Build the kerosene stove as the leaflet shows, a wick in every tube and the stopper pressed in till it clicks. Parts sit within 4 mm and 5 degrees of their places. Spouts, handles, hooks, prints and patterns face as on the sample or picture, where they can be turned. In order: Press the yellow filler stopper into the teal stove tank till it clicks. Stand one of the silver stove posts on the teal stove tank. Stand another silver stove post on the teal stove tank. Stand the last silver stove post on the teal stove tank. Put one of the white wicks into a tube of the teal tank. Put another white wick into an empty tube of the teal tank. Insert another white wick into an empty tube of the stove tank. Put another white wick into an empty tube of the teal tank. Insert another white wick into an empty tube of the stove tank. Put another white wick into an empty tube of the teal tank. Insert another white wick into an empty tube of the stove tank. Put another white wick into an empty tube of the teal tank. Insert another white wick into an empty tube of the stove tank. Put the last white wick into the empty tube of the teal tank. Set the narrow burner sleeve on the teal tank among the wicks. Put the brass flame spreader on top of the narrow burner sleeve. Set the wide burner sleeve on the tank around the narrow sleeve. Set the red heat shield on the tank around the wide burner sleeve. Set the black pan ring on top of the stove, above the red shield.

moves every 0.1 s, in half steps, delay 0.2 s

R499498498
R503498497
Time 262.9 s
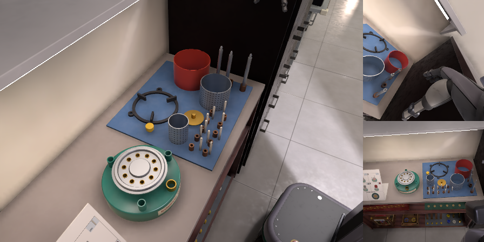C548 R575591459500600500424500565081t513490603i518589604m503590605r489590602e668536442

R509500492
R520500487
R531498480
R532498479
R527498482
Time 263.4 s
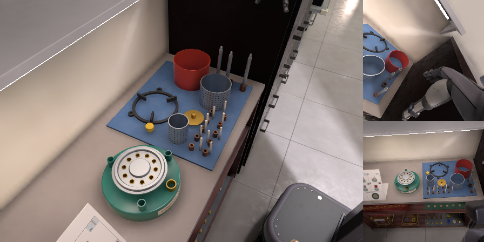C548 R577592458500600500424500565081t513490603i518589604m503590605r489590602e671535441

R517498488
hold
R503500497
hold
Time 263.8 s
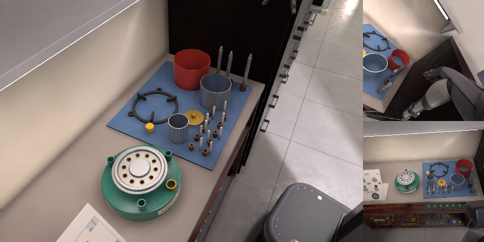C548 R581591456500600500424500565081t513490603i518589604m503590605r489590602e674534440

hold
hold
hold
R498498496
hold
hold
R498498496
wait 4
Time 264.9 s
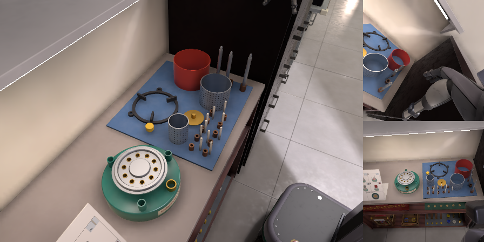C548 R581591455500600500424500565081t513490603i518589604m503590605r489590602e674534440

B501505501
B503513503
B505523506
B506532508
B507540510
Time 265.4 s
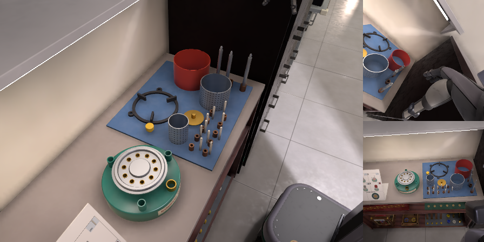C548 R580591454500600499424500565081t513490603i518589604m503590605r489590602e672534439

B509548512
B511554514
B512560515
B512565516
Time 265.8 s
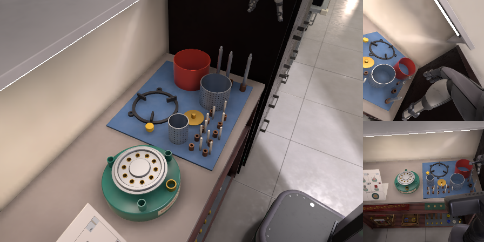C548 R562591439500600500421500562081t513490603i518589604m503590605r489590602e652534425

B512569517
B513571518
B513572519
B513572519
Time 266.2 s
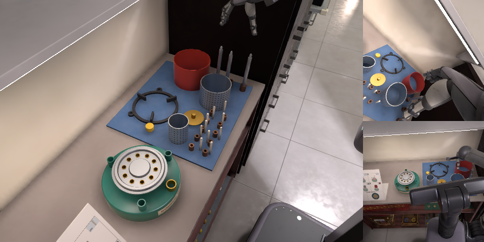C548 R537591416500600500419500558081t513490603i518589604m503590605r489590602e627534406

B513571518
B513569517
B512565516
B512560516
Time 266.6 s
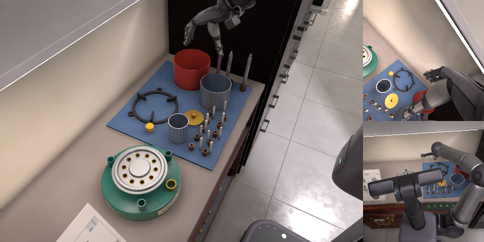C548 R514591393500600500416500554081t513490603i518589604m503590605r489590602e608534390

B511554514
B509548512
B507541510
B506533509
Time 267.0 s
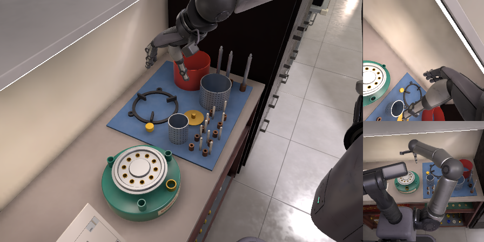C548 R490591367500600500413500550081t513490603i518589604m503590605r489590602e582534367

B505524506
B503514504
hold
hold
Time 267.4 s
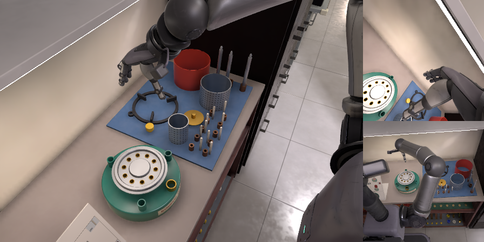C548 R480591354500600500412500548081t513490603i518589604m503590605r489590602e574534358

B500500500
E490499
E468498
E444497
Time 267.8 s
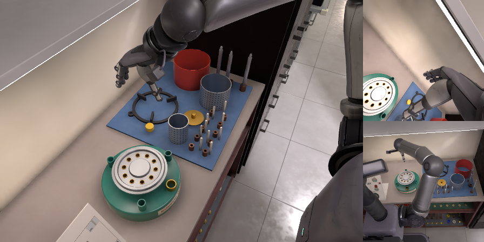C548 R480591354500600500412500548081t513490603i518589604m503590605r489590602e573534358

E433496
E444497
hold
hold
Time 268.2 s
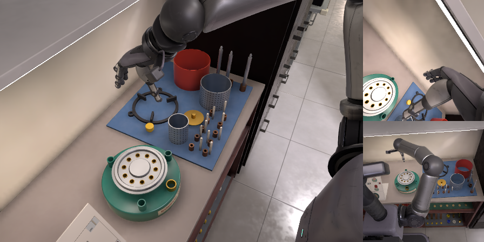C548 R480591354500600500412500548081t513490603i518589604m503590605r489590602e573534358

hold
hold
hold
hold
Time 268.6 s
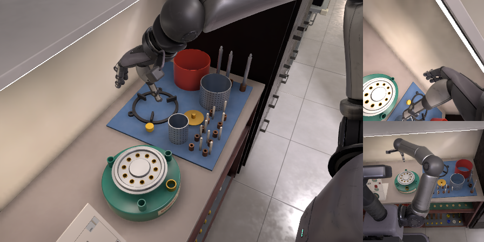C548 R480591354500600500412500548081t513490603i518589604m503590605r489590602e573534358

hold
Rm500499500
Ri498500500m500484499r500491501
Ri496500500m500463488r500464495
Ri496500500m501453468r502446473
Ri497500500m502464463r502456456
Rm501484473r502480460
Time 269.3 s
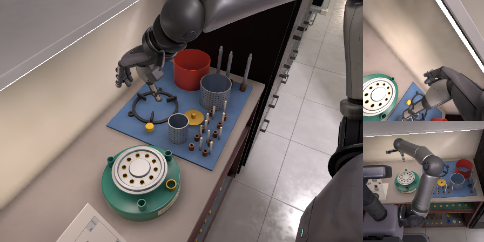C548 R480591354500600500412500548069t513490603i514589604m504553593r489554597e573534358

Rm501496488r501497478
Rm500498494
Rm500499496r500500497
R499500498m500500497r500500499
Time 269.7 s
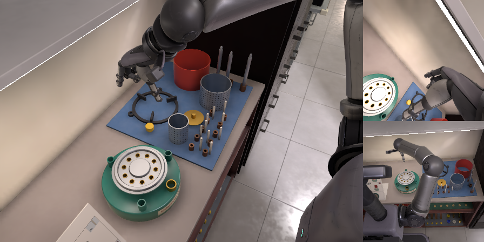C548 R480591354500600500412500548061t513489603i513589604m505537566r492534557e573534358

R500506500498496496500
R500516500496490493500e494506506
R500530504494484489500e489508508
R499542507492478486500e485512510
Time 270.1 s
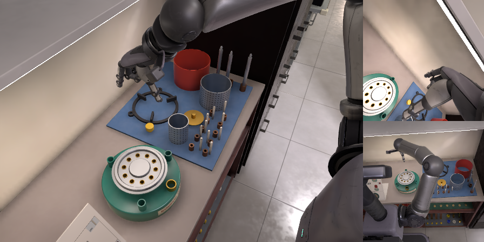C548 R480592354502600499411502546061t513489603i513589604m505537563r492534556e573534359

R499552510489470483500e481518515
R499560514487464484500e477522521
R496566518484460488500e476526522
R495570523485458492500e473530526
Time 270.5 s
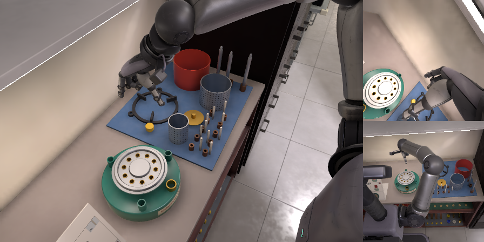C548 R480601356511599494406513531061t513489603i513589604m505537563r492534556e570537361

R491574530486458499500e471534527
R488576536489458504500e472536529
R487576543491460509500e473538526
R488574550496464514500e475540525
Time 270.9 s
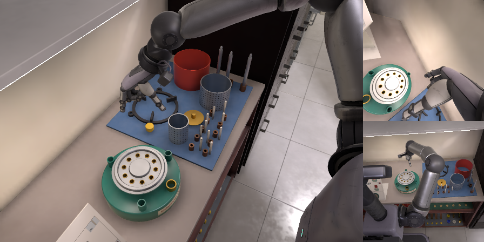C548 R479613361516598488402517506061t513489603i513589604m505537563r492534556e565542365

R487572555502468517500e478538523
R489568559506474519500e480536522
R493566558510480518500e481534519
R497558556511484517500e486530517
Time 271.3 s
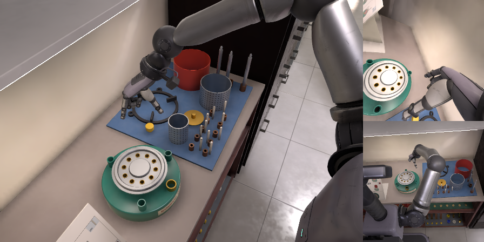C548 R476626370510599490401508486061t513489603i513589604m505537563r492534556e561549370

R499550553514488513500e489526513
R501540543512490509500e491522512
R501528531511494508500e493516508
R501518518e496510505
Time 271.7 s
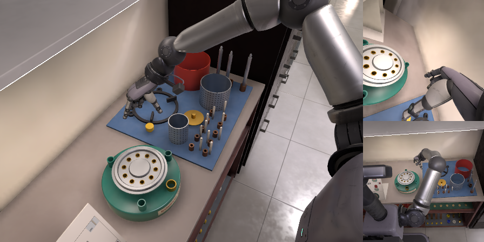C548 R475635380502600497402501479061t513489603i513589604m505537563r492534556e559554372

R502508508504498503500
hold
hold
hold
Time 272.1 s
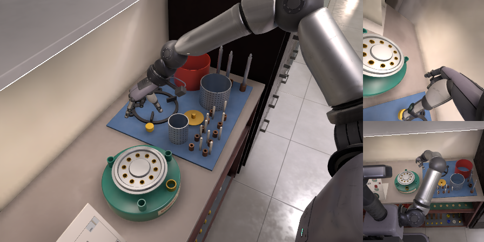C548 R475638383500600500403500477061t513489603i513589604m505537563r492534556e558555373

R498488501t500505501i500496501
R496480509t500512501i500489501
R491478534500502500500t500512501i500487501
R487492560500504500500t500513500i500487500
R490532574500508500500t500512500i500488500
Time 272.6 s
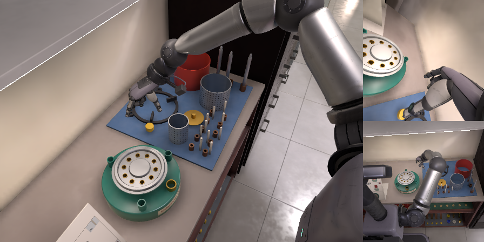C548 R475636384500600500403500477049t513497605i513581605m505537563r492534556e558555373

R496574573502510499500t500505500i500495500
R505610556502512499500t501517499i501483499m500500498r500500498
R512624539503512501500t500502500i500497500m500500499r500500499
R511620521501510502500t501515498i501485498m500500499r500500499
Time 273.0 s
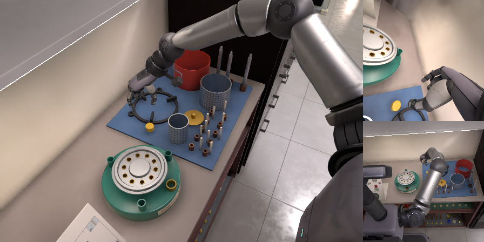C548 R474643396500600500402500481031t513509605i513569605m505537563r492534556e555565377

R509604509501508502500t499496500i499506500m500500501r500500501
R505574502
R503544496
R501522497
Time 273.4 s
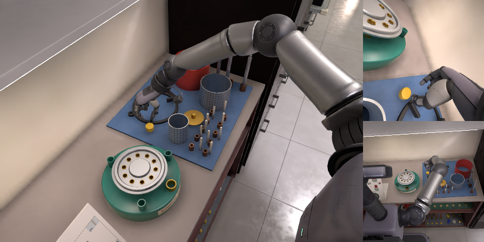C548 R475661400500600500401500486016t513519604i514558605m505537561r492534555e554576380

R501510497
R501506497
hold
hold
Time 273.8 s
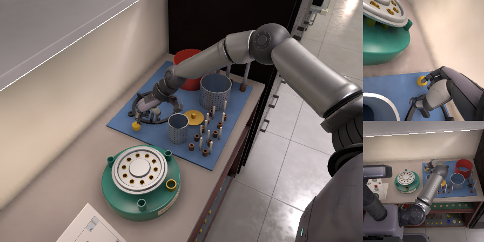C548 R475667400500600500401500487027t512512604i513567605m505537562r492534555e553580380

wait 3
R499492498
R497482499
R486468499498504505500
R472460499499506512500
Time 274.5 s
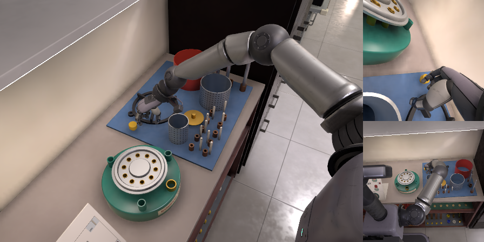C548 R475667400500600500401500487027t512512604i513567605m505537562r492534555e553580380

R452468503499512519500
R437486509499514523500
R436512508498514522500
R447528506499510519500
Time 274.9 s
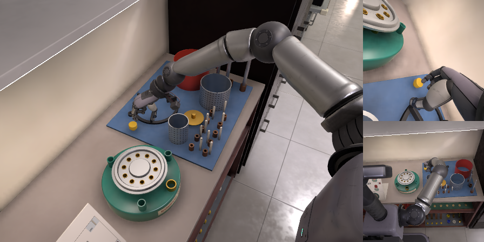C548 R471662400494600500401494490027t512512604i513567605m505537562r492534555e553579380

R467530502499506512500
R485522501
R496510497
R501506497
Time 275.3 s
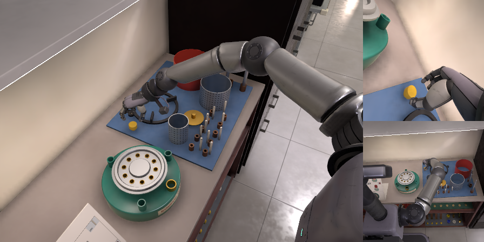C548 R461666402483599499401483497027t512512604i513567605m505537562r492534555e549589379

R501502497
hold
hold
hold
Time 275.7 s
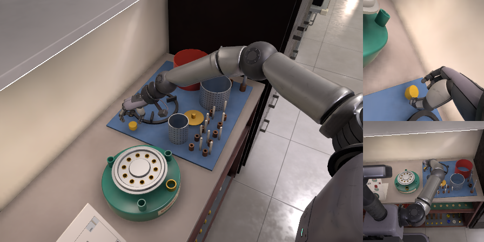C548 R460668402483598499402483497027t512512604i513567605m505537562r492534555e549591379

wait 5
R504504495
R507512492
R509520491
R506522494
R503516496
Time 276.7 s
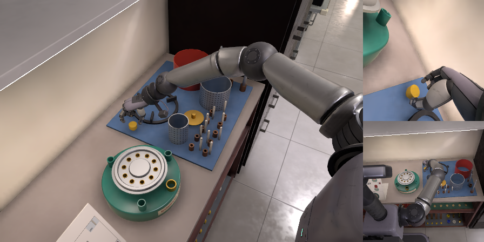C548 R461669401483598499402483497027t512512604i513567605m505537562r492534555e550591379

R499508498
hold
hold
hold
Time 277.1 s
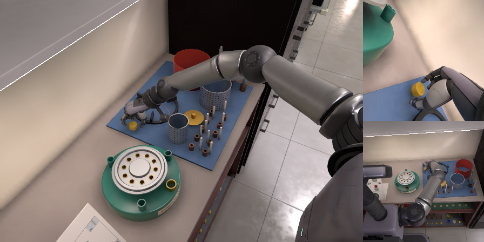C548 R461672401483598499402483497027t512512604i513567605m505537562r492534555e550593379

Rt500505500i500496500
Rt500506500i500495500
hold
Rt500504500i500496500
Rt500504500i500496500
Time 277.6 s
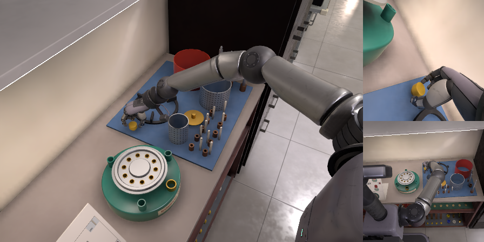C548 R461672401483598499402483497020t512517604i513563605m505537562r492534555e550593379

Rt500504500i500496500
Rt500504500i500496500
Rt500500499i500499500
Rt501510498i501490498m500500499r500500499
Rt502520494i503480494m500500497r500500497
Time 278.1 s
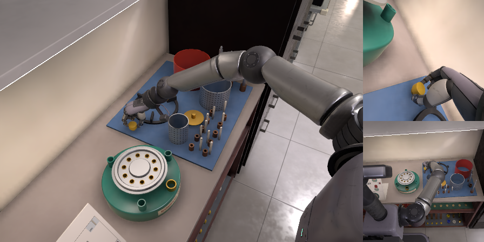C548 R461672401483598499402483497016t513520605i513560605m505537562r492534555e550593379

Rt503527490i504474490
R504490495m500500497
R507478492t503527490i502474489m500500497r500500498
R516462480500498500500r500500498
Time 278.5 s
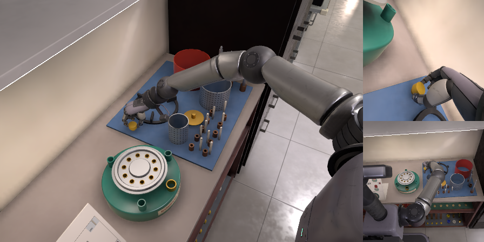C548 R461672401483598499402483497012t512522604i516558605m505537560r492534553e550593379

R526448463500492500500t506526490i499473489m500500497r500500498
R539434442500480500500t508526490r500500498
R550428429500470500500
R556428419500460500500i505475490m500500498r500501498
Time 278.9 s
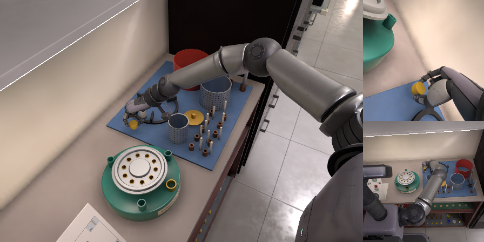C548 R464666397483598499402483495012t510522604i514557605m505537556r492534551e554584382

R557434417500456500500
R555442418500454500500
R552448419499454498500t501527489m500501499r500501498
R550454420499454498500
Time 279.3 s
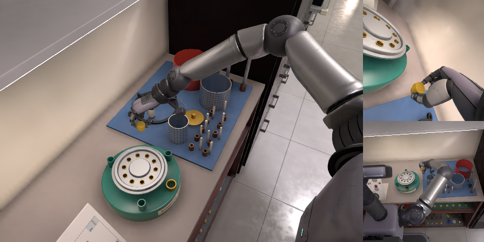C548 R473654384483598495405482473013t516522604i512557605m505537554r492535549e564574384

R549460419499452498500
R550466416500452500500
R550472412500452500500t500527490r500501500
R551480406500454500500
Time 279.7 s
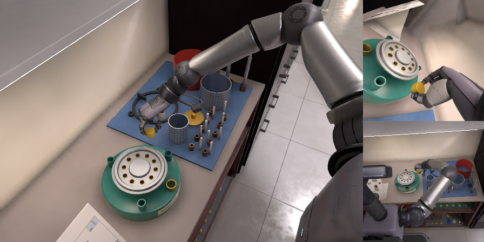C548 R482647370485598491416483449013t516522604i512557605m505538553r492536547e570569385

R551490397499454498500
R547506390499458498500
R542520389500464500500
R530538404500476500500
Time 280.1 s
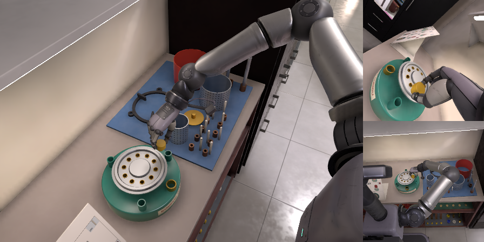C548 R490644357487598488431483430013t514522604i512557605m505538553r492536547e573567385

R519548426500486500500
R510544456t500527489i504475490
R504532478
R500516491
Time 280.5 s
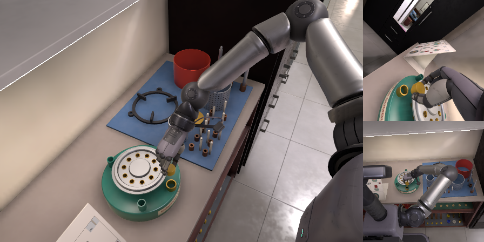C548 R496650339490599486444483419013t514522604i513557605m505538553r492537547e568569384

R500510496t507526490i495475489
Rt512524491
R499504498t515524491i495475488
Rt514526490i501475489
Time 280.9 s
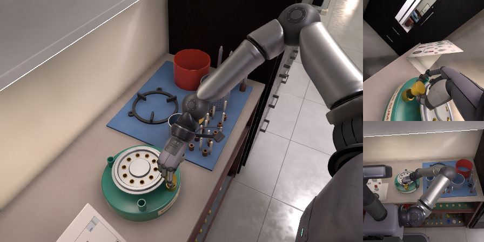C548 R496654337490598486444483419010t504525603i519556605m505538553r492537547e567571384

hold
Rt502528489i503476490
Ri497475489
hold
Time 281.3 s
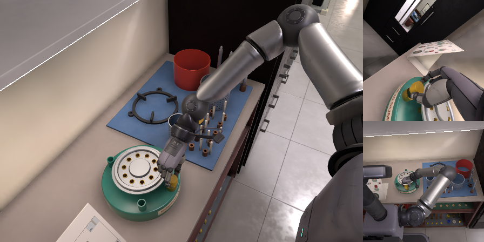C548 R496654337490598486444483419013t516521604i521556605m505538553r492537547e567571384

hold
R502498499503500501500
R500498500504500503500t505528489
R499498498506500503500
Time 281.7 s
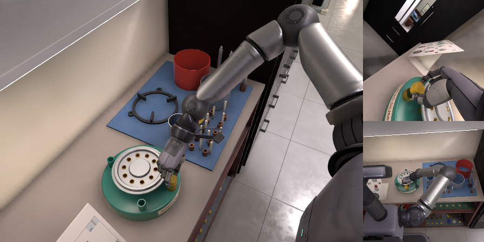C548 R496654337490598486444483419013t514522604i517556605m505538553r492537547e567571384

R497500499509500504500
R497500499512500505500
R498500501512500505500
R498500501510500506500
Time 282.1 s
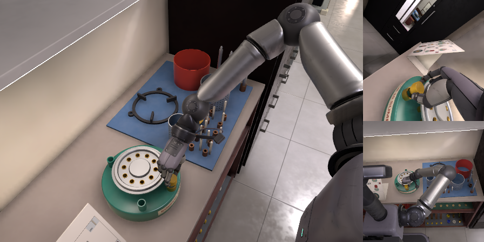C548 R496654338488599489444485418013t515521604i517556605m505538553r492537547e566569383

hold
R499500498505500502500t506528489
R499502498503500501500
R499506498
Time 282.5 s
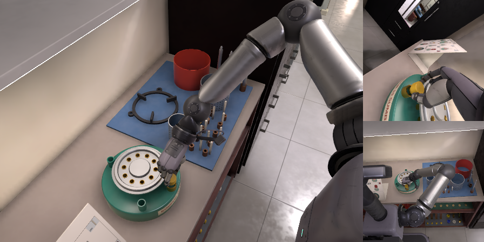C548 R495654338485599495445487418013t515521604i517556605m505538553r492537547e566567383

R501510497
R501514497
R501516497t501528489
R499516498
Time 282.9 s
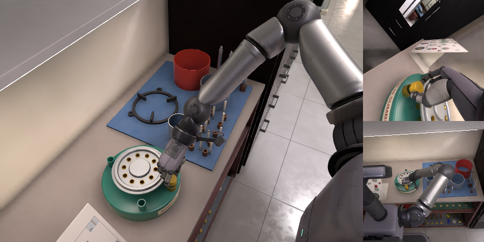C548 R495656338485599495445488417013t519521604i517556605m505538553r492537547e565568383

R499516498
R499514498
R501514497
R501516497
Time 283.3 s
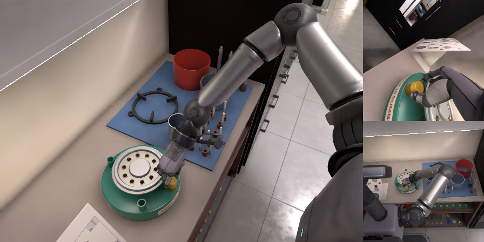C548 R495658338485599495445488417013t519521604i517556605m505538553r492537547e564570383

R501518497t500527490
hold
hold
Rt498527490
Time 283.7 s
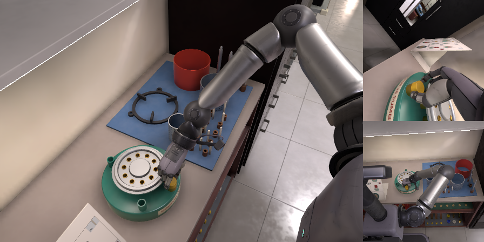C548 R495659338485599496445488418013t518522604i517557605m505538553r492537547e564571383

hold
R502516499
hold
R502510499
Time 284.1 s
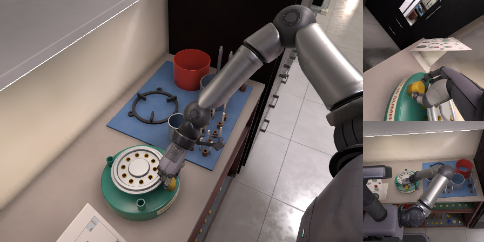C548 R495659338485599496445488418013t516522604i516557605m505538553r492537547e564571383

R504504498
R504496498
R504492498
R503492496
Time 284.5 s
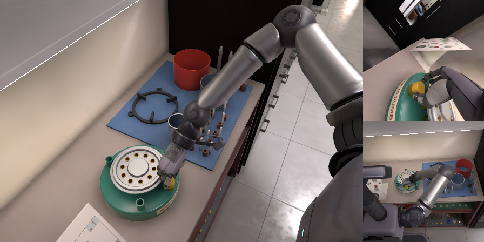C548 R495659338485599496445488418013t514523604i516558605m505538553r492537547e564571383

hold
hold
R501498497
hold
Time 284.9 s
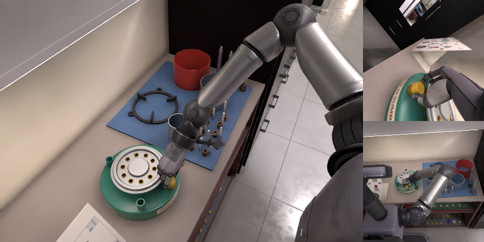C548 R495658338485599495445488418013t513522604i517557605m505538553r492537547e564570383

hold
hold
Rt504527489
R501498497
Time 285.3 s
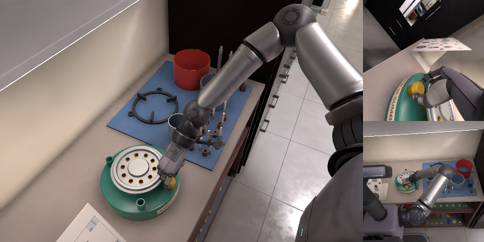C548 R495659338485599495445488418013t513522604i517557605m505538553r492537547e564570383

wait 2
Rt504526490
R501496497t502513497i499488497
R501494497t500499500i500501500
Rt500498500i500502500
R501494497t500498500i501502500
Rt500497500i501503500
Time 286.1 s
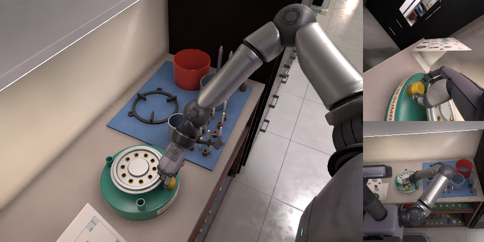C548 R495658338485599495445488417015t513521604i517559606m505538553r492537547e564570383

R501498497t500491500i499507500m500499503r500499502
Rt500492500i497507500m500499506r500498505
Rt500495500i497504500m500499506r500498505
Ri497501500m500500505r500498505
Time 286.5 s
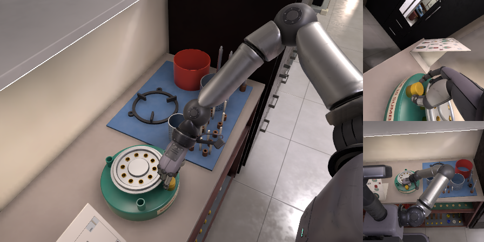C548 R495658338485599495445488417023t513515604i517564606m505537555r492536548e565570383

Ri498500500m500500504r500499504
hold
Ri499500500r500500502
hold
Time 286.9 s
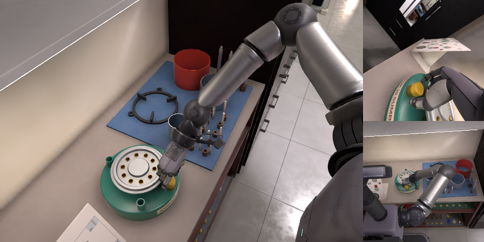C548 R495658338485599495445488417027t513512604i513567605m505536562r492534554e565570383

R501498497
R501492497
R502482499t500501500i500499500
R504466511t500505500i500495500
R508452532
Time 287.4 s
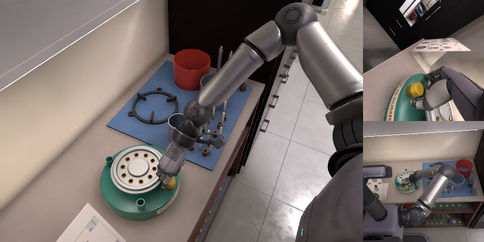C548 R495657338485599495445488417027t513512604i513566605m505536562r492534555e565569383

R516446562500508500500t500505500i500495500
R526446590499516498500t500504500i500495500
R533454612500526496500t500501500i500498500
R539460622500534496500t500508498i501491498m500500499r500500499
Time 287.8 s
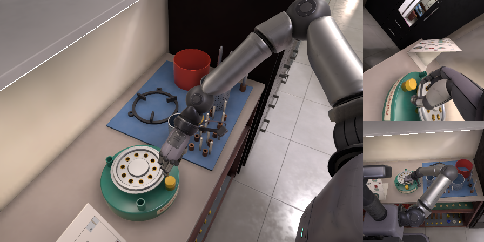C548 R498649347485599496442488420019t513517604i513561606m505536562r492534555e574565384

R540470624499540494500t500502500i500499500m500500501r500501500
R542476623497544495500t500507499i500492498m500500499r500500499
R544480619499546494500t499497501i499502501m500500501r500500501
R544484615499548494500t500498501i500503501
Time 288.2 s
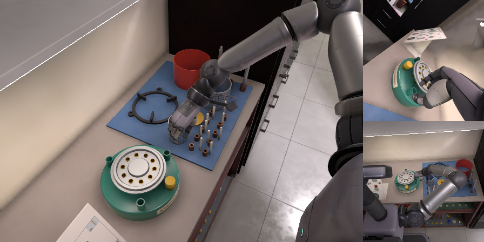C548 R505643369487599498425489434012t513522604i513556605m505536562r492534555e588563385

R542484611499548494500
R539484606499548494500t500499500i500502500
R538480604499548494500
R537474603499548494500
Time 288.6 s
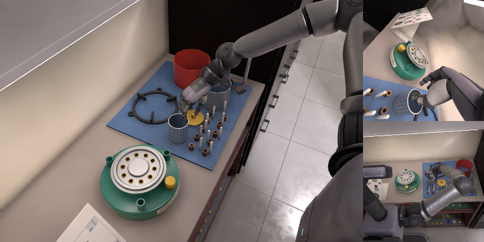C548 R512640388490599499410491458015t513520605i513558606m505536563r492534556e598562384

R536470604499548494500
R537466603499548494500
R540464603499546494500
R545464603499546494500
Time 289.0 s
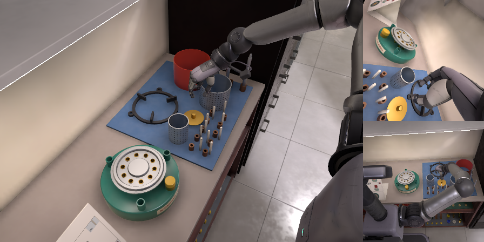C548 R519636406493600500401493485015t513520604i513558605m505536563r492534556e601558381

R551466607499546494500
R557470610499548494500
R566474612500546496500
R573478613500542496500
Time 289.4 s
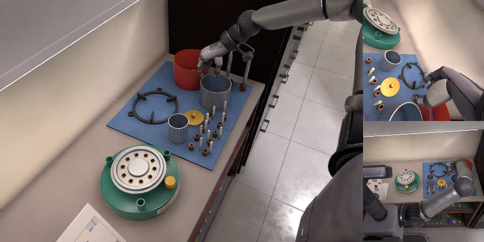C548 R526631422496600500400496509015t513520604i513558605m505536563r492534556e602555380

R576484611500534496500
R578488610500528496500
R573494601501518497500
R564500588499510498500
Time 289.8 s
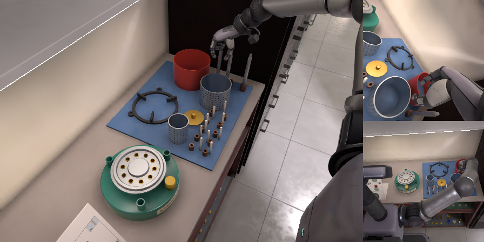C548 R540627444499600500406499534015t513520604i513558605m505536563r492534556e601557381

R550504566
R535506543
R519504522
R509504509
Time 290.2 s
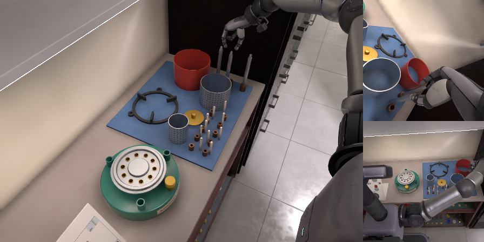C548 R550628458500600499408500538015t513520604i513558605m505536563r492534556e600565385

hold
hold
hold
R498500496
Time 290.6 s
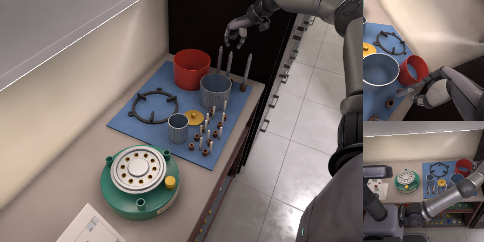C548 R551628459500600499408500538015t513520604i513558605m505536563r492534556e600567386

hold
hold
R501498497
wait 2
R498506496
R497514495
R497526495
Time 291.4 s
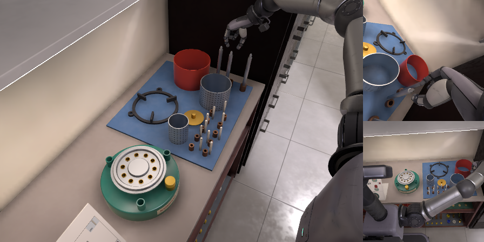C548 R551629459500600500408500538015t513520604i513558605m505536563r492534556e600567386

R497532495
R498536496
R498536496
R501532497
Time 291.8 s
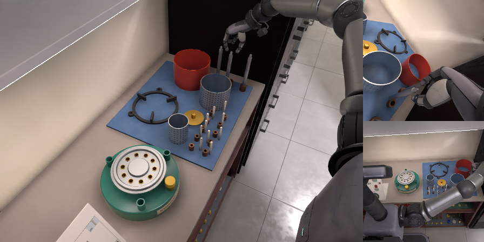C548 R550634459500600499408500538015t513520604i513558605m505536563r492534556e600569386

R501526497
R501516497
hold
hold
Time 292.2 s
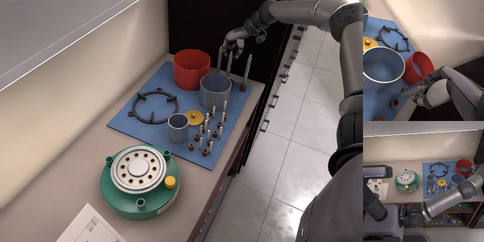C548 R550639458500600499408500538015t513520604i513558605m505536563r492534556e600571387

hold
Rt500505500i500495500
hold
Rt500505500i500495500
Rt500504500i500495500
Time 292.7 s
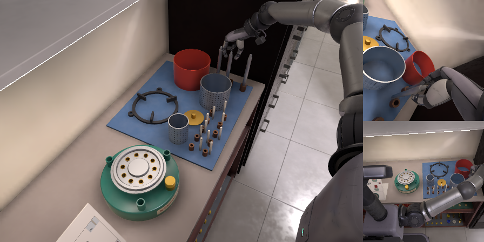C548 R550640459500600499408500538010t513523604i513555606m505536563r492534556e600572387

Rt500504500i500495500
Rt500504500i501494500
Rt500504500
Rt500503499i501496499m500500499r500500499
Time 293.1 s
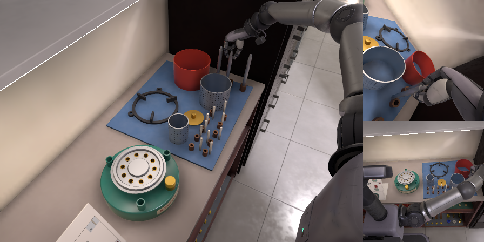C548 R550640458500600500408500538004t513527605i513551606m505536563r492534556e600572387

Rt500506498i500494497m500500497r500500497
hold
R498494496t501508498i501492498m500500497
R498482496m500500497r500500498
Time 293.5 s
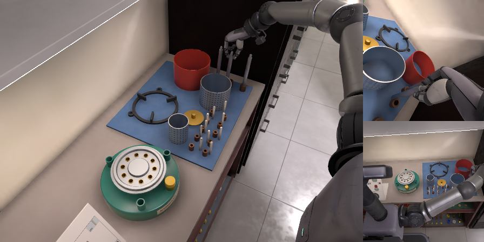C548 R550640459500600499408500538003t513527604i513549605m505537560r492534553e600572387

R497460495
R496436493
R489408488500496500500t500507498m500500498r500501498
R479388477502490499500
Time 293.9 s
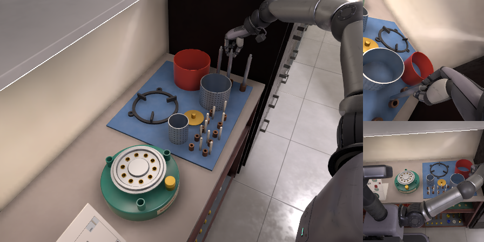C548 R550635458500600499408500538003t513527605i513549606m505537558r492534552e600569386

R461384462500486500500
R442394440500482500500
R426418422500478500500
R417446406500474500500
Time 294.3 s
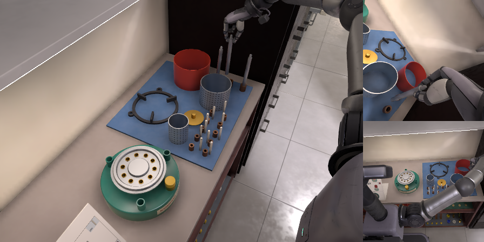C548 R544616453500600500405500532003t513527605i513549606m505537556r492535550e599559382

R413470395500472500500
R414486387500470500500
R420494382500468500500
R424498377500468500500
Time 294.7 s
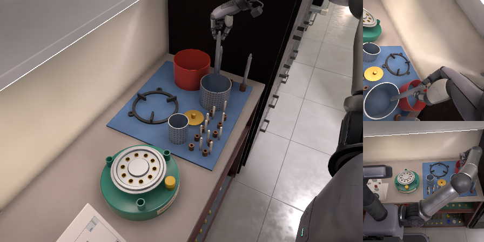C548 R530609437500600500401500517003t513527605i513549606m505537556r492535550e597551377

R431498373498466501500
R435496372498466501500
R438496370498464501500
R440496369500464500500
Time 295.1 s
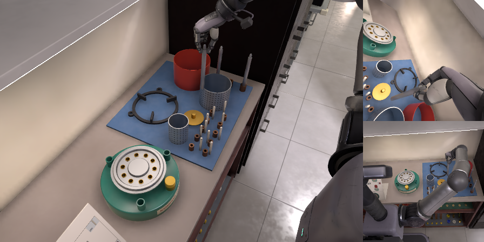C548 R519609418500600500400500500003t513527605i513549606m505537556r492535550e596546374

R442496368500464500500
R443496369500466500500
R443496369498466501500
R441494370498468501500
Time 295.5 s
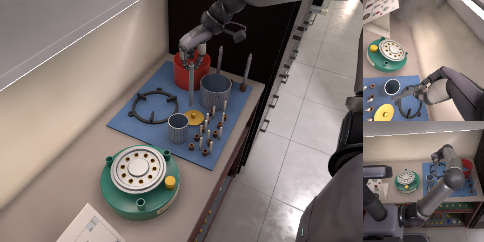C548 R508609393500600500403501476003t513527605i513549606m505537556r492535550e592542370

R440494369498468501500
R440494369500470500500
R438496370500470500500
R438496370500472500500
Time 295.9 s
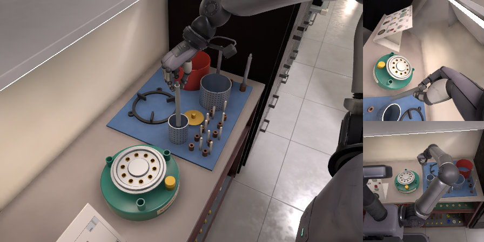C548 R499608374500600500408500460003t513527605i513549606m505537556r492535550e587540368

R440500369498474501500
R443504369498478501500
R445512369498482501500
R447518369498486501500
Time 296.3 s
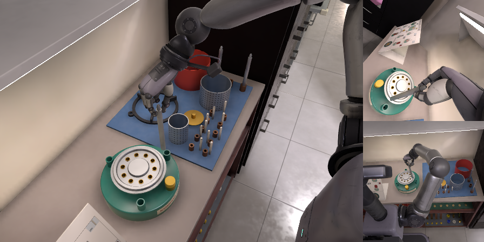C548 R488608352501600500416501446003t513527605i513549606m505537556r492535550e576537364

R455526379
R463534395
R474536423
R486532453
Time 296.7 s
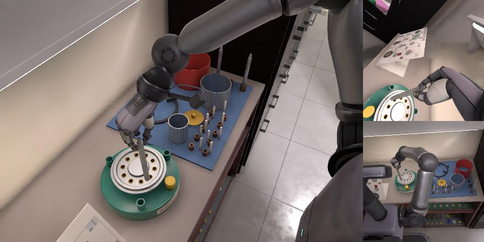C548 R479612329500600500420500439003t513527605i513549606m505537556r492535550e561536355

R493522479
R498514492
hold
R501504497
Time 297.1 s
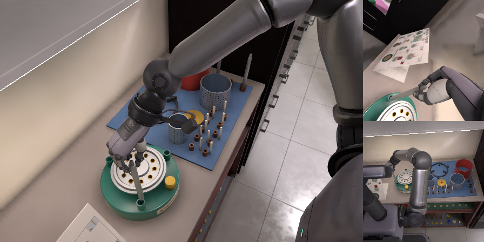C548 R477617323500600499420500439003t513527605i513549606m505537556r492535550e557537353

hold
hold
hold
hold
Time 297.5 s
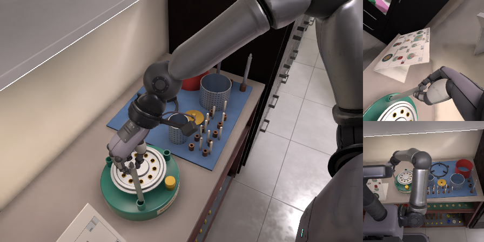C548 R477618323500600499420500439003t513527605i513549606m505537556r492535550e557538353

R499500498
R497502495
R494506494
R496510493
R498512496
R499512498
R502512499
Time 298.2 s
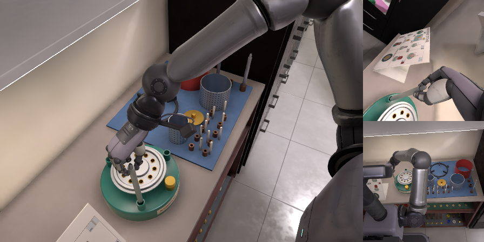C548 R476619322500600499420500439003t513527605i513549606m505537556r492535550e556538353

R502512499
R502514499501500502500
R502514499
R502514499
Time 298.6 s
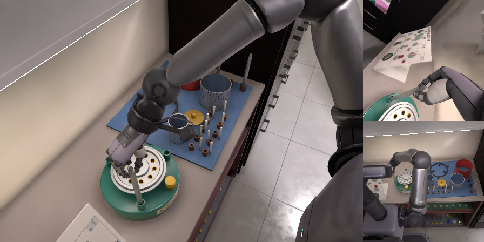C548 R476621322500600499420500439003t513527605i513549606m505537556r492535550e554539353

R502512499498500501500
R503512501
R503512501
R503514501499500503500
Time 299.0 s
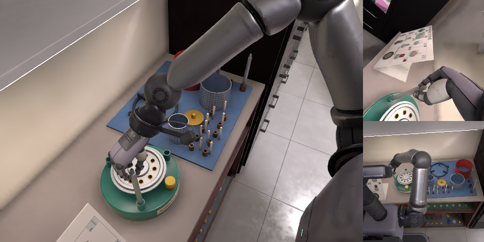C548 R476624322499600500420499439003t513527605i513549606m505537556r492535550e554540354

R502514499
R502512499
R502510499
R502508499
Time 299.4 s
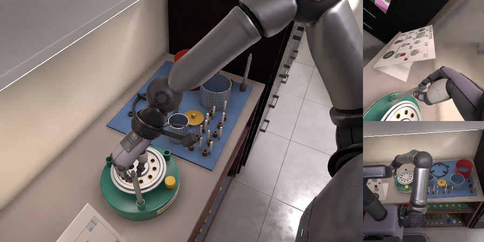C548 R476627323498600498420498439003t513527605i513549606m505537556r492535550e553542356

hold
hold
hold
hold
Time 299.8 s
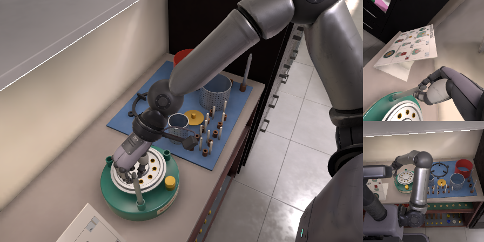C548 R477628323498600499420497439003t513527605i513549606m505537556r492535550e553542356

hold
R499502498
hold
hold
R499498498
hold
hold
R501500497
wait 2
Rt500506499i501493498
Rt500502499i500497499
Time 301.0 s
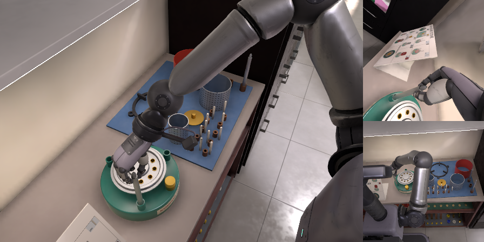C548 R476628323498600499420498439004t513527605i513549606m505537556r492535550e553542356

Rt500499500i500501500
Rt500498500i500502500
Rt500497500i500503500
Rt500496500i499504500
Rt500493500i499509500m500500502r500499502
Rt500496500i500507500m500499503r500499504
Rm500499503r500499504
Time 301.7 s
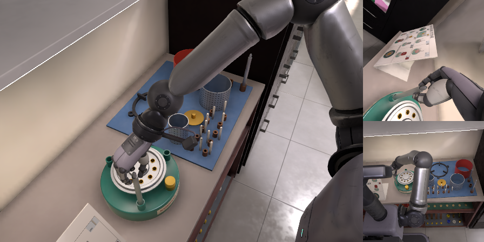C548 R476628323498600499420498439011t513522605i513554606m505537556r492535550e553542356

Rm500499503r500500503
Rm500500502r500500502
Rm500500502
hold
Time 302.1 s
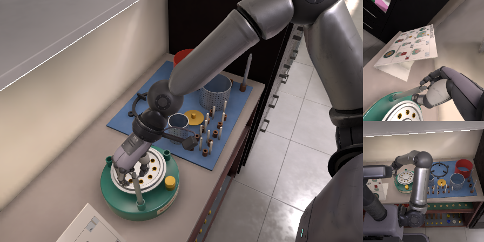C548 R476628323498600499420498439015t513520605i513559606m505535560r492534555e553542356

Ri500499499m500501501
R502498499m500501501
R502490499
R502480499
R500462500
R503446505
R514438529
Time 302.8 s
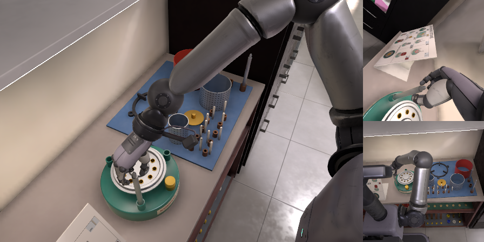C548 R477627323498600499421498439015t513520605i513558605m505536562r492534555e553542356

R526438561500502500500
R541450592503506501500
R548464613503510501500
R553478619505514502500
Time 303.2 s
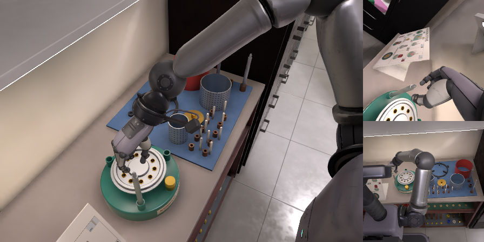C548 R479616329498600499420497440015t513520605i513558605m505536562r492534555e563538359

R552488622507516501500
R554498621510518501500
R552504622510520501500
R554510621510522501500
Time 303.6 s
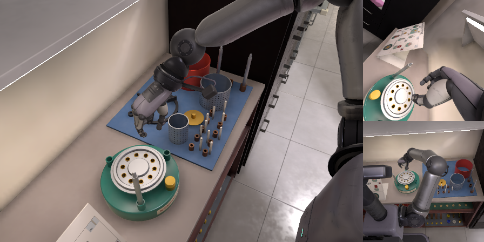C548 R487613347497600501416498445015t513520605i513558605m505536562r492534555e573538364

R554514621512524501500
R554516621512524501500
R554516621512524501500
R554516621512526501500
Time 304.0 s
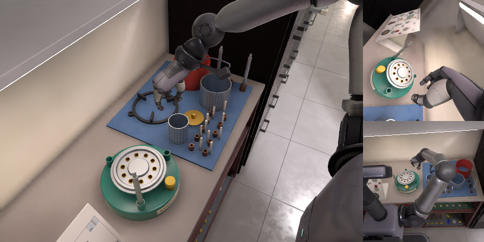C548 R496614369496600507410499456015t513520605i513558605m505536562r492534555e584539368

R554514621513526502500
R556510620513526502500
R556506620513526502500
R558502619513526502500
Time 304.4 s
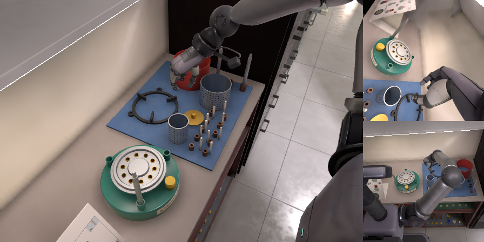C548 R507617393497599515404501472015t513520605i513558605m505536562r492534555e593543371

R558500619513524502500
R559498621512524501500
R559498621512524501500
R560500620512522501500
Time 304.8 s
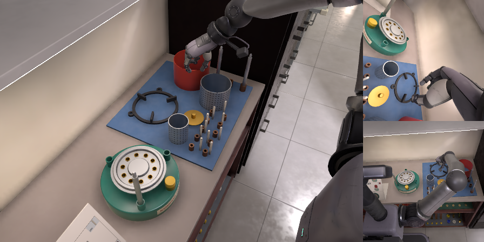C548 R517618414498598522401501486015t513520605i513558605m505536562r492534555e598546373

R559506618510520501500
R559512618508518502500
R558518619507518501500
R557524617507514501500
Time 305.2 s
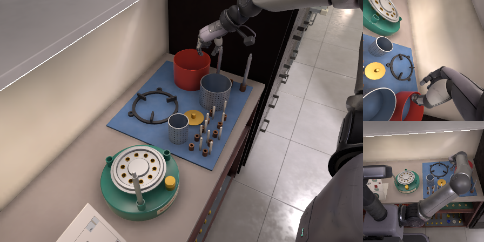C548 R527618435500596527400500499015t513520605i513558605m505536562r492534555e600552378

R553530615
R549534603504506500500
R543534588
R533528562
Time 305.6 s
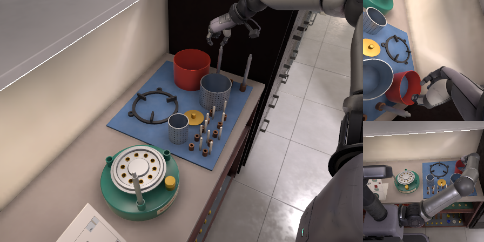C548 R535622453502595530400500506015t513520605i513558605m505536562r492534555e599560383

R521520539
R510510518
R503506505
hold
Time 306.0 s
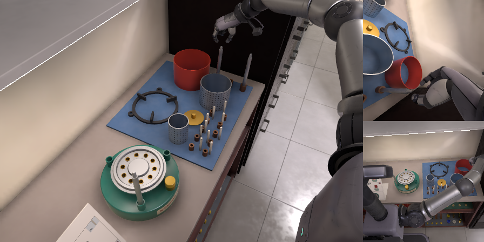C548 R542628466502595531400500508015t513520605i513558605m505536562r492534555e595571388

R501502497
hold
hold
hold
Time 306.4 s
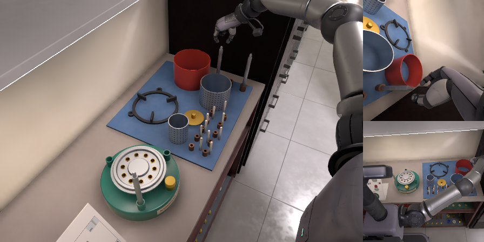C548 R542629467502595531400500508015t513520605i513558605m505536562r492534555e595572388

hold
hold
hold
R498496496
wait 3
R498504496
R498514496
R498526496
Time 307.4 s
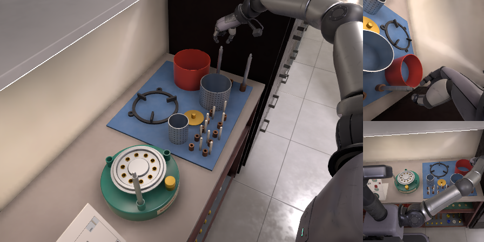C548 R542629467502595531400500508015t513520605i513558605m505536562r492534555e595571388

R499532498
R499536498
R501536497
R500532496
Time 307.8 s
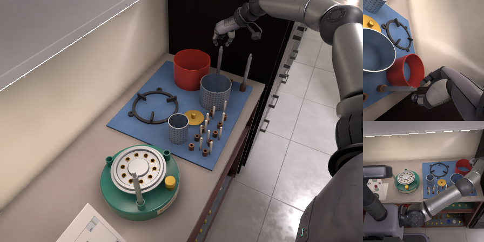C548 R542633467502595531400500508015t513520605i513558605m505536562r492534555e594574389

R501524497
R501516497
hold
hold
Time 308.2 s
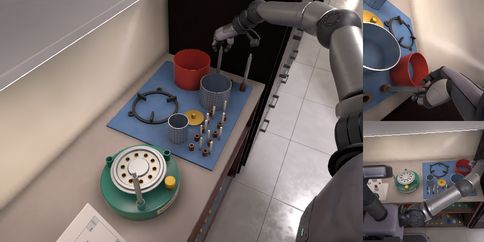C548 R542639467502595531400500508015t513520605i513558605m505536562r492534555e594576389

Rm500500501
R499500498t500506500i500496500
hold
hold
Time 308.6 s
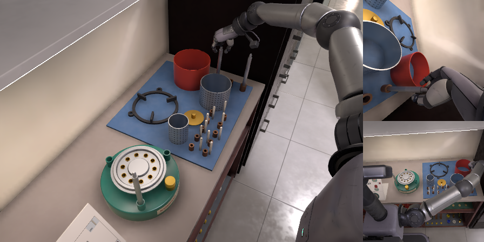C548 R542639467502595531400500508014t513521605i513558605m505536562r492534555e594576389

Rt500505500i500496500
Rt500505500
Rt500505500i500496500
Rt500500499i500496500
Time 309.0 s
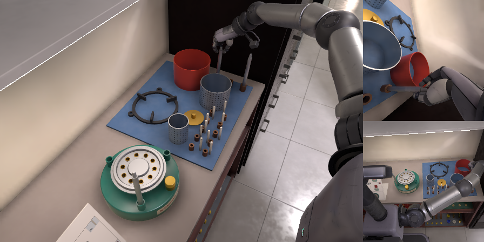C548 R542639467502595531400500508006t513526605i513553605m506536562r492534555e594576389

Rt500499499i500496500
Rt500505498i500498499
Rt501510498i501496498m500500498r500500498
R501494497m500500497
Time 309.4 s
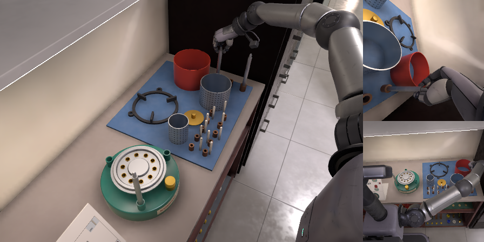C548 R542639467502595531400500508005t513526604i513550605m506536562r492534555e594576389

R501486497r500500497
R500468496t500505499m500500497
R498448496t500503499i500496499r500500498
R495424491i500495499r500501498
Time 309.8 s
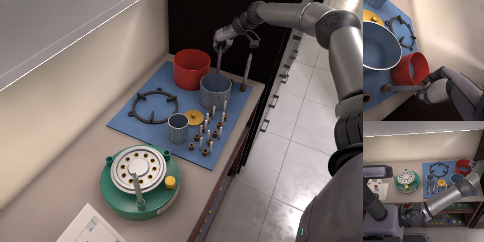C548 R542638467502595531400500508002t513530604i513552605m506537559r492534552e594575389

R491406484
R480396468500498500500
R466396446
R453410421500496500500
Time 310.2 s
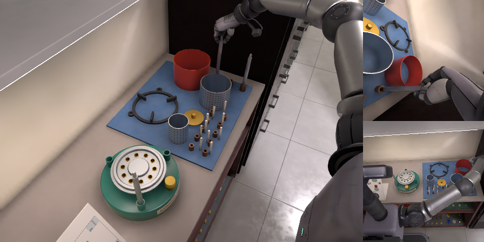C548 R541626465502595531400500508003t513529604i513552605m506537557r492535551e595571388

R443430403500496500500
R436452391500494500500t500505499i501495499
R434470386500494500500t500506498i501494498m500500499
R430480383500494500500r500500499
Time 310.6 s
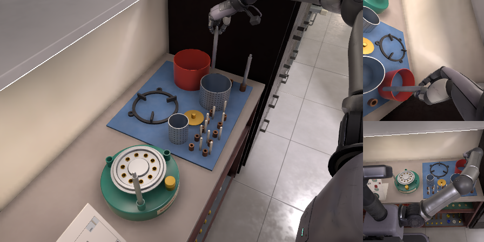C548 R533612453501595531400500506003t513529604i513552605m506537557r492535550e598558382

R430486383498494501500
R429488382497492499500t500506499
R429492382498492501500
R427492383500492500500
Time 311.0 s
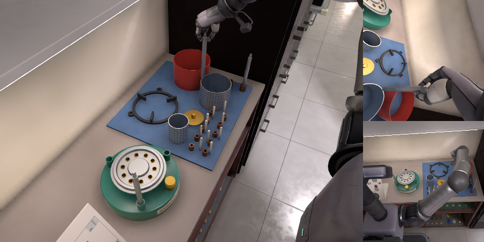C548 R519608431500595531400500502002t513529604i513551605m506537556r492535550e596544372

R427494383500492500500
R425498384500492500500
R423500387500492500500t500504499i500496499
R418502390500492500500r500500501
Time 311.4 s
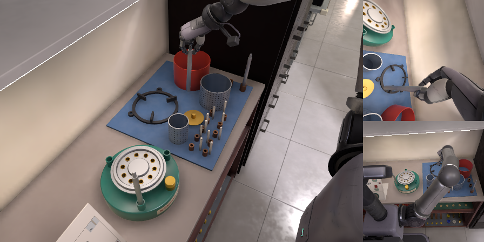C548 R507607411499595531400500497002t513529605i513551605m506537556r492535550e588536364

R414504392500492500500i501496499
R410506397498492501500
R406506398498494501500
R404504402498494501500
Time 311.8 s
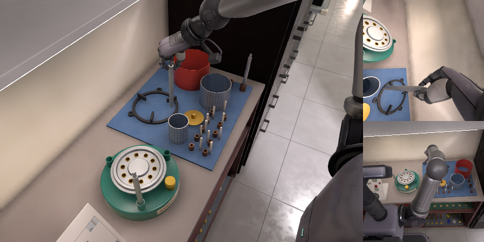C548 R492608393498595531400500492003t513529605i513552605m506537556r492535550e576532356

R401504406500494500500
R399502407500494500500
R399502407500494500500
R399506407
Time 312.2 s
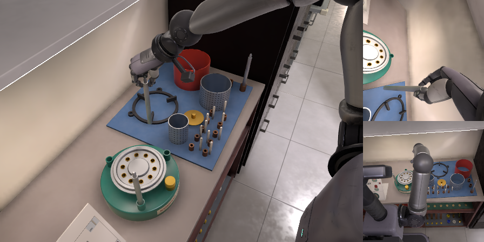C548 R475609377497595531401500489003t513529605i513552605m506537556r492535550e562532347

R400512409501496502500
R409522417
R423532430
R446534452t500505498i500495498m500500501
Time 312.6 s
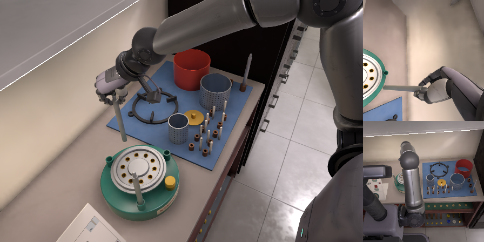C548 R458611362496595531401500487003t513529605i513552605m506537556r492535550e548537337

R469528472i500494498
R488518486t500504499i500495499
R497510495
R502506499
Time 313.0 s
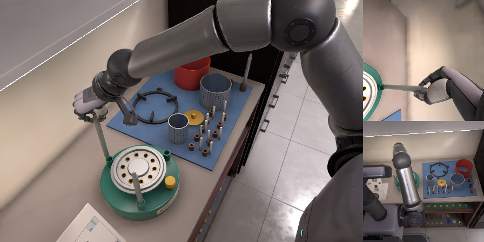C548 R451617355496595531401500487003t513529605i513551605m506537557r492535551e541541333

R502504499
R502502499
hold
hold
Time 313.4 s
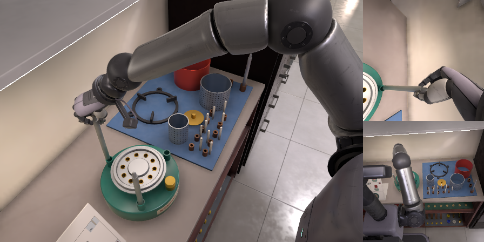C548 R451618355496595531401500487003t513529605i513551605m506537557r492535550e540542333

hold
hold
hold
R502498499
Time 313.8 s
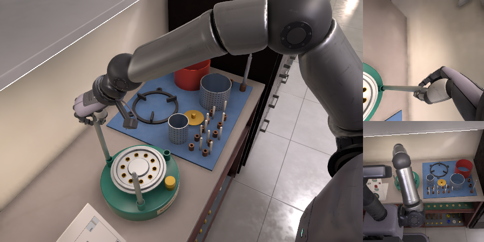C548 R451618355496595531401500487003t513529605i513551605m506537557r492535551e540542333

hold
hold
R503500501
R503504501
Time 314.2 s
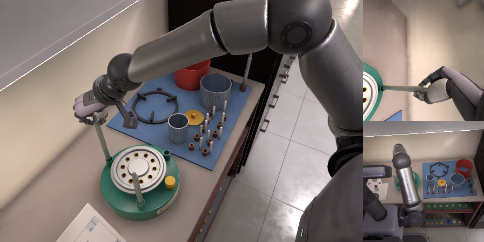C548 R451618355496595531401500487003t513529605i513551605m506537557r492535550e540542333

R503508501
R502510499
R502510499
R502512499
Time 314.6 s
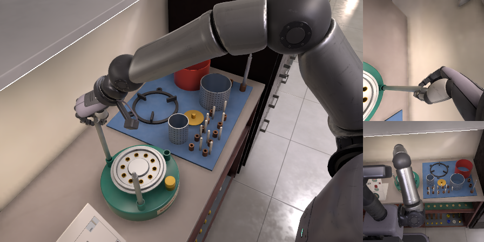C548 R451619356496595531401500487003t513529605i513551605m506537557r492535550e540542334

R502512499
R501512497
R501512497
R501512497
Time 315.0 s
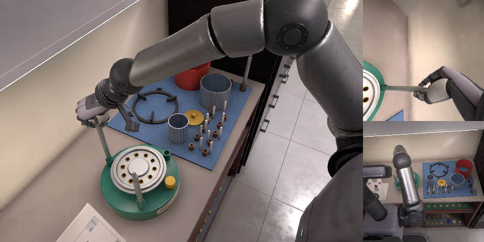C548 R451621356496595531401500487003t513529605i513551605m506537557r492535550e539543334

R502512499
R502512499
R501512497
R501512497
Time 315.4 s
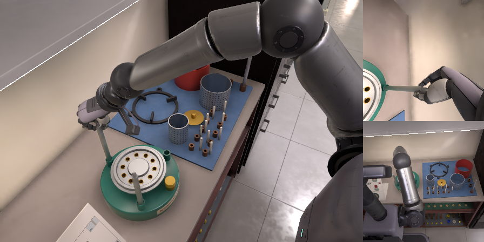C548 R451624356496595531401500487003t513529605i513551605m506537557r492535550e539544334

R501512497
R501512497
R504512498
R504510498
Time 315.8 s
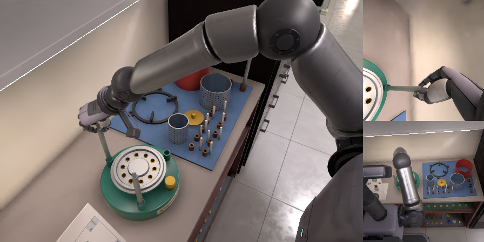C548 R451626356496595531401500487003t513529605i513551605m506537557r492535550e538544334

R502506499
R501502497
hold
hold
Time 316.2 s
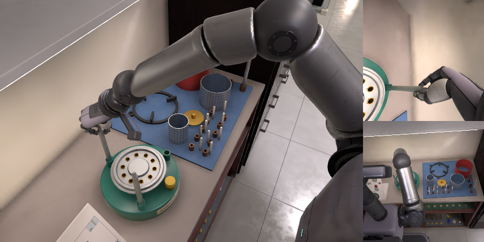C548 R451628356496595531401500487003t512529605i513551605m506537557r492535550e537545334

Rt500502499i500498499
Rt501500500i500499500
R500498500t500498500i500502500
Rt500497500i500503500
Rt500496500i500504500
Rt500492500i500507500m500500501r500500501
Rt500494500i499505500m500500502r500499503
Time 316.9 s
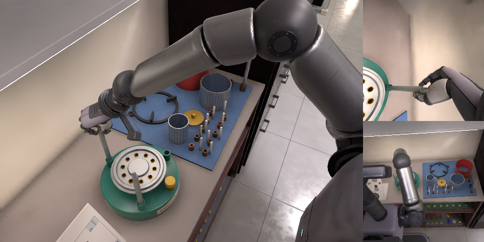C548 R451628356496595531401500487006t512526605i513553605m506537557r492535550e537545334

Rr500499504
Rm500500502
Rr500500502
Rm500500502
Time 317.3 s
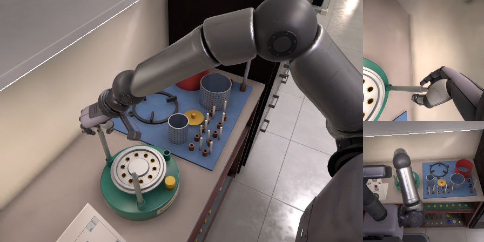C548 R451628356496595531401500487015t512520605i512559605m506537559r492534554e537545334

Rr500500501
R501492497m499500502
R501482497
R503466501
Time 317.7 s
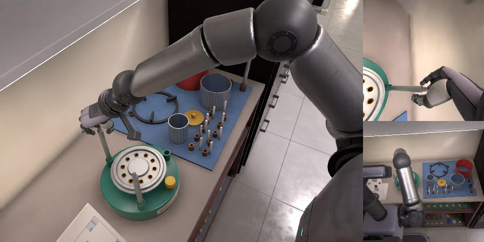C548 R451628356496595531401500487016t512520605i512559605m506536561r492534555e537545334

R507448505i500499500
R526440522500502500500
R553442547498504501500
R579452571498510501500
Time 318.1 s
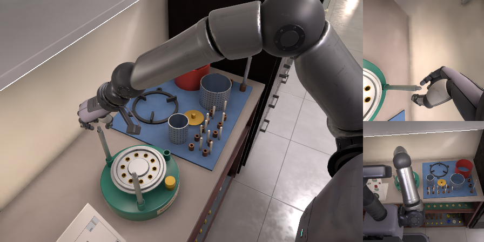C548 R452620357496595531401500487015t512520605i512559605m505536562r492534555e541542334

R594464585496518502500
R600472591495524503500
R602478595493530504500
R602482595491534505500
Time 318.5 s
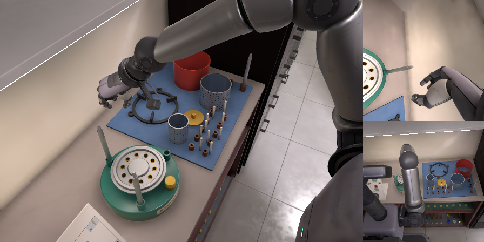C548 R467614370497596529400498495015t512520605i512559605m505536562r492534555e553534341

R604486596491538505500
R604488596490542503500
R604488596490544503500
R603490594488546504500
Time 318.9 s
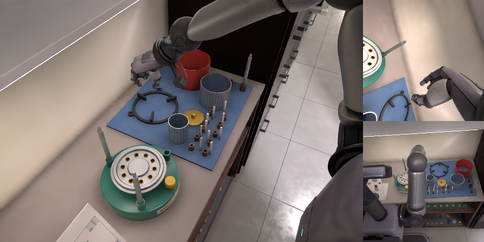C548 R482611385499597525401496514015t512520605i512559605m505536562r492534555e562531345

R603494594489546506500
R605498593489548506500
R605502593489548506500
R606508590489546506500
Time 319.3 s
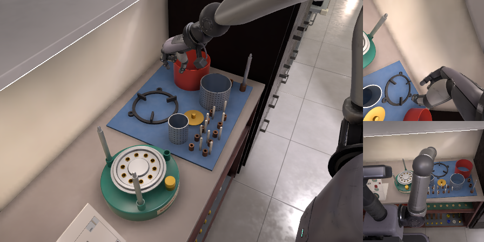C548 R503610403502599517410494543015t512520605i512559605m505536562r492534555e573529348

R608512589491546505500
R609516588491546505500
R609518588490544503500
R610518586490542503500
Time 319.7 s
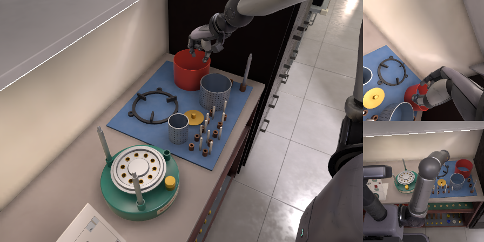C548 R521612419502599510425495566015t512520605i512559605m505536562r492534555e578529352

R610522586491540505500
R611524583493536504500
R611526583493534504500
R610528581495528503500
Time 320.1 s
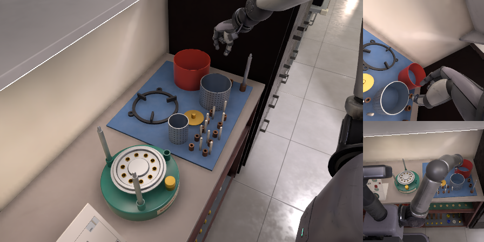C548 R538615432501600504441497581015t512520605i512559605m505536562r492534555e582531357

R609530580496522502500
R601536573498514501500
R588540561
R565538544
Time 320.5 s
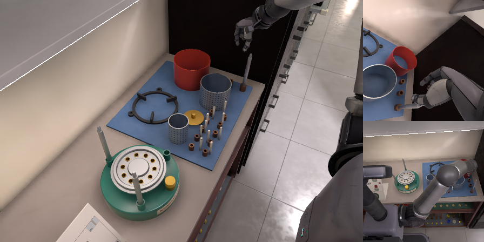C548 R559621448500600500456500590015t512520605i512559605m505536562r492534555e592539367

R539530526
R517520511
R505512502
R502508499
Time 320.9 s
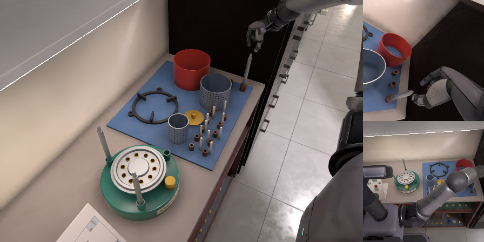C548 R568627454500600500457500590015t512520605i512559605m505536562r492534555e598545373

R499504498
hold
hold
hold
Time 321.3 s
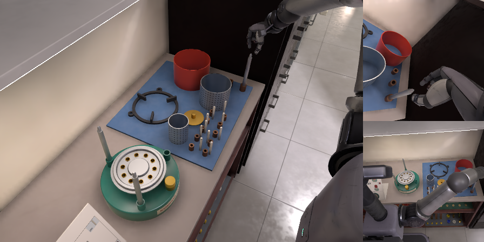C548 R568629454500600500457500590015t512520605i512559605m505536562r492534555e598545373

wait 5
R496506497
R496516497
R496528497
R496534497
R498538496
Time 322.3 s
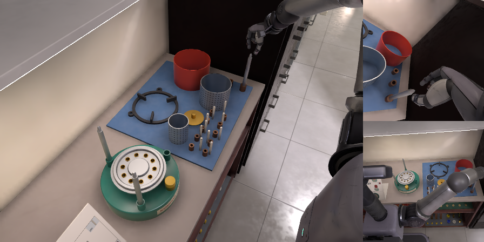C548 R567630454500600501457499590015t512520605i512559605m505536562r492534555e597546374

R499536498
R501532497
R499524498
R499516498
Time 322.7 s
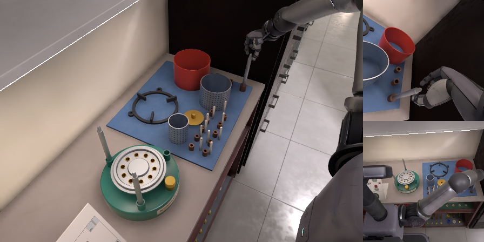C548 R567637454500600500457500590015t512520605i512559605m505536562r492534555e597549376

hold
R499502498
hold
Rt500506500i500495500
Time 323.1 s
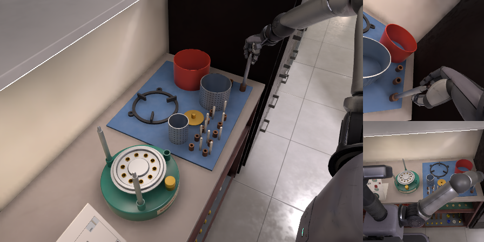C548 R567640454500600500457500590015t512520605i512559605m505536562r492534555e598551377

Ri500494500
Rt500506500i500494500
Rt500506500i501494500
Rt500506500i501494500
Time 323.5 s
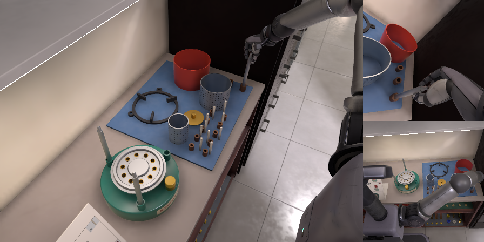C548 R567640454500600500457500590008t512525605i513554606m505536562r492534555e598551377

Rt500506500i501494500
Rt500503499i500496499
Rt501506497i501493497m500500498r500500498
R499498498m501500497
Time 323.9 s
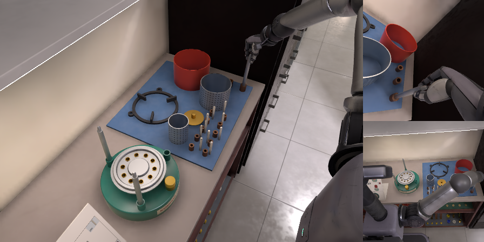C548 R567640454500600500457499590003t512528606i513551606m505536562r492534555e598551377

R499488498t501510498i501492498r500500497
R499474498t501509498m500500497
R498454496
R495438496m500500497r500500498
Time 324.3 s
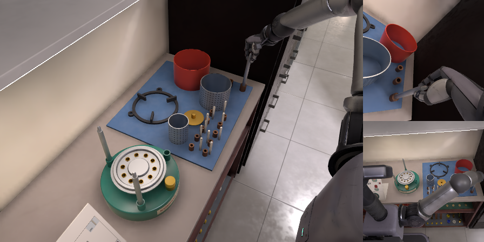C548 R567639454500600500457500590002t513528605i513550606m506537559r492534553e597551377

R480418493500496500500
R459404488500492500500e475458466
R433400477500482500500i501491497r500501499
R412406468500474500500
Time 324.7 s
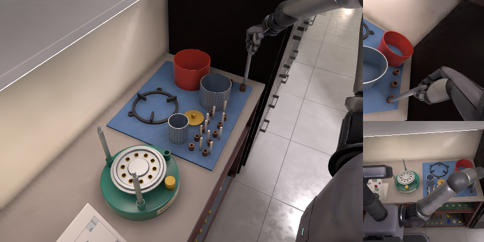C548 R564626453500600500455499589002t513529605i513550606m506537556r492534551e596544372

R396418459500464500500
R392432452500458500500
R393448445500452500500
R398462437500452500500
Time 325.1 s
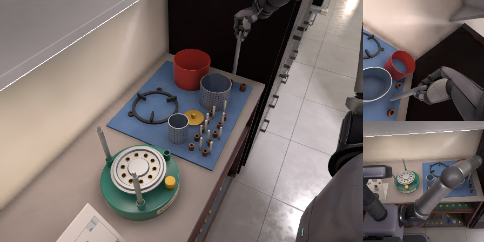C548 R548612447500600500440500580002t513528605i513550606m506537556r492535550e592539367

R404476432500452500500
R412486425500452500500
R419494421498452501500
R426500417498452501500
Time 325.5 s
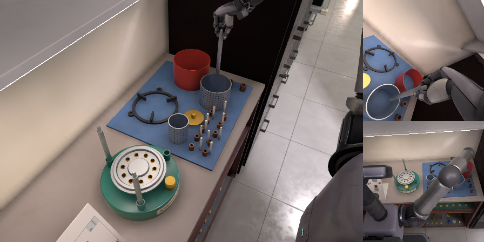C548 R531607436500600500420500559002t513528605i513550606m506537556r492535550e591538366

R433502414498450501500
R438502411500450500500
R442502406501452502500
R447500402500452500500
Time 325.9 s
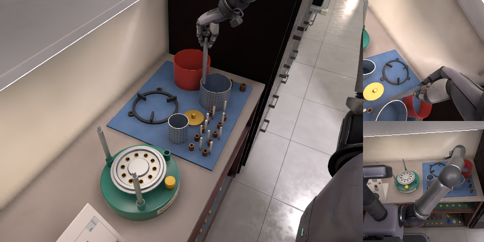C548 R519607422500600500406500534002t513528605i513550606m506537556r492535550e591539367

R448498396500452500500
R451494392500452500500
R453494384498452501500
R455496379498452501500
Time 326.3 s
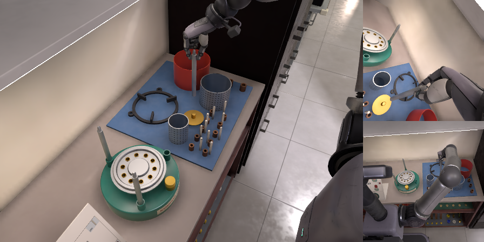C548 R510608405500600500400500506002t513528605i513550606m506537556r492535550e591539367

R452500374498454501500
R451508372500458500500
R449518373500464500500
R451528376500472500500
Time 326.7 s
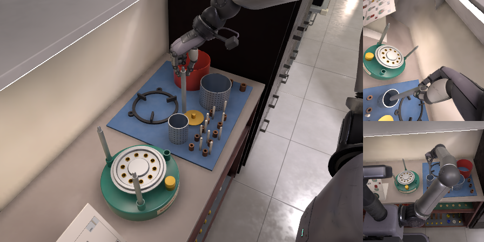C548 R502608385500600500402500479002t513528605i513550606m506537556r492535550e589538367

R455538392
R464540413
R475534441
R486524466
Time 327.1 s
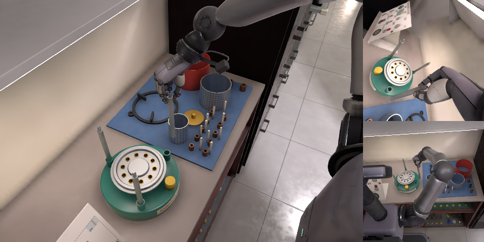C548 R495613368500600500406500467002t513528605i513550606m506537556r492535550e583537365

R494516485
R499510494
hold
R499502498
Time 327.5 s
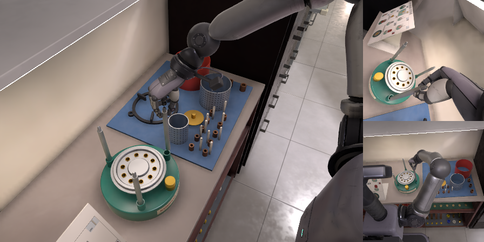C548 R492617362500600500406500467002t513528605i513550606m506537556r492535550e578537364

hold
R499500498
hold
hold
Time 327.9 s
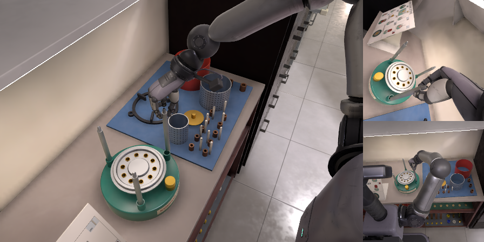C548 R492618362500600500406500467002t513528605i513550606m506537556r492535550e577538364

R498500496
R495502496
R494504494
R494506494
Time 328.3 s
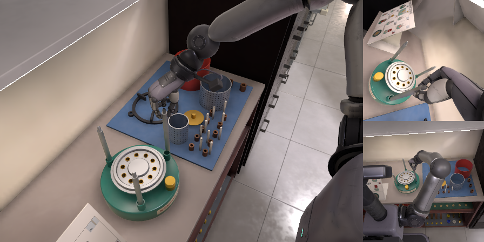C548 R492618362500600500406500467002t513528605i513550606m506537556r492535550e577538364

R495508496
R496510497
R499512498
R499512498
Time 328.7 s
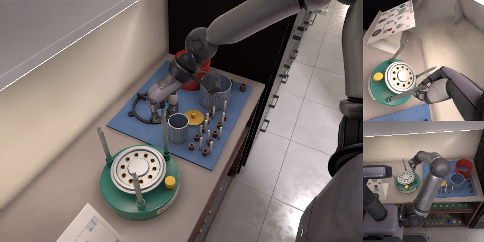C548 R491620361500600500406500467002t513528605i513550606m506537556r492535550e576538365

R501512497
R501512497499500503500
R503512496
R504512498
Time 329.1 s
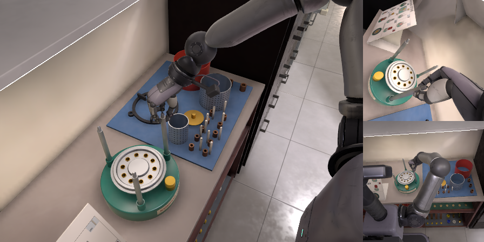C548 R491622361500600500406500467002t513528605i513550606m506537556r492535550e575539366

R504512498
R504512498
R501512497501500502500
R502512499499500503500
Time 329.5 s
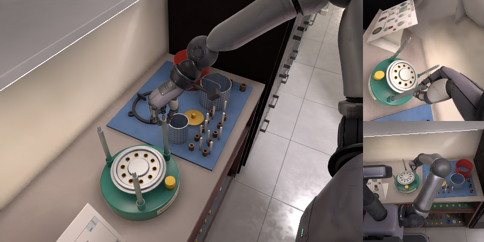C548 R492624361499600499406499467002t513528605i513550606m506537556r492535550e575540367

R502512499
R504512498499500503500
R504510498
R503510496
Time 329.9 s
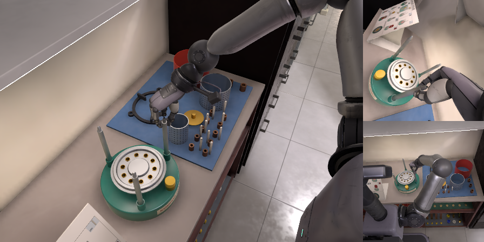C548 R492627362497600499406497467002t513528605i513550606m506537556r492535550e575542369

R503508496
R501504497
hold
hold
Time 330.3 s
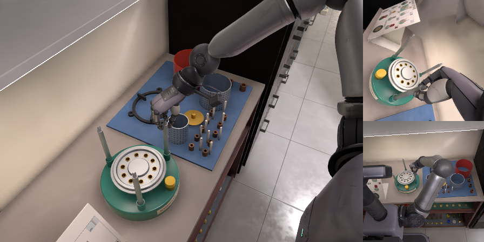C548 R492628361497600499406497467002t513528605i513550606m506537556r492535550e575542369

Rt500504499i501496499
Rt500501500i500499500
Rt500498500i500501500
Rt500497500i499503500
Rt500496500i499504500
Rt500493499i499508499m500500502r500500501
Ri500507499m500501503r500499503
Rr500499504
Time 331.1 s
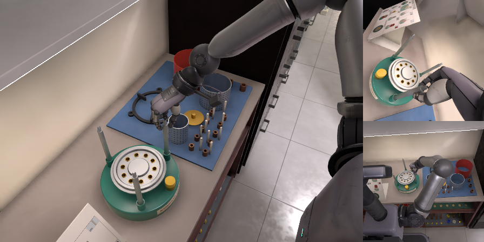C548 R492628362497600499406497467010t512523605i512554606m506537556r492535550e575543369

Rt500499500i500502500m500501503r500499504
hold
hold
Ri500499500m500500501
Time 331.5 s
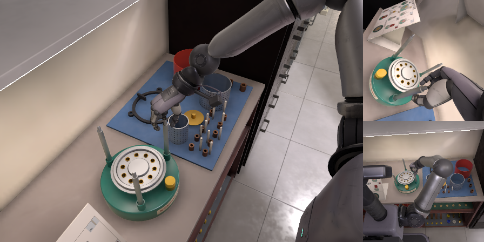C548 R492628362497600499406497467016t512520604i512559605m506538561r492533555e575543369

R499492498
R501482497
R502466499m500499501
R504450498
R517446511501498502500t500502500i500498500
R545452528498496501500t501506499i501494499m500500499r500501499
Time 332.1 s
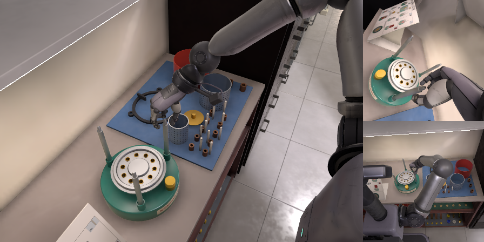C548 R493625362497600499406497467015t512520604i513559605m506537561r492533555e577541368

R571486543498490501500t500502500i500498500m499500501r500500501
R586528549497486504500t501505499i501495499m499500499r500500499
R584572545497482504500t499500500i500499500m500500501r500500501
R574600540497480504500t500504499i500496499m500500499r500500499
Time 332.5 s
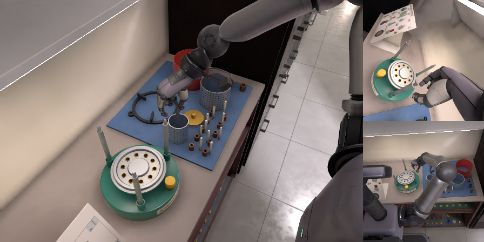C548 R500619367496600498407495464010t513523604i513555605m505537562r492534555e589542371

R563614532499480503500t499500500i499500500m500500501r500500501
R554620528499480503500t500504499i500497499m500500499r500500499
R545614524499484503500t500498501i500502501m500500501r500500501
R536602519
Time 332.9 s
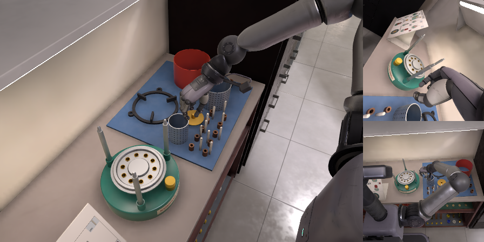C548 R513636374493600496412492453006t512526604i513553605m505536562r492534555e598557381

R524578514500494500500t500497501
R515552508
R506528503
R503514501
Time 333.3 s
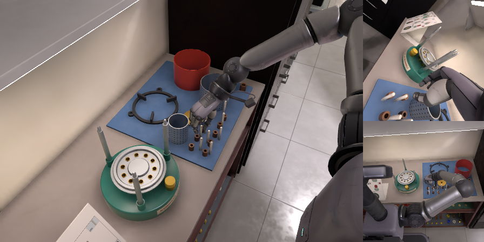C548 R519652377493600495415491448009t512524604i513554605m505536562r492534556e599568386

R499508498
R499504498
hold
R499500498
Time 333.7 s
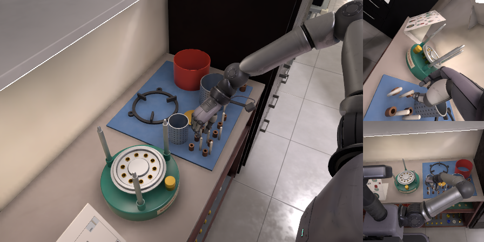C548 R519655378493600495415492448009t512524604i513555605m505536562r492534556e599569387

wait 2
R499504498
R501512497
R501522497
R499528498
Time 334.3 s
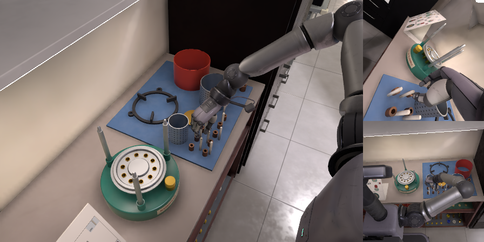C548 R519656378493600495415492448009t512524604i513555605m505536562r492534556e599570387

R499528498
R499522498
R499514498
hold
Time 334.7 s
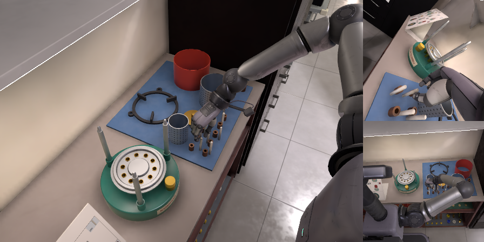C548 R519661378493600495415492448009t512524604i513555605m505536562r492534556e598573388

hold
hold
Rt500505500i500496500
Ri500495500
Rt500505500i500494500
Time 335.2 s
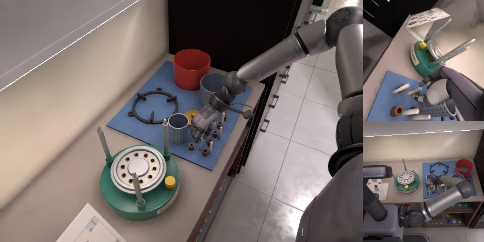C548 R519662378493600495415492448009t512524604i513555605m505536562r492534556e597573388

Rt500505500i500494500
Rt500504500i501494500
Rt500505500i501494500
Rt501503499i501496498
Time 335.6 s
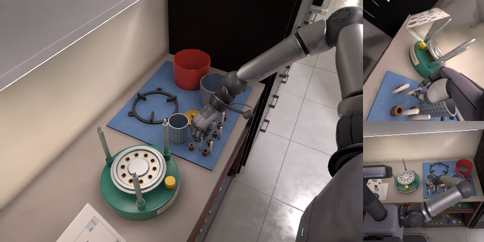C548 R519662378493600495415492448000t513530605i513548606m505536562r492534556e597573388

Rt501507497i501492496m500500498r500500498
Rt501508497m500500497
R500492496t501510497i501491497r500500497
R497480490m500500497
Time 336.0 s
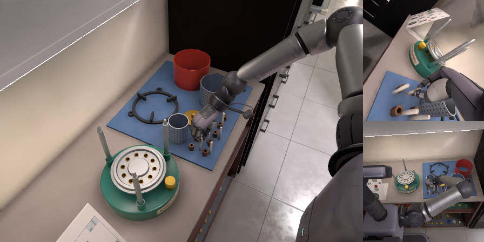C548 R519662378493600495415492448000t513530605i514546605m505536562r492534555e597573388

R492464477r500500498
R485450460500496500500
R474438439500492500500m500500497r500500498
R465432419500486500500
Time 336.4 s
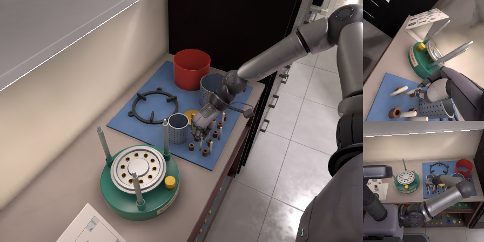C548 R519659376493600495415491448000t513531605i513546606m505537558r492534552e597569387

R454430407500482500500r500500498
R445432403500478500500m500500498r500500498
R433436406500474500500
R424440414500472500500
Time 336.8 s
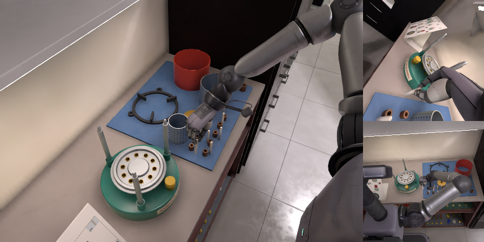C548 R512647362493600495420492441000t513531605i514546606m505537555r492534550e590560384

R409444429500472500500t501509497m500501499r500501499
R396448443498474501500e402488474
R384456458498476501500e393502471
R378466468498476501500
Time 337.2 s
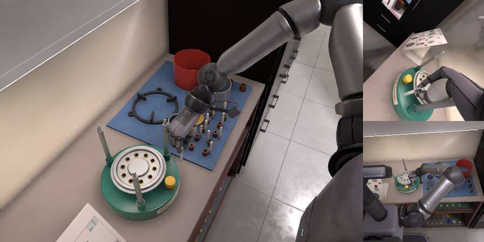C548 R501638350494600495429492430000t513531605i514546606m505537554r492534549e579556380

R377484474498480501500r500501499
R378500477499482503500
R395518479
R415528482501494502500
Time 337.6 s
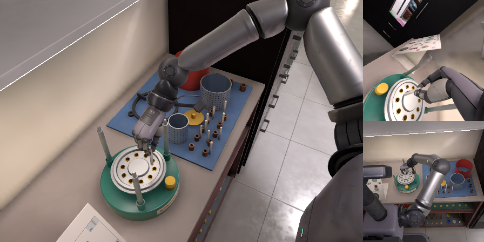C548 R478632344496600493441492420000t513531605i513546606m505538554r492535548e555559374

R448528487
R471522493
R489512497
R497508499
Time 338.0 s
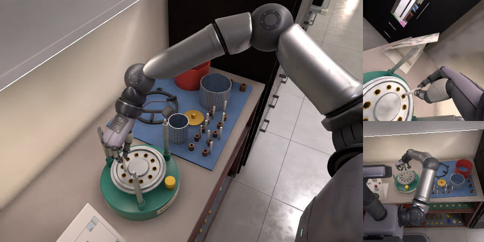C548 R465636341496600493444492418000t513531605i513546606m505538554r492536547e546565370

R502504499
hold
hold
R501500497
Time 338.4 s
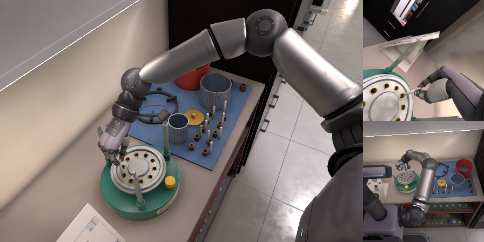C548 R464638341495600493444491418000t513531605i513546606m505538554r492536547e544567369

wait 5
R504498498
hold
hold
hold
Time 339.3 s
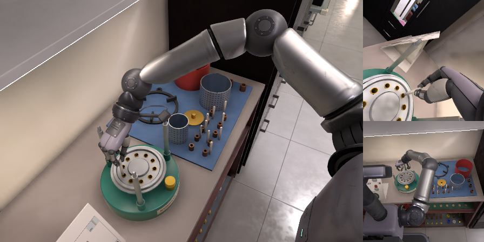C548 R464639341495600493444491418000t513531605i513546606m505538554r492536547e544567369

R501502497502500499500
R501506497504500498500
R501514497
R501518497
R501526497
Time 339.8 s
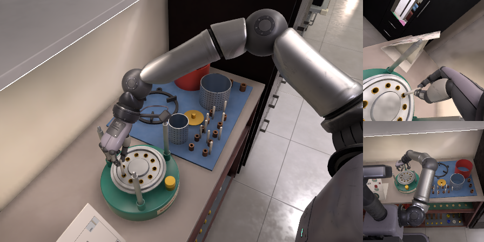C548 R464639341496600494444493418000t513531605i513546606m505538554r492536547e544567369

R502532499
R502534499
R502532499
R501522497
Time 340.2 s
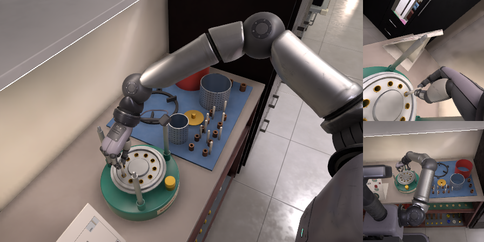C548 R464643341496600494444493418000t513531604i513546606m505538554r492536547e543569369

R501514497
hold
hold
hold
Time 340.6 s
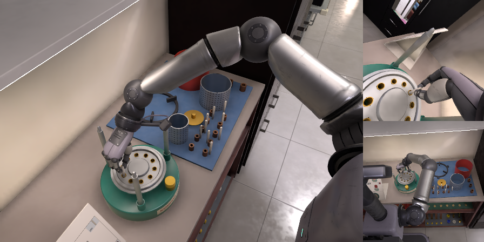C548 R464647341496600494444493418000t513531604i513546606m505538554r492536547e542571370

R501508497
R501514497
R501524497
R502530499
R502530499
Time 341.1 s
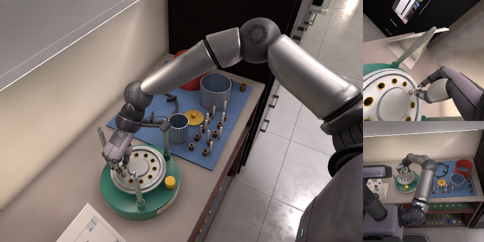C548 R464648341496600494444493418000t512531604i513546606m505538554r492536547e542572370

R502524499
R501516497
hold
hold
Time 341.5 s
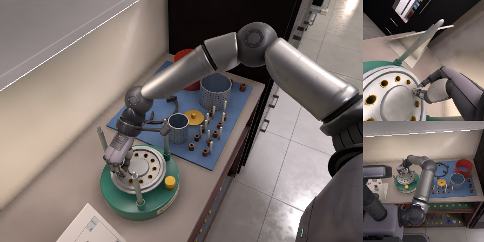C548 R464651341496600494444493418000t512531604i513546606m505538554r492536547e541574370

hold
R502510499t501504499i501496499
R502506499t500499500i500499500
R502502499t500498500i500501500
R500498500t500497500i500502500
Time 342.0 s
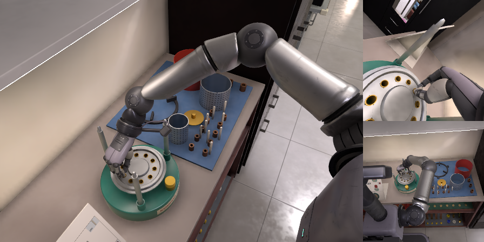C548 R464651341495600494444493418000t512531604i513547606m505538554r492536547e541574370

Rt500496500i499504500
R502492499
R501486497t500499500
R504476498t501500500i500502499m500500503r500499504
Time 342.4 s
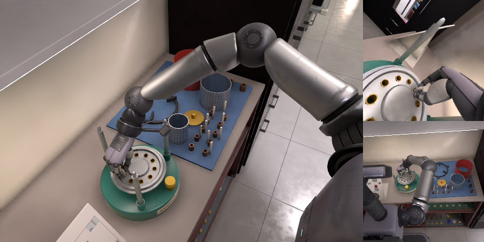C548 R464652341496600494444493418005t512527604i513551606m505538554r492536547e541574370

R513458500t501500500m500499506
R530442502t501497500i500503499m500500504r500499505
R559434504500496500500i499503500m500500502r500499504
R588436507500494500500t500497500i500503500m500500502r500499504
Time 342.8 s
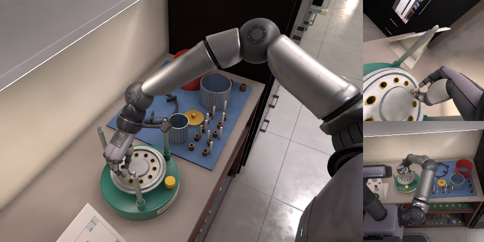C548 R466646341496600494444493418006t513526604i513552605m505537558r492535551e544569370

R611450508500490500500m500500502
R624468510500490500500
R630488521499488498500m500500502
R627502533497486499500
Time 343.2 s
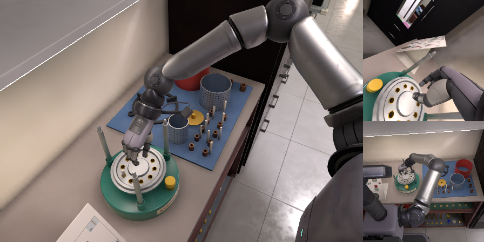C548 R483637343496600494447493415010t513524604i513555605m505537560r492534555e559560376

R621516551497484499500
R612528564499484498500
R602538574499486498500m500499501
R594544581500488500500
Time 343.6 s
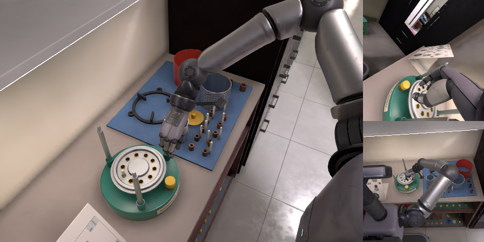C548 R503638351496600493454492411010t513524604i513555605m506537562r492534555e577561383

R589552584500490500500
R582556583500490500500
R570556571
R554550557
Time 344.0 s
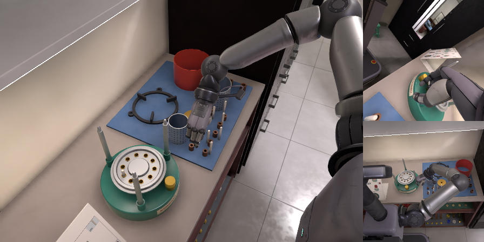C548 R519647365496600492460491409010t513524604i513555605m506536563r492534555e591569387

R536538537
R520526521
R509516509
R504510503
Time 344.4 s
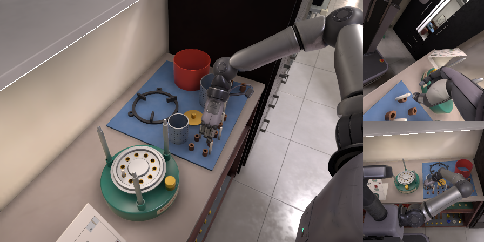C548 R526654373496600492462491408010t513524604i513555605m506536563r492534555e596574388

R500506500
hold
hold
hold
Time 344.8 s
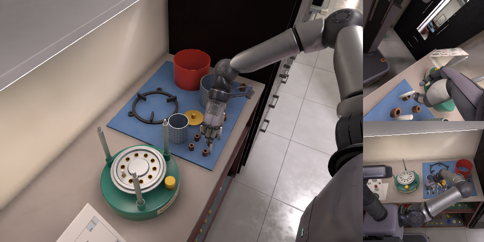C548 R527656374496600492462491408010t513524604i513555605m506536563r492534555e596575389

hold
R498506496
R498512496
R498522496
R499528498
R499528498
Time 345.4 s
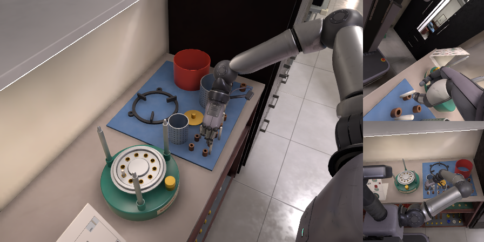C548 R527658373496600492462491408010t513524604i513555605m506536563r492534555e595575389

R499522498
R499514498
hold
hold
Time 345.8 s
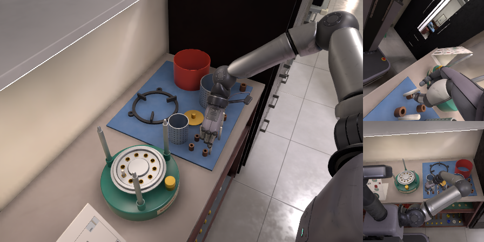C548 R527662373497600492462491408010t513524604i513555605m506536563r492534555e593577389

hold
Rt500504500i500497500
hold
Rt500504500i500496500
Rt500504500i500496500
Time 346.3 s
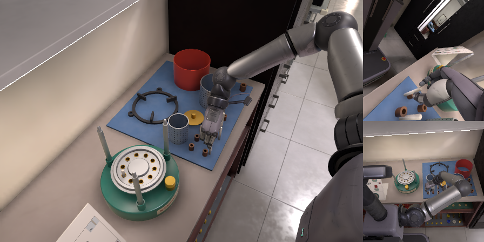C548 R527662373496600492462491408006t513526604i513554605m506536562r492534555e593577389

Rt500504500i500496500
Rt500504500i500496500
Rt500504500i501496500
Rt500504500i501496500
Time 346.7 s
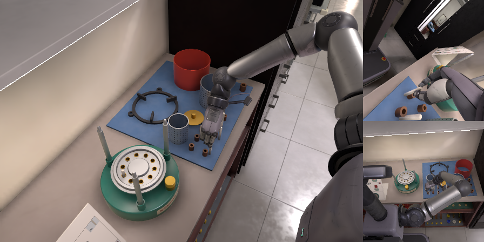C548 R527662373496600492462491408000t513530604i513549605m506536562r492534555e593577389

Rt500503499i500497499
Rt501507497i501493497m500500498r500500498
R499498498m500500497
R499490498t500508497i501492497r500500497
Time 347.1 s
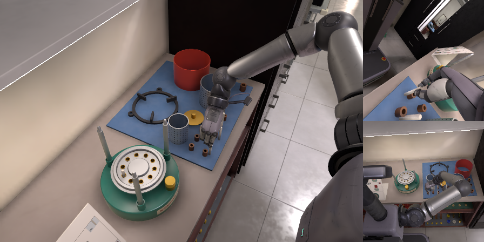C548 R527662373496600492462491408000t513531604i513548605m506536562r492534555e593577389

R497480495m500500497
R492460486m500500497r500500498
R485444472t501508498r500500498
R469432451m500500497r500500498
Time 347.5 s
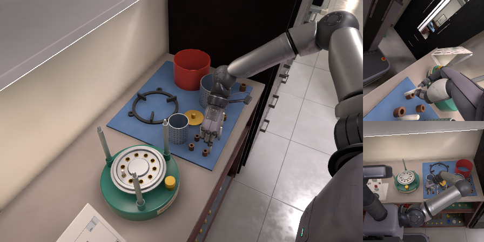C548 R526659373496600492462491408000t513532604i513548605m506536558r492534552e594576389

R457426433
R440428419m500500497r500501498
R431432415
R418438417
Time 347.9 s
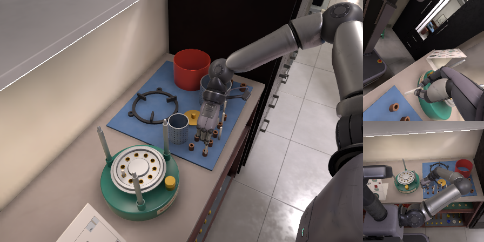C548 R521649365496600492462491408000t513532604i513548605m506536556r492534550e593571388

R409444424i501492498m500501499r500501499
R400450434
R393454442
R387462447
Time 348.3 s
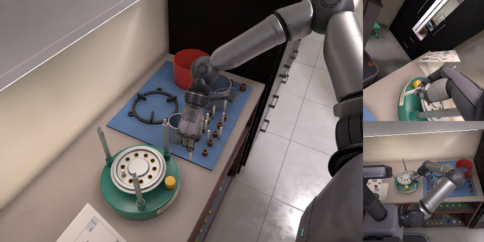C548 R505638350497600492462492408000t513532604i513548605m506537554r492535548e577561383

R383468452500500500500
R382484455
R383498457
R400518463
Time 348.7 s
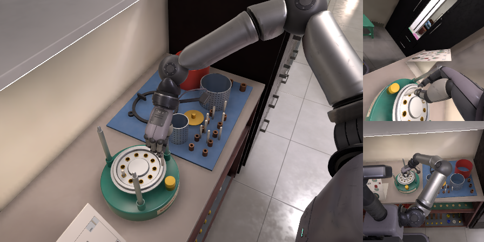C548 R488632343497600492462492408000t513532604i513548606m506537553r492535548e564560378

R422528470
R451530481
R475522488
R490514494
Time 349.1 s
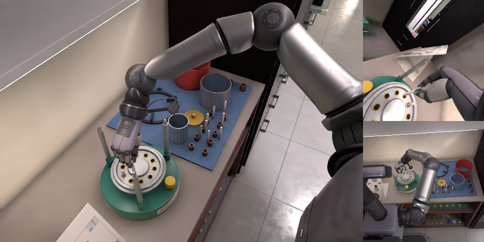C548 R470636337498600492462492408000t513532604i513548606m506537553r492535548e545566370

R498508496
hold
R502502499
R502502499
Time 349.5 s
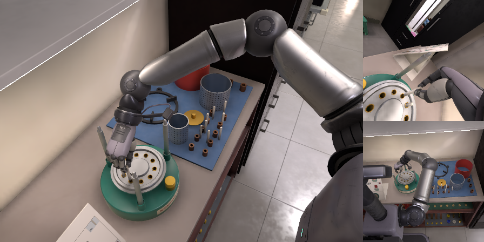C548 R469638336497600492462492408000t513532604i513548606m506537553r492535548e544567369

hold
hold
hold
R502502499498500501500
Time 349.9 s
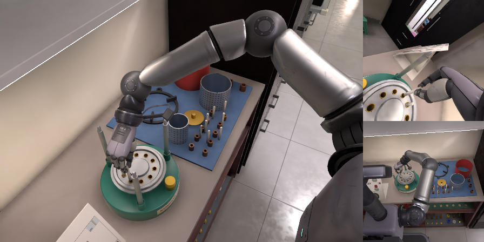C548 R469639336497600492462492408000t513532604i513548606m506537553r492535548e544567370

R502508499
R502514499
R500518500
R499522498
R501528497
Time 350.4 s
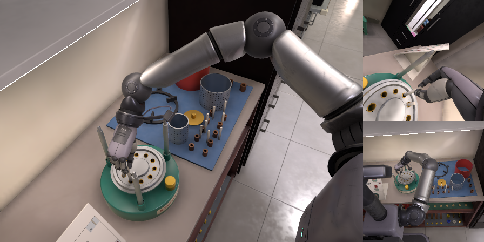C548 R469641337497600491462491408000t513532604i513548606m506537553r492535548e544569370

R501534497
R502540499
R501540497
R501540497
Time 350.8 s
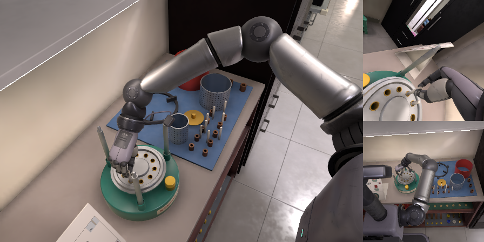C548 R469645337497600491462491408000t513532604i513548606m506537553r492535548e543571370

R501534497
R501528497
R501518497
hold
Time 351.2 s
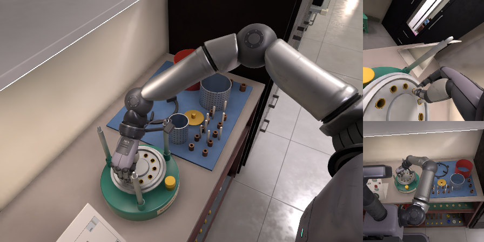C548 R469651337496600491462490408000t513532604i513548606m506537553r492535548e542575370

hold
R499502498
hold
Rt502505499i501494498
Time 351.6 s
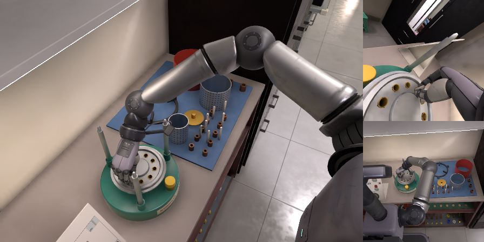C548 R469653337497600491462491408000t512532604i513548606m506537553r492535548e541576370

R499498498t500502499i500498499
R499494498t500499500i500501500
R501486497t500498500i500502500
R501476497t500497500i500503500
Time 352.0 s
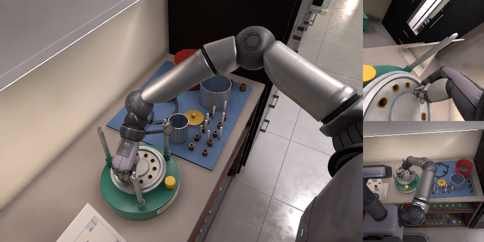C548 R469653337497600491462491408000t513532604i513548605m506537554r492535548e541576370

R501456497t500496500i499504500
R501442497t500494500i499506500m500500503r500499503
R501432497i499504500m500500504r500499505
R501432497
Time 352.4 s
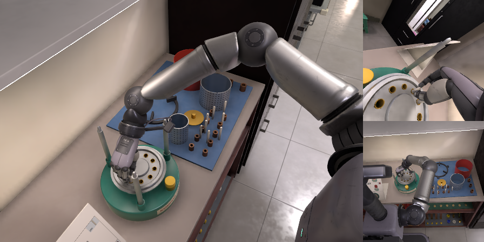C548 R469647337496600491462491408006t512527604i513553606m506537554r492535549e543572370

R501440497m500498504r500499504
R502454499m500499504
R502472499m499500504r500500502
hold
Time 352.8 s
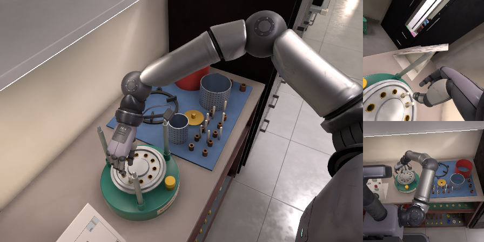C548 R469638337496600491462491408009t512524604i512555606m506536559r492534554e544568370

R499496498
Rm500500501
hold
R501500497
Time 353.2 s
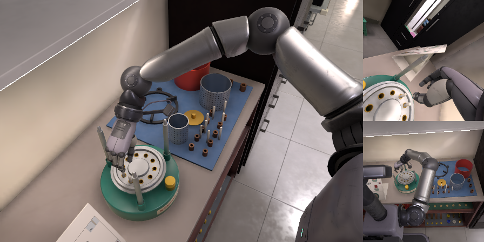C548 R469635337497600491462491408010t512524604i512555606m505537562r492534555e545566370

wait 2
R504490498
R510480501
R530468509500502500500
R553464519500504500500
R582466530500512500500
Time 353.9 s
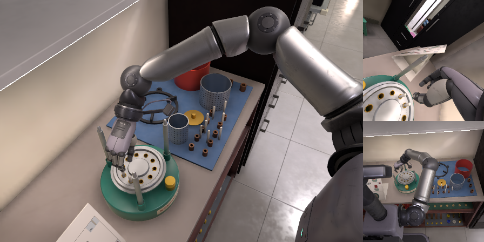C548 R470634337497600491462491408010t512524604i512555606m505536562r492534555e547564370

R607478538500518500500
R619496543500524500500
R623512547500526500500
R619520556502530499500
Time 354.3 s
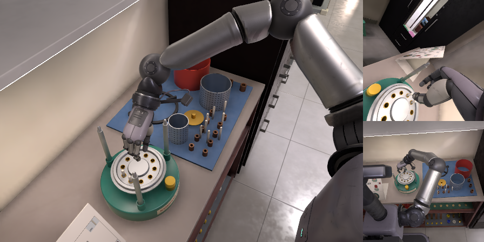C548 R481629342496600492457491410010t512524604i512555606m505536562r492534555e558559375

R613524566501532497500
R604526578501532497500
R594532585499532498500
R584542591501530497500
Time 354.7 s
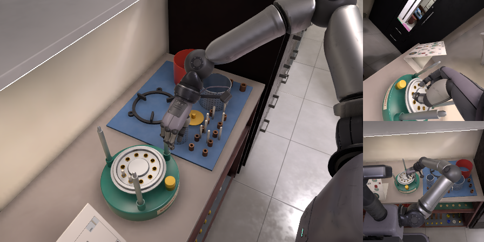C548 R504633353494600493440491421010t512524604i512555606m505536562r492534555e587558382

R573552597502530499500
R562564598502526499500
R552570597502522499500
R540572583501514497500
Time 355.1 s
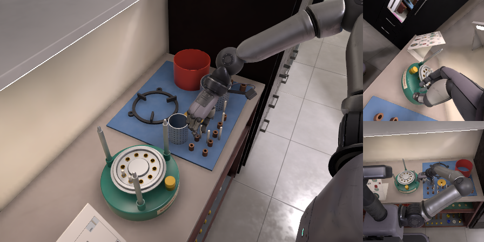C548 R518640369493600494427490433010t512524604i512555606m505536562r492534555e603565384

R529566566
R517550543
R510532527
R504518512
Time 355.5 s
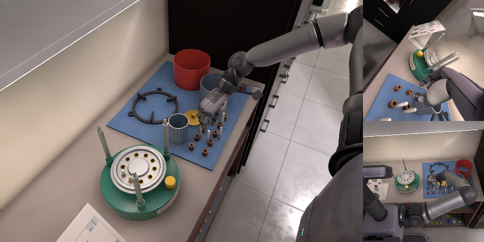C548 R525652383493600494421491439010t512524604i512555606m505536562r492534555e606573386

R501510502
hold
R499502498
hold
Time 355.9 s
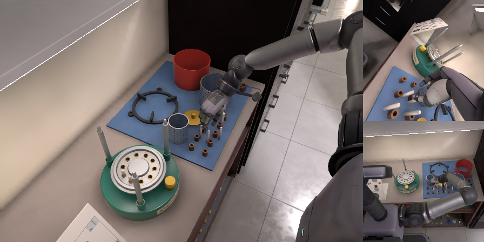C548 R526655385493600494421491439010t512524604i512555606m505536562r492534555e606575387

hold
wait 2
R499506498
R499512498
R499522498
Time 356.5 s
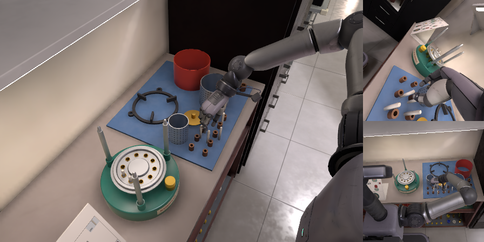C548 R526656385493600494421491439010t512524604i512555606m505536562r492534555e606575387

R499528498
R499528498
R499522498
R499514498
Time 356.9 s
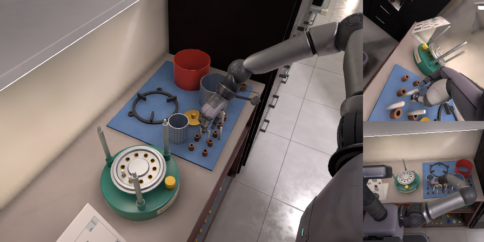C548 R526660385493600494421491439010t512524604i512555606m505536562r492534555e605577388

hold
R499502498
hold
Rt500504500i500495500
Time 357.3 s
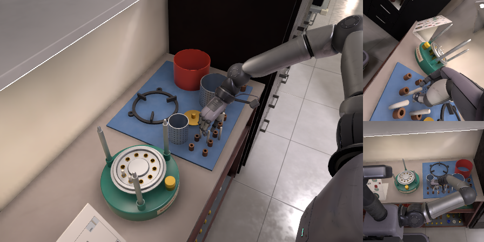C548 R526662385493600494421491439010t512524604i512555606m505536562r492534555e604578388

Rt500505500i501494500
Ri501494500
Rt500505500i501493500
Rt500504500i500494500
Rt500504500i501493499
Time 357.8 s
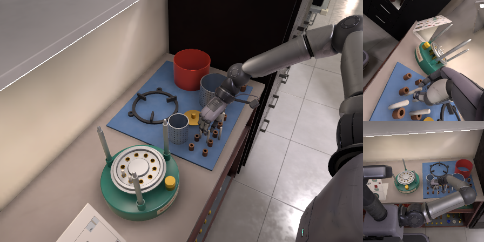C548 R526662385493600494421491439003t512528604i513550606m505536562r492534555e604578388

Rt501502499i501495498
Rt501507498i502492497m500500498r500500499
R499498498t501509497i501492497m500500497r500500497
R496488497t501510497i501492497
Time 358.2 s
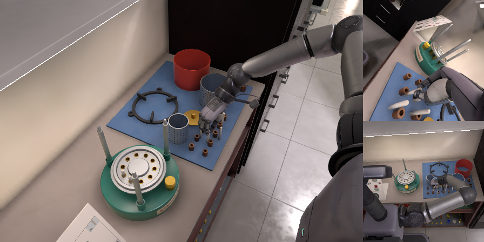C548 R526662385493600494421491439000t513529605i514546606m505536562r492534555e604578388

R494476497m500500497
R485454492t501509497r500500498
R470436487t501508497m500500497r500500498
R445418478
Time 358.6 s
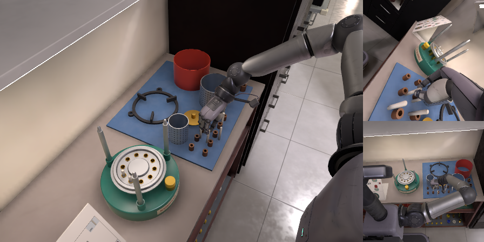C548 R525660385493600494421491439000t513530605i514546606m505537558r492534552e604576388

R423412471m500500497r500500498
R403412468
R393418467
R384428467m500501498r500501498
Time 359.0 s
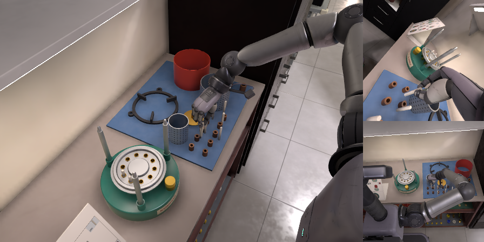C548 R518649382493600495421492439000t513530604i514546606m505537556r492534550e599570387

R379438466
R379452454
R383462436
R393474417
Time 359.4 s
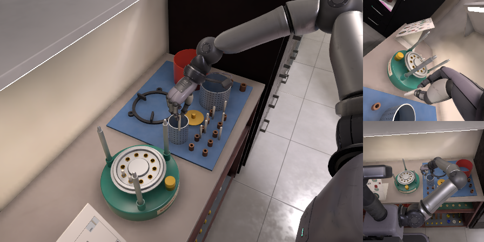C548 R496635377494600495421492439000t513530604i514546606m505538553r492535548e579561383

R400482404
R404494399
R408508402
R419524414
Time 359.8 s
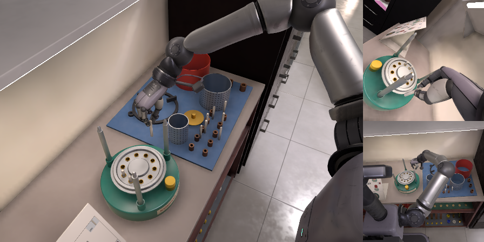C548 R478631363494600494421492439000t513530604i514546606m505538553r492535548e562558377

R436536432
R458536457
R479528477
R493516490
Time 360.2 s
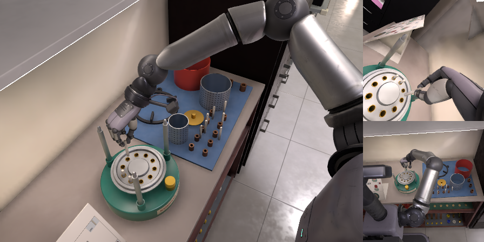C548 R464635349494600494421492439000t513530604i514546606m505538553r492535548e549561370

R498508496
R499504498
R501502497
R501502497
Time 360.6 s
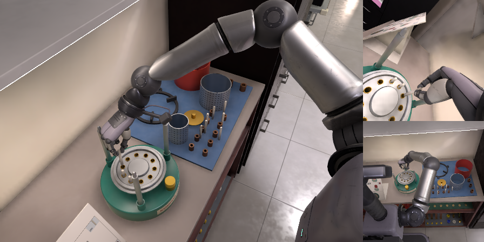C548 R462638348494600494421491439000t513530604i514546606m505538553r492535548e548563370

hold
hold
hold
R501504497
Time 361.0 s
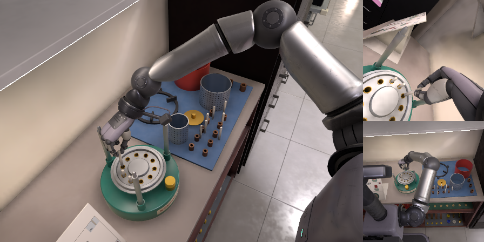C548 R462639348493600494421491439000t513530604i514546606m505538553r492535548e547563370

R501510497502500499500
R501518497
R501522497
R501530497
R501536497
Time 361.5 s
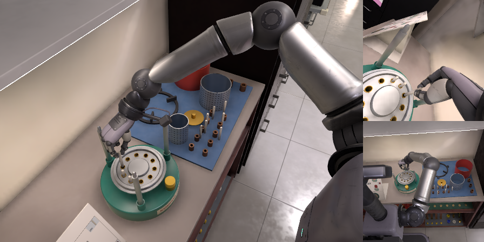C548 R462641347494600495421492439000t513530604i514546606m505538553r492535548e547564370

R501544497
R499546498
R502542499
R502536499
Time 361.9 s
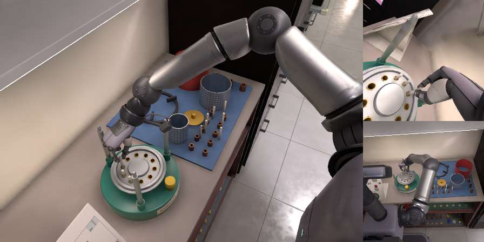C548 R462647347494600495421492439000t513530604i514546606m505538553r492535548e545568371

R502522499
R501512497
hold
hold
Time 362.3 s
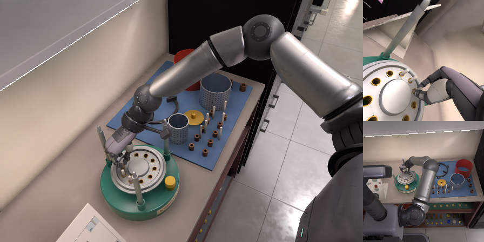C548 R462651347494600495421492439000t513530604i514546606m505538553r492535548e544571371

R501504497t501504499i501496499
R501500497t501500500i500501500
Rt500498500i500502500
R501498497t500497500i499502500
R501490497t500496500i499503500
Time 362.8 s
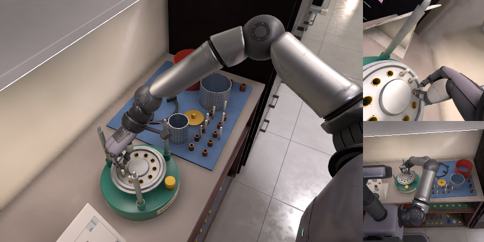C548 R462651347494600495421492439001t513529604i514547606m505538553r492535548e544571371

R503478501
R512460509t500499500i499504500m500500502r500499502
R526448522t500499500i499505499m500499504r500499504
R546446543t500498500i500505499m500499503r500499505
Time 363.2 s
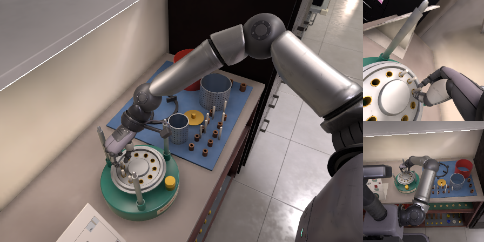C548 R463649348494600495421492439006t512526604i513550606m505538554r492535548e545569371

R567452564m500498504r500499505
R582466580i500502500m500499504r500500504
R589478588
R591492592
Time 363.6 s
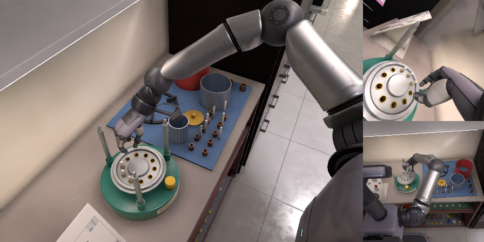C548 R470641356494600495421492439008t512525604i513555605m505536558r492533553e553564375

R590502590m500500502
R593510588
R595512587500500500500
R599512583m500501501
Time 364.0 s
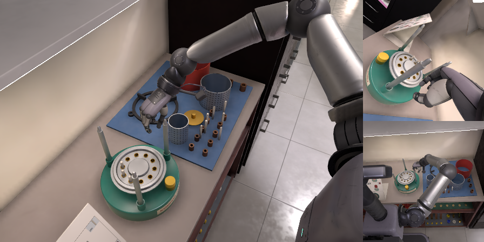C548 R488640374493600495421492439009t512524604i513555605m505536561r492534555e573564384

R600510580
R603516576
R602522574
R598534572
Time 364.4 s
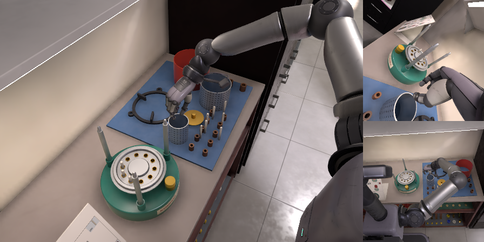C548 R503642386493600495421491439009t512524604i513555605m505536562r492534555e585568387

R592542568
R577548558
R562548546
R540538528
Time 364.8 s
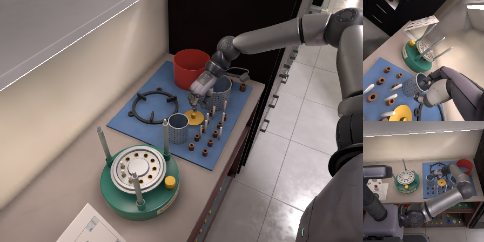C548 R521649400493600495421491439009t512524604i513555605m505536562r492534555e600576388

R522526515
R509514504
R503508501
hold
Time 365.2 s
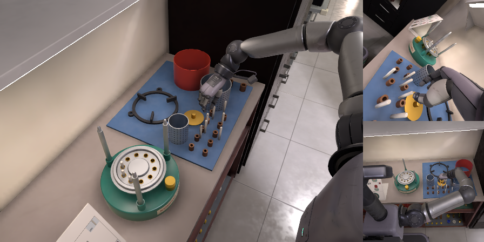C548 R527655404493600495421491439009t512524604i513555605m505536562r492534555e602579389

R499502498
hold
hold
hold
hold
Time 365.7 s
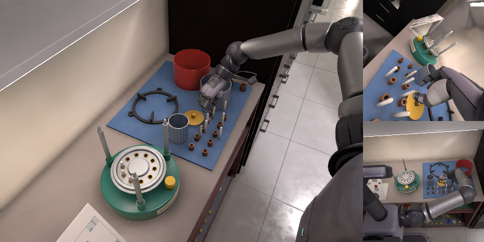C548 R527656404493600495421492439009t512524604i513555605m505536562r492534555e602580389

R499504498
R499512498
R499522498
R499528498
R497526499
R499522498
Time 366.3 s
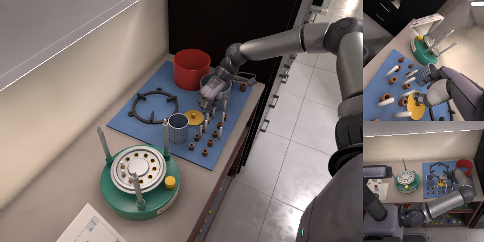C548 R527658404493600495421492439009t512524604i513555605m505536562r492534555e600581389

R499512498
R501506497
hold
hold
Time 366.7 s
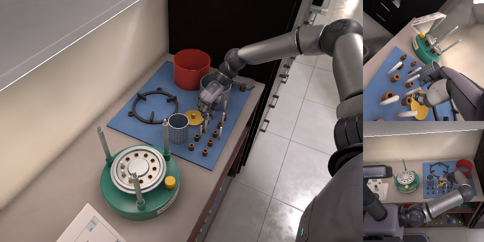C548 R526662404493600495421492439009t512524604i513555605m505536562r492534555e599581390

Rt500504500i500496500
hold
hold
Rt500503500i500496500
Rt500503500i500496500
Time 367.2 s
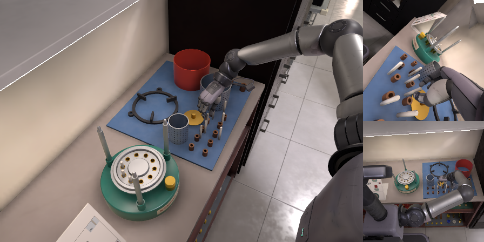C548 R526662404493600495421492439005t512527604i513552605m505536562r492534555e599581390

Ri500496500
Rt500503500i500496500
Rt500503500i501495500
Rt500502499i500497499
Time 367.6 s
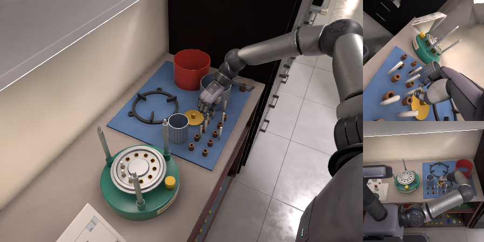C548 R526662404493600495421492439000t513530604i513549605m505536562r492534555e599581390

Rt501506498i501494497m500500498r500500498
R499494498t501507498i501494497m500500497
R499486498t501508498i501493498r500500497
R498466496m500500497
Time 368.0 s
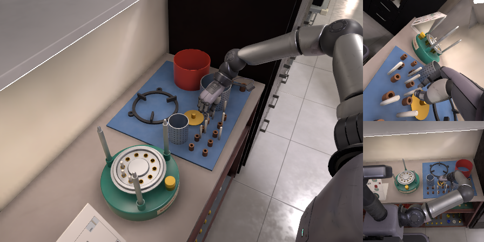C548 R526662404493600495421492439000t513530604i514547605m505537561r492534554e599581390

R498444492r500500498
R491420480500496500500i501492497m500500497r500500498
R482404462500490500500r500500498
R471402438500484500500
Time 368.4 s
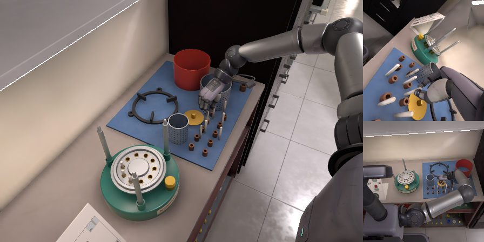C548 R526656404493600495421492439000t513531604i513547606m505537558r492534552e602579389

R461412416500482500500i501493498m500500498r500500498
R457424400500478500500
R457432391500476500500
R458436389499474498500i501493497m500501498r499501499
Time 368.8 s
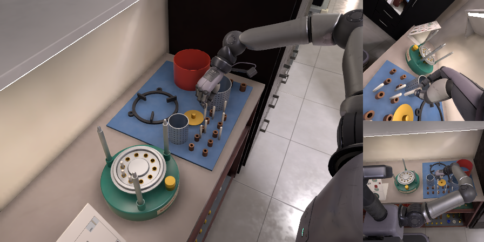C548 R521640393494600494427492433000t513531604i513547605m506537555r492534549e602572387

R455438388499474498500
R451442388498474501500
R442448388498474501500
R434462390498474501500
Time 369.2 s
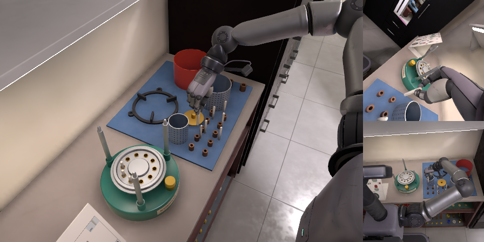C548 R514629375495600494438492422000t513531604i514547605m506538554r491535548e595563385

R424476393500474500500
R413496399500476500500
R406514407500478500500
R402534416498482501500
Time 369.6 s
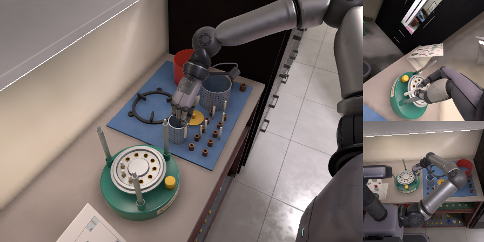C548 R502623357496600493450492413000t513531604i514547605m506538553r491535548e580557381

R403548423498484501500
R412556434499488503500
R426556447
R446548463
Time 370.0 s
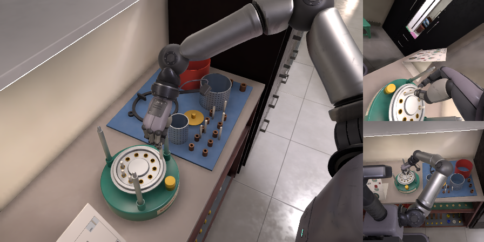C548 R486629342498600492461492408000t513531604i514547605m506538553r491535548e559560376

R465534478
R483520489
R493510495
R498506496
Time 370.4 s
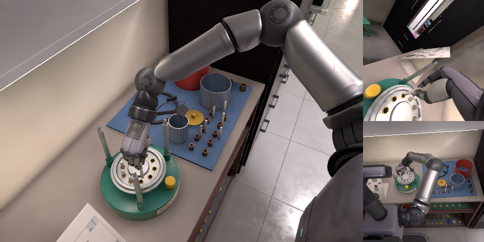C548 R477637336497600492462492408000t513531604i514547605m506538553r491535548e550565373

hold
hold
R502500499
hold
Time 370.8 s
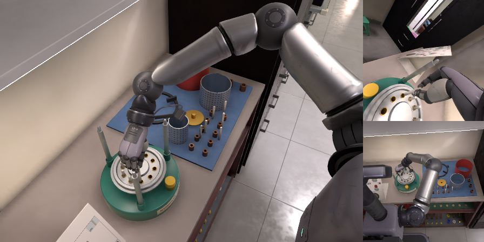C548 R476638336497600492462491408000t513531604i514547605m506538553r491535548e549565373

hold
hold
R501502497502500499500
R501504497504500498500
R501510497
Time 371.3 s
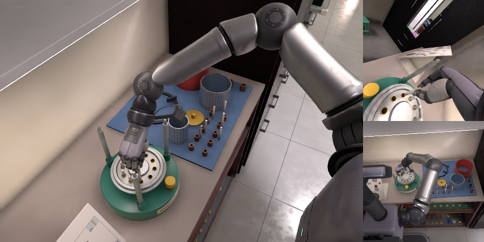C548 R476639336497600492462491408000t513531604i514547605m506538553r491535548e549565373

R501514497
R501522497
R502526499
R502532499
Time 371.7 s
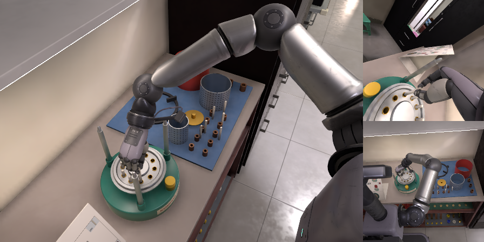C548 R476641336497600493462493408000t513531604i514547605m506538553r491535548e549566373

R502536499
R499540498
R499540498
R501536497
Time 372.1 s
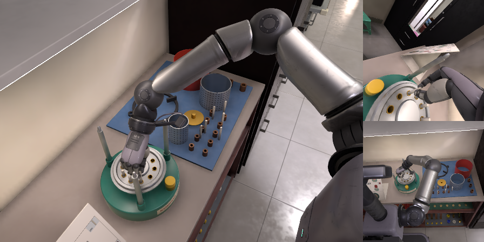C548 R476647336497600493462493408000t513531604i514547605m506538553r491535548e547569373

R501528497
R501518497
hold
hold
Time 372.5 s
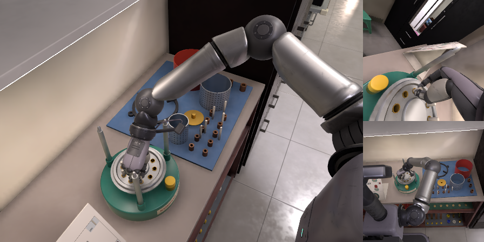C548 R476651336497600493462493408000t513531604i514547605m506538553r491535548e546572373

R502504499t501505498i501495498r500501499
R502500499t500502500i500498500r500501500
Rt500499500i500501500r500499500
R499498498t500497500i500502500r500499501
R499490498t500496500i500503500
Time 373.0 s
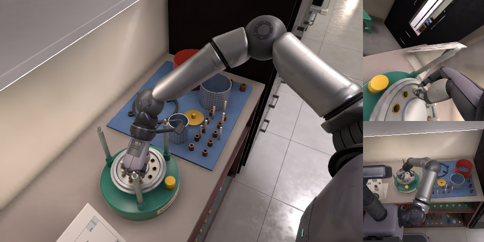C548 R476651336497600494462493408000t513531604i513548606m506538553r491536548e546572373

R500478500t501500500i500499500
R501460515t500496500i499504500m500500501
R503448535500502500500t500496500i499504500m500499504r500499503
R507446567500508500500i500505499m500500504r500499505
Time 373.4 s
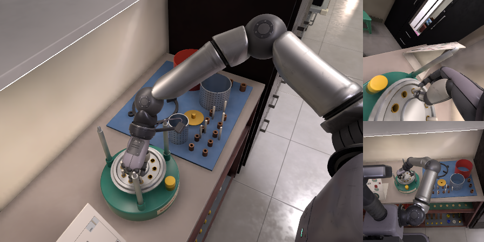C548 R476648337498600494462493408003t513528604i513550606m506538553r491535548e547570373

R511452596500512500500t500497500i500503500m500498504
R520464617500518500500m500498504r500500504
R528472623500522500500m500499503
R544482622500526500500
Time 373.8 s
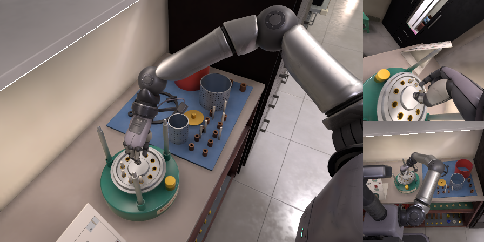C548 R478640351497600494457493410009t513524604i513555605m506536559r491534553e554568377

R557488617500530500500m500500502
R573498609500532500500m500500502
R584502600500532500500
R594508593500532500500m500501501
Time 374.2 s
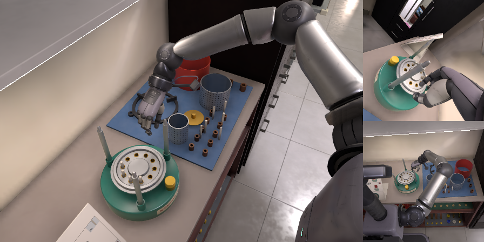C548 R485638370496600494444492417009t513524604i513555605m506535561r491534555e562568382

R598512588500532500500
R601516586500532500500
R600518584500530500500
R599522583500528500500
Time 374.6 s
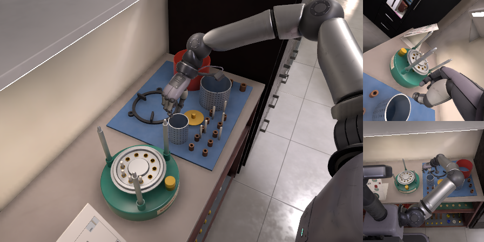C548 R503640388494600494428492431010t513524604i513555605m506536562r491534555e584569387

R598528581500526500500
R597536577500522500500
R594544572500518500500
R581548561
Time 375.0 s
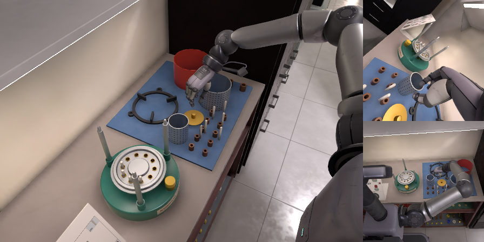C548 R520645403493600495418491444010t513524604i513555605m506536562r491534555e601575388

R564550547
R541540530
R522528515
R508514507
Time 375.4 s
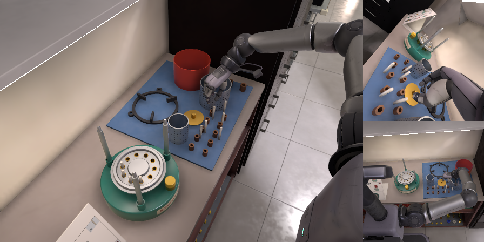C548 R532653412492600495415491448010t513524604i513555605m506536562r491534555e607582388

R503508501
R499504498
R499502498
hold
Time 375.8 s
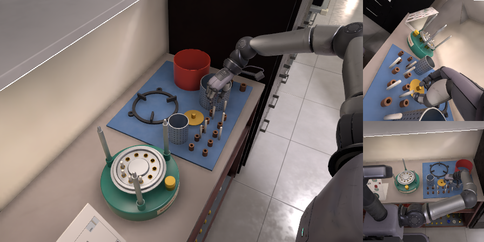C548 R533656413493600495415491448010t513524604i513555605m506536562r491534555e607583388

R499500498
hold
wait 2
R501504497
R500510496
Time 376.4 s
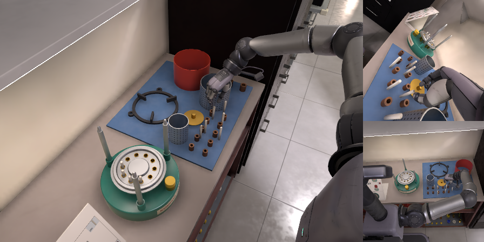C548 R533656413492600495415491448010t513524604i513555605m506536562r491534555e607583388

R498520496
R498526496
R499528498
R499522498
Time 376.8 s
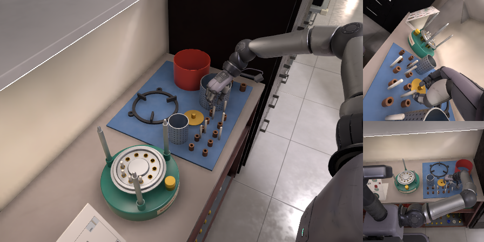C548 R533658413493600495415491447010t513524604i513555605m506536562r491534555e606583388

R499514498
R501506497
hold
hold
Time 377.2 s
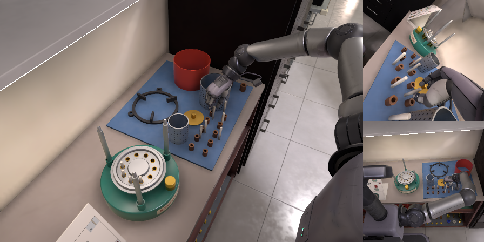C548 R533662413493600495415491447010t513524604i513555605m506536562r491534555e604584389

Rt500504500i500495500
hold
Ri500495500
Rt500503500i501495500
Rt500503500i501495500
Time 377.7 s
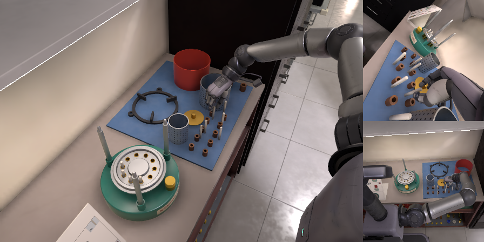C548 R533662413493600495415491447005t513527604i513551605m506536562r491534555e604584389

Rt500503500i501495500
Rt500503501i501495500
Rt500501500i500497499
Rt500503499i500495498m500500498r500500499
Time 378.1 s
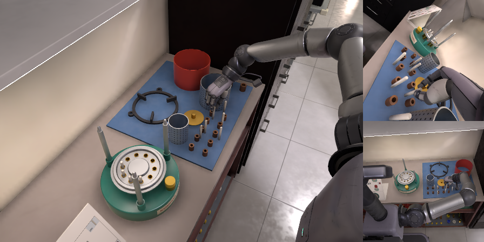C548 R533662413492600495415491448000t513529604i514547606m506536562r491534555e604584389

Ri500496498r500500498
R499494498t501509498i501495499m500500497
R495486496r500500498
R488470486m500500498r500501498
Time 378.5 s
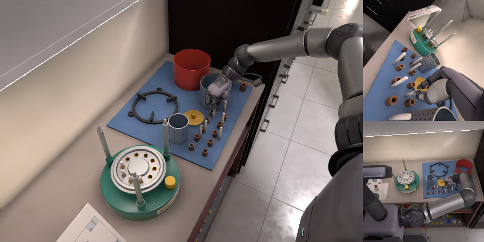C548 R533662413492600495415491448000t512527605i514543605m506536561r491534554e604584389

R475450475
R460432460
R444416446i501492498m500500499
R431410435
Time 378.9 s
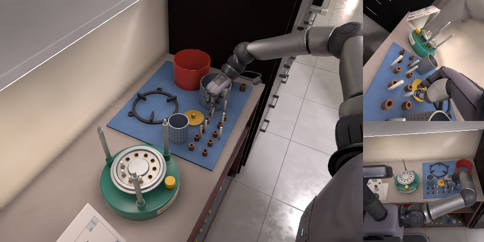C548 R531658411492600495415491448000t513530605i514546606m506536559r491535552e605582389

R422412428r500500499
R414420426m500500499
R404430424
R399444423t501509497
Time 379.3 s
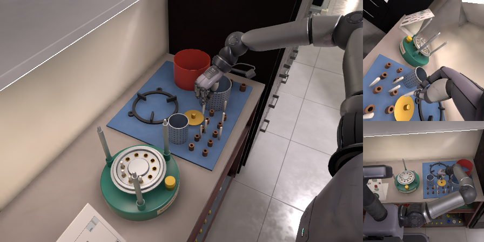C548 R519642400493600496415492447000t512529605i514544606m506536558r491535551e601571387

R394454419m500501499
R393464417r500500499
R393472412t502510497i501493497
R396484409t502511497i501492497m500500499r500501498
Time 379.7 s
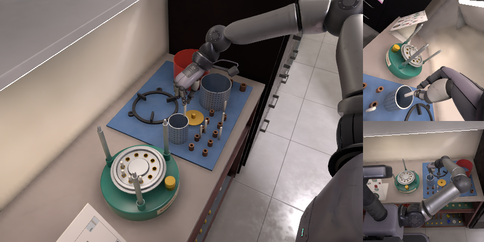C548 R502633387493600496415492448000t512529605i514544606m506537556r491535550e587562385

R397496406m500500498
R400508404
R400518404i501494498r500500499
R410526410
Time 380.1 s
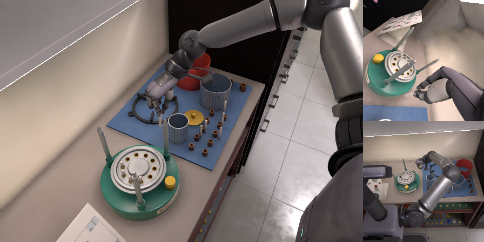C548 R486630374493600496415492447000t512528605i514543605m506537555r491536549e574559381

R423530421
R443530442
R466524462
R482516480
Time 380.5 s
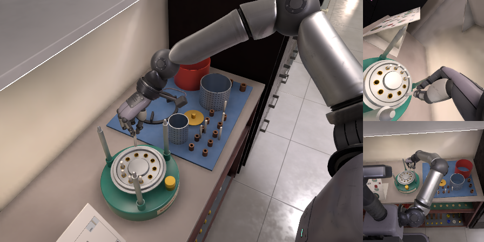C548 R468635357493600495415492447000t512529605i514543605m506537554r491536548e555560374

R493510490
R498506496
hold
Rt503512496m500500499
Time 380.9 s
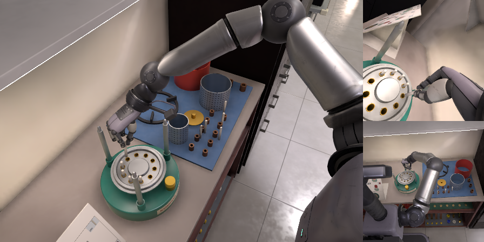C548 R465638354493600495415491448000t512529605i514543605m506537554r491536548e552562373

hold
hold
hold
R501500497501500497500
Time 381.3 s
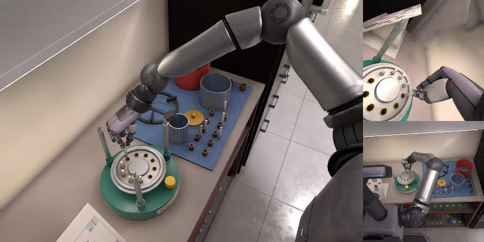C548 R465638354493600495415491448000t513529605i514543606m506537553r491536548e552562373

R500500496502500495500
R499500494
R499502494503500494500
R500506496
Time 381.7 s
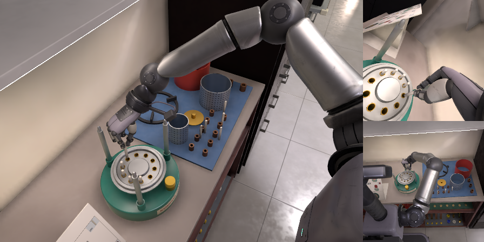C548 R465639354494600496415493447000t513529605i514544606m506537553r491536548e551561372

R500512496503500496500
R501518497
R501524497
R502530499
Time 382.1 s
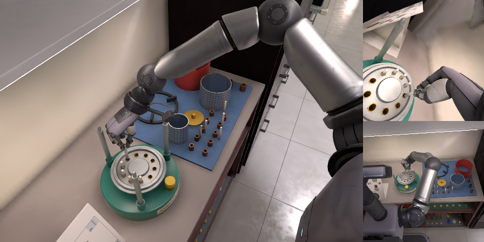C548 R465640353497600497415496447000t513529605i514544606m506537553r491536548e549562371

R501536497
R500542500
R499544498
R500538500
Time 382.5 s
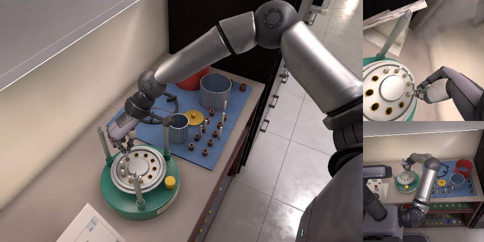C548 R465645353497600497415496447000t513529605i514544606m506537553r491536548e548565372

R501532497
R501520497
hold
hold
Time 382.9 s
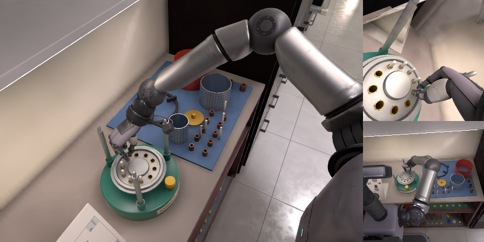C548 R465651353497600497415496448000t513530605i514544606m506537553r491536548e547568372

hold
R500504500t501506499i500496499
R500500500t500501500i500501500
Rt500499500i500501500
R502498499t500497499i500503500
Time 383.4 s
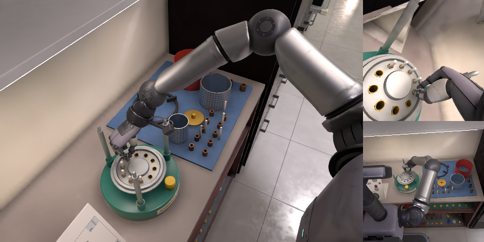C548 R465651353497600497415496447000t513529605i514544606m506537553r491536548e547568372

R502490499t500496499i499504500
R503478501t500501500i500501500
R517462514t500494500i498514500m500500502r500499502
R532450530500498500500t500496500i499515498m500500505r500499504
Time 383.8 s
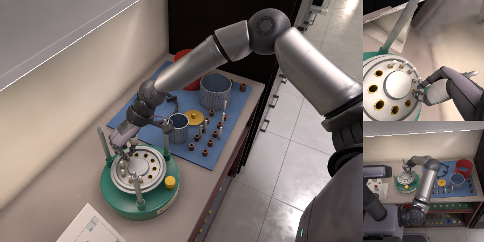C548 R465650354497600497415496447003t513526604i514545606m506537553r491536548e547567372

R559450554500494500500t500497500i499515497r500499505
R579458573498488501500i500504499m499500504r500499505
R595472583498482501500t500501500i500498501m499500504
R605484584498478501500m500499504r500500502
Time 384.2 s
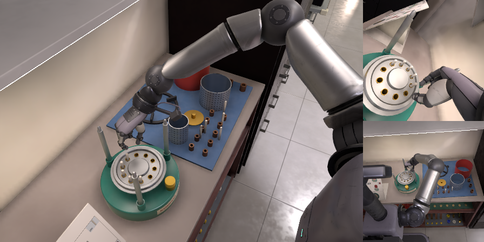C548 R473642362497600497417496445014t513523605i513560604m506537558r491534553e557563377

R612498576498474501500m500500502
R618510566498474501500i500498500m500500502r500500501
R623518551499472503500m500500501
R629522541499472503500
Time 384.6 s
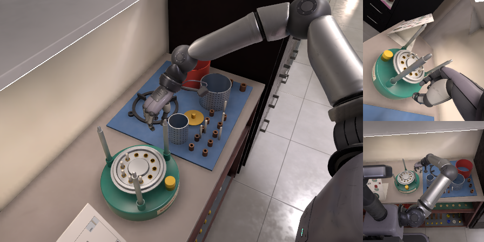C548 R491641375496600495425494434011t513523605i513556605m505537562r491534555e574566385

R632522533499474503500
R634520529498476501500
R632524529500478500500
R625532530500480500500
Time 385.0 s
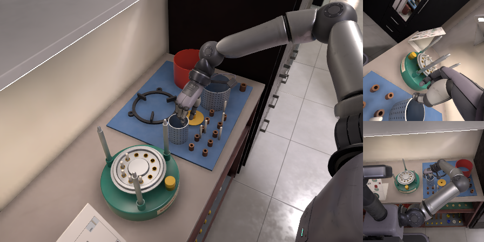C548 R514645382495600494436492423010t513523605i513555605m505536562r491534555e594573388

R606542527
R581546524499494498500
R552540515
R527528508
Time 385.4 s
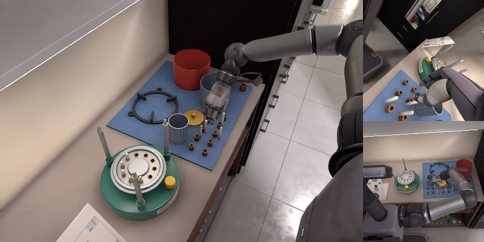C548 R533651387494600493443491418010t513523605i513555605m505536562r491534555e611584387

R511518503
R503510501
R502506499
hold
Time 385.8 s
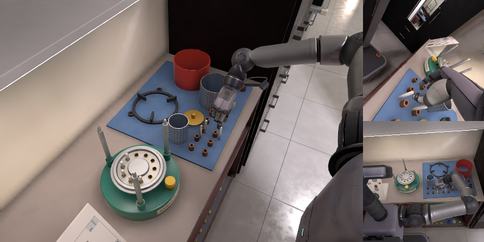C548 R536655389495600493443491418010t513523605i513555605m505536562r491534555e613587387

hold
R499500498
hold
hold
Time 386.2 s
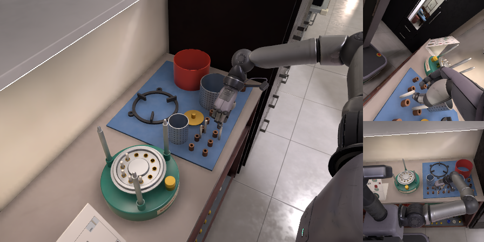C548 R537656389495600493443491418010t513523605i513555605m505536562r491534555e613588387

hold
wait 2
R499504498
R499512498
R497522499
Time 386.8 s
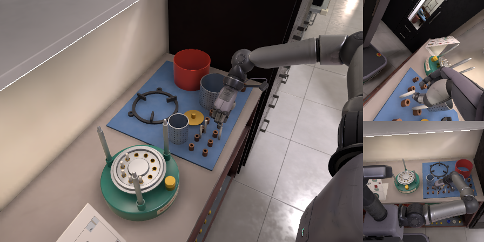C548 R536656389495600493443491418010t513523605i513555605m505536562r491534555e613587387

R497528499
R497526499
R499522498
hold
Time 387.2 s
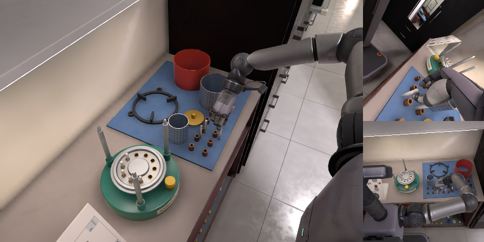C548 R536660389495600493443491418010t513523605i513555605m505536562r491534555e610585388

hold
R499500498
R499500498
Rt500505500i500495500
hold
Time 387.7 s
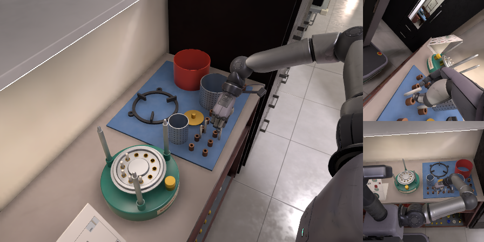C548 R536662389495600493443491418010t513523605i513555605m505536562r491534555e609585388

Rt500505500i500494500
Rt500505500i501494500
Rt500505500i501494500
Rt500505500i501494500
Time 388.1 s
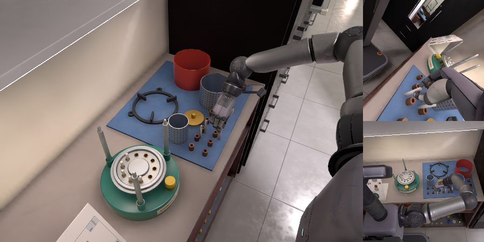C548 R536662389495600493443491418002t513528605i513550606m505536562r491534555e609585388

Rt500502499i500496499
Rt501506497i501492496m500500498r500500499
Rt501508497i502491496m500500497r500500497
Rt501512497i502491497
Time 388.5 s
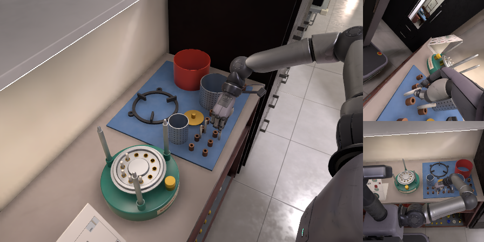C548 R536662389495600493443491418000t513530605i514547607m505536562r491534555e609585388

R499494498t501511498i501492498m500500497
R497486495t500507498i500494498m500500497r500500498
R492472486500496500500i500492498
R483456473500494500500t501506498r500501498
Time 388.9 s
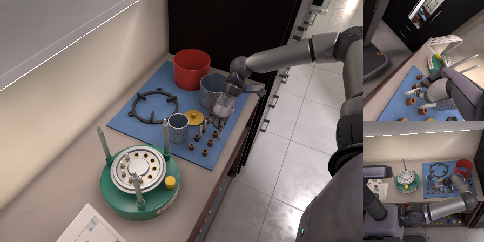C548 R536662389495600493443491418000t513531605i514547606m505536559r491534552e609585388

R469440455500486500500
R454430436500476500500
R443430424500466500500
R436440416500458500500
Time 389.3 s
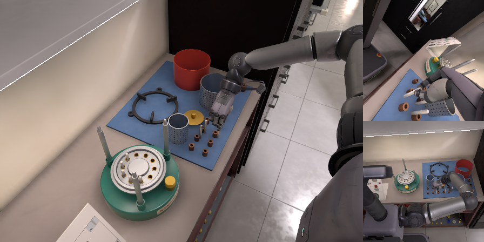C548 R533654384495600493447491415000t513530605i513546606m505536557r491535550e607581388

R436450416500454500500
R437456418500454500500
R437460422500454500500
R438464424498454501500
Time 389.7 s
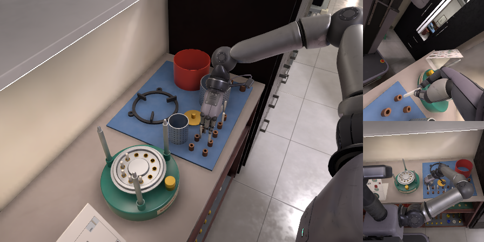C548 R522644370498600492469492405000t513530605i513546606m505536557r491535550e592570388

R438464427498454501500
R436462428498454501500
R431460428500454500500t501509498
R421460427500454500500i501492497m500501499
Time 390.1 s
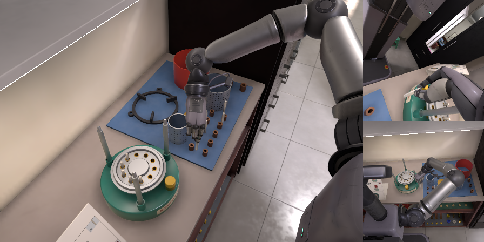C548 R512638358500600492496492400000t513530605i513546606m505536557r491535550e574565384

R410470431500458500500t501510497i501491497r500500499
R396488438500460500500t501511496i502490496m500501498r500501498
R397508449498470501500m500500498
R408526461499482503500t501510497m500500498
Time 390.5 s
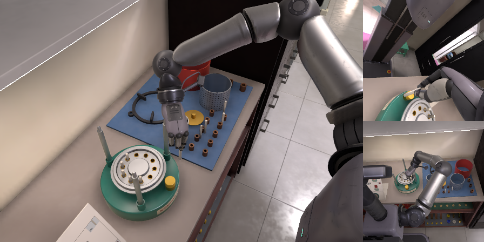C548 R498632346502600492523491403000t513531605i513546606m505537556r491535550e554564376

R433532473r500500499
R460528485501498502500
R483518493
R495510498t501508498i501492498
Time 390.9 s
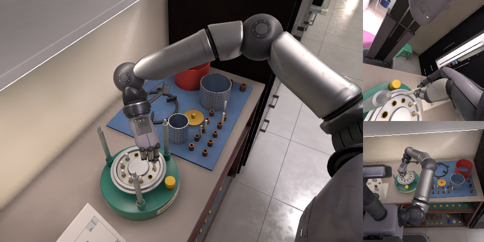C548 R483636340503600491533491406000t513531605i514546606m505537554r491536548e540571367

R499506498t501506498i500494498m500500501r500500501
Ri501493498m500500502r500500502
R501502497r500499502
Rt501507498m500499502r500499502
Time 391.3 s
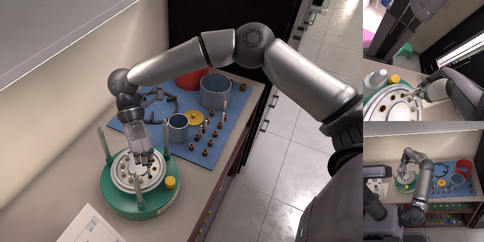C548 R482638340503600492533491406000t513531605i513547606m505537554r491536548e539573367

hold
hold
R504504498
R504508498
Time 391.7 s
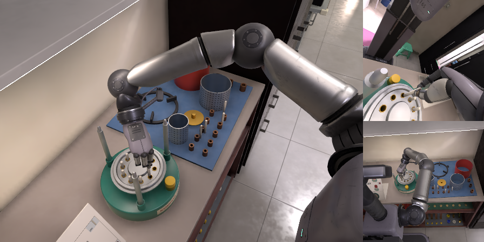C548 R482638340503600492533491406000t513531605i514547606m505537557r491535550e539573367

R504512498
R501514497
R501514497
R501512497
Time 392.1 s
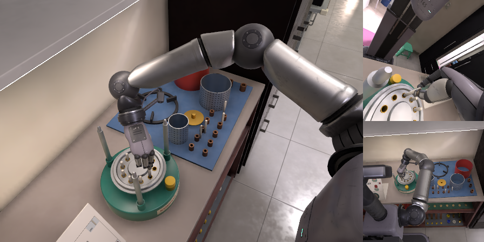C548 R482640340503600492533491406000t513531605i514547606m505536557r491535550e539573367

hold
hold
hold
hold
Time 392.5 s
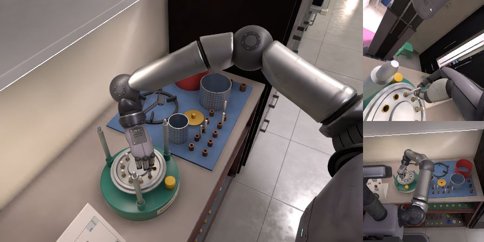C548 R482642340503600492533491406000t513531605i514547606m505536557r491535550e539574367

R501506497
R501514497
R501526497
R500532500
R500538500
R499538498t502507498i501492497
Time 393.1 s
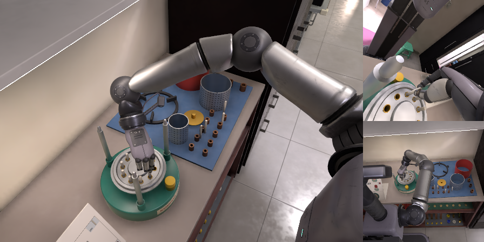C548 R482644340503600492533491406000t513531605i514547606m505536557r491535550e538575367

R501534497t502508498i501491497
R501526497t502509498i501491497m500501499r500501499
Rt501510497i501490497m500501498
Rr500501498
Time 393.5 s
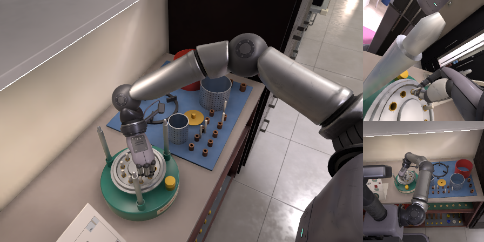C548 R482651340503600492533491406000t513531605i514546606m505536557r491535550e537579367

Ri502489496m500500498
hold
hold
R500504500t501507498i501492498r500500499
R502500499t500502499i500497499r500500499
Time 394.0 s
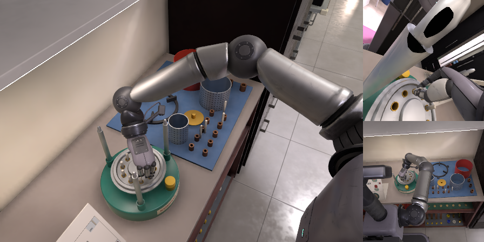C548 R482651339503600492533491406000t513531605i514546606m505537554r491536548e537579367

Rt500499500i500501500r500500501
R501498497t500498500i500502500r500500501
R499492498t500498500i499505500
R502480499t501502500i500501500
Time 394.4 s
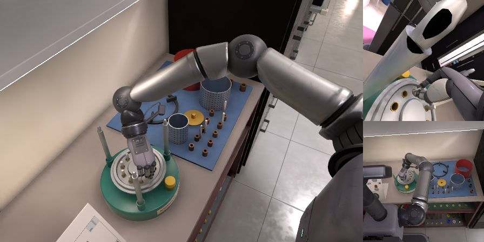C548 R482651339503600492534491406000t513529605i514546606m505537554r491536549e537579367

R513462500t500498500i499506500
R531444503500502500500t500493500i498515499m500500504r500499503
R560434510500510500500t500493499i498516498m500499506r500499504
R585434522500520500500t500497499i499508498m500498504r500499505
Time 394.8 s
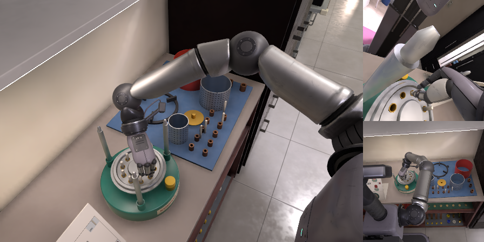C548 R484646340503600492533491406005t513526605i513550607m505537555r491535549e539575368

R602448540500530500500i500500499m500499503r500499504
R606464556499536498500i501496500m500500502
R598484572499540498500m500500502
R590498581499542498500i500498500m500500502
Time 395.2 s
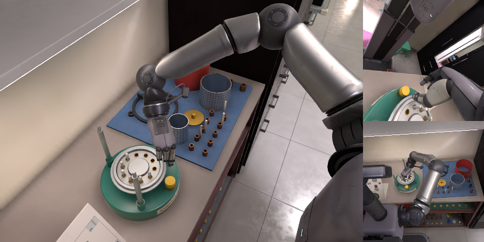C548 R497637345501600492522492403011t513523604i512558605m505535559r491534554e552567375

R578510585500544500500
R573516588500546500500m500501501
R567522589500546500500
R563522591499544498500m500501501e604540519
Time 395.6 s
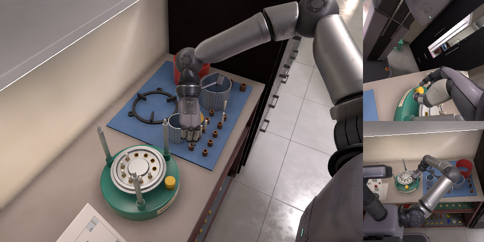C548 R513638361499600491493491401010t513523604i513556605m506536561r491534555e579566386

R560522595502544499500
R562522598502544499500
R564524602502544499500
R565528603501540497500
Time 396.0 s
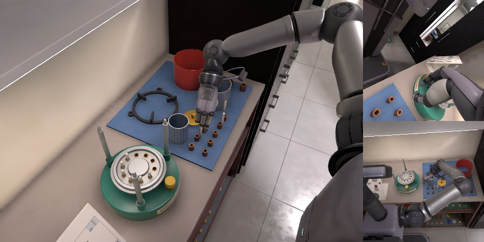C548 R524641377497600492467491406010t513523604i513555605m506537562r491534555e597573388

R562534605501534497500
R556542599502528499500
R549548585502518499500
R538548566
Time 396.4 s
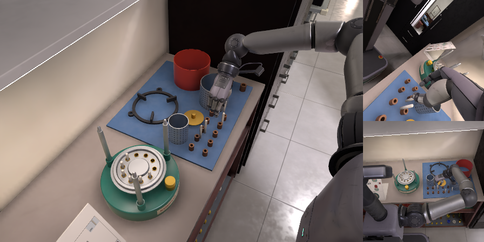C548 R535647395495600492447491416010t513523604i513555605m506537562r491534555e608581388

R525538541
R512524523
R505514509500500500500
R501508502
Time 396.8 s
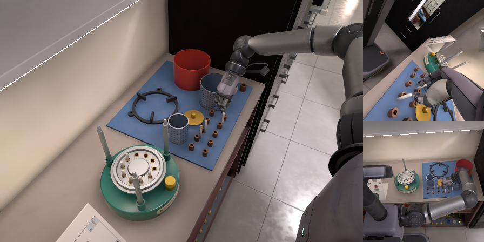C548 R540654404495600493444492418010t513523604i513555605m506537562r491534555e607583388

hold
R499502498
hold
R499500498
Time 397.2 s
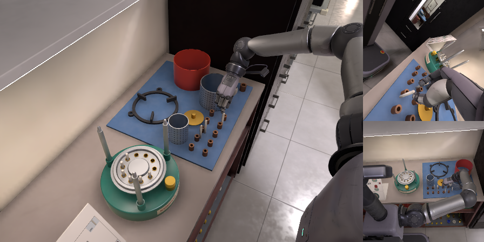C548 R541656405495600493444491418010t513523604i513555605m506537562r491534555e606583388

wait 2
R499504498
R498512496
R498522496
R499528498
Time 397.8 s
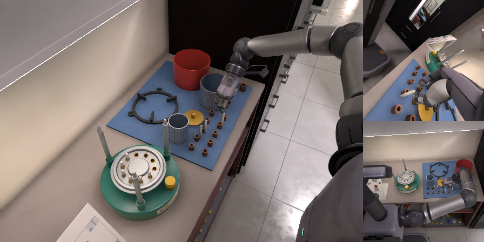C548 R540656405495600493444491418010t513523604i513555605m506537562r491534555e606583388

R501526497
R501520497
R499512498
R499506498
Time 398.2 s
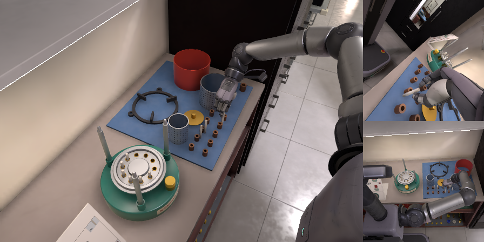C548 R540661405495600493444491418010t513523604i513555605m506537562r491534555e603583389

hold
hold
Rt499503500i500496500
Rt499504500
Rt500504500i501495500
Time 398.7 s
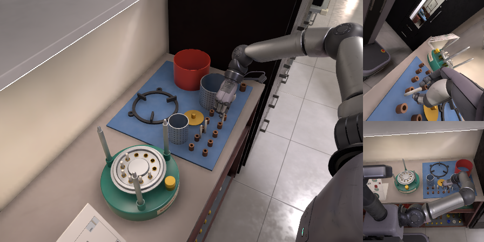C548 R540662405495600493444491418010t513523604i513555605m506537562r491534555e603584389

Rt500504500i500495500
Rt500504500i500495500
Ri500495500
Rt500504500i501495500
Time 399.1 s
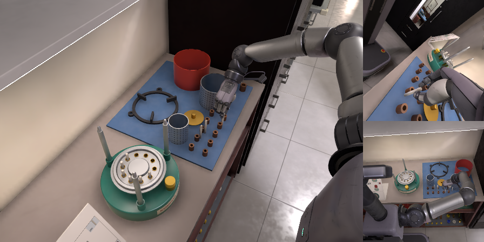C548 R540662405495600493444491418003t513528604i513550605m506537562r491534555e603584389

Rt500501500i500498500
Rt501505498i501494497m500500499r500500499
Rt501507497i501492496m500500497r500500497
R499498498i501493497
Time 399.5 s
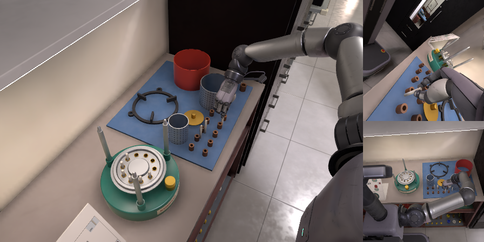C548 R540662405495600493444491418000t512529605i513547606m506537562r491534555e603584389

R499488498t501509498i501493498m500500497
R498476496m500500497r500500498
R494452497i501492498r500500498
R485430494
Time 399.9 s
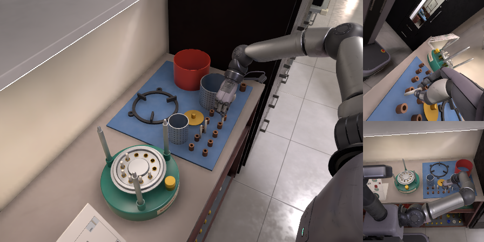C548 R540661405495600493444491418000t513530604i514546605m506537559r491534552e603583389

R465410485m500500497r500501498
R441404475
R415414464
R396432454m500501498r500501498
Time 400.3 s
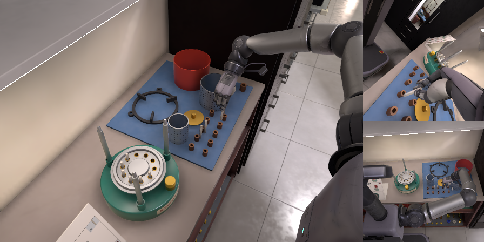C548 R537650404495600493444491418000t513531604i513546606m506537556r491534550e604580388

R385452447
R379462441
R382466434
R384468429
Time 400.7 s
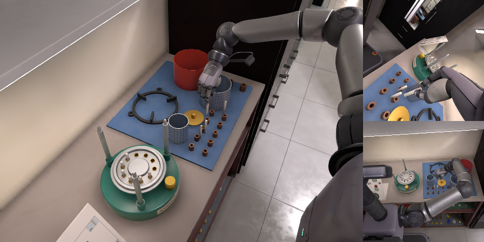C548 R519638396496600493444492418000t513531604i513546606m506538554r491536548e591571388

R389470421
R392474418
R393482412
R396492409
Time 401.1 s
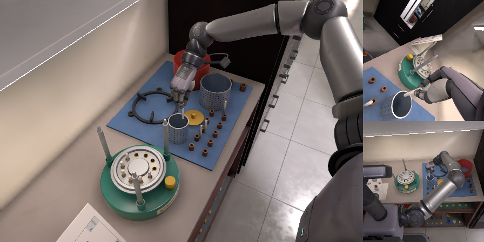C548 R500633385496600493444492418000t513531604i513546606m506538554r491536547e575566385

R400500404
R406508403
R419516414
R437526430
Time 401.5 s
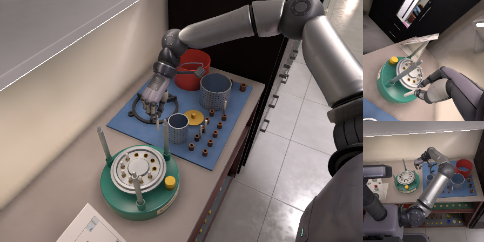C548 R482632369496600493444492418000t513531604i513546606m506538554r491536547e560565379

R459528454
R479522475
R493514490
R500510496
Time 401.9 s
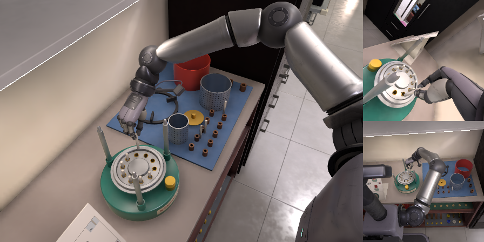C548 R471636358496600493444492418000t513531604i513546606m506538554r491536547e552567375

R501506497
hold
R501500497
hold
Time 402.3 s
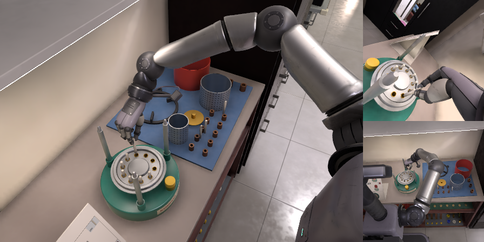C548 R471638358495600493444491418000t513531604i513546606m506538554r491536547e551568375

hold
R501504497
R501510497
R501518497
R501522497
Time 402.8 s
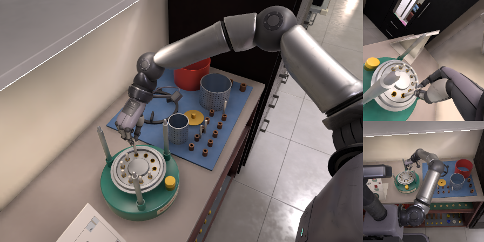C548 R471639358495600493444491418000t513531604i513546606m506538554r491536547e551568376

R501530497
R501538497
R501544497
R499546498
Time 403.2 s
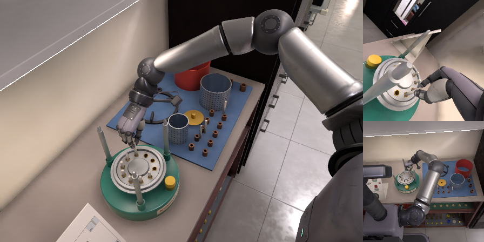C548 R471644357495600493444491418000t513531604i513546606m506538554r491536547e550571376

R499540498
R499534498
R499522498
R501512497
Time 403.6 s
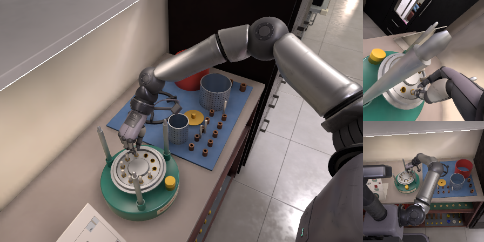C548 R471650358495600493444491418000t513531604i513546606m506538554r491536547e549574376

hold
hold
hold
R499504498t501504499i501496499
R499500498t500499500i500499500
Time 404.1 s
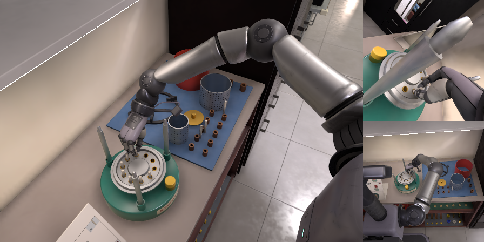C548 R471651357495600493444491418000t513531604i513546606m506538554r491536547e548575376

Rt500498500i500501500
R499498498t500497500i500502500
R501490497t500496500i499504500
R503476501t500496500i499506499m500500502r500499502
R512460514t500498500m500499503r500499504
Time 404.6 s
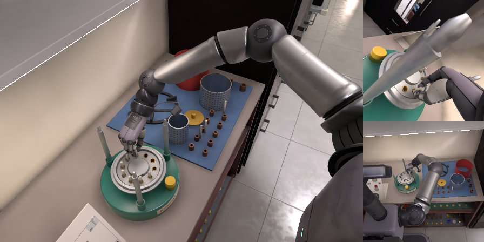C548 R471651358495600493444491418003t512528604i513549606m506538553r491536547e548575376

R526448531501496502500t500499500m500497504r500499505
R547446557500490500500t500498500i500503500m500499505r500499505
R566454576500484500500r500499504
R583470587500478500500m499501503
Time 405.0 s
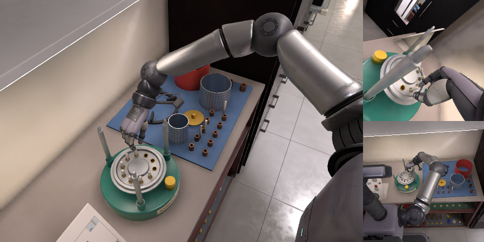C548 R473645361495600493445491417007t512525604i513553605m506536557r491534552e551572377

R595486587500474500500
R604504582500470500500m500500502
R609518575502468499500m500500502
R612526569502468499500r500500501
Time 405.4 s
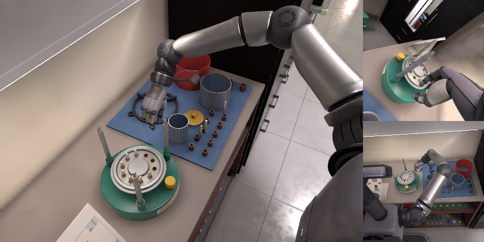C548 R489640377496600492458491410010t512524604i513555605m505536561r491533555e564571383

R616528562501470497500
R616532558499474498500
R613538553499478498500
R596546543500484500500
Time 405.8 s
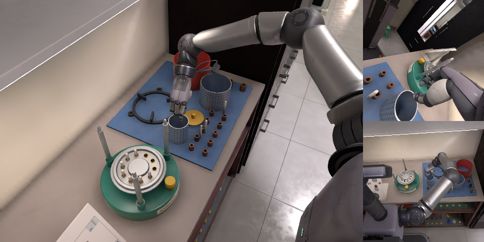C548 R509645389498600492475491404010t512524604i513555605m505536562r491533556e574574387

R575548534502490499500
R547540520
R525526509
R511516503
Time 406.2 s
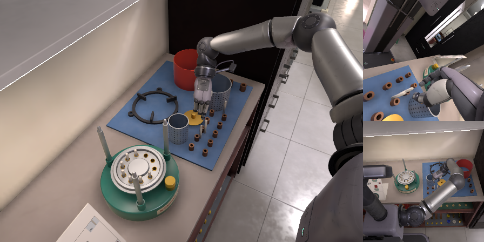C548 R523653396498600491482491402010t512524604i513555605m505536562r491533556e581578389

R504510500
hold
R499502498
hold
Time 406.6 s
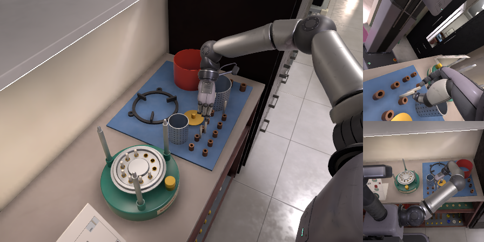C548 R525656396499600492482491402010t512524604i513555605m505536562r491533556e582579390

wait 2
R499504498
R498512496
R498522496
R500528496
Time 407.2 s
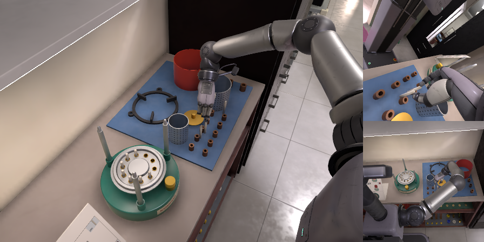C548 R524657396499600492482492402010t512524604i513555605m505536562r491533556e581580390

R501526497
R501522497
hold
R499506498
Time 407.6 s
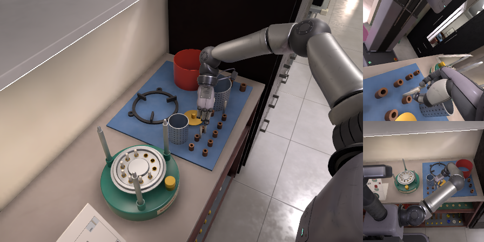C548 R524661396499600492482492402010t512524604i513555605m505536562r491533556e579582390

hold
hold
hold
Rt500504500i500496500
Rt500505500i500495500
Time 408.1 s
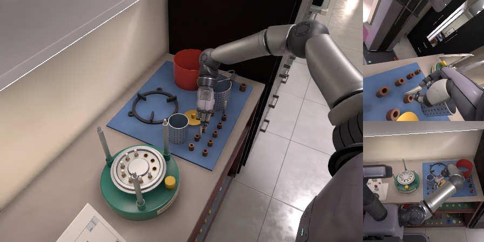C548 R524662396499600492482492402010t512524604i513555605m505536562r491533556e579582390

Rt500505500i500495500
Rt500505500i500495500
Rt500505500i500495500
Rt500505500i501495500
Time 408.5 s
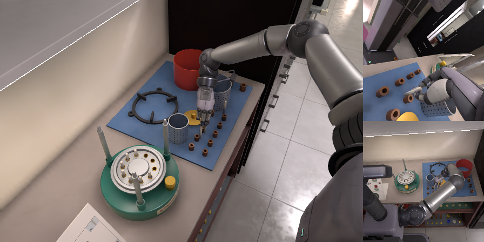C548 R524662396499600492482492402002t512529605i513550605m505536562r491533556e579582390

Rt500501500i500497500
Rt501505498i501494498m500500499r500500499
R502498499t501508497i501491497m500500497r500500497
R501488497i501492497
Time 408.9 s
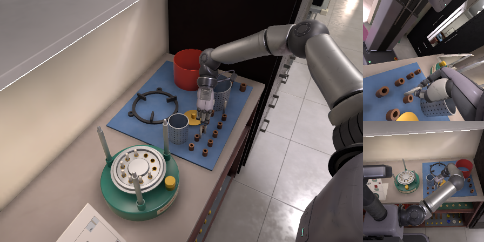C548 R524662396499600492482492402000t512530605i513548606m505536562r491533556e579582390

R502476495t501510497i502491497m500500497
R501452488500498500500m500500497r500500498
R501430477500494500500r500500498
R497414449500488500500i501491497m500500497r500500498
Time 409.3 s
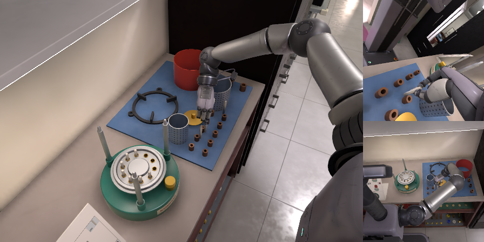C548 R524659396498600492482492402000t513531604i514547606m505537558r491534553e581580390

R494410421500482500500r500500498e535460493
R482412400500476500500e516462491
R467418393500472500500m500500498r500501498
R449424393500470500500
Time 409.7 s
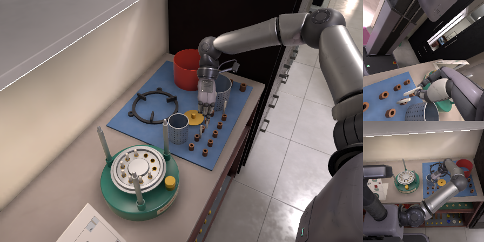C548 R523644385499600492491492401000t512531604i514547606m505537556r491534550e586573389

R435430397499468498500
R429438395499468498500
R426448390499468498500m500501499r500501499
R423462387498468501500
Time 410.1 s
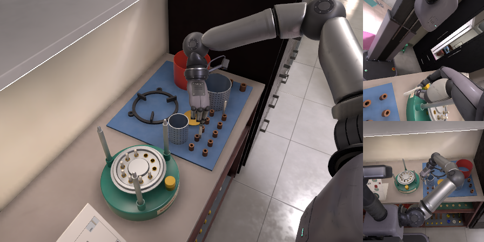C548 R515633370501600492507492401000t512531604i514547606m505537554r491534549e580568386

R417476393498470501500
R403498414498474501500
R394518439500478500500
R402542467
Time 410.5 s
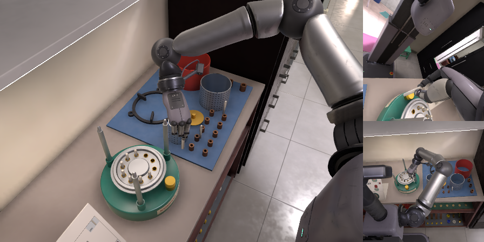C548 R500627350503600492527492404000t512531604i514547606m505538553r491535548e558563377

R423556485499492503500
R455550497
R479534500
R494518501
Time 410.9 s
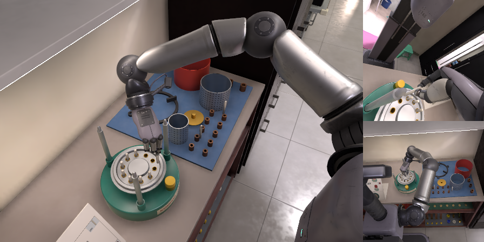C548 R485635346503600492534491406000t512531604i514547606m505538553r491535548e543571370

R499512498
hold
hold
R501500497
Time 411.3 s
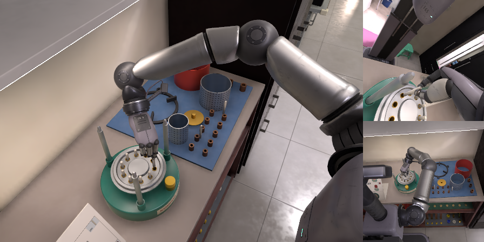C548 R484638346503600492534491406000t512531604i514547606m505538553r491535548e541573369

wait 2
R501504497499500498500
R501510497t502509498
R501516497
R502522499
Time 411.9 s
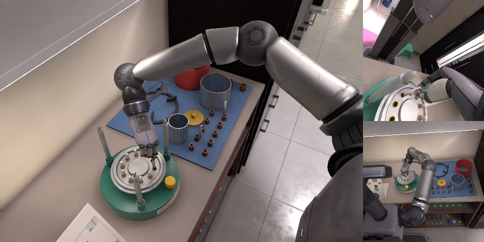C548 R484639346503600491533491406000t513531605i514547606m505538553r491535548e541573369

R502530499
R502538499
R501544497
R501546497
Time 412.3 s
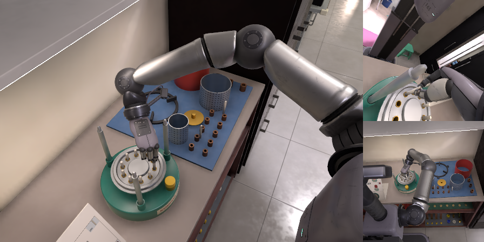C548 R484643346503600491534490406000t513532605i514547606m505538553r491535548e541575369

R502542499
R504536498
R504524498
hold
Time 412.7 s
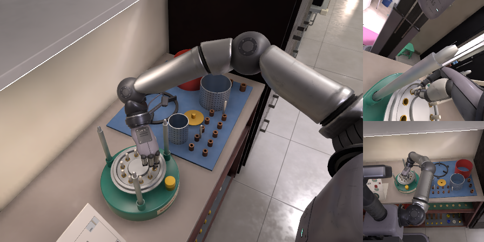C548 R484651346503600491533490406000t513532605i514547606m505538553r491535548e539579369

hold
hold
R501504497t501504499i500495499
R502500499t500499500i500499500
Rt500498500i500501500
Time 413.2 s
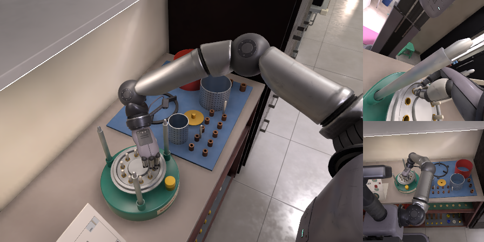C548 R484651346503600491533491406000t513532605i513548606m505538553r491535548e539580369

R501498497t500497500i500502500
R501488497t500497500i500504500
R500476500t500501500i500500499
R494460519500502500500t500494499i499507499m500500502r500499502
R486450542500506500500i499506499m500499504r500499504
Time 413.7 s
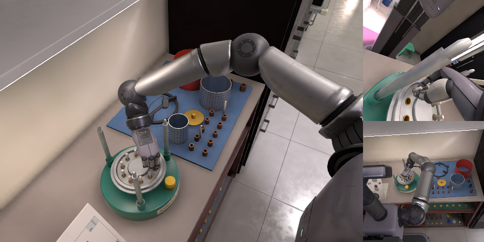C548 R484650346503600491533491406003t512528605i513550606m505538553r491535548e539579369

R478452578500516500500i499505500r500499505
R478462605500524500500t500498500m500498504r500499505
R491478626500534500500m500499504
R513492629502540499500m500499503r500500502
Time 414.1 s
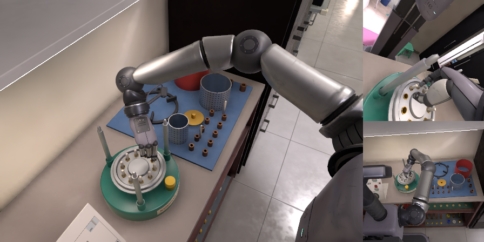C548 R482643354503600491529490405010t512523604i513555605m505537557r491534552e540579370

R550504616502544499500m500500502
R585510597503546501500m500500502
R613512573503546501500r500500501
R628512556501544502500m500501501
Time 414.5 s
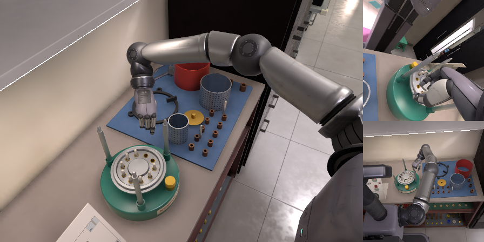C548 R483642374502600490509490401010t512523604i512556606m505535560r491534555e543582373

R630522543500540500500m500501501
R624534535500534500500
R604548528500524500500e613518528
R582554521
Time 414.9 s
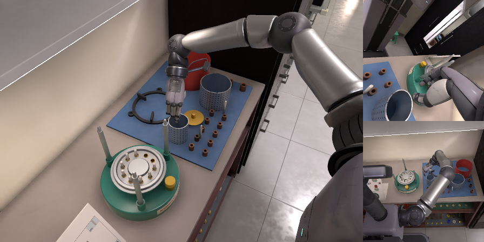C548 R503644386498600491483491402010t512523604i512556606m505536562r491534556e568575386

R552546513
R529532507
R510516501
R502510499502500499500
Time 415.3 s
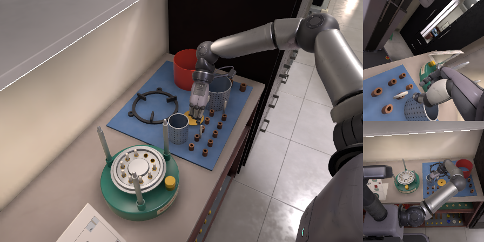C548 R519653390497600491472491404010t512523604i512556606m505536562r491534556e583578390

R501506497
hold
hold
R499500498
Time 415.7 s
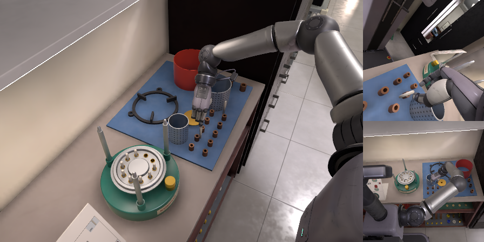C548 R520656391498600492472492404010t512523604i512556606m505536562r491534556e584579390

hold
hold
hold
R501504497
R502510499
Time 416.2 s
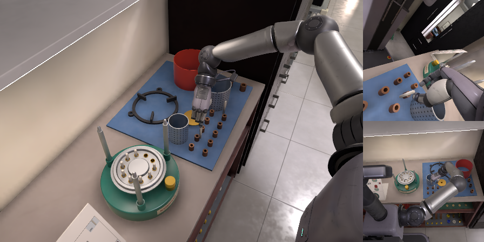C548 R520656391498600492472492404010t512523604i512556606m505536562r491534556e583579390

R500520500
R499526498
R499528498
R499522498
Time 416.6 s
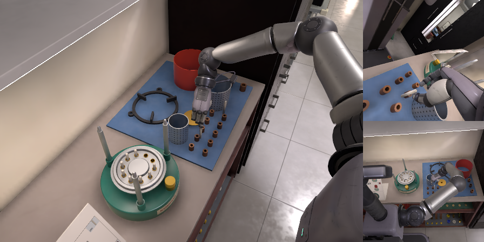C548 R520659391498600492472492404010t512523604i512556606m505536562r491534556e582581390

hold
R501506497
hold
R501500497
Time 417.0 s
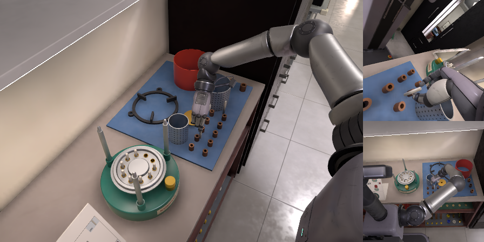C548 R520662391498600492472492404010t512523604i512556606m505536562r491534556e581582390

hold
Rt501505500i501494500
hold
Rt500505500i501494500
Rt500504500i501494500
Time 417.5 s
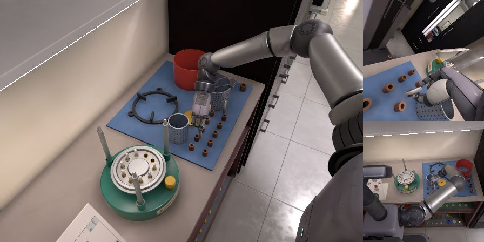C548 R520662391498600492472492404005t513526605i513552606m505536562r491534556e581582390

Rt500504500i501494500
Rt500504500i501494500
Rt500502499i500497499
Rt500506498i500493497m500500499r500500499
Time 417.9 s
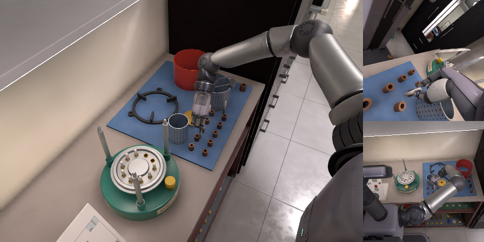C548 R520662391498600492472492404000t513530605i514547606m505536562r491534556e581582390

Rt501508497i501491496m500500497r500500497
Ri501492497
R499494498t501509497m500500497
R499484498m500500497r500500498
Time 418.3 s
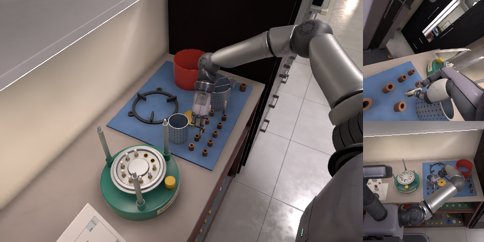C548 R520662391498600492472492404000t513530604i514546605m505536560r491534553e581582390

R498464496r500500498
R495440496
R486416492t501508498i502491497m500500497r500500498
R472396486
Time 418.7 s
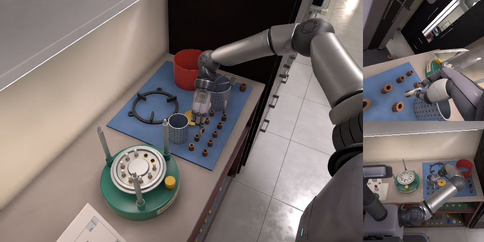C548 R520659391498600492472492404000t513530604i514546606m505536557r491534551e582581390

R448392476r500501498
R422402465
R399422457m500501499r500501498
R386440453
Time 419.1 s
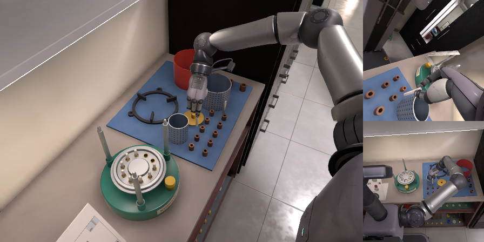C548 R514642388497600492472492404000t513530605i515546606m506536555r491534549e583575389

R380458447
R382472439
R394488421
R411502403
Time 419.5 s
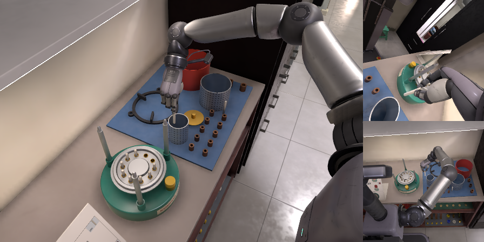C548 R495632381498600492472492404000t513530605i515546606m505537554r491535548e568570385

R433516398
R455526404
R473530426
R488526452
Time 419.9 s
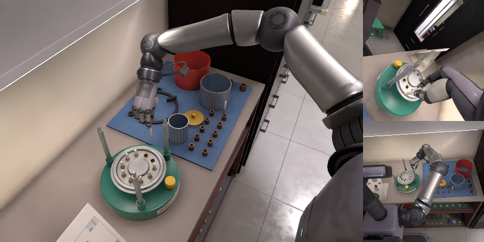C548 R480633365498600492472492404000t513530605i515546606m505537554r491535548e554570378

R496518475
R499512489
hold
R501504497
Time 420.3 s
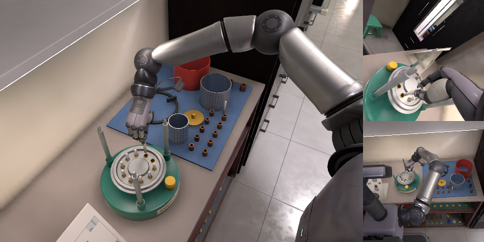C548 R478637357498600492472492404000t513530605i515546606m505537554r491535548e551570376

hold
hold
Rt502509497i500492497r500501500
hold
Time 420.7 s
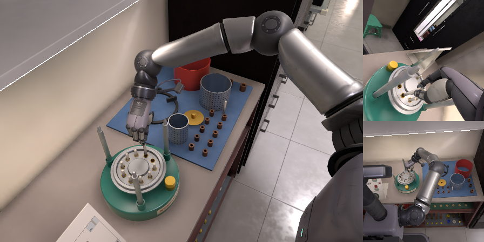C548 R477638357498600492472492404000t513530605i515546606m505537554r491535548e551571376

hold
R501504497
R500512496
R500518496
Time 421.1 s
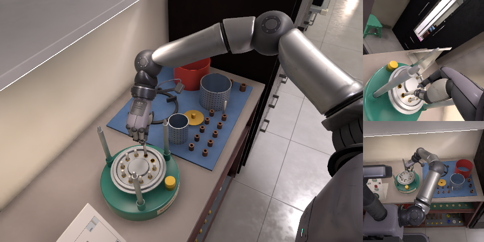C548 R478639357498600492472492404000t513530604i514546606m506537554r491536548e551571376

R500522496
R501528497
R501536497
R502544499
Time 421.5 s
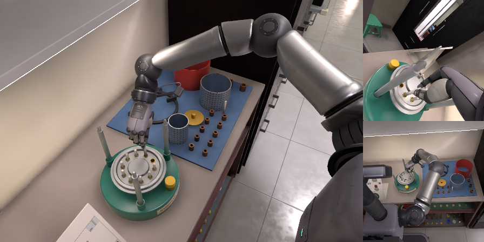C548 R477642357498600492472492404000t513531604i514546606m506537554r491536548e550573376

R502546499
R502542499
R501536497
hold
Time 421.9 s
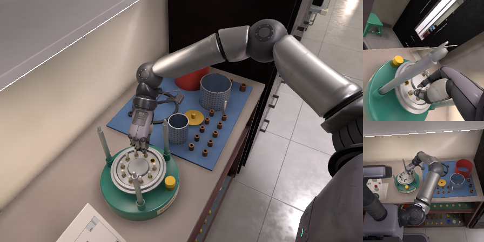C548 R478649357498600492472491404000t513531604i514546606m506537554r491536548e549576377

R501512497
hold
hold
R501504497t501504499i501496499
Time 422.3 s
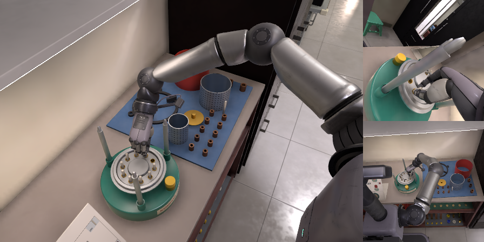C548 R478651357497600492472491404000t513531604i514546606m506537554r491536548e548578377

R501500497t500499500i500499500
Rt500498500i500501500
R500498500t500497500i500502500
R500488500t500497500i499504500
R501476502t500501500i500500499
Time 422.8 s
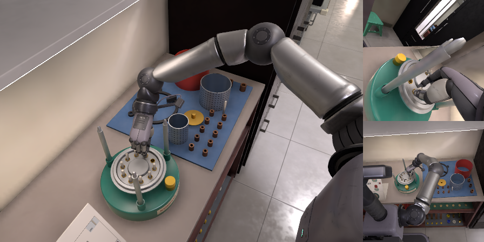C548 R478651357498600492472492404001t513529604i513547606m506537554r491536548e548577377

R507458517501502502500t500495500i499507499m500500502r500499502
R514448538t500496500m500498503r500499504
R527450572502504504500m500498504r500498505
R544460597503504505500m500498504r500499505
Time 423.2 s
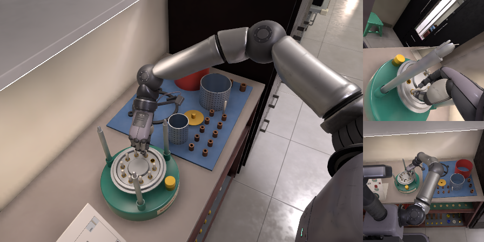C548 R478648358497600492472492404004t513528604i513550605m506537554r491536548e549576377

R564474609505508509500
R581486606506510511500m500500502r500500502
R595498596505512513500i500499500m500500502
R605504589505512513500r500500501
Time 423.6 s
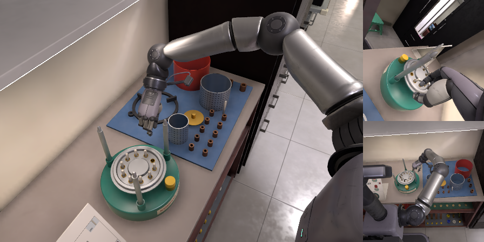C548 R484641372494600494470492405009t513524604i512556605m506535559r491534554e558573381

R612508580506512515500
R618510575508512514500m500501501
R621510568507512512500
R622512566505512513500e639548504
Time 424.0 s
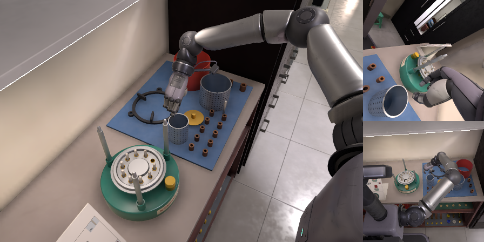C548 R503642391484599498462492408009t513524604i513555605m506535561r491534555e583574389

R621514564505512513500m500501501e632564496
R620518567504512511500
R613524570505510509500
R604534571504508507500
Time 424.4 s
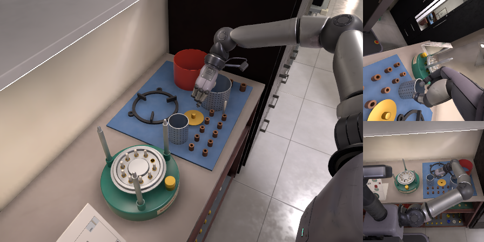C548 R524644403476597503456492410009t513524604i513555605m506536562r491534555e606583388

R583544569
R562548560
R535540543
R518528524
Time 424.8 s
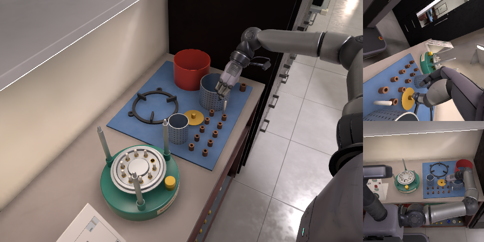C548 R541650415472596505453491412010t513524604i513555605m506536562r491534555e613590387

R505516509
R501510502
R499506498
hold
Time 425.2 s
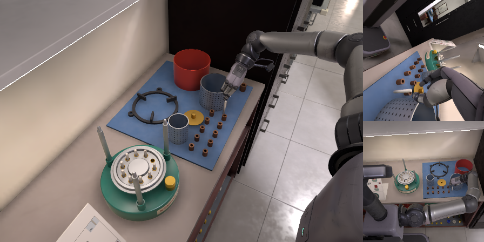C548 R544655420472596506453491412010t513524604i513555605m506536562r491534555e611589388

hold
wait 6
R499504498
R498512496
R496522497
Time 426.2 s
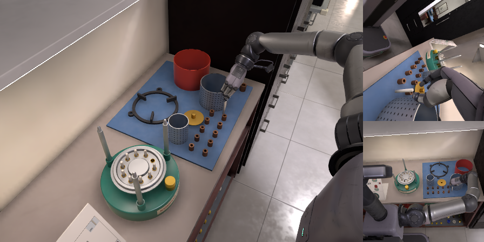C548 R544656420472596506453492412010t513524604i513555605m506536562r491534555e610589388

R499528498
R499526498
R499522498
R499512498
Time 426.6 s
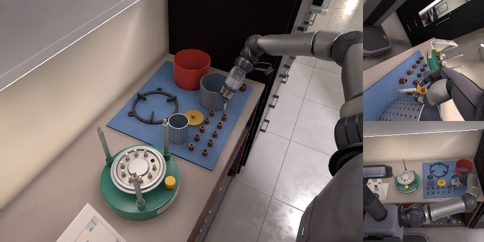C548 R544660420472596506453492412010t513524604i513555605m506536562r491534555e608588388

R501506497
hold
hold
Rt500504500i501496500
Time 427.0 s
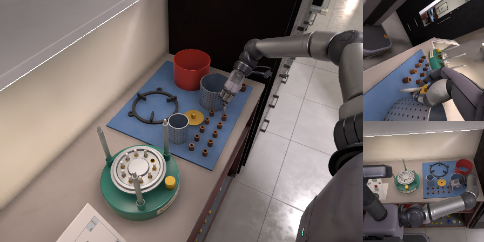C548 R544662420472596506453492412010t513524604i513555605m506536562r491534555e607588389

hold
Ri500496500
Rt500504500i500496500
Ri500496500
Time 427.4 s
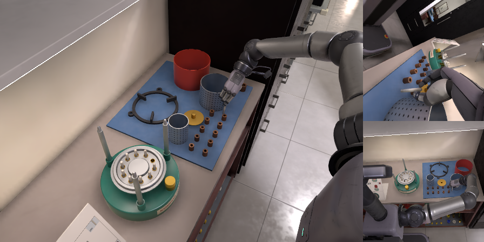C548 R544662419472596506453492412004t513527604i513551605m506536562r491534555e607588389

Rt500504500i501496500
Rt500504500i501496500
Rt499500500i500498500
Rt500504498i500496498
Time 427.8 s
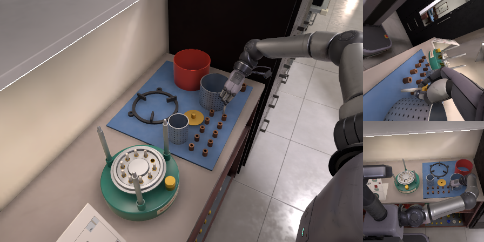C548 R544662419472596506453492412000t513530605i514548606m506536562r491534555e607588389

Rt501507497i501493497m500500497r500500497
R499494498
R498486496t501508498i501493498
R494470485t501507498m500500497r500500498
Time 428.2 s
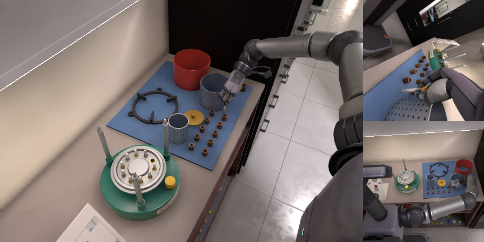C548 R544662420472596506453492412000t513531604i514547605m506536560r491534553e607588389

R488454470r500500498
R479442448500494500500m500500497r500500498
R468436424501486502500
R457436405501478502500m500500497r500501498
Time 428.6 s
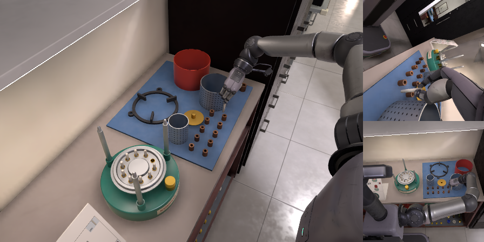C548 R542656416472596506453492412000t513531604i514547605m506537557r491534551e612590387

R452438394500472500500
R450440391500466500500
R447442390500462500500m500501499r500501498
R447444390498460501500
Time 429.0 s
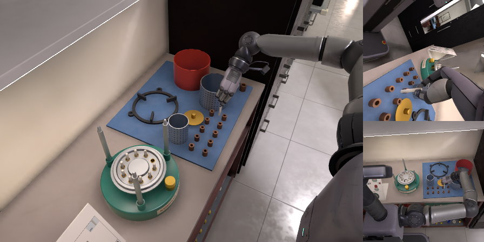C548 R536647401471596503465492407000t513531604i514547605m506537554r491535549e616592386

R443446390498458501500
R441448391497458499500
R436448391500456500500
R433452393500456500500
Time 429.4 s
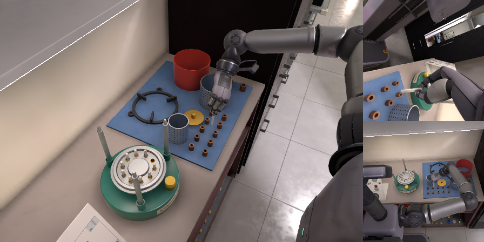C548 R525636380472596495491492401000t513531604i514547605m506538554r491536547e606581388

R428454396500456500500
R422458399498458501500
R415462403498460501500
R405468413498464501500
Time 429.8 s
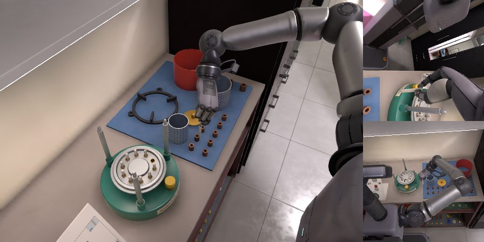C548 R513628363475596488517492402000t513531604i514547605m506538554r491536547e588568387

R395478427500466500500
R388500454500472500500
R390528487498476501500
R410552510498484501500
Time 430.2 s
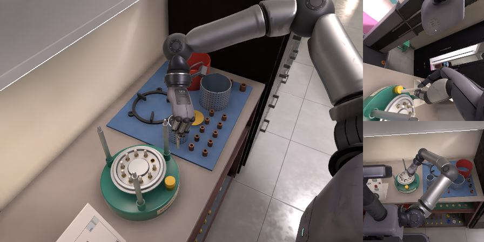C548 R496624350478596483537492407000t513531604i514547605m506538554r491536547e565564381

R439568522
R467562518
R486546512
R496526505
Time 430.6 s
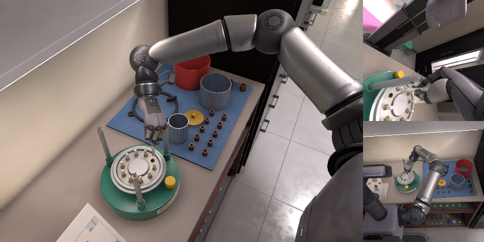C548 R484634352480596480543490410000t513531604i514547605m506538554r491536547e550572376

R500514500
hold
R501504497
hold
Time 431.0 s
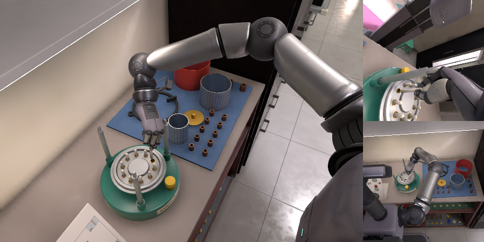C548 R483638353479596480543491410000t513531604i514547605m506538554r491536547e548574376

hold
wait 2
R501504497
R503510496
R503518496
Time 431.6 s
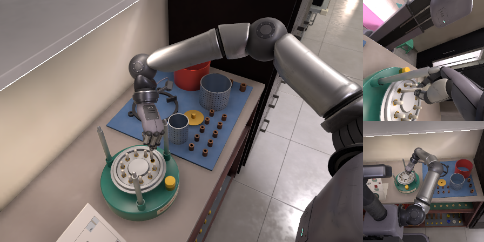C548 R483639353479596480543491410000t513531604i514547605m506538554r491536547e548574376

R503522496
R501530497
R501536497
R501542497
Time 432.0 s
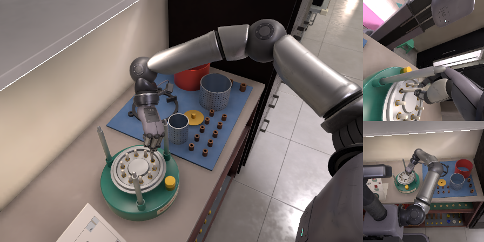C548 R483642353479596480543491410000t513531604i514547605m506538554r491536547e548576376

R499544498
R501540497
R501532497t502507498
R501520497
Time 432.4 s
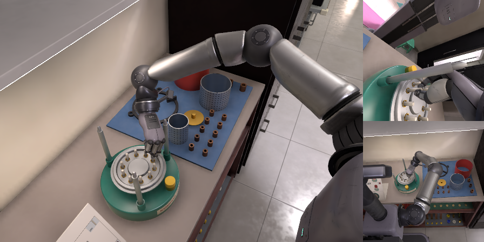C548 R483649353479596480543491410000t513531604i514547605m506538554r491536547e547580376

hold
hold
R500502500t502505499i501495498
R500500500t500502500i500498500
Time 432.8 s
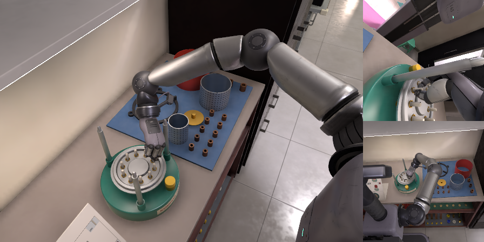C548 R483651353479596480543491410000t513531604i514547605m506538554r491536547e546581376

R500498500t500499500i500501500
R499498498t500498500i500502500
R501488497t501496500i500503500
R499474498t500501500i500499500
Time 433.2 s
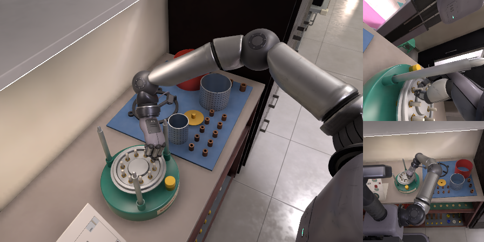C548 R483651353479596480543491410000t512530604i513548606m506538554r491536547e546581376

R487454505499506498500t500496500i499504500m500500501r500500501
R475440513500512496500t500488500i499513500m500501503r500499504
R467442536502524492500t500478500i499522500m500500504
R467454557503534489500t500473500i499526500m499499506r500499505
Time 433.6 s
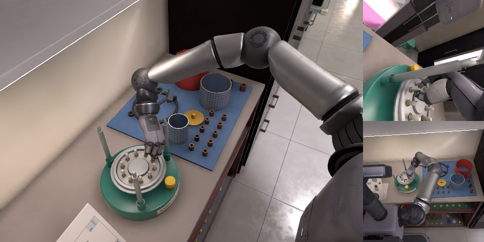C548 R482647353479596480541491410004t513527604i513551605m506538554r491536548e546578375

R480470572504542486500t500473499i500524499m499499506r500499504
R497480574504546486500i501517499r500499504
R514488572506546485500i501510499m500500502
R523492567506546485500
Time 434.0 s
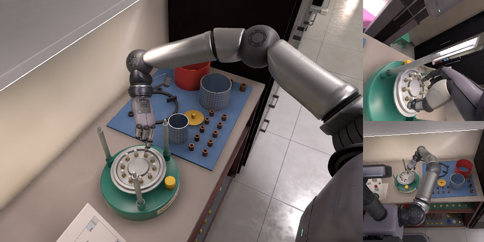C548 R477639363482597486522490403049t513497605i512581606m505537561r491534553e546578375

R532498562506546485500t500499500
R538502557504548486500
R547508552504548486500
R554514550504546486500
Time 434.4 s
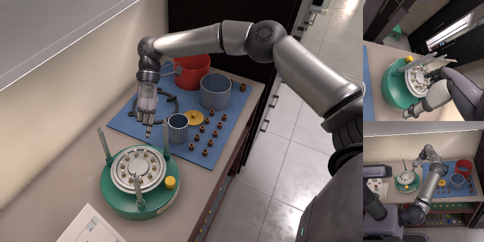C548 R481638374487599492498492400058t513491604i513586605m505537562r491534555e550576378

R562520548505546484500
R567526548506544485500
R565538544505536488500
R559546537502526492500
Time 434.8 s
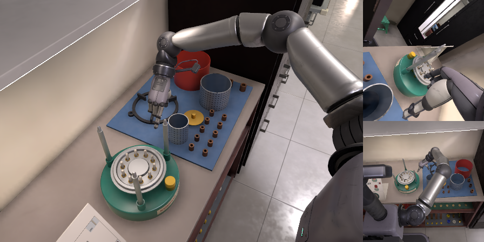C548 R490641384494600497470495405058t512491604i513586605m505537562r491534555e561573383

R543542525
R525530512
R508518502
R502512499
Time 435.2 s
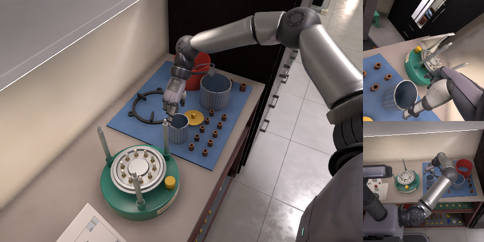C548 R500648391500600499453499412058t512491604i513586605m505537562r491534555e569573386

hold
R499502498
hold
hold
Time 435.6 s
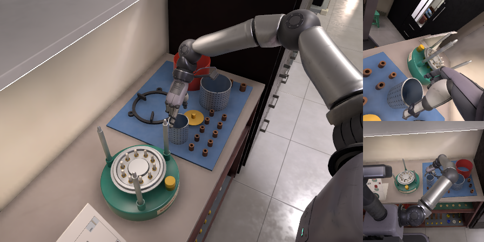C548 R501651392500600499453500412058t512491604i513586605m505537562r491534555e570575386

hold
R501506497
R503514496
R503524496
R501530497
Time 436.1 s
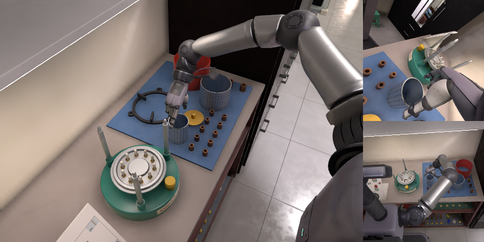C548 R501652392500600500453500412058t512491604i513586605m505537562r491534555e569575386

R501530497
R501524497
R501514497
hold
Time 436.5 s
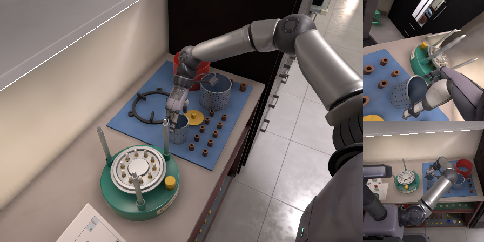C548 R501657391500600499453499412058t512491604i513586605m505537562r491534555e568578387

R499502498
hold
Rt500508501i500495501
R501498497
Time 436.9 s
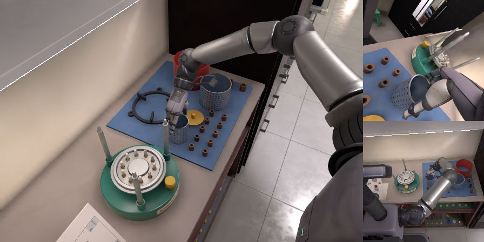C548 R501658391500600500453500412058t512491604i513586605m505537562r491534555e568578387

Ri500496500
Rt500501500i500504499
Rt500505501i500501500
Rt500509502i500496501m500500497r500500497
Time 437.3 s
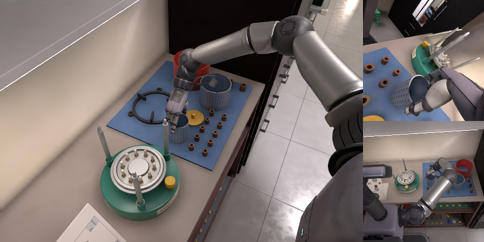C548 R501658391500600500453500412049t513497604i513580607m505537562r491534555e568578387

R501494497t500509501i500494501
R498486496i500494501
R493472490m500500497r500500498
R481454481500502500500r500500498
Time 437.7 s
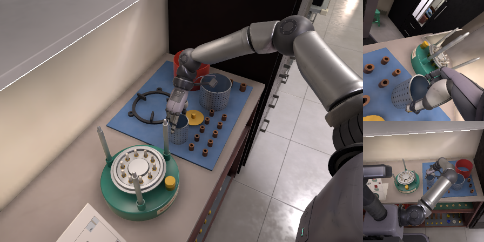C548 R501658391500600500453500412045t513501605i513580607m505537559r491534553e568578387

R467436468m500500497r500500498
R453422455500504500500m500500497r500500498e488466486
R443414445500504500500
R435412440500506500500m500500498r500501498
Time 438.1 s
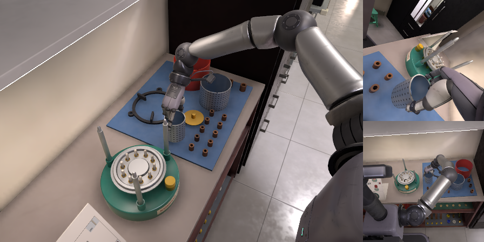C548 R496649387500600500452500412045t513501605i513579607m505537556r491534550e567573385

R432412434500508500500
R434414429500508500500m500501498r500501498
R438418420500508500500
R443428408500508500500
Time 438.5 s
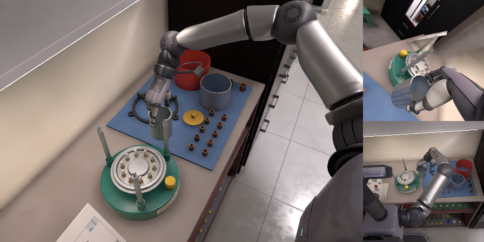C548 R485634377500600500448500415045t513501605i513579607m505537554r491535548e562566380

R452446399500508500500r500501499
R461466387
R471488393501504502500
R481510406
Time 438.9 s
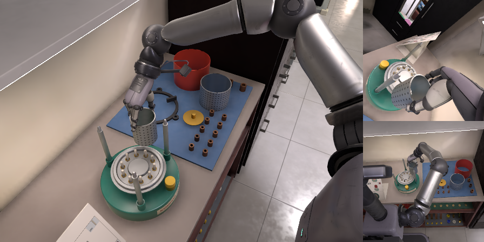C548 R476624360500600500444500417045t513501605i513579607m505538553r491536547e557559374

R491522432
R496522459
R498516480
R500510491
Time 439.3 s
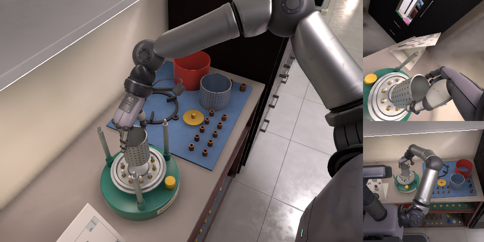C548 R473627348500600500444500417045t513501605i513579607m505538553r491536547e553556370

R500506496
R501504497
hold
hold
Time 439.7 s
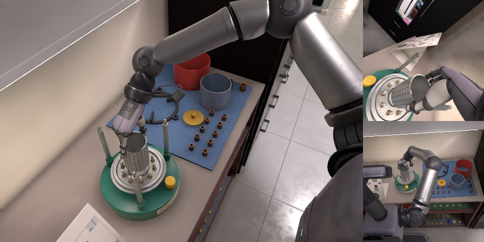C548 R473628347500600500444500417045t513501605i513579607m505538553r491536547e553557370

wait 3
R503504496
R503512496
R503524496
R501530497
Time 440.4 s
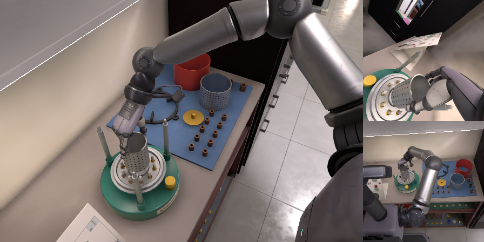C548 R473629347500600500444500417045t513501605i513579607m505538553r491536547e553557371

R501530497
R501526497501500502500
R501522497
R504518498
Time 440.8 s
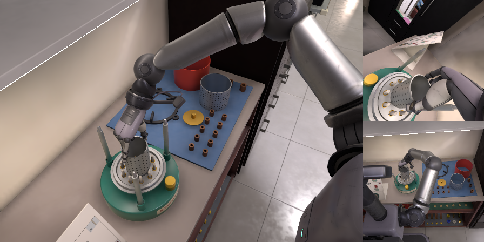C548 R473634347500600500444500417045t513501605i513579607m505538553r491536547e551560371

R502510499
hold
R501500497
hold
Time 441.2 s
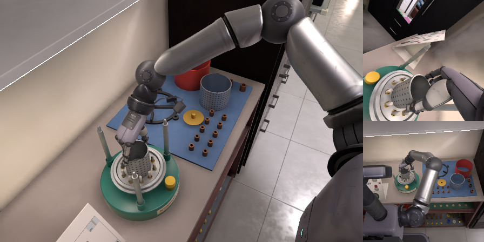C548 R474637347499600500444500417045t513501605i513579607m505538553r491536547e551561372

hold
Rt501505500i500496500
Rt500502500i500499500
Rt500499500i500501500
Rt500497500i500503500
Rt500496500i500503499
Rt500496500
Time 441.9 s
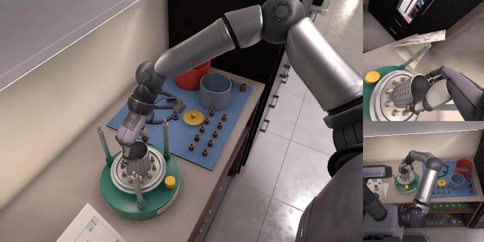C548 R474637347499600500444500417046t513501605i513580606m505538553r491536547e551561372

Rt500498500
Ri500503499
hold
Ri500504499
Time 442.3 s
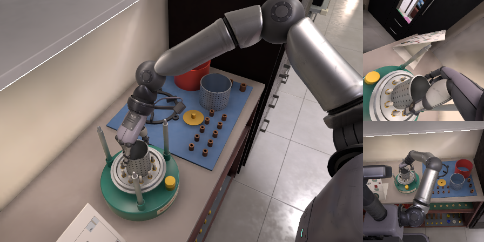C548 R474637346499600500444500417051t512496605i513581606m505538553r491536547e551561372

Ri500504499
hold
Rt500497500m500499504r500499503
Rt500496499i500501500m500498506r500498505
Rt500496499i500501499m500498506r501498506
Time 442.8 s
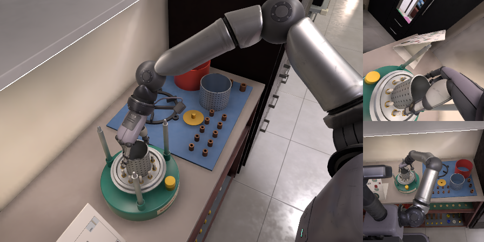C548 R474637347499600500444500417053t512496605i513585605m505538553r491536547e551561372

Ri500502499m500500505r500499505
Rm500501504r500500504
Rt500499500
hold
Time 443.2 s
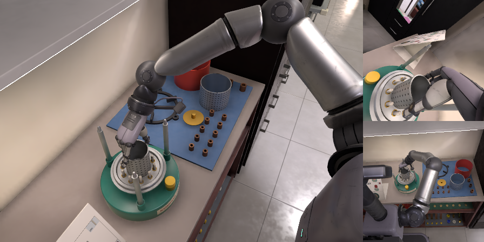C548 R474637347499600500444500417056t512492604i513584606m505536560r492534553e551561372

Rm500500501
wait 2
R499496498
R499488498
R500478500
R506462511
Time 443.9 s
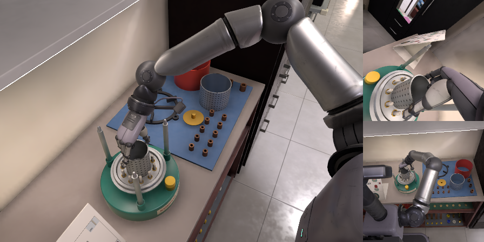C548 R474637347499600500444500417057t512491604i513584606m505537562r491534555e551561372

R513448527500502500500t500506501i499498500
R524450557500506500500t500514501i499490500
R537460585500512500500t500513500
R549484603500518500500t500510500i500494499
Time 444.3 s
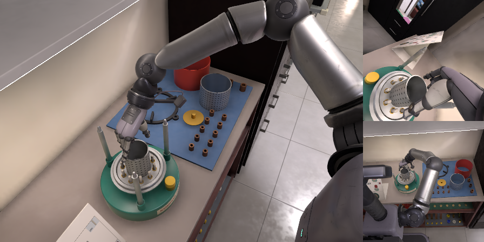C548 R475631350499600500443500418052t512494604i512581606m505537562r491534555e555558373

R558508607499522498500t500510500i500494499
R563530604499526498500t500512500i500491500
R566544601499528498500t500511500i500490500
R566552596502530499500t500501500i500496500
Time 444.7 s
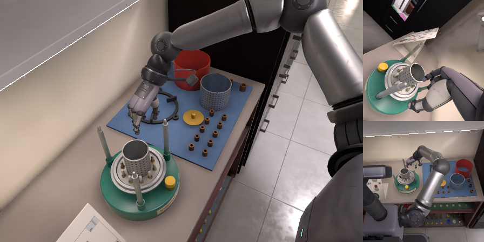C548 R483628367499600500435499424032t512509605i512571606m505537562r491534555e566559379

R567556594502530499500t500503499i501494499m500500499r500500499
R566560592502530499500t500501500i500495500m500499500r500500501
R566562592500530500500i500496500m500499500r500500501
R565566590500530500500t501506499i501493499m500500499r500500499
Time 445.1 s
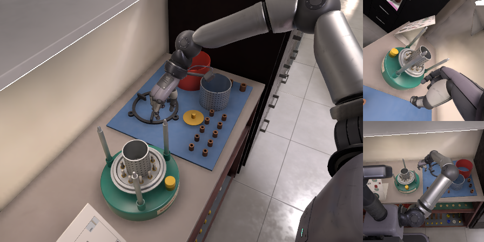C548 R493636382499600500424499435023t512515605i512564605m505537562r491534555e574562383

R564570588500526500500t500502500i500498500m500501500r501500500
R561574583502522499500i500501500r501500500
R558574578502518499500r500500501
R551570565502512499500i500501500m500500501
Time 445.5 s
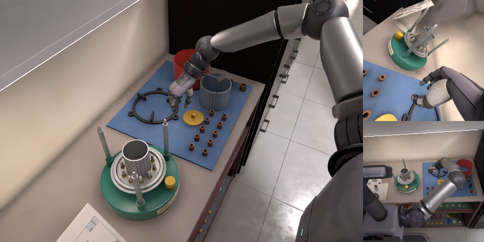C548 R505649400499600499413499451015t513519604i513558605m505536561r492534555e584571388

R542562552
R527546533500502500500
R514528517
R506514506
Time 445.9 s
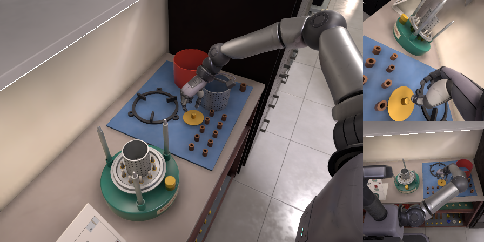C548 R514661411500600500410500456017t513519605i513560605m505537562r492534556e586579390

R503508501
hold
hold
R499500498
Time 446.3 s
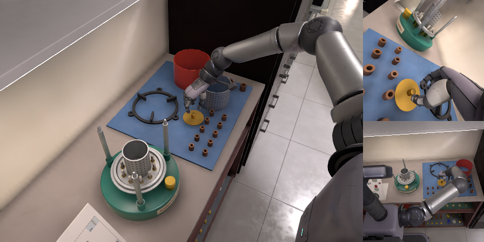C548 R515664413500600500410499457017t513519605i513560605m505537562r492534556e586580390

hold
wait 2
R499504498
R499512498
R499522498
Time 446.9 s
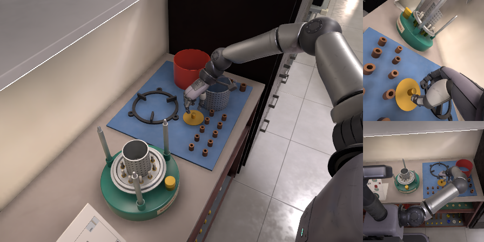C548 R515665413499600500410499457017t513519605i513560605m505537562r492534556e586581390

R499528498
R501528497
R501524497
hold
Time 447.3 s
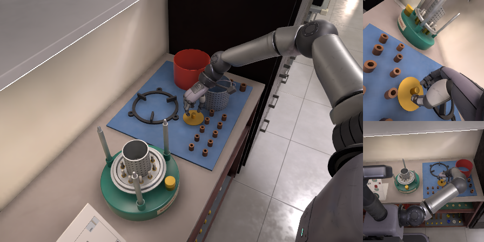C548 R515669413500600500410500457017t513519605i513560605m505537562r492534556e584583390

R499506498
hold
hold
hold
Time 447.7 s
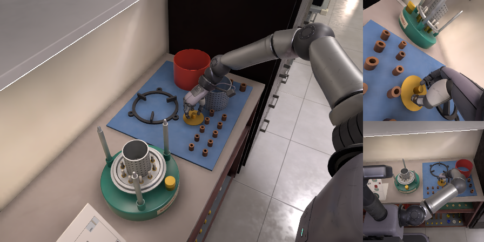C548 R515671413499600500410499457017t513519605i513560605m505537562r492534556e583584391

Rt500505500i500496500
Rt500506500i500495500
hold
Rt500505500i500495500
Rt500505500i500495500
Rt500505500i500495500
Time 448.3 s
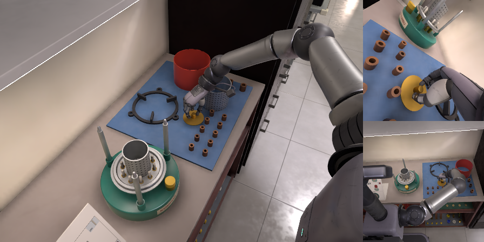C548 R515671413499600500410499457010t513524605i513556605m505537562r492534556e583584391

R501498497t500503500i501495500
Rt500503499i500496499
Rt500508497i501492497m500500498r500500498
Rt501511496i502490496m500500497
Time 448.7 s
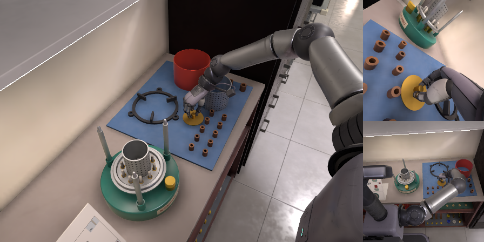C548 R515671413499600500410499457005t513526605i513552606m505537562r492534556e583584391

Ri502491497r500500497
R498490496t501511497i502490497m500500497
R496478493i501490497m500500497r500500498
R486458483r500500498
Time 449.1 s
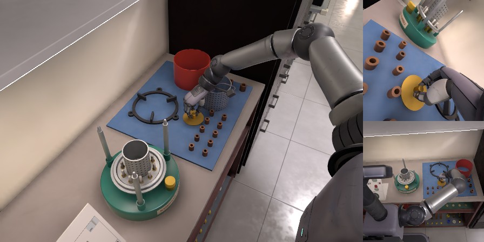C548 R515671413500600500410499457004t513527604i514551605m505537560r492534553e584584391

R474442469
R455426451500496500500m500500497r500500498
R442418436500494500500
R432416425500492500500r500500498
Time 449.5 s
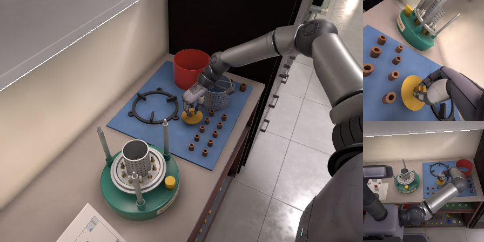C548 R513666411499600500410499457004t513528604i513551605m505537557r492534551e584581390

R427416419500490500500m500500498r500501498
R426420417500490500500
R425420416500488500500
R426420415500488500500m500501499r500501499
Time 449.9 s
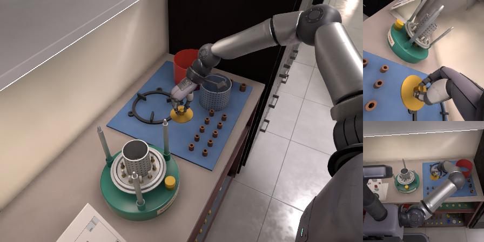C548 R501651397500600500412499452004t513528604i513551605m505537554r492535549e578569386

R428418414500488500500
R432418412500488500500
R435420410500488500500
R439424404500490500500
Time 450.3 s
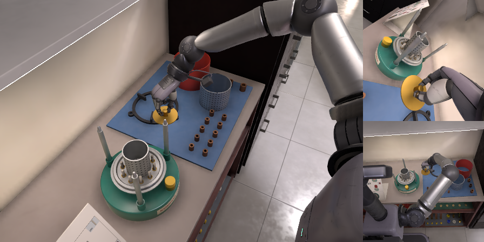C548 R488638383500600500416500446004t513528604i513551605m506538553r492536548e569560381

R443430399500490500500
R452444390500492500500
R462464384500492500500
R477490390
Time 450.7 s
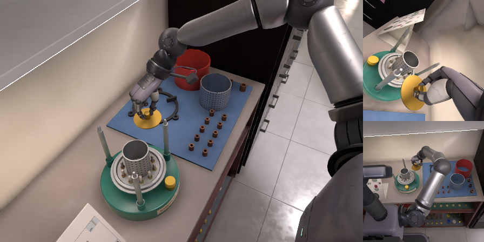C548 R478627370500600500419500442004t513528604i513551605m506538553r492536548e563555375

R490512405
R498520437
R501518463
R502512483
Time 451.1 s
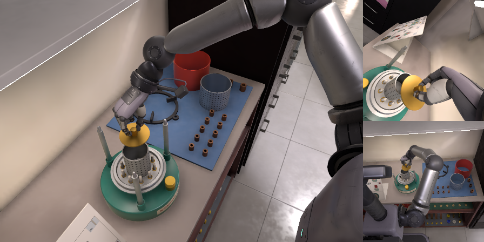C548 R473624350500600500421500439004t513528604i513551605m506538553r492536548e557549367

R502508492
R501504497
R501502497
hold
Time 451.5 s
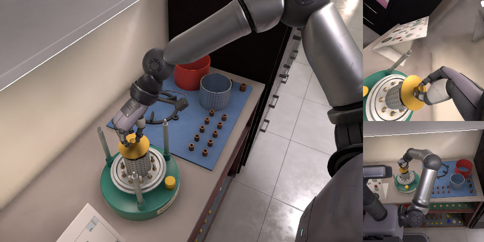C548 R473626347500600500421500439004t513528604i513551605m506538553r492536548e556550367

hold
hold
hold
hold
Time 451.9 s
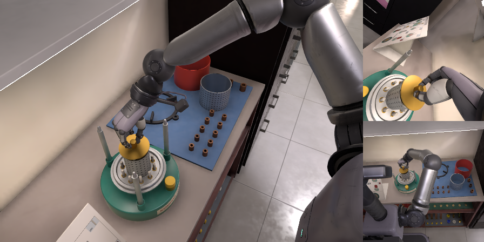C548 R473627347500600500421500439004t513528604i513551605m506538553r492536548e556550367

R502500499499500503500
hold
R502504499497500504500
R502506499497500504500
R502512499
R502514499
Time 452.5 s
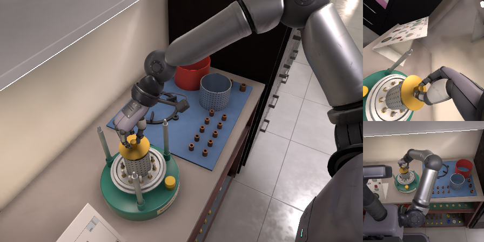C548 R473627347499600499421498439004t513528604i513551605m506538553r492536548e557550368

R501514497
R501512497
R501508497
hold
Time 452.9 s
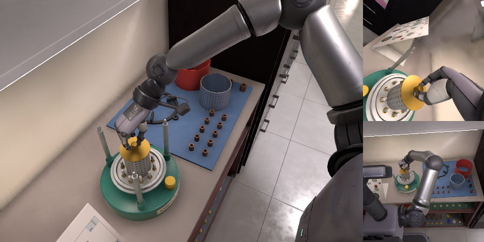C548 R474630347498600498421497439004t513528604i513551605m506538553r492536548e556552369

Rt502510497r500501499
hold
hold
R499500498t501505499i501495499
Rt499500500i500500501r500499501
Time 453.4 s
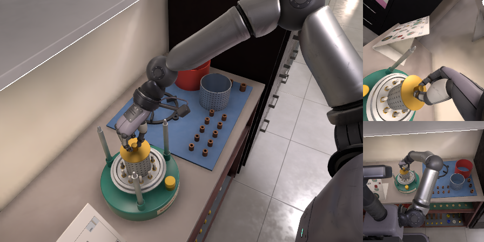C548 R474631347498600498421497439004t513528604i513551605m506538553r492537547e556552369

Rt500498500i500501500
Rt500497500i500502500
Rt500496500i500503499
R501498497t500493500i500507499m500500502r500499502
Rm500501503r500499504
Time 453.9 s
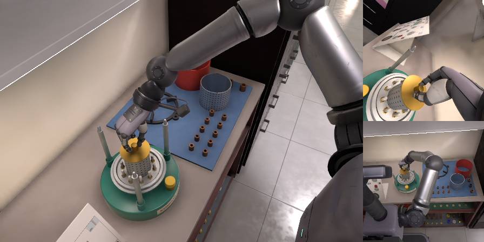C548 R473631347498600498421497439008t513525605i513553606m506538553r492536548e556553369

Rt500496500m500498506r500498505
Rm500499506r500499505
Rm500499506r500499504
Ri499500500
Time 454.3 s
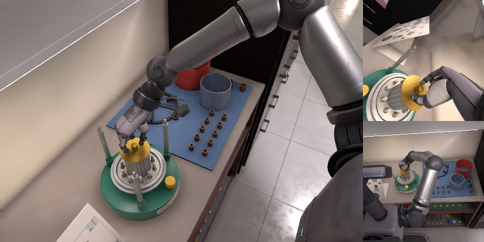C548 R474631347498600498421497439017t513519605i513559605m506538556r492534551e556553369

hold
R501492497
R501484497
R506470506
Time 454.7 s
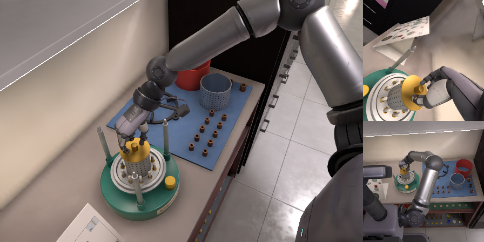C548 R474631347498600498421497439017t513519605i512560605m506537562r492533555e556552369

R512458523
R527452549501502502500t500492500i500508500
R542456577499504503500t500489500i500511500
R555468597498508505500
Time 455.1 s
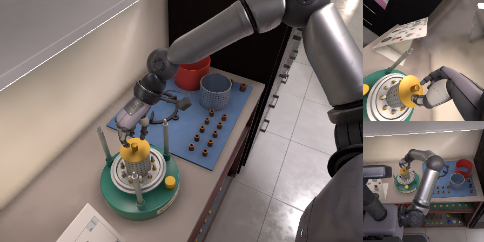C548 R475625351497600498421497439019t513518605i512561605m506537562r492533555e560550370

R563480612495510507500
R565490615496512509500
R567498614495514512500
R568508613495514512500
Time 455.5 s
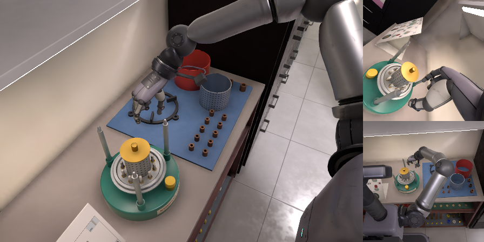C548 R485621369493600496418492444033t513508605i512571605m506537562r492533555e574552377

R571516609495516512500
R574520608495516512500
R578524606493518513500
R580524605493518513500
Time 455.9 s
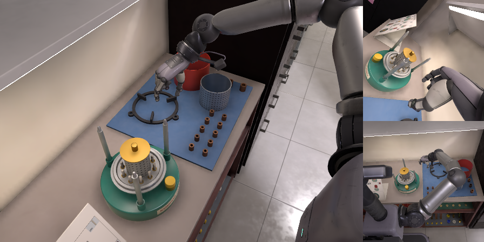C548 R497623388485599494414484452033t513508605i512571605m506537562r492533555e589560384

R581526604493518513500
R582526601493518513500
R585526597493518513500
R586528596495516512500
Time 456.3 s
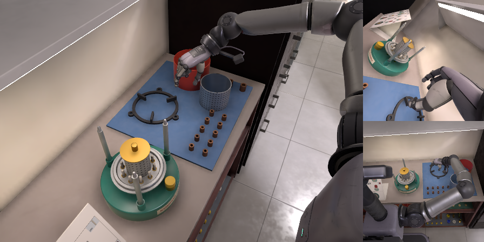C548 R510627406476597492411475462033t513508605i512571605m506537562r492533555e603571387

R590528595495516512500
R591530592497514511500
R594532585496514509500e537570493
R598534579496512509500e528564494
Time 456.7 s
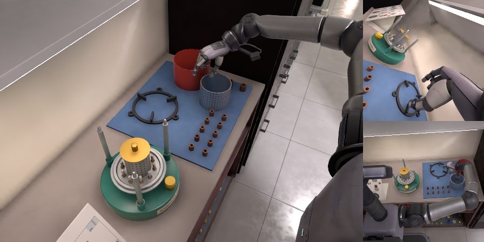C548 R525632423468594491410467472033t513508605i512571605m506537562r492533555e612583387

R602538570497510506500e516548496
R596544559e504518498
R583548544
R558542528
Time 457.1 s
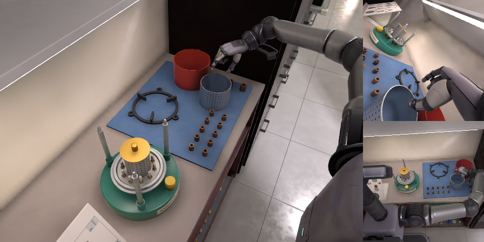C548 R540637435463593491410462478033t513508605i512571605m506537562r492533555e615591386

R533530514
R514518504500500500500
R504512498
R501506497
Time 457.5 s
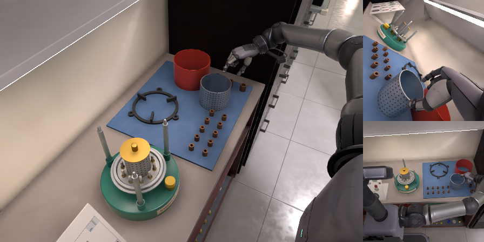C548 R550645440463593491410462478033t513508605i512571605m506537562r492533555e613590387

R501504497
hold
hold
hold
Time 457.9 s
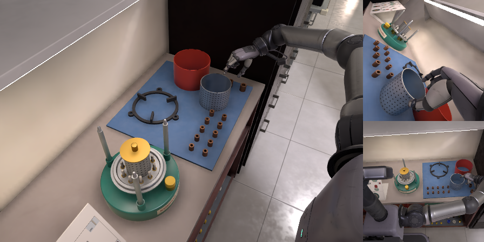C548 R550646440463593491410462478033t513508605i512571605m506537562r492533555e612590387

R498498496
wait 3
Ri500501500m500500501
Rt500496500i501506501m499500510r500499505
Rt500489500i503512501m498508527r499502522
Rt500484499i505513500m498531539r498524543
Rt500485498i504512498m499550532r498548542
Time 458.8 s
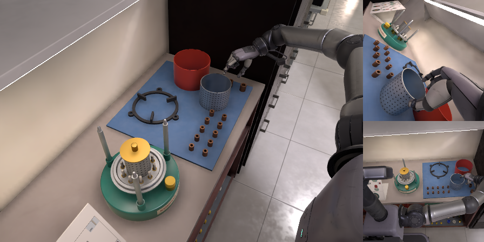C548 R550646440463593491410462478037t513506605i513575606m505536568r492533558e612590387

Rm500545516r499550524
Rt500496499i501504499m500523503r500536505
Rm500510499r500517498
Rr500508499
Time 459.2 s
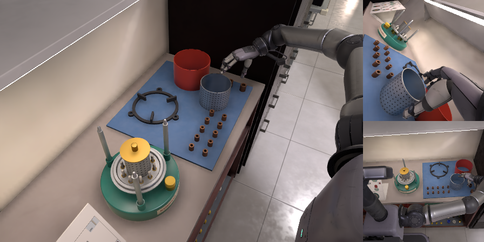C548 R550646440463593491410462478081t513490603i517589604m504584606r490578604e612590387

hold
hold
R501488497t500513501i500492501m500491500r500491500
R498476496t500517501i500488501m500487500r500488500
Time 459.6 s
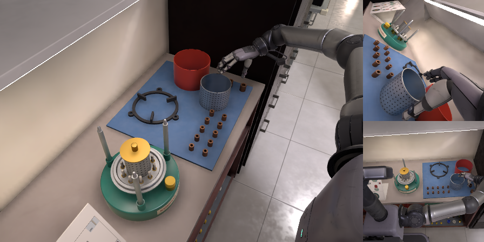C548 R550646440463593491410462478081t512489603i518589604m503590605r490590602e612590387

R492452498t500515501i500487501m500488500r500489500
R481440499t500512500i500489500m500488500r500489500e510500497
R466466500t500513500i500489500m500488500r500489500
R461510499t500512500i500490500m500488500r500489500
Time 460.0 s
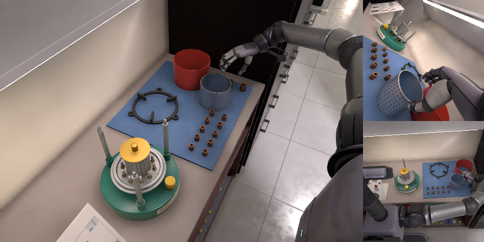C548 R549640440463593491410462478056t513506605i517575606m503575605r490577603e614590386

R486544496t500511500i500489500m500488500r500489500
R522552495t500510500i500488500m500488500r500488500
R538540495t500500499i500498500m500499500r500493499
R531528494t501506499i500496499m500498500r500493499
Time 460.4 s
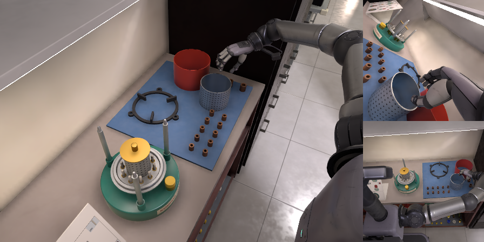C548 R546644440464593491410462478028t512520605i517561606m503560605r490562603e610588388

R513516495t500501500i500498500m500499500
R503510496t500504500i500495500
Rt500506499i500494499m500497499
R501502497t500499500i500499500m500499500
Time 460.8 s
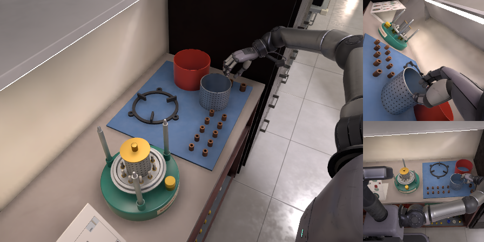C548 R550648440463593491410462478022t513523604i517557606m503558605r490556602e611590387

Rt500503499i500498499m500498499
Rt500498501i500501501m500498501
Rt500501500i500499500m500500501
Rt500505499i500497499m500499500
Rt500499501i501500500m500499500
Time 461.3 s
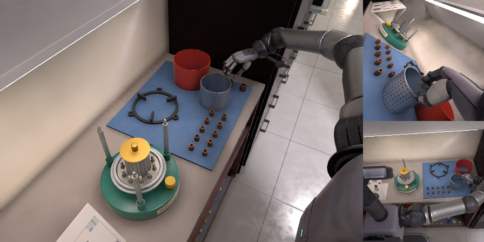C548 R550649440463593491410462478015t513526604i518553605m503555605r490556602e611590387

Rt500498501
Ri500502501
R498500496
R498506496
R498512496
R498522496
R500530496
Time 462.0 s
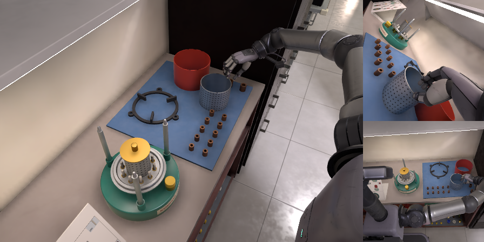C548 R550649440463593491410462478018t513524605i518555606m503555605r490556602e610590388

R500530496
R498524496
R499514498
hold
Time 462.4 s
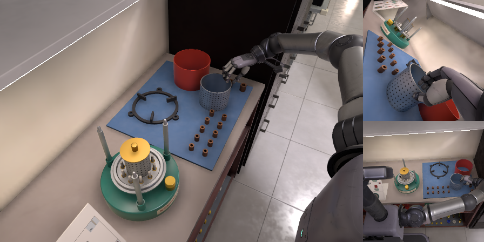C548 R550655440463593491410462478018t513524605i518555606m503555605r490556602e607591389

hold
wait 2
Rt500506500i500494500m500495500r500496500
hold
Rt500506500i500494500m500494500r500496500
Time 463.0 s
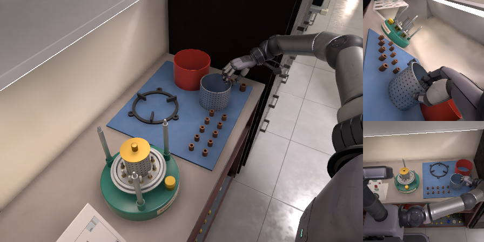C548 R550656440463593491410462478018t513525605i518554606m503555605r490555602e606591389

Rt500506500i500493500m500494500r500496500
Rt500505500i500494500m500494500r500496500
Rt500506499i500494499m500494499r500496500
R500494496t500507498i500495498m500498499r500499500
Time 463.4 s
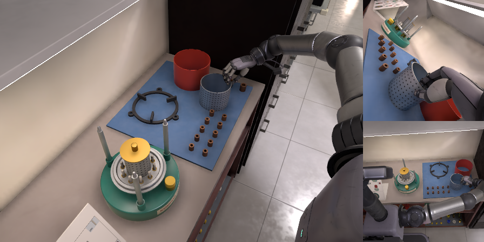C548 R550656440463593491410462478003t513531605i518547606m503547606r490551602e606591389

R500484496t502518492i499490495m500497497r500497499
R495466491t503528485i498484492m500494496r500496498
R486444483t502522489i499487494m500495497
R471424468500496500500t502519491
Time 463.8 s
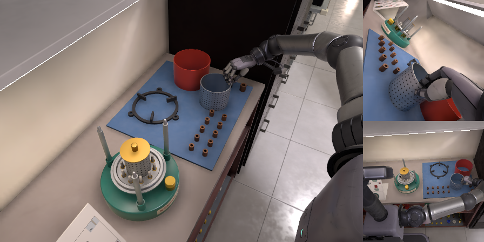C548 R550655440463593491410462478000t513533605i518544606m503545605r490549602e607591389

R453408455501490502500t501520490i497486493e553544480
R436398448501484502500t501524488i495486493m501495497e523524492
R426396447501480502500t501526486i496484492m501494497e493480504
R421398447500476500500t503526486i500481491e471446514
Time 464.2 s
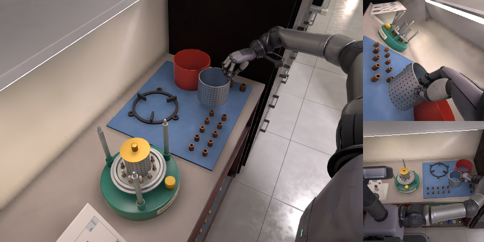C548 R546645436464593490410462477000t515534604i521544605m503544604r489549602e616595385

R419398446500474500500i502480490
R418400445500472500500
R416402441500470500500
R419406435500468500500
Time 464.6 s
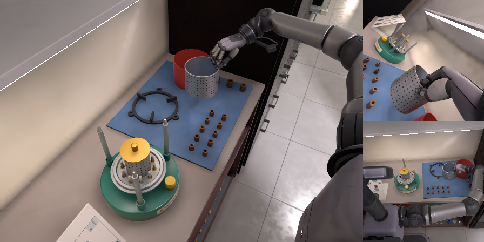C548 R533627427465593486414463465000t513536603i517545606m503544604r489547601e613589387

R422408428499466503500
R430414417499466503500
R439418408499466503500
R448426396500468500500
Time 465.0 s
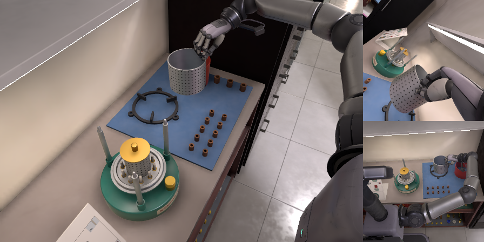C548 R519611416469593480422463450000t513536603i517545606m503544604r489547601e602576388

R457434387500468500500
R462444380500468500500
R464454376498468501500t501525487
R459464374498470501500
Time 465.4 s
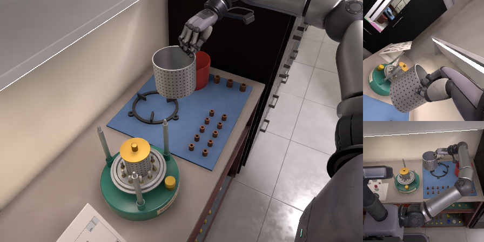C548 R510599400473593474433463435000t513536603i517545606m503544604r489547601e595568386

R450476375498474501500
R436492382500476500500
R421510393500478500500
R409530413501482502500
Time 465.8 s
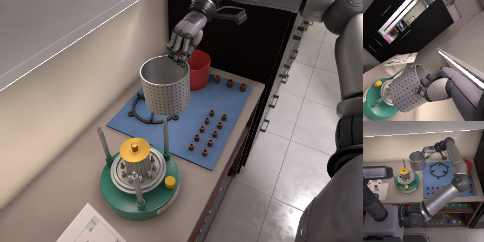C548 R501592376479593469447462424000t513536603i517545606m503544604r489547601e588561384

R405552431499488503500
R418566454
R444572471498498501500
R469560485
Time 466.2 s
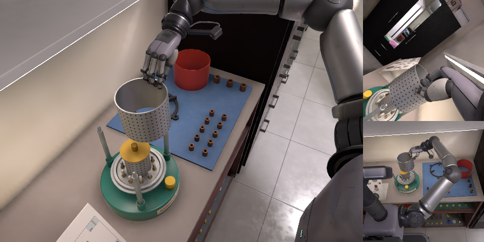C548 R486598362482593467456463419000t513536603i517545606m503544604r489548601e572561381

R487540493
R495522496
R501510497
R501506497
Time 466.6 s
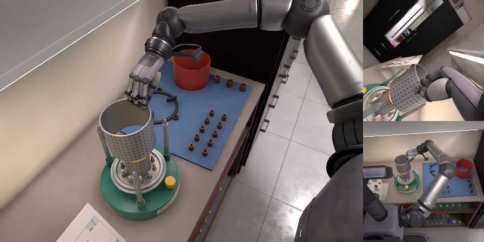C548 R481608359482593467456462419000t513536603i517545606m503544604r489548601e568564381

hold
Rt500524487r501497499
R501498497
hold
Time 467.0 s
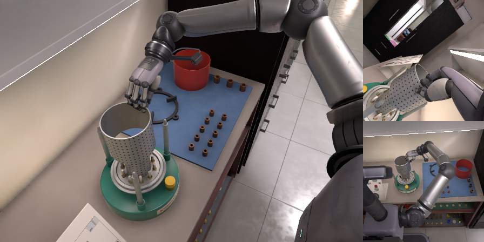C548 R480609359482593467456462419000t513536603i517545606m503544604r489548601e567564382

hold
hold
hold
R503498496
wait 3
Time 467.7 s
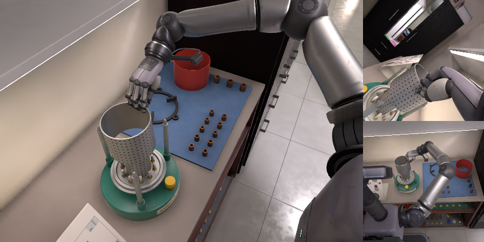C548 R481609359482593467456462419000t513536603i517545606m503544605r490548601e568564382

R505498497500500504500
R511498494501500506500
R514500492500500509500
R513500491502500508500
R510500493
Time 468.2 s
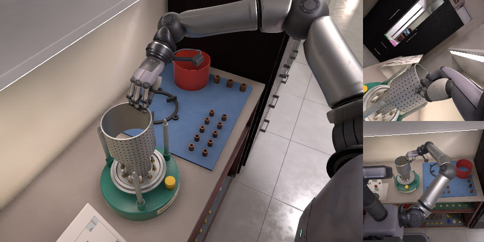C548 R482609359480592467457461419000t513536603i517545606m503544605r490548601e570565383

R504500495
R503508496
R501520497498500501500
R501544497
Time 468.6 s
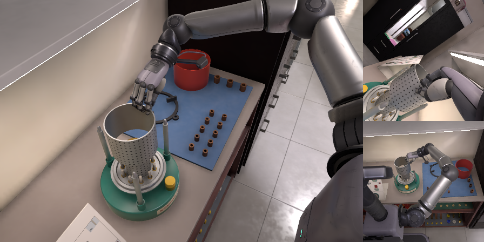C548 R483610358477592468458461418000t513536603i517545606m503544605r490548601e572565383

R501564497t500523488
R501580497
R501584497
R501574497
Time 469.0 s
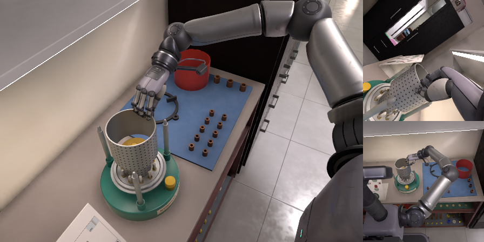C548 R483618358477592467458460419000t513536603i517545605m503544605r490548601e571569385

R501560497
R501542497
R501530497
R501522497
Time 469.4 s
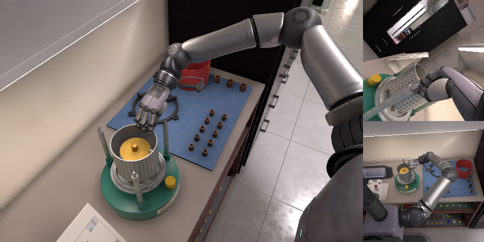C548 R483630358477592467458460419000t513536603i517545605m503544605r490548601e569574386

R499516498
R501510497
hold
hold
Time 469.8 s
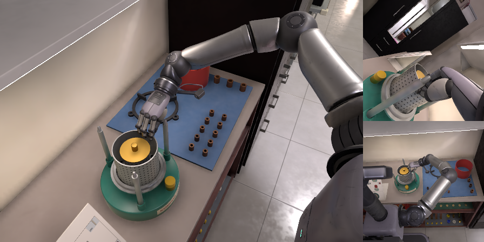C548 R483635358477592467458460419000t513536603i517545605m503544605r490548601e568576386

Rt500517492i499484493m500495498
Rt500506498i500494498m500498499r500499500
Rt500499500i500501500m500501500r500501500
Rt500498500i500502500m500502500r500503500
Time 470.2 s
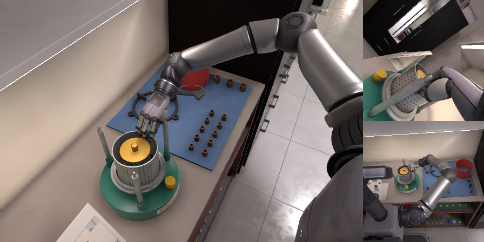C548 R483635358477592467458460419000t513536604i517545606m503544605r490547601e568576386

Rt500497500i500503500m500504500r500504500
Rt499496500i500503500m500504500r500505500
R499498498t499494500i500505499m500505500r500503500
Ri500503499r500500501
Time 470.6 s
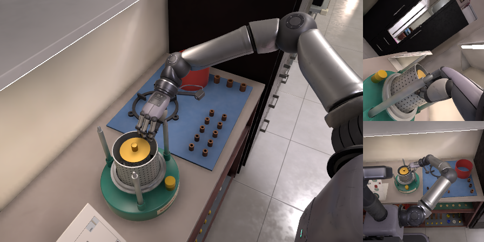C548 R483635358477592467458460419002t513533604i517548606m503547605r490551602e568576386

hold
hold
Rt500499501
hold
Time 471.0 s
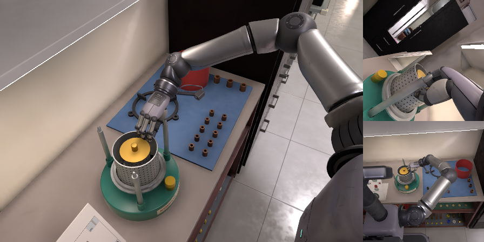C548 R483635358477592467458460419011t512528604i517552605m503551605r490552603e568576386

Rr499500500
R502498499
R503496501
R504488503
R503478501
R502456499
R501438497e507464492
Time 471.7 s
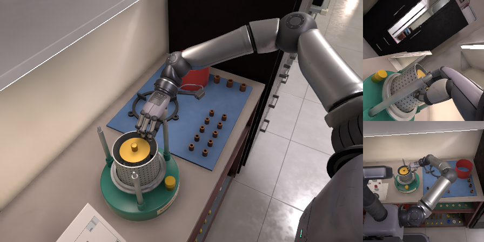C548 R483634359477592467458460419012t512527605i517552605m503551605r489552603e568575386

R499424498e510460490
R500422496
R501436497
R501454497
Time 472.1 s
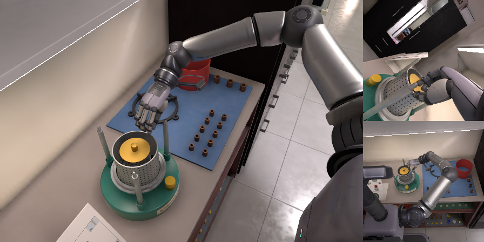C548 R483626359477592467458460419012t512527605i517552605m503551605r489552603e570571385

R501476497
hold
R499496498
hold
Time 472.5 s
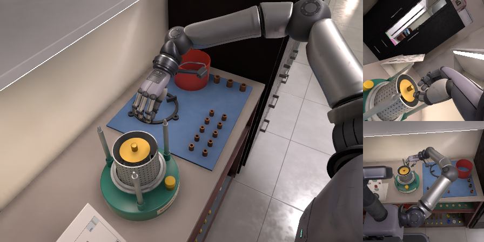C548 R483617359477592467458460419012t512527605i517552605m503551605r489552603e571567384

hold
B501499500
B508494500
B520486500
B533478500
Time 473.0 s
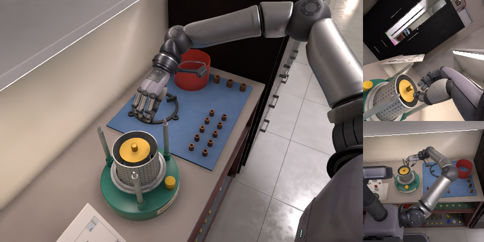C548 R483616359477592467458460419012t512527605i517552605m503551605r489552603e571567385

B539473500
B536475500
B526481500
B512492500
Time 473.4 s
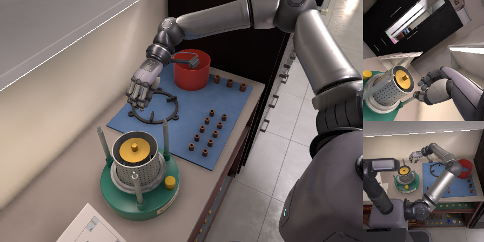C548 R476617374477592467458460419012t512527605i517552605m503551605r489552603e563567400

hold
hold
R502498495502500499500
R497502504
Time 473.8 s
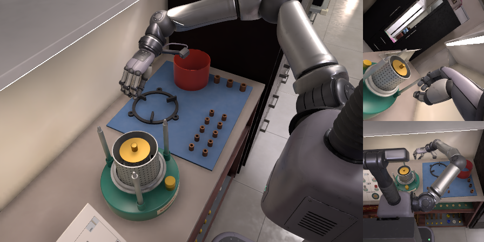C548 R473616378477592467458460418012t512527605i517552605m503551605r489552603e561567404

hold
hold
hold
hold
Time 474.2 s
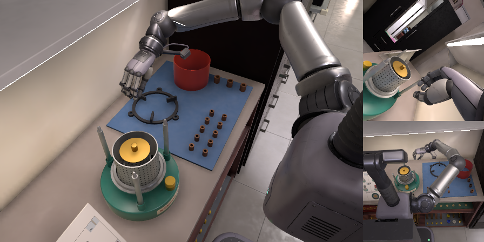C548 R473617379478592467458461418012t512527605i517552605m503551605r489552603e561567403

hold
R503490501t500497500i500503501m500503501r500503500
R507482505
R521478523502498499500i500502500
R538480541505498497500
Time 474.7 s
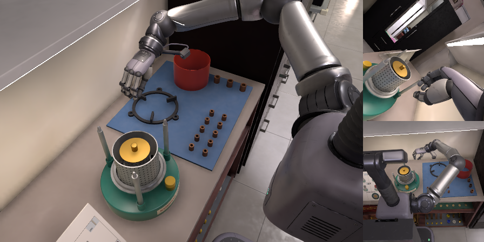C548 R473616379477592467458461418015t512526605i518553605m503553605r489553603e561566403

R555492563513494495500
R568508579521490493500
R573526588529484491500
R570540592532482487500
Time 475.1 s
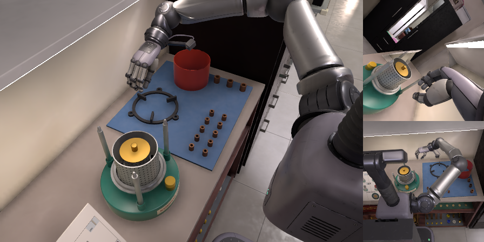C548 R480613386480593471459465416018t512524605i518554605m503554606r489555603e567565404

R564546593535480485500
R558550594537480484500
R550546596540480485500
R545542596540480485500
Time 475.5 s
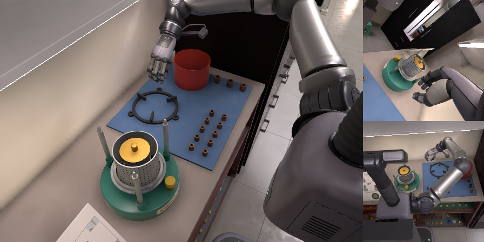C548 R492620403488598487466484407018t512524605i518554605m503554606r489555603e569566405

R543538600540480485500
R544538601540480485500
R546540605538480486500
R547542607536482487500
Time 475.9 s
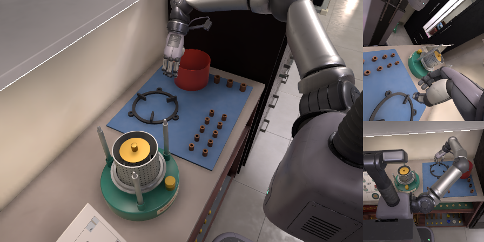C548 R500628421497600509477508403018t512524605i518554605m503554606r489555603e566566404

R547546607531484490500
R545552600527486490500
R539554584
R531554565510496497500
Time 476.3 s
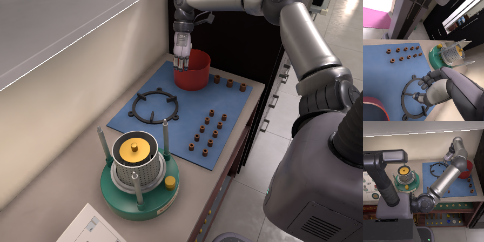C548 R508636440502596528489528405018t512524605i518554605m503554606r489555603e562571405

R519542540
R511528521
R504514507
R500508500
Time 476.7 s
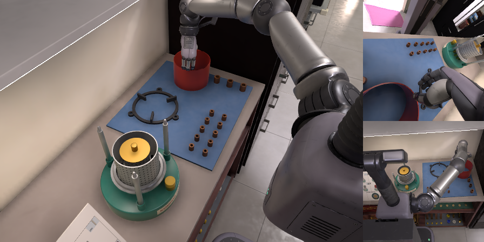C548 R513644451503594534492534406018t512524605i518554605m503554606r489555603e558577406

hold
hold
R501500497
hold
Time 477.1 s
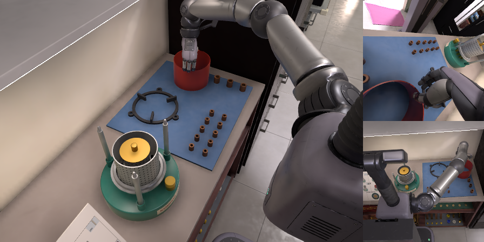C548 R514646452503594534492534406018t512524605i518554605m503554606r489555603e558578406

hold
R501504497
R503512496
R503524496
R503530496
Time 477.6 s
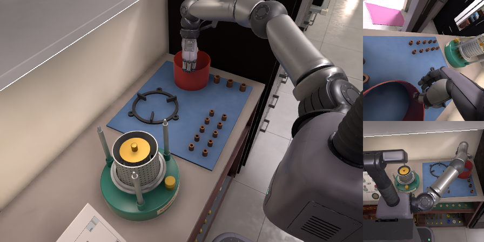C548 R514647452503594534492534406018t512524605i518554605m503554606r489555603e558578406

R501528497
R501522497
R500514496
hold
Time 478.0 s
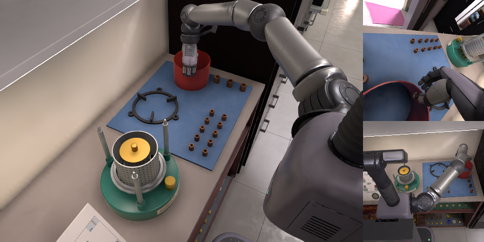C548 R514652452503594534492534406018t512524605i518554605m503554606r489555603e557581406

hold
hold
Rt500506500i500496500m500495500r500495500
Rt500507500m500494500r500494500
Ri500495500m500494499r500494500
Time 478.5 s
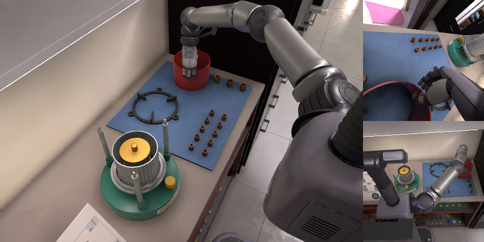C548 R514653452503594534492534406016t512525605i518554605m503553606r489554603e557581407

Rt500506499i500495500m500494499r500494499
Rt500506500i500495500m500494500r500494499
Ri500495500r500494500
Rt500499500i500495500m501500500
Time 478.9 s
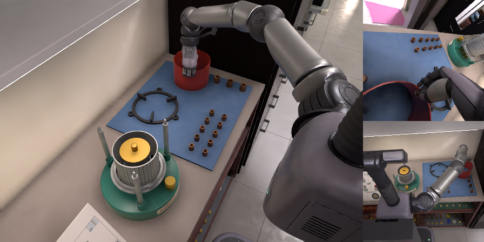C548 R514653452503594534492534406002t512532605i518547605m503546605r489546602e557581407

R502490495t501508497i500497499m501497498r501496500
R502480487t503522490i499491495m501494496
R506464469t505532483i499485492m501490495
R509448450500498500500t505533480i499483490m501489494r501495497
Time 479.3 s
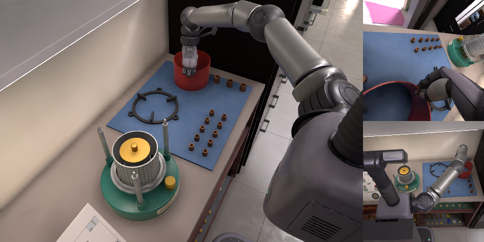C548 R514653451503594534492534406000t512533605i518544605m504545605r489541602e558581407

R513432427500494500500t504532481i499484491m500488494
R514422408500492500500i500483491
R513418395502488499500r500499500
R512418389502486499500e573444483
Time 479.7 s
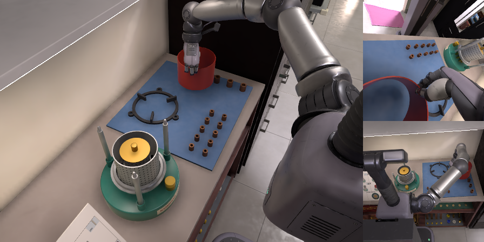C548 R516643441502594534494534406000t513535604i518544604m503544605r490537600e568569406

R507420387502482499500
R502420387500480500500
R495422387500480500500
R491422387500478500500
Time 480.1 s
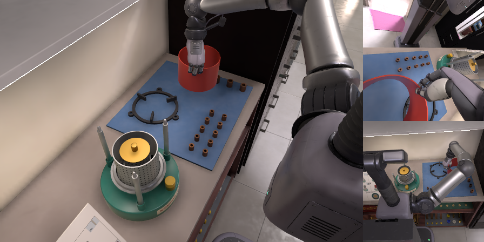C548 R517630422498594534504534406000t513535604i517544605m502543605r490537601e579560403

R482424387499478498500t503531482m502491495r500498499
R477424387499476498500
R469424389500476500500
R465426389502476499500
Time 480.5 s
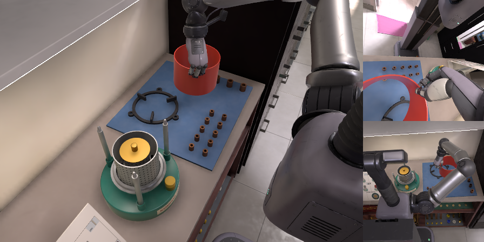C548 R514617403494594533516534407000t513535604i517544605m501543605r490537600e581553398

R461426391502476499500
R459428390500476500500
R455428392500478500500
R453428393500478500500
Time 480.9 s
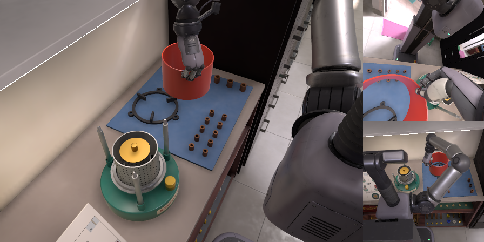C548 R508604385490594533529534411000t513535604i517544605m501543605r490537600e575545392

R452432392500480500500
R452436390500480500500t502531482m503491495
R450448386500482500500
R446458384501482502500
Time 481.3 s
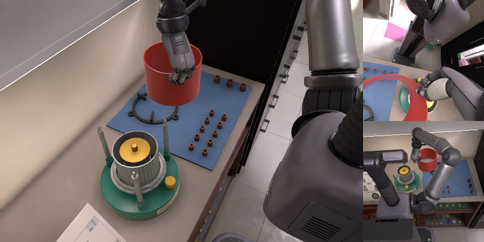C548 R500593367486594531540534415000t513535604i517544605m501543605r490537600e566538383

R446476379501484502500
R447490377501488502500
R450508384500492500500t501530482
R457522396
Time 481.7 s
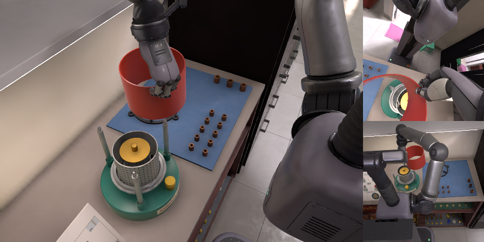C548 R490588347483594529548534419000t514535604i517544605m503544605r490536600e554535372

R468532424
R480536450
R491528475
R499520489
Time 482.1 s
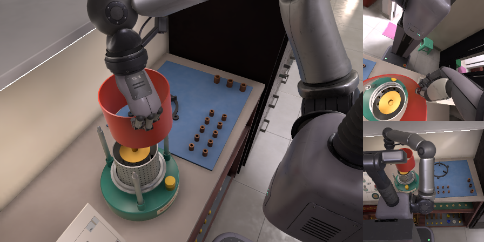C548 R484592332483594529549534420000t513535604i517544605m503544605r490536600e545536364

R501510497
Rt500530482r501498499
R502502499
hold
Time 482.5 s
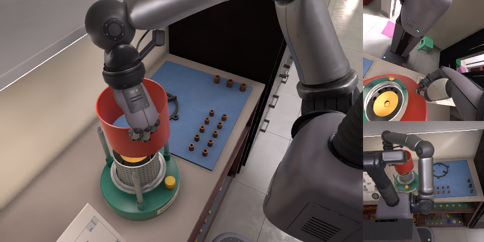C548 R484595331482594529549533420000t513535604i517544605m503544605r490536600e544536364

R501500497
hold
hold
R499498498501498502500
R499498498501496502500
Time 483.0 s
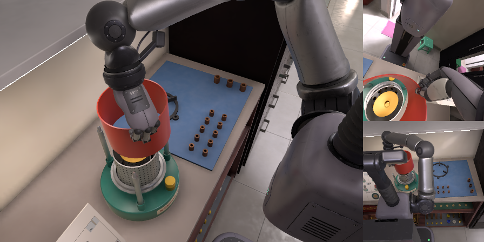C548 R484596331482594529549533420000t513535604i517544605m503544605r491536600e544536364

R499498498499490503500
R499498498497486504500
R499496498497484506500
R499496498496486505500t499530482i499483491m501489494
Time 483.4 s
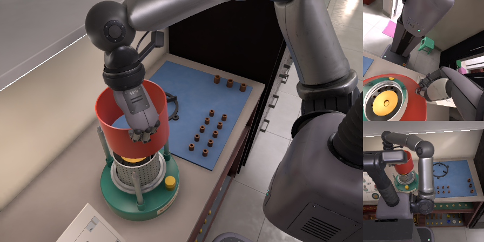C548 R483596331480594527553533422000t513535604i517544605m503544605r491536600e544537364

R501496497497488504500
R501496497499490503500
hold
hold
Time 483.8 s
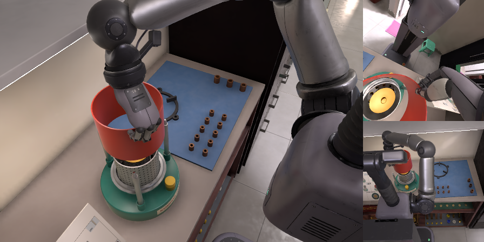C548 R483596331476594523558533425000t513535604i517544605m503544605r491536600e544537366

hold
R499500498
hold
hold
hold
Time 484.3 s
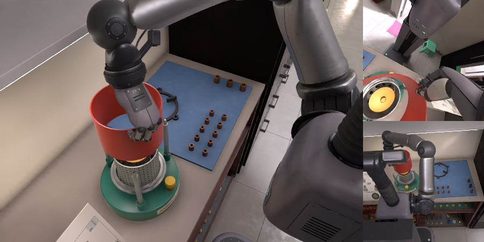C548 R483596331475594523558533426000t513535604i517544605m503543605r491536600e544537366

hold
R501506497500500500500
R501516497501500497500
R501540497
R499564498
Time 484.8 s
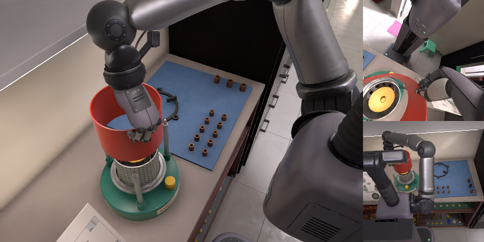C548 R483596331475594522558533426000t513535604i517544605m503543605r491536600e544537366

R501588497
R501602497t499530483
R501606497
R501602497
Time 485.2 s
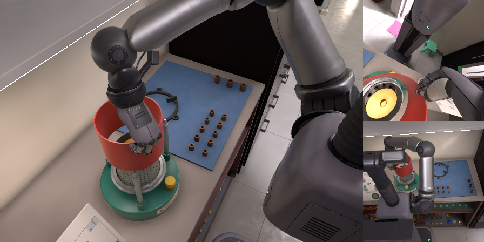C548 R483610331477595523559532426000t513535604i517544605m503543605r491536600e540541367

R502586499
R502566499
R502544499
R503532496
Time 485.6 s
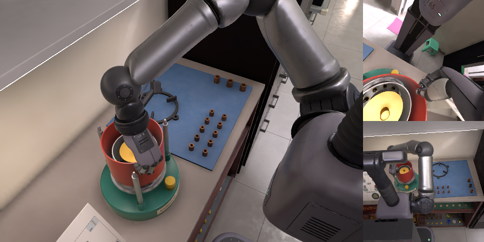C548 R482626331477595523559532426000t512535604i517544605m503543605r491536600e535545368

R503522496
R501518497
R500510500
hold
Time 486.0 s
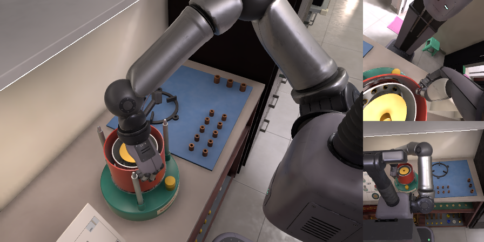C548 R483631330477595523559532426000t512535604i517544605m503543605r491536600e533547368

R502500499
hold
hold
R499500498500500500500t498516493i500492497m501495497r500499499
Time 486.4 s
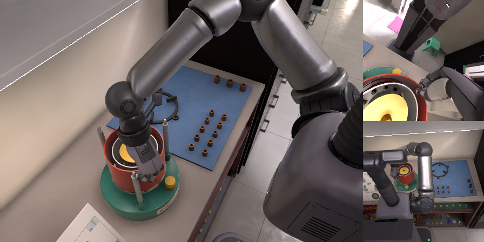C548 R483632330477595523559532426000t512535604i517544604m503543605r491536600e533547368

Rt499500500i500499500m500499500r500500501
Rt500499500i500501500m500502500r500502500
Rt500498500i500503500m500503500r500503500
Rt500498499i500504500m500505500r500505500
Rt500495499i500507500m500507500r500511501
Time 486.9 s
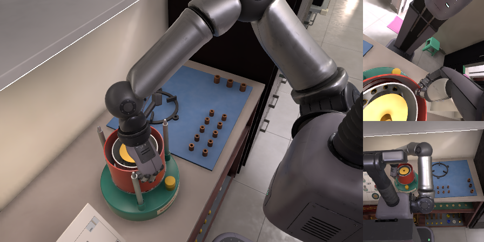C548 R482632330477595522559532426000t513532605i517545605m503544605r491537600e532547368

Ri500505500
Rt500496500i500502500r499509501
R502498499r499506501
hold
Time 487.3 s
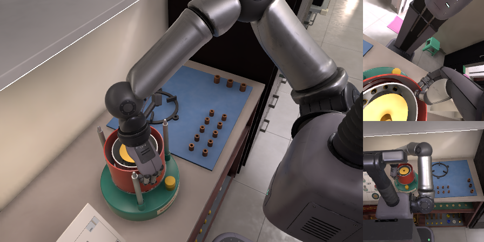C548 R482632330477595522559532426010t513528604i517552605m503551605r491547601e532547368

Rm501500500
Ri500501500
R501498497
R503498496
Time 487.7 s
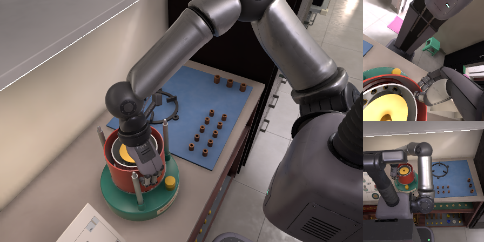C548 R483632330477595522559532426012t513527604i517551605m503551605r490552602e533547368

R503492494
R504484495
R511466503t500490500i500509500m500510500r500510500
R522448515t500482500i500518500m500517500r500519500
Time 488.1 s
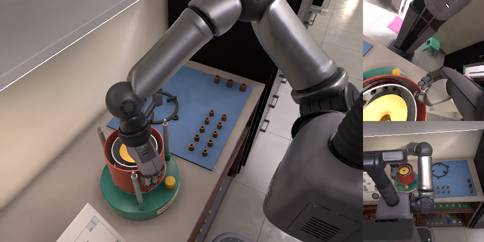C548 R483631330477595522559532426012t513527604i517552605m504551605r490552602e533547368

R542438536500504500500t500483500i500517500m500515500
R566440560499512498500t500489500m500511500r500511500
R582456583497520499500
R587476601496528497500
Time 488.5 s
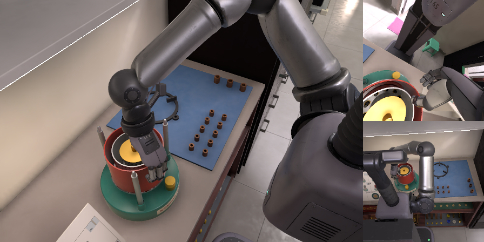C548 R487623334477595523558532425044t513511604i517568605m504567605r490569602e542542372

R578502610495532496500
R563524616495534496500
R544544619497536495500
R525556621497538495500
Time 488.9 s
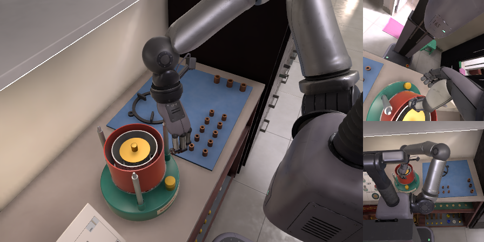C548 R501620351481595524545530416050t513508604i517570605m504570605r489571602e560541385

R504562621497540495500
R482564621495542496500
R459562618495540496500
R443562613495540496500
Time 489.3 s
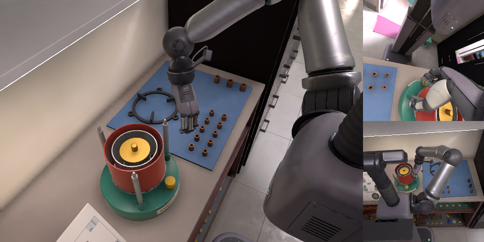C548 R506629372490596524526526407050t513508604i517570605m504570605r489571602e565548393

R429562604498536496500
R421564598498534496500
R418570588499530498500
R418576583499526498500
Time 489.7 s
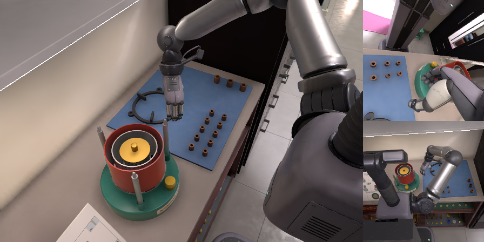C548 R496640391498597523504523403050t513508604i517570605m504570605r489571602e556558397

R422576574500518500500
R433572561500510500500
R448558542
R468540524
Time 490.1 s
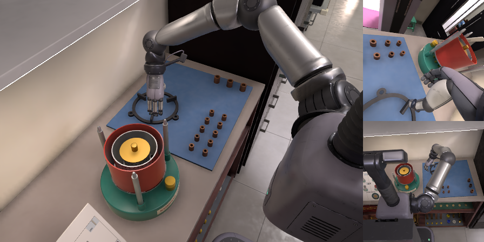C548 R483653406503598521491522403050t513508604i517570605m504570605r489571602e541574397

R482524510
R492512502
R496506497
R499504498
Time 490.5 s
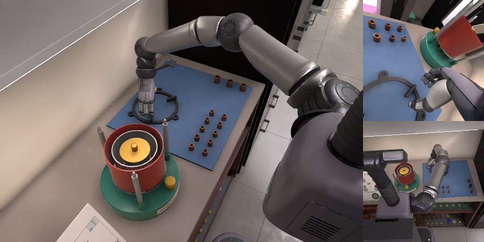C548 R478660411503598521490522403050t513508604i517570605m504570605r489571602e536582395

hold
hold
R501498497
hold
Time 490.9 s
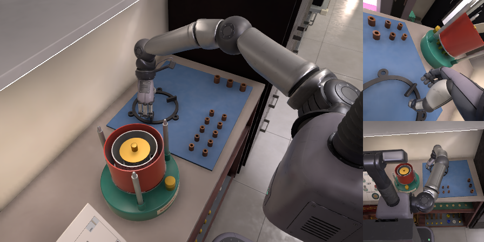C548 R477661411503598522490522403050t513508604i517570605m504570605r489571602e536583395

hold
Ri500501501m500499500
Rt500496501i499506501m500491498r500494499
Rt500489501i497512501m500473483r500478491
Rt500484500i496515499m501469467r502464471
Rt500486498i496512497m502478463r502470459
Ri498506498r502485467
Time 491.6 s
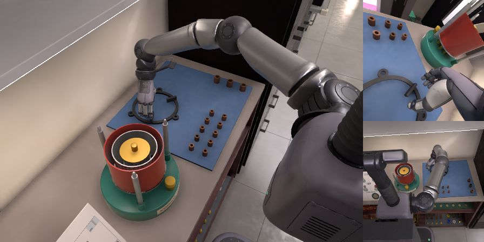C548 R477661411503598522490522403053t512501605i515580606m503551596r489556597e536583395

hold
Rm500499496r500499494
Rr500500496
hold
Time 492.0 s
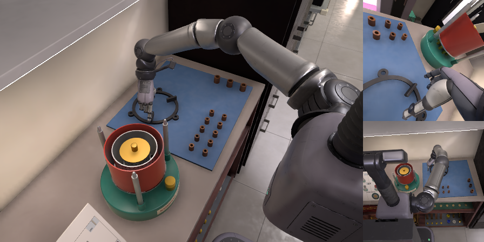C548 R477661411503598522490522403060t512490603i513588604m505537564r492533559e536583395

R501502497t500513501i500492501r500501498
R501510497t500516501i500488501
R501520497i500488501
R501532497t500505500i500494500
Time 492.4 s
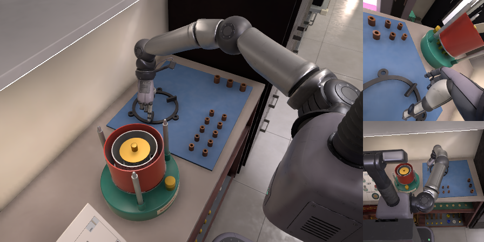C548 R477662411503598522490522403052t512496604i513584605m505536563r491534556e536583395

R501538497t500503500
R501542497t500501500i500497500
R501536497
R501530497
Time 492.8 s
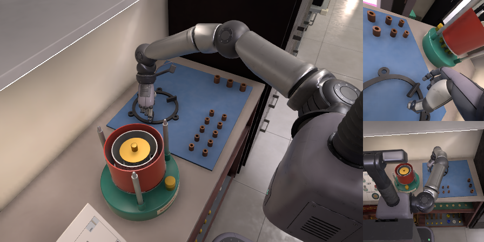C548 R477666411503598522490522403038t513505604i513575605m505536563r491534555e535586395

R501520497
R499510498
R501504497
hold
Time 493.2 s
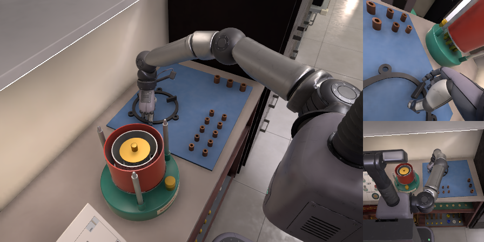C548 R477672411503598522490522403036t512506604i513573605m505536563r491534555e533591394

hold
hold
Rt500504500i500495500
hold
Rt500504500i500495500
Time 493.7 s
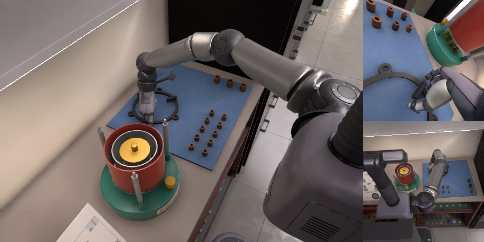C548 R477673411503598522490522403036t512506604i513573605m505536563r491534555e533591394

Rt500504500i500495500
Rt500504500i500495500
Rt500504500i500495500
Rt500504500i499500500
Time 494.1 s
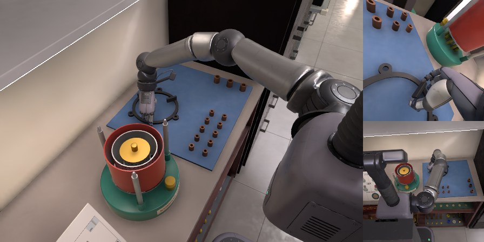C548 R477673411503598522490522403028t512511604i513566605m505536563r491534555e533591394

Rt501512498i501488498m500500499r500500499
Rt502525494i503475493m500500497r500500497
Rt503534489i505465487
R499494498m500500497
R501484497t503535488i505465487m500500497r500500498
R504466495r500500498
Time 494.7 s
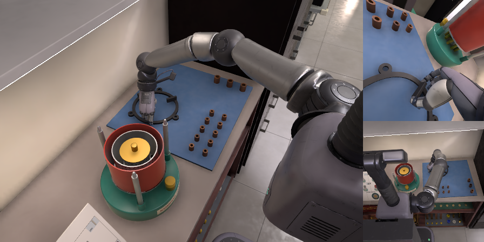C548 R477673411503598521490521403023t513514604i513563605m505536560r492534553e533591394

R509440491501498502500m500500497r500500498
R520418478501492502500
R535404463503482501500m500500497r500500498
R553396446502472499500
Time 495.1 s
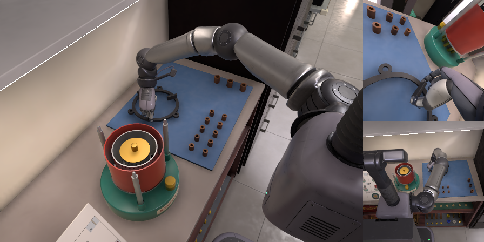C548 R479666410502598521491521403023t512514605i512563605m505536556r492534551e536584396

R568400436502464499500
R576406434502458499500m500501498r500501498
R578412439502454499500
R576414447502454499500
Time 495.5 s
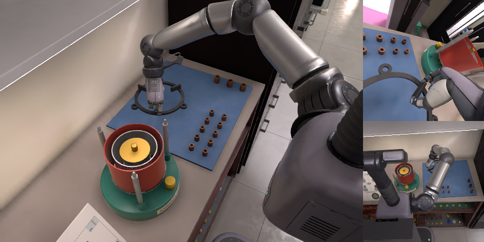C548 R488649401497598521509521403023t512514605i512563605m505537554r492534549e547567398

R570414453502452499500
R566414458502454499500r500501499
R559412459502452499500
R554412457502454499500
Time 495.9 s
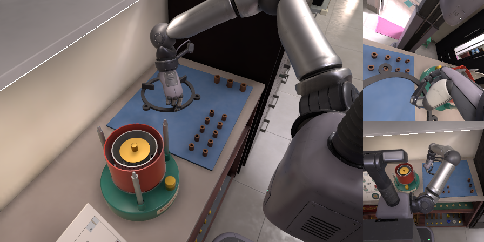C548 R500636392492598519535521409023t512514605i512563605m505537553r491535547e559556397

R548410454503452501500
R539412447503454501500
R525414437503454501500
R509420425502454499500
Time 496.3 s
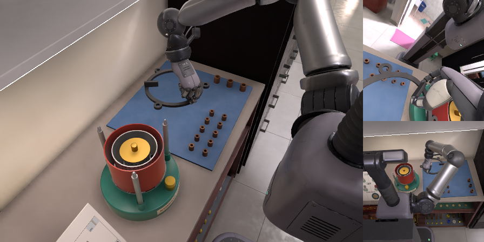C548 R508623386487598517556521420023t512514605i512563605m505537553r491536547e566551395

R490430410502454499500
R472444399502454499500
R456462390501454502500
R442480386501458502500
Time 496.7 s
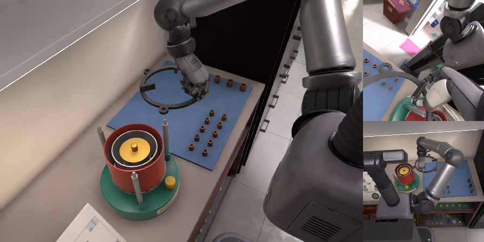C548 R508609371484598513578521441023t512514605i512563605m505537553r491536547e565543389

R434496386501462502500
R431510390501472502500
R434520399499484503500
R446526418
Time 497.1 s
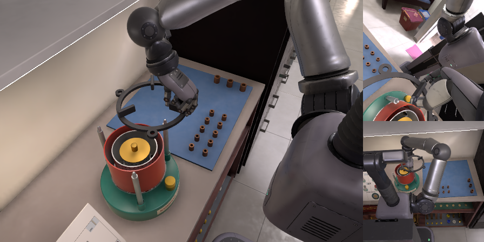C548 R498608352481598509590521461023t512514605i512563605m505537553r491536547e550541378

R461530441
R479528466
R491520484
R499510494
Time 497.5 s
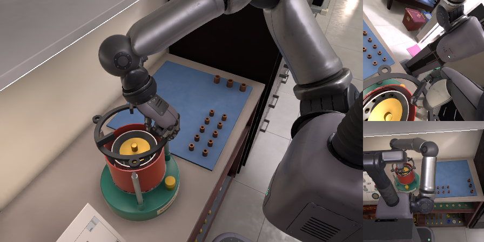C548 R490613341481598508591520463023t512514605i512563605m505537553r491536547e539544372

R502504499
R502500499502500504500
R502500499
hold
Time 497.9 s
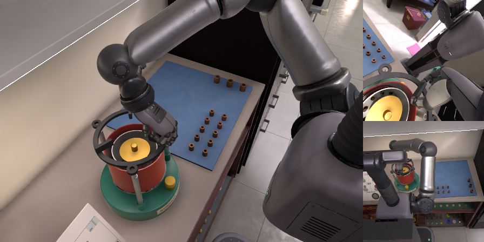C548 R489615340481598508591521463023t512514605i512563605m505537553r491536547e538544372

hold
hold
R501496497
hold
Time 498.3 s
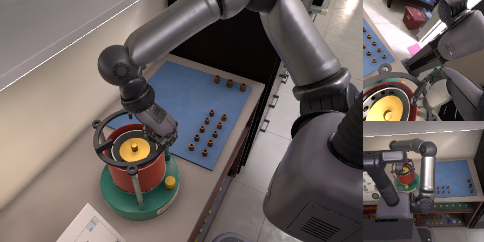C548 R489616340481598508590521463023t512514605i512563605m505537553r491536547e538544371

R501496497502500504500
hold
hold
R504496498502500504500
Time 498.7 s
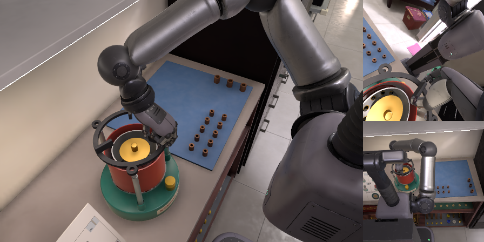C548 R489616340480598508590521463023t512514605i512563605m505537553r491536547e538544371

R504498498503500505500
R504504500
R502510499503500505500
R502514499
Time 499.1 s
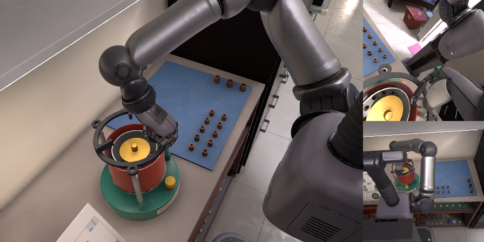C548 R490616340479597509590523463023t512514605i512563605m505537553r491536547e539544371

R502516499
R501516497
R501516497
R501514497
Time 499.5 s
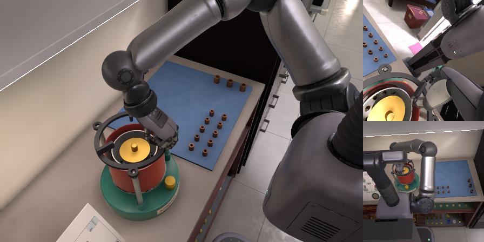C548 R490619340478597509590524463023t512514605i512563605m505537553r491536547e538545372

R502512499
R502508499
hold
hold
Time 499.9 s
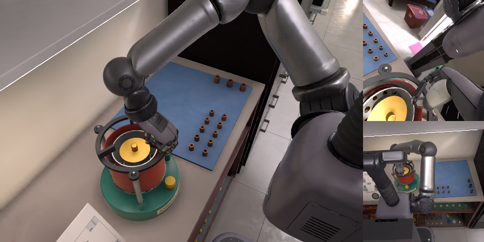C548 R490622340478597509590524463023t512514605i512563605m505537553r491536547e537545372

R501500497
hold
R501502497500500500500t502528492i504474492
Rt500510499i501491499
R499500498t500499500i500501500
Rt500498500i499502500
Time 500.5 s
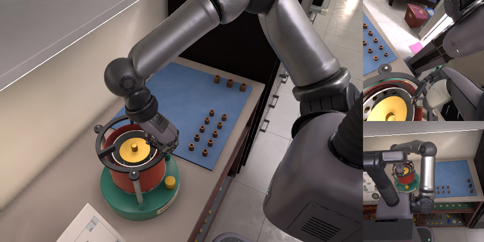C548 R490622340478597509590524463024t512514605i513563605m505537553r491536547e537545372

Rt500498500i499503500
Rt500497500i500504500
R502496499t500495500i500506500m500499504r500499504
R502490499t500497500i500503500m500500505r500498505
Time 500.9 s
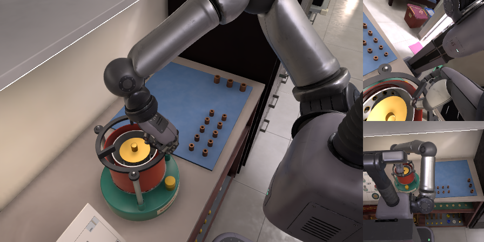C548 R490622340478597509590524463028t512511605i512566605m505537553r491536547e537545372

R502478499t501499500i500501500m500500506r500498506
R501460497t501501500m500500505r500499505
R504442500t500496500i500505500m500500504
R529432507t500490500i500511500m500500503r500500502
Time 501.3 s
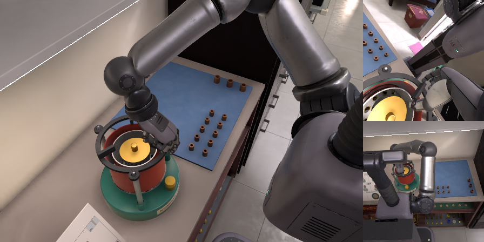C548 R490620340478597509590524463033t512508605i512570605m505537558r492534552e538544372

R558432514
R585440522r500500501
R597448527
R591458526
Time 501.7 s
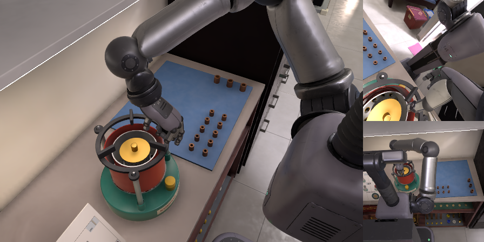C548 R493611341478597509590524463045t512500605i512579606m505537562r492534555e544541373

R577466520
R555476513
R533482507
R518490504
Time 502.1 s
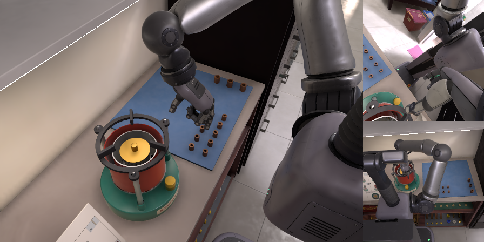C548 R510602346477597509590524463049t512498605i512581605m505537562r492534555e562537380

hold
R502500499
hold
hold
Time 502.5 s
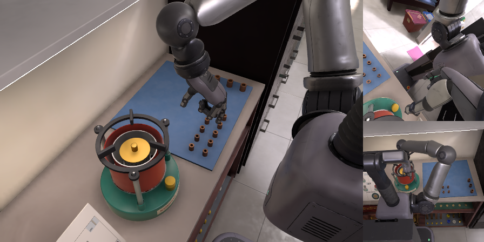C548 R514601347478597509590524463049t512498605i512581605m505537562r492534555e565537381

hold
hold
hold
R499500498
R498502496
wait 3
R499498498
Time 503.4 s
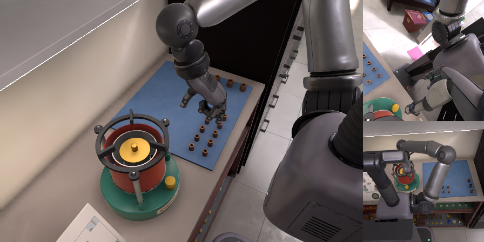C548 R513601347478597509590524463049t512498605i512581605m505537562r492534555e564537381

hold
hold
hold
hold
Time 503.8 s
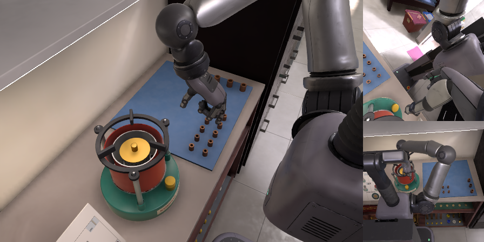C548 R513601347478597509590524463049t512498605i512581605m505537562r492534555e564537381

hold
hold
hold
hold
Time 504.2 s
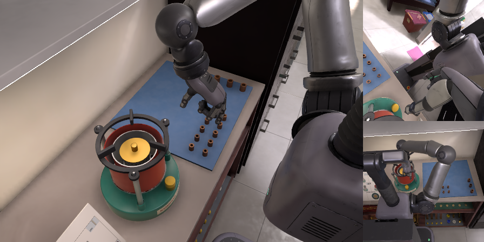C548 R513601347478597509590524463049t512498605i512581605m505537562r492534555e564537381

done
